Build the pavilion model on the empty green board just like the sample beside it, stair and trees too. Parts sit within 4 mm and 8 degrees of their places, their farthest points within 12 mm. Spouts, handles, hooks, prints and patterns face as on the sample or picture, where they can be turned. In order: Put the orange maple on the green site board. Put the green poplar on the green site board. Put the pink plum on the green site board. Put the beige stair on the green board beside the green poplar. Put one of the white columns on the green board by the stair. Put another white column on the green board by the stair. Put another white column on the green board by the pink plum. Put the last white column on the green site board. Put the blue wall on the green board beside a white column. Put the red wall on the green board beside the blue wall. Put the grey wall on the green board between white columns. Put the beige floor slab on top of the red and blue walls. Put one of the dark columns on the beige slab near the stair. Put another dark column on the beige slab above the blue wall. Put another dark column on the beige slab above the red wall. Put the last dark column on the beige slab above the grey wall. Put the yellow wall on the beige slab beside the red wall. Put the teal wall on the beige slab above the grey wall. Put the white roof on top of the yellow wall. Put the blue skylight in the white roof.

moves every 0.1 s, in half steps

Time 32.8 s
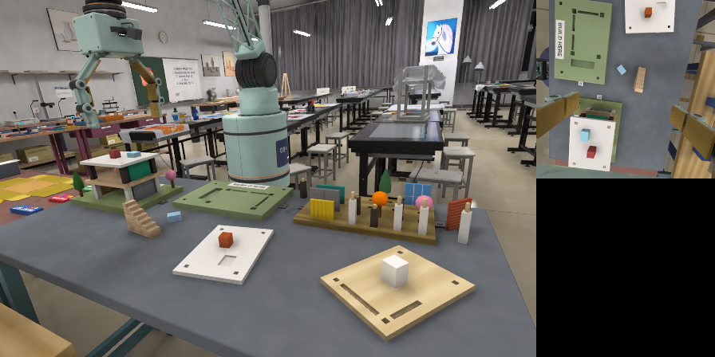C518 R405519442500600500454500411176e444348512

hold
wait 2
R500498500e504506506
Re506510511
Re508514512
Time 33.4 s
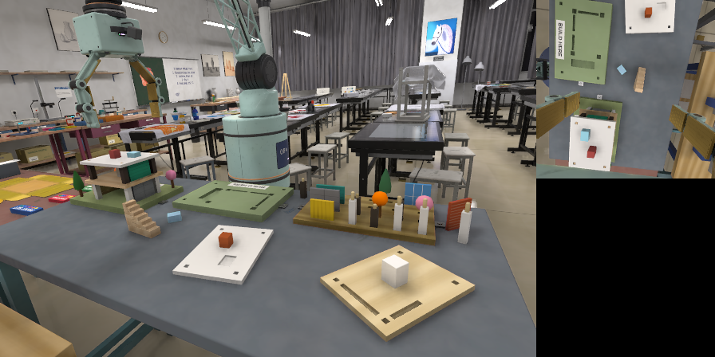C518 R405519442500600500454500411176e445349513

Re507514514
Re507516514
Re508520516
Re510522519
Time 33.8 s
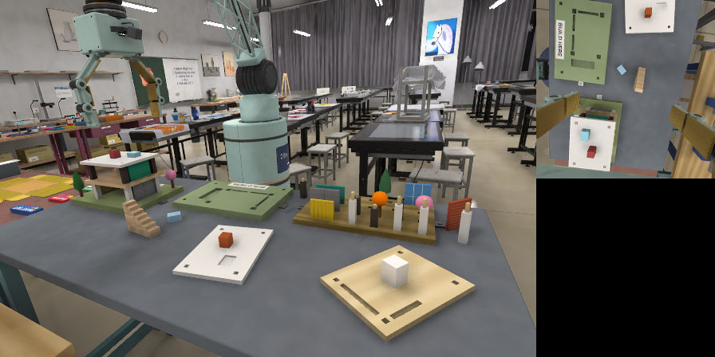C518 R405519442500600500454500411176e446352516

Re511526520
Re513528520
Re513530522
Re513532522
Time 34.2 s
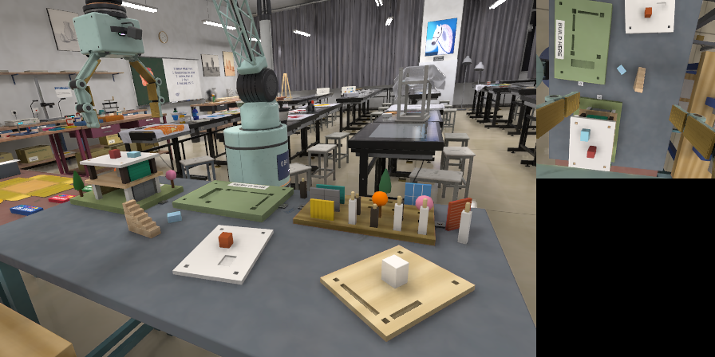C518 R405519442500600500454500411176e449358521

Re513532522
Re511532520
Re511532520
Re511532520
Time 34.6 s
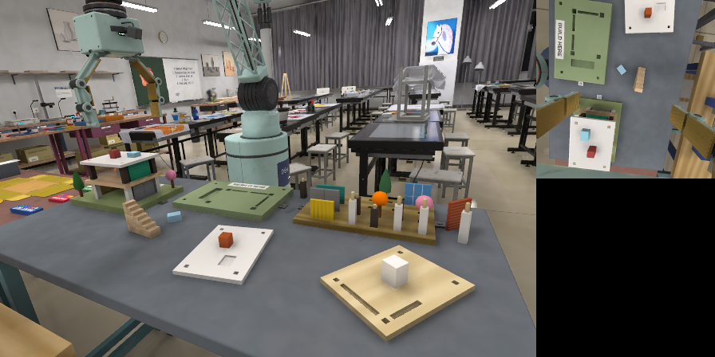C518 R405518442500600500454499411176e452364525

Re510534519
Re510534517
Re510534517
Re510534517
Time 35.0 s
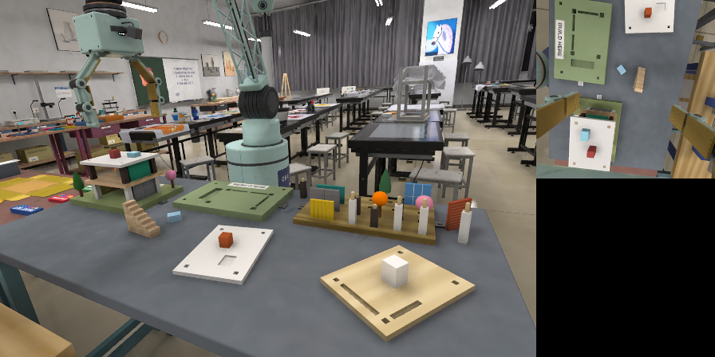C518 R405518442500600500454499411176e454371529

Re508536516
Re508536516
Re508536516
R500500500e507534514
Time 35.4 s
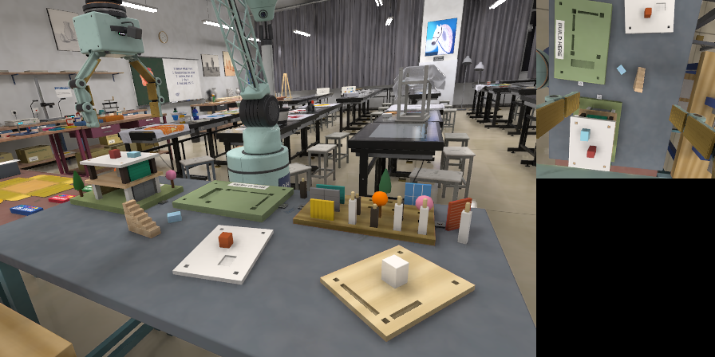C518 R405518442500600500454500411176e456378533

Re506530511
R500502500e503524508
Re502518505
Re503514503
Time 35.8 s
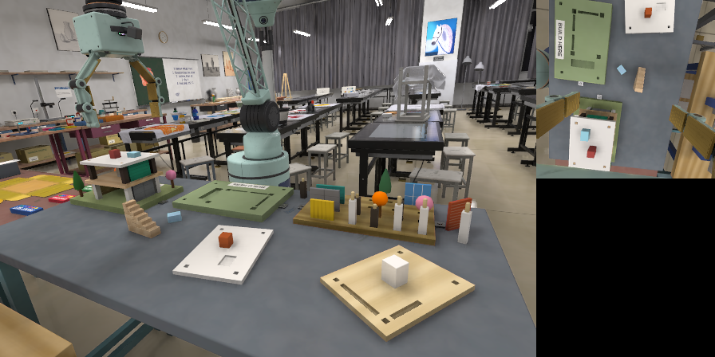C518 R405519442500600500454500411176e457383535

R500502500
hold
hold
hold
R530502495500498500460
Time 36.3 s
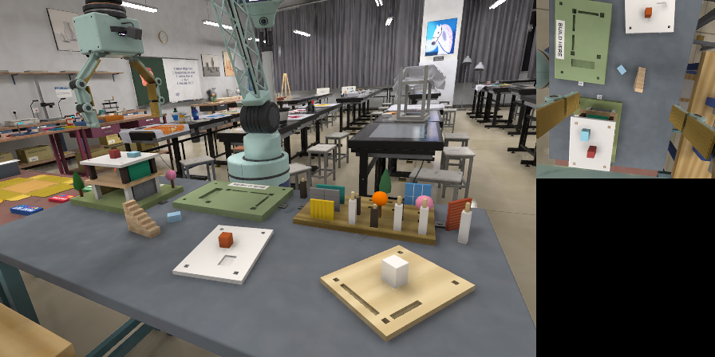C518 R405519442500600500454500411176e457384536

R565502489500496500460
R597500485498496499460
R608500483499494497460
R615500482498492495460
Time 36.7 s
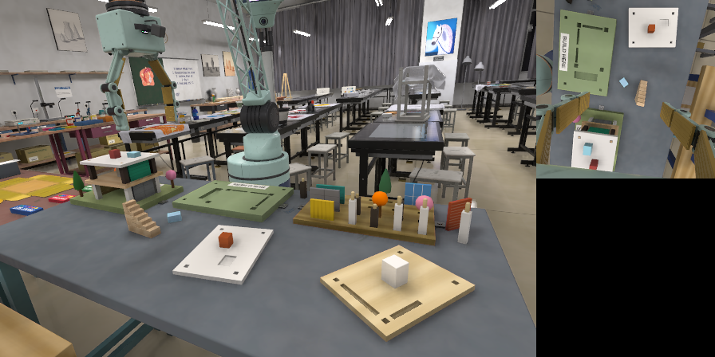C518 R422519439500600499456499410139e464382537

R619500479499492493460
R618500481499492493460
R618500481499490493460
R618502481499488493460
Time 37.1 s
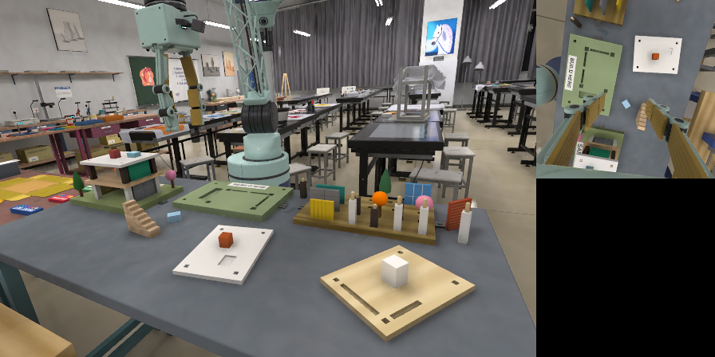C518 R446519435501600499462499407081e472381538

R618500481497488490466
R619502479497488490500
R618500481497488490500
R620500482497488490500
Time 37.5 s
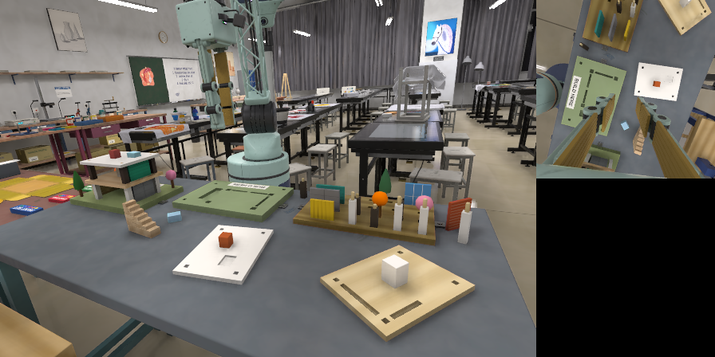C518 R470519431504600498470499405047e479381538

R618500481497488490500
R619500479498488488500
R619500479500488489500
R618502481499488491500
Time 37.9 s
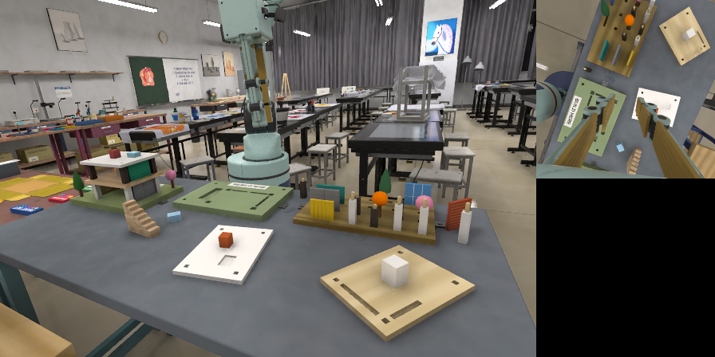C518 R494519428508600498478500402047e486382535

R620502482497488490500
R618500481497486490500
R617500478498486488500
R619504479500488489500
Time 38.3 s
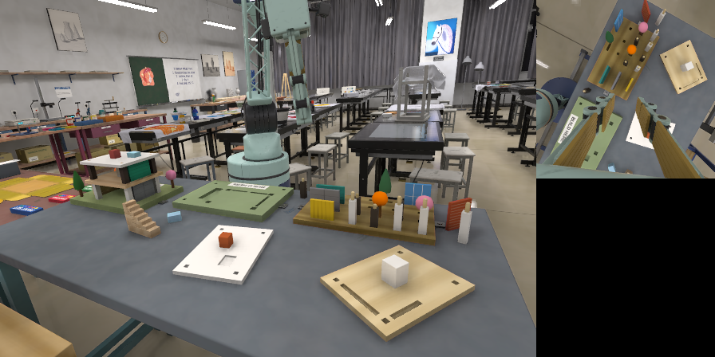C518 R519519424511599498487500401047e493384531

R618508481499490491500
R618520481499490491500
R611536480499488491500
R598560481499488491500
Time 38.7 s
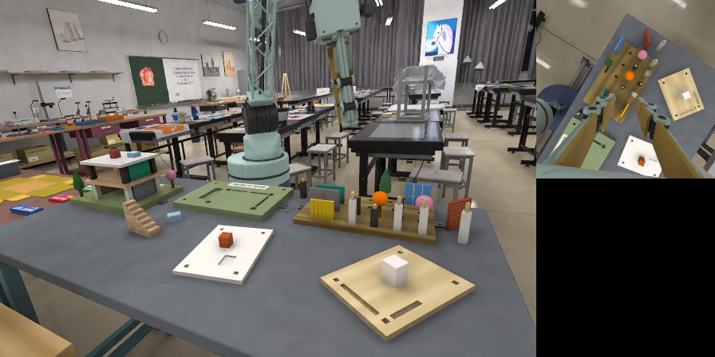C518 R542523420515599500495501400047e502387523

R583578486497490490500
R565596488497492490500
R549606490499492491500
R531610493499494493500
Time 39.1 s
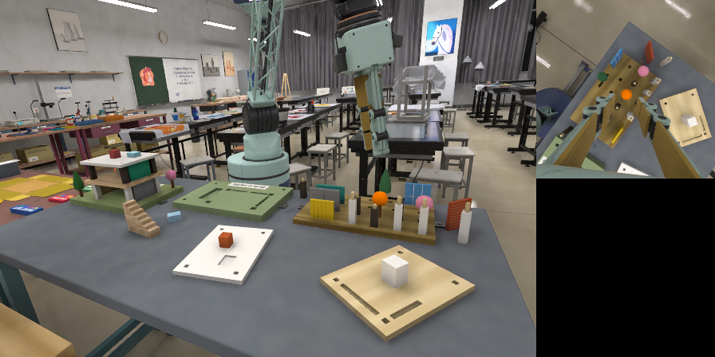C518 R557541418518598501502501400047e510394511

R517604496498494495500
R507580499498496495500
R503558499
R499530502
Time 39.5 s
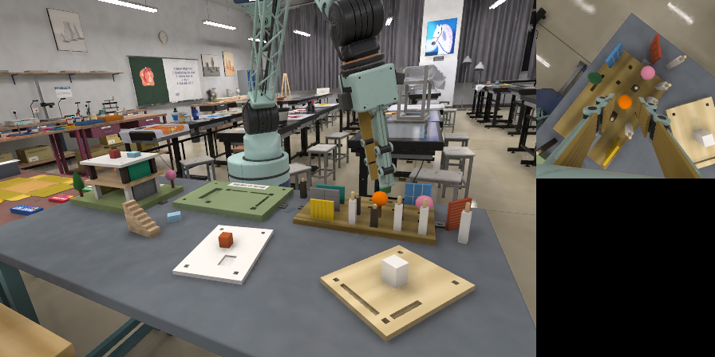C518 R559558417520598502505501400047e513400502

hold
R498500499
hold
hold
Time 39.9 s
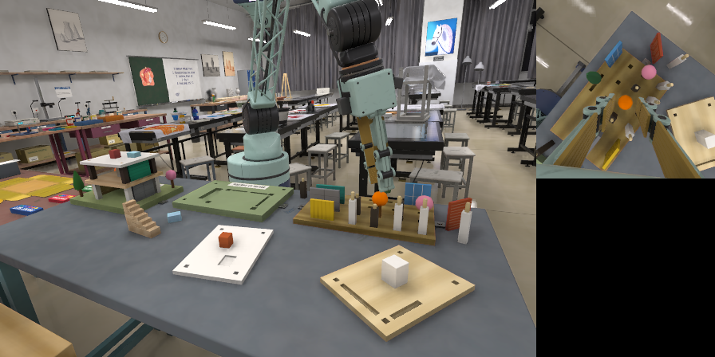C518 R559559417521598501505500400047e513400501

hold
R500516500
R502532501
R503548499
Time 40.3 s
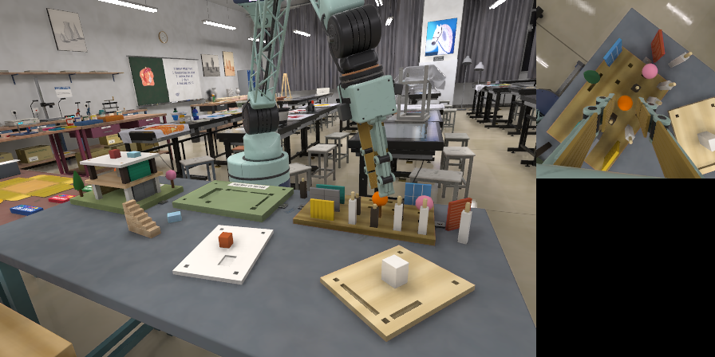C518 R559564417521598501505500400047e513401500

R500548500
R500544500
R499534502
R500520500
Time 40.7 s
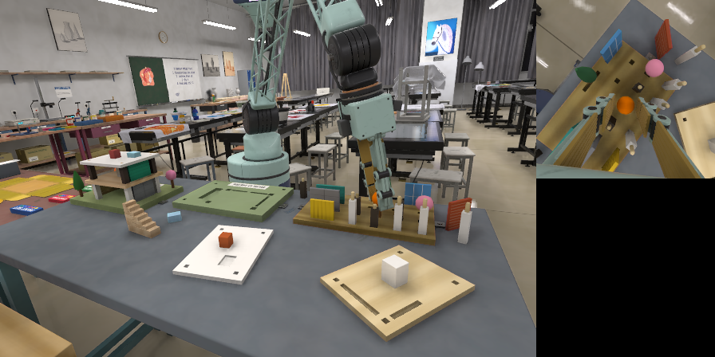C518 R559572418521598502505501400047e515405495

hold
hold
hold
R500500500500500500460
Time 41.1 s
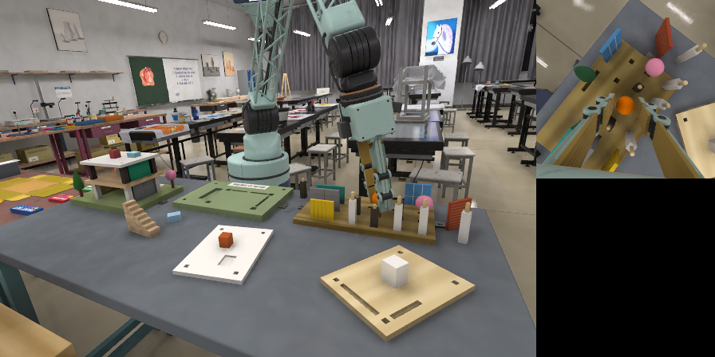C518 R559572417521598501505500400047e515405494

R500500500500500500460
R500500500500500500460
R500500500500500500460
R500500500500500500490
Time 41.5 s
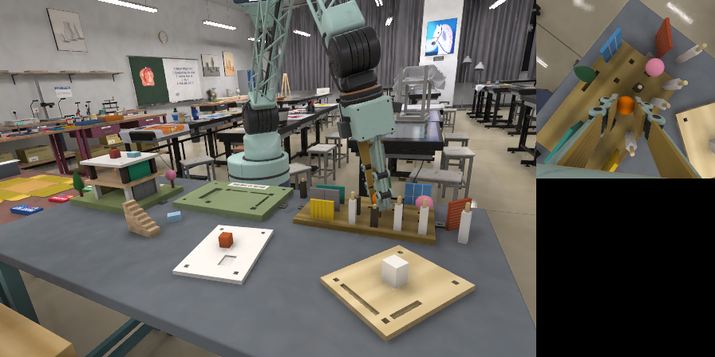C518 R559572417521598501505500400033e515405494

R500500500500500500490
R500500500500500500490
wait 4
R500484500
R499466502
R494440504500504500500
R488426508499506502500
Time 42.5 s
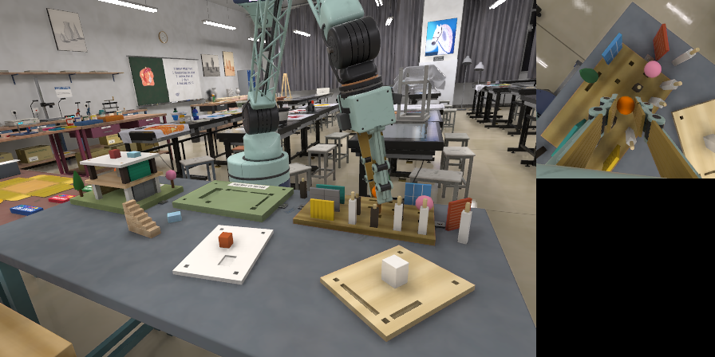C518 R559566418521598501504500400033e514402498

R469412522501510503500
R452412534501512503500
R429426549501514503500
R416446559503516503500
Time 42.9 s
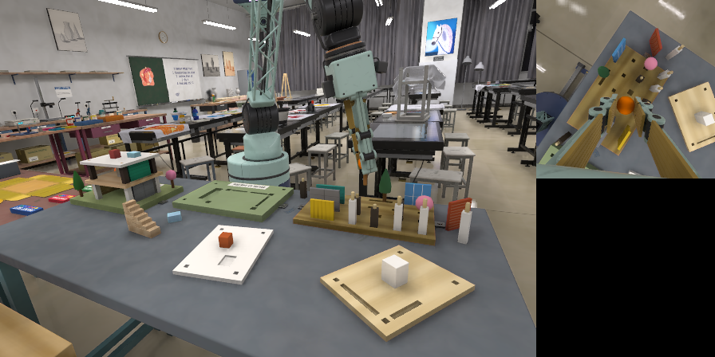C518 R549549424520598498495499400033e506392514

R408470567504518506500
R406484568504518506500
R404494567503520508500
R401500568505520509500
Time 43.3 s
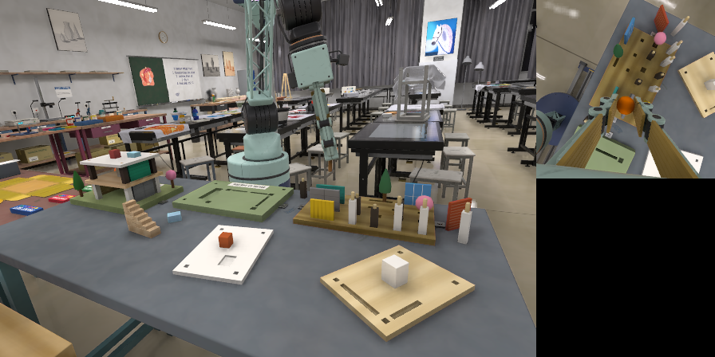C518 R530544437518598496482499402033e496384529

R402502571505522509500
R402502571505522509500
R402502571504522510500
R401502570504522510500
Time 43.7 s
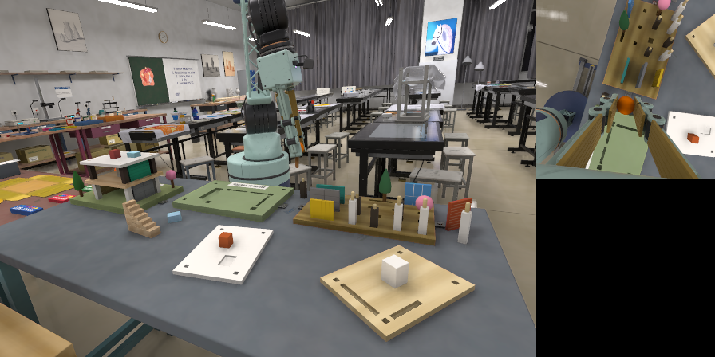C518 R510544452515599494467499406033e489380542

R401502570505524509500
R401502570505524509500
R403502569507524509500
R402502571507524509500
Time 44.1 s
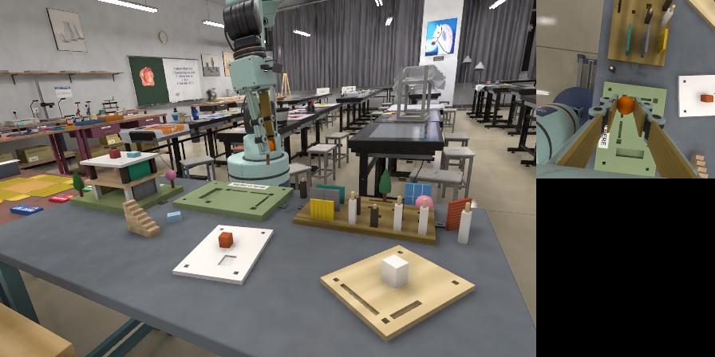C518 R490544466512599493451500413033e484377555

R401502570507524509500
R401502570507524509500
R403502569506522511500
R402502571508522512500
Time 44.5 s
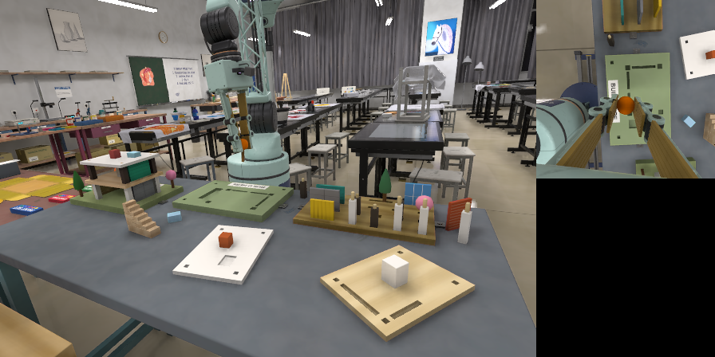C518 R470544480508599494438501422033e480375565

R401502570507522509500
R401502570509522510500
R403502569509520510500
R406502568509518510500
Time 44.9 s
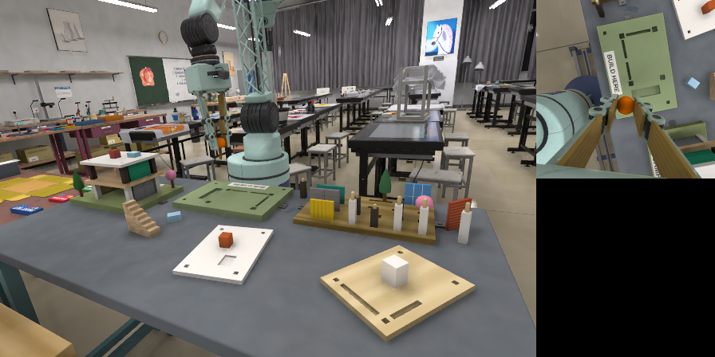C518 R450544494505600495426501432033e479375572

R407502566507516509500
R409502565508516507500
R411502565508514507500
R409502565508512507500
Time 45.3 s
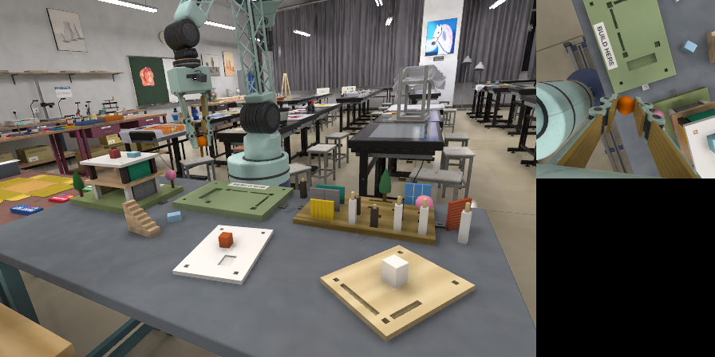C518 R431544507504600496419501441033e477374575

R418502558508510507500
R431502548508508507500
R454502533
R479502515
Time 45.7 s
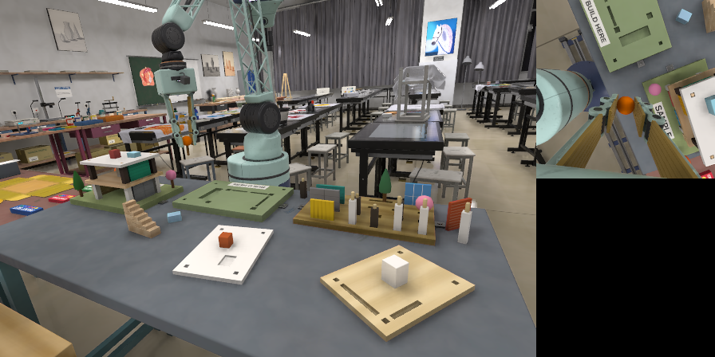C518 R417544517502600498416501446033e475375575

R495502502
R501502498503500503500
R500500500
hold
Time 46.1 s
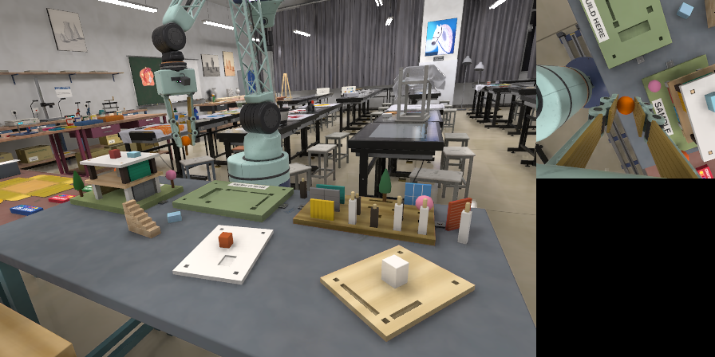C518 R417544517500600500416500446033e475375575

hold
R510500491498494499500
R529500482497484497500
R543500474495474496500
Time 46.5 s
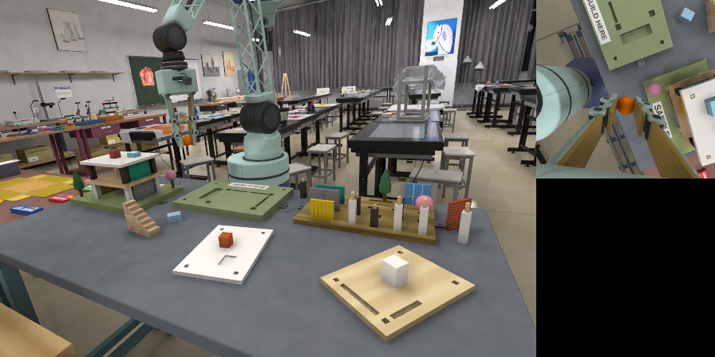C518 R419544516500600500419500442033e475375575

R545500473493468495500
R543500474492464493500
R541500473493464491500
R538500475493464491500
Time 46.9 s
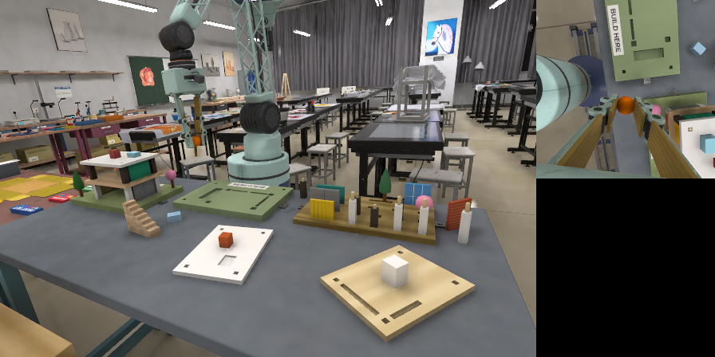C518 R428545510503600497435500424033e477374576

R535502477493464491500
R532508479493464491500
R532514479493464491500
R530520480496464490500
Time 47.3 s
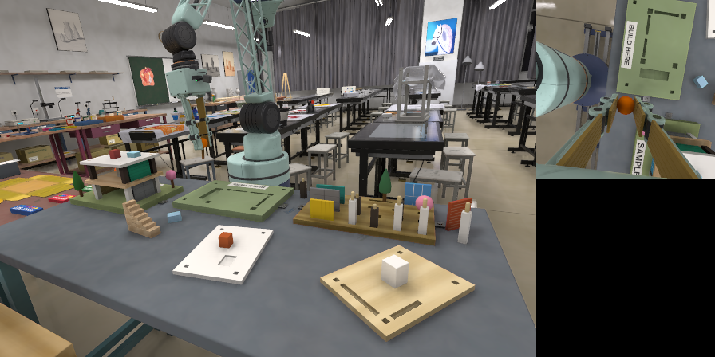C518 R435546506509599495457500410033e476375573

R526526483496464490500
R521532485496462490500
R520538489496462490500
R516546492497464492500
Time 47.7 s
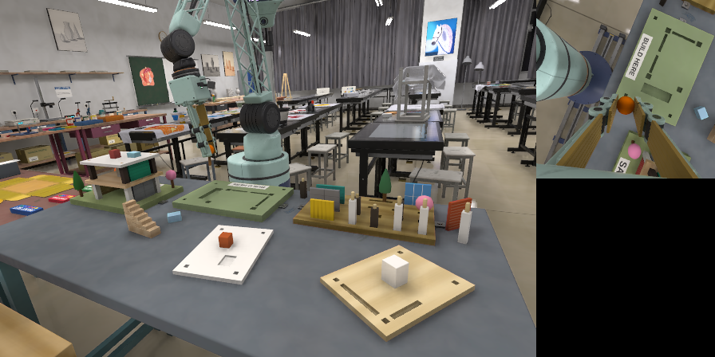C518 R440552503517599497483500401033e469376564

R513554494497466492500
R508552497499472493500
R503544499500482496500
R500528500501490498500
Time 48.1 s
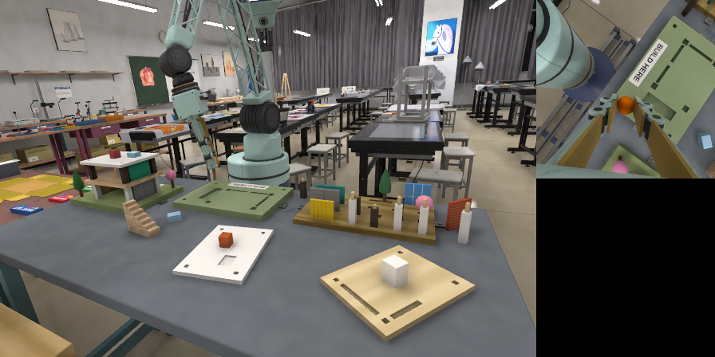C518 R442563502522597501503500400033e460380551

R500512500
hold
hold
hold
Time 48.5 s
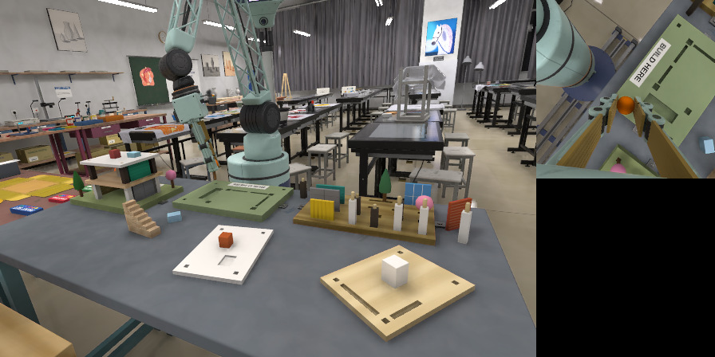C518 R442565502522598501505500400033e459380549

R500506500
R500514500498500499500
R500518500
R500516500
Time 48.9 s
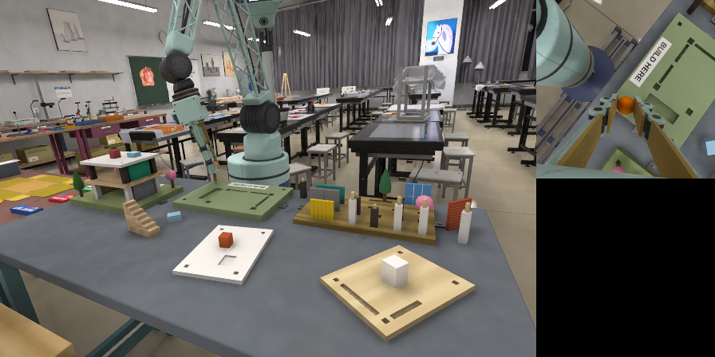C518 R442567502523597500505499400033e457381547

R500512500
R500512500
R502512501
R500514500
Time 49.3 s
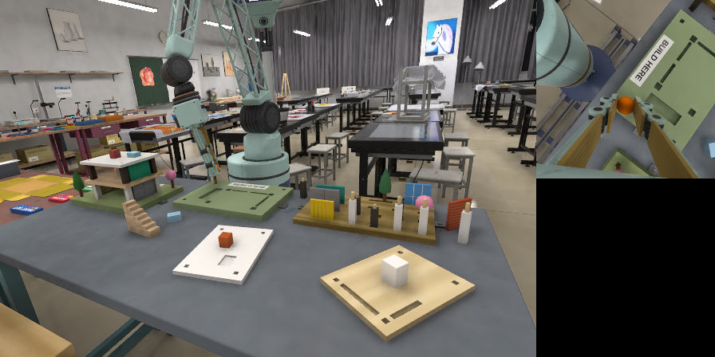C518 R442569502522597500505499400033e455382545

R500514500
R500514500
R500510500
hold
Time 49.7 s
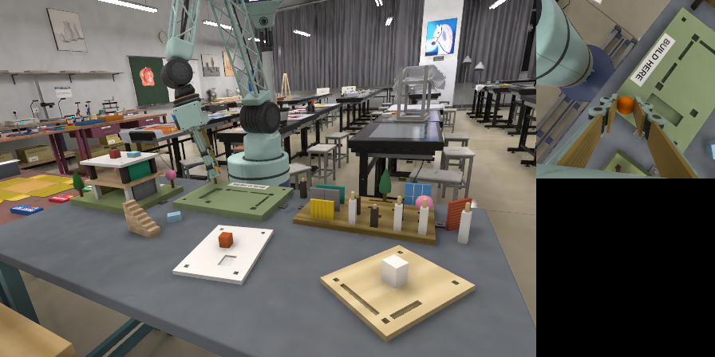C518 R442571502522597500505499400033e454382544

R501504498
R501502498
R501500498
R500500500
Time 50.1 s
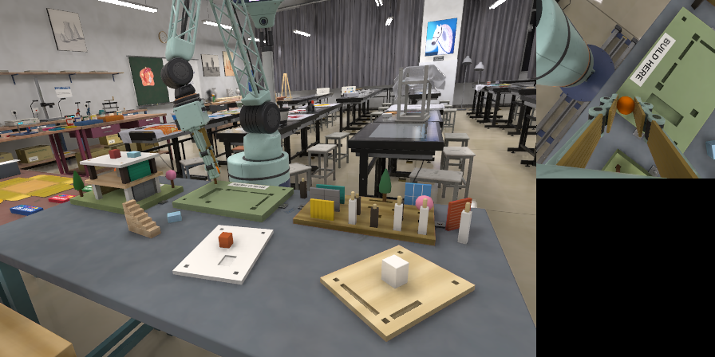C518 R442571502522598501505500400033e454382543

hold
hold
R501500498500500500516
hold
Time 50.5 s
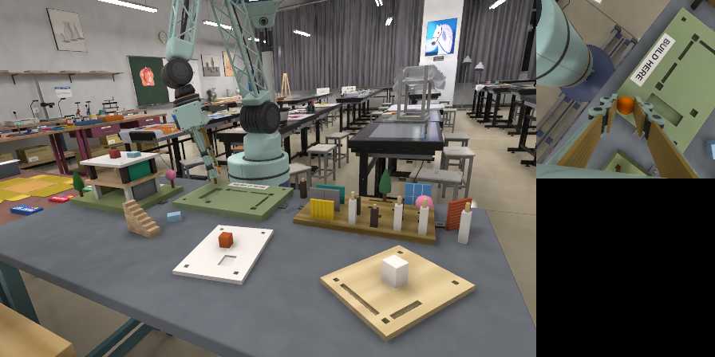C518 R442571502522597500505499400033e454382544

hold
R500500500
hold
hold
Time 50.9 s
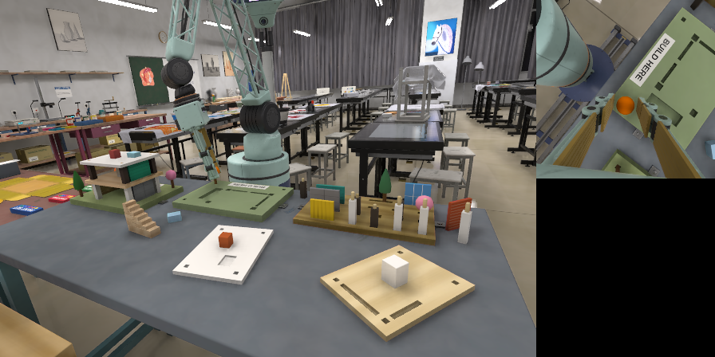C518 R442571502522597500505499400050e454382544

R500484500500502500500
R503456499500504500500
R518430492500508500500
R542418480502512501500
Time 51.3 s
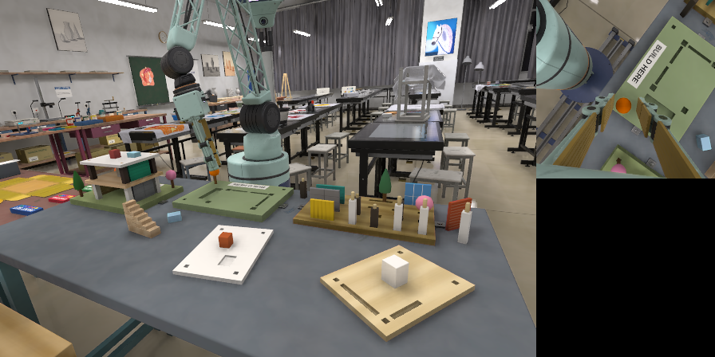C518 R444561501522598499500499400050e461379551

R567426467502514501500
R586444457501518498500
R597468453499520497500
R599482452500520496500
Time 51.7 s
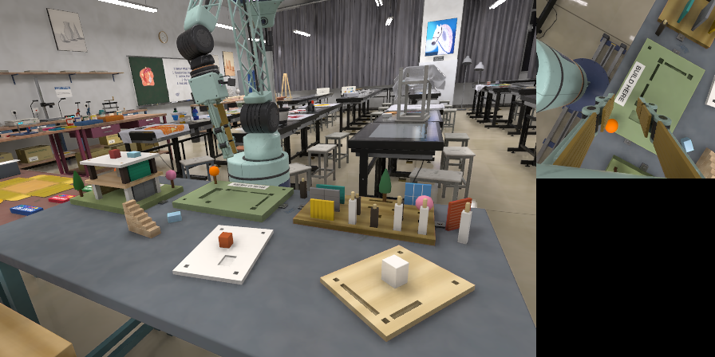C518 R462551492519598498488500401050e474376562

R599490454498522495500
R597496453497524492500
R598498455497524492500
R597500453496524494500
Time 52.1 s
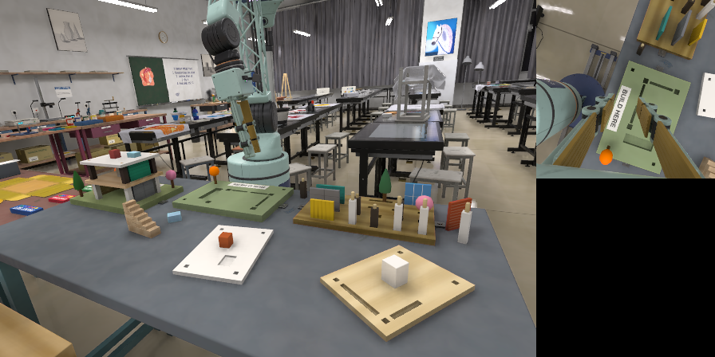C518 R482550483518598495471500404050e480376562

R597500453498524495500
R597500453498526495500
R597502453497526492500
R600500454497526492500
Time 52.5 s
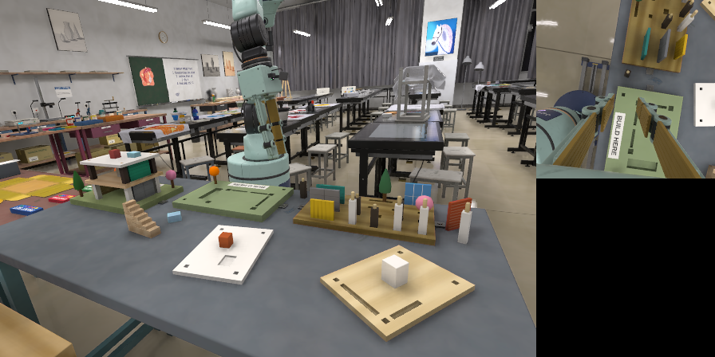C518 R501550473516598491454499411050e485376558

R602500451497528492500
R605500448499528493500
R607500448498528495500
R609500449498528495500
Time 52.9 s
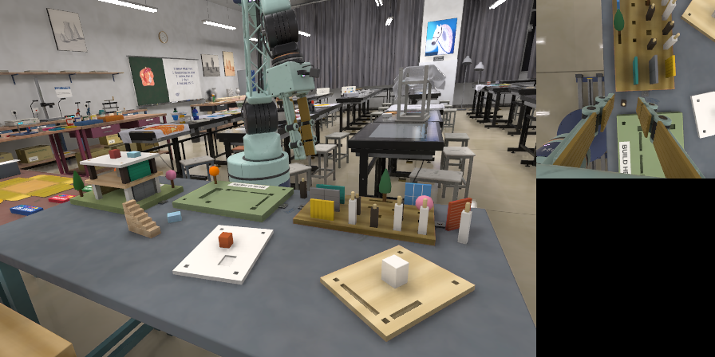C518 R523549463514598487437499422050e492378551

R609500449498526495500
R608502447499524493500
R607502448499522493500
R607502448498522495500
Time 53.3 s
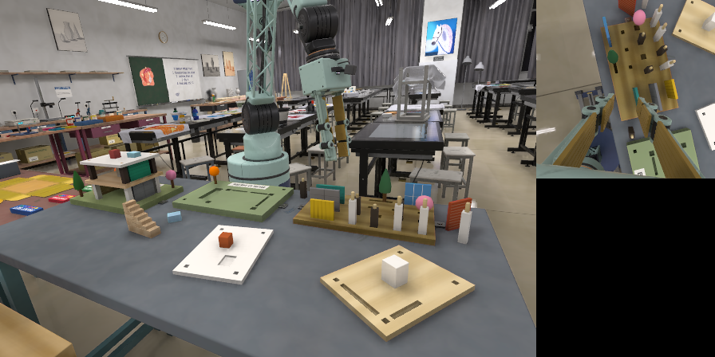C518 R544550452512598485425499434050e502381542

R609502449498520495500
R606504452498518495500
R599506454498514495500
R580508463498510495500
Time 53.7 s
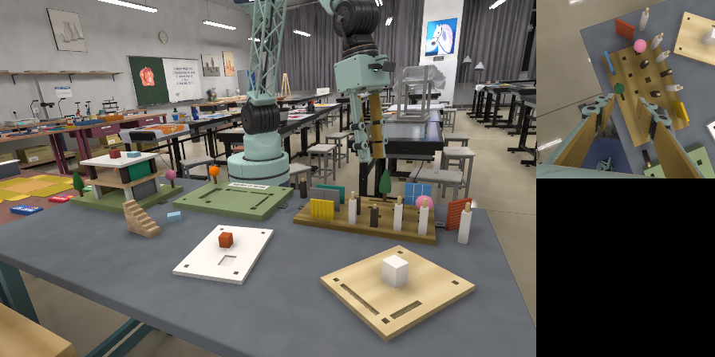C518 R565550443510598483417499444050e513385533

R559512472498506495500
R534510486
hold
hold
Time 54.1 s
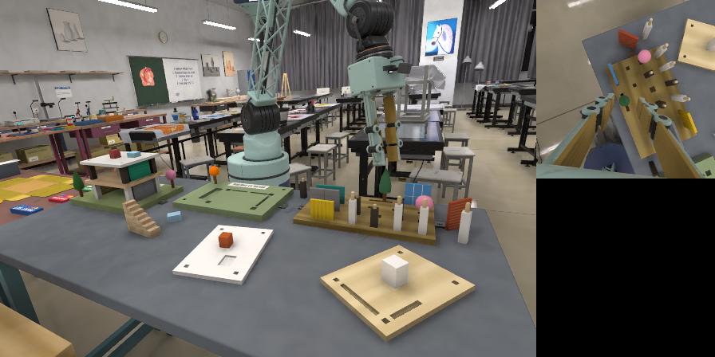C518 R571551440511598483416499445050e518388529

hold
R501520498
R501538498
R501554498
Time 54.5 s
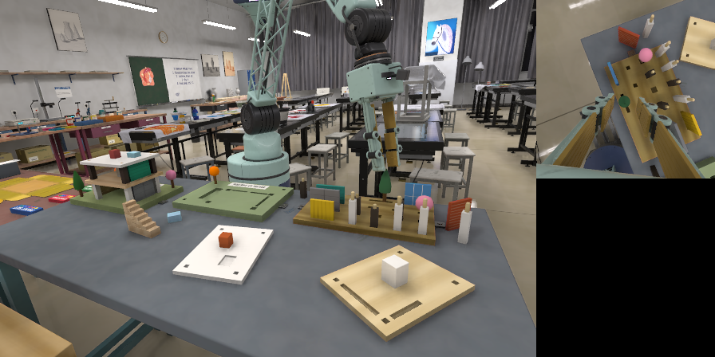C518 R571557440511598482416500445050e519389527

R500558500
R500560500500502500500
R502558501
R502550501500500500500
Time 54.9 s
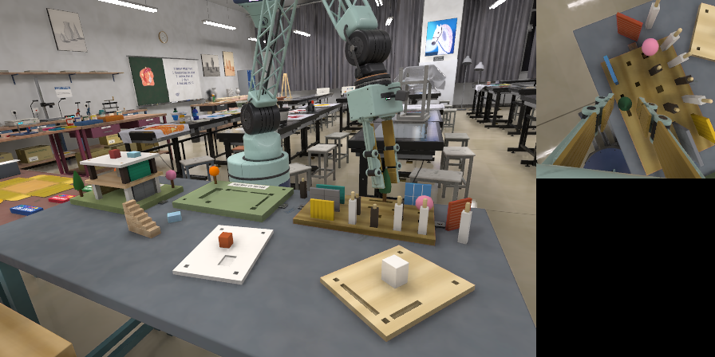C518 R571569440511598482416500446050e523393519

R500540500
R497522501
hold
hold
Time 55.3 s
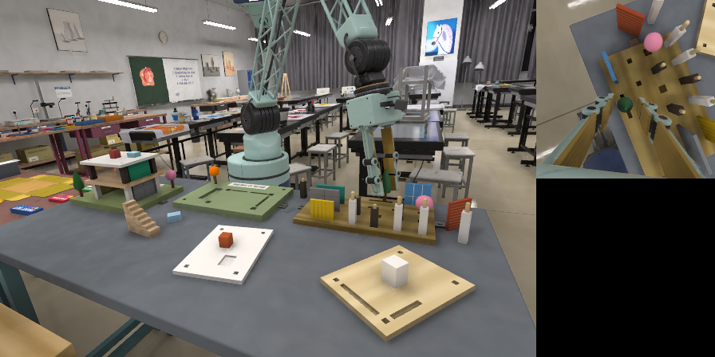C518 R571573440511598482416500446050e525395516

hold
R500500500500500500460
R500500500500500500460
R500500500500500500460
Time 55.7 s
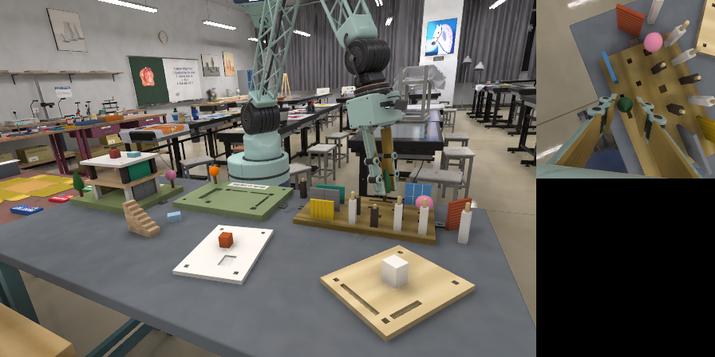C518 R571573440511598482416500446031e525395516

R500500500500500500463
hold
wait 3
R500486500
R500470500
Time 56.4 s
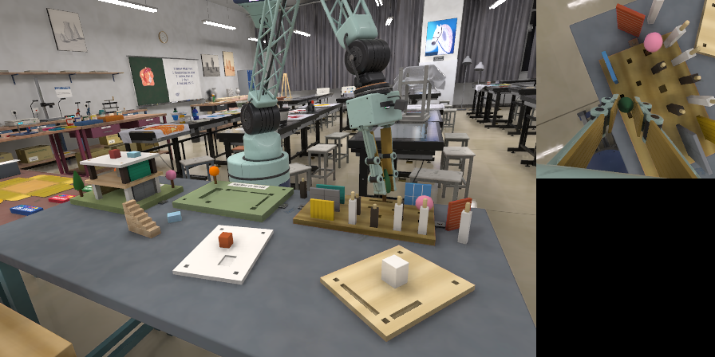C518 R571572440511598482416500446029e525395516

R490446503
R477436504500502500500
R446434511
R420440515500504500500
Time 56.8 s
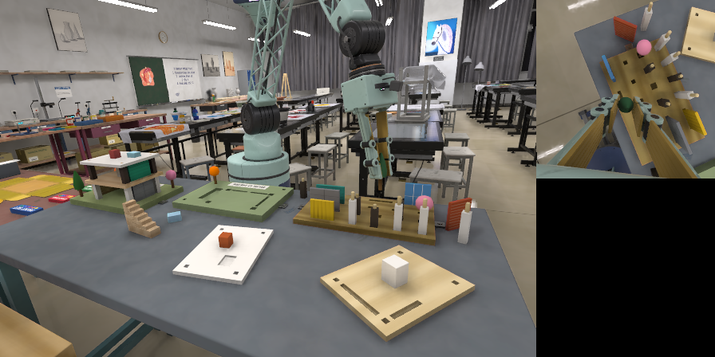C518 R566560441511598482416500446029e518389525

R401458520500506500500
R394472522501506503500
R388488521
R388496521502506505500
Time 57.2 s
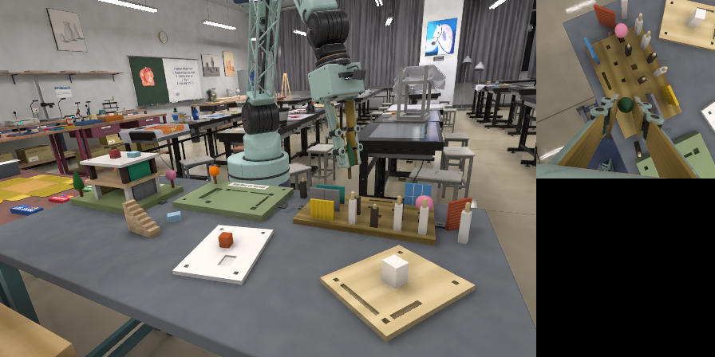C518 R544553445512597481414501449029e505383535

R388500521
R388502521500508504500
R387502523502508505500
R388502521501508507500
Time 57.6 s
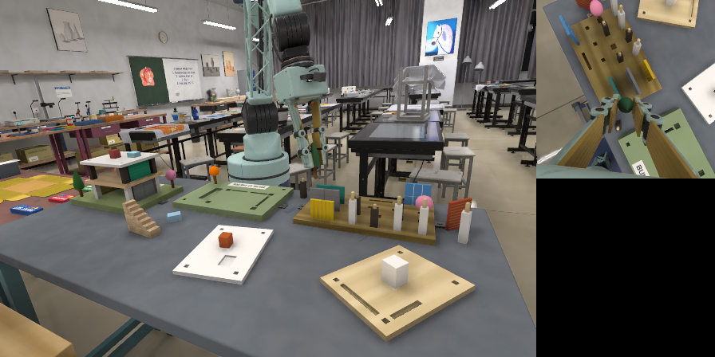C518 R521553449512597481412502453029e495381540

R386502521501506507500
R387502523501506507500
R387504523500508504500
R387502523501508507500
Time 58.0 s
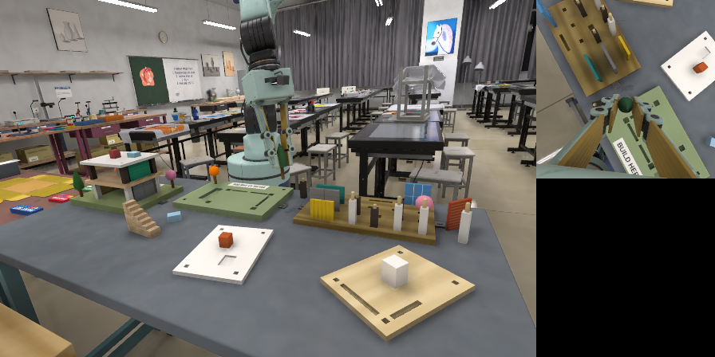C518 R499553454511597480410501457029e486379545

R385502523501508507500
R385502523501508507500
R385504523502508505500
R385504523502506505500
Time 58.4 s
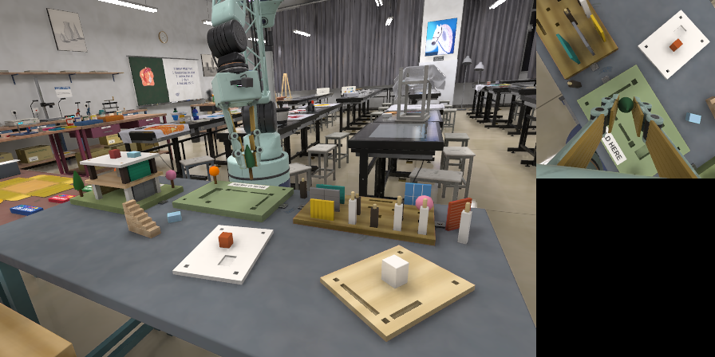C518 R475553458510597479408501461029e479378548

R385504523503506508500
R385502523501506507500
R385504523501508507500
R387508523
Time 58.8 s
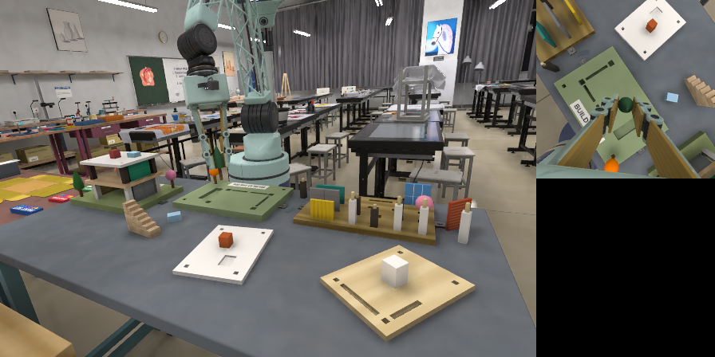C518 R452553462509597478407500464029e471378550

R387514523503506508500
R390522522
R402534519502504505500
R418544516502504505500
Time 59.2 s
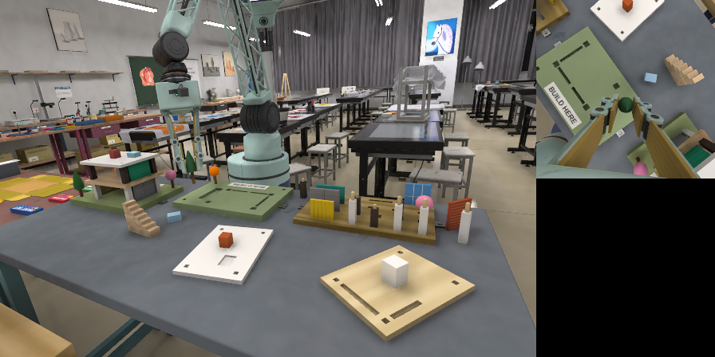C518 R431556466508597479406500467029e461380546

R446548511
R474542505
R493526501502502505500
hold
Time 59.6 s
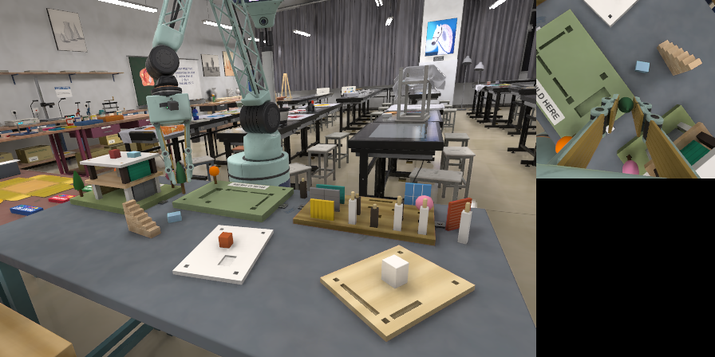C518 R423564468506598479405499468029e455383540

R500502500
hold
hold
hold
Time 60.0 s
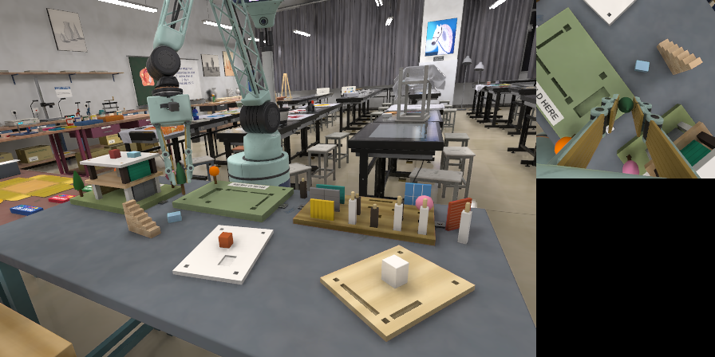C518 R423565468505598480405498468029e455383539

R500508500499500502500
R500514500
R500518500
R500514500
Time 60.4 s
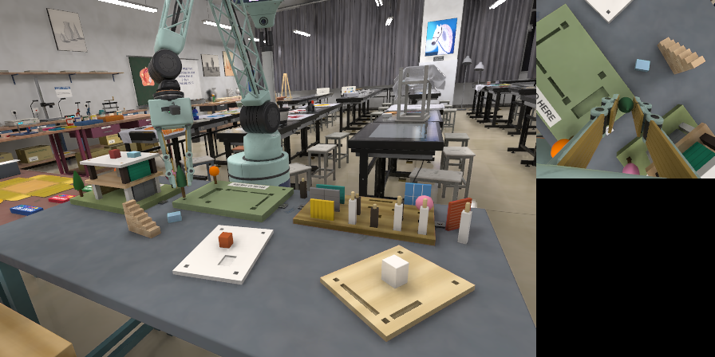C518 R423567468504598479405497468029e454384538

R500512500
R500512500
R500514500
R500514500
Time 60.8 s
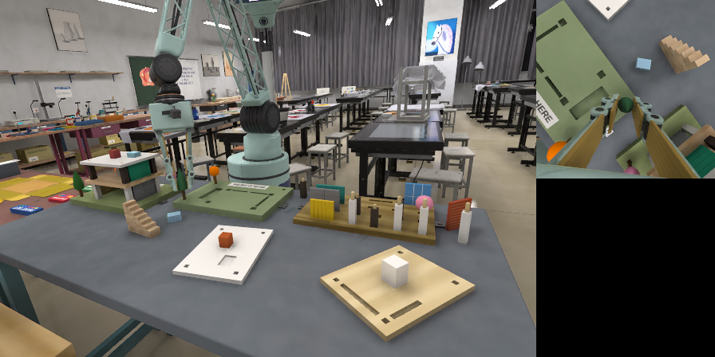C518 R423570468504598479405497468029e452385535

R500514500
R500514500
R500512500
R500508500
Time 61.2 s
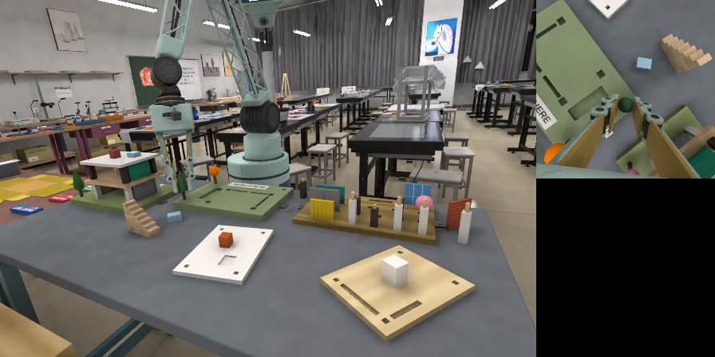C518 R423571468504598479405497468029e451386534

R500504500
R500500500
hold
hold
R500500500500500500525
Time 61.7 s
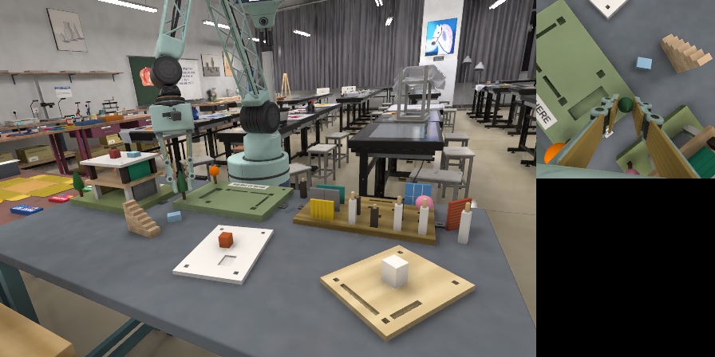C518 R423571468504598479405497468029e452386534

hold
hold
hold
hold
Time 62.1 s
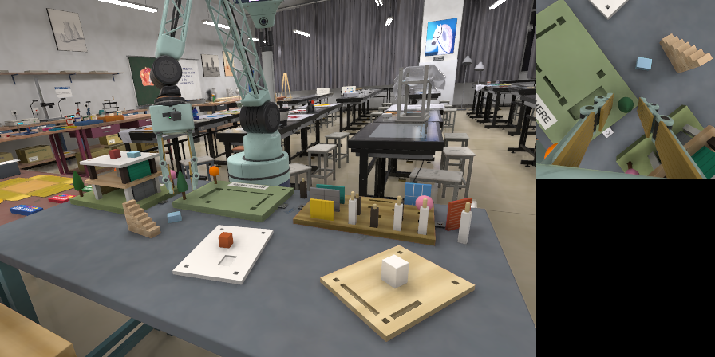C518 R423571468504598479405497469054e452386534

hold
R500494500
R502470501
R504438500
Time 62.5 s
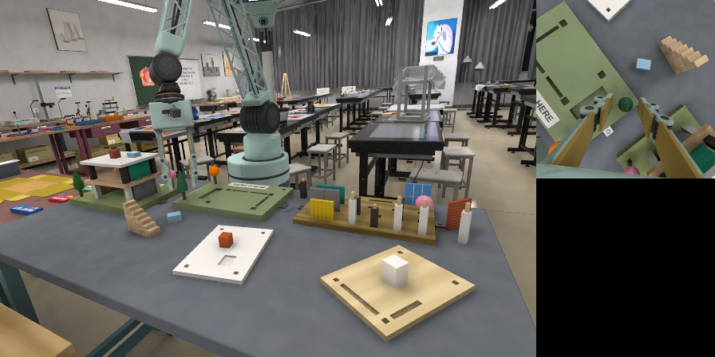C518 R424567468504598479405497469054e453385536

R513410494
R529402488
R554412479
R577432471
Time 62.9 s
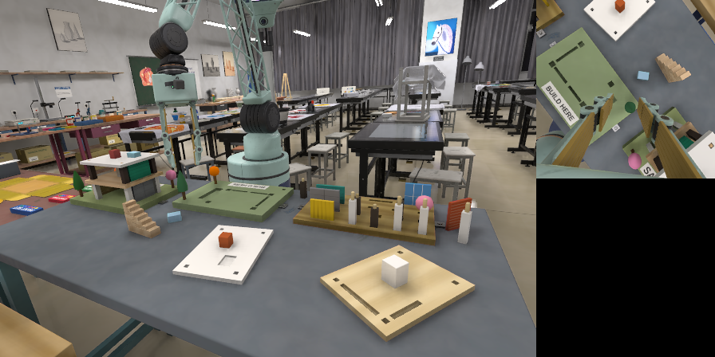C518 R431549465503598479405497469054e465379551

R596462461501500498500
R608484457
R611500454
R612502457
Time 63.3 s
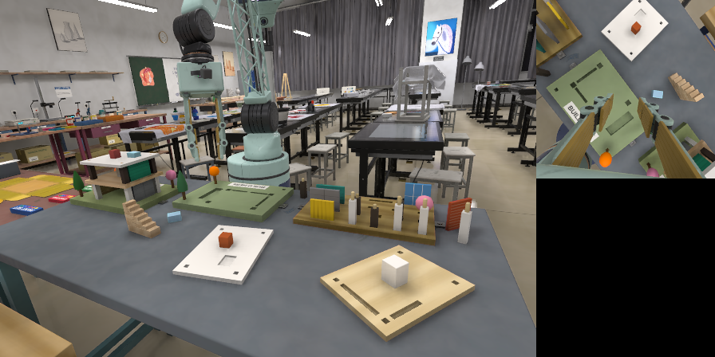C518 R453545456502598480405496469054e474378553

R612502457
R612502457
R613502455
R614502458499498493500
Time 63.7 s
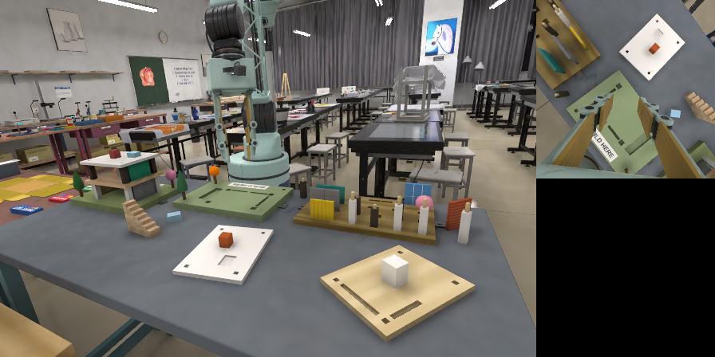C518 R475545447502598480405495469054e480378548

R614500458
R613502455
R613502455499500493500
R615502456
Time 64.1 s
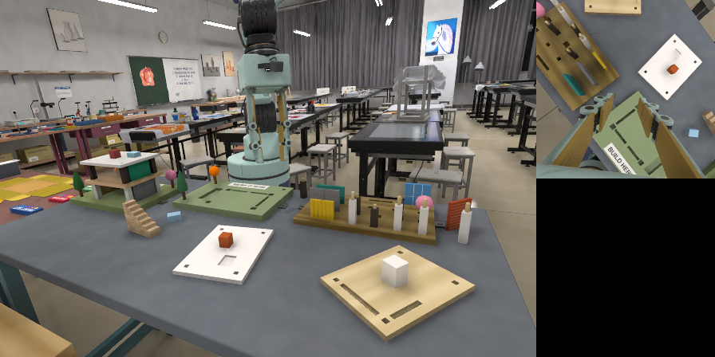C518 R498545439502598480405496470054e488380541

R613502460
R612504457499498493500
R612502457
R612502457
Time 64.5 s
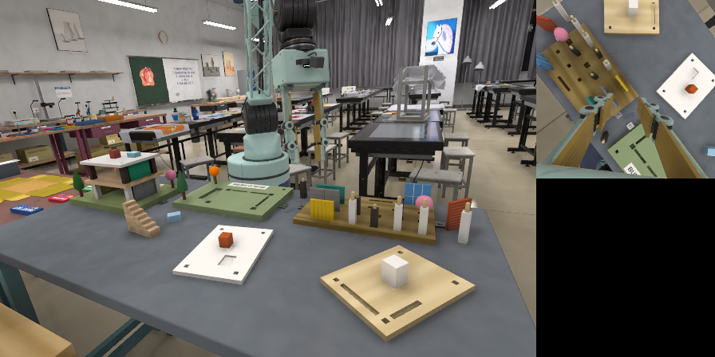C518 R521545430503598480405497469054e496383534

R613502455
R613504455500500494500
R614504458
R615504456
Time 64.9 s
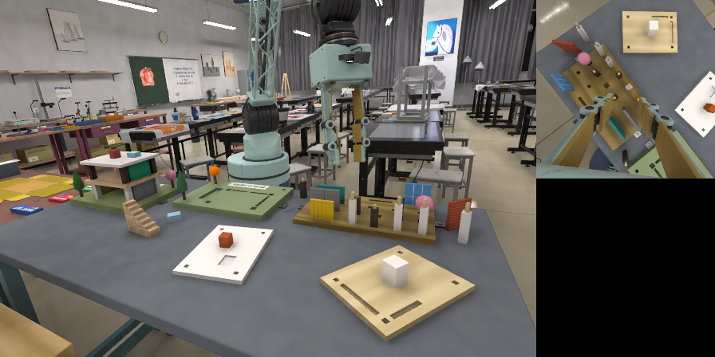C518 R543545421504598481405498470054e506387525

R615504456498498495500
R613508455
R612516457
R608526457
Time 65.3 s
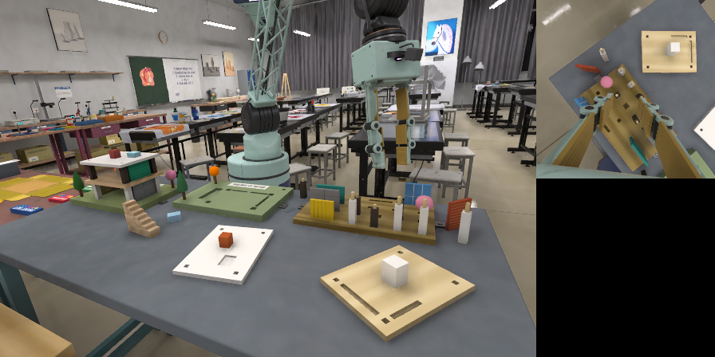C518 R566546412504598481405498470054e518393516

R595542463
R582554468
R554558479
R527550492
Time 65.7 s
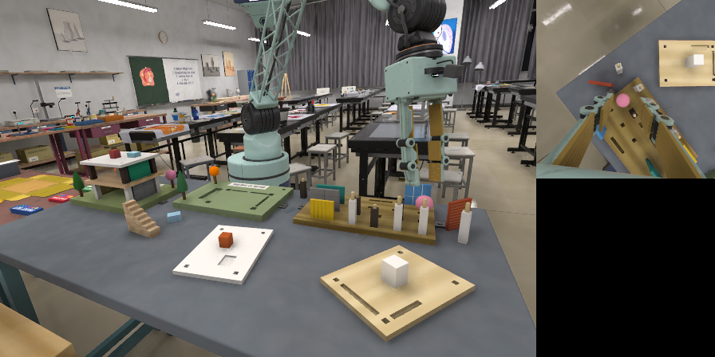C518 R580556407504598481405498469054e529402506

R507530499498500495500
hold
hold
hold
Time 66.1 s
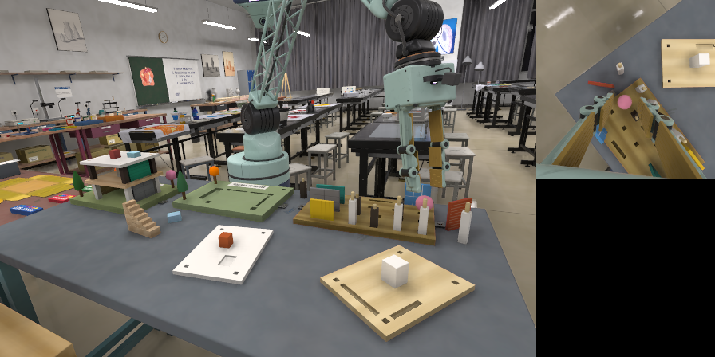C518 R580559407506598480405500470054e530403504

R501518498
R501536498
R500550500
R500550500
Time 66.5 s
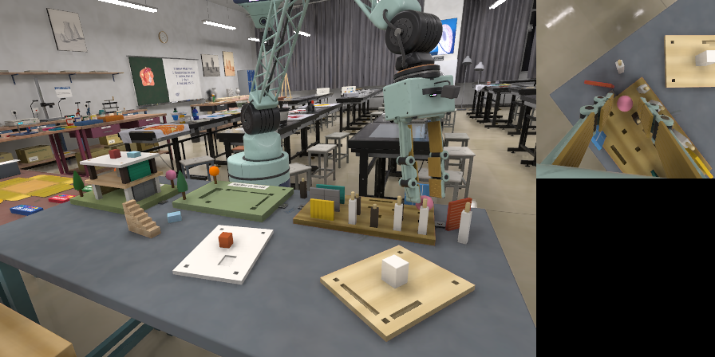C518 R581566407506598480405500469054e531405502

R500544500
R500536500
R499520502
hold
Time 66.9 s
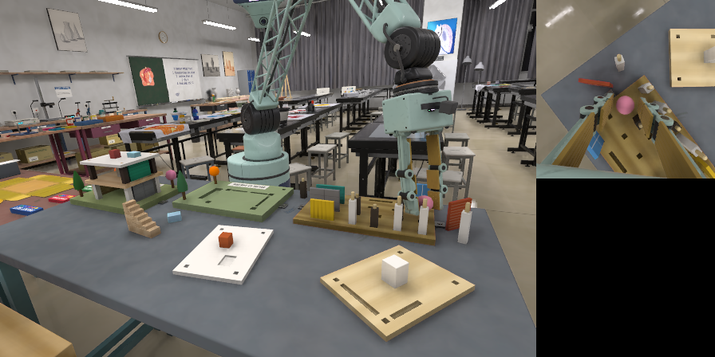C518 R580572407506598480405500469054e533408498

hold
hold
R500500500500500500460
R500500500500500500460
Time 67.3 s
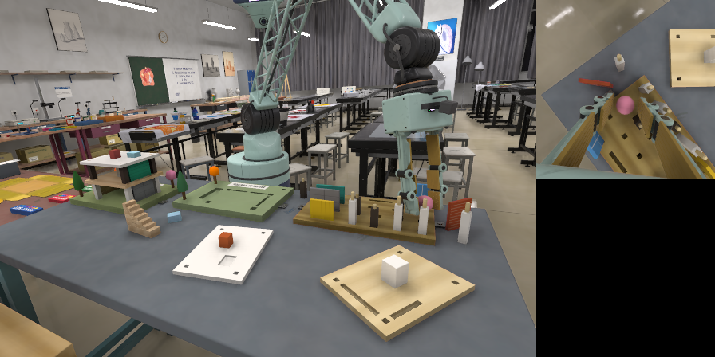C518 R580572407506598480405500469054e533408498

R500500500500500500460
R500500500500500500460
R500500500500500500464
hold
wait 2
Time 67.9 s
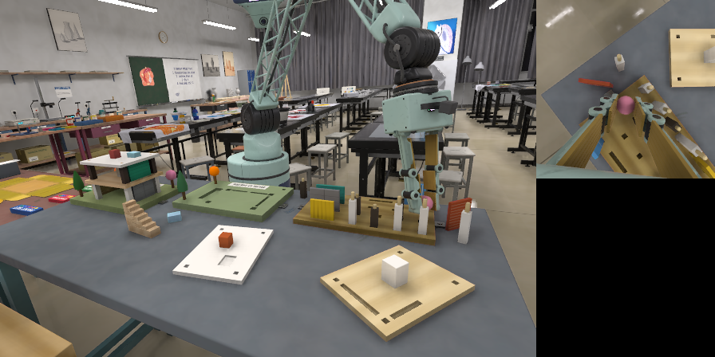C518 R580572407506598480405500469033e533408498

R500486500
R500468500
R496444505500506500500
R489432511500512500500
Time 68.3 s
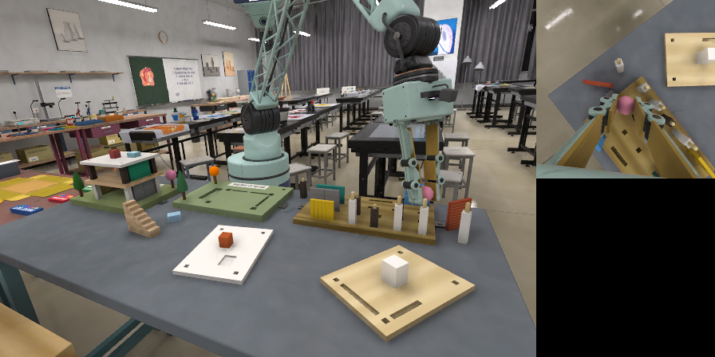C518 R580565407506598480404500472033e532405501

R472420526500520500500
R454420540502526501500
R437434554502530501500
R424454564501534503500
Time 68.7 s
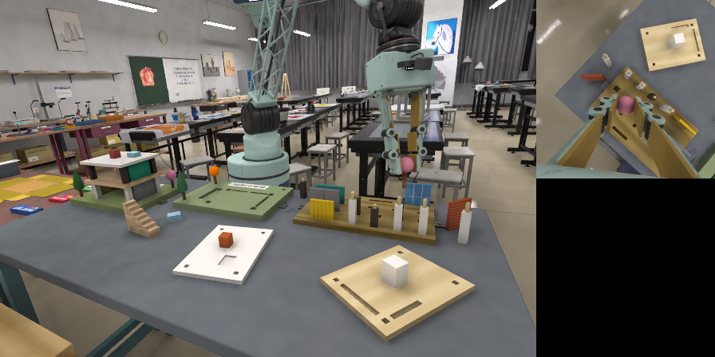C518 R570550416503598478400501490033e524395514

R418474570501536503500
R416486574503538503500
R417494572505538504500
R420500571505540504500
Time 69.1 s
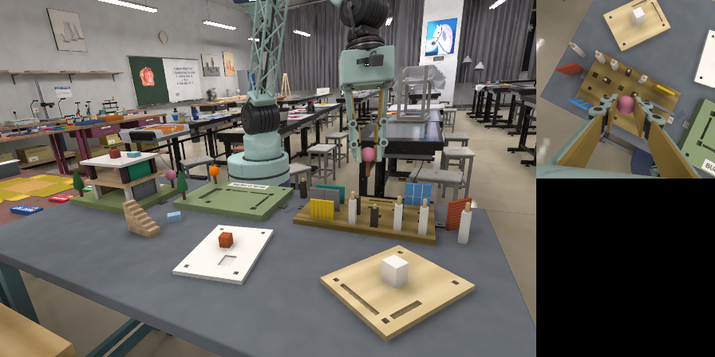C518 R553547431498597478401502517033e515387527

R420500569505540504500
R423502568503540503500
R423502568503540503500
R423502568503540503500
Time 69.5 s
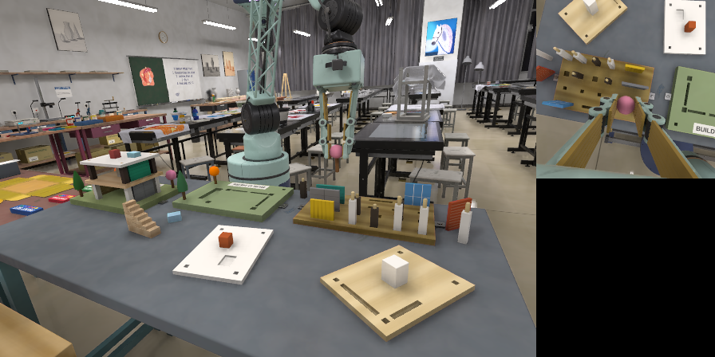C518 R537547445492598480410502544033e508383537

R420500571505540504500
R418502570505538504500
R416508574503538503500
R415514576503538503500
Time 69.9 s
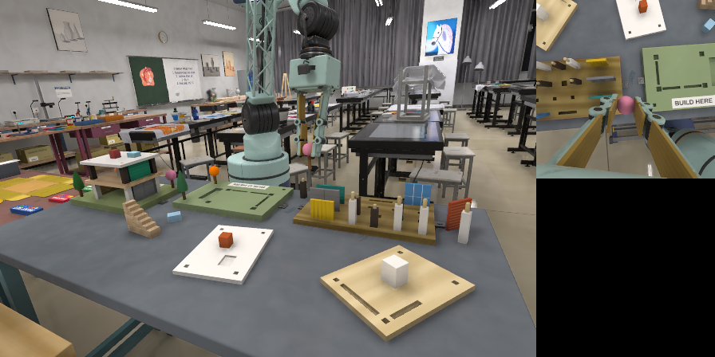C518 R520548459487598483425501566033e501379547

R416524574502536505500
R423538568505532504500
R436556556505526504500
R453566541503522503500
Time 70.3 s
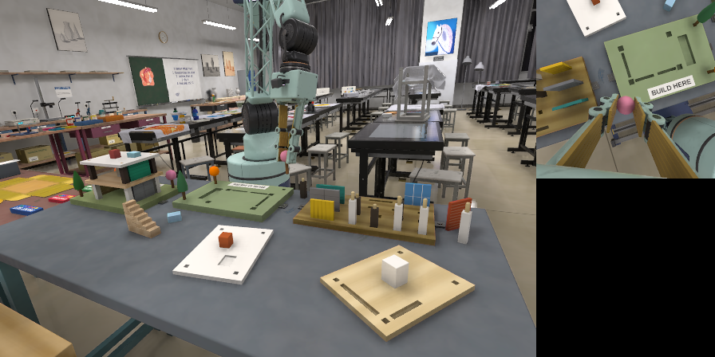C518 R505556472484598487440500580033e497378550

R474562522502514505500
R489546511501508503500
R499526504
hold
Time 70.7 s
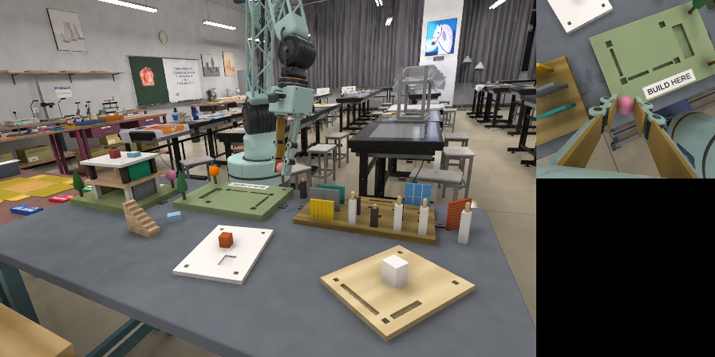C518 R503565474481598489445499583033e499381541

R500500500500500500500
hold
hold
R500508500
R500514500
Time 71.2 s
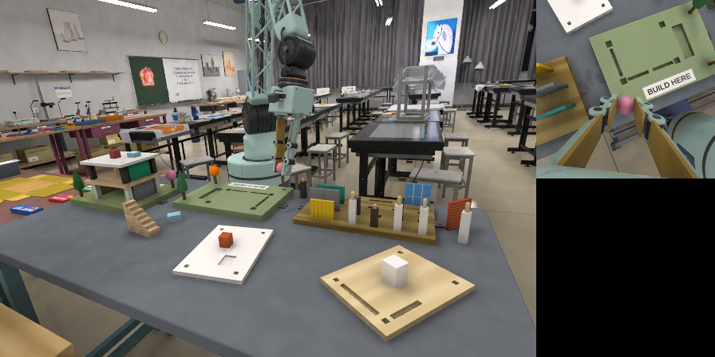C518 R503565474481598489445499583033e500381541

R501518498503500499500
R500516500
R500514500
R499512502
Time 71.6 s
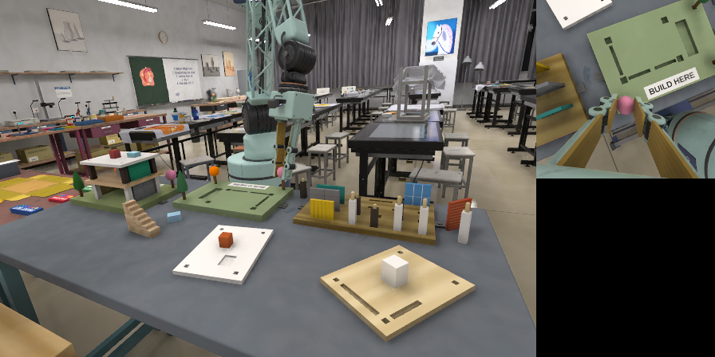C518 R503568474482598490445498583033e501382537

R500512500
R500514500
R500516500
R499514502
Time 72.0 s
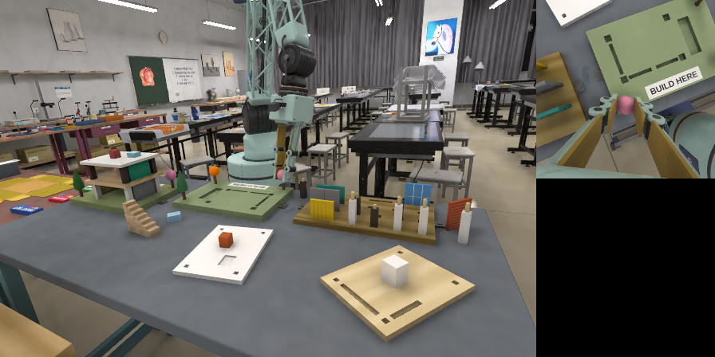C518 R503571474482598490445498583033e501383534

R499510502
hold
R498504499
R498500499
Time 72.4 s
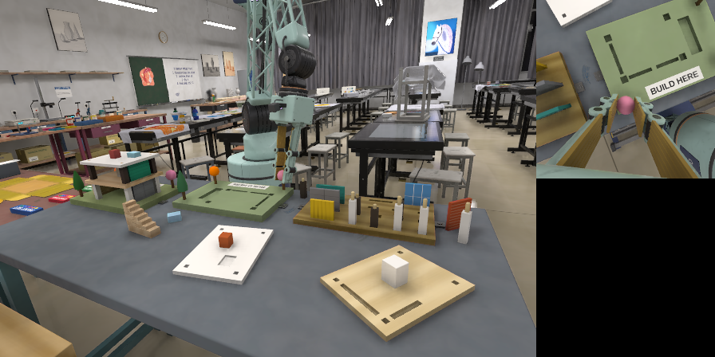C518 R503571474482598490445499583033e502383534

hold
hold
R499500502499500502514
R500500500499500502500
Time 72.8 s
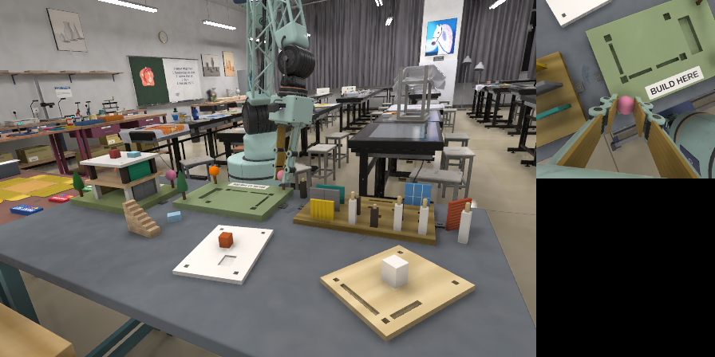C518 R503571474482598490445499583034e501383534

hold
hold
R500496500
R498472499500502500500
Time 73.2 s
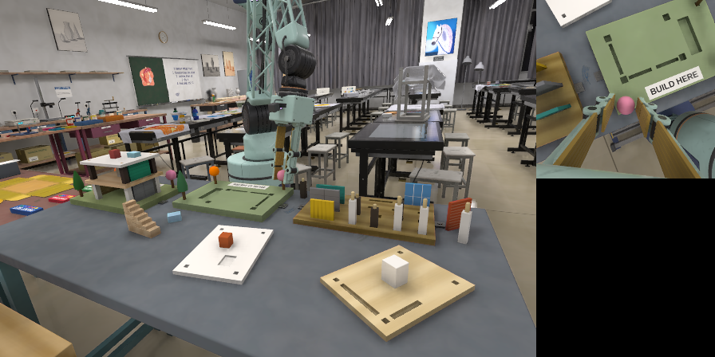C518 R503571474482598490445499583048e502383534

R491446496501506498500
R469432485501512498500
R447436472503520497500
R425450461503524497500
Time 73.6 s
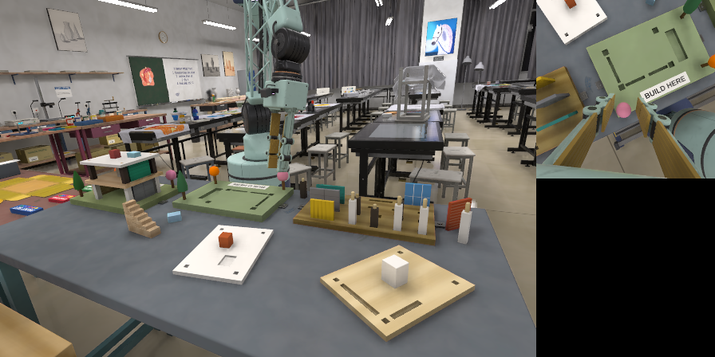C518 R498559471483598492452499588048e495379545

R410464455501528496500
R403480452501532496500
R401490451501536498500
R402496449501536498500
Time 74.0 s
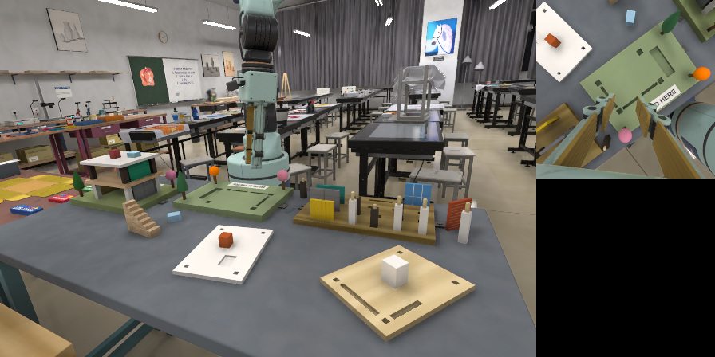C518 R479553462487599497472499596048e487380541

R401500451500536500500
R403500452500536500500
R407502454498538499500
R407502454498538499500
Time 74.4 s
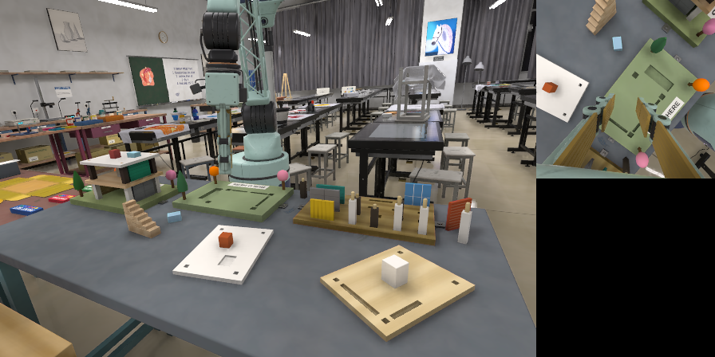C518 R460553452491600501497499600048e478383532

R405502451498538499500
R404502450498536499500
R401502451496536499500
R401502451496536499500
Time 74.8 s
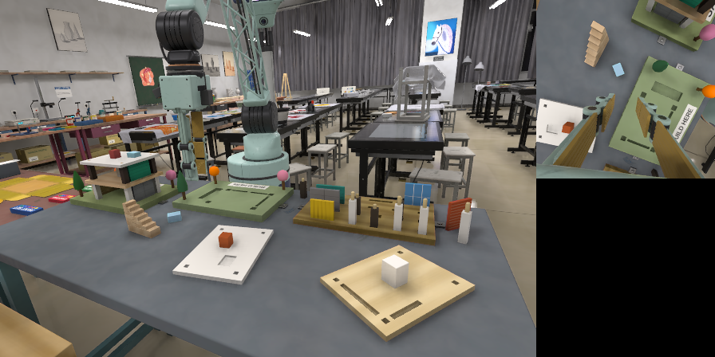C518 R441553442496600503524498597048e467387522

R400502449496534499500
R400506449496532499500
R402510449496530499500
R408516454496526500500
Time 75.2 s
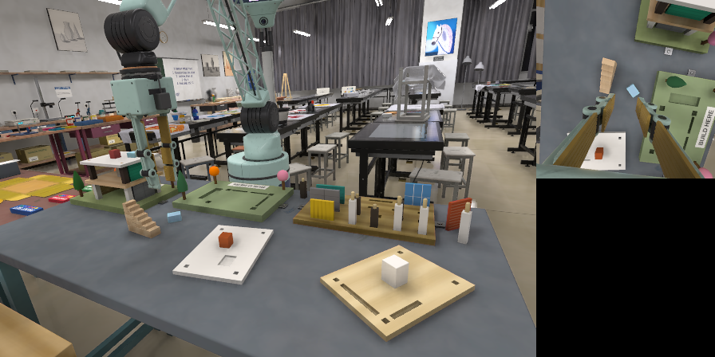C518 R421554432500600502545498589048e455393514

R418520458495520502500
R438526471495512502500
R462528482497508503500
R483520493
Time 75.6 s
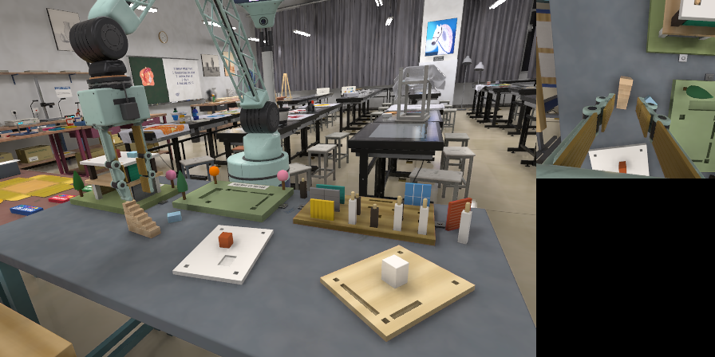C518 R408558425502600501554498584048e447399507

hold
hold
hold
R501516498
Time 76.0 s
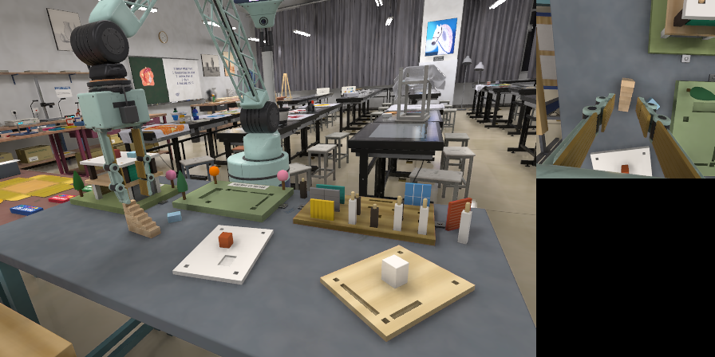C518 R407559425500600500555500584048e447399507

R500530500
R500544500500502500500
R500546500
R500550500
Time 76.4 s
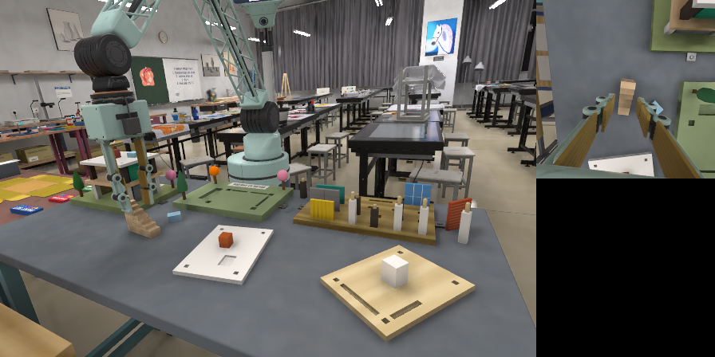C518 R407567425500600500556500583048e445402503

R500550500
R500540500
R500532500
R500516500
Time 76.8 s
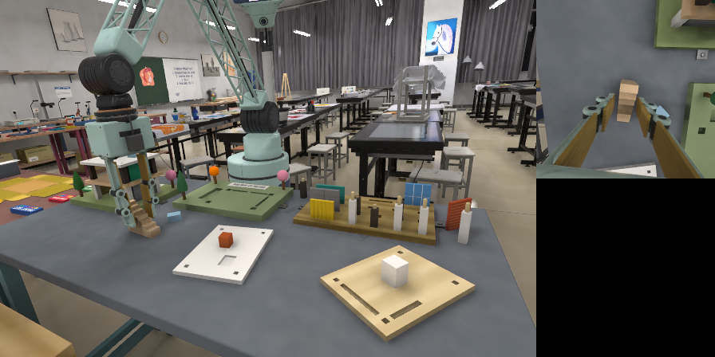C518 R407576425500600500556500583048e443406498

R500504500
hold
hold
R500500500500500500460
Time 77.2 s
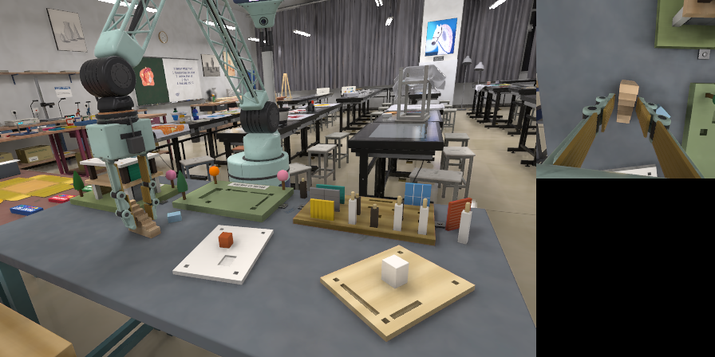C518 R407576425500600500556500583048e442406498

R500500500500500500460
R500500500500500500460
R500500500500500500462
hold
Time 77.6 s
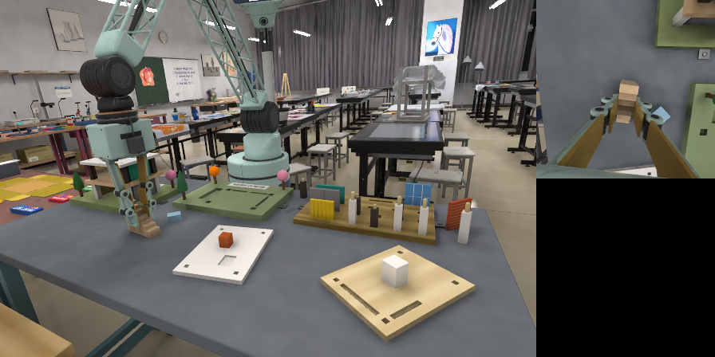C518 R407576425500600500556500583029e442406498

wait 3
R500478500500494500500
R502454501500488500500
R504426506500480500500
R507416509500472500500
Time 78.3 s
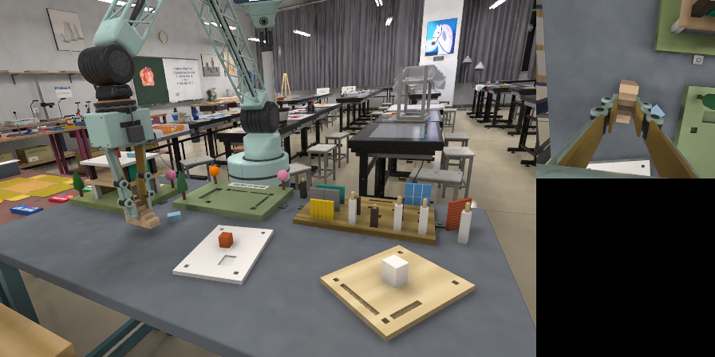C518 R407570425500600500551500586029e445402503

R510410517501466498500
R515416521503462499500
R518428529503462499500
R523436533503462499500
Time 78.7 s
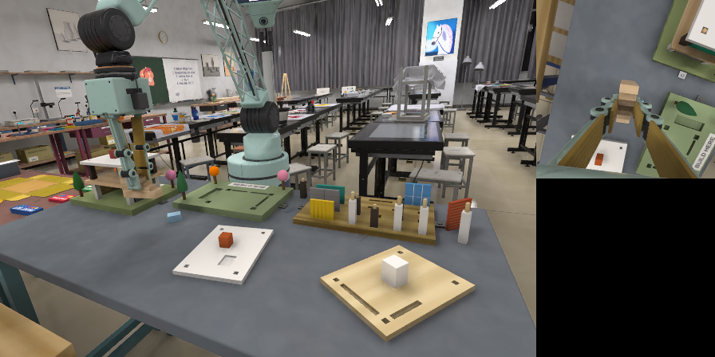C518 R410551429500600499525501597029e451394514

R527446541503462499500
R532454543503462499500
R534464548503462499500
R535472551503462499500
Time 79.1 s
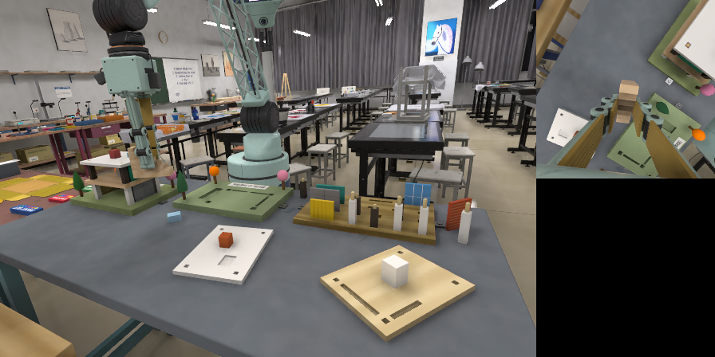C518 R417541438500600499497501600029e457388526

R535482551503462499500
R537488554503462499500
R538494554503462499500
R538498554501462498500
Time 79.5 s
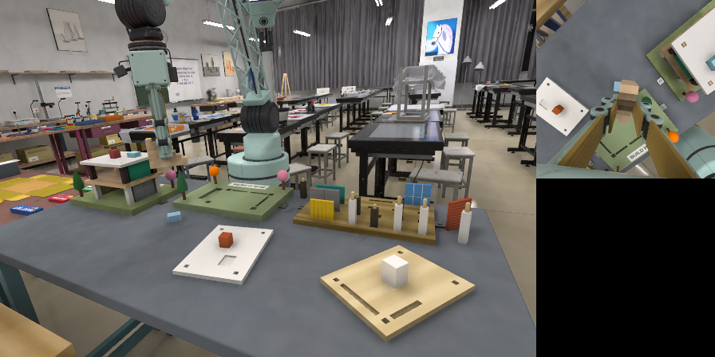C518 R424538449499600499470500595029e463383537

R538502554503462499500
R538506556503462499500
R538514554503462499500
R538520556503462499500
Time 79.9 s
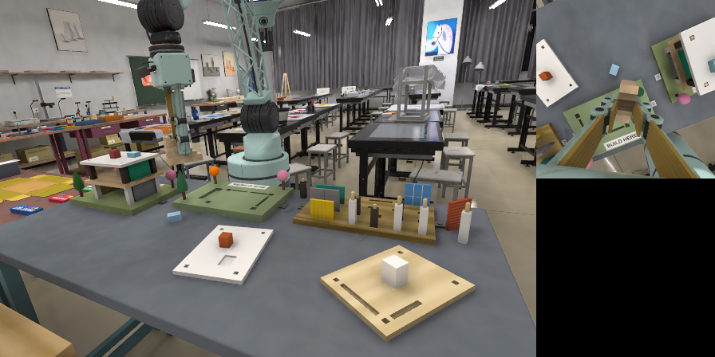C518 R432540461499600499445500583029e468380545

R538530554503462499500
R537542552501462498500
R533558546501462498500
R528570542503462499500
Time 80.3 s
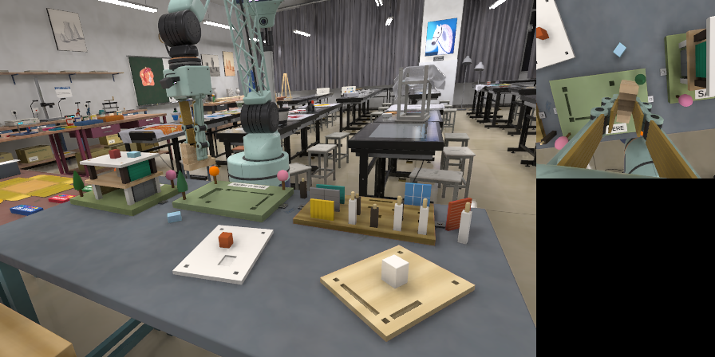C518 R439548472499600499424500565029e470379548

R520580530503466499500
R514582519501470498500
R505568509501480498500
R503546503500490500500
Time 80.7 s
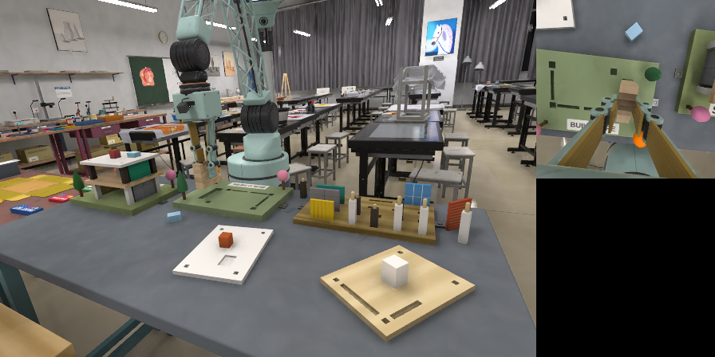C518 R443565476500600500412500547029e466382538

R501522503
hold
hold
hold
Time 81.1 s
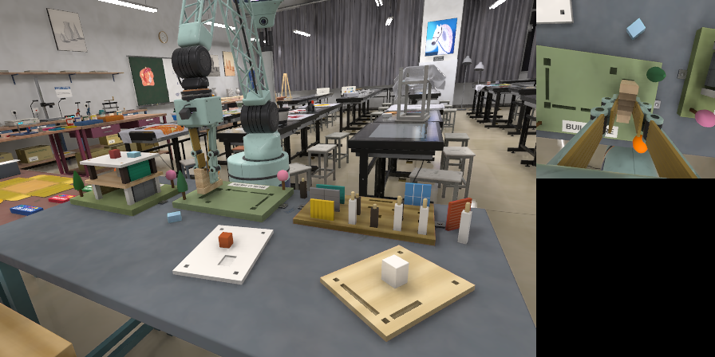C518 R443567476500600500411500546029e466383535

R498506499
R498514499500498500500
R500518500
R500514500500500500500
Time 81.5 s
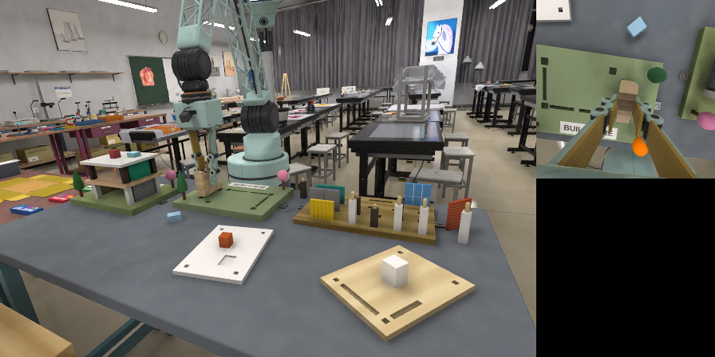C518 R443570476500600501411500545029e464384533

R500512500
R500512500
R500510500
R500510500
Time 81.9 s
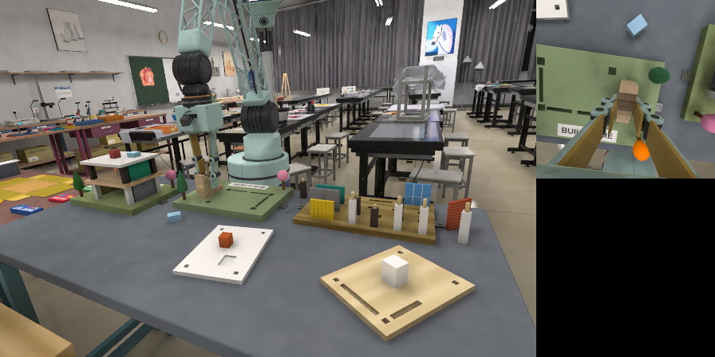C518 R443572476500600500411500546029e464385530

R500510500
R500510500
hold
hold
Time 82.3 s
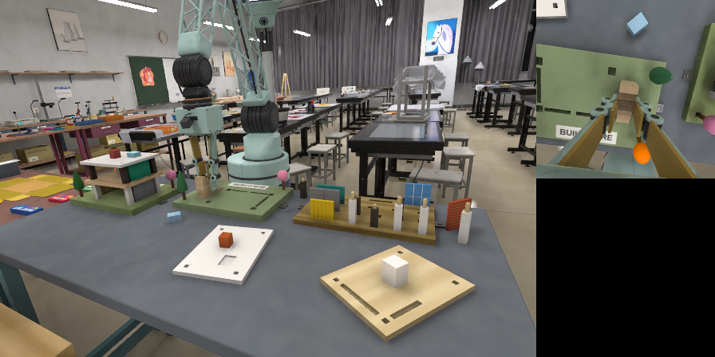C518 R443574476500600500411500546029e463386529

R500504500500500500512
hold
hold
hold
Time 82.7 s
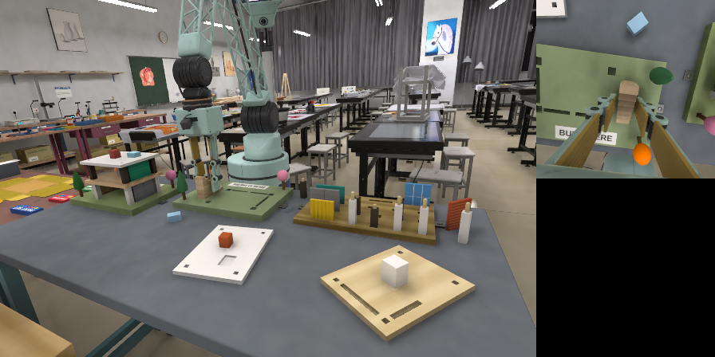C518 R443574476500600500411500546041e463386528

R500494500
R500470500
R502438501
R505410498
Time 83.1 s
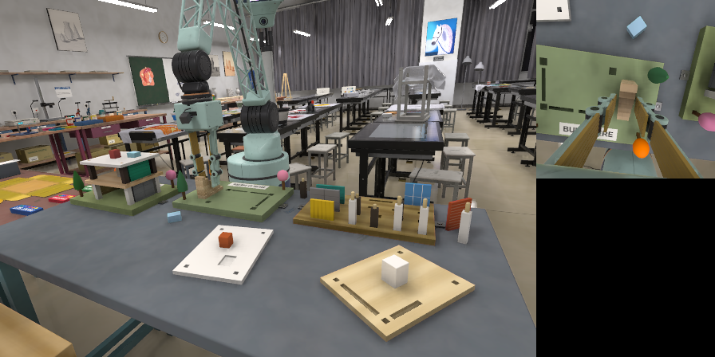C518 R443568476500600500411500546041e465383534

R513400490
R536408476
R557428460
R578460445
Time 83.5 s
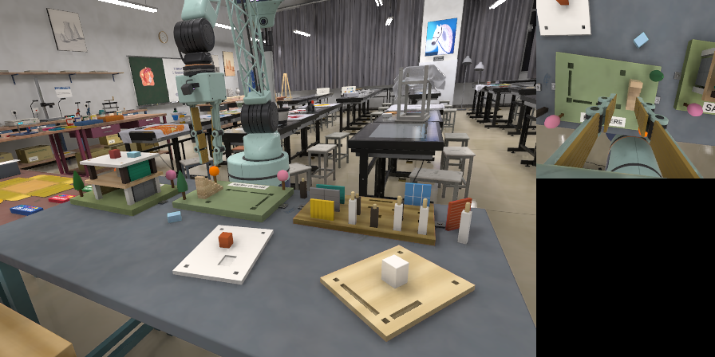C518 R449550472499600500411499546041e474378549

R592482438
R599498432
R598502434
R598502434
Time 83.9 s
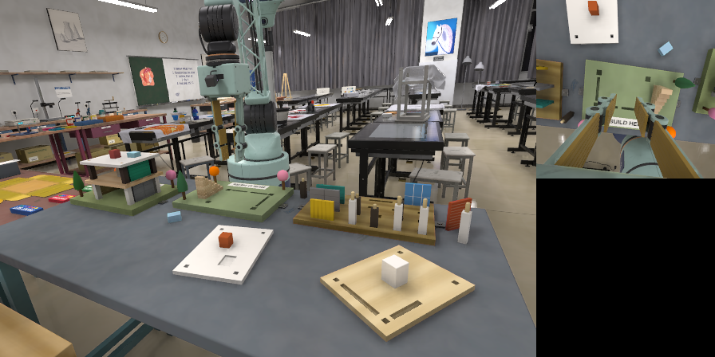C518 R468547459498600501411497546041e480380542

R598502434
R600502435
R600502435
R600502435
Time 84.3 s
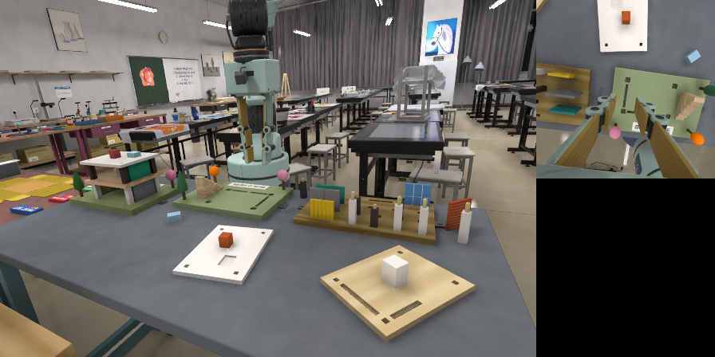C518 R488547446498600501411497546041e487383532

R598502434
R599502432
R599502432
R598504434
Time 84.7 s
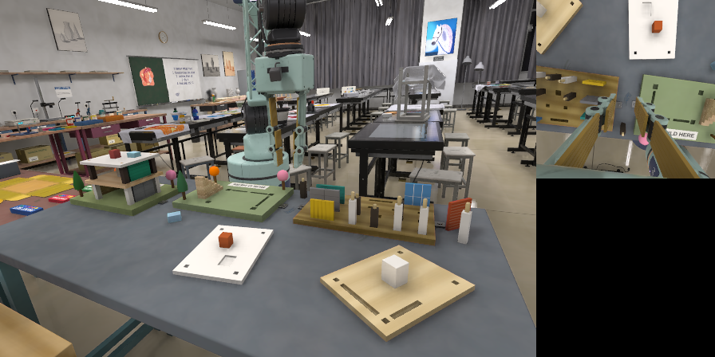C518 R508547433498600501411498546041e495387522

R598504434
R600508435
R600512435
R592522438
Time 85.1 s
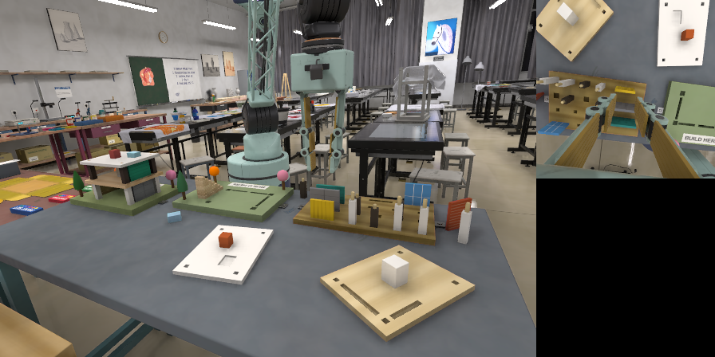C518 R528548420498600502411498546041e505393510

R581528444
R559534461
R535536477
R515524491
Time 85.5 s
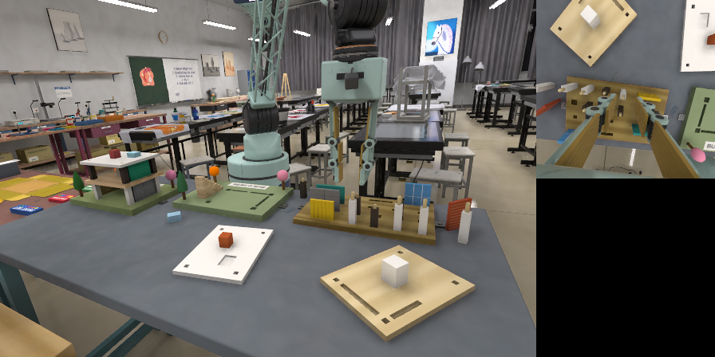C518 R540554412499600502411498546041e512400501

hold
hold
hold
R500520500498502499493
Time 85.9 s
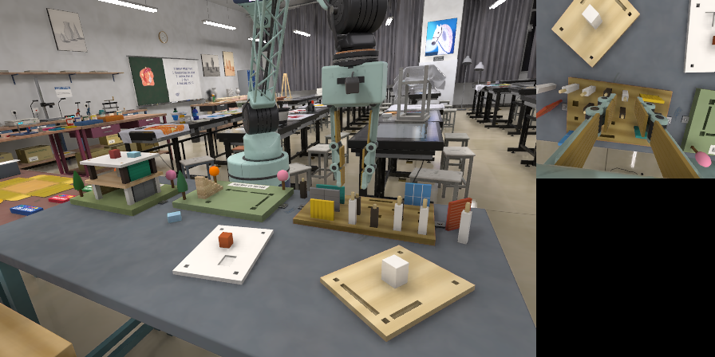C518 R541556411500600500411500546041e512400501

R500540500498504499500
R501558498500504500500
R500558500
R500554500
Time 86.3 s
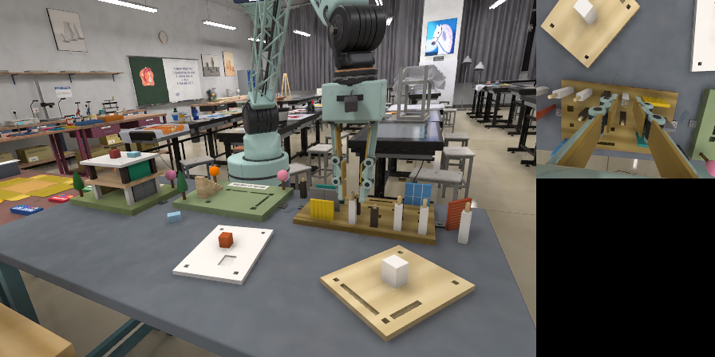C518 R541565411500600501412500548034e513404496

R500542500
R500522500
hold
R500498500
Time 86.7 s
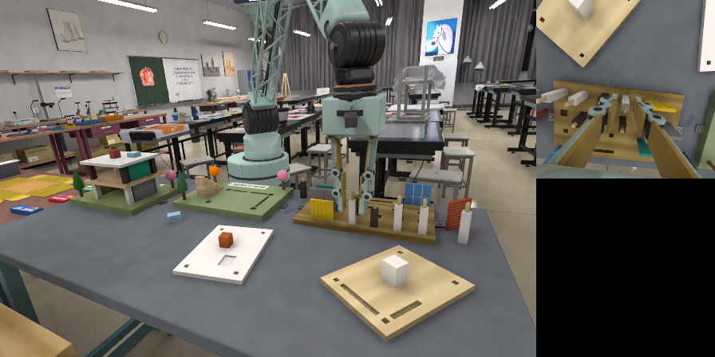C518 R541571411500600500412500548034e514406493

hold
hold
hold
R500500500500500500466
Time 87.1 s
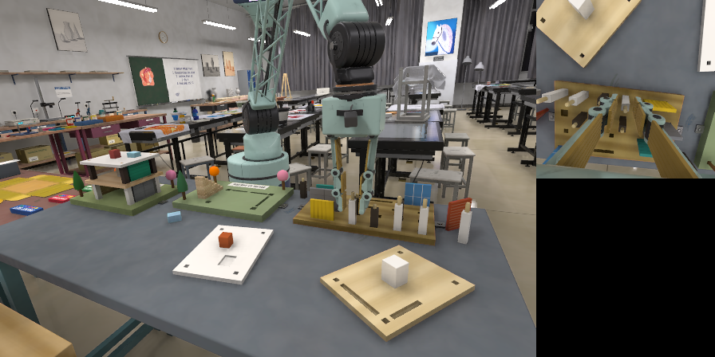C518 R541571411500600500412500548034e514406493

hold
hold
hold
hold
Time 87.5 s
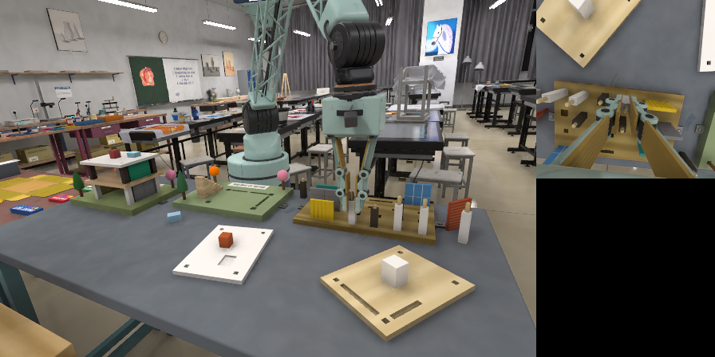C518 R541571411500600500412500548015e514406493

hold
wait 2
R500486500
R499468502
R496444505
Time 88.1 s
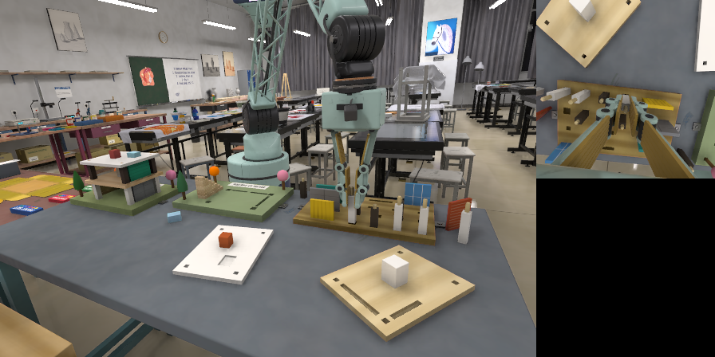C518 R541567411500600500412500548015e514404495

R490430509
R473422524
R453426541
R432448557
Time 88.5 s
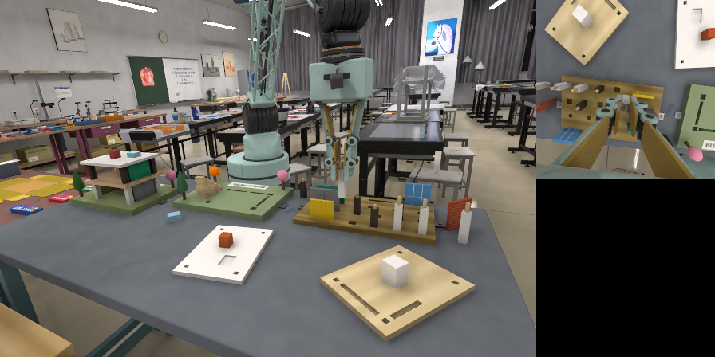C518 R534552417501600499412501548015e508396506

R421472567
R414492573504498501500
R414498575
R412502574
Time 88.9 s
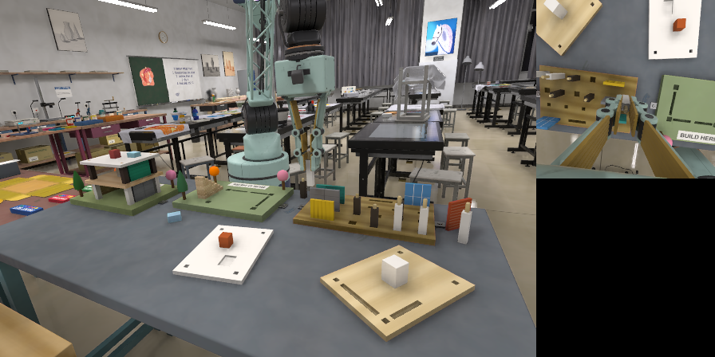C518 R517550432502600499412502547015e499389519

R412500574
R411502576
R411502576502498505500
R412502574
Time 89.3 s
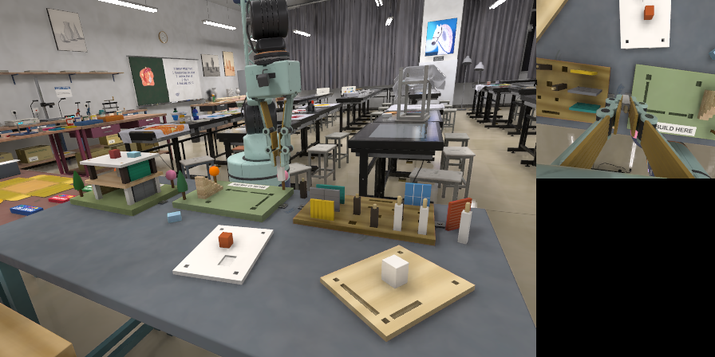C518 R498550447502600498411502546015e490383531

R414500573
R414500575
R414502575
R412504574
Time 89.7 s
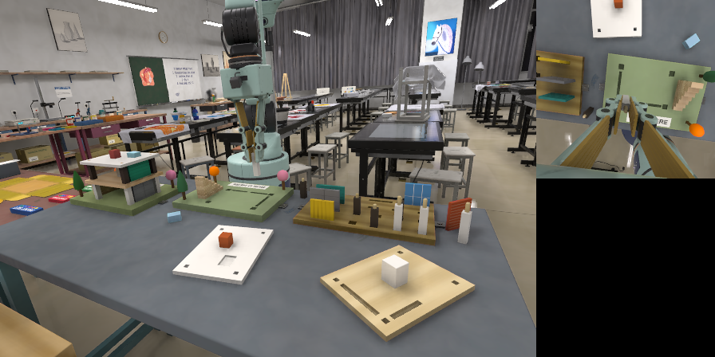C518 R481550462502600498411502546015e484379543

R412508574505498504500
R412514574
R416524570
R428540561
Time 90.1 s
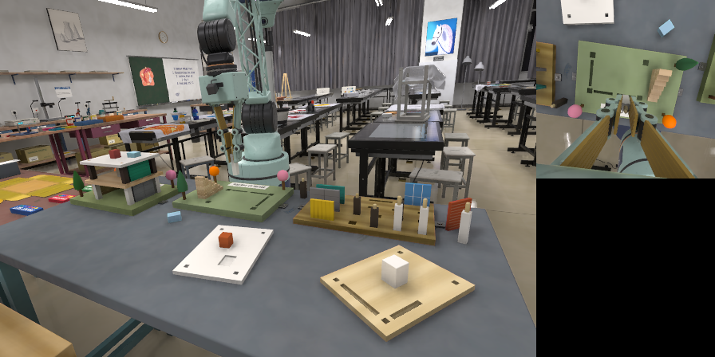C518 R463553477502600499411503545015e478378551

R441552550503500508500
R464554531
R485542516
R497526503
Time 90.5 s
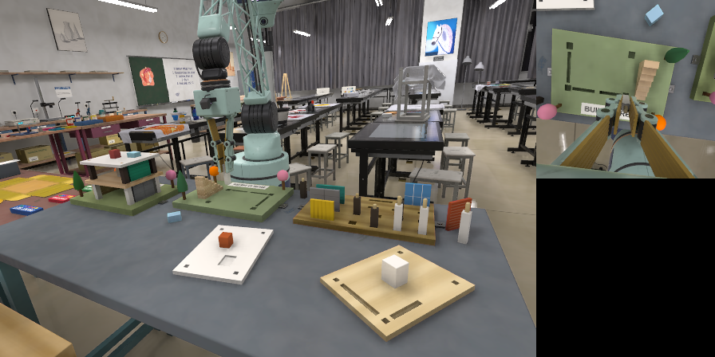C518 R457563483500600500411500545015e474379546

hold
hold
hold
R500508500
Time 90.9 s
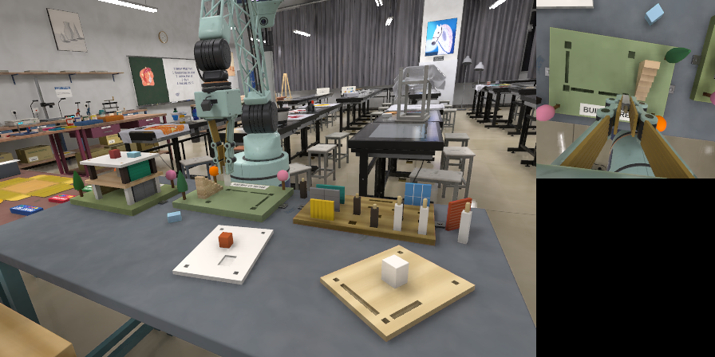C518 R457563482499600500411499545015e474380544

R500514500
R500518500
R499516502
R500514500
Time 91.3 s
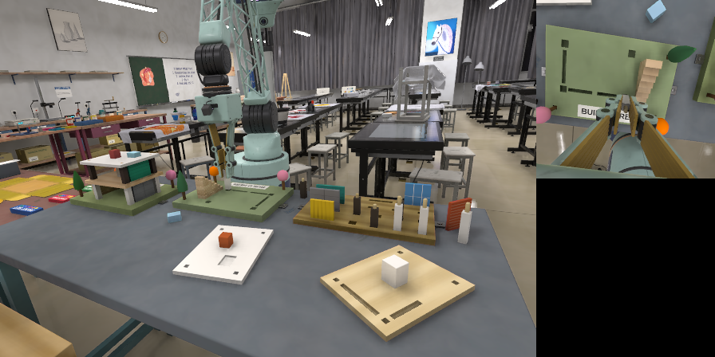C518 R457567482499600500411499545015e473381541

R500512500
R500512500
R500514500
R500516500
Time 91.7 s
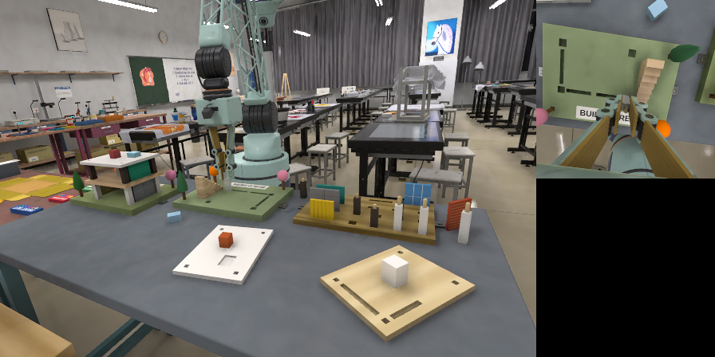C518 R457569482499600500411499545015e472381538

R500518500
R500514500
hold
R500506500
R500502500
R500500500
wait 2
R500500500500500500519
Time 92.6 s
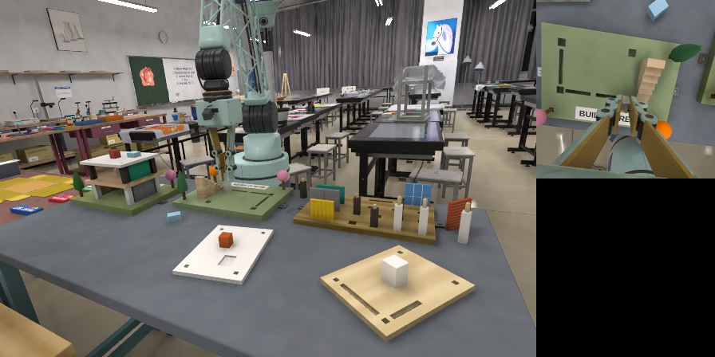C518 R457570482499600500411499545015e472382537

hold
hold
hold
hold
hold
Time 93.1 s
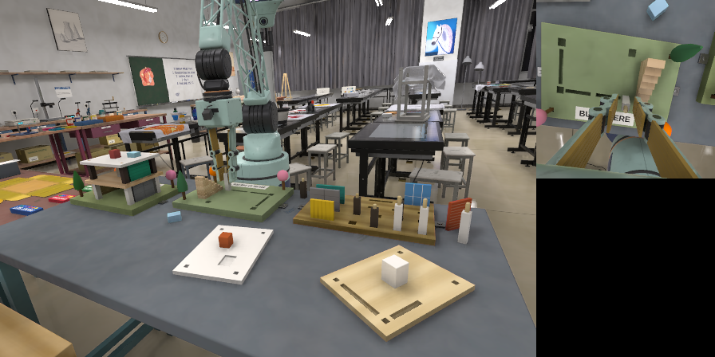C518 R457570482499600500411499545034e472382537

R500484500
R500458500
R506428496500496500500
R516412487500490500500
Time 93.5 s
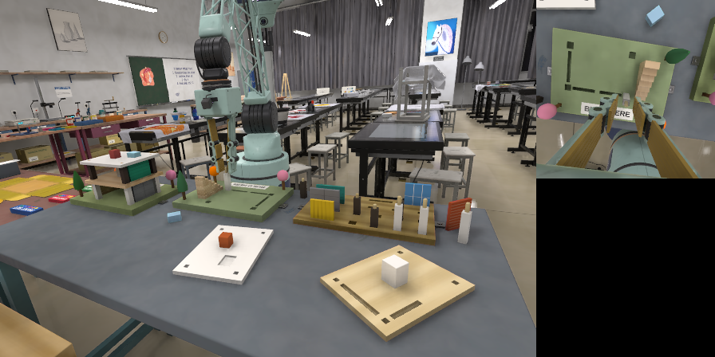C518 R457560482499600500410499544034e474379546

R535414473500482500500
R556436458503478499500
R573464441503474499500
R583486432501470498500
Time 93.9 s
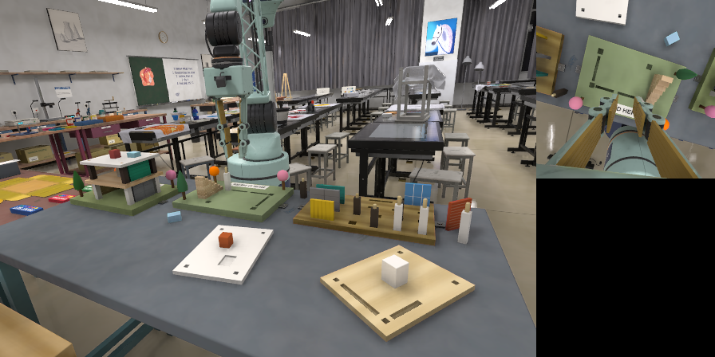C518 R469548472498600501404498528034e480377554

R589496430499466497500
R589500428500464496500
R589502430500462496500
R587502434499462493500
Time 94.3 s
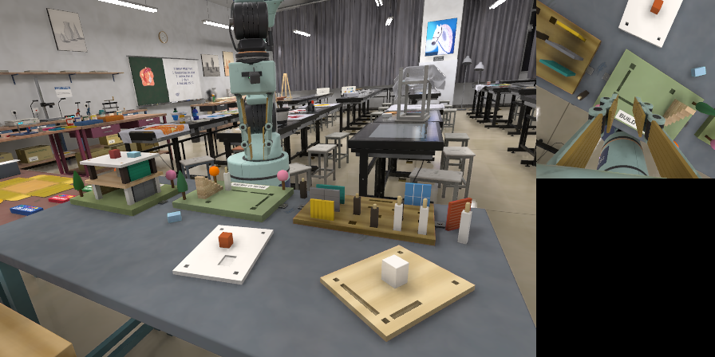C518 R487547459497600501400497503034e486379543

R585502435499462493500
R583502434498462495500
R582502436498460495500
R581502438498460495500
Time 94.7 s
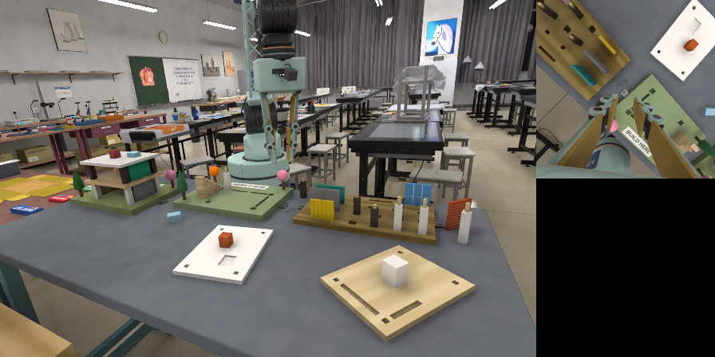C518 R504547446498600501403498476034e492383533

R579502437498462495500
R582502436498462495500
R582502436498462495500
R582502436498460495500
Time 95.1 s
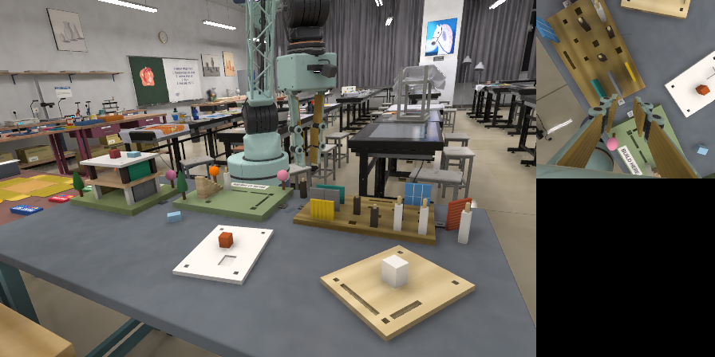C518 R520547433498600501413499451034e499387523

R583502434499462497500
R586502431499462497500
R589504430497462497500
R589504430498462495500
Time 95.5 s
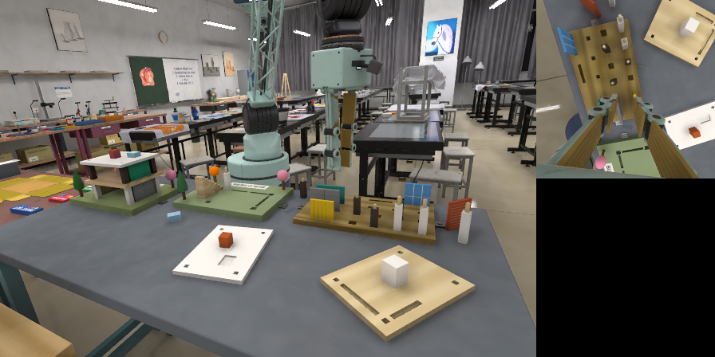C518 R536547421498600501427499431034e508393511

R589504430498466495500
R589510428497468497500
R587516434497472497500
R579524437497476497500
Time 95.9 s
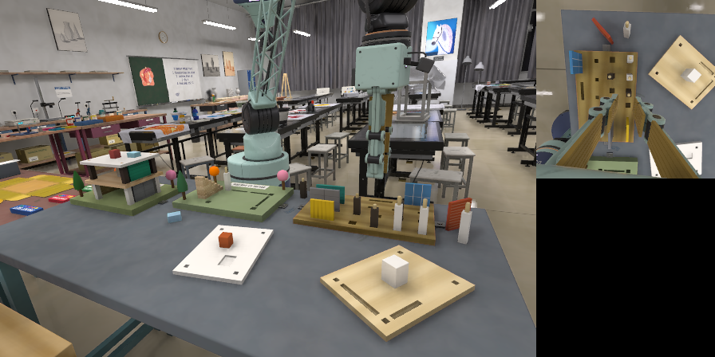C518 R556549406499600501447500415034e518402500

R561532449497482497500
R541538469497490497500
R519530484497494497500
hold
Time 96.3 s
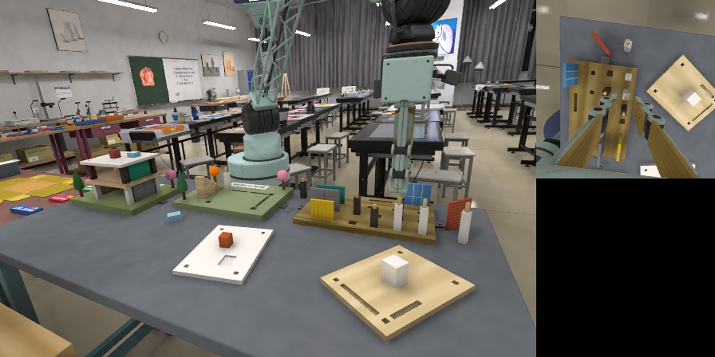C518 R563556400499600501453501412034e524409492

R501504498
hold
hold
R502518501498496499500
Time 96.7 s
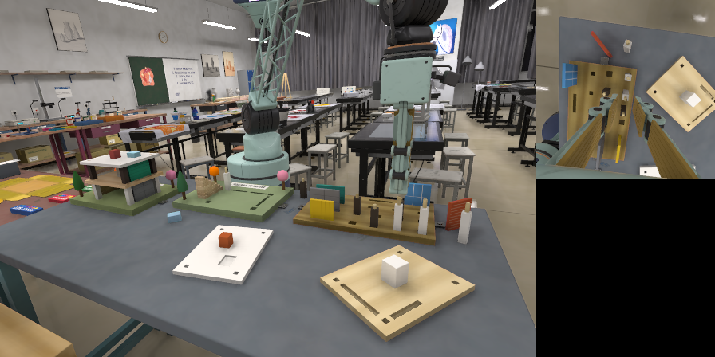C518 R563556400500600500453500412034e524409492

R502538501498492499500
R503556499500492500500
R500558500
R500554500
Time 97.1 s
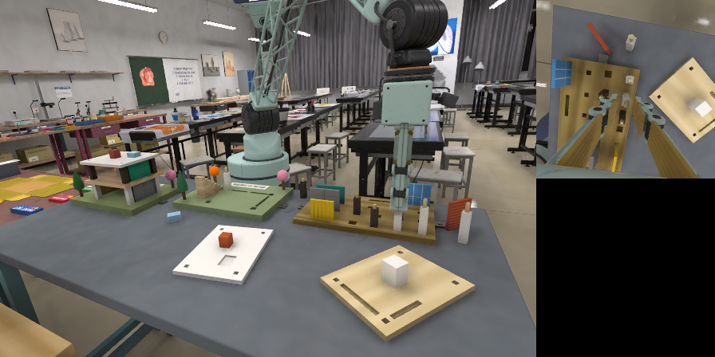C518 R563567400500600500457500410034e526412488

R500542500
R500522500
hold
hold
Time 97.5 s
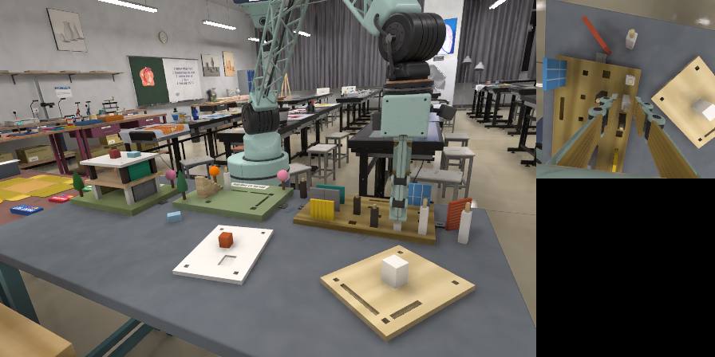C518 R563571400500600500457500410034e527415486

hold
hold
R500500500500500500466
hold
hold
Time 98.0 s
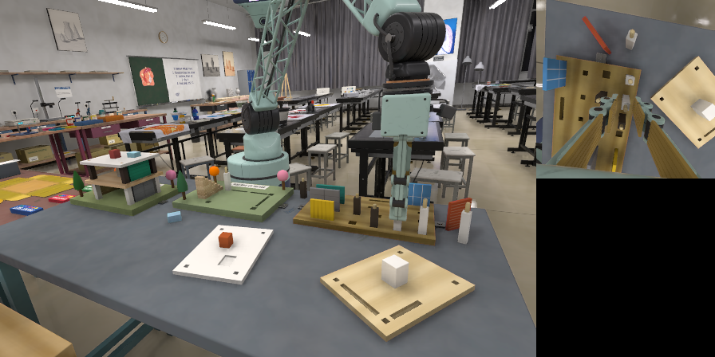C518 R563571400500600500457500410027e527414486

hold
hold
hold
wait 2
R500486500
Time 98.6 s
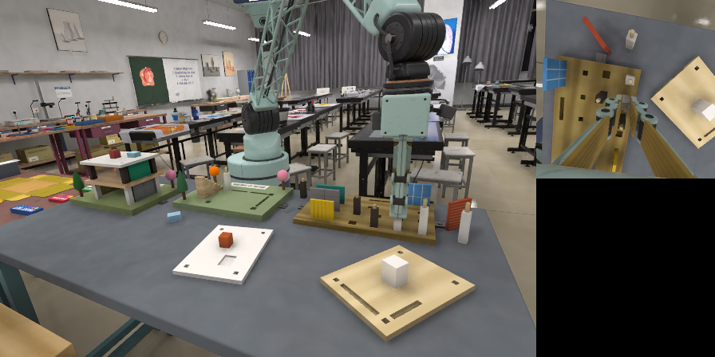C518 R563571400500600500457500410015e527414486

R498468499
R495444502
R489430506
R472416515
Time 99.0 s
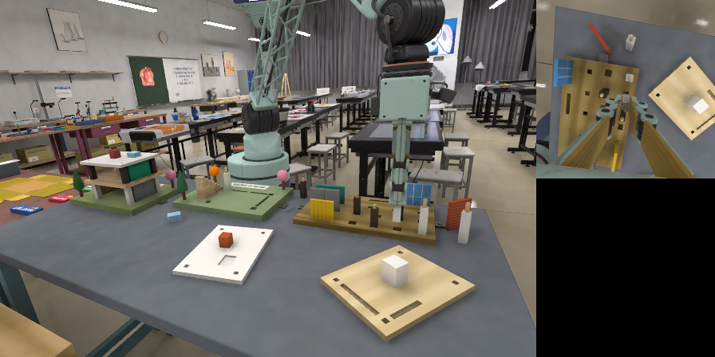C518 R562561400500600499457500410015e524410491

R451416525
R425438536
R407464544502502501500
R398488549
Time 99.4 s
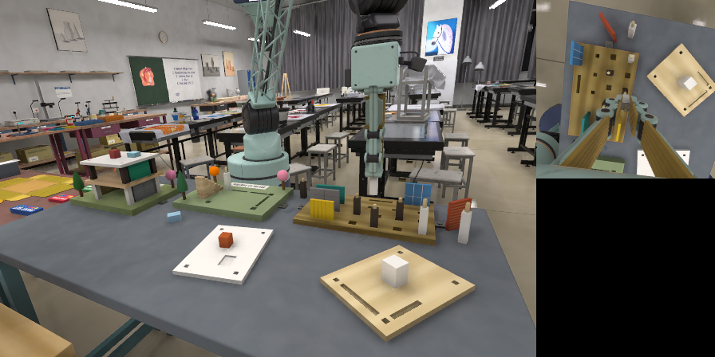C518 R548548407501600499457499410015e514400502

R397496551
R395500552
R395500550
R395502552
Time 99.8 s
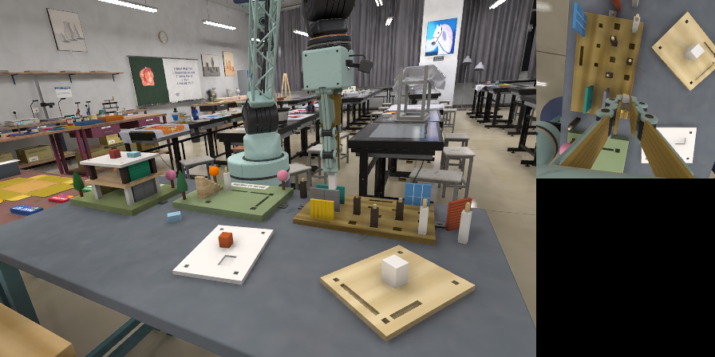C518 R527547417502600499456500410015e503393511

R395502550503502503500
R395500550
R395500550
R395500552
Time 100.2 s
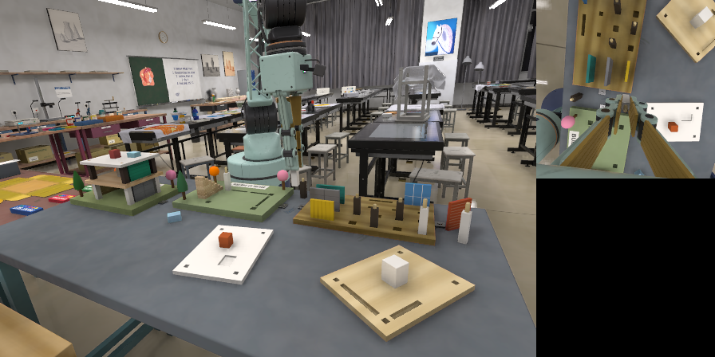C518 R506547428502600499456500410015e493388519

R395502552
R395502550
R395502550
R395502552502502505500
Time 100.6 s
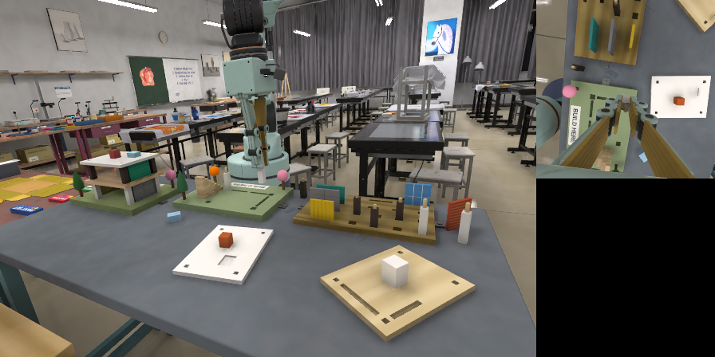C518 R485547438502600499456500410015e484384527

R395502550
R397504551
R397508551
R397520551
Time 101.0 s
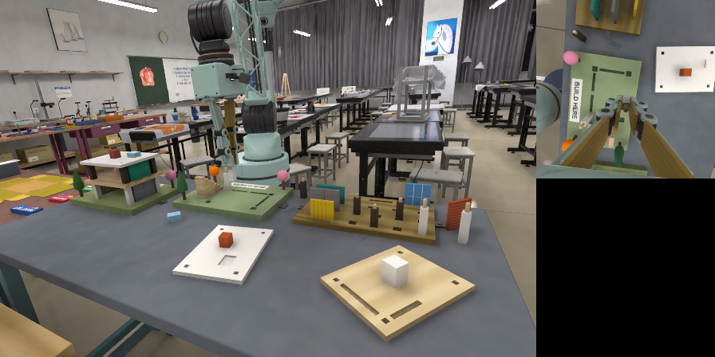C518 R464548449502600499455500411015e476382534

R401532548
R417548540
R435558532
R461558517
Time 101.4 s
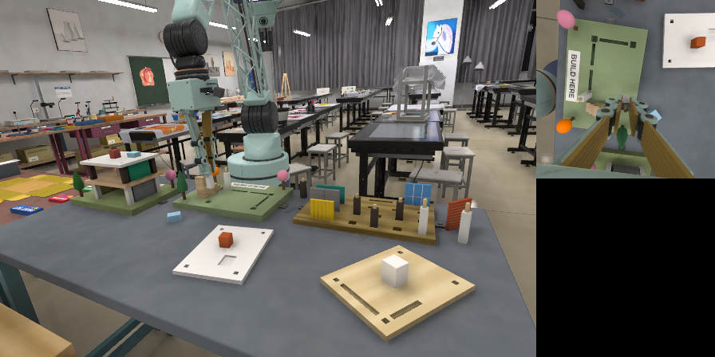C518 R448555456502600499455500411015e468384532

R482548508
R496526500
hold
hold
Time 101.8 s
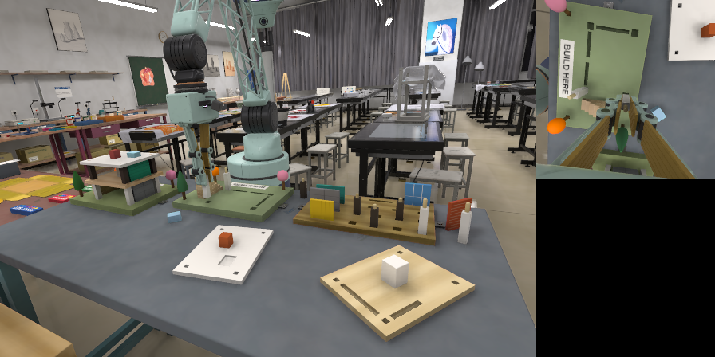C518 R444563458500600500455500411015e466386528

R500500500
R499502502
R499508502
R500514500
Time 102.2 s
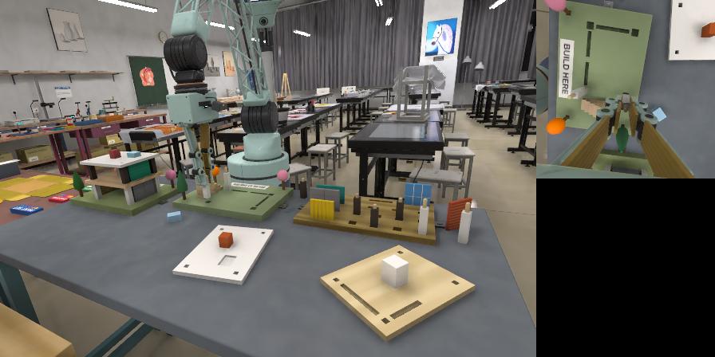C518 R444564458500600500455500411015e466386527

R500518500
R500516500
R500514500
R500512500
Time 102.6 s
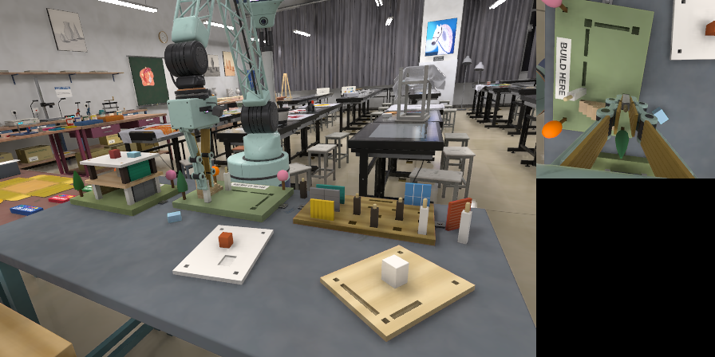C518 R444567458500600500455500411015e465387525

R500512500
R500516500
R500518500
R500518500
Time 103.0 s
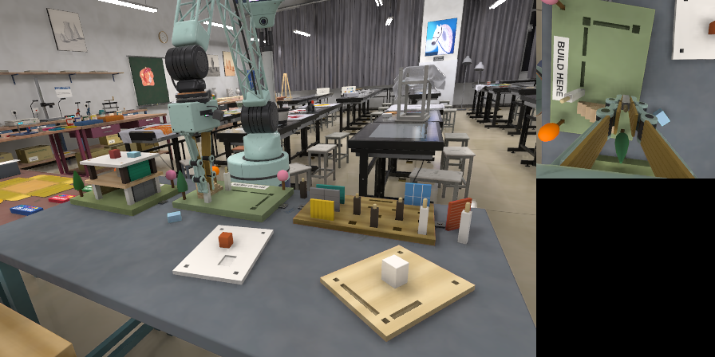C518 R444569458500600500455500411015e465388523

hold
hold
R500506500
R500502500
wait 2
R500500500500502500519
hold
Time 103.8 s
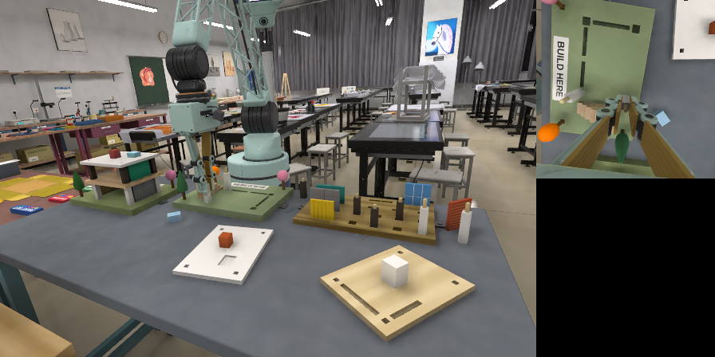C518 R444569458500600500455500411015e465388523

hold
hold
R498500499
hold
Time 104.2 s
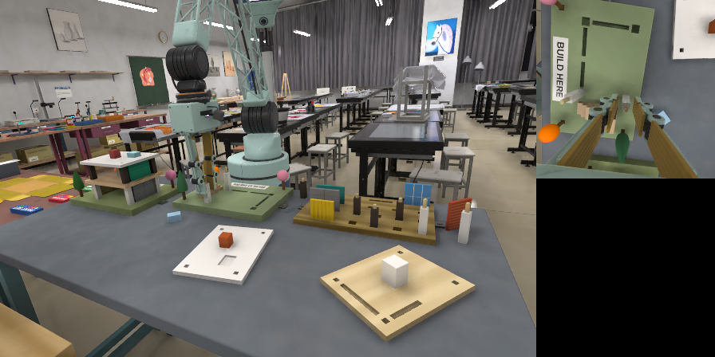C518 R444570458500600500454500411034e465388522

R503486499
R508460497500502500500
R524444488500508500500
R551446475500516500500
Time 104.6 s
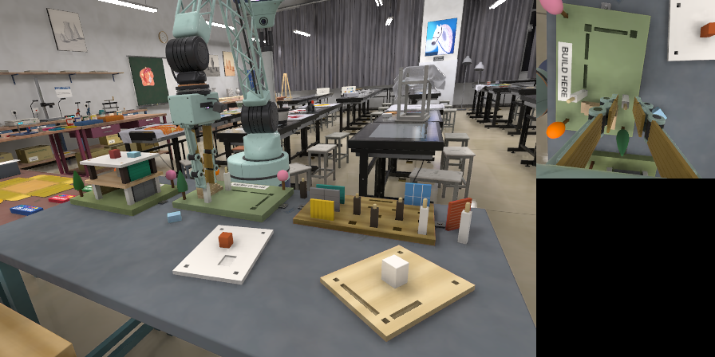C518 R446563457500600499452499412034e467385528

R576458462503522499500
R592470455501526498500
R597486451501530498500
R602494451499532497500
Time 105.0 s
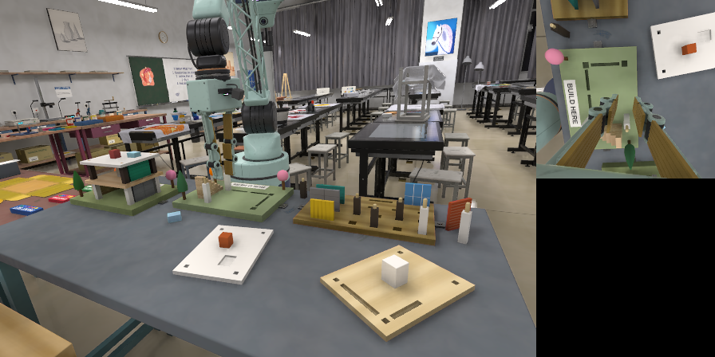C518 R463556449499600500437499422034e476385528

R603498449499536497500
R600500450500538496500
R599502452500538496500
R595502452498538495500
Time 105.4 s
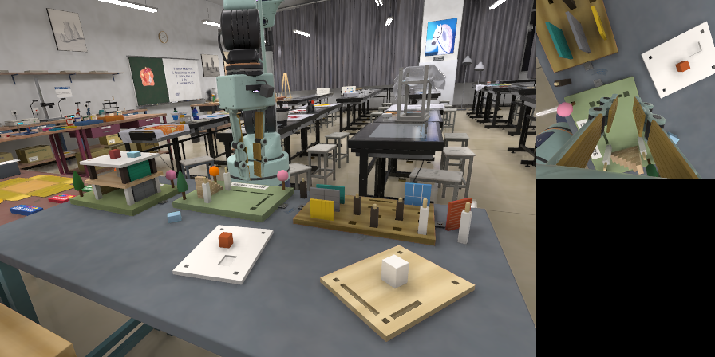C518 R483555438498600501419499441034e485387521

R594502454498538495500
R592502455498538495500
R592502455498538495500
R591502457497538497500
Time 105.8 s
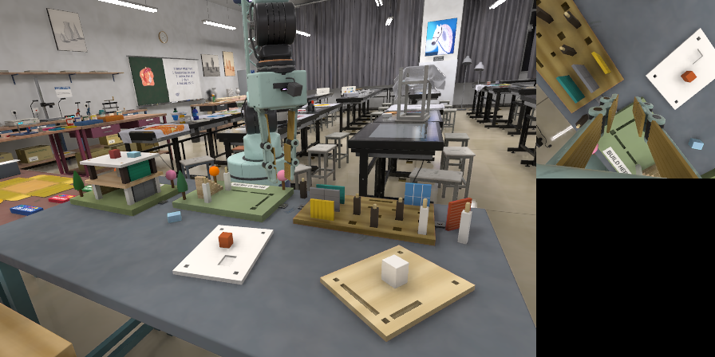C518 R502555429498600501406499466034e493390515

R589502456497538497500
R590502454500538496500
R590502454500538496500
R592502453497538497500
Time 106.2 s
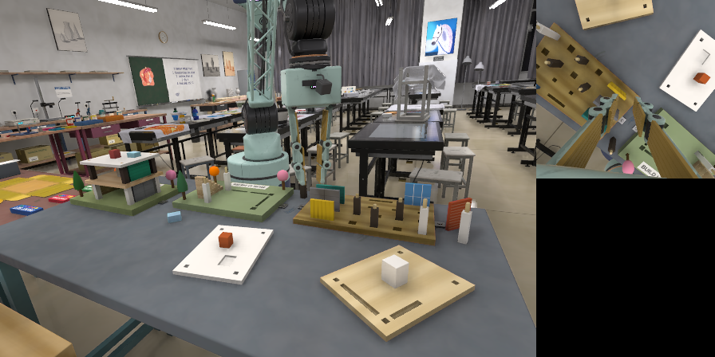C518 R521555420499600501400499492034e502395508

R597502453497538497500
R597502453497538497500
R597502451499536497500
R600502450499536497500
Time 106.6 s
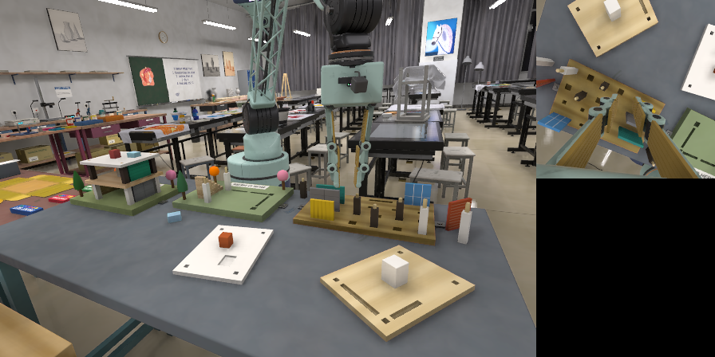C518 R540555411498600501402498519034e512400500

R601502448497534497500
R600504450497530497500
R597502451497526497500
R593504451497524497500
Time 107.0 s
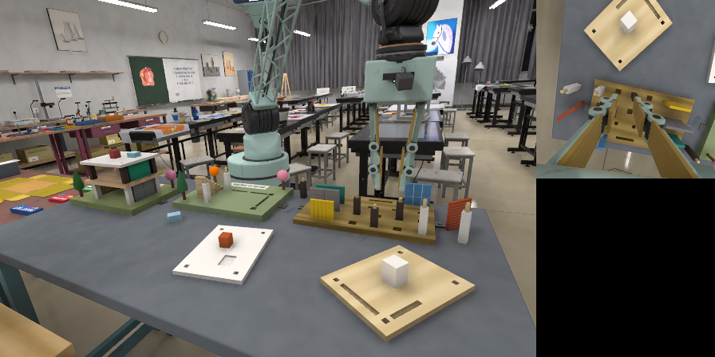C518 R561555401498600501409498541034e524408493

R578502462497518497500
R557502471498510495500
R535500482498504495500
R515502491
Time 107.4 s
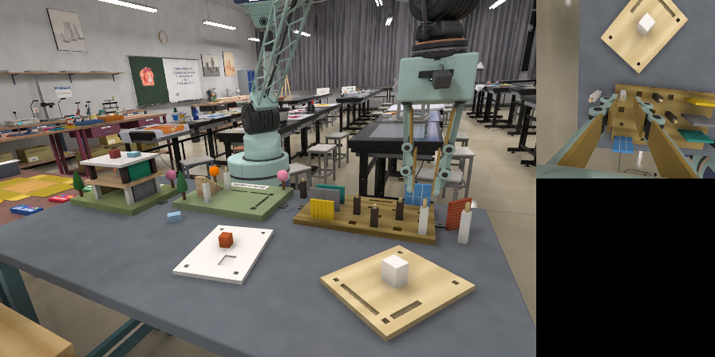C518 R574555394499600501413499549034e530414488

hold
hold
hold
R500518500500498500500
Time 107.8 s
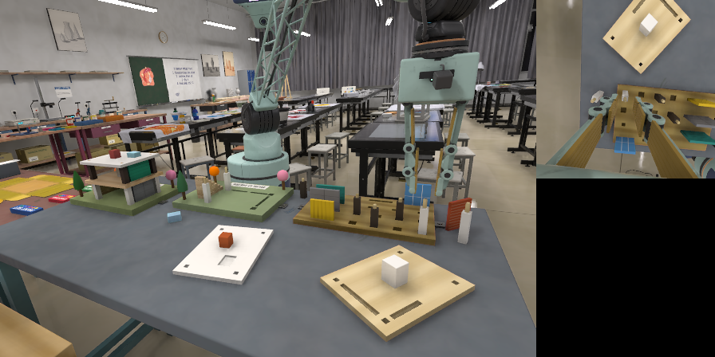C518 R574556394500600500413500549034e530414488

R501538498
R501558498500498500500
R500558500
R499552502
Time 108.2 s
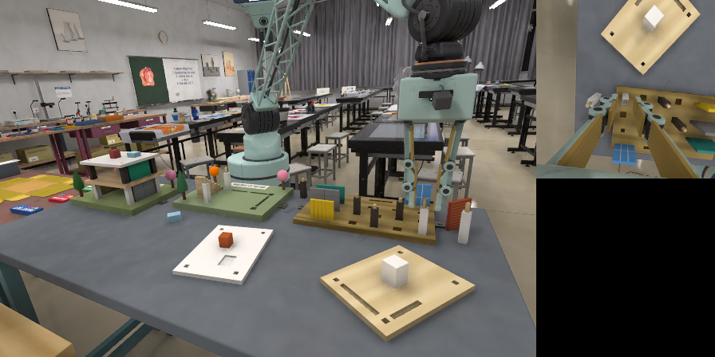C518 R574565394500600500412500548034e532418484

R500542500
R500522500
hold
hold
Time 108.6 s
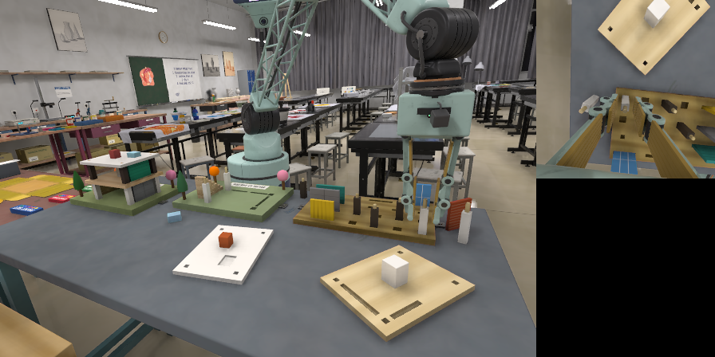C518 R574571394500600500412500548034e533420482

hold
R500500500500500500466
hold
hold
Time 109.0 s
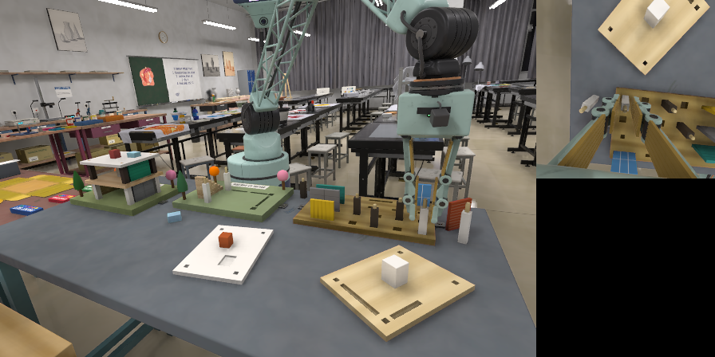C518 R574571394500600500412500548019e533420482

hold
hold
hold
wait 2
R500486500
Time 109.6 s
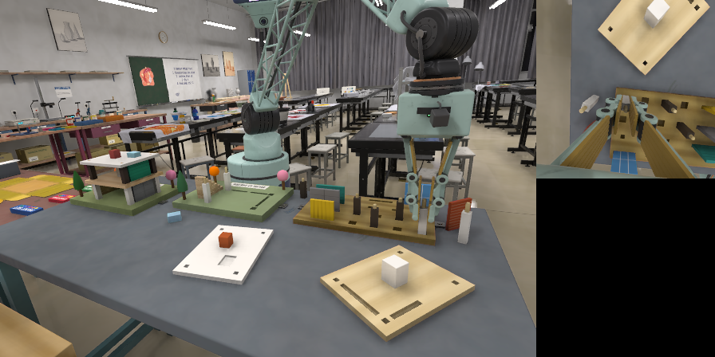C518 R574571394500600500412500548015e533420482

R500468500
R496446505
R487432510
R470426527
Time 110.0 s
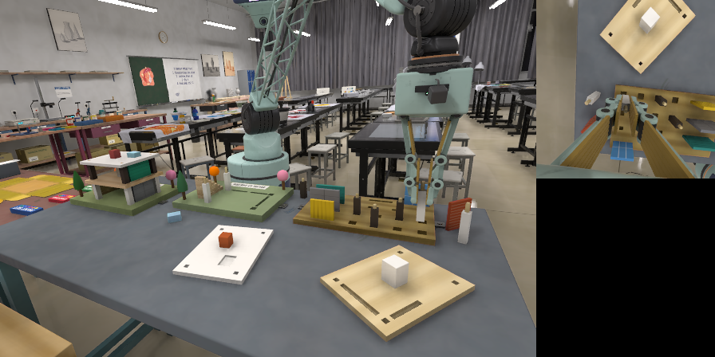C518 R572560396500600499412501548015e530415487

R450426543
R433442559502498501500
R423458568
R418478570
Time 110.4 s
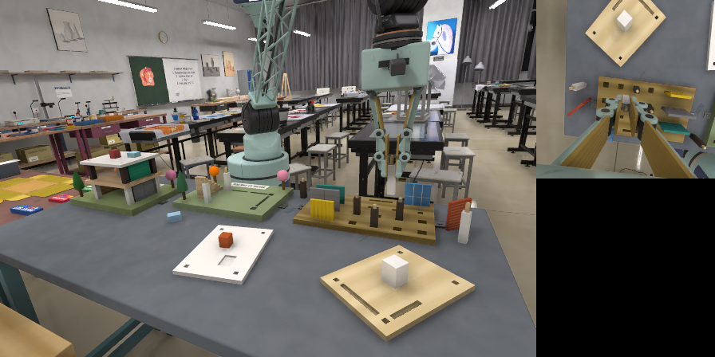C518 R559549408501600498412502547015e521403500

R414488573
R414496573
R414500575
R414500575505498504500
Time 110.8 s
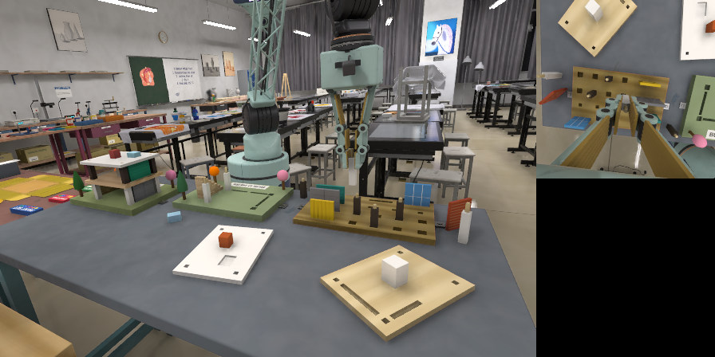C518 R541548423501600498412502547015e510393512

R414500573
R414500573
R414502573
R412502574
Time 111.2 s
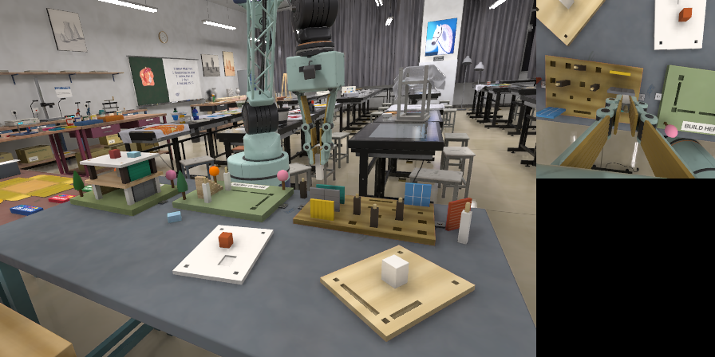C518 R523548438501600499411502546015e501387524

R412502574
R414504573502498505500
R416510574
R416520574
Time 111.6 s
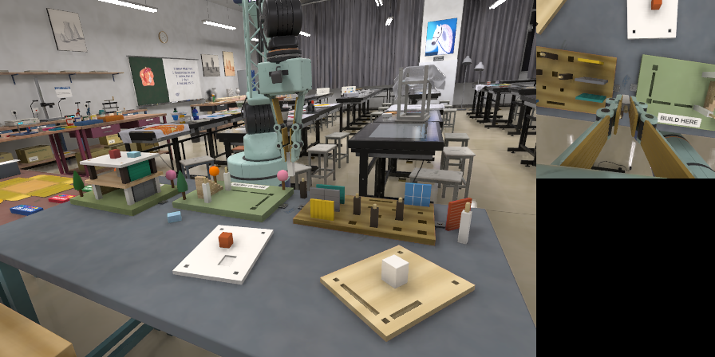C518 R506549453501600499411501546015e493382536

R418532568
R432548557
R448558544
R471556525
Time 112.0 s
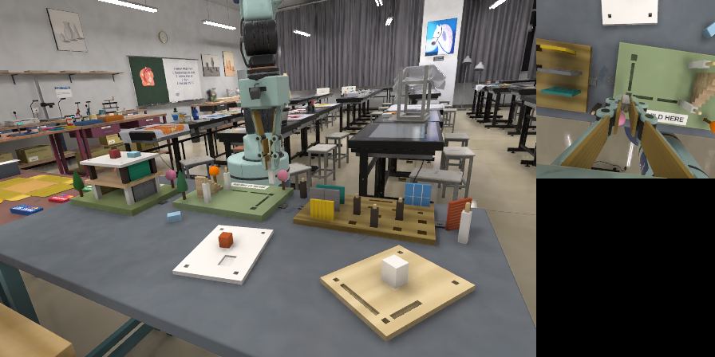C518 R493559463500600499411501546015e488381538

R487544510
R497524503
R500510500
hold
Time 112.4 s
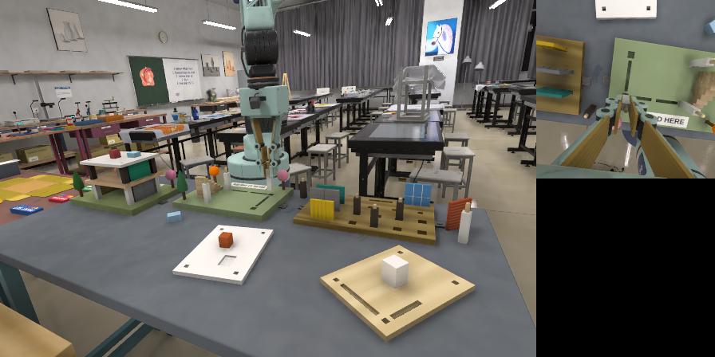C518 R492563464499600500411499546015e488383533

hold
R500506500
R500514500
R500518500
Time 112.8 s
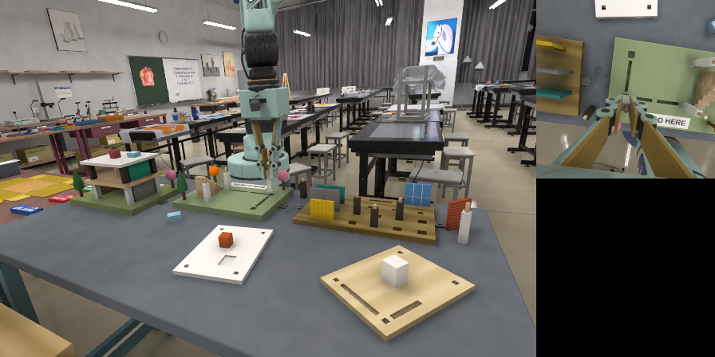C518 R492565464499600500411499546015e488383531

R500516500
R500514500
R500512500
R500512500
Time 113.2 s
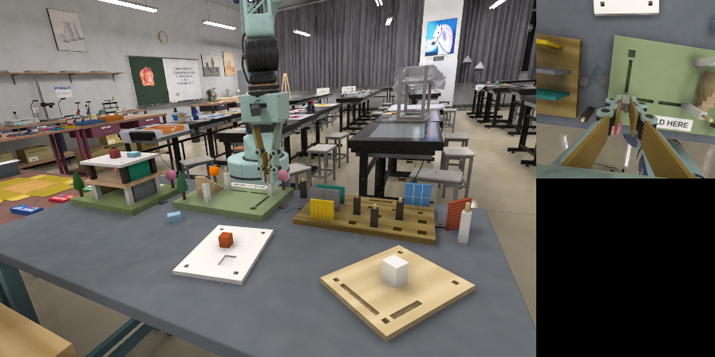C518 R492568464499600500411499546015e489384528

R500514500
R500518500
R500518500
hold
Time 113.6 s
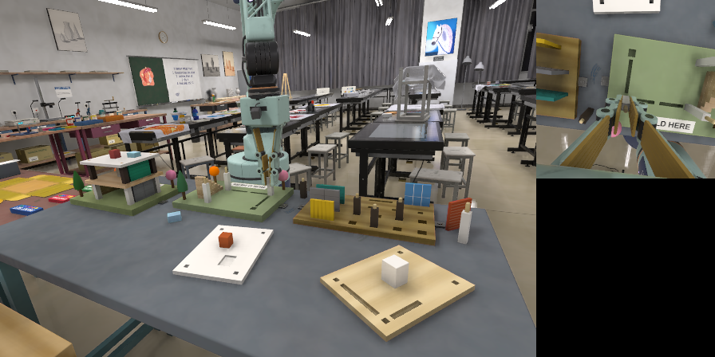C518 R492570464499600500411499546015e489385526

hold
R500506500
R500502500
R500500500
hold
hold
R500500500500500500519
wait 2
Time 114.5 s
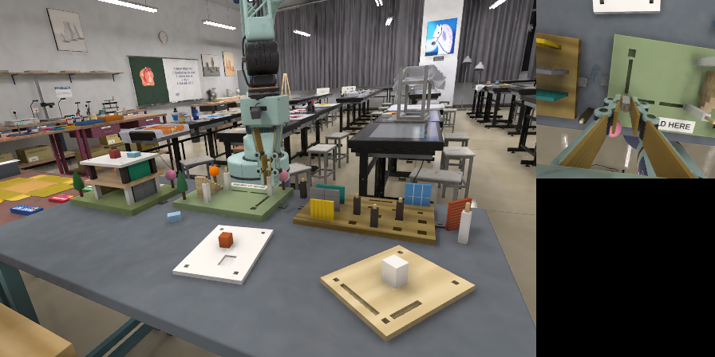C518 R492570464499600500411499546026e489385527

hold
hold
hold
R500486500
R500458500
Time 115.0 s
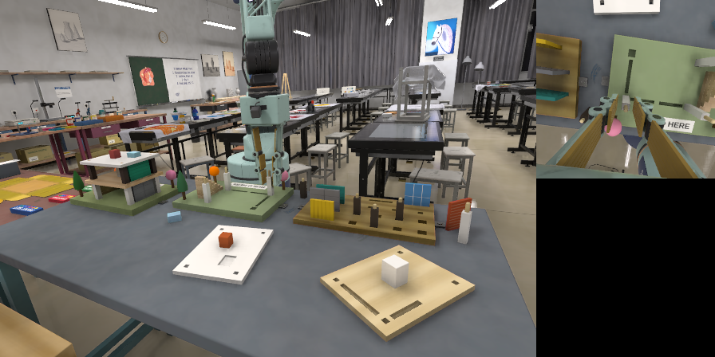C518 R492568464499600500411499546034e489385527

R503428497500496500500
R513408490500490500500
R531414476502486501500
R553430459502480501500
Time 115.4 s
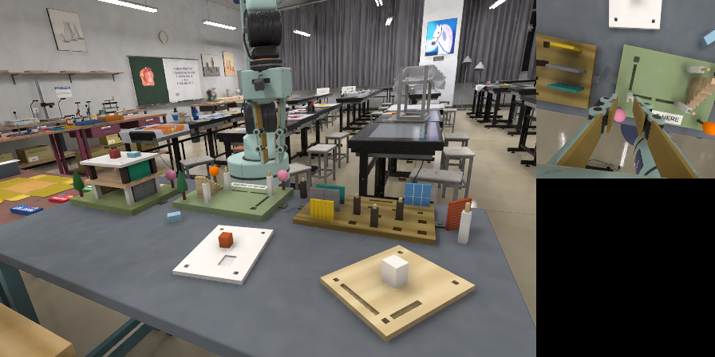C518 R496550461499600499408499539034e489380541

R573458443502476501500
R585482435501474498500
R591498431501472498500
R591502431501468496500
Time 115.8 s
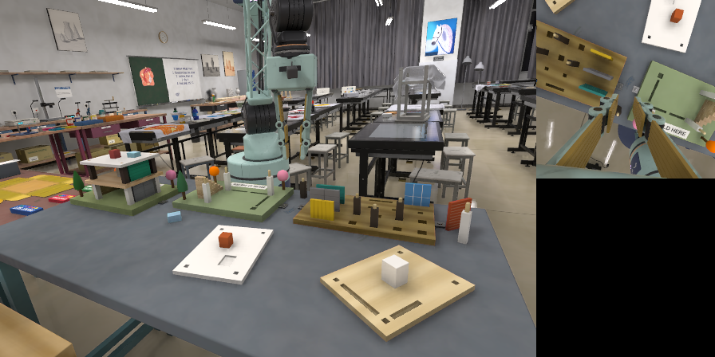C518 R513546448497600501402497521034e495382535

R591502431500466496500
R589502430498466495500
R591502431498464495500
R592502432497462497500
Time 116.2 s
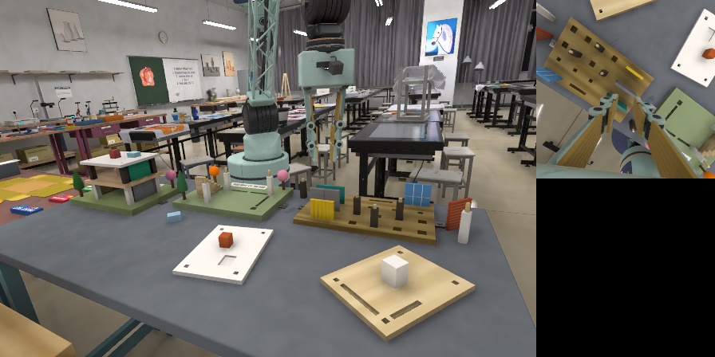C518 R531546434498600501400498496034e504387523

R591504431497462497500
R593504430498462495500
R591502429500462496500
R591502431498464495500
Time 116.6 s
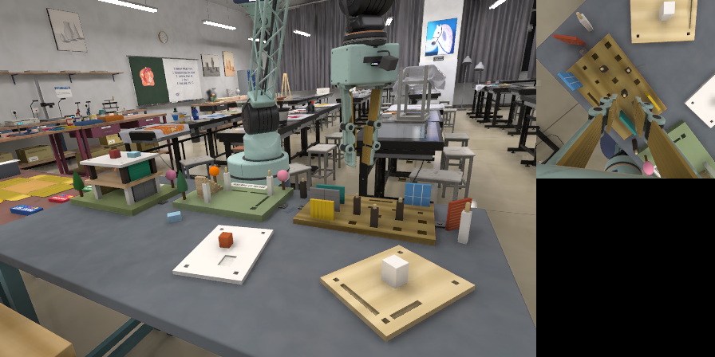C518 R550546420498600501405499469034e514394511

R591502431497464497500
R588502432497464497500
R591504431497466497500
R591506431497468497500
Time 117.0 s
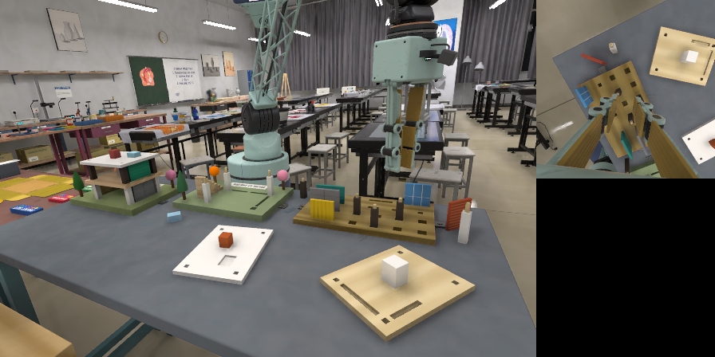C518 R568546406498600501415499447034e524403500

R591508431497470497500
R589514430497472497500
R585522435497476497500
R578534441497480497500
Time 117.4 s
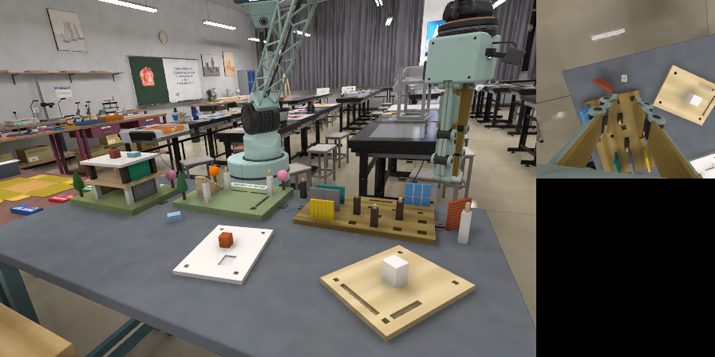C518 R586549393498600501426500432034e535415489

R559542455497484497500
R537542472497490497500
R515534489
R504516495
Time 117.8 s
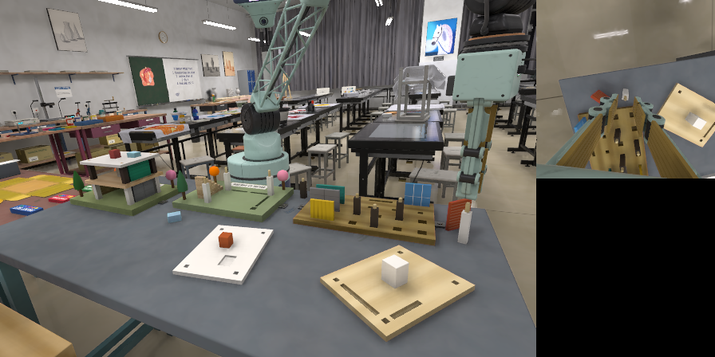C518 R593556388499600501431500428034e541424482

R501504498497500497500
R500500500
hold
R500512500500498500500
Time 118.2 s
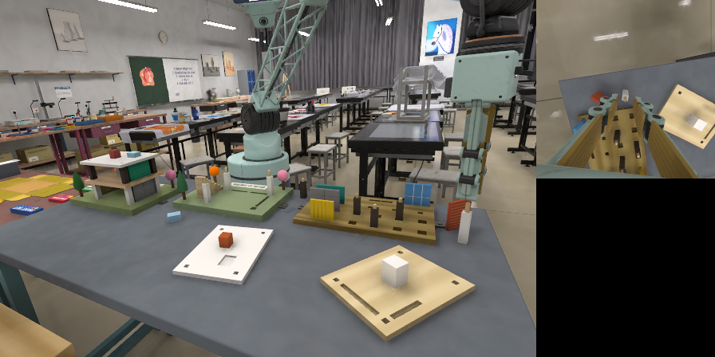C518 R593557388500600500431500428034e541424482

R500530500500494500500
R503548499500494500500
R502558501
R500556500
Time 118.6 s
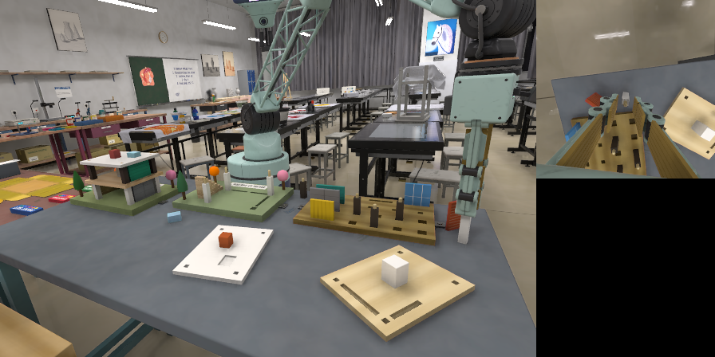C518 R593567388500600500433500426034e542427480

R500548500
R500532500
R500516500
hold
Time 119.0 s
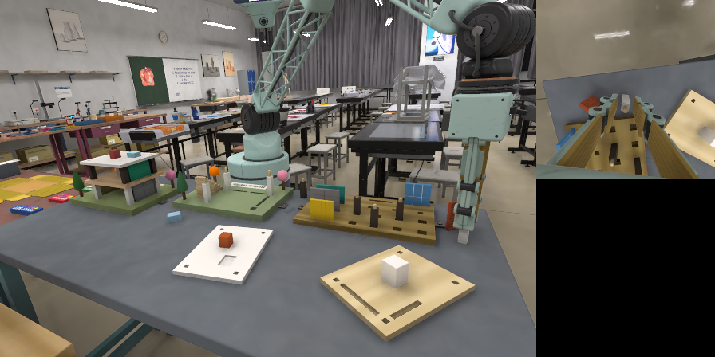C518 R593572388500600500433500426034e544429478

hold
hold
R500500500500500500466
hold
hold
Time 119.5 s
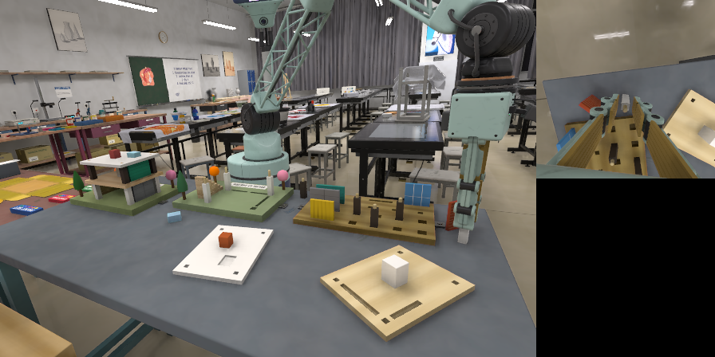C518 R593572388500600500433500426025e543429478

hold
hold
hold
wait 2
R500478500500498500500
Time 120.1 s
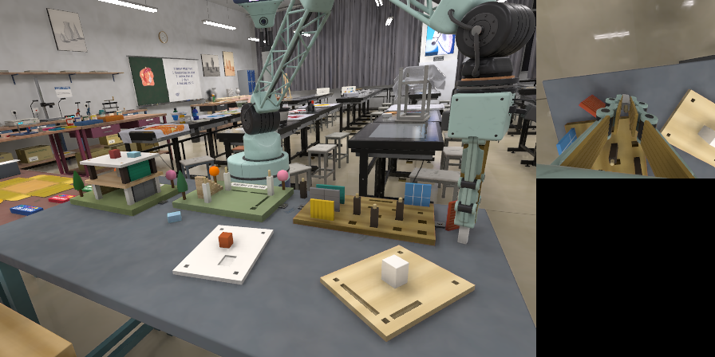C518 R593572388500600500433500426015e543429478

R495456502
R481430510500498500500
R465424516500498500500
R442424526502496501500
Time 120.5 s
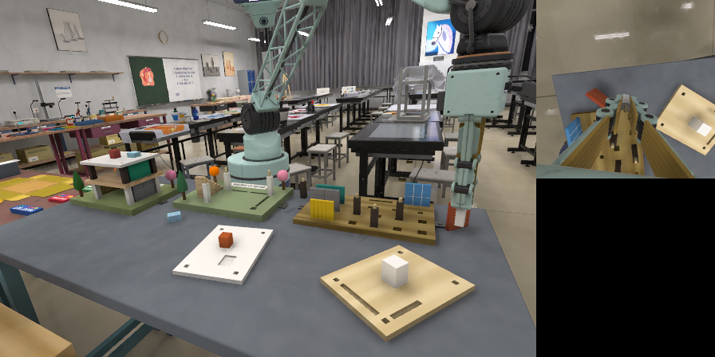C518 R589560389500600499434499425015e539422483

R423438536502494501500
R409460543502494501500
R403474547502494501500
R401486546503494503500
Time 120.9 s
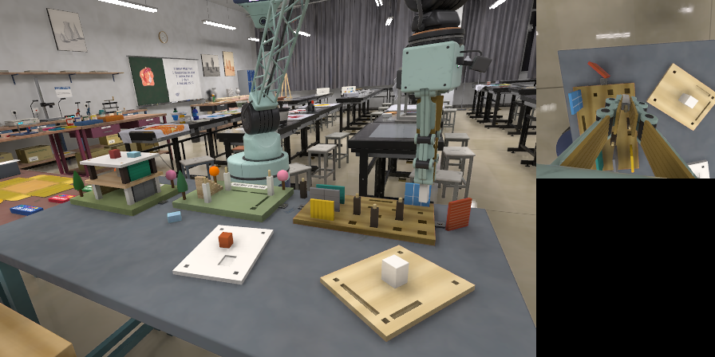C518 R572550397501600498437499422015e527409493

R399494548503494503500
R399498548503494503500
R399500548503494503500
R400500546503492503500
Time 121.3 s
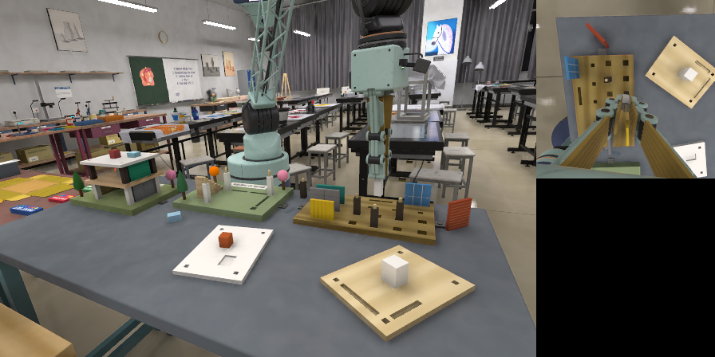C518 R551550407501600498441499419015e515400501

R399502548503492503500
R399500548502492505500
R397500547502494505500
R398500545502494505500
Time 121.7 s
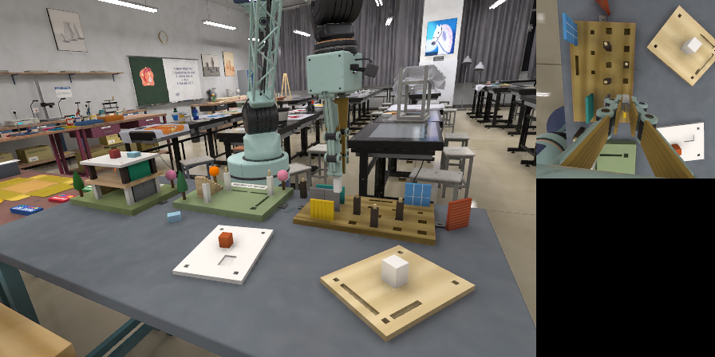C518 R530550417501600498445499416015e505394509

R400502546503492503500
R399502548501492503500
R399500548501494503500
R399502548500494504500
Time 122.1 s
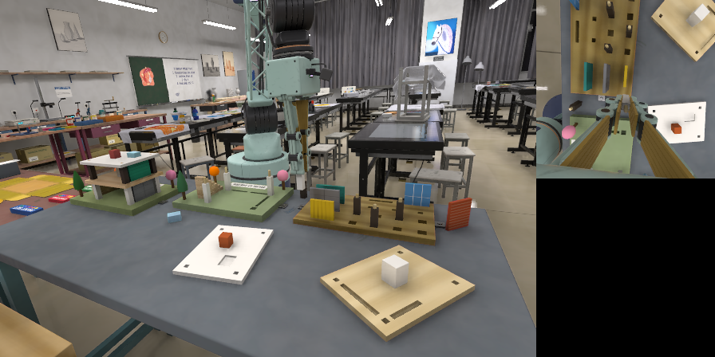C518 R509550426502600498450499414015e495389517

R400508546502494505500
R400516546502494505500
R403526543
R416540537502496505500
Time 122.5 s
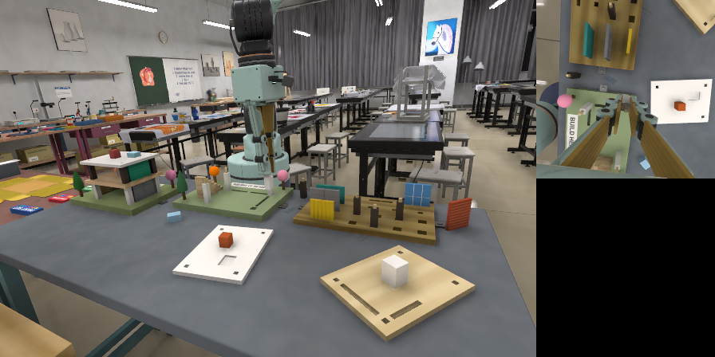C518 R489552436501600498453499412015e486386523

R434552529
R461550517502498505500
R482542508
R496524500
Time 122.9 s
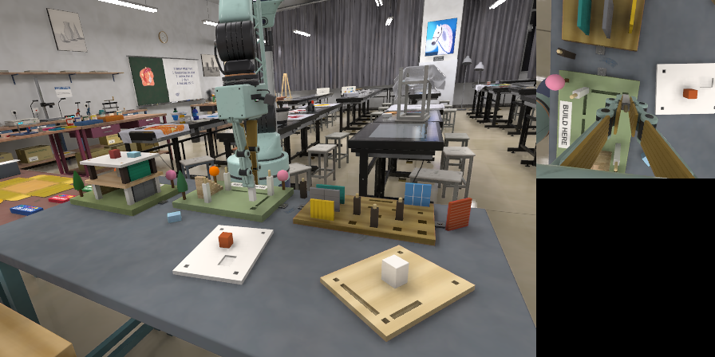C518 R480562440500600499455499411015e482388518

R500510500
hold
hold
R500508500
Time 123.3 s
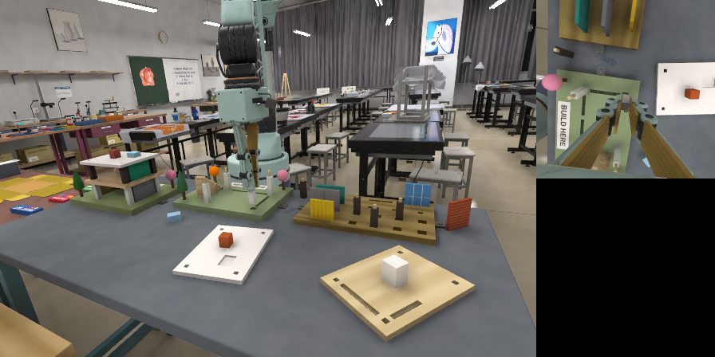C518 R480563440499600499455499411015e483389517

R500516500
R500518500
R500516500
R500512500
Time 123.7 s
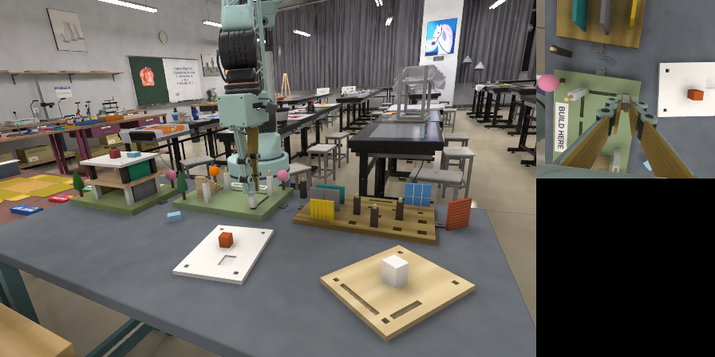C518 R480566440499600499455499411015e483390515

R500512500
R500512500
R500514500
R500516500
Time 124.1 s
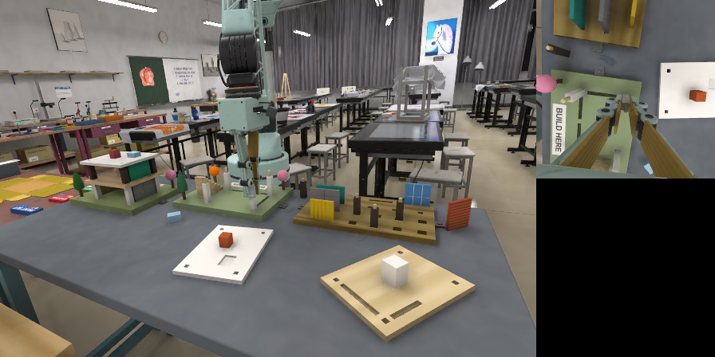C518 R480569440499600499455499411015e483391513

R500518500
hold
hold
R498506499
R498500499
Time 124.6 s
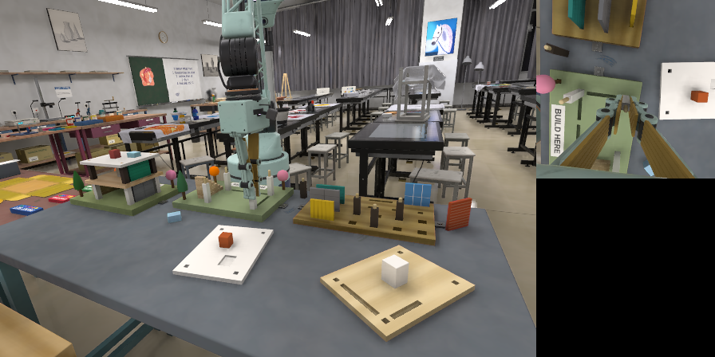C518 R480570440499600499455499411015e482391512

hold
hold
R500500500499500502512
hold
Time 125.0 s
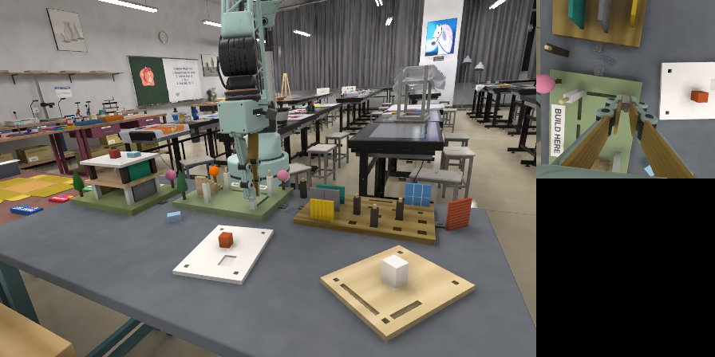C518 R480570440500600499455499411015e482391512

hold
R500500500500500500500
R500494500
R500470500
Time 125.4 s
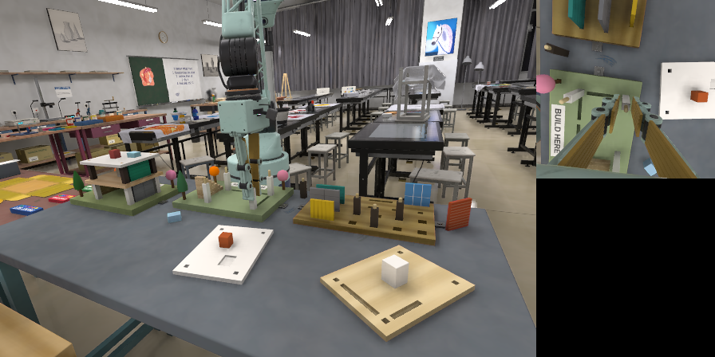C518 R480569440499600499455499411027e482391513

R504442500
R522418498
R545412495
R574430493
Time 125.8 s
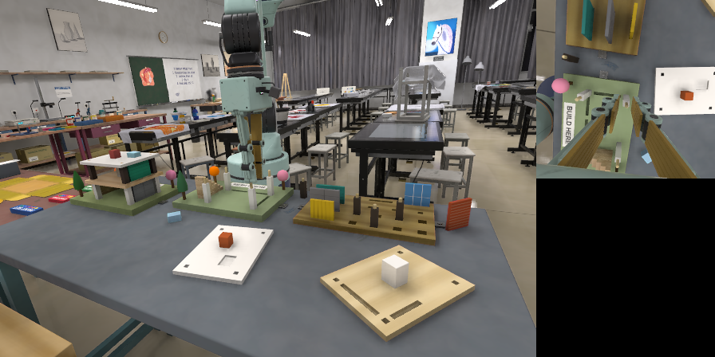C518 R484555439499600498455498411027e485386524

R596456491
R610482489
R616494491
R616502491
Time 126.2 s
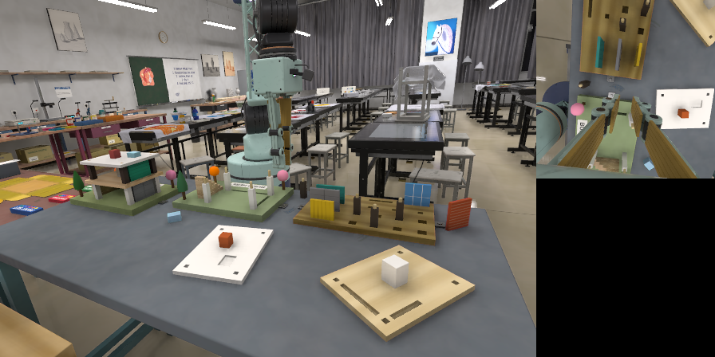C518 R505548438498600498455498411027e494385526

R619502490
R617502489502500494500
R619502490
R617504489
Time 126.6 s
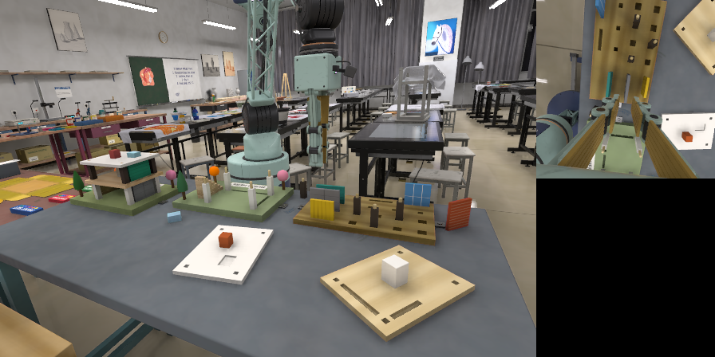C518 R528548435498600499454498411027e504388522

R616502491
R616502491
R619502490
R619504490
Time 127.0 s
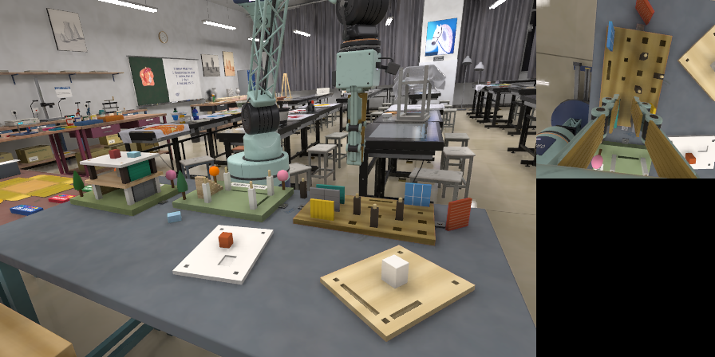C518 R552548433498600499454499411027e515391519

R617506489
R617512489
R614520490
R604536493
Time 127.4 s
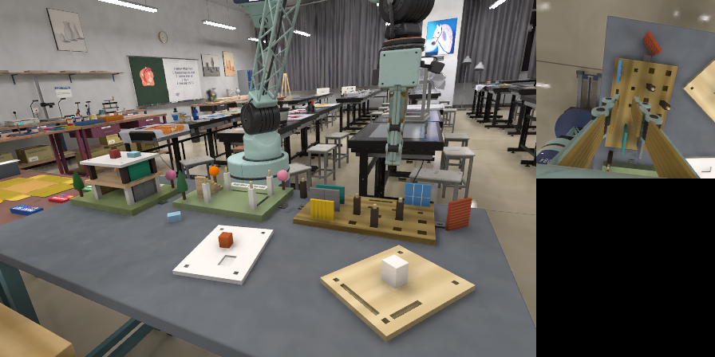C518 R575550431498600500455499411027e528397514

R587546492
R558550495
R531544498
R511528500
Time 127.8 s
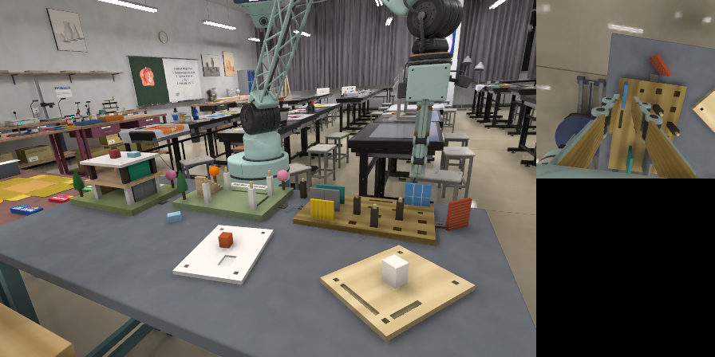C518 R588559430498600500455499411027e537403508

R504512500500500496500
R500500500
R500500500
R499502502
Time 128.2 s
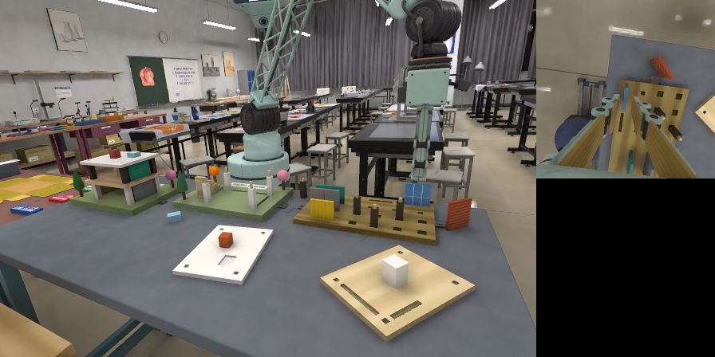C518 R589561430500600500455500411027e537403508

R500514500
R502526501
R502538501
R500540500
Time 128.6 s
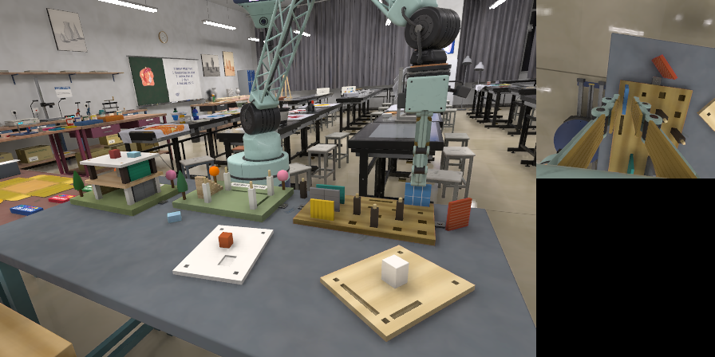C518 R589565430500600500455500411027e538405506

R500534500
R501526498
R500514500
hold
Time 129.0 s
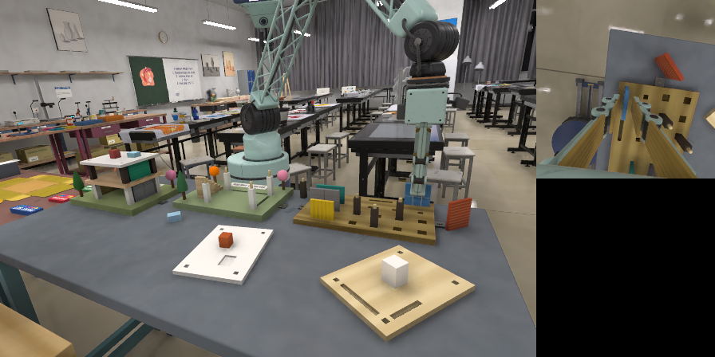C518 R589571430500600500455500411027e540407503

hold
hold
R500500500500500500473
hold
hold
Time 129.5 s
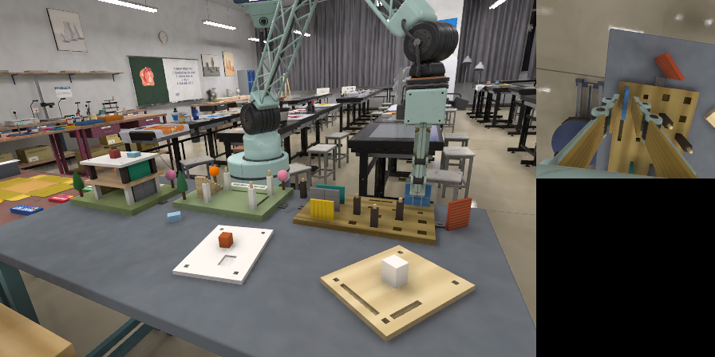C518 R589571430500600500455500411027e540407503

hold
hold
hold
hold
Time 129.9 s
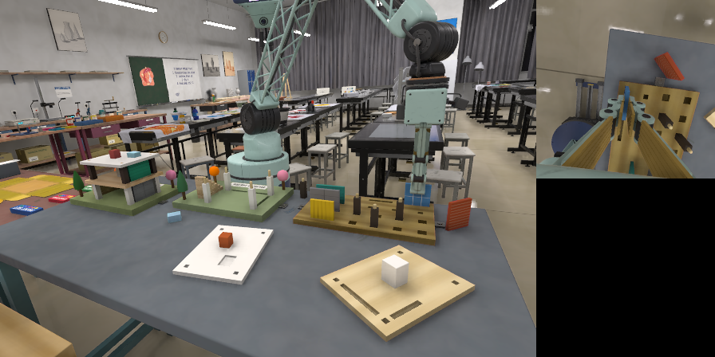C518 R589571430500600500455500411006e540407503

hold
R500486500
R500468500
R497444501
R492428503
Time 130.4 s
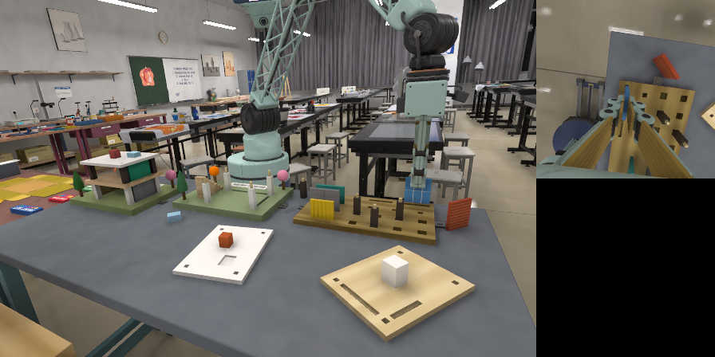C518 R588565430500600499455500411006e538405506

R479410509
R464402514
R443408522
R425424530
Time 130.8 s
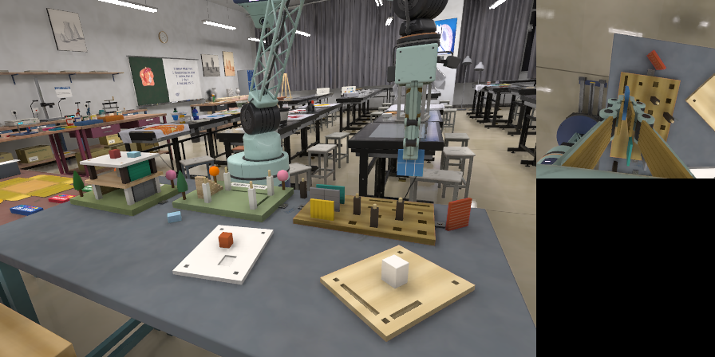C518 R582546433501600499455499411006e528395517

R410446535
R400464539
R395482540
R392492543
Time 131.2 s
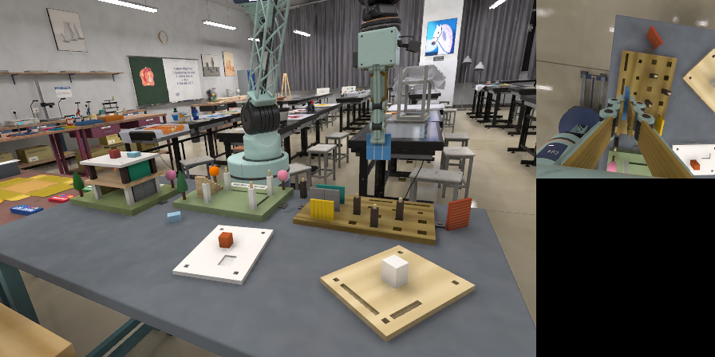C518 R562538441502600499454500411006e515387528

R390498542
R390502542
R390502544
R392502543
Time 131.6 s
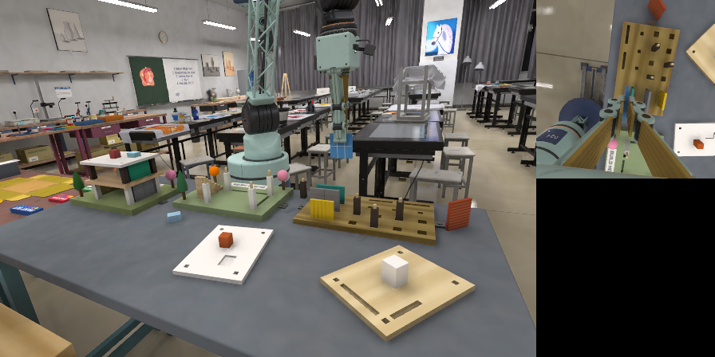C518 R540537449502600499455500411006e503382538

R392502543
R392502543
R390500542
R390502542
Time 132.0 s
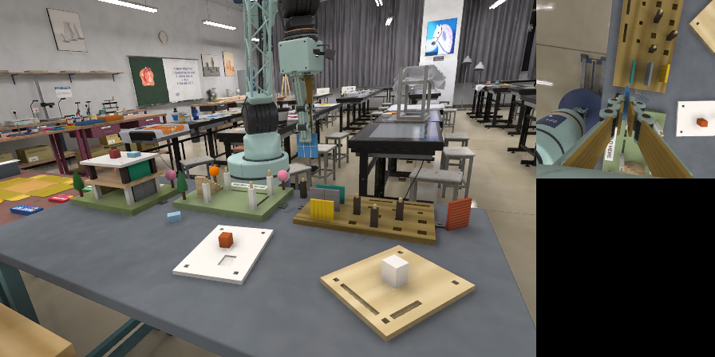C518 R518537458503600499455500411006e494379548

R392502543
R392502543
R392504543
R392508543
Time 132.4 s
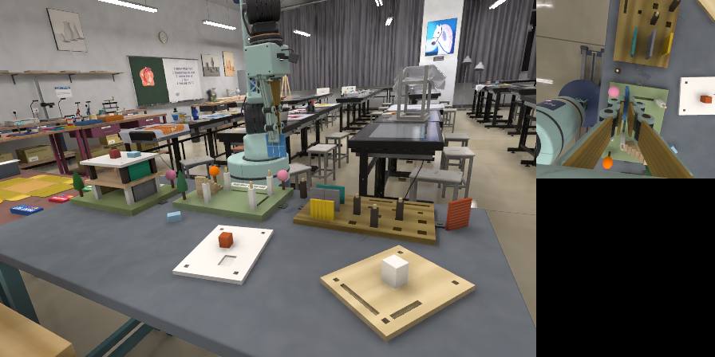C518 R496537466503600499455500411006e487376557

R393518541501500507500
R395532540
R405552537
R417570533
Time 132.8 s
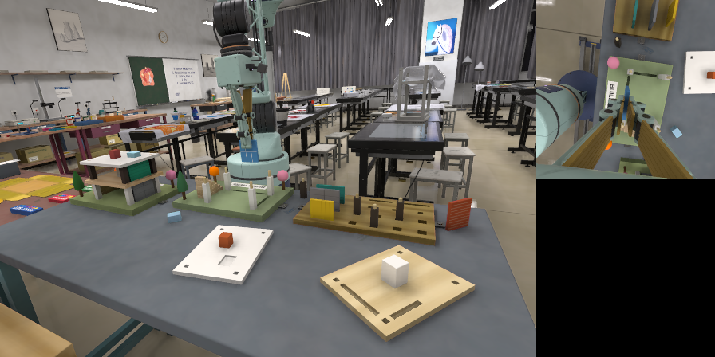C518 R475543474503600499455500411006e482376559

R441584524
R464586515
R482572508
R492550503
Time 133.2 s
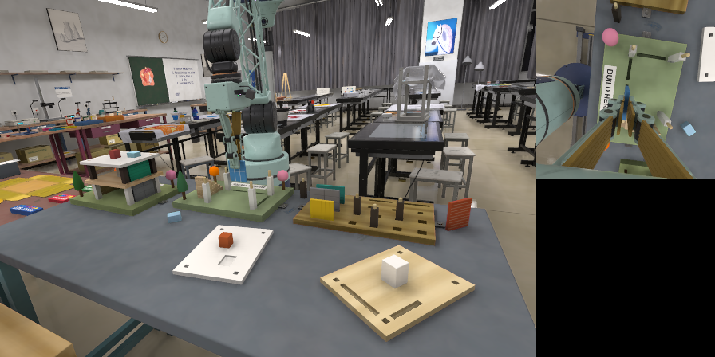C518 R466560477501600500454500411006e478379546

R499526502
hold
hold
hold
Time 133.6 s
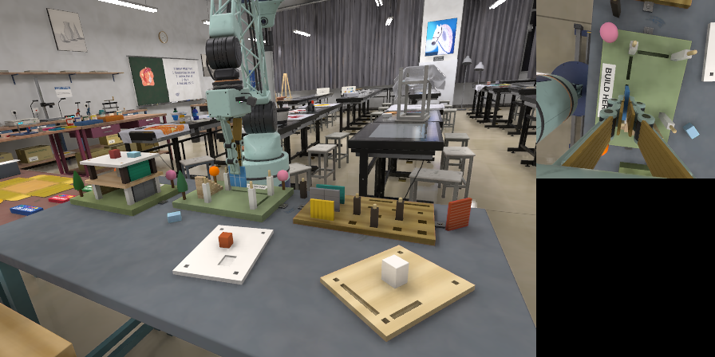C518 R466563478500600499455499411006e477380542

R500508500
R500516500
R500518500
R500516500
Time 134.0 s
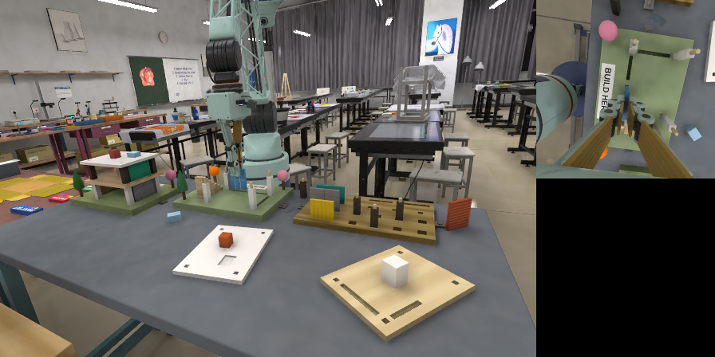C518 R466565478500600500455500411006e477381540

R500512500
R500512500
R500512500
R500514500
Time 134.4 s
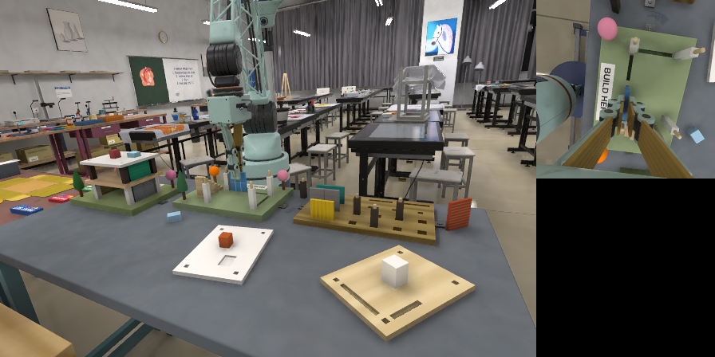C518 R466568478500600499455499411006e476381537

R500516500
R500516500
hold
hold
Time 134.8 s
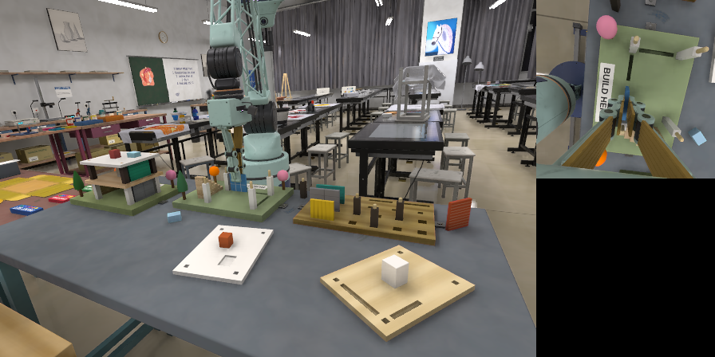C518 R466569478500600500455500411006e476382535

R498506499
R498500499
hold
hold
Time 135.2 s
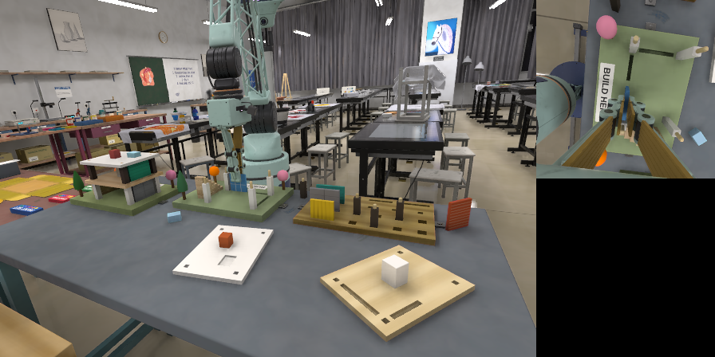C518 R466569478500600500455500411006e476382535

R500500500499500502519
hold
hold
hold
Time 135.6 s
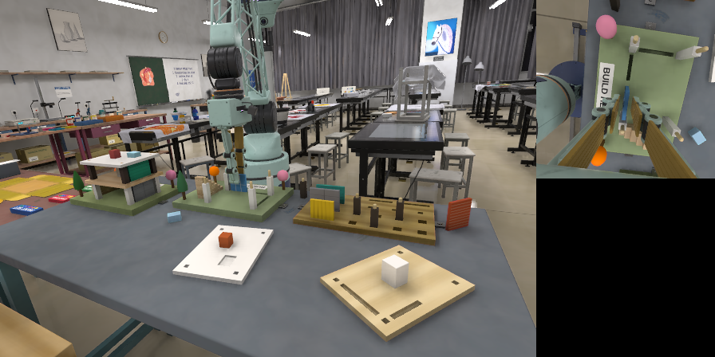C518 R466569478499600499454499411026e476382535

R500494500
R503470499
R511444494500498500500
R533430481500494500500
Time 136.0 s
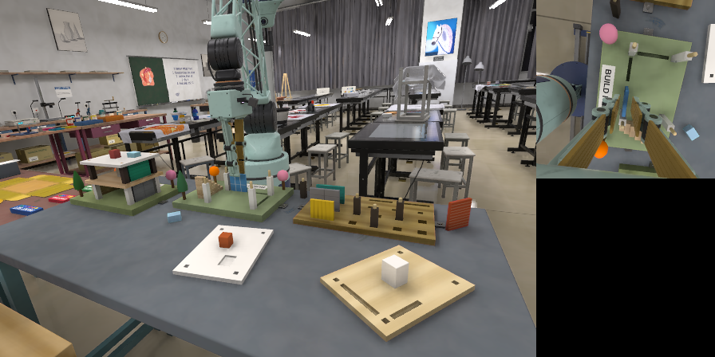C518 R468562477499600499455499411026e478380541

R559434466501490498500
R582450451501488498500
R595468446501486498500
R601484442501484498500
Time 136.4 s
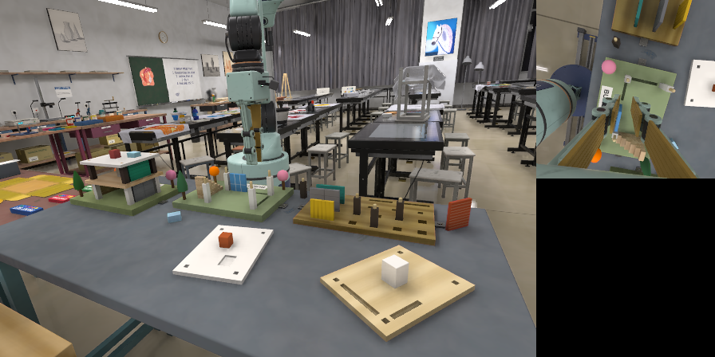C518 R484552467498600499463499407026e484379546

R602492444501484496500
R603500442500484496500
R604502441500482496500
R603502442499480493500
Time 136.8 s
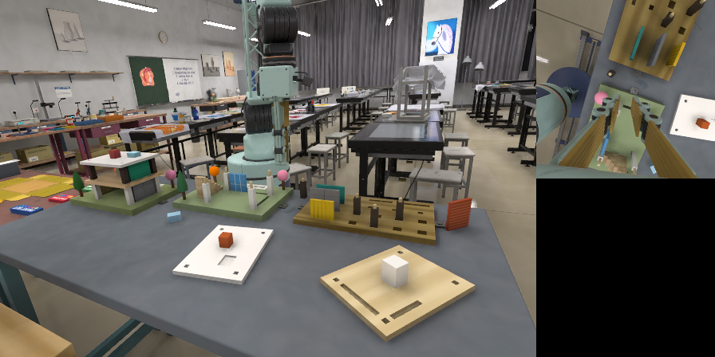C518 R505551456497600500475499403026e492381537

R602502440499480493500
R601502442499480493500
R604502441500480496500
R604502441500480496500
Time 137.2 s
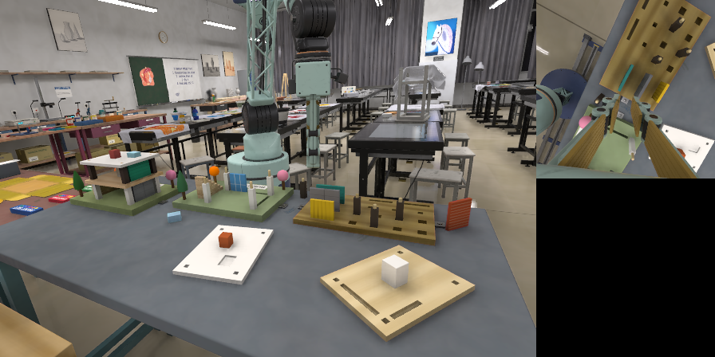C518 R526551444498600501489500401026e501385527

R606502441498480495500
R603502442498480495500
R603502442498480495500
R604504441500480496500
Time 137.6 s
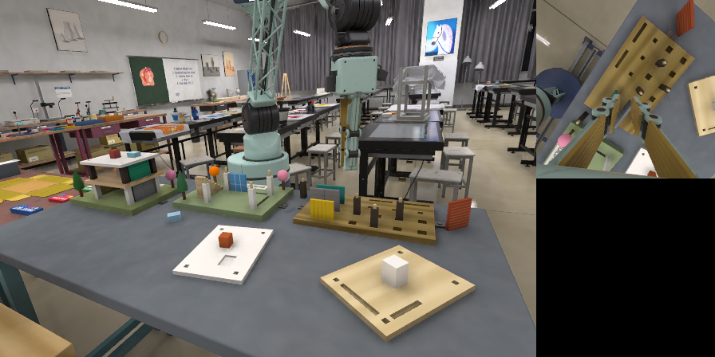C518 R547551432498600501503501400026e512391517

R602502440498480495500
R601502442498482495500
R601502442498482495500
R604504441499484497500
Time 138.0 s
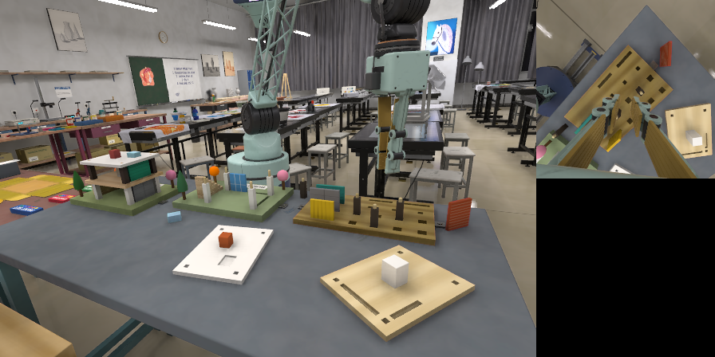C518 R568551420499600501516501401026e523399508

R603506442497484497500
R603510442497484497500
R599516443498486495500
R593528445498488495500
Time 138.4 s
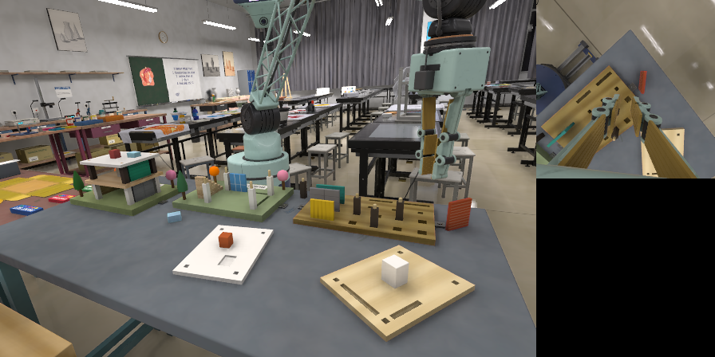C518 R588553409499600501526502403026e536409498

R582538453497490497500
R557542467497494497500
R531542482497496497500
R509526493
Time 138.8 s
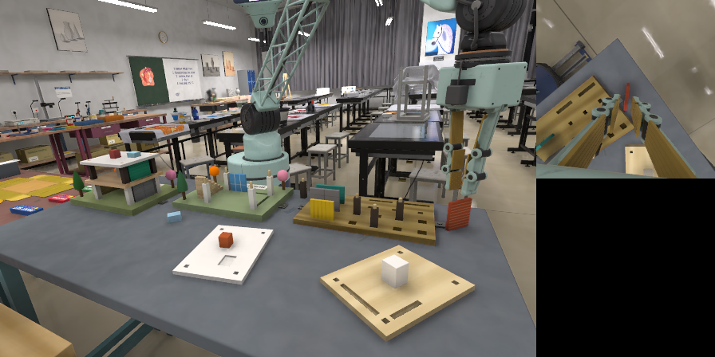C518 R599561403499600501530502405026e544419490

R503510499
hold
hold
R500514500
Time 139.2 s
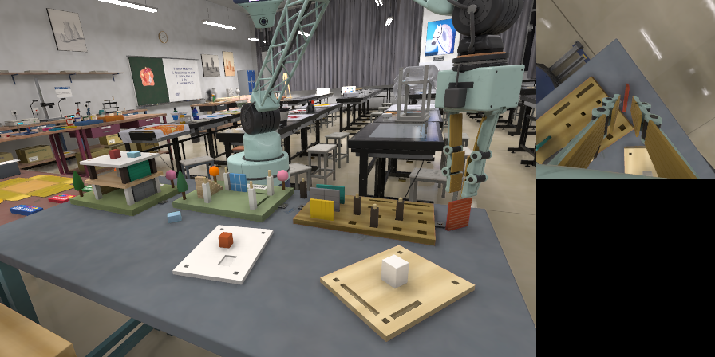C518 R599562403500600500530500405026e544419490

R500526500
R501538498
R500538500
R500536500
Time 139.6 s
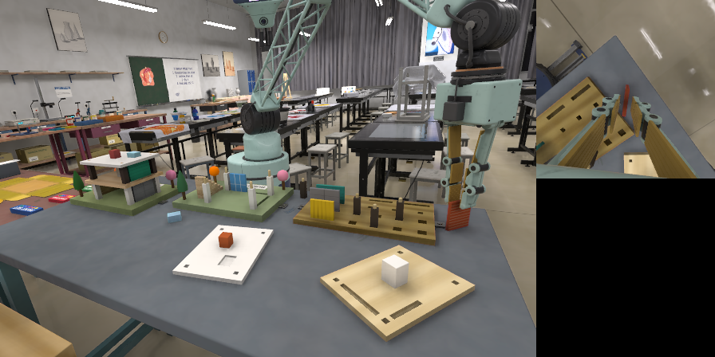C518 R599569403500600500530500405026e545421488

R502528501
R500514500
hold
R500500500
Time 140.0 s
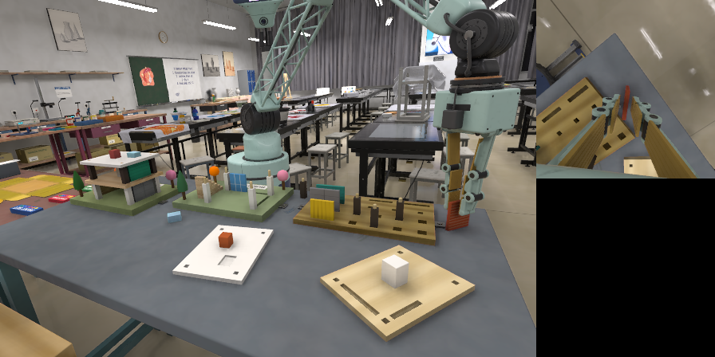C518 R599572403500600500530500405026e546423486

hold
hold
hold
R500500500500500500474
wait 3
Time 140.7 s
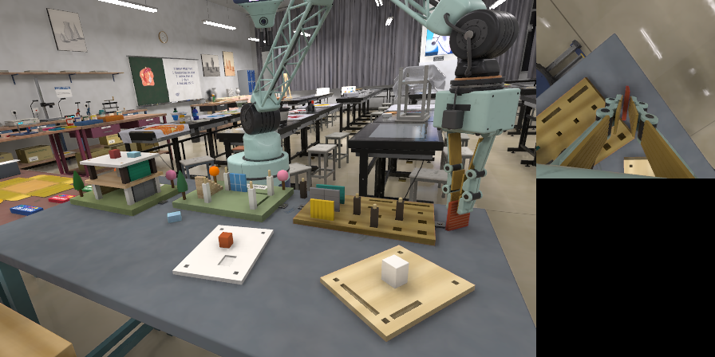C518 R599572403500600500530500405009e546423487

hold
hold
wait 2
R500478500
R497452501500502500500
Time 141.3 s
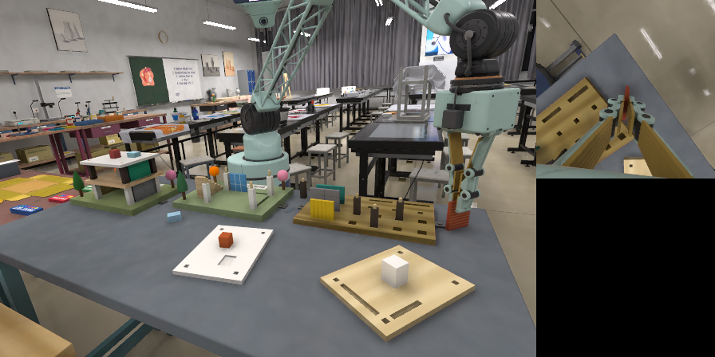C518 R599571403500600500530500405006e546422487

R494420504500506500500
R489406506500508500500
R478394513502510501500
R466394521502512501500
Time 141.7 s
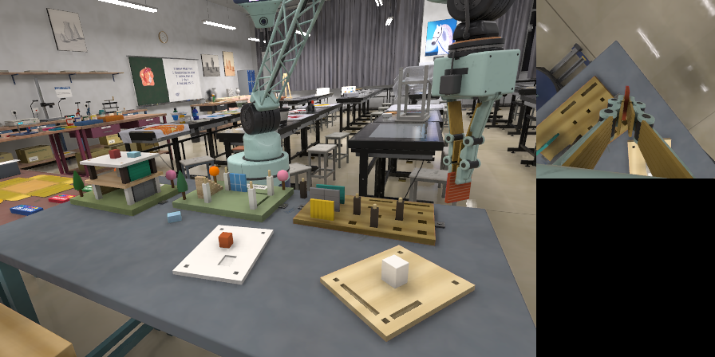C518 R596552404500600499525499403006e541414494

R449404529502512501500
R435418538504514501500
R419436545504514501500
R408456551504516501500
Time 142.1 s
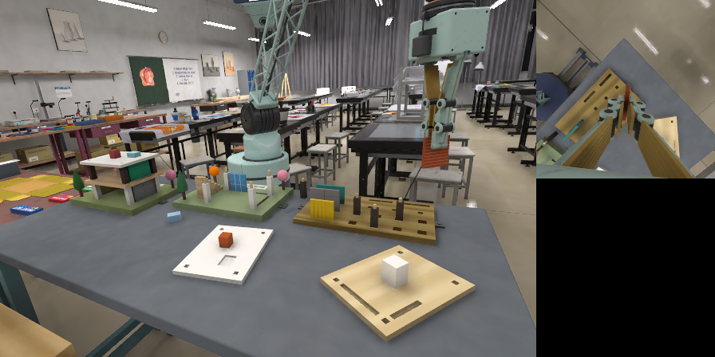C518 R584535411501600499516499401006e530402506

R402476555503516503500
R399490558503518503500
R399498558503518503500
R399500558503518503500
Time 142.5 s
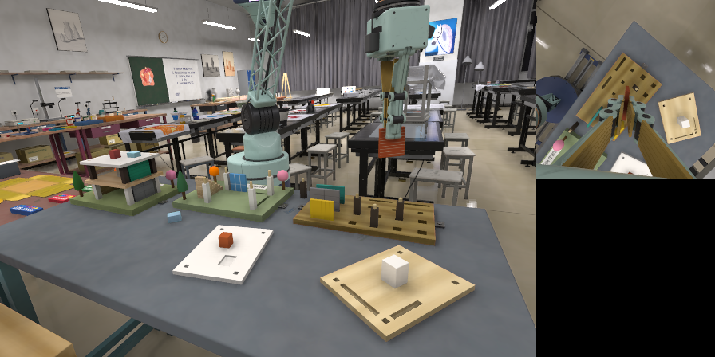C518 R563532423502600499503499400006e517392518

R399500558503518503500
R397500558503518503500
R396500559505518504500
R398500560503518503500
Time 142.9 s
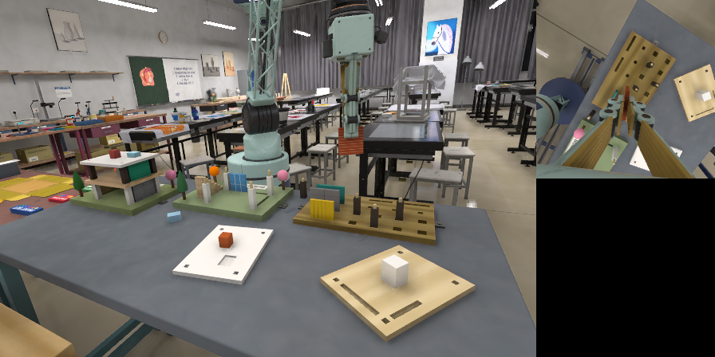C518 R543532435502600499491499400006e505385530

R399502558502518505500
R396500559502518505500
R397502558505516504500
R396500559505516504500
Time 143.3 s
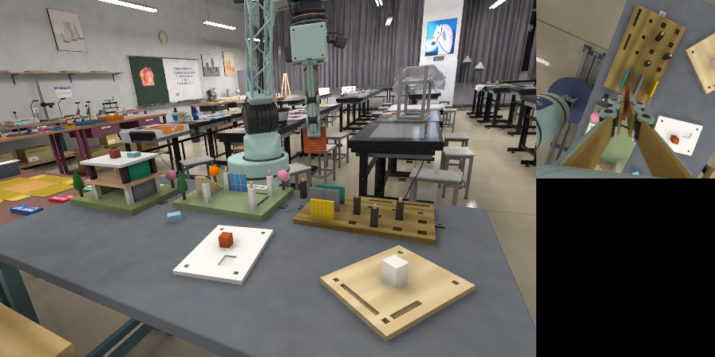C518 R522532447502600500478500402006e496380542

R399502558502516505500
R399502558502516505500
R398502560502516505500
R399504558503516503500
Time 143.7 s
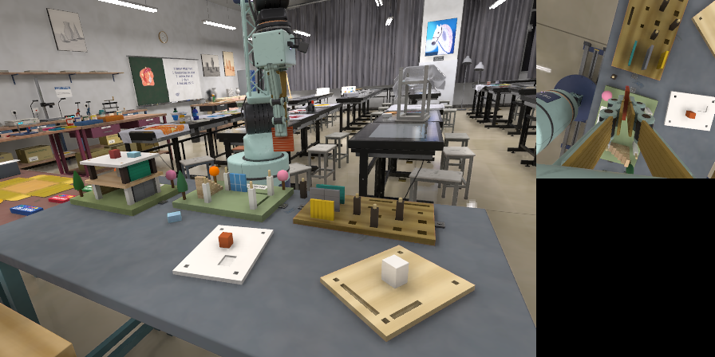C518 R501532459503600499467500405006e488377554

R407522555502514505500
R417546546504512506500
R442578532504512506500
R465598518502510505500
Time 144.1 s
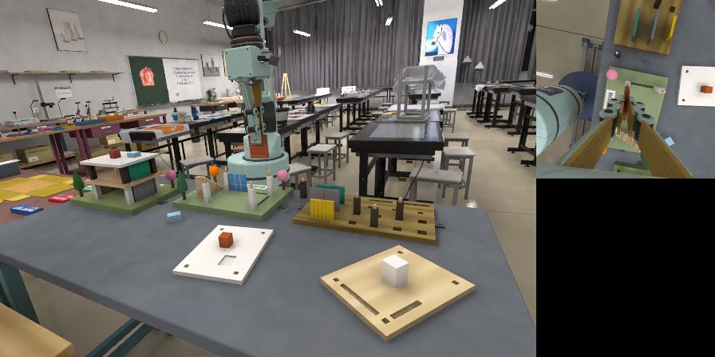C518 R484540468503600500458502409006e484377556

R486608507502508505500
R495598502500506504500
R500576500
R500550500
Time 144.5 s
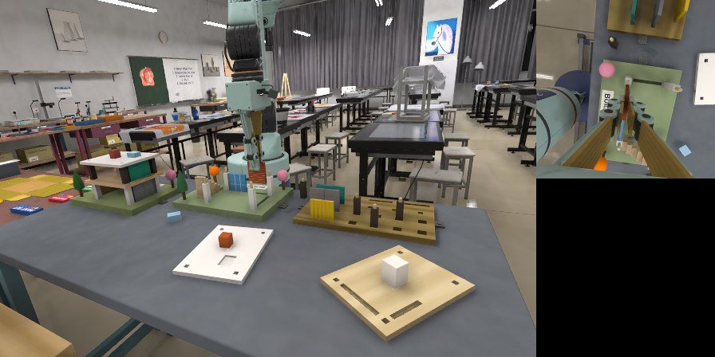C518 R482560469500600502454502411006e484381538

R500526500
hold
hold
hold
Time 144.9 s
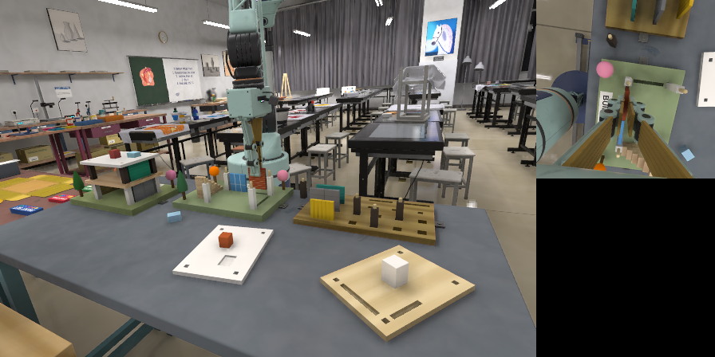C518 R482563469500600501454501411006e484382536

R500508500
R500514500
R500518500
R500516500
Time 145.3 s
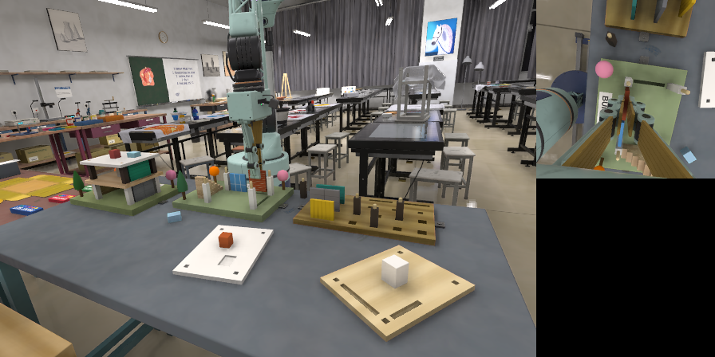C518 R482566469500600501454501411006e484382533

R500514500
R500512500
R500512500
R500514500
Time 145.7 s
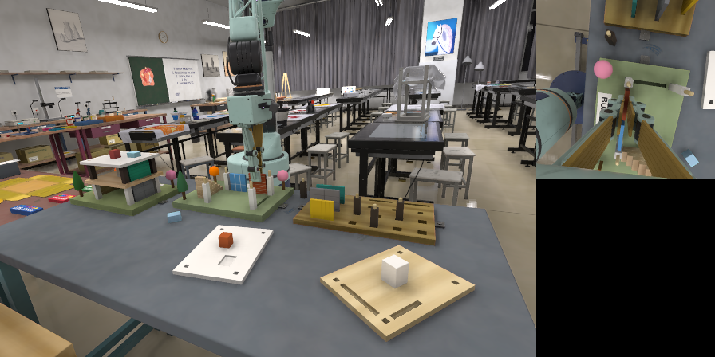C518 R483568469500600501454501411006e483383531

R500516500
R500514500
R500510500
hold
R500506500
R500502500
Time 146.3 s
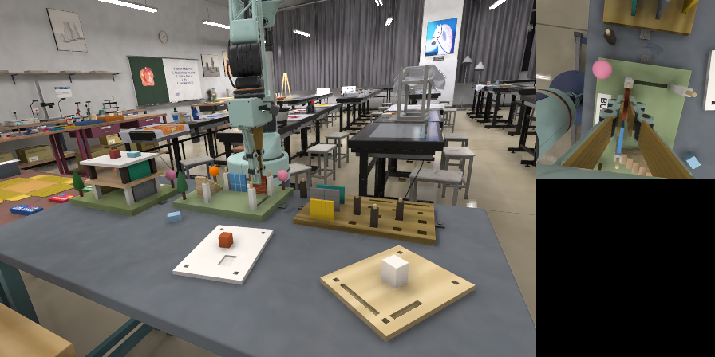C518 R483570469500600501454501411006e483384529

R500500500
hold
hold
R500500500500500500519
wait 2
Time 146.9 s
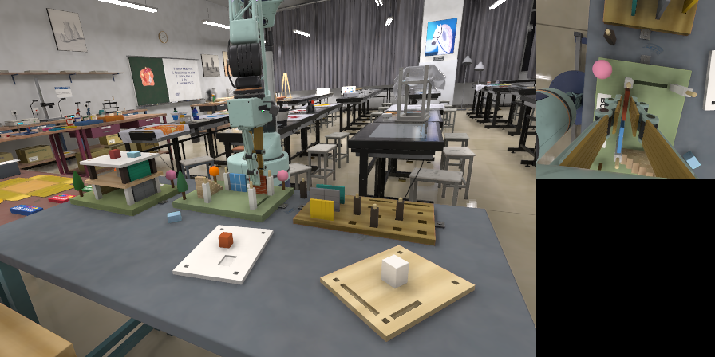C518 R483570469500600501454501411025e483384529

hold
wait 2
R500486500
R501460498
R512434492
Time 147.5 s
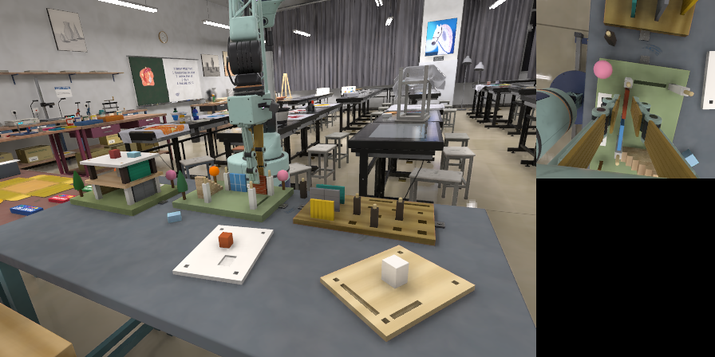C518 R483566469500600501454501411026e484383533

R529420477
R548428461
R565444446
R577466436
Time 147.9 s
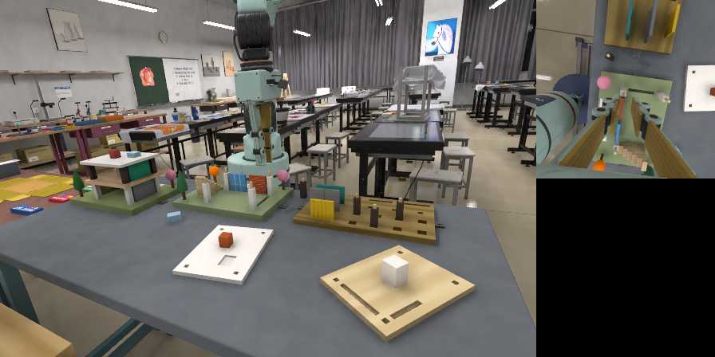C518 R491552462500600500454500411026e487380541

R585480433
R588492432
R588500432
R586508431497498497500
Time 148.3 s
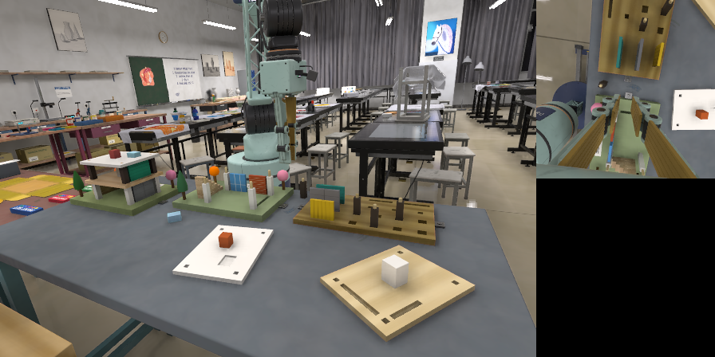C518 R508549449499600502454501411026e494383532

R586516431
R579528437497500497500
R569542446
R550550462
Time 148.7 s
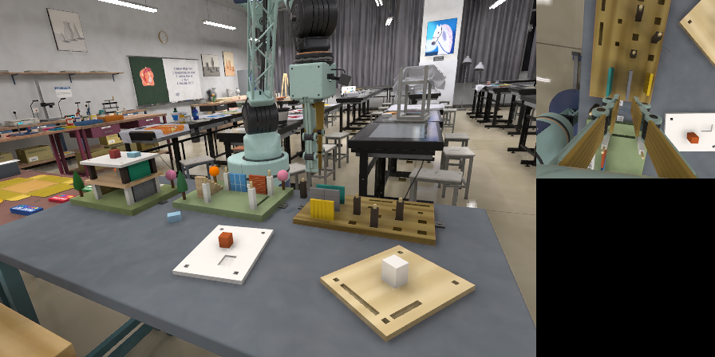C518 R524554436498600501455500411026e503389519

R529548477
R512534492
R503518497
hold
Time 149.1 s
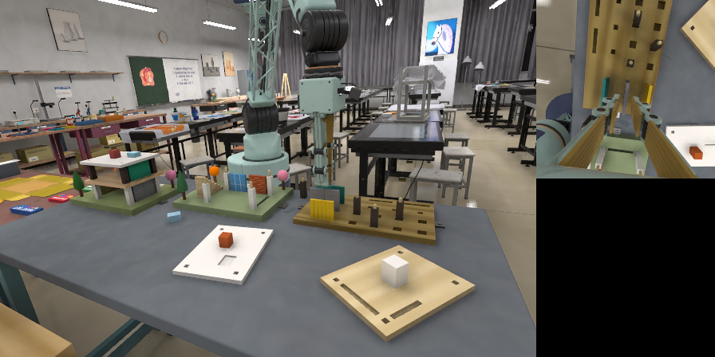C518 R528561433499600501455500411026e506392513

R500500500
hold
R500506500
R500520500
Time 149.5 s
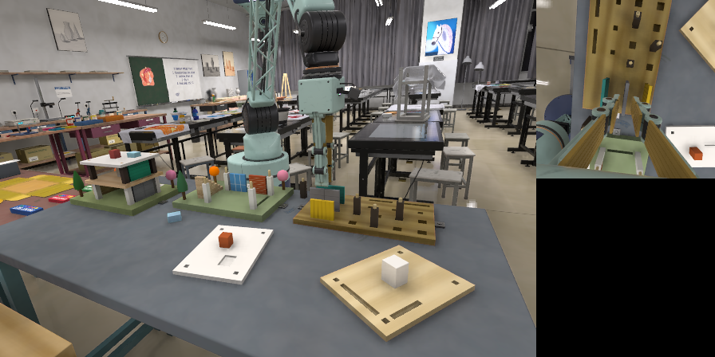C518 R528561433500600500455500411026e505392513

R500532500
R500538500
R501538498
R500532500
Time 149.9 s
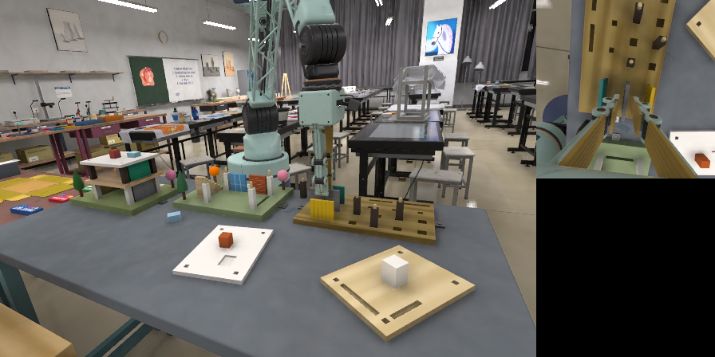C518 R528568433500600500455500411026e507395508

R502520501
hold
R500504500
hold
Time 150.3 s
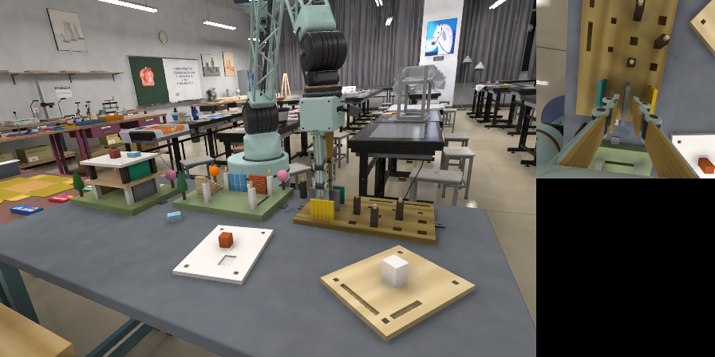C518 R528571433500600500455500411026e507396506

hold
hold
R500498500500500500474
hold
hold
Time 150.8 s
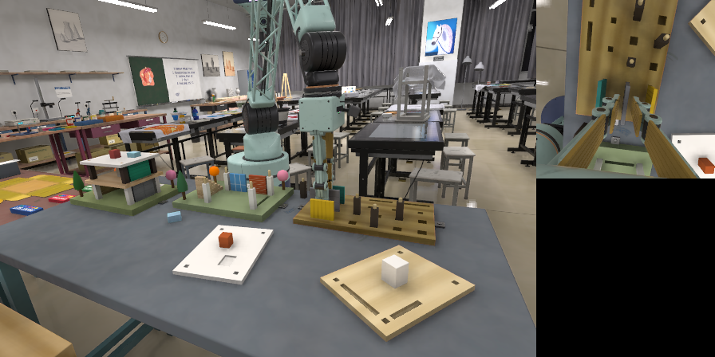C518 R528571433500600500455500411026e507396506

hold
hold
hold
hold
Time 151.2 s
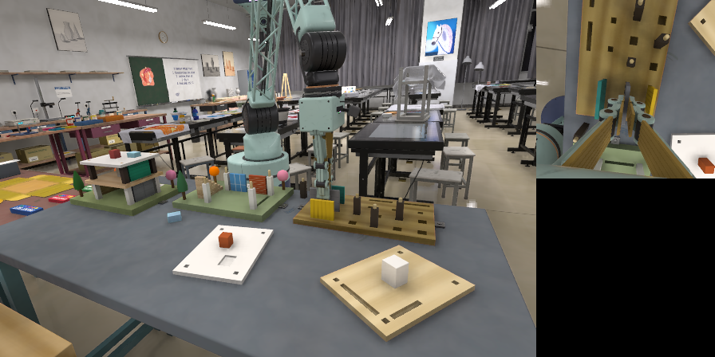C518 R528571433500600500455500411006e507396506

hold
R500486500500502500500
R497470501500506500500
R489458506500516500500
R478460511500528500500
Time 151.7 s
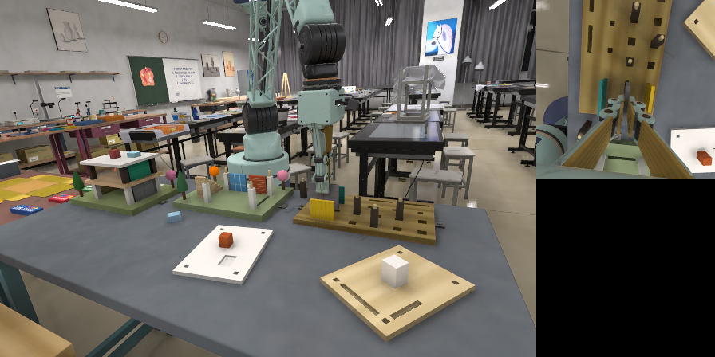C518 R527566433500600500450500413006e506394510

R469468513500536500500
R464478515502540501500
R464486515502540501500
R465490516501538503500
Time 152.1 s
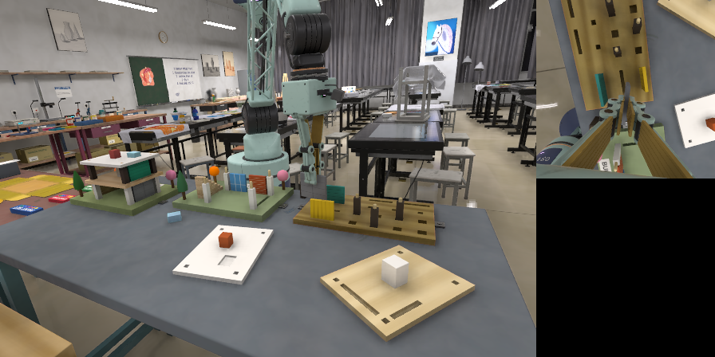C518 R520561437501600500428500430006e501390516

R468494515501538503500
R468496515501538503500
R469498513502538501500
R471498514500538500500
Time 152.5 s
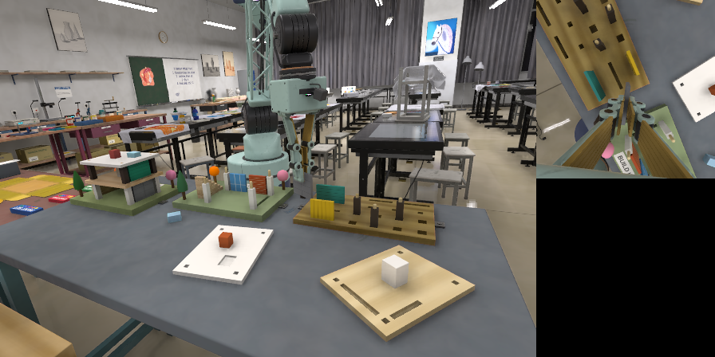C518 R514560440500600500412500453006e498389519

R471498514499538502500
R470498516501538503500
R469498513501538503500
R470500511501538503500
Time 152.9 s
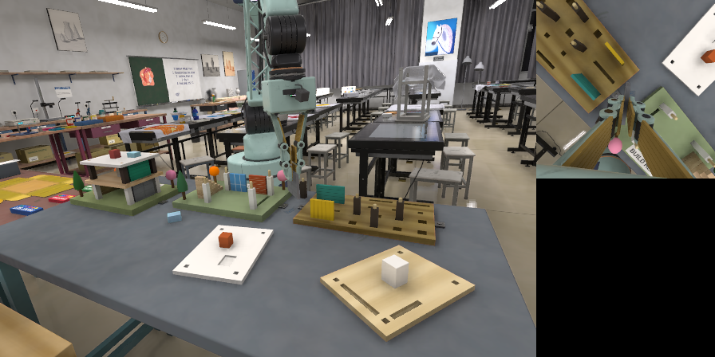C518 R508560442500600500402500479006e495387521

R469500513499540502500
R468500515500540500500
R467500517502540501500
R465500516502538501500
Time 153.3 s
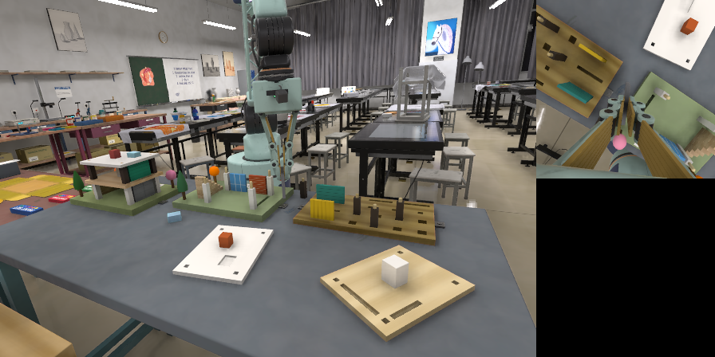C518 R501559445500600500400500507006e492386523

R465502516501538503500
R460500518501538503500
R455504521501540503500
R452506522499536502500
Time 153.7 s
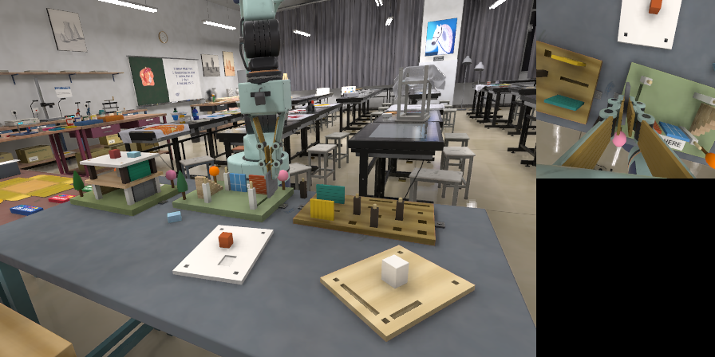C518 R493560449500600500406500535006e488385525

R458514518499524502500
R471518514501510503500
R484516507501504503500
hold
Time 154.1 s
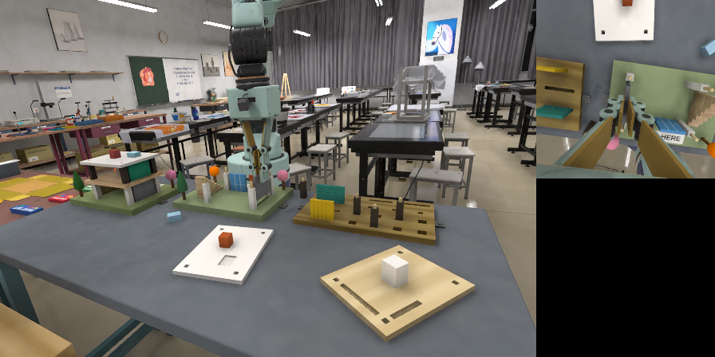C518 R486563452500600500411500545006e485386525

hold
hold
R500506500
R500514500
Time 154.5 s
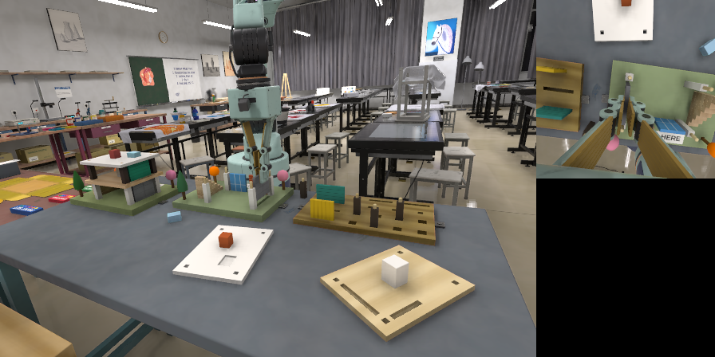C518 R486563452499600500411499546006e486386524

R500518500
R499516502
R499512502
R500512500
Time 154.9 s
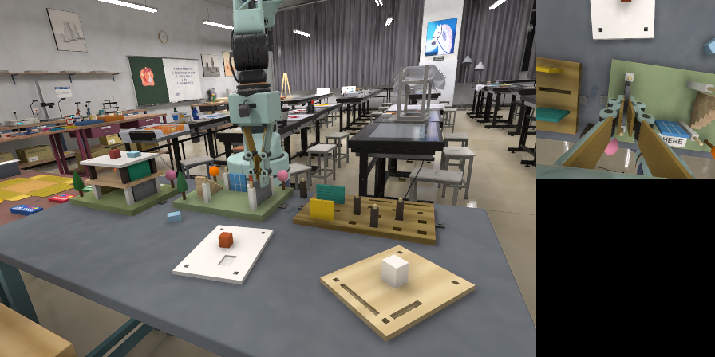C518 R486567452499600500411499546006e486387522

R500512500
R500514500
R500514500
R500516500
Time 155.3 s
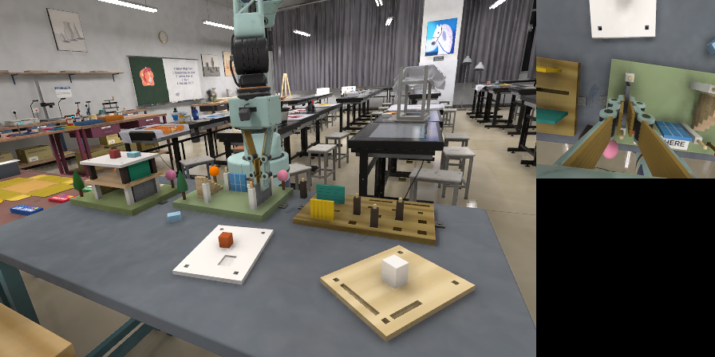C518 R486569452499600500411500546006e486388520

hold
hold
R500504500
R500500500
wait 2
R500494500
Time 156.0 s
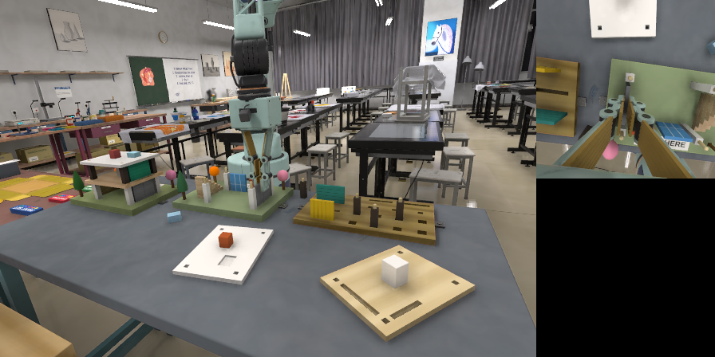C518 R486569452499600500411500546006e486388519

R500488500
R500482500
R500484500
R500490500
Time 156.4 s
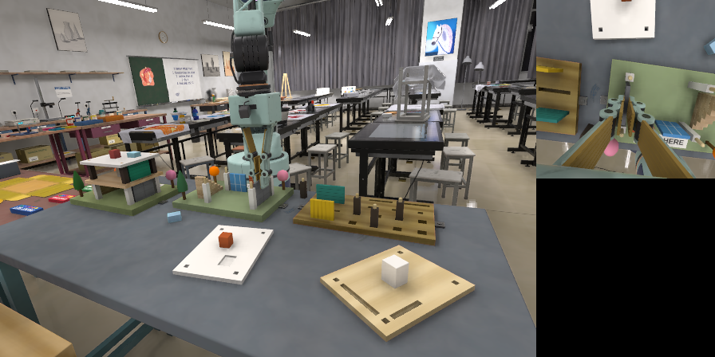C518 R486567452499600500411500546006e486387522

hold
hold
R498506499
R498512499
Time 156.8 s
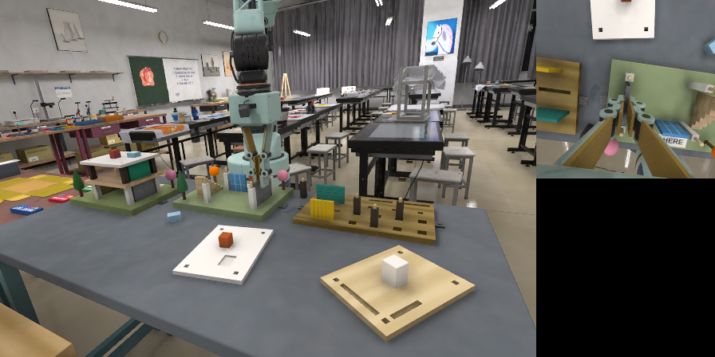C518 R486567452499600500411499546006e486387522

R500516500
R500516500
R500516500
R500514500
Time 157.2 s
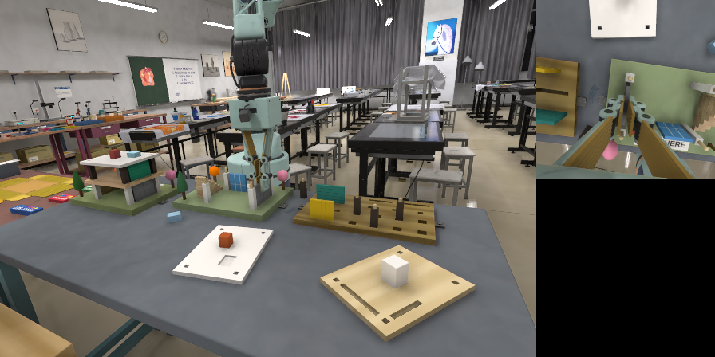C518 R486570452500600500411500546007e486388519

R500512500
R500510500
R498506499
R498502499
R500500500
hold
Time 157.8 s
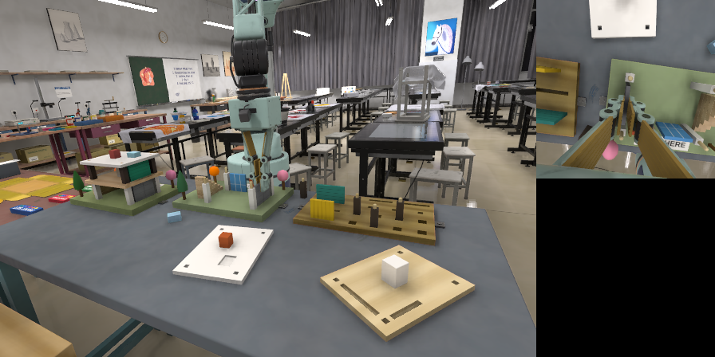C518 R486570452500600500411500546006e486388519

hold
R498500499500500500540
R498500499500500500540
R500500500500500500540
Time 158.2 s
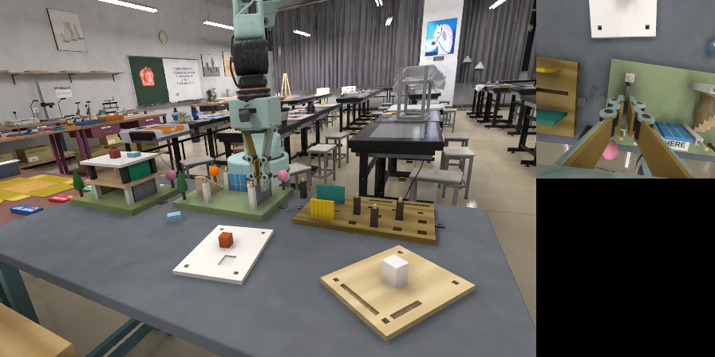C518 R486570452500600500411500545006e486388519

R500500500500500500540
R500500500500500500540
R500500500500500500540
R500500500500500500538
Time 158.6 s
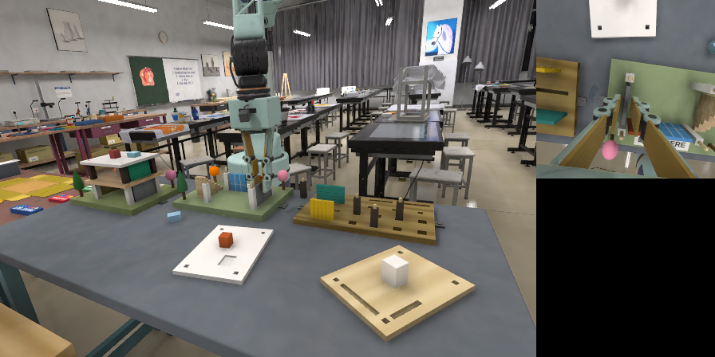C518 R486570452500600500411500545030e485388519

hold
hold
hold
R501484498500502500500
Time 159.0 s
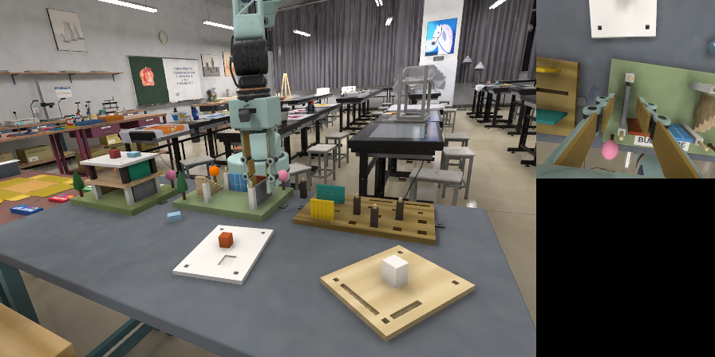C518 R486569452500600500411500546048e485388519

R502456494
R512434481500506500500
R526430457502508501500
R541442430502512501500
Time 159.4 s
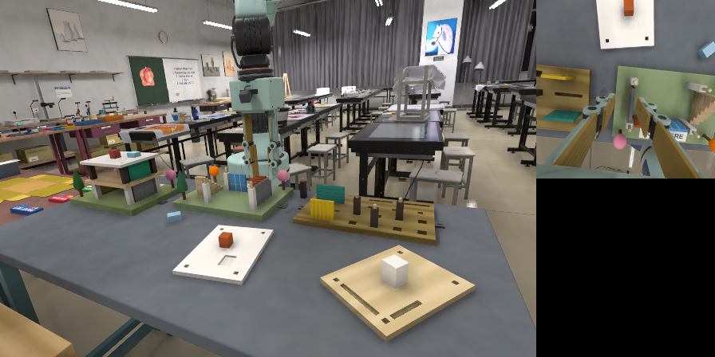C518 R490556446499600500413500550048e486385526

R552460413502514501500
R556478404501516498500
R560490399499516497500
R559496401499518497500
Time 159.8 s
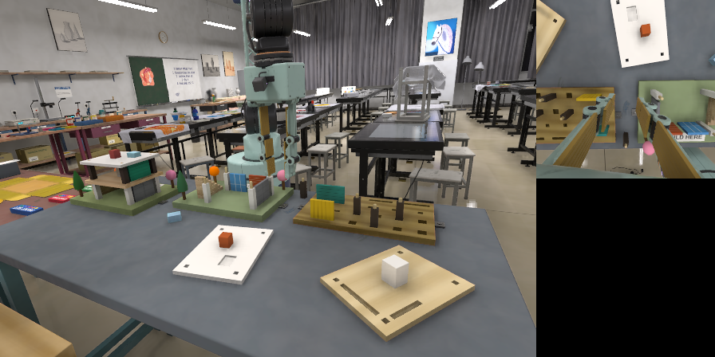C518 R501551427499600501419499559048e492389517

R562500400498518499500
R560502399496520499500
R559502401496520499500
R559502401496520499500
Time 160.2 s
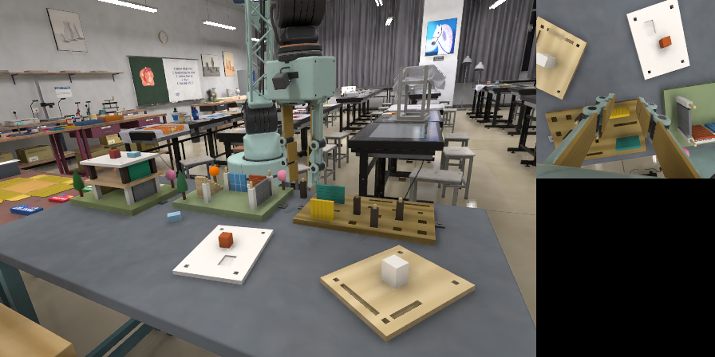C518 R513551407499600502429498570048e498397502

R560504399496520499500
R560504399494520498500
R560504399494520498500
R560504399494520498500
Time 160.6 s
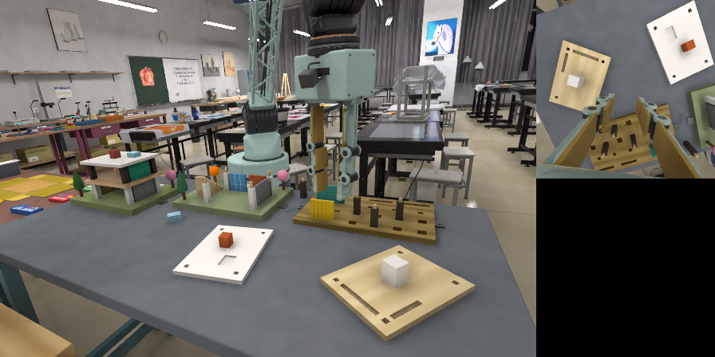C518 R526551386499600502440498580048e505408488

R560508399496518499500
R559514401497518497500
R559526403496516499500
R554540410494514498500
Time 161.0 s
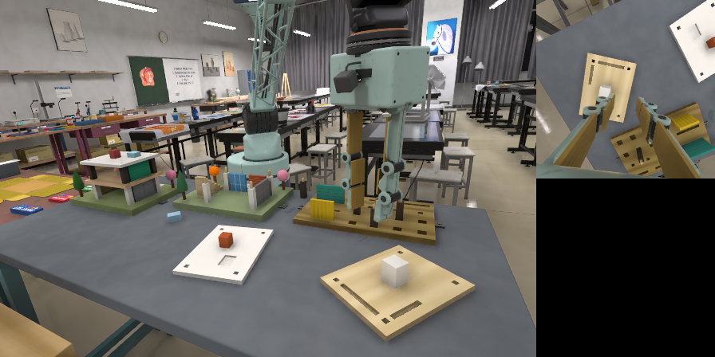C518 R538554367499600502450497586048e512422473

R548556424494512498500
R531560444494508498500
R517558468494506498500
R507540488
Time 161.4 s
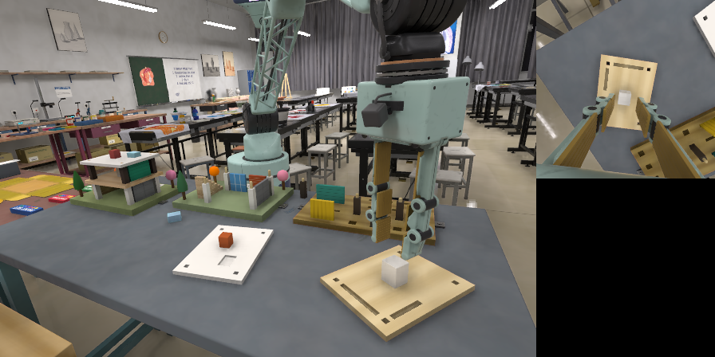C518 R544565357499600501455498589048e517435462

hold
hold
hold
hold
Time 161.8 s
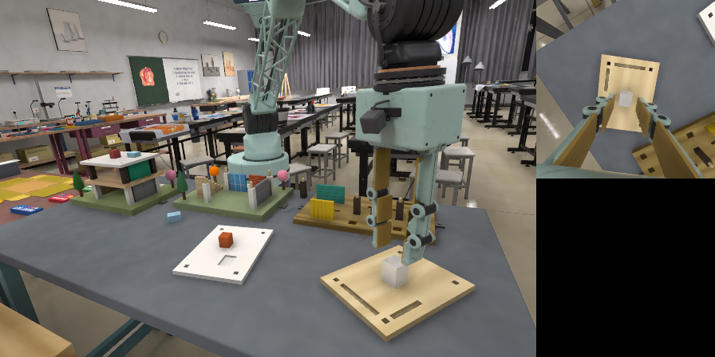C518 R544566357500600500455500589048e517435462

R500516500
R500530500
R500544500
R500544500
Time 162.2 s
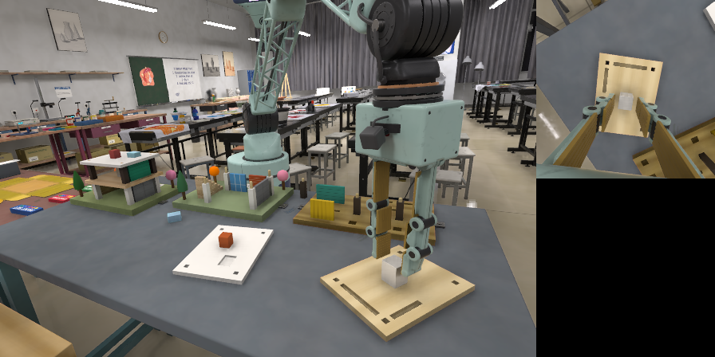C518 R544573357500600500455500589048e517437461

R500538500
R500528500
R500514500
hold
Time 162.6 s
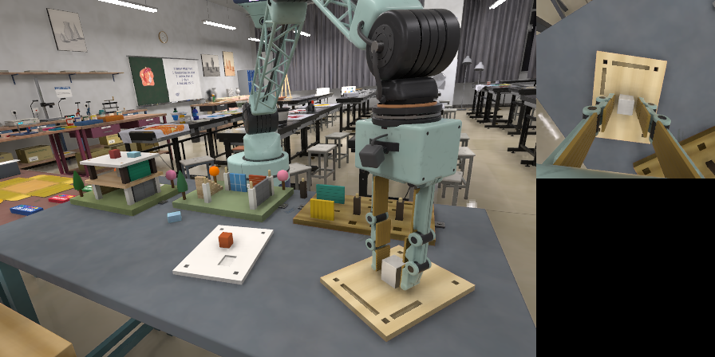C518 R544578357500600500455500589048e517439459

hold
R500500500
R500500500500500500460
R500500500500500500460
R500500500500500500460
R500500500500500500460
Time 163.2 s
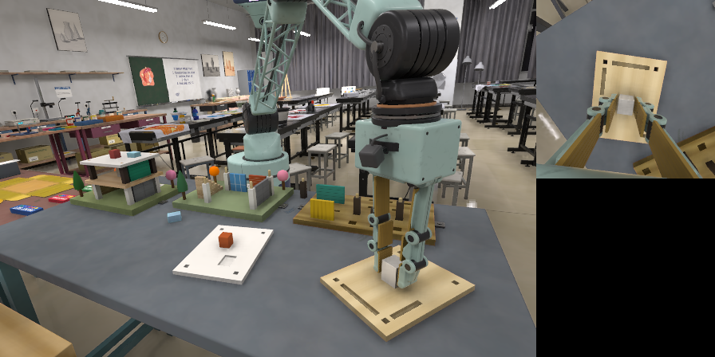C518 R544578357500600500455500589030e517439459

R500500500500500500469
hold
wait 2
R500480500500496500500
R497454501500490500500
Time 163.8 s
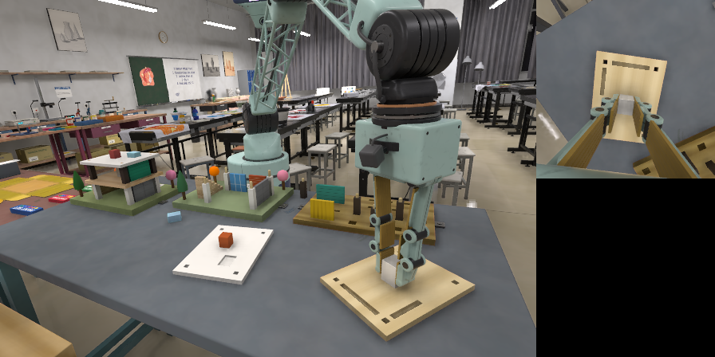C518 R544577357500600500454500589029e517439459

R494424509500482500500
R490408515500474500500
R479404530502468501500
R469408539502464501500
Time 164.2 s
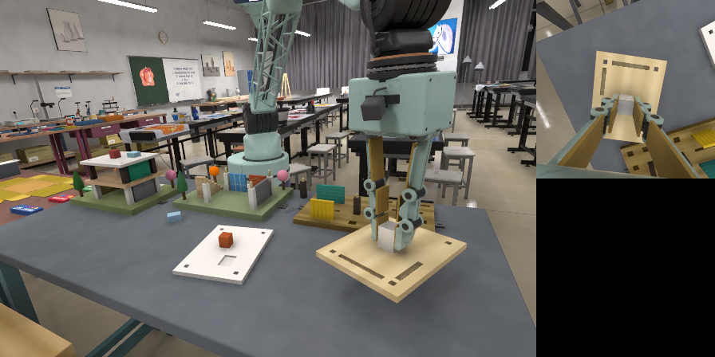C518 R542560360500600499440501580029e515429466

R462426551502462501500
R459444559502462501500
R457462564504462501500
R454474566504462501500
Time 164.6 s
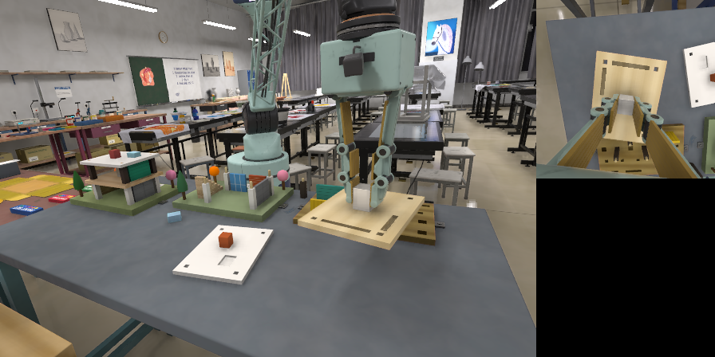C518 R533547372500600498420501560029e509416479

R452484565504462501500
R453490563504464501500
R456494562504462501500
R456498562504462501500
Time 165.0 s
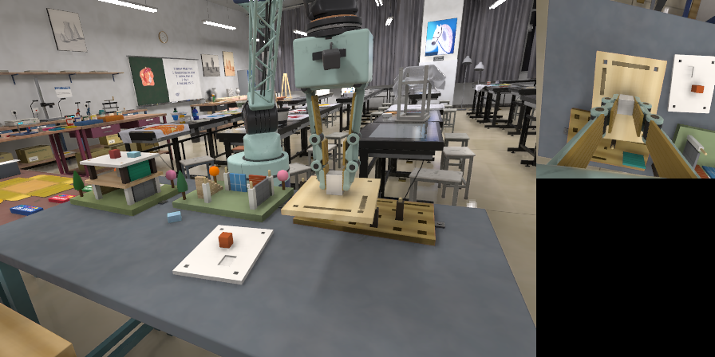C518 R524545385501600499407501536029e503407489

R456500562502462501500
R456498560502462501500
R459498559504462501500
R459498559504462501500
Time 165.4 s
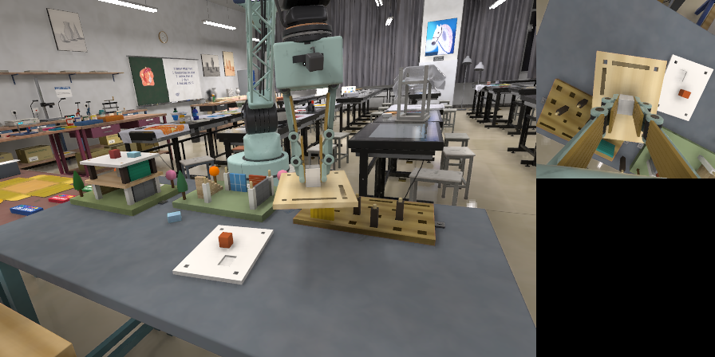C518 R515545397501600499400501509029e498400498

R457500558504462501500
R456498560502462501500
R456498560501462503500
R456498560501462503500
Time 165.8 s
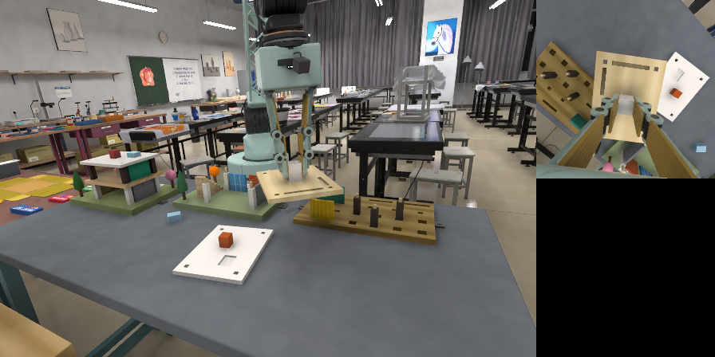C518 R506545409501600499402501481029e494394507

R458498561503462503500
R456498562504462501500
R456498562504464501500
R455498564502462501500
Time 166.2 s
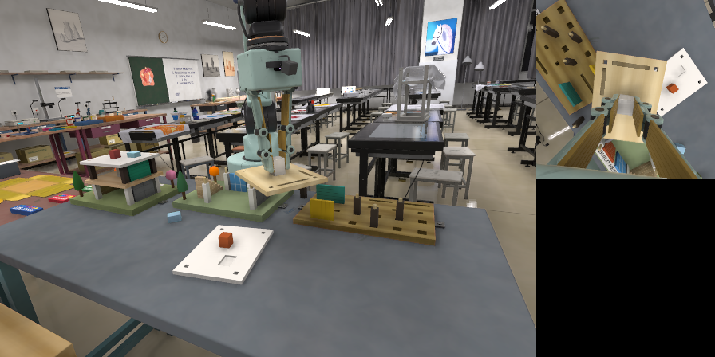C518 R497545422501600499411501455029e489389516

R454498566502462501500
R451498569502462501500
R447498571503462503500
R446500575503462503500
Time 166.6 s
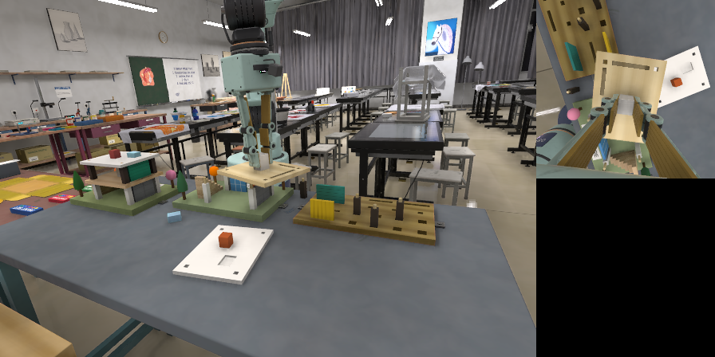C518 R488545434502600499424501435029e485385527

R441500582503462503500
R438502585502464501500
R440504584504468501500
R447506573503474503500
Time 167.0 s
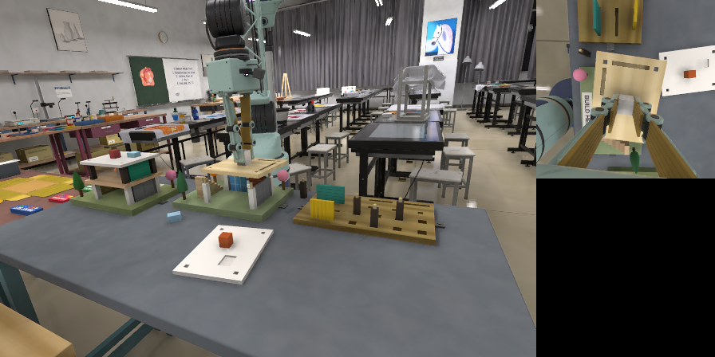C518 R474546453502600499447500415029e480381540

R461512553505484504500
R475514535503492503500
R490512513
hold
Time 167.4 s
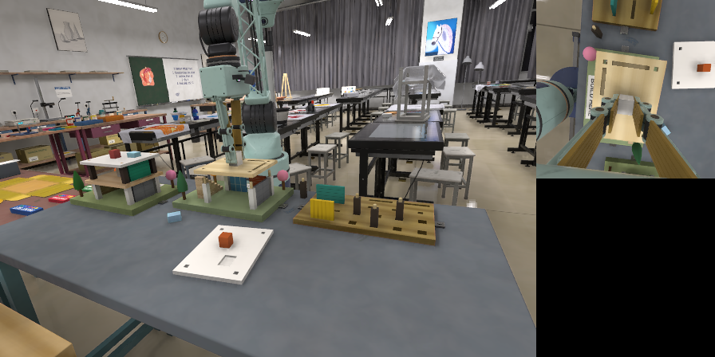C518 R468549461501600500454500411029e479380543

R501500498
hold
R500500500
R500506500
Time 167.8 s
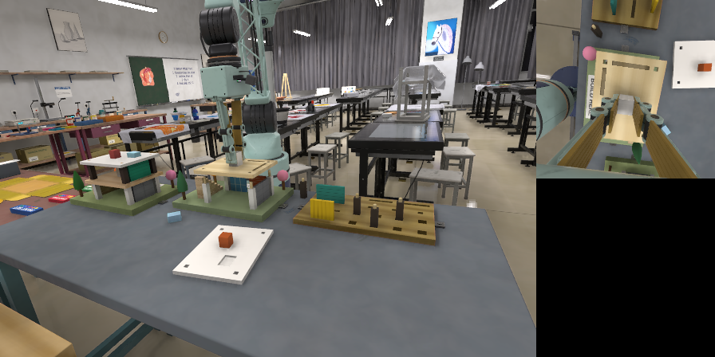C518 R468549461500600500454500411029e479380543

R500512500
R500516500
R500516500
R500512500500498500500
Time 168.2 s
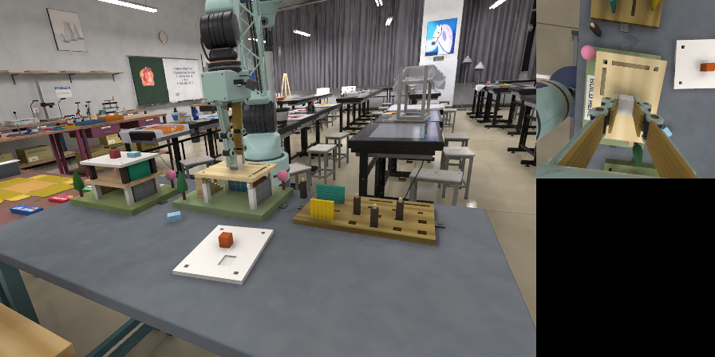C518 R468552461500600500454500411029e479380540

R500510500
R500510500500500500500
R500514500
R500514500
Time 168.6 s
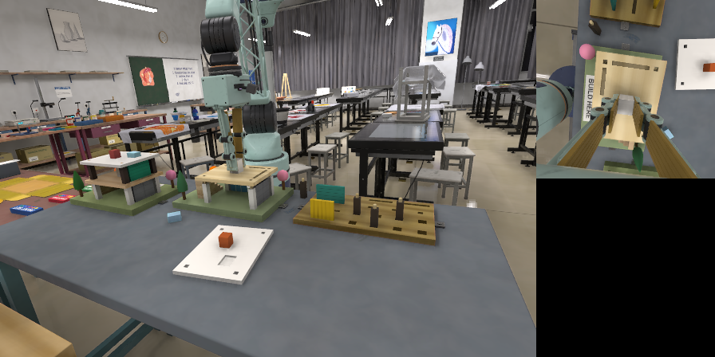C518 R468555461501600500454501411029e478381538

R500514500
R500514500
R500514500
hold
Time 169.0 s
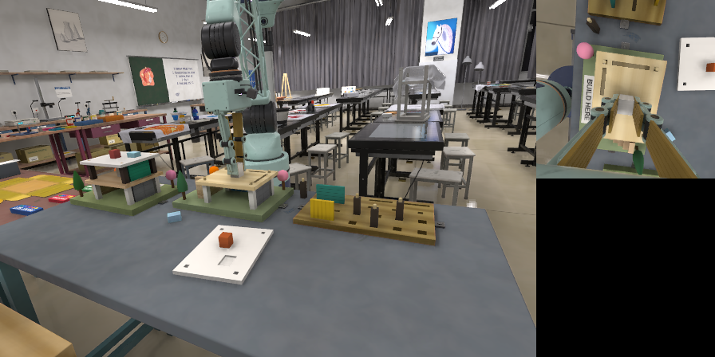C518 R468558461500600500454501411029e478382535

hold
hold
hold
R500502500500500500512
hold
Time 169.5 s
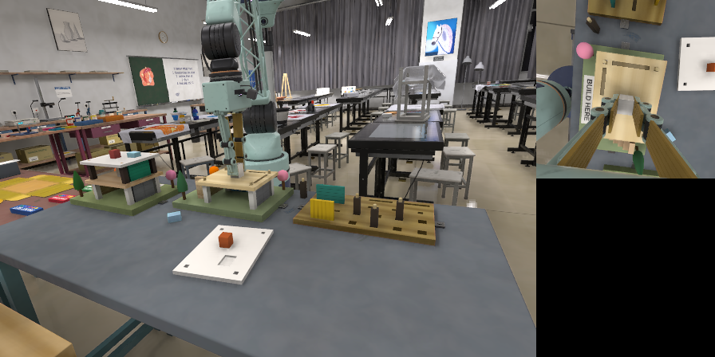C518 R468558461501600500454501411030e478382535

hold
hold
R500484500
R502456501
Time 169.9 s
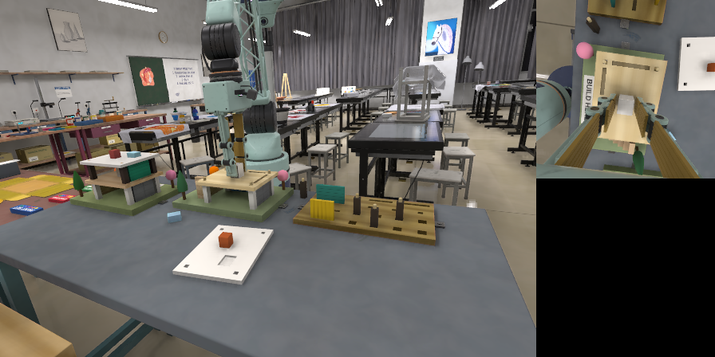C518 R468557461501600501454501411041e478382536

R512430503500502500500
R529416503500504500500
R553424502500506500500
R579446506502508501500
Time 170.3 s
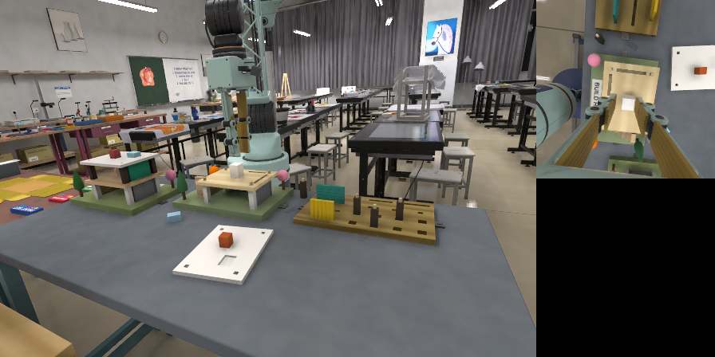C518 R474542462500600500452500412041e482378549

R601472506503510499500
R613490509501512498500
R612504511501512496500
R612516511501512496500
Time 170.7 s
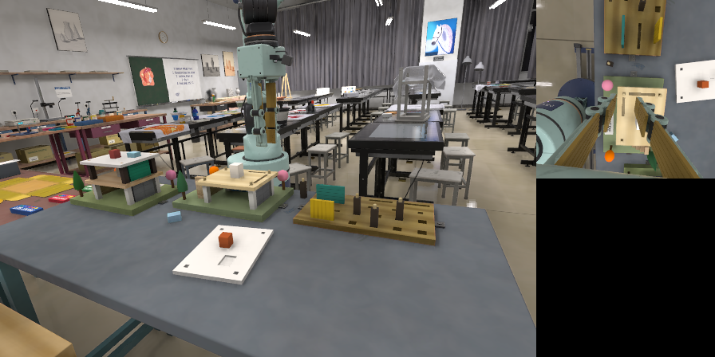C518 R495538463498600500445499416041e488377553

R605536508500514494500
R594558508500514494500
R571578505500512494500
R550588505500508494500
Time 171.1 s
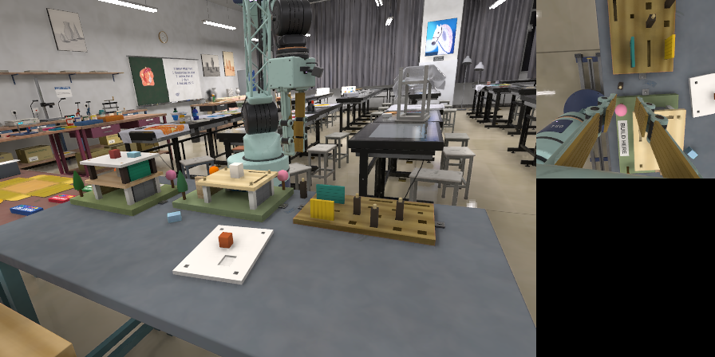C518 R512546465498600500438498421041e495379545

R528582505500506494500
R512564503500504496500
R504540501
R502518501
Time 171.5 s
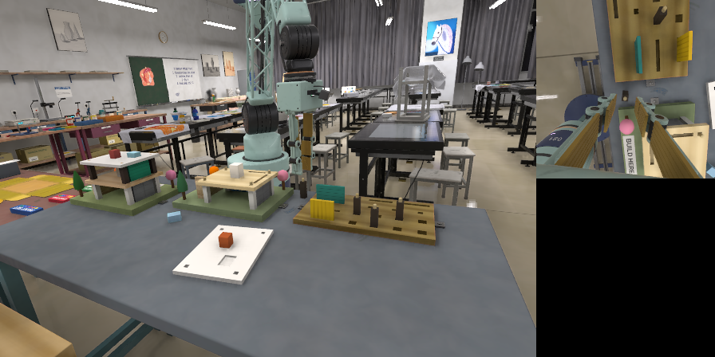C518 R518562465499600500435500424041e499383533

hold
hold
hold
R500516500500500500493
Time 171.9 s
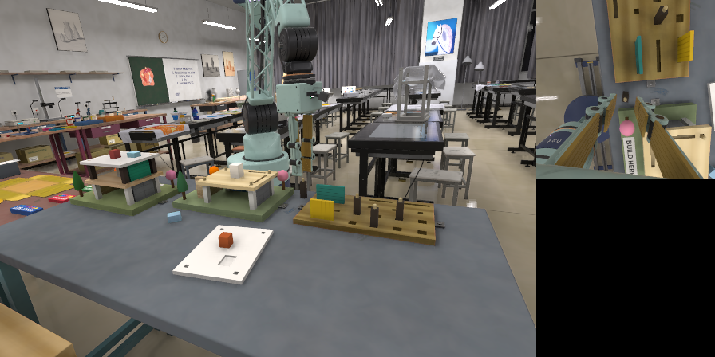C518 R518563465500600500435500424041e499383533

R500532500500498500500
R500546500
R500546500
R500544500
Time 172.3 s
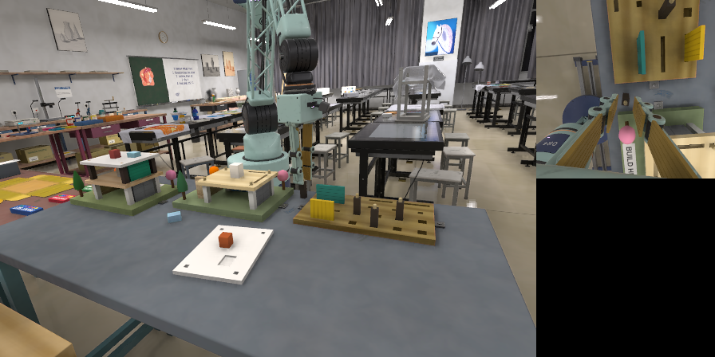C518 R518571466500600501436500423034e501386526

R500534500
R500518500
hold
hold
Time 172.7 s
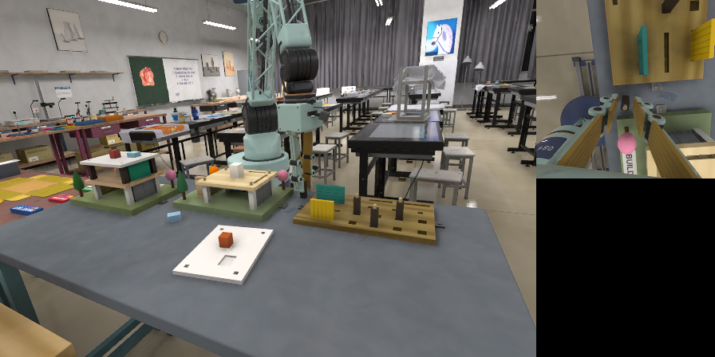C518 R518575465500600500436500423034e502388521

hold
hold
R500500500500500500466
hold
hold
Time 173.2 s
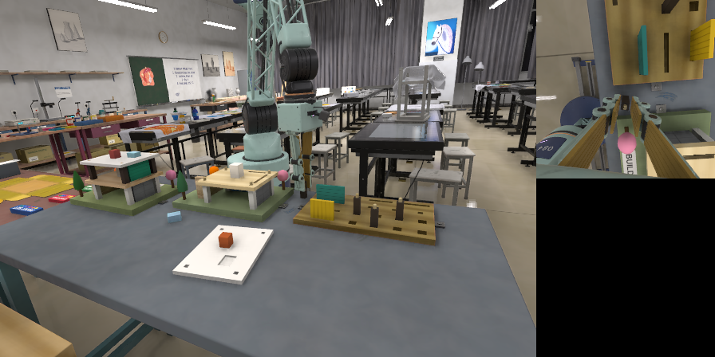C518 R518575465500600500436500423017e502388521

hold
hold
hold
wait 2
R500480500
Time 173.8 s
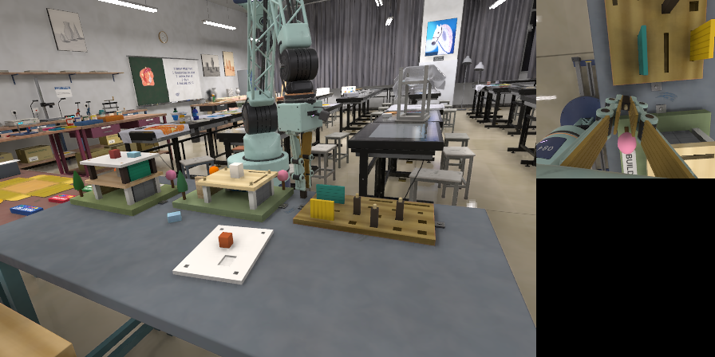C518 R518575465500600500436500423015e502388521

R500458500500498500500
R495430502500496500500
R489416500500496500500
R478402500500496500500
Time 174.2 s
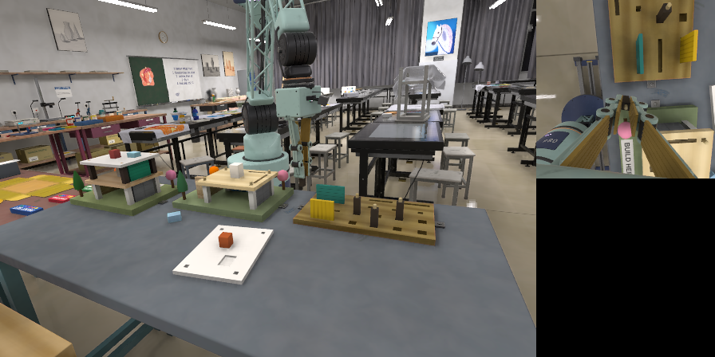C518 R517563465500600499438499422015e499383533

R469400496502494501500
R452406496502492501500
R438414492502492501500
R421432492501494503500
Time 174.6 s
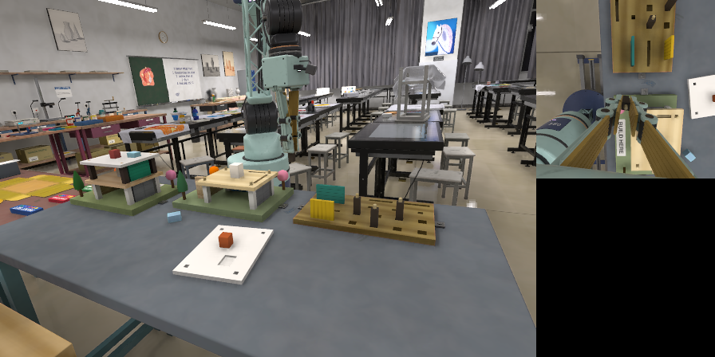C518 R508543465501600499442500419015e491378550

R407446490500494504500
R396468490500492504500
R392482489500492504500
R390496488501492507500
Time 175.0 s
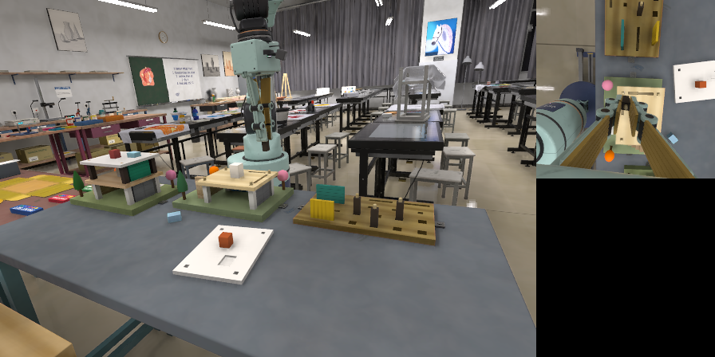C518 R488535462503600499446500416015e485377556

R390500490501492507500
R390504490500492506500
R390508490500494506500
R390514490500494506500
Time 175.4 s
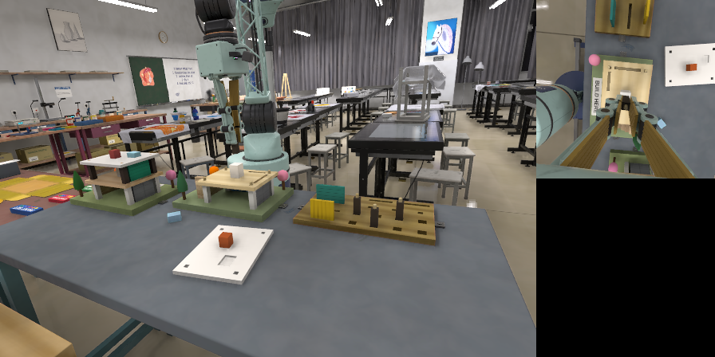C518 R466535460502600499451500413015e479377552

R392522491500494506500
R406534492500494506500
R425544493
R452546496
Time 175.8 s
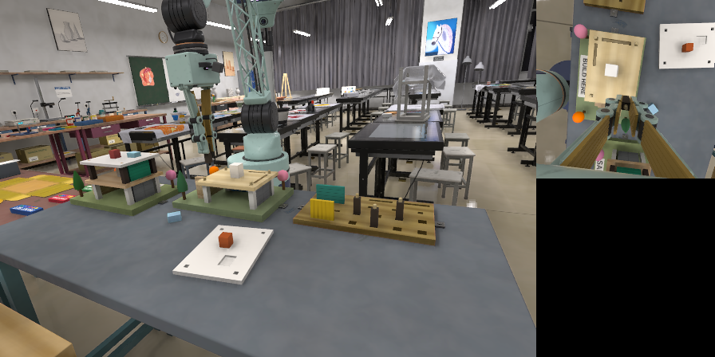C518 R447541458502600499454500411015e472380545

R477538497500498506500
R494522500
R498510499
hold
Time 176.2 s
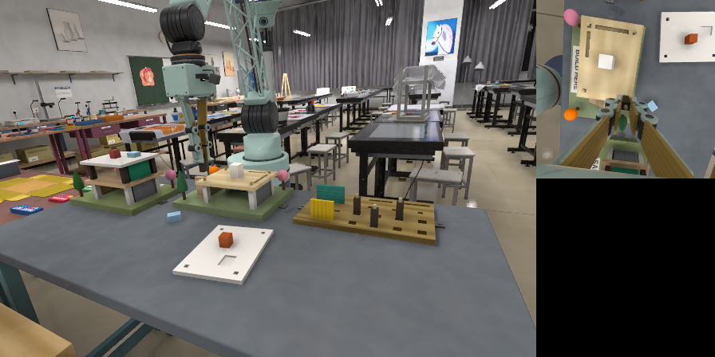C518 R444546458499600499455499411015e471381541

hold
R499508502
R500514500
R500518500
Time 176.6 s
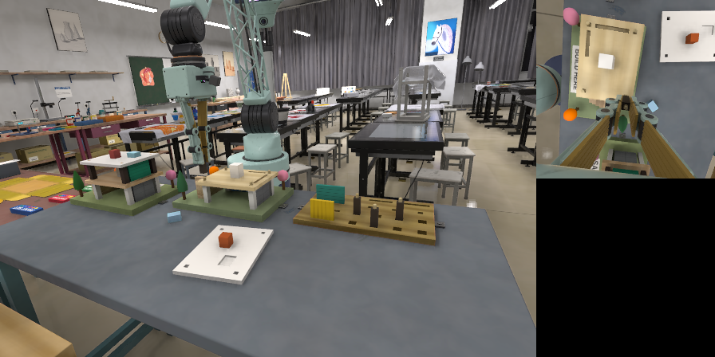C518 R444548458499600499455499411015e470381540

R500516500
R500514500
R500512500
R500512500
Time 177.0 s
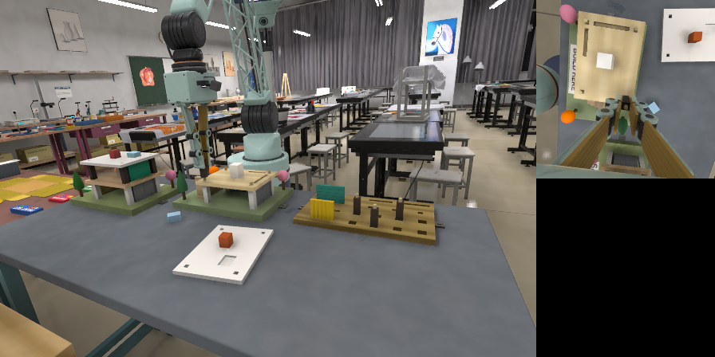C518 R444551458499600499455499411015e470382538

R500514500
R500516500
R500516500
R500512500
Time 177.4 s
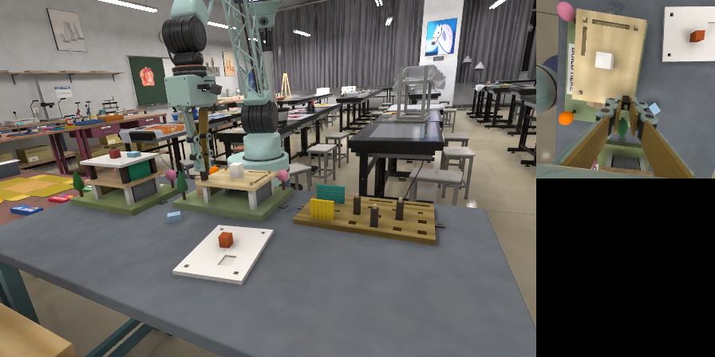C518 R444553458499600499455499411015e469382536

hold
R500504500
R500500500
R500498500
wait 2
R500498500500500500519
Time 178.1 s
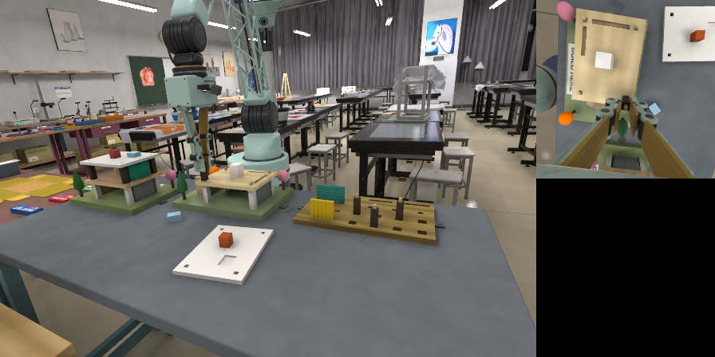C518 R444553458499600499455499411015e469382536

hold
hold
hold
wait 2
R503486499
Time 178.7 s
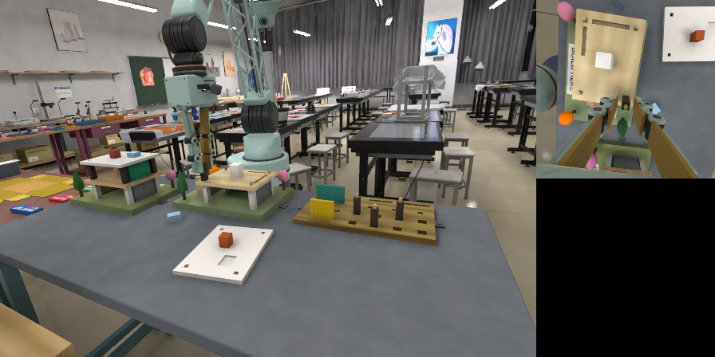C518 R444553458499600499455499411034e469382536

R507460499
R527442492
R558444480500502500500
R586458468
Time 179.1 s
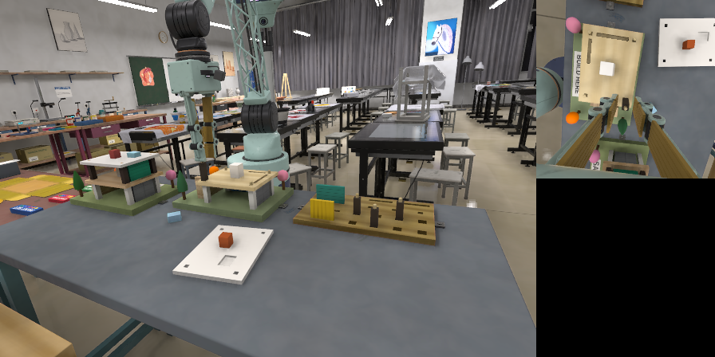C518 R450543456499600499454498411034e473380543

R602472466
R608486462
R610494463501502496500
R611498461
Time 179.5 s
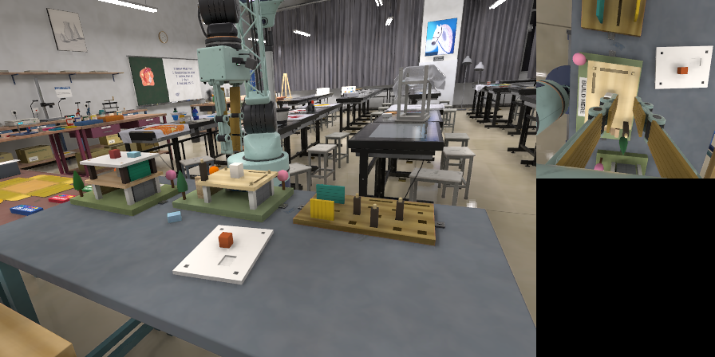C518 R471539449497600499453498411034e481380541

R613500461500502494500
R613502461
R612502463498502495500
R612502463498502495500
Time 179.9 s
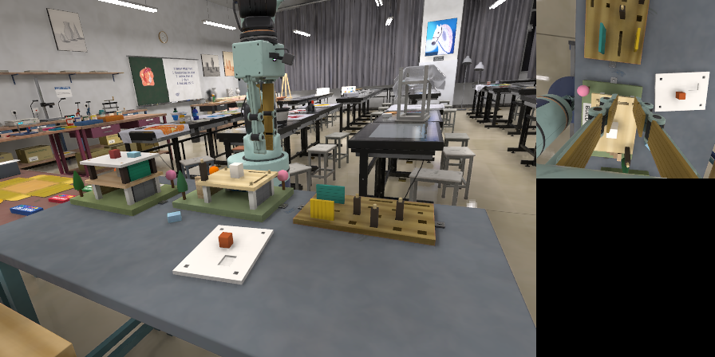C518 R494538441497600500452499412034e489382535

R613502461500502494500
R613502460500502494500
R613504461
R612508463498502495500
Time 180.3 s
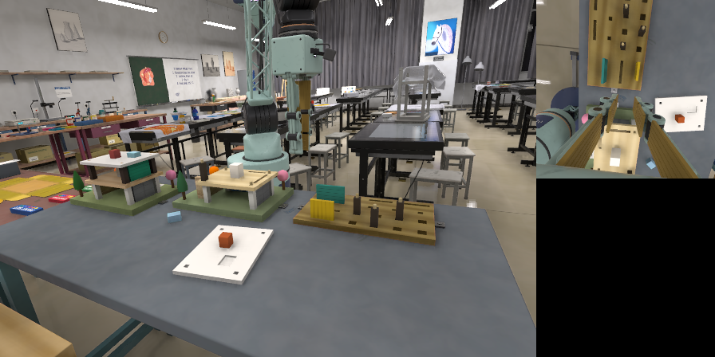C518 R516538434498600501451499413034e498385527

R610518463498504495500
R607532464
R600548467
R585566472
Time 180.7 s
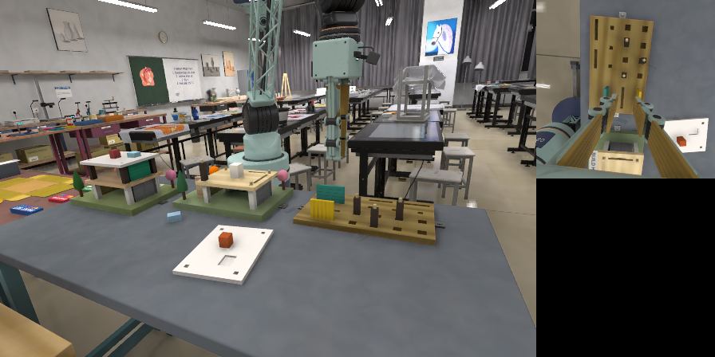C518 R538544427498600500449499414034e508391517

R563582478
R538582487498502495500
R519568495
R507542499
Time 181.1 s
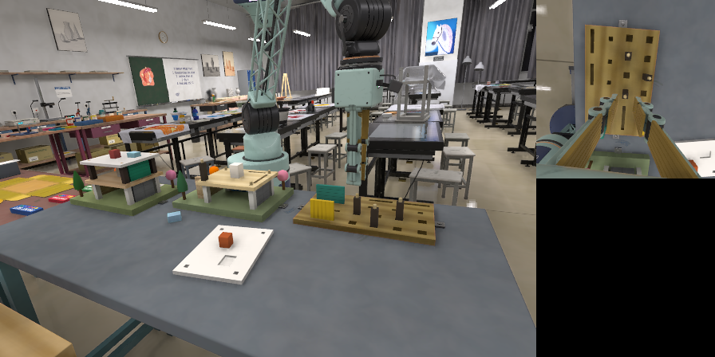C518 R547559424499600501449500414034e515397506

R503520499
R500504500499500497500
hold
hold
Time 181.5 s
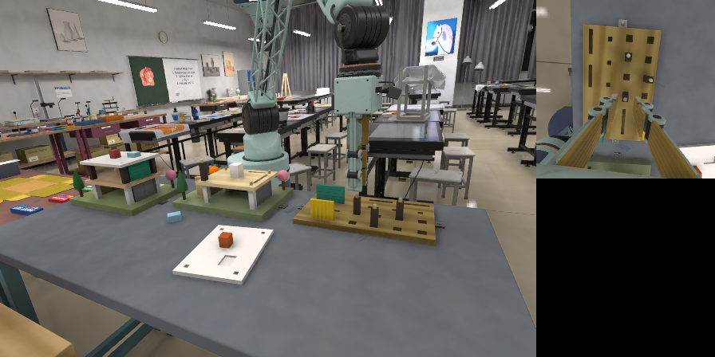C518 R547561423500600500449500414034e515398506

R500516500500492500500
R500534500500484500500
R502548501
R502548501
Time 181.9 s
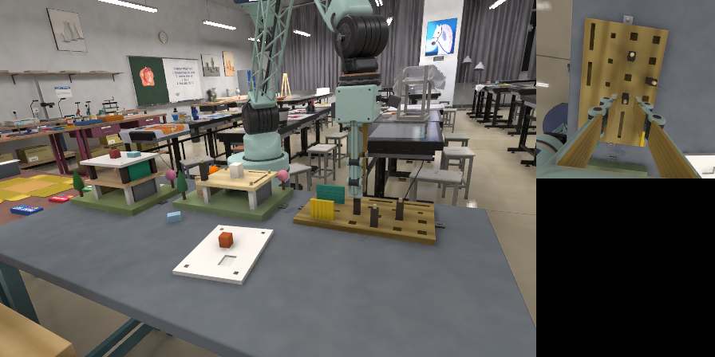C518 R547567423500600500455500411034e517400502

R500542500
R500534500
R500520500
R500506500
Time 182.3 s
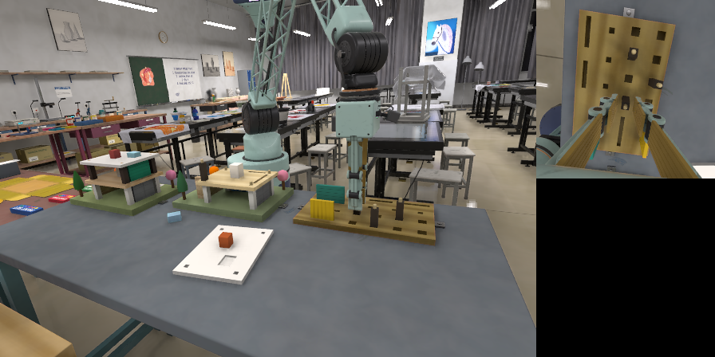C518 R547574423500600500455500411034e518403498

hold
hold
R500500500500500500466
hold
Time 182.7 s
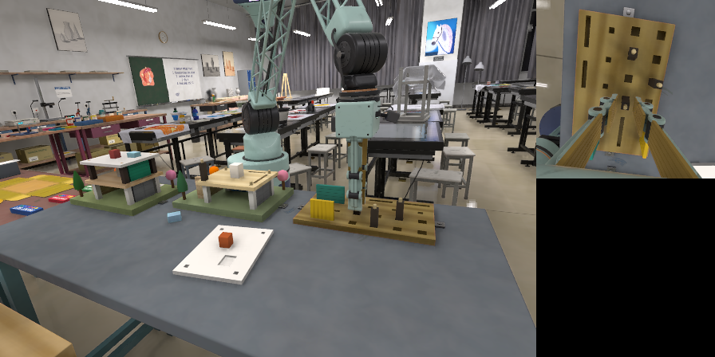C518 R547574423500600500455500411034e518403498

hold
hold
hold
hold
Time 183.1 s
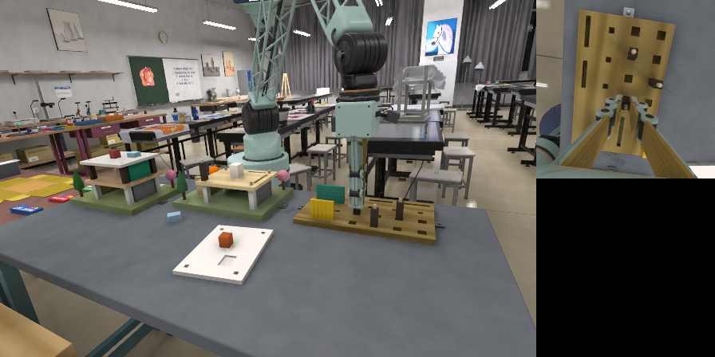C518 R547574423500600500455500411015e518403498

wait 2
R500486500
R500468500
R497446503
R493432506
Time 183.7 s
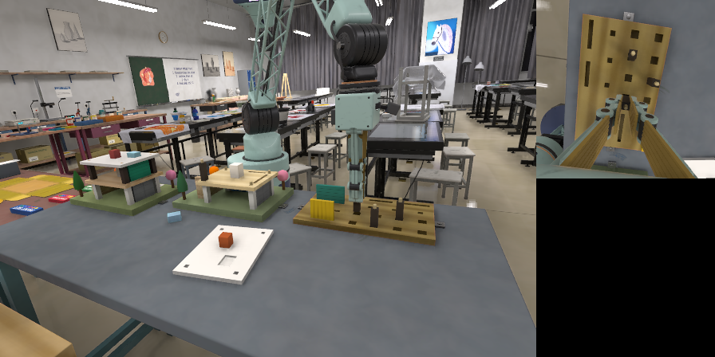C518 R547569424500600499455500411015e517400502

R480414513
R466406521
R448414533
R433430544
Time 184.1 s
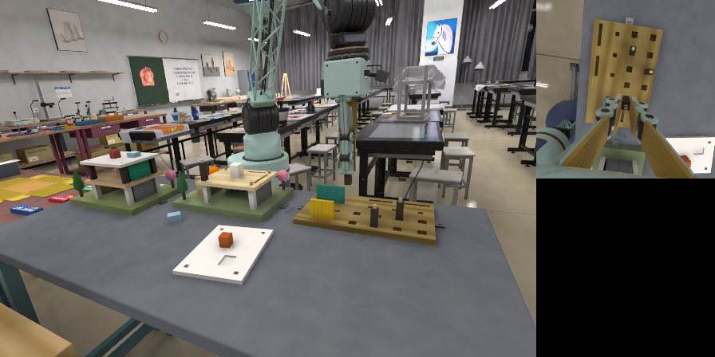C518 R541551428501600499455499411015e509392515

R418450553
R411468559
R406486561
R404496562
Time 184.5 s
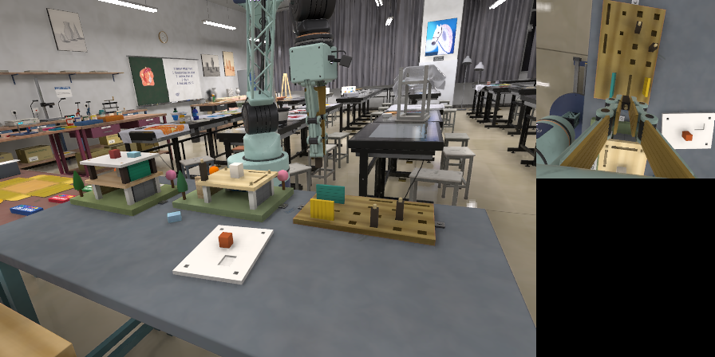C518 R523543439502600498455499411015e499384530

R404500562
R405502563502500505500
R405502563
R404502562
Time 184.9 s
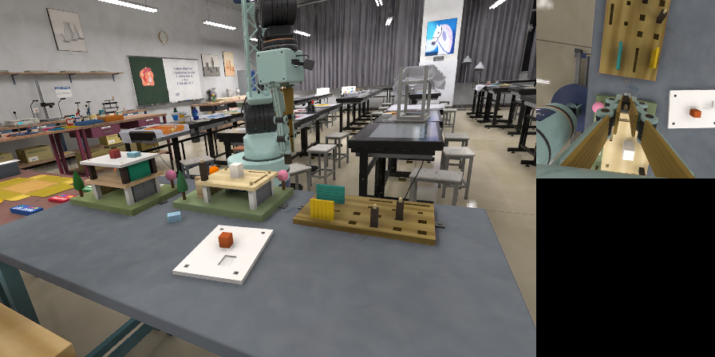C518 R504543452502600498455499411015e491380541

R404500562
R404502562
R405502565
R405502563
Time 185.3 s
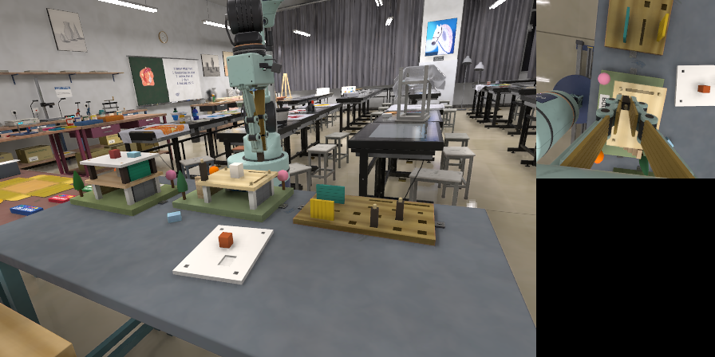C518 R486543463502600498455499411015e484377552

R405504563
R406506561502500505500
R411508559
R421510552
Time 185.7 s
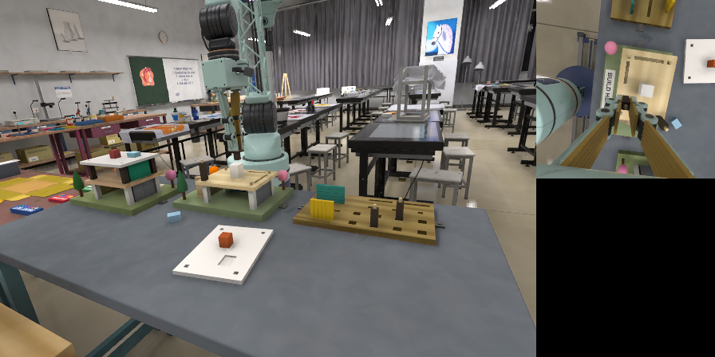C518 R465543477503600497455499411015e480376561

R441516539
R462518524
R483514510
hold
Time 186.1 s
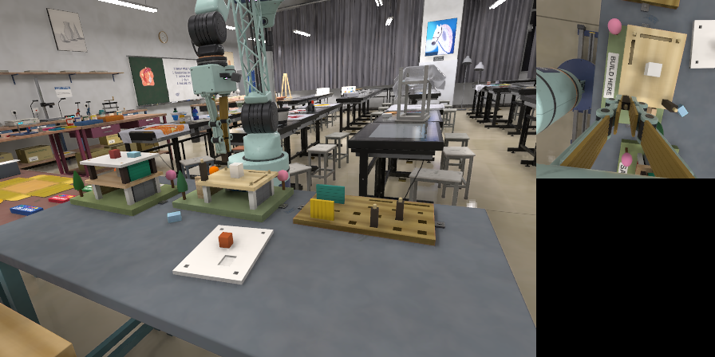C518 R457546482501600498455499411015e478376562

hold
hold
R500508500
R499516502
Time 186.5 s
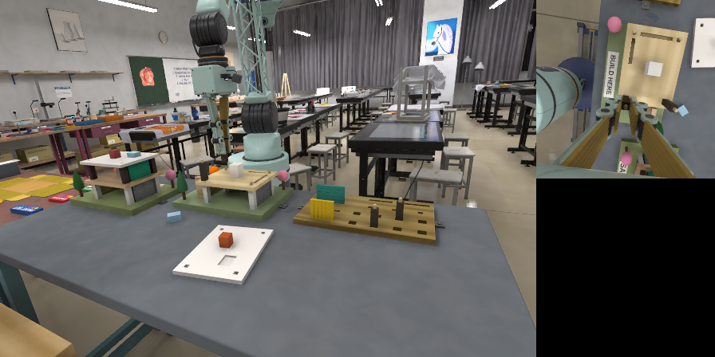C518 R457547482500600499455499411015e478376561

R500518500
R500514500
R500512500
R500512500
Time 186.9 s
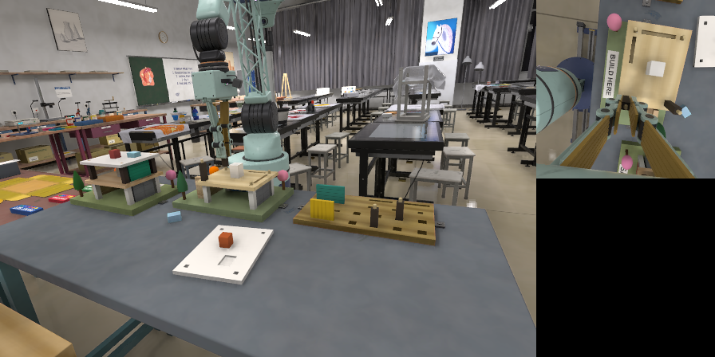C518 R456550482500600499455499411015e477376558

R500512500
R500514500
R500516500
R500516500
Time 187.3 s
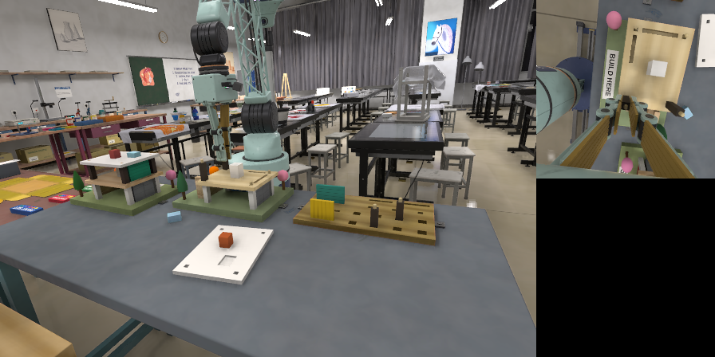C518 R456552482500600499455499411015e477377556

R500512500
hold
R500504500
R500500500
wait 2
R500498500500500500519
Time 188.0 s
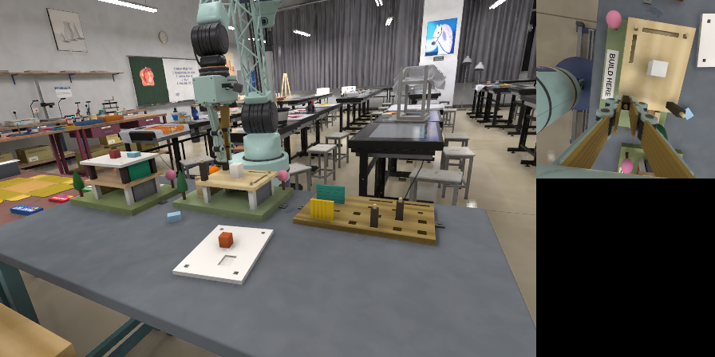C518 R457553483500600499455499411015e477377555

hold
hold
hold
R501496498
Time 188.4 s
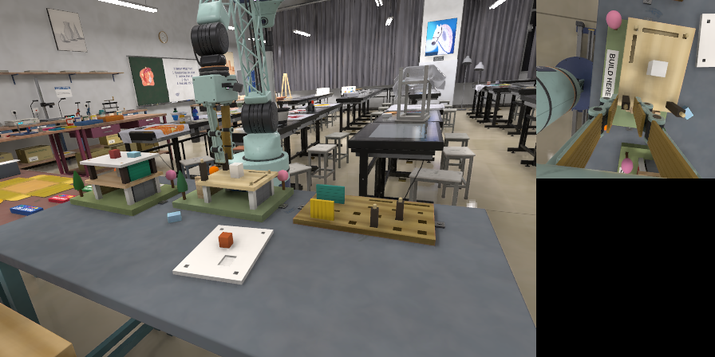C518 R457553483500600499455499411034e477377556

R503474497
R510450491
R534442475
R559454450
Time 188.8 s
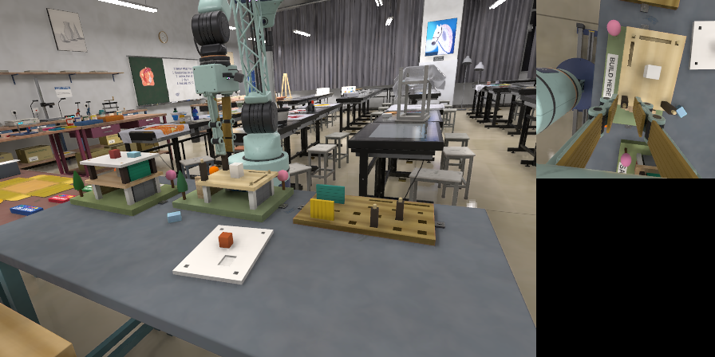C518 R459544480499600498455498411034e479376562

R578474435
R587490429
R590498426
R593500425
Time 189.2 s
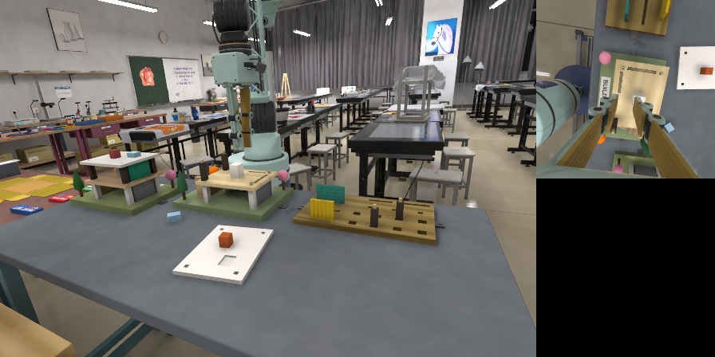C518 R476541467498600500455499411034e483377554

R591502425
R593502425
R593502425
R593502425
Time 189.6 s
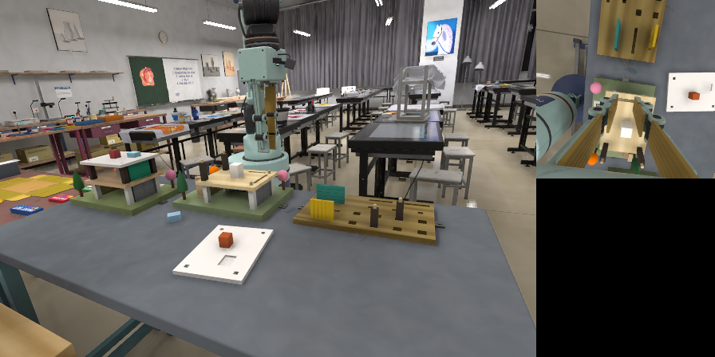C518 R495540451498600500455499411034e489380542

R593502425
R593502425
R593502425500500496500
R593504425
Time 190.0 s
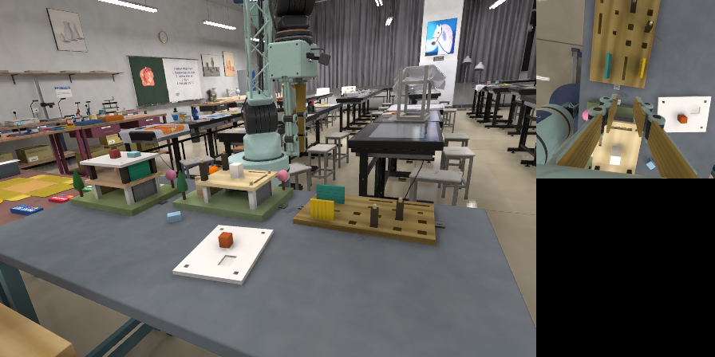C518 R514540437498600501455500411034e496385528

R593504425
R591504425
R591508425
R591518425
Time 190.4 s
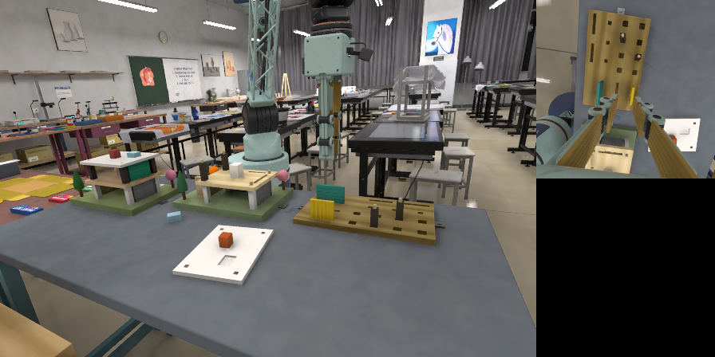C518 R532541421498600501455500411034e506391515

R587534429
R581550433
R565568446
R548580461
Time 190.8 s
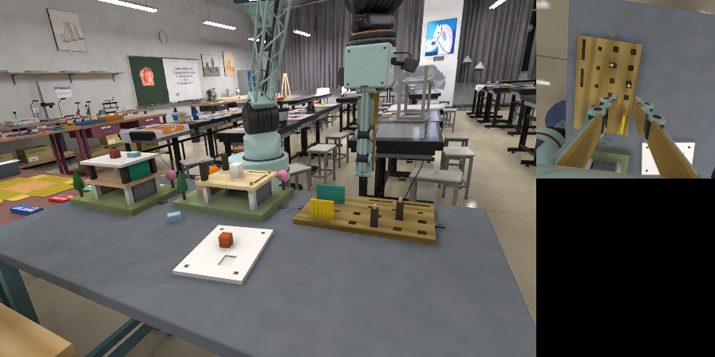C518 R549550408498600502455501411034e516401500

R526572478
R511554489
R503528499
R500512500497500497500
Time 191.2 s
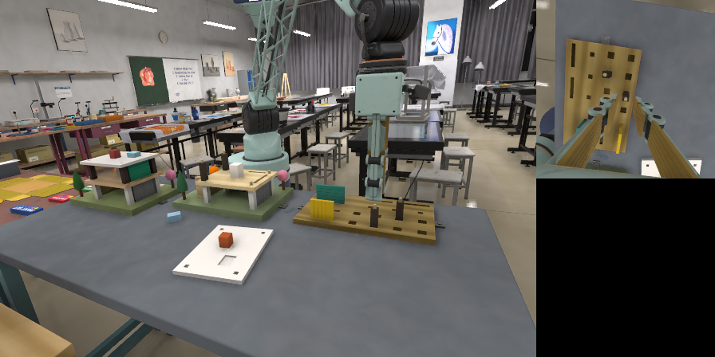C518 R552561406499600501455500411034e519406494

hold
hold
R500516500
R500532500500498500500
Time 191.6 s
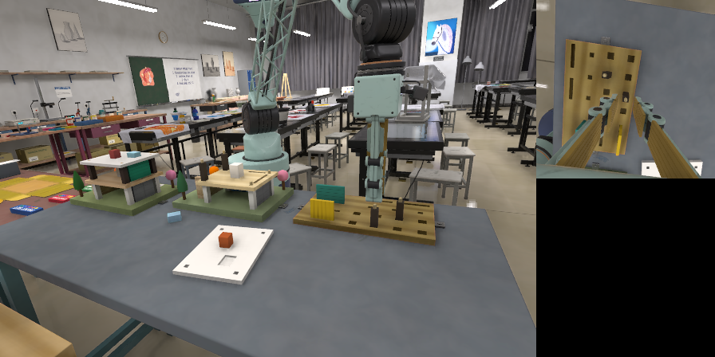C518 R552562406500600500455500411034e519406494

R501548498
R500548500
R500544500
R500534500
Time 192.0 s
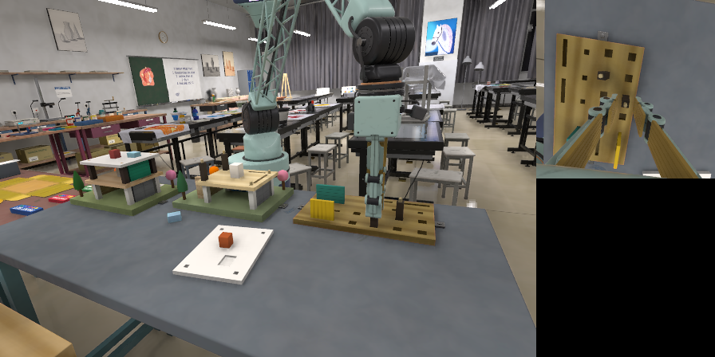C518 R552572405500600500456500410034e521410489

R500520500
hold
hold
hold
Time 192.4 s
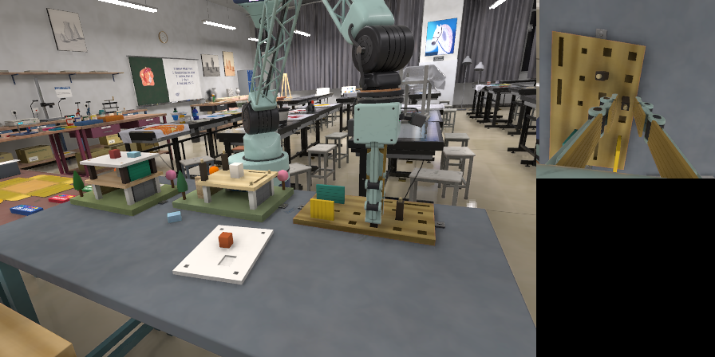C518 R552574405500600500456500410034e521411488

hold
R500500500500500500466
hold
hold
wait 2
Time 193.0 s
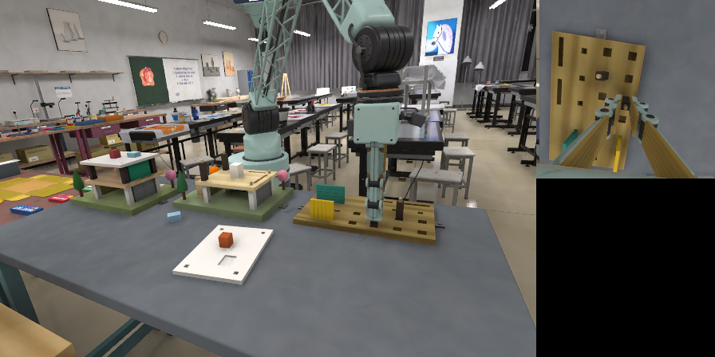C518 R552574405500600500456500410015e521411488

hold
hold
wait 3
R500486500
R499468502
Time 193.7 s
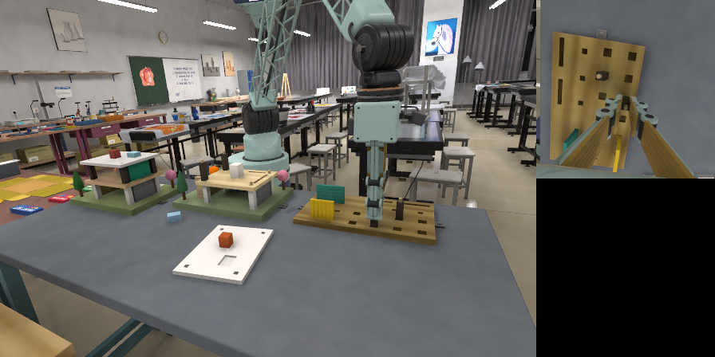C518 R552573405500600500456500410015e521411488

R499446504
R493432506
R483416515
R472408527
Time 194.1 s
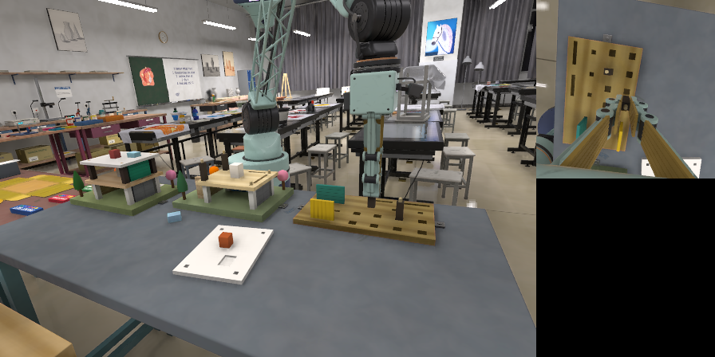C518 R550558408500600499456499410015e518405496

R457414543
R443428557
R432450567
R425468573
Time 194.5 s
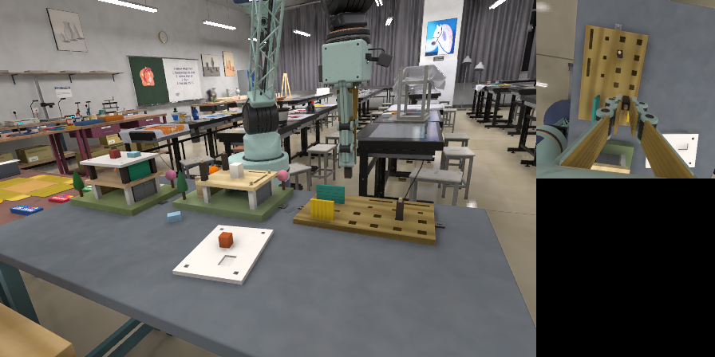C518 R538544420501600498456499410015e509394511

R422484576503502503500
R419494577
R420498580
R418500579
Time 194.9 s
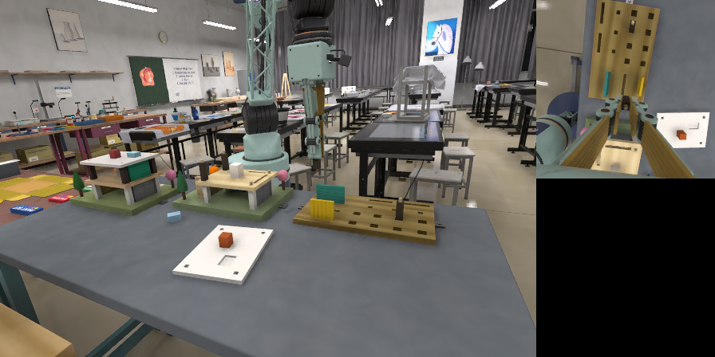C518 R522543435501600498455499411015e500386526

R420502580
R418502579
R420504580503500503500
R421504578
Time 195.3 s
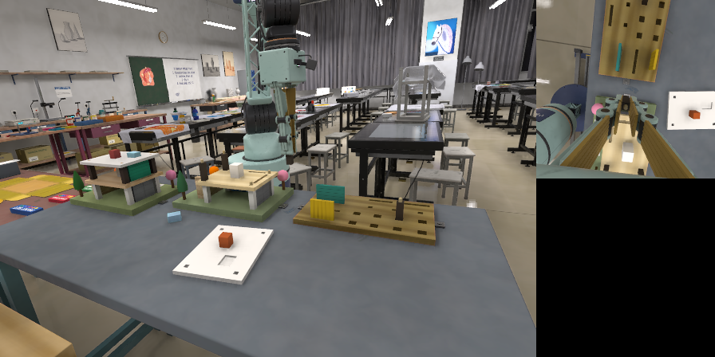C518 R505543452501600498455499411015e492381539

R425508573
R433510565503502503500
R451514547
R469518528
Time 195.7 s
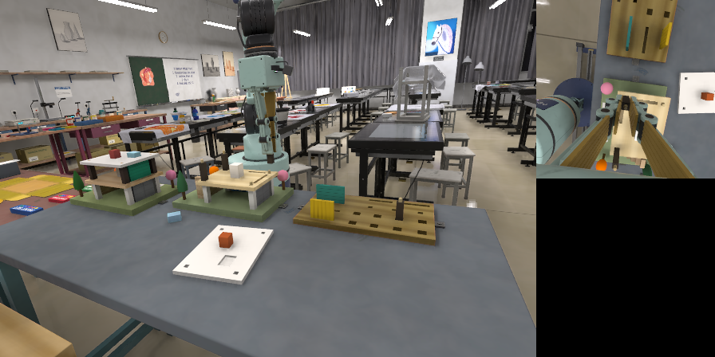C518 R493545463502600498454499411015e487378549

R487514512
hold
hold
hold
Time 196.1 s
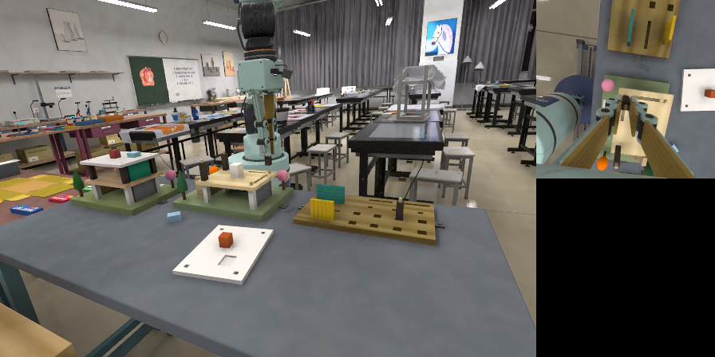C518 R492546464500600500454499411015e487378548

R500508500
R500514500
R500518500
R500516500
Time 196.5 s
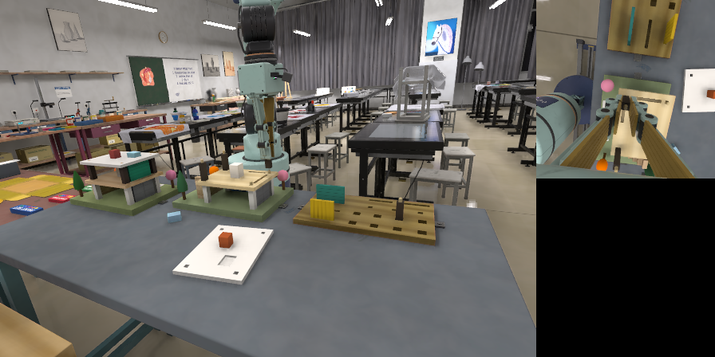C518 R492549464500600500454500411015e487379546

R500514500
R500512500
R500512500
R500514500
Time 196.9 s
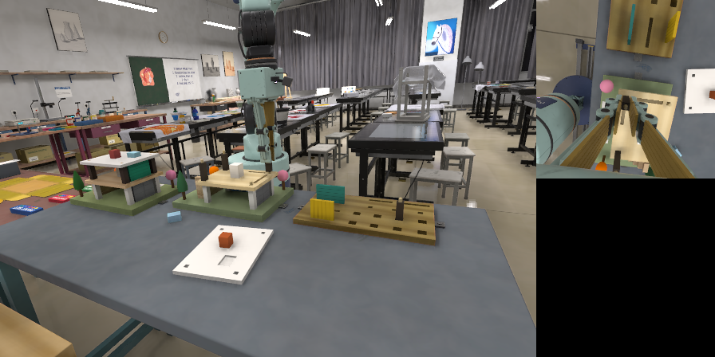C518 R492552464500600500454500411015e487379544

R500516500
R500516500
hold
hold
R498504499
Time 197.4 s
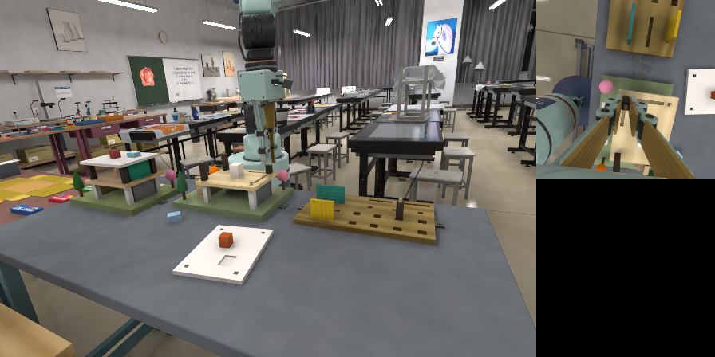C518 R492553464500600499454499411015e487380543

R498500499
hold
hold
R500500500499500502519
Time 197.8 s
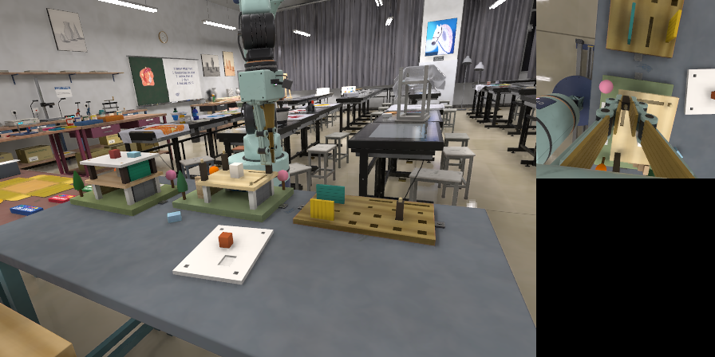C518 R492553464500600500454500411015e487380542

hold
hold
hold
hold
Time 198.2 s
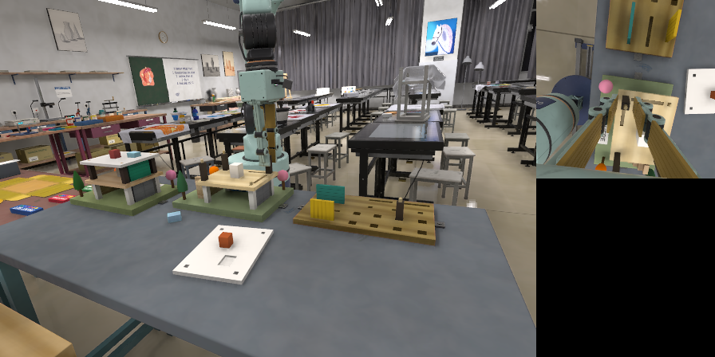C518 R492553464499600499454499411034e487380543

hold
R500494500
R503472497
R512450492
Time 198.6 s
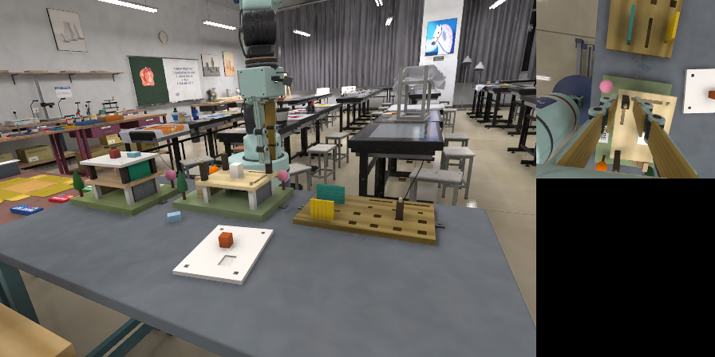C518 R493549464499600499454499411034e487379544

R536442476
R560452459
R581466444
R589478439503498499500
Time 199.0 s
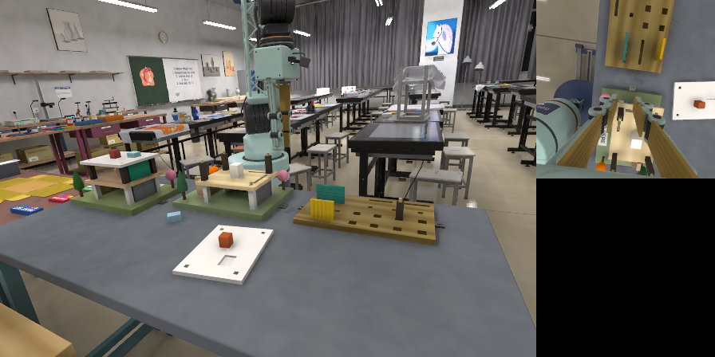C518 R505540455498600499454499411034e491379546

R593490434
R595496435
R596500438
R597502436
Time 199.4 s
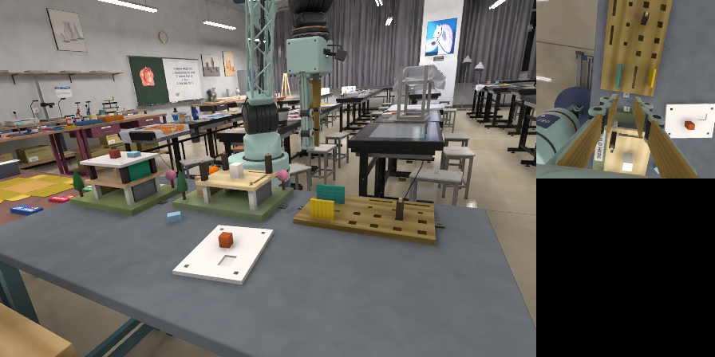C518 R524538442498600501455500411034e499383534

R595502435
R595502435
R595504435
R595508435498498495500
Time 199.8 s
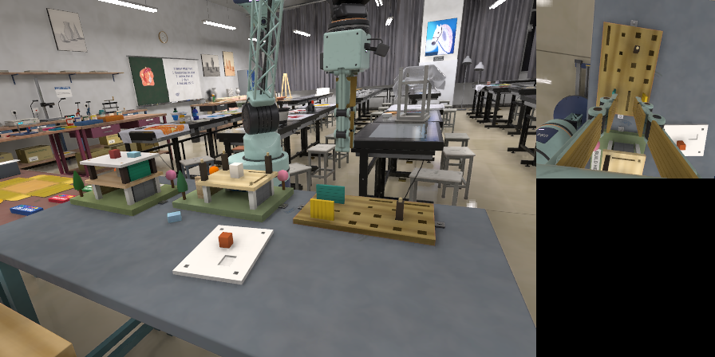C518 R544539429498600501455500411034e508388522

R593514436
R592524438
R589542441
R580560446
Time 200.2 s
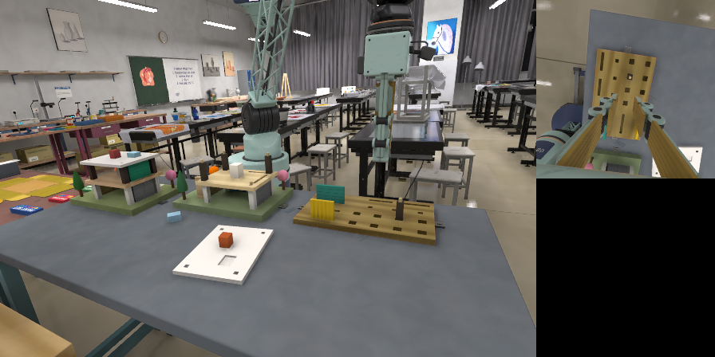C518 R562544417498600501455501411034e519397509

R560576458
R541582473
R520572487
R509554495
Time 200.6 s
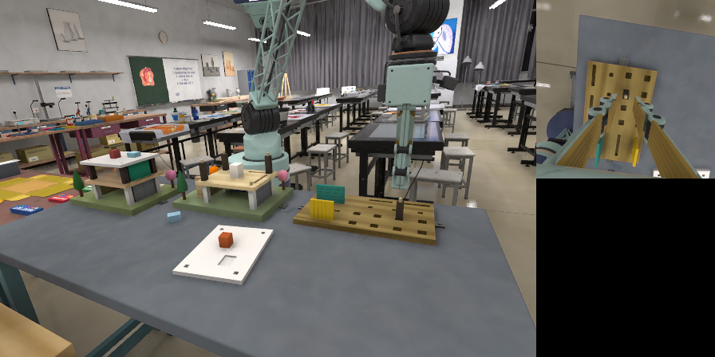C518 R569559412499600501455501411034e527406498

R503530499
hold
hold
hold
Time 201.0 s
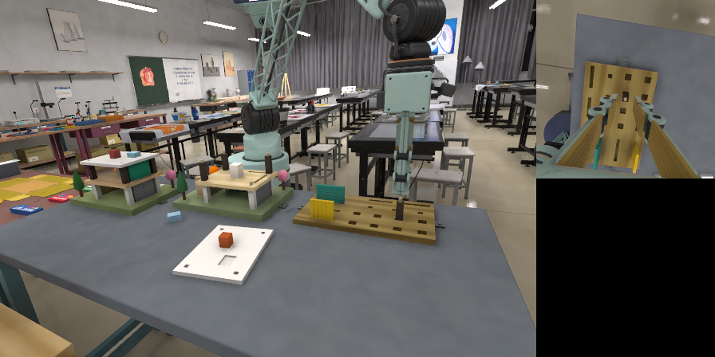C518 R569562412500600500455500410034e528407497

R500516500
R500532500500498500500
R501548498
R502550501
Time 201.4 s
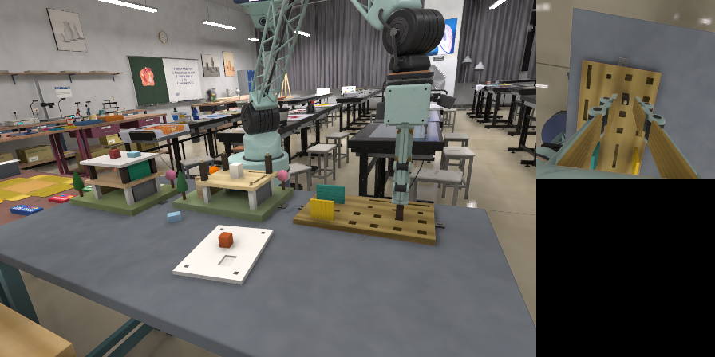C518 R569569412500600500456500410034e529409495

R502544501
R500534500
R498518499
R500506500
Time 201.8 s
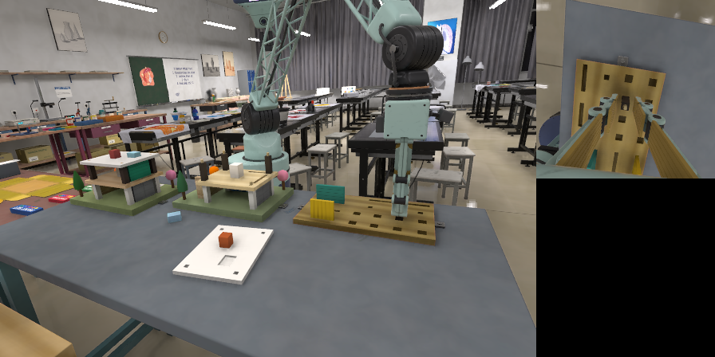C518 R569575412500600500456500410034e531412491

hold
hold
R500500500500500500466
hold
hold
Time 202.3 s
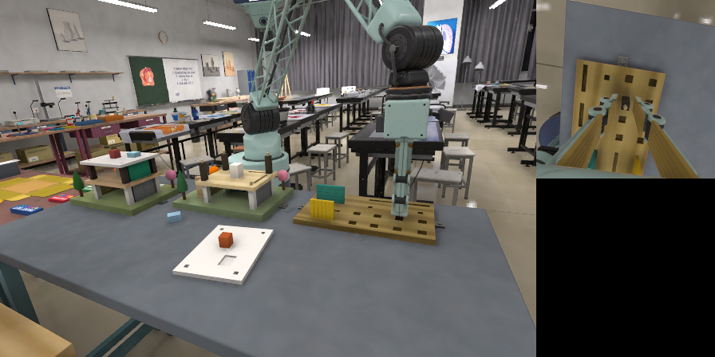C518 R570574412500600500456500410030e531412491

hold
hold
hold
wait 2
R500486500
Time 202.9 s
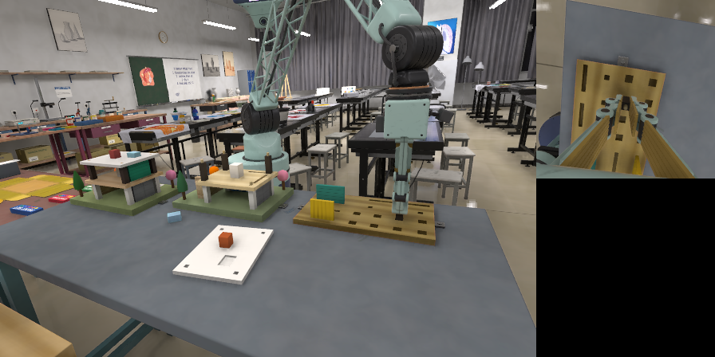C518 R570574412500600500456500410015e531412491

R500468500
R497446501
R492434503
R478418506
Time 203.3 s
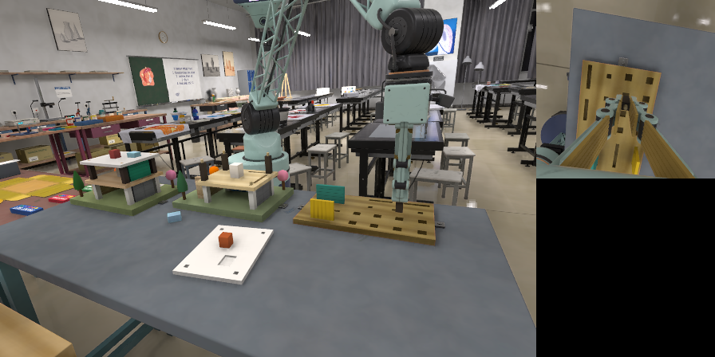C518 R569565412500600500456500410015e528407496

R463408511
R441414517
R424430523
R409450528502502501500
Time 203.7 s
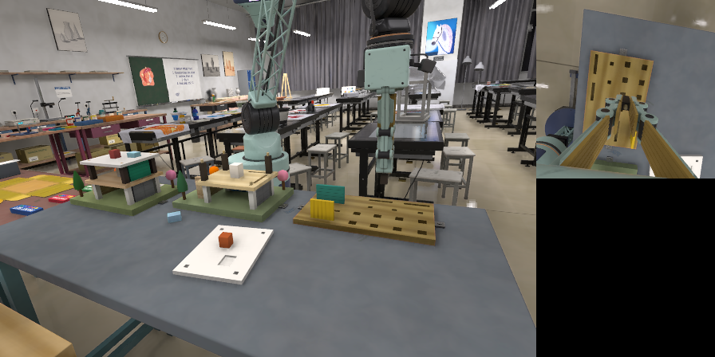C518 R558548416501600499456499410015e518398507

R401466531
R397482532
R394492533
R394500533
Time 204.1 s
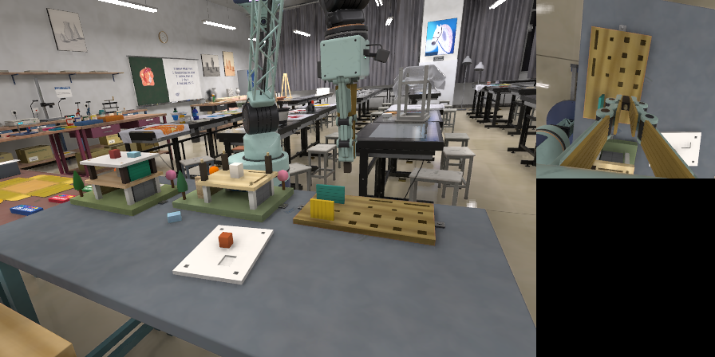C518 R538543422502600499455500410015e507391516

R394502533
R394502533
R393502535502502505500
R391502534
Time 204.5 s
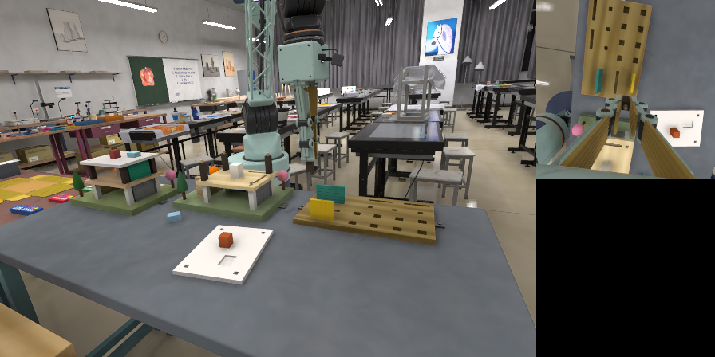C518 R516543429502600499455500411015e497387522

R392502532
R391504534
R396504533
R404508530
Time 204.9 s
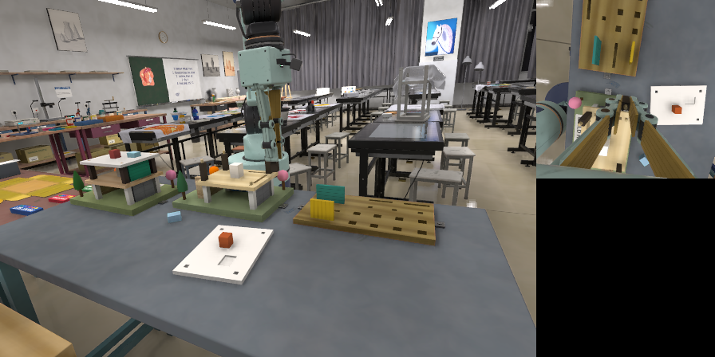C518 R494543435502600499455500411015e488384528

R413512528
R436516519
R460516514
R481514505
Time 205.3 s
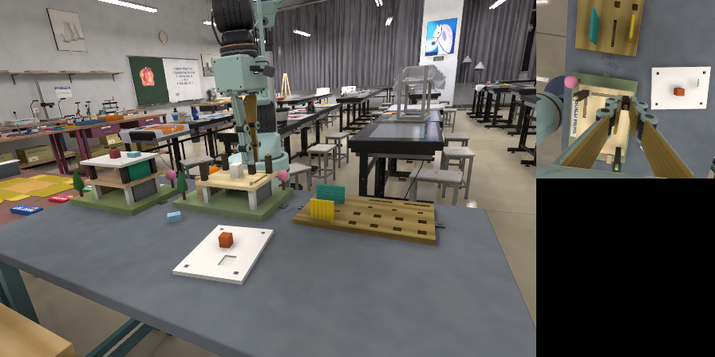C518 R481546440501600500455500411015e483384529

hold
hold
hold
R501508498
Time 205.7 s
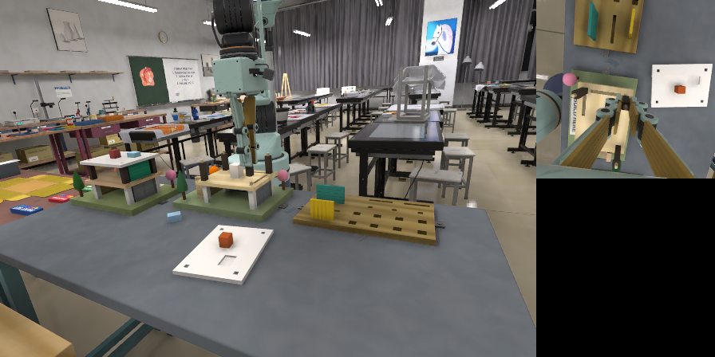C518 R480546440500600500455500411015e483384529

R500514500
R500518500
R499516502
R500514500
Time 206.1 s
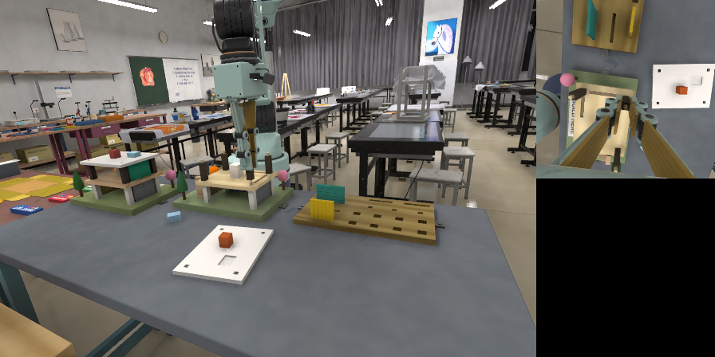C518 R480549440500600500455500411015e483385527

R500512500
R500512500
R500514500
R500516500
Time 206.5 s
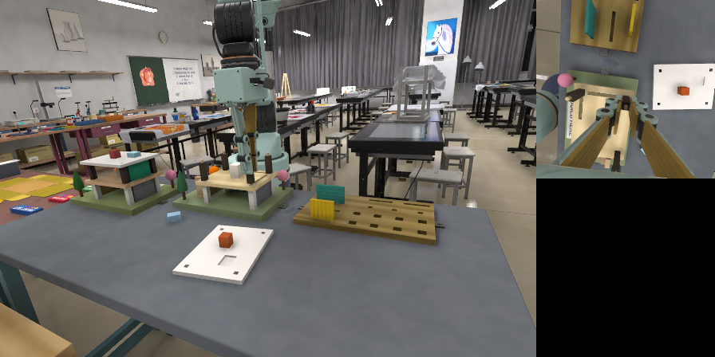C518 R480552440500600500455500411015e483385525

R500516500
R500512500
hold
R500504500
R498500499
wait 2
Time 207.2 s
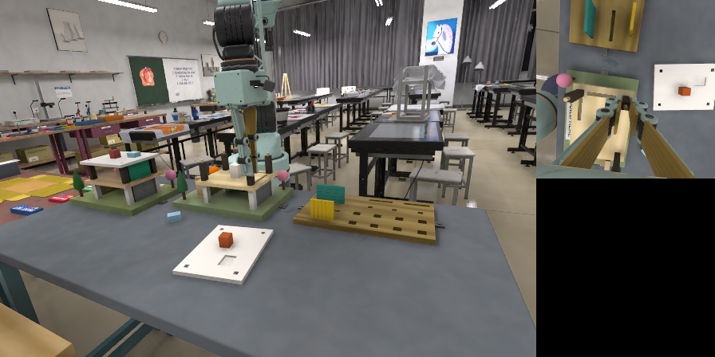C518 R480553440500600500455500411015e483386524

R501498498500502500512
hold
hold
hold
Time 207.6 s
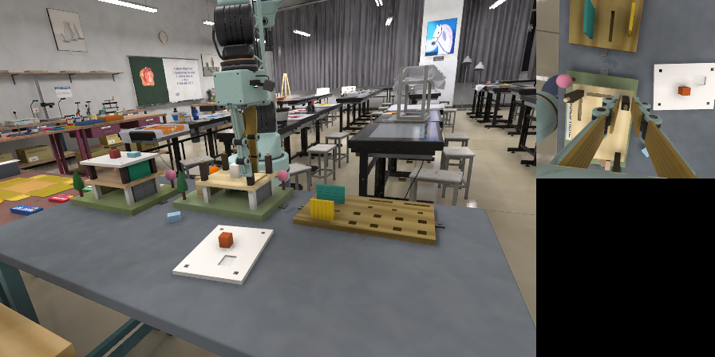C518 R480553440500600500454500411027e483386524

R500500500
hold
R500488500
R503462499
R518444492
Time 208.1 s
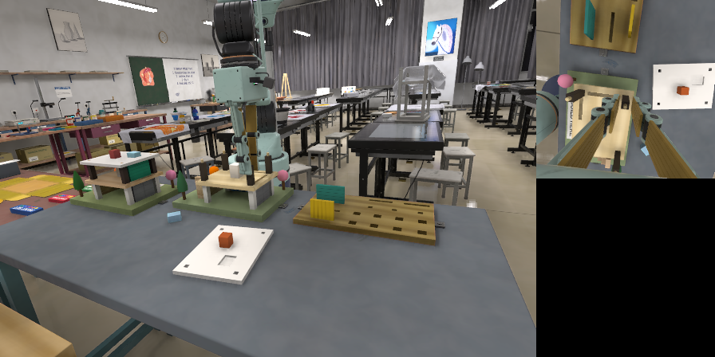C518 R480550439500600500454500411027e483385526

R542442482
R567456469
R584468463
R593484458
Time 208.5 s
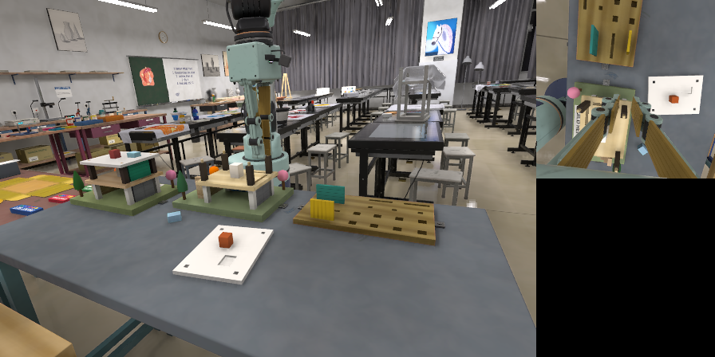C518 R492540434499600500454500411027e488384529

R597496457
R597510457
R595524457
R585542461
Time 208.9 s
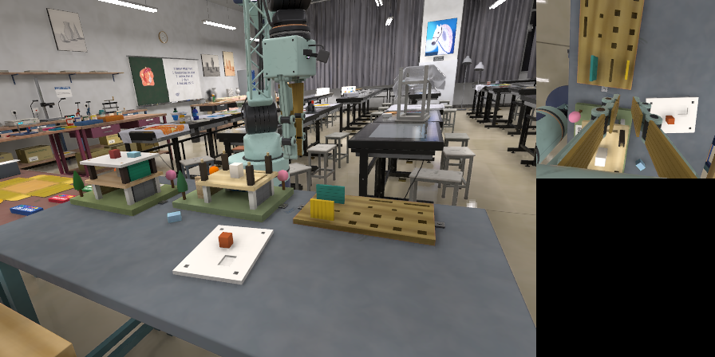C518 R511540426498600501454500411027e496388520

R574562467
R555576477
R537582483
R519574490
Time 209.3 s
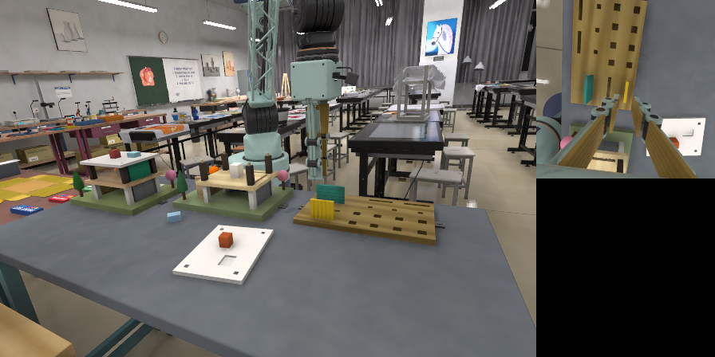C518 R523554420499600501454500411027e503395508

R508560497
R504538501
hold
R500502500
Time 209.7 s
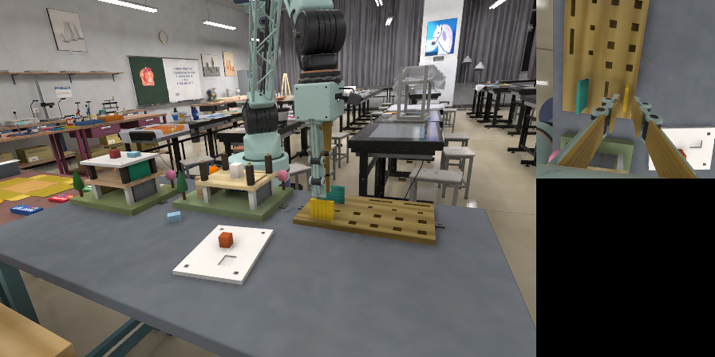C518 R524563420500600501454500411027e504397503

hold
hold
R500514500
R500526500500498500500
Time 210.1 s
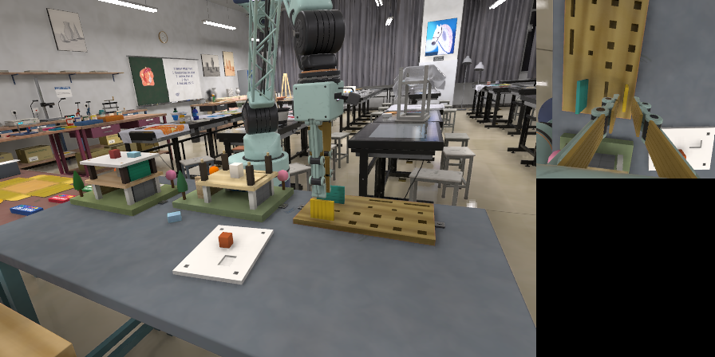C518 R524563420500600500454500411027e504398503

R500538500
R502538501
R500536500
R500528500
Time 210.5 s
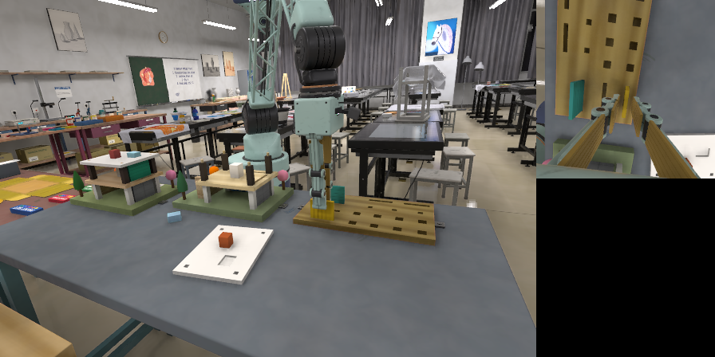C518 R524571420500600500455500411027e505401498

R500514500
hold
hold
hold
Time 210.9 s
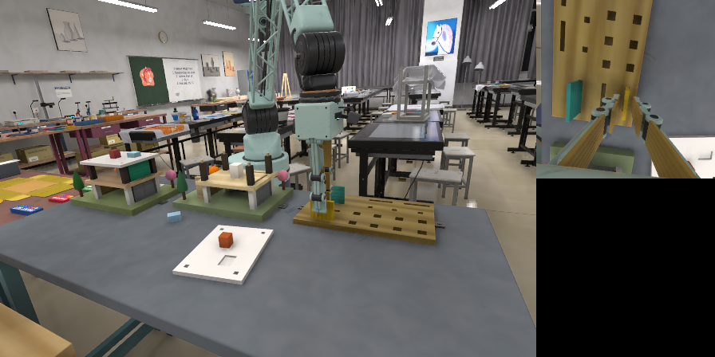C518 R524573420500600500455500411027e506401497

R500500500500500500473
hold
hold
hold
hold
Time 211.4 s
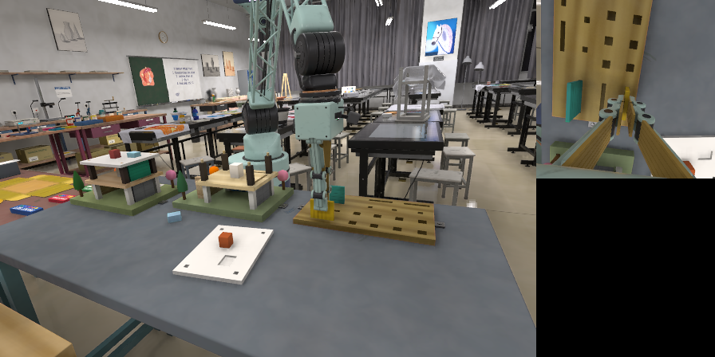C518 R524573420500600500455500411007e506401497

hold
hold
hold
R500486500
R500468500
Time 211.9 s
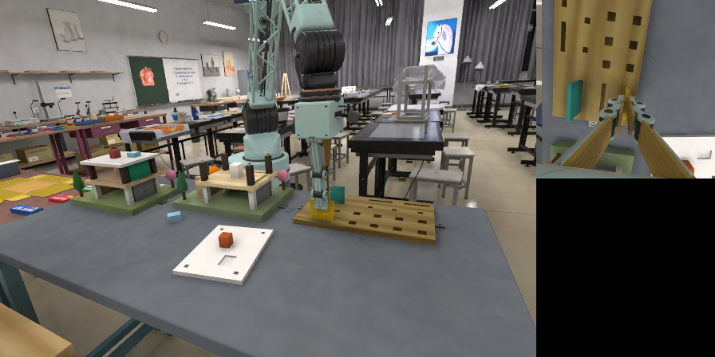C518 R524571420500600500455500411006e506401498

R499444502
R497426501
R493404506
R488394513
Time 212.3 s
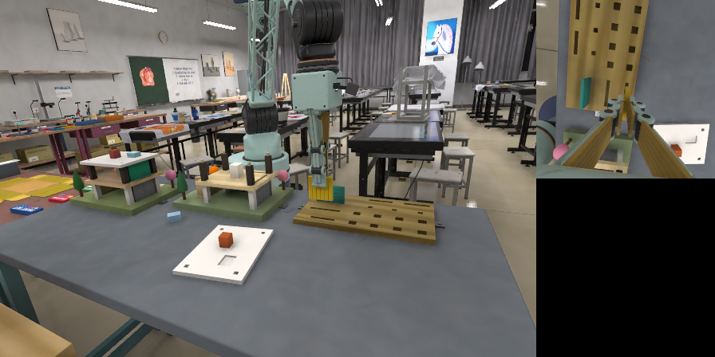C518 R523555421500600499455500411006e503395507

R482390523
R475394529
R464402541
R454412555
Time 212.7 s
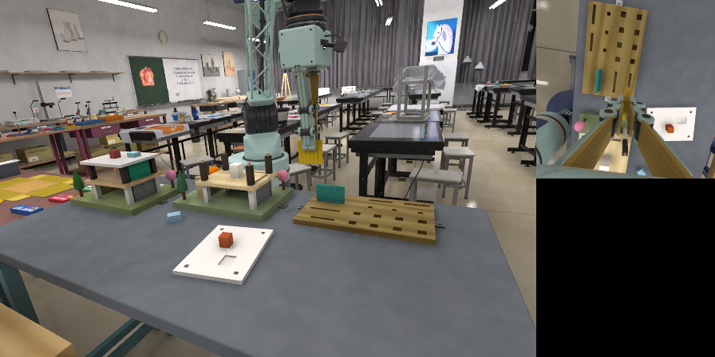C518 R518534427501600499455499411006e498386524

R444430568
R436448578
R428472583
R424488588
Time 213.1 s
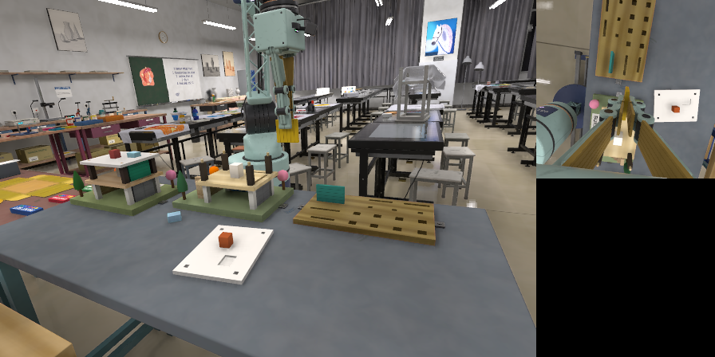C518 R504524443502600498455499411006e491380543

R423498590
R425500590
R425504588
R430514582
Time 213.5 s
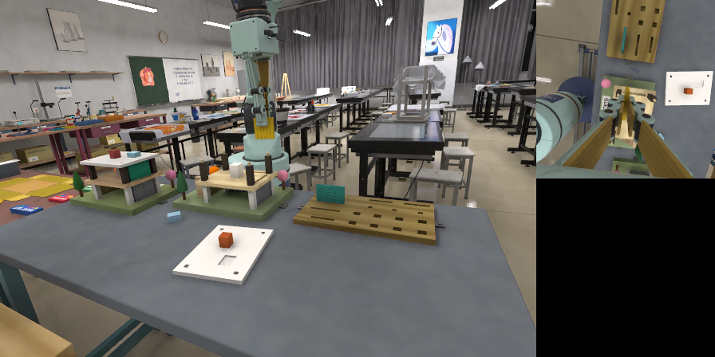C518 R489524461502600498455499411006e486376560

R446540564
R465566544
R483588521502500505500
R493590508
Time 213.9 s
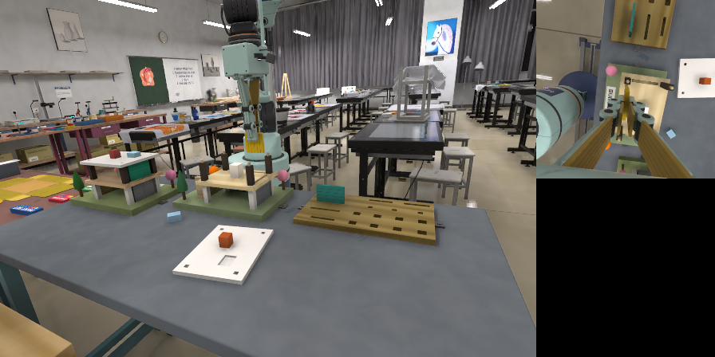C518 R483538469500600500455500411006e484376560

R497574501
R499550502
R502524501
hold
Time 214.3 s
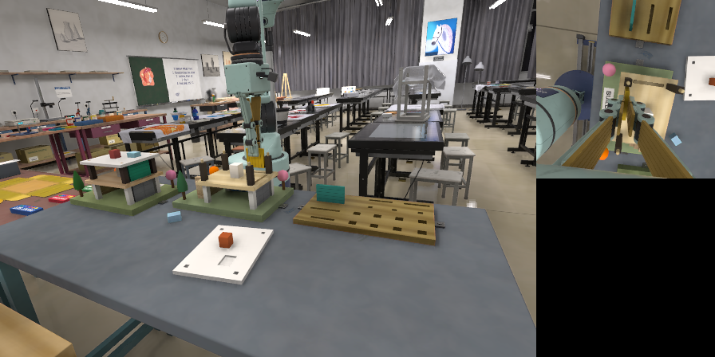C518 R483548469500600499455499411006e484378551

R500500500
hold
R500502500
R499508502
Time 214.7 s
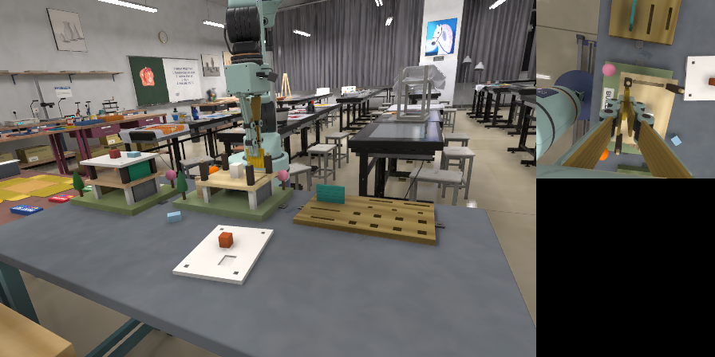C518 R483548469500600499455499411006e484378551

R499514502
R500516500500502500500
R501514498
R501514498
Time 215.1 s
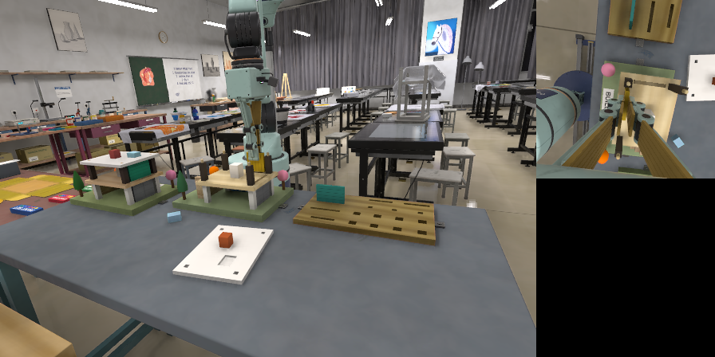C518 R483551469500600500454499411006e484378548

R500512500
R500510500
R500510500
R500512500
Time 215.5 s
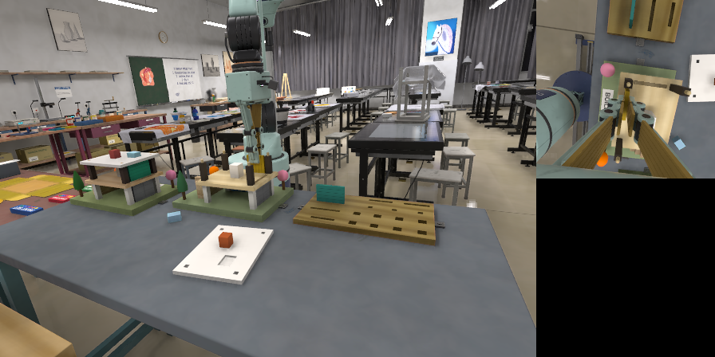C518 R483553469500600500454500411006e484379546

R500512500
hold
hold
R498504499
R498500499
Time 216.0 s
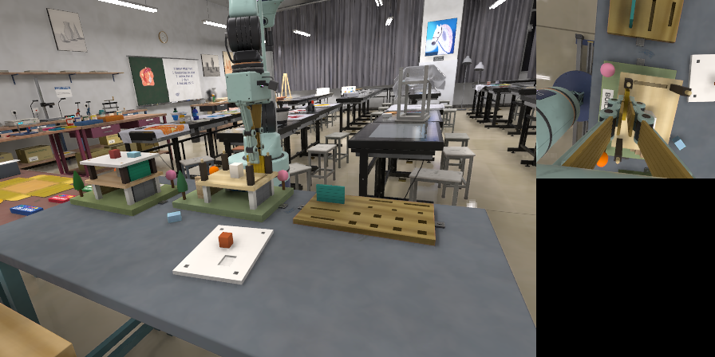C518 R483553469500600500454500411006e484379546

hold
R500500500
hold
hold
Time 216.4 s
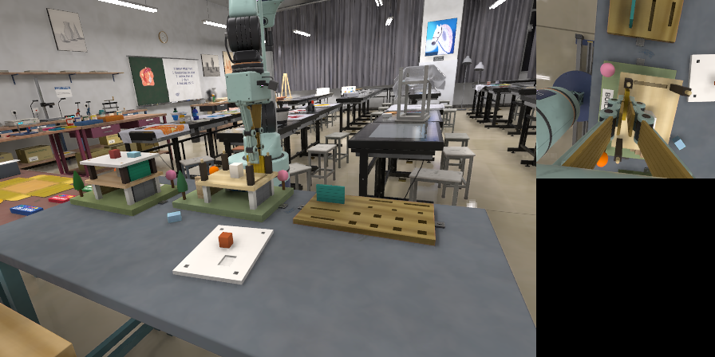C518 R483553469500600499454499411006e484379546

R500500500500500500519
hold
hold
hold
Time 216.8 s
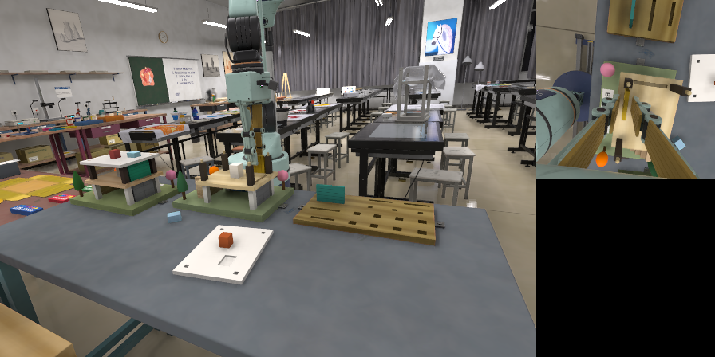C518 R483553469500600500454499411026e484379546

hold
hold
R503484499
R505456498
R523436490
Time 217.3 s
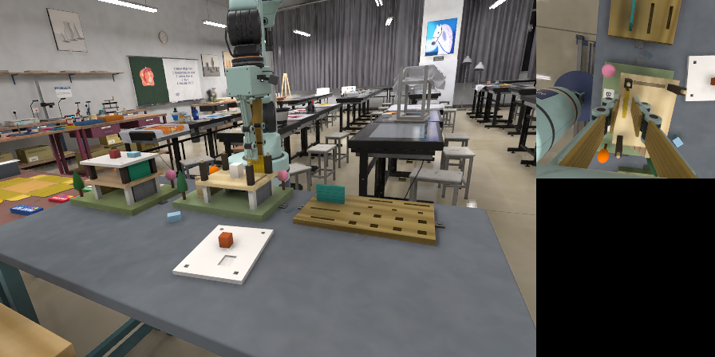C518 R483549469500600500454499411026e484378550

R551434475
R578448462
R593464456
R604482451
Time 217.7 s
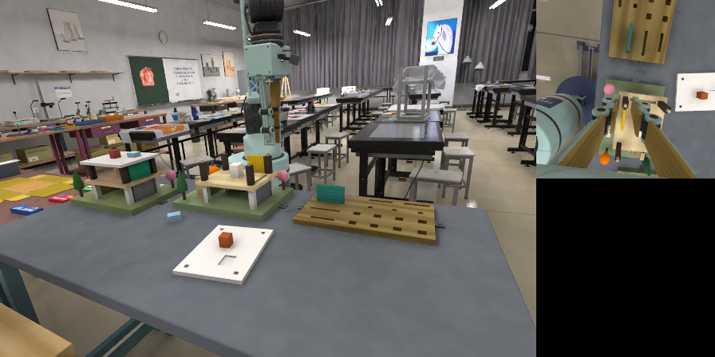C518 R499537461498600499454498411026e488377553

R606496450
R606508452
R604520451
R599540454500498494500
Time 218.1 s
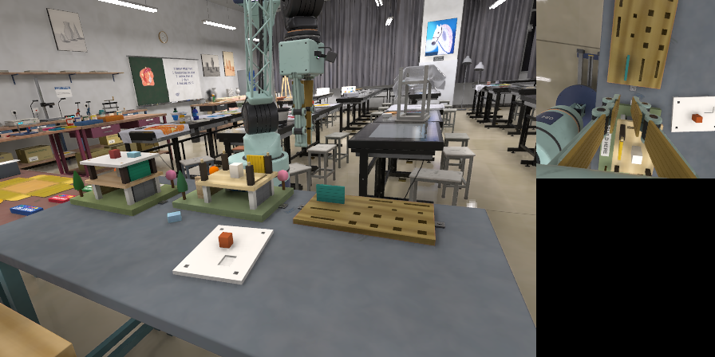C518 R521539452498600500454499411026e496380542

R590562459
R571580468
R549590479
R526584489
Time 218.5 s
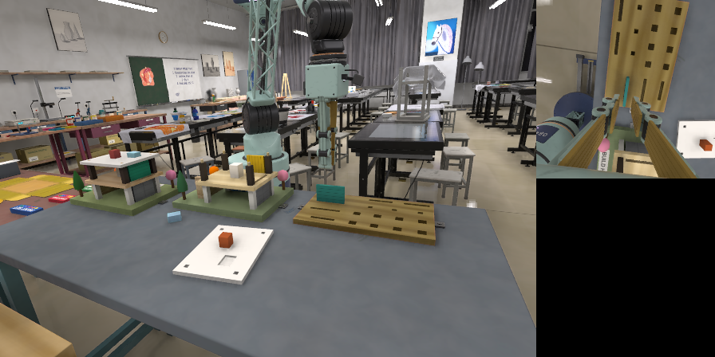C518 R534555446498600501455500411026e506387525

R511568494
R503542499
R500520500
R500504500
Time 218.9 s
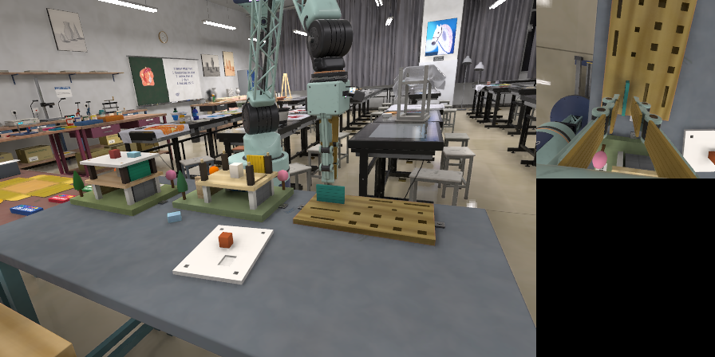C518 R534563445500600500455500411026e508390519

hold
hold
R500514500
R500526500
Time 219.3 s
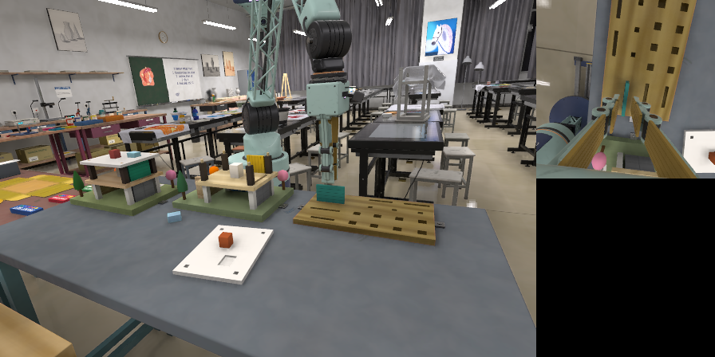C518 R534564445500600500455500411026e508390518

R500538500
R500538500
R500536500
R500528500
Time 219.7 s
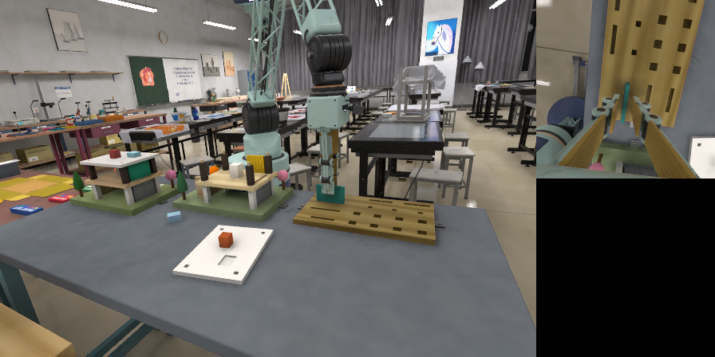C518 R534572445500600500455500411026e510393513

R500514500
hold
hold
R500500500500500500474
hold
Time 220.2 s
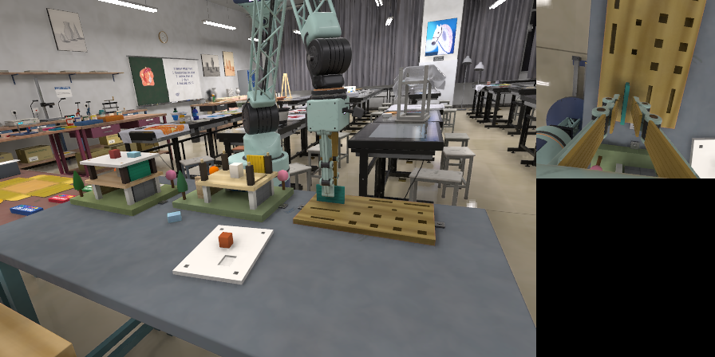C518 R534573445500600500455500411026e511394512

hold
hold
hold
hold
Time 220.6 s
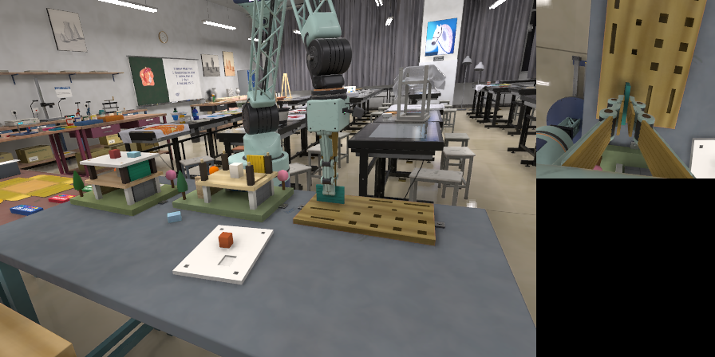C518 R534573445500600500455500411007e511394512

hold
hold
R500486500
R500468500500502500500
R499444502500512500500
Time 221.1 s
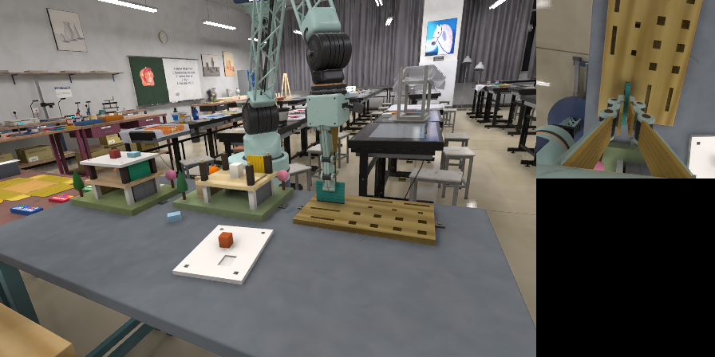C518 R534569445500600500453500412006e510393514

R497430501500522500500
R496418500500530500500
R491416501502534501500
R488420502502538501500
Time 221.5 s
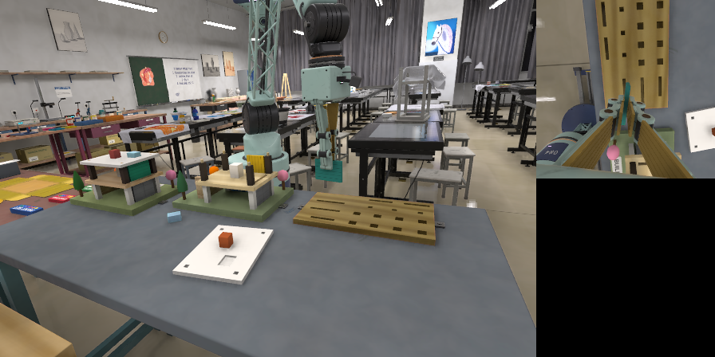C518 R533552446500600499435500424006e505387525

R486426503502538501500
R481434503501538503500
R478436502501538503500
R473442504502540501500
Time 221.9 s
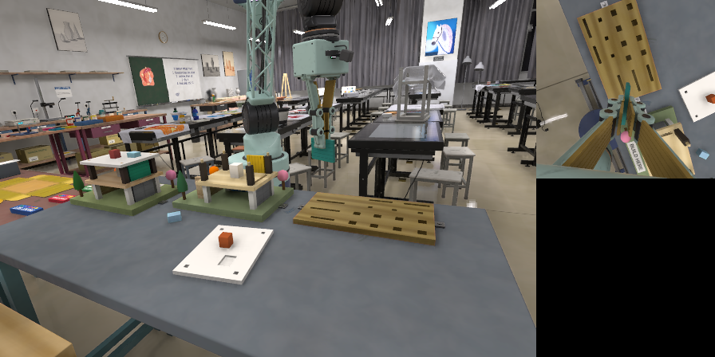C518 R529538446500600499417499445006e501383535

R466448504502540501500
R460454503502538501500
R455458505501538503500
R449468508501538503500
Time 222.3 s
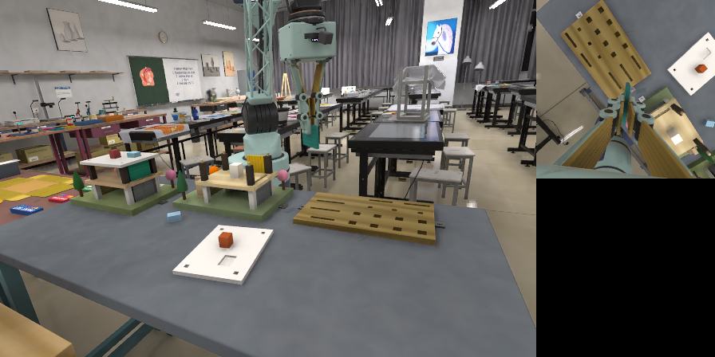C518 R521529447500600500405500470006e496380542

R447476509499538502500
R441486508501538503500
R438492509501540503500
R434498508501540503500
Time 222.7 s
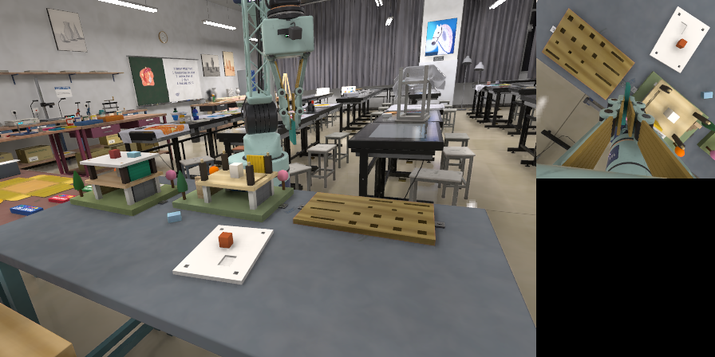C518 R508526449501600500400501498006e492379547

R433502510501538503500
R429504510500538504500
R429512510500538504500
R431532511500538504500
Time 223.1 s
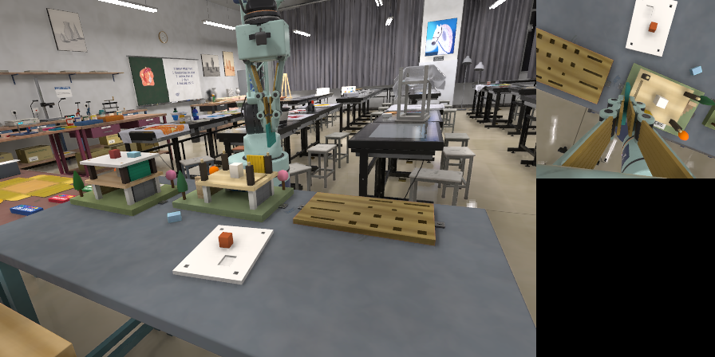C518 R494528451501600500403501525006e488378549

R439556508500538504500
R457576504500532504500
R475584503500524504500
R491572501
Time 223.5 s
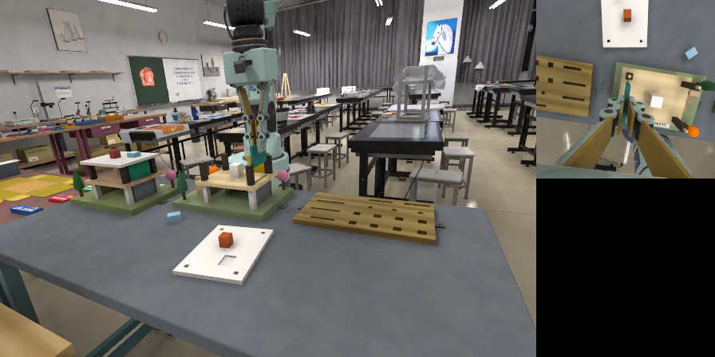C518 R486543452500600501411499545006e485380541

R500550500
R502524501497500501500
hold
hold
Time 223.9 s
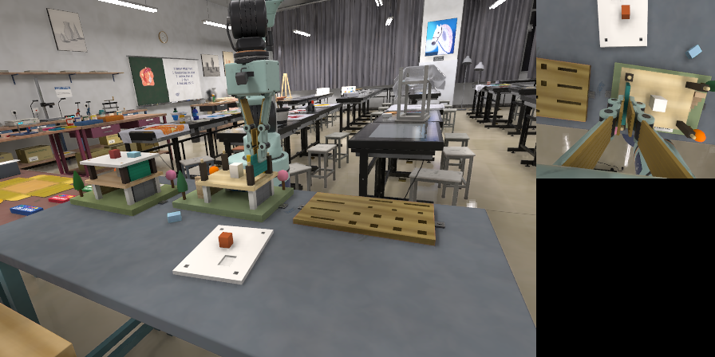C518 R486548452499600500411499546006e486381537

hold
R500508500
R500516500
R500520500
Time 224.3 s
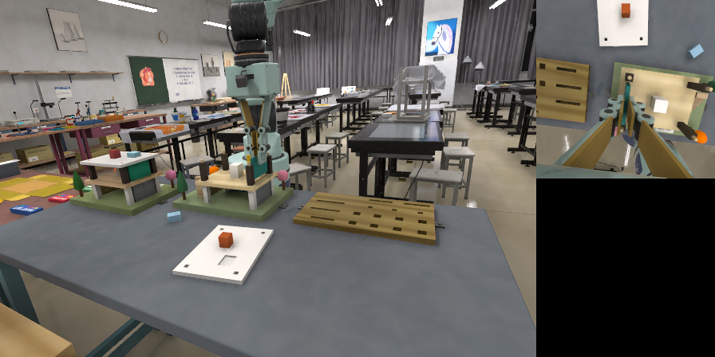C518 R486550452499600500411499545006e486382536

R500516500
R500512500
R500510500
R500510500
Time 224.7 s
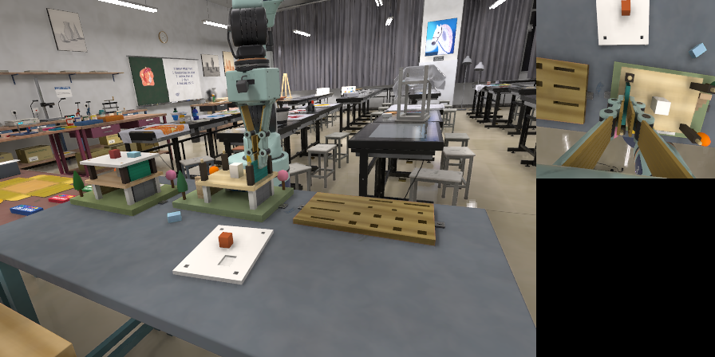C518 R486552452499600500411499545006e486382534

R500510500
R500510500
R500510500
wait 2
R498504499
R498500499
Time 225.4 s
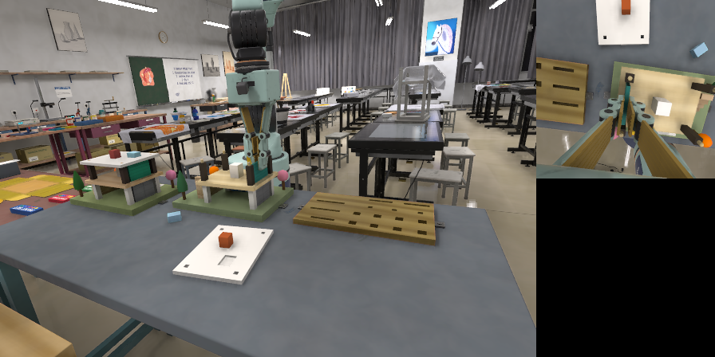C518 R486553452499600500411499545006e486383533

hold
hold
R500500500
R500500500500502500535
hold
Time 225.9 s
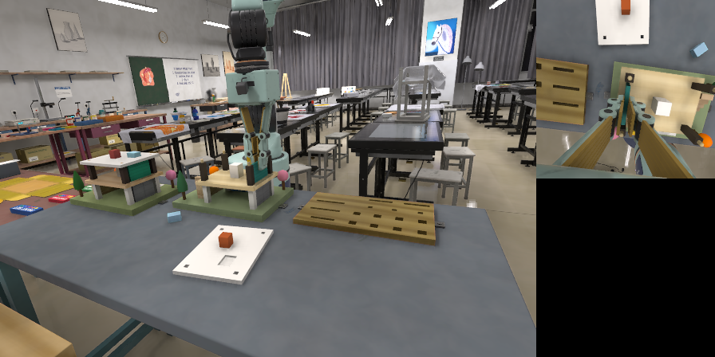C518 R486553452499600500411499546013e485383533

R500500500500500500500
hold
hold
hold
R499484497
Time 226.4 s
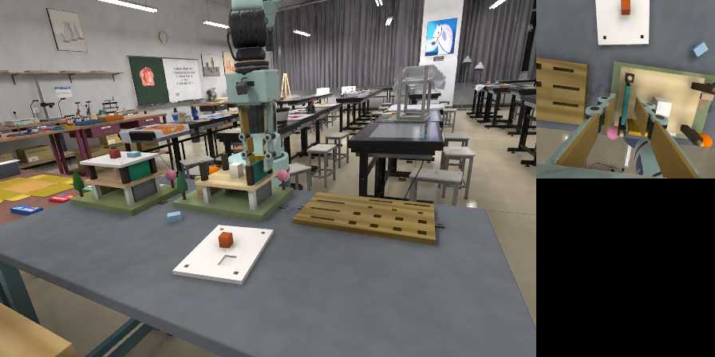C518 R486553452499600500411499546042e485383533

R498458495
R491438479500498500500
R483436452500496500500
R472450424
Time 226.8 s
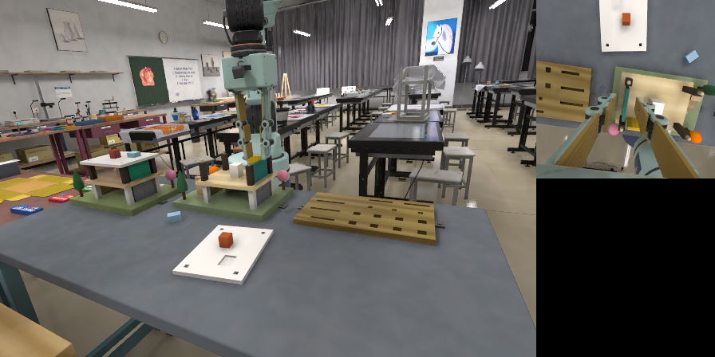C518 R484543447499600499410500544042e485381537

R467464407502494501500
R463482399500492500500
R463494394500492500500
R462504396498494499500
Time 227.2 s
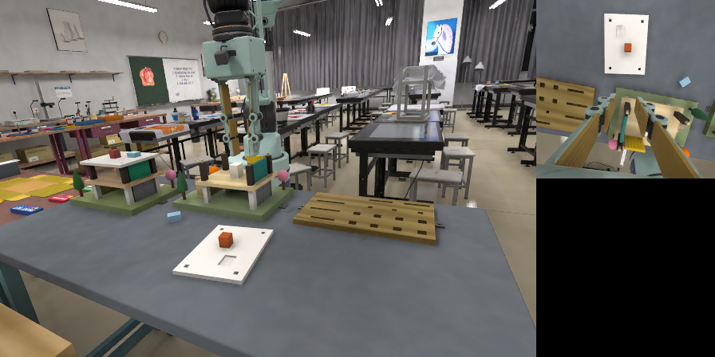C518 R477537428500600501408499540042e482386524

R463514394497494501500
R464530401497492501500
R467550405496492500500
R472572420496494500500
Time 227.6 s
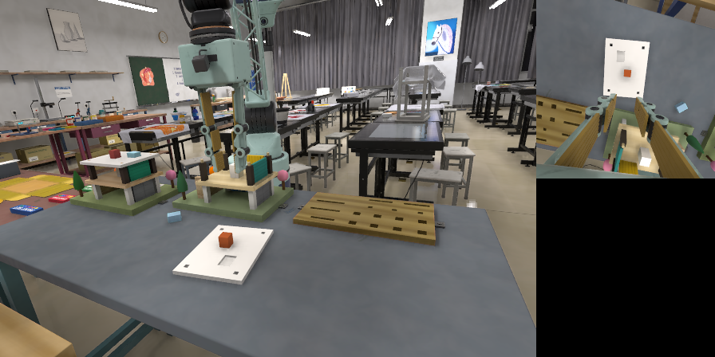C518 R470542407500600502406500535042e478395505

R476586436495494502500
R484596455495494502500
R490598472
R495584485496496500500
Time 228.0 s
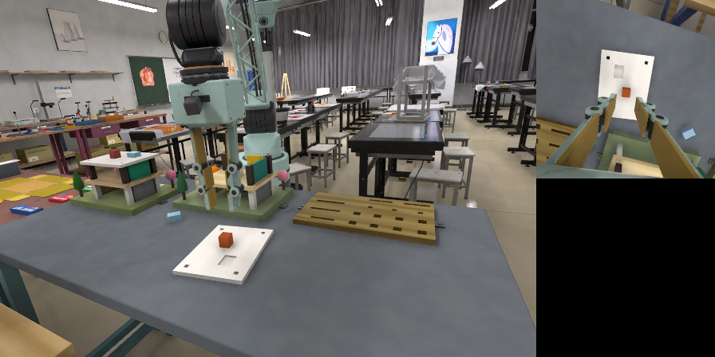C518 R467561397500600502405499532042e476405490

R496564494
R498540499
R499518502
R500504500
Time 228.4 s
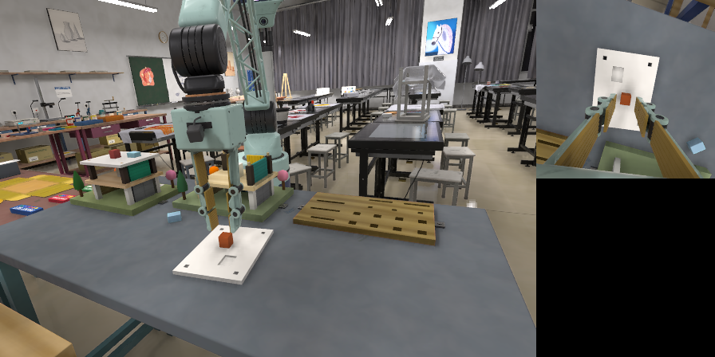C518 R466570396500600501405500531042e475409485

hold
hold
R500520500
R500538500
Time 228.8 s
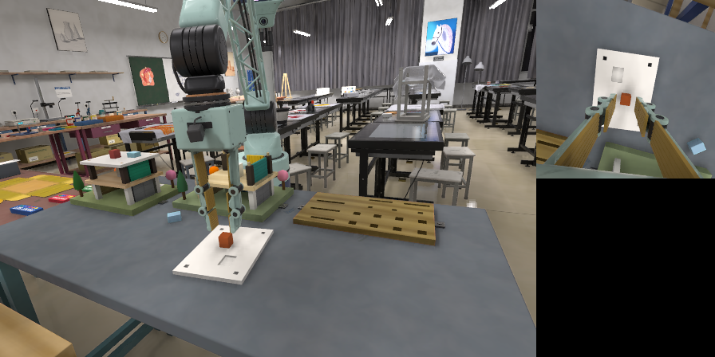C518 R466571396500600500405500531042e475409485

R501548498
R500538500
R500522500
hold
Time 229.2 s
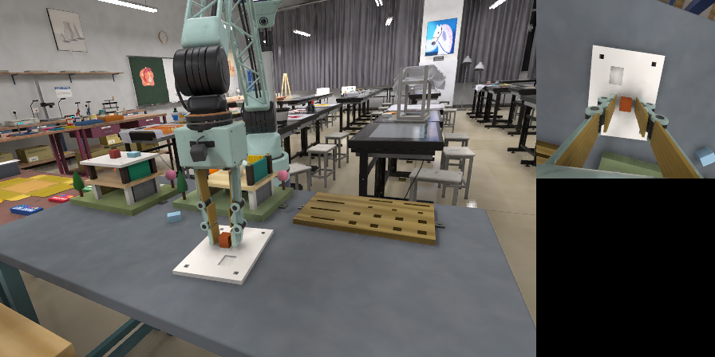C518 R466579396500600501405500531042e474412481

hold
R500500500
R500502500500500500460
R500500500500500500460
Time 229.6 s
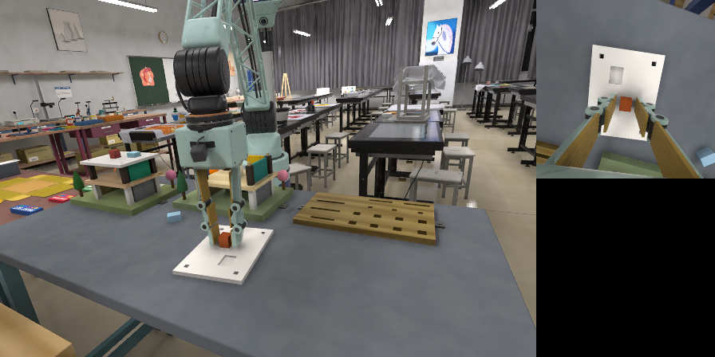C518 R466579396500600500405500531039e474412481

R500500500500500500460
R500500500500500500467
hold
hold
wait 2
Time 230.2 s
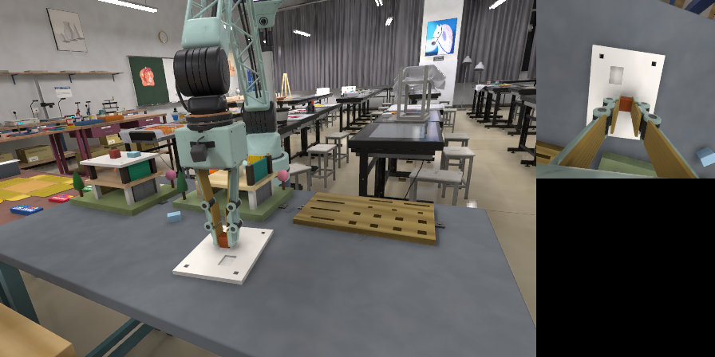C518 R466579396500600500405500531023e474412481

R500478500500496500500
R500452500500490500500
R500422504500480500500
R501408507500472500500
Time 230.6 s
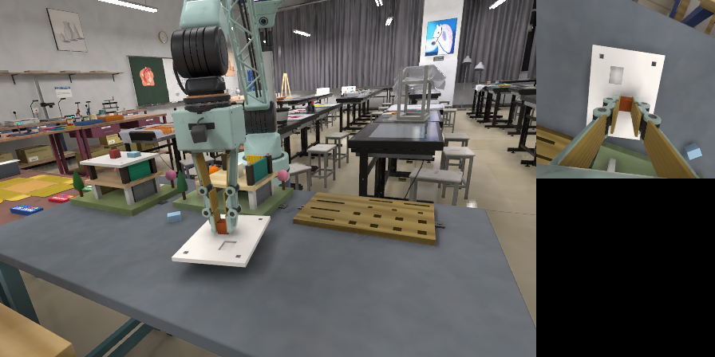C518 R466568397500600500402500521023e475408486

R501398513500466500500
R500400517500464500500
R499410523503462499500
R499418530503460499500
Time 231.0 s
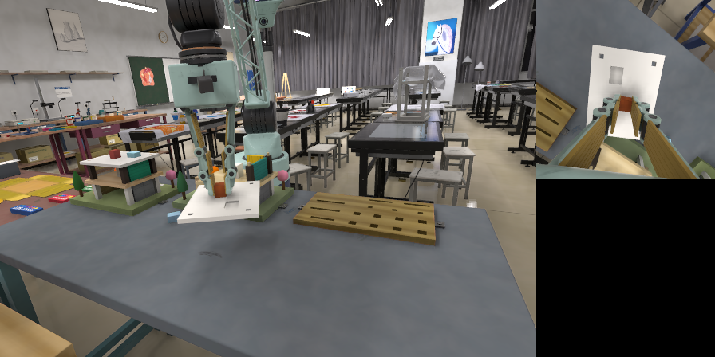C518 R466548401500600499400500494023e476399498

R498426536502460501500
R500432543502462501500
R499440549502462501500
R499448556503462499500
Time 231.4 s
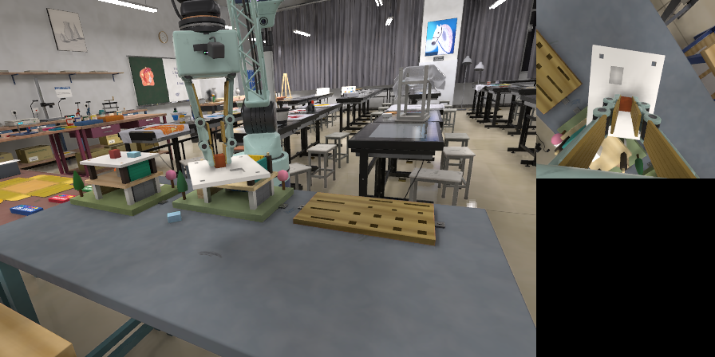C518 R466535410500600499406499466023e477392511

R500458565503462499500
R499468571502462501500
R500480575504460501500
R498488579504460501500
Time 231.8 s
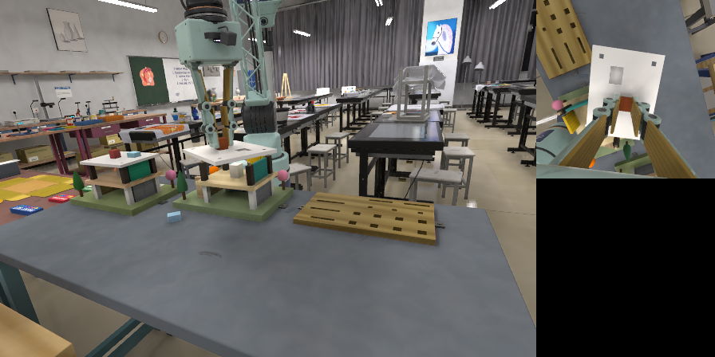C518 R466529425500600499419499441023e478385526

R499496584504462500500
R498500590503462499500
R499504594503462499500
R498506601504462500500
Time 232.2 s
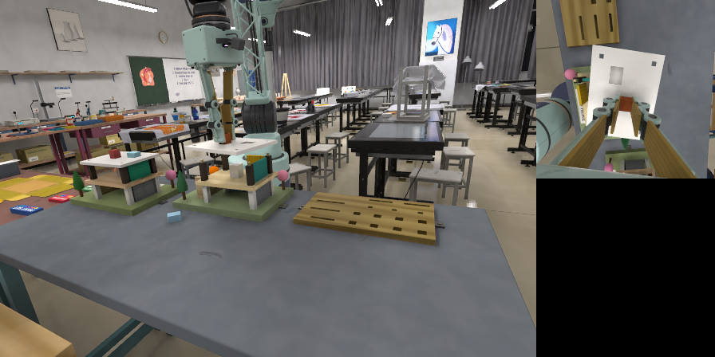C518 R465529444500600499439499421023e479380540

R500514597504466501500
R499522588504472501500
R501530563504482501500
R499530534504490500500
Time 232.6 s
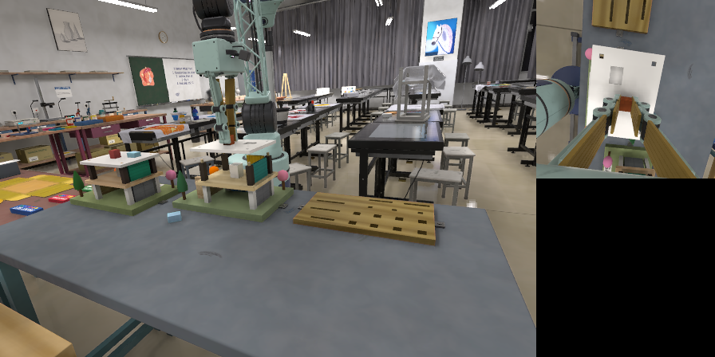C518 R465534460499600499454499411023e480377553

R500520511
hold
R500500500500500500500
R500500500
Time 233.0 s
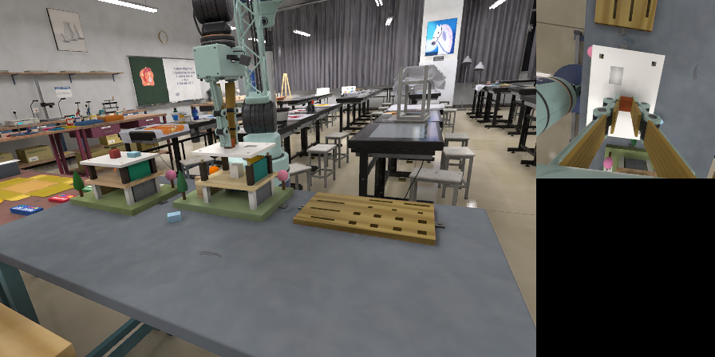C518 R465536460500600500455500411023e480378551

hold
hold
R500506500
R500514500
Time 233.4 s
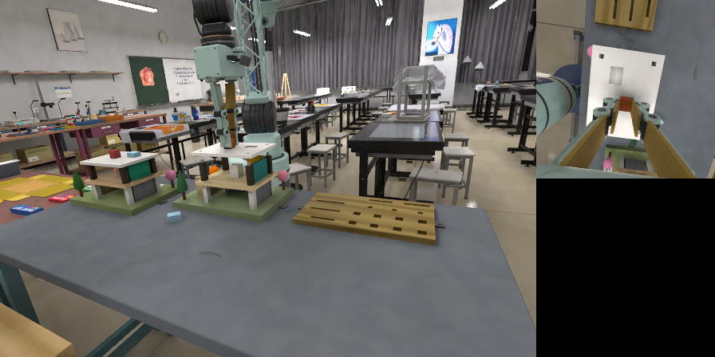C518 R465537460500600500455500411023e480378551

R500518500
R500514500
R500510500
R500510500
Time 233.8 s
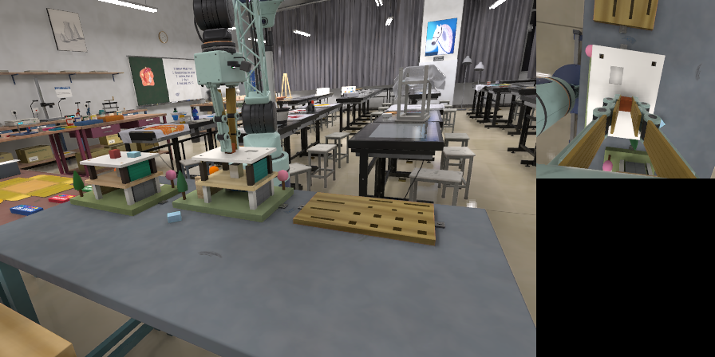C518 R465540460500600500455500411023e479378549

R500510500
R500510500
R500510500
R500510500
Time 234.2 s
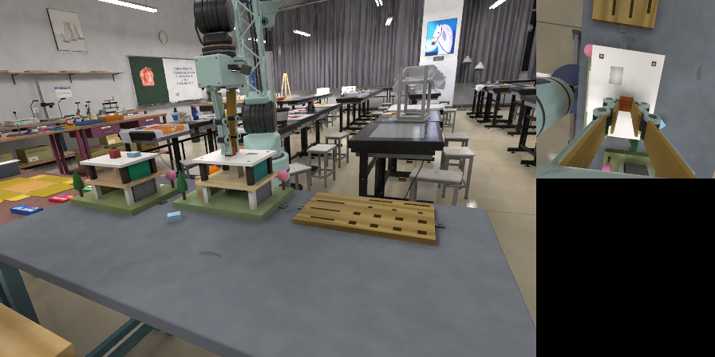C518 R465542460500600500455500411023e479379547

R500508500
hold
hold
R500502500500500500521
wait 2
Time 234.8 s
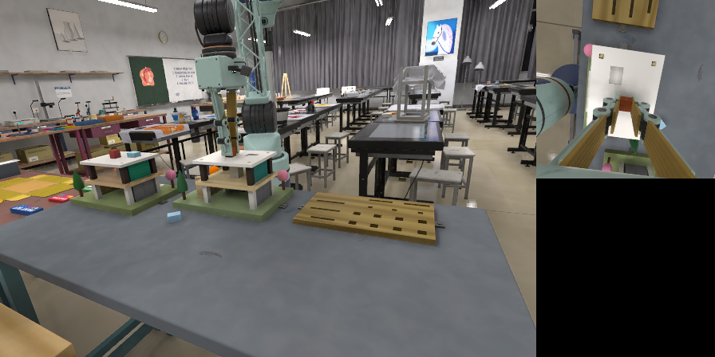C518 R465543460500600500455500411024e479379547

hold
hold
hold
R498496499
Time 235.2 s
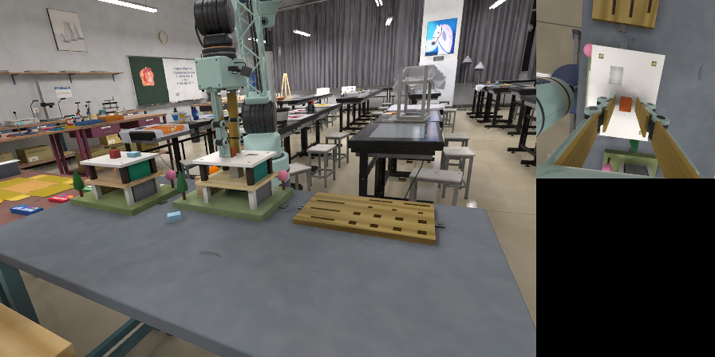C518 R465543460500600500455500411044e479379546

R496474499500498500500
R489448496500494500500
R467438485500488500500
R441444470500482500500
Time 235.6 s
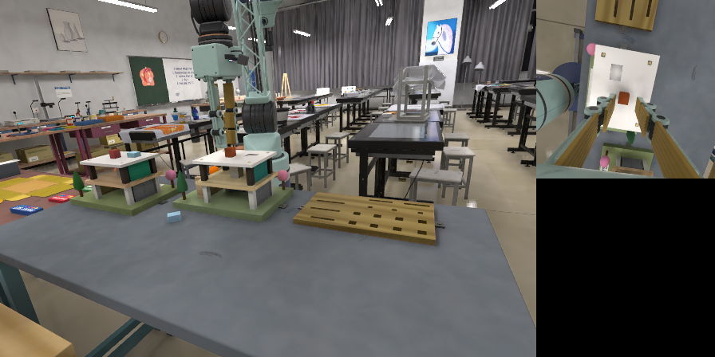C518 R462534459500600500459499409044e479378551

R418464458501476498500
R407480454502470501500
R399500451501468503500
R403516452499466502500
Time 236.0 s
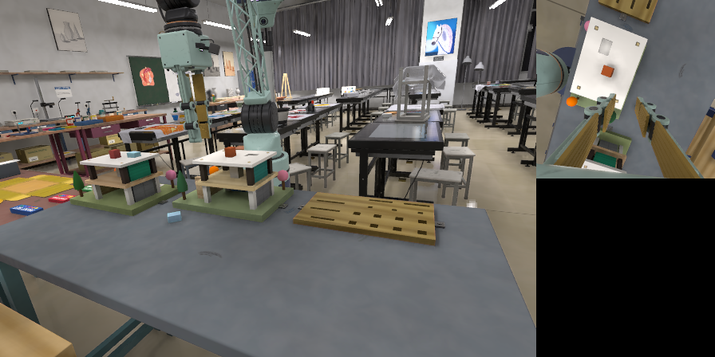C518 R445529450501600501477501403044e472380544

R410542457499464504500
R423566462499464504500
R443586470499464504500
R455598478499464504500
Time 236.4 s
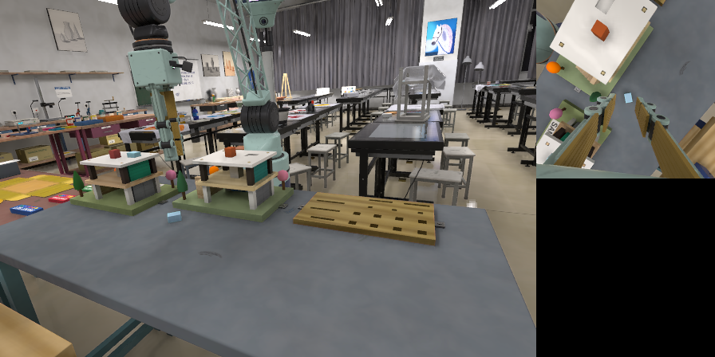C518 R429541442502600501503501400044e462386529

R469606485496466505500
R479608489496470505500
R487604495497474503500
R493594495497478503500
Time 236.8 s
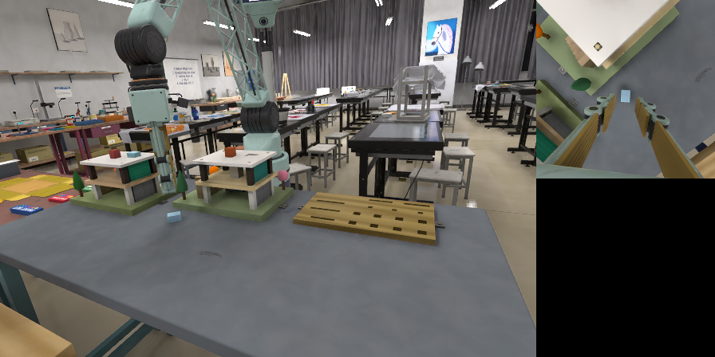C518 R424562440501600501524501403044e455393515

R496574499497486503500
R500550500497492503500
R499528502
hold
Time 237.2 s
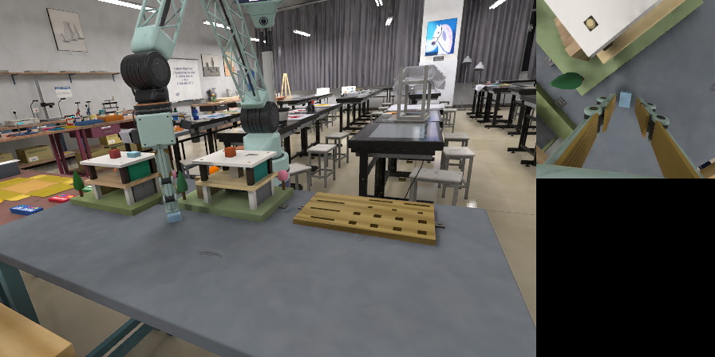C518 R423574440500600500531500405044e452397508

hold
R501498498500500500500
hold
hold
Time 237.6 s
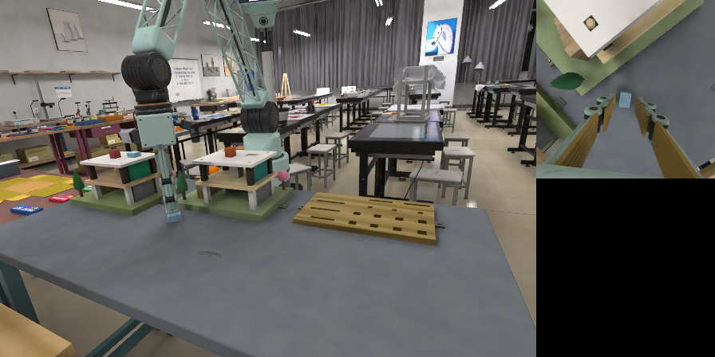C518 R423574439500600500531500405044e452397508

R500514500
R500528500
R500536500
R499530502
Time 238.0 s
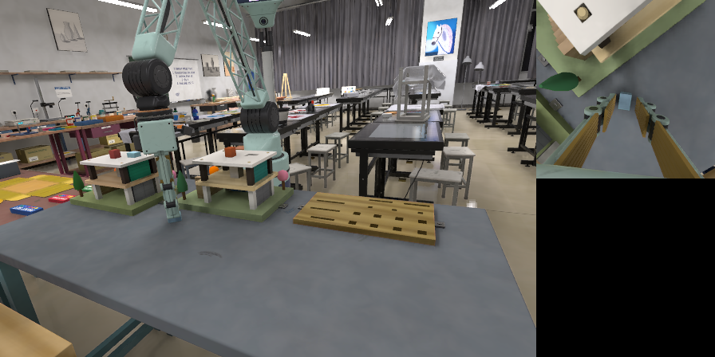C518 R423578439500600500531500405044e451399505

R500518500
R500506500
hold
hold
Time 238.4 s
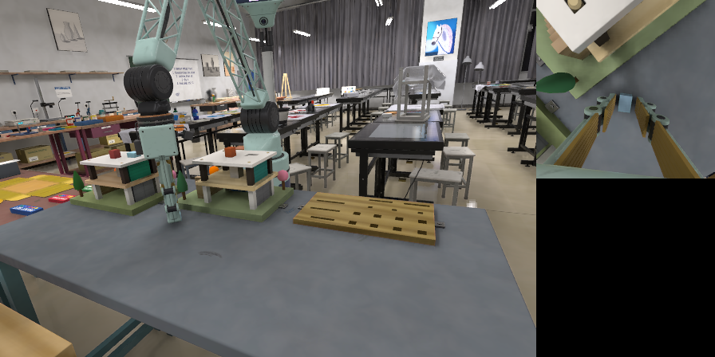C518 R423581439500600500531500405044e450400503

R500500500500502500460
R500500500500502500460
R500500500500500500460
hold
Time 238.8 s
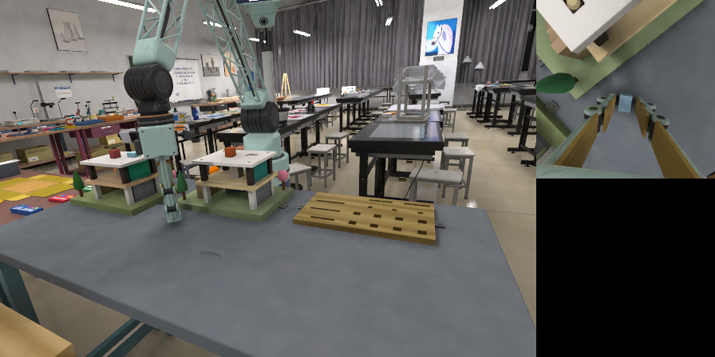C518 R423581439500600500531500405044e450400503

hold
R500500500500500500460
hold
hold
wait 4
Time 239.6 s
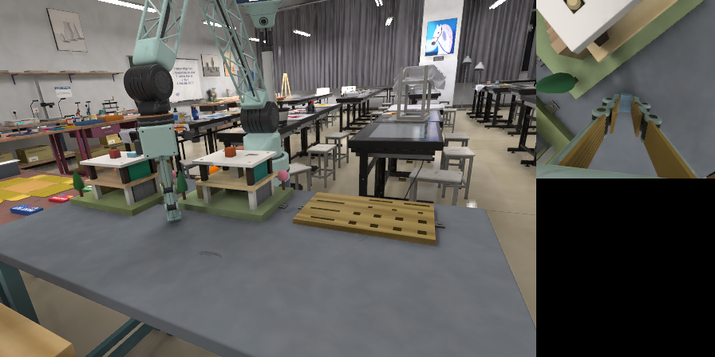C518 R423581439500600500531500405025e450400503

R500480500500502500500
R500458500500504500500
R502430501500508500500
R504416501500514500500
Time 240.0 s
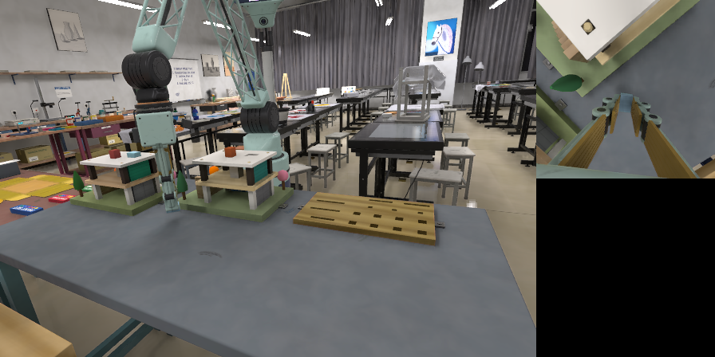C518 R424571440500600499527499404025e453397509

R507400503503518499500
R511396504503522499500
R519396506503524499500
R529398509503526499500
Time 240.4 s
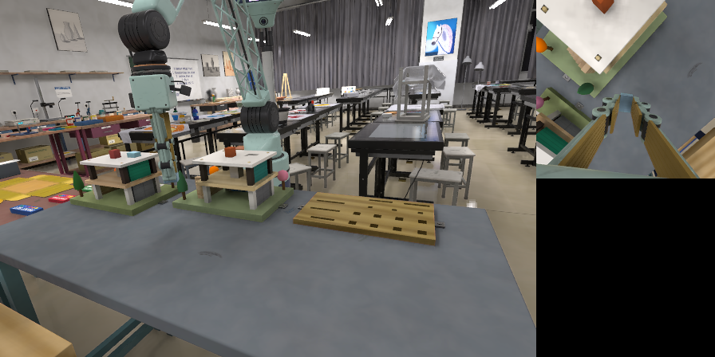C518 R427549441500600499511499401025e459389523

R540402514503526499500
R550408516501528498500
R565422522501528498500
R579436528503528499500
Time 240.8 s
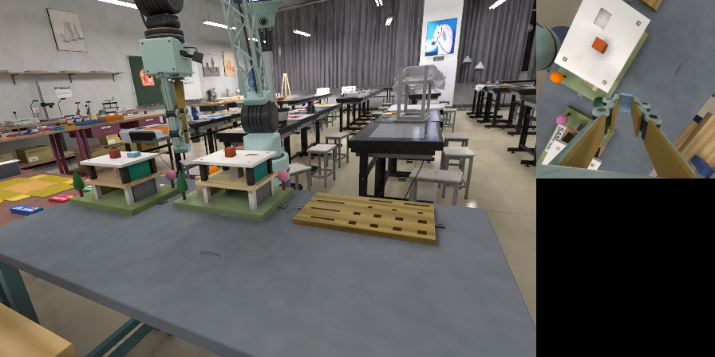C518 R436533444499600499494499400025e468382537

R590458532503528499500
R598476535501528496500
R600492536501528496500
R602502537502526494500
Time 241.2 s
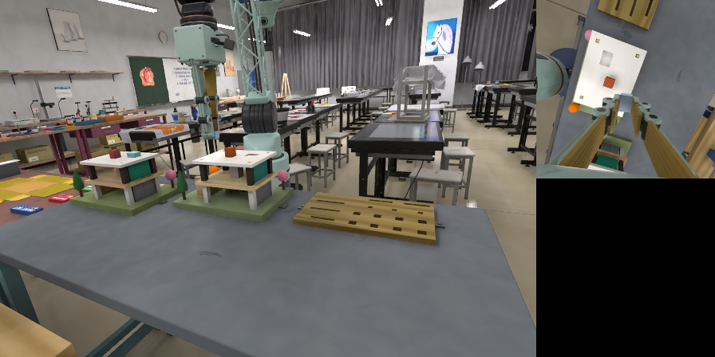C518 R457527452498600499471498404025e477378549

R602512535502524494500
R601522534502522494500
R589534532501518496500
R569544526502514494500
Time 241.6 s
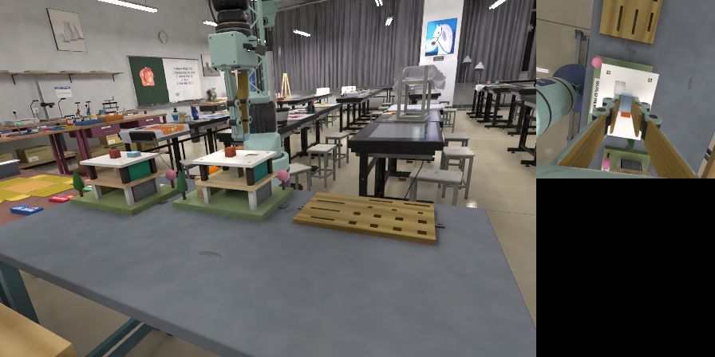C518 R476531459497600500458498409025e483377554

R543546515500508494500
R521540506500504494500
R507522505
R500508500
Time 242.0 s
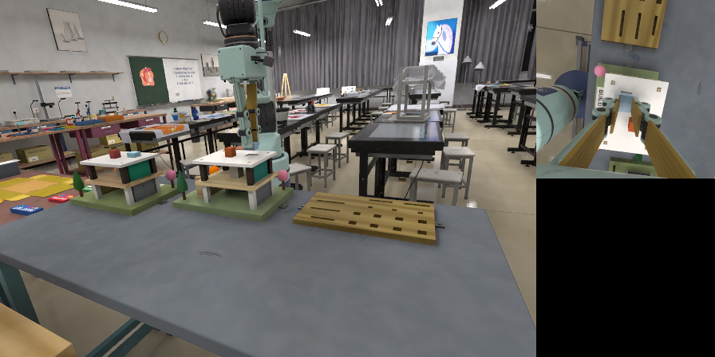C518 R480538460500600500455500411025e484378551

hold
hold
R500508500
R500516500
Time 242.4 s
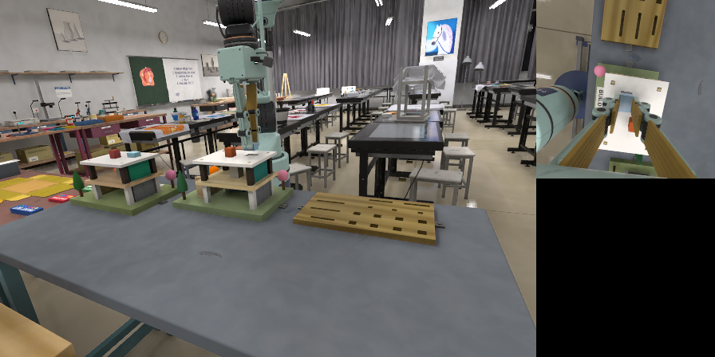C518 R480539460500600500455500411025e483378551

R500520500
R500516500
R500512500
R500512500
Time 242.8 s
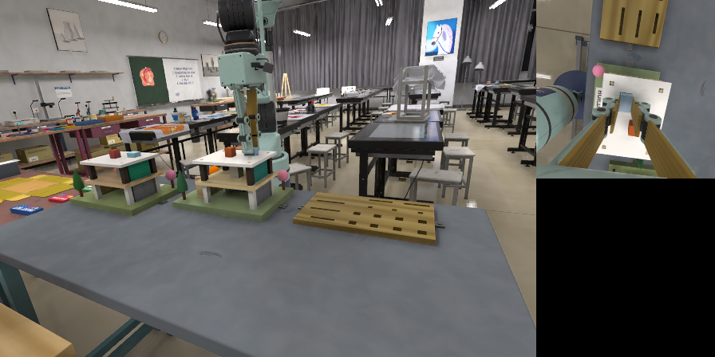C518 R480542460500600500455500411025e483378548

R500510500
R500510500
hold
hold
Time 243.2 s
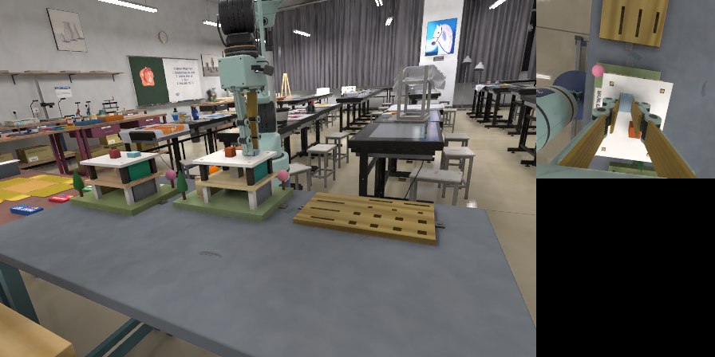C518 R480543460500600500455500411025e483378547

R500502500500500500514
hold
hold
hold
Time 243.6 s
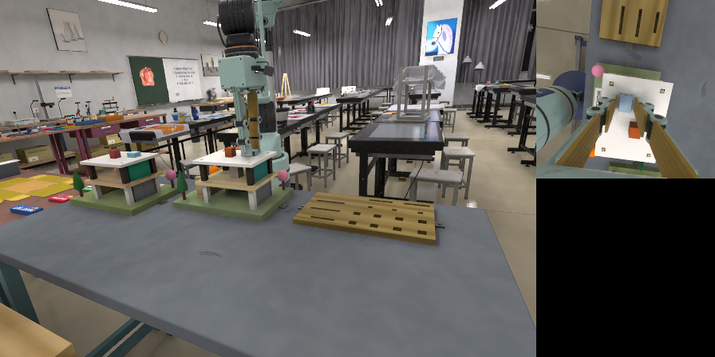C518 R480544460500600500455500411039e483379547

R500494500
R501470498
R501442498
R500414494
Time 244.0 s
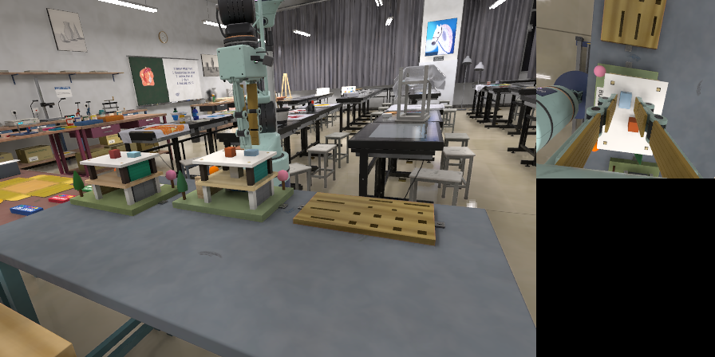C518 R480536460500600500455500411039e484378551

R499404487
R499418471
R498444458
R498474445
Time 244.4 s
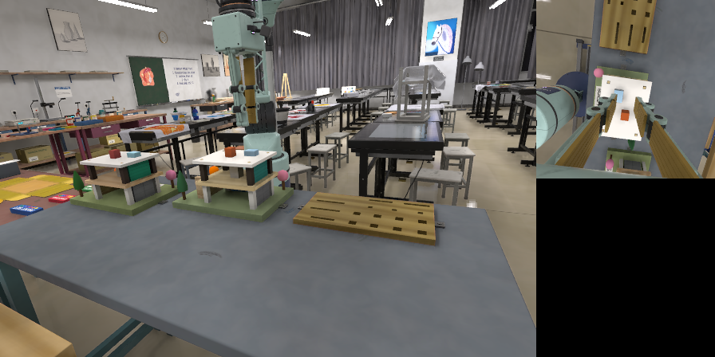C518 R480520454500600500455500411039e484376557

R498492445
R498502462
R500502485
hold
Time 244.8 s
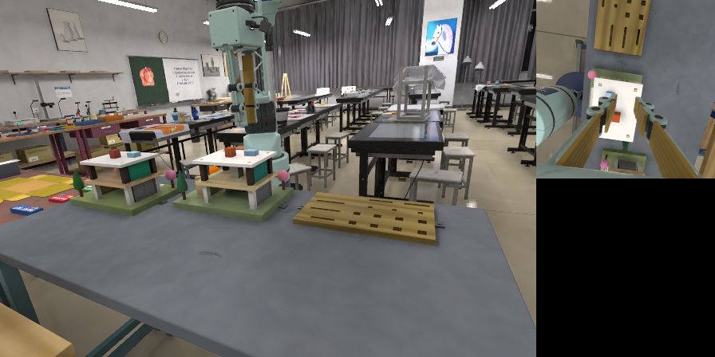C518 R480520447500600501455501411039e483378550

hold
hold
hold
hold
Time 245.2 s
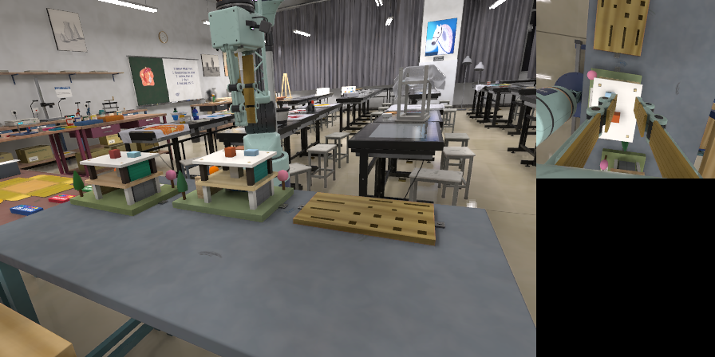C518 R480520447500600500455500411039e483378550

hold
hold
hold
hold
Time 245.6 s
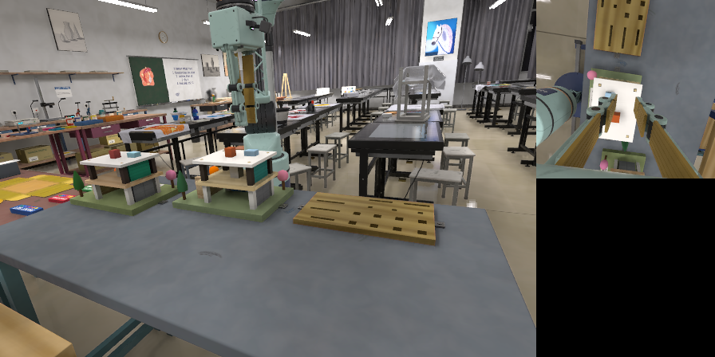C518 R480520447500600500455500411039e483378550

hold
hold
hold
hold
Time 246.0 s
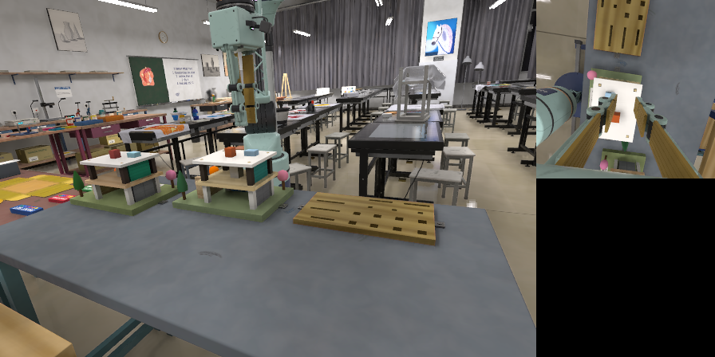C518 R480520447500600500455500411039e483378550

done
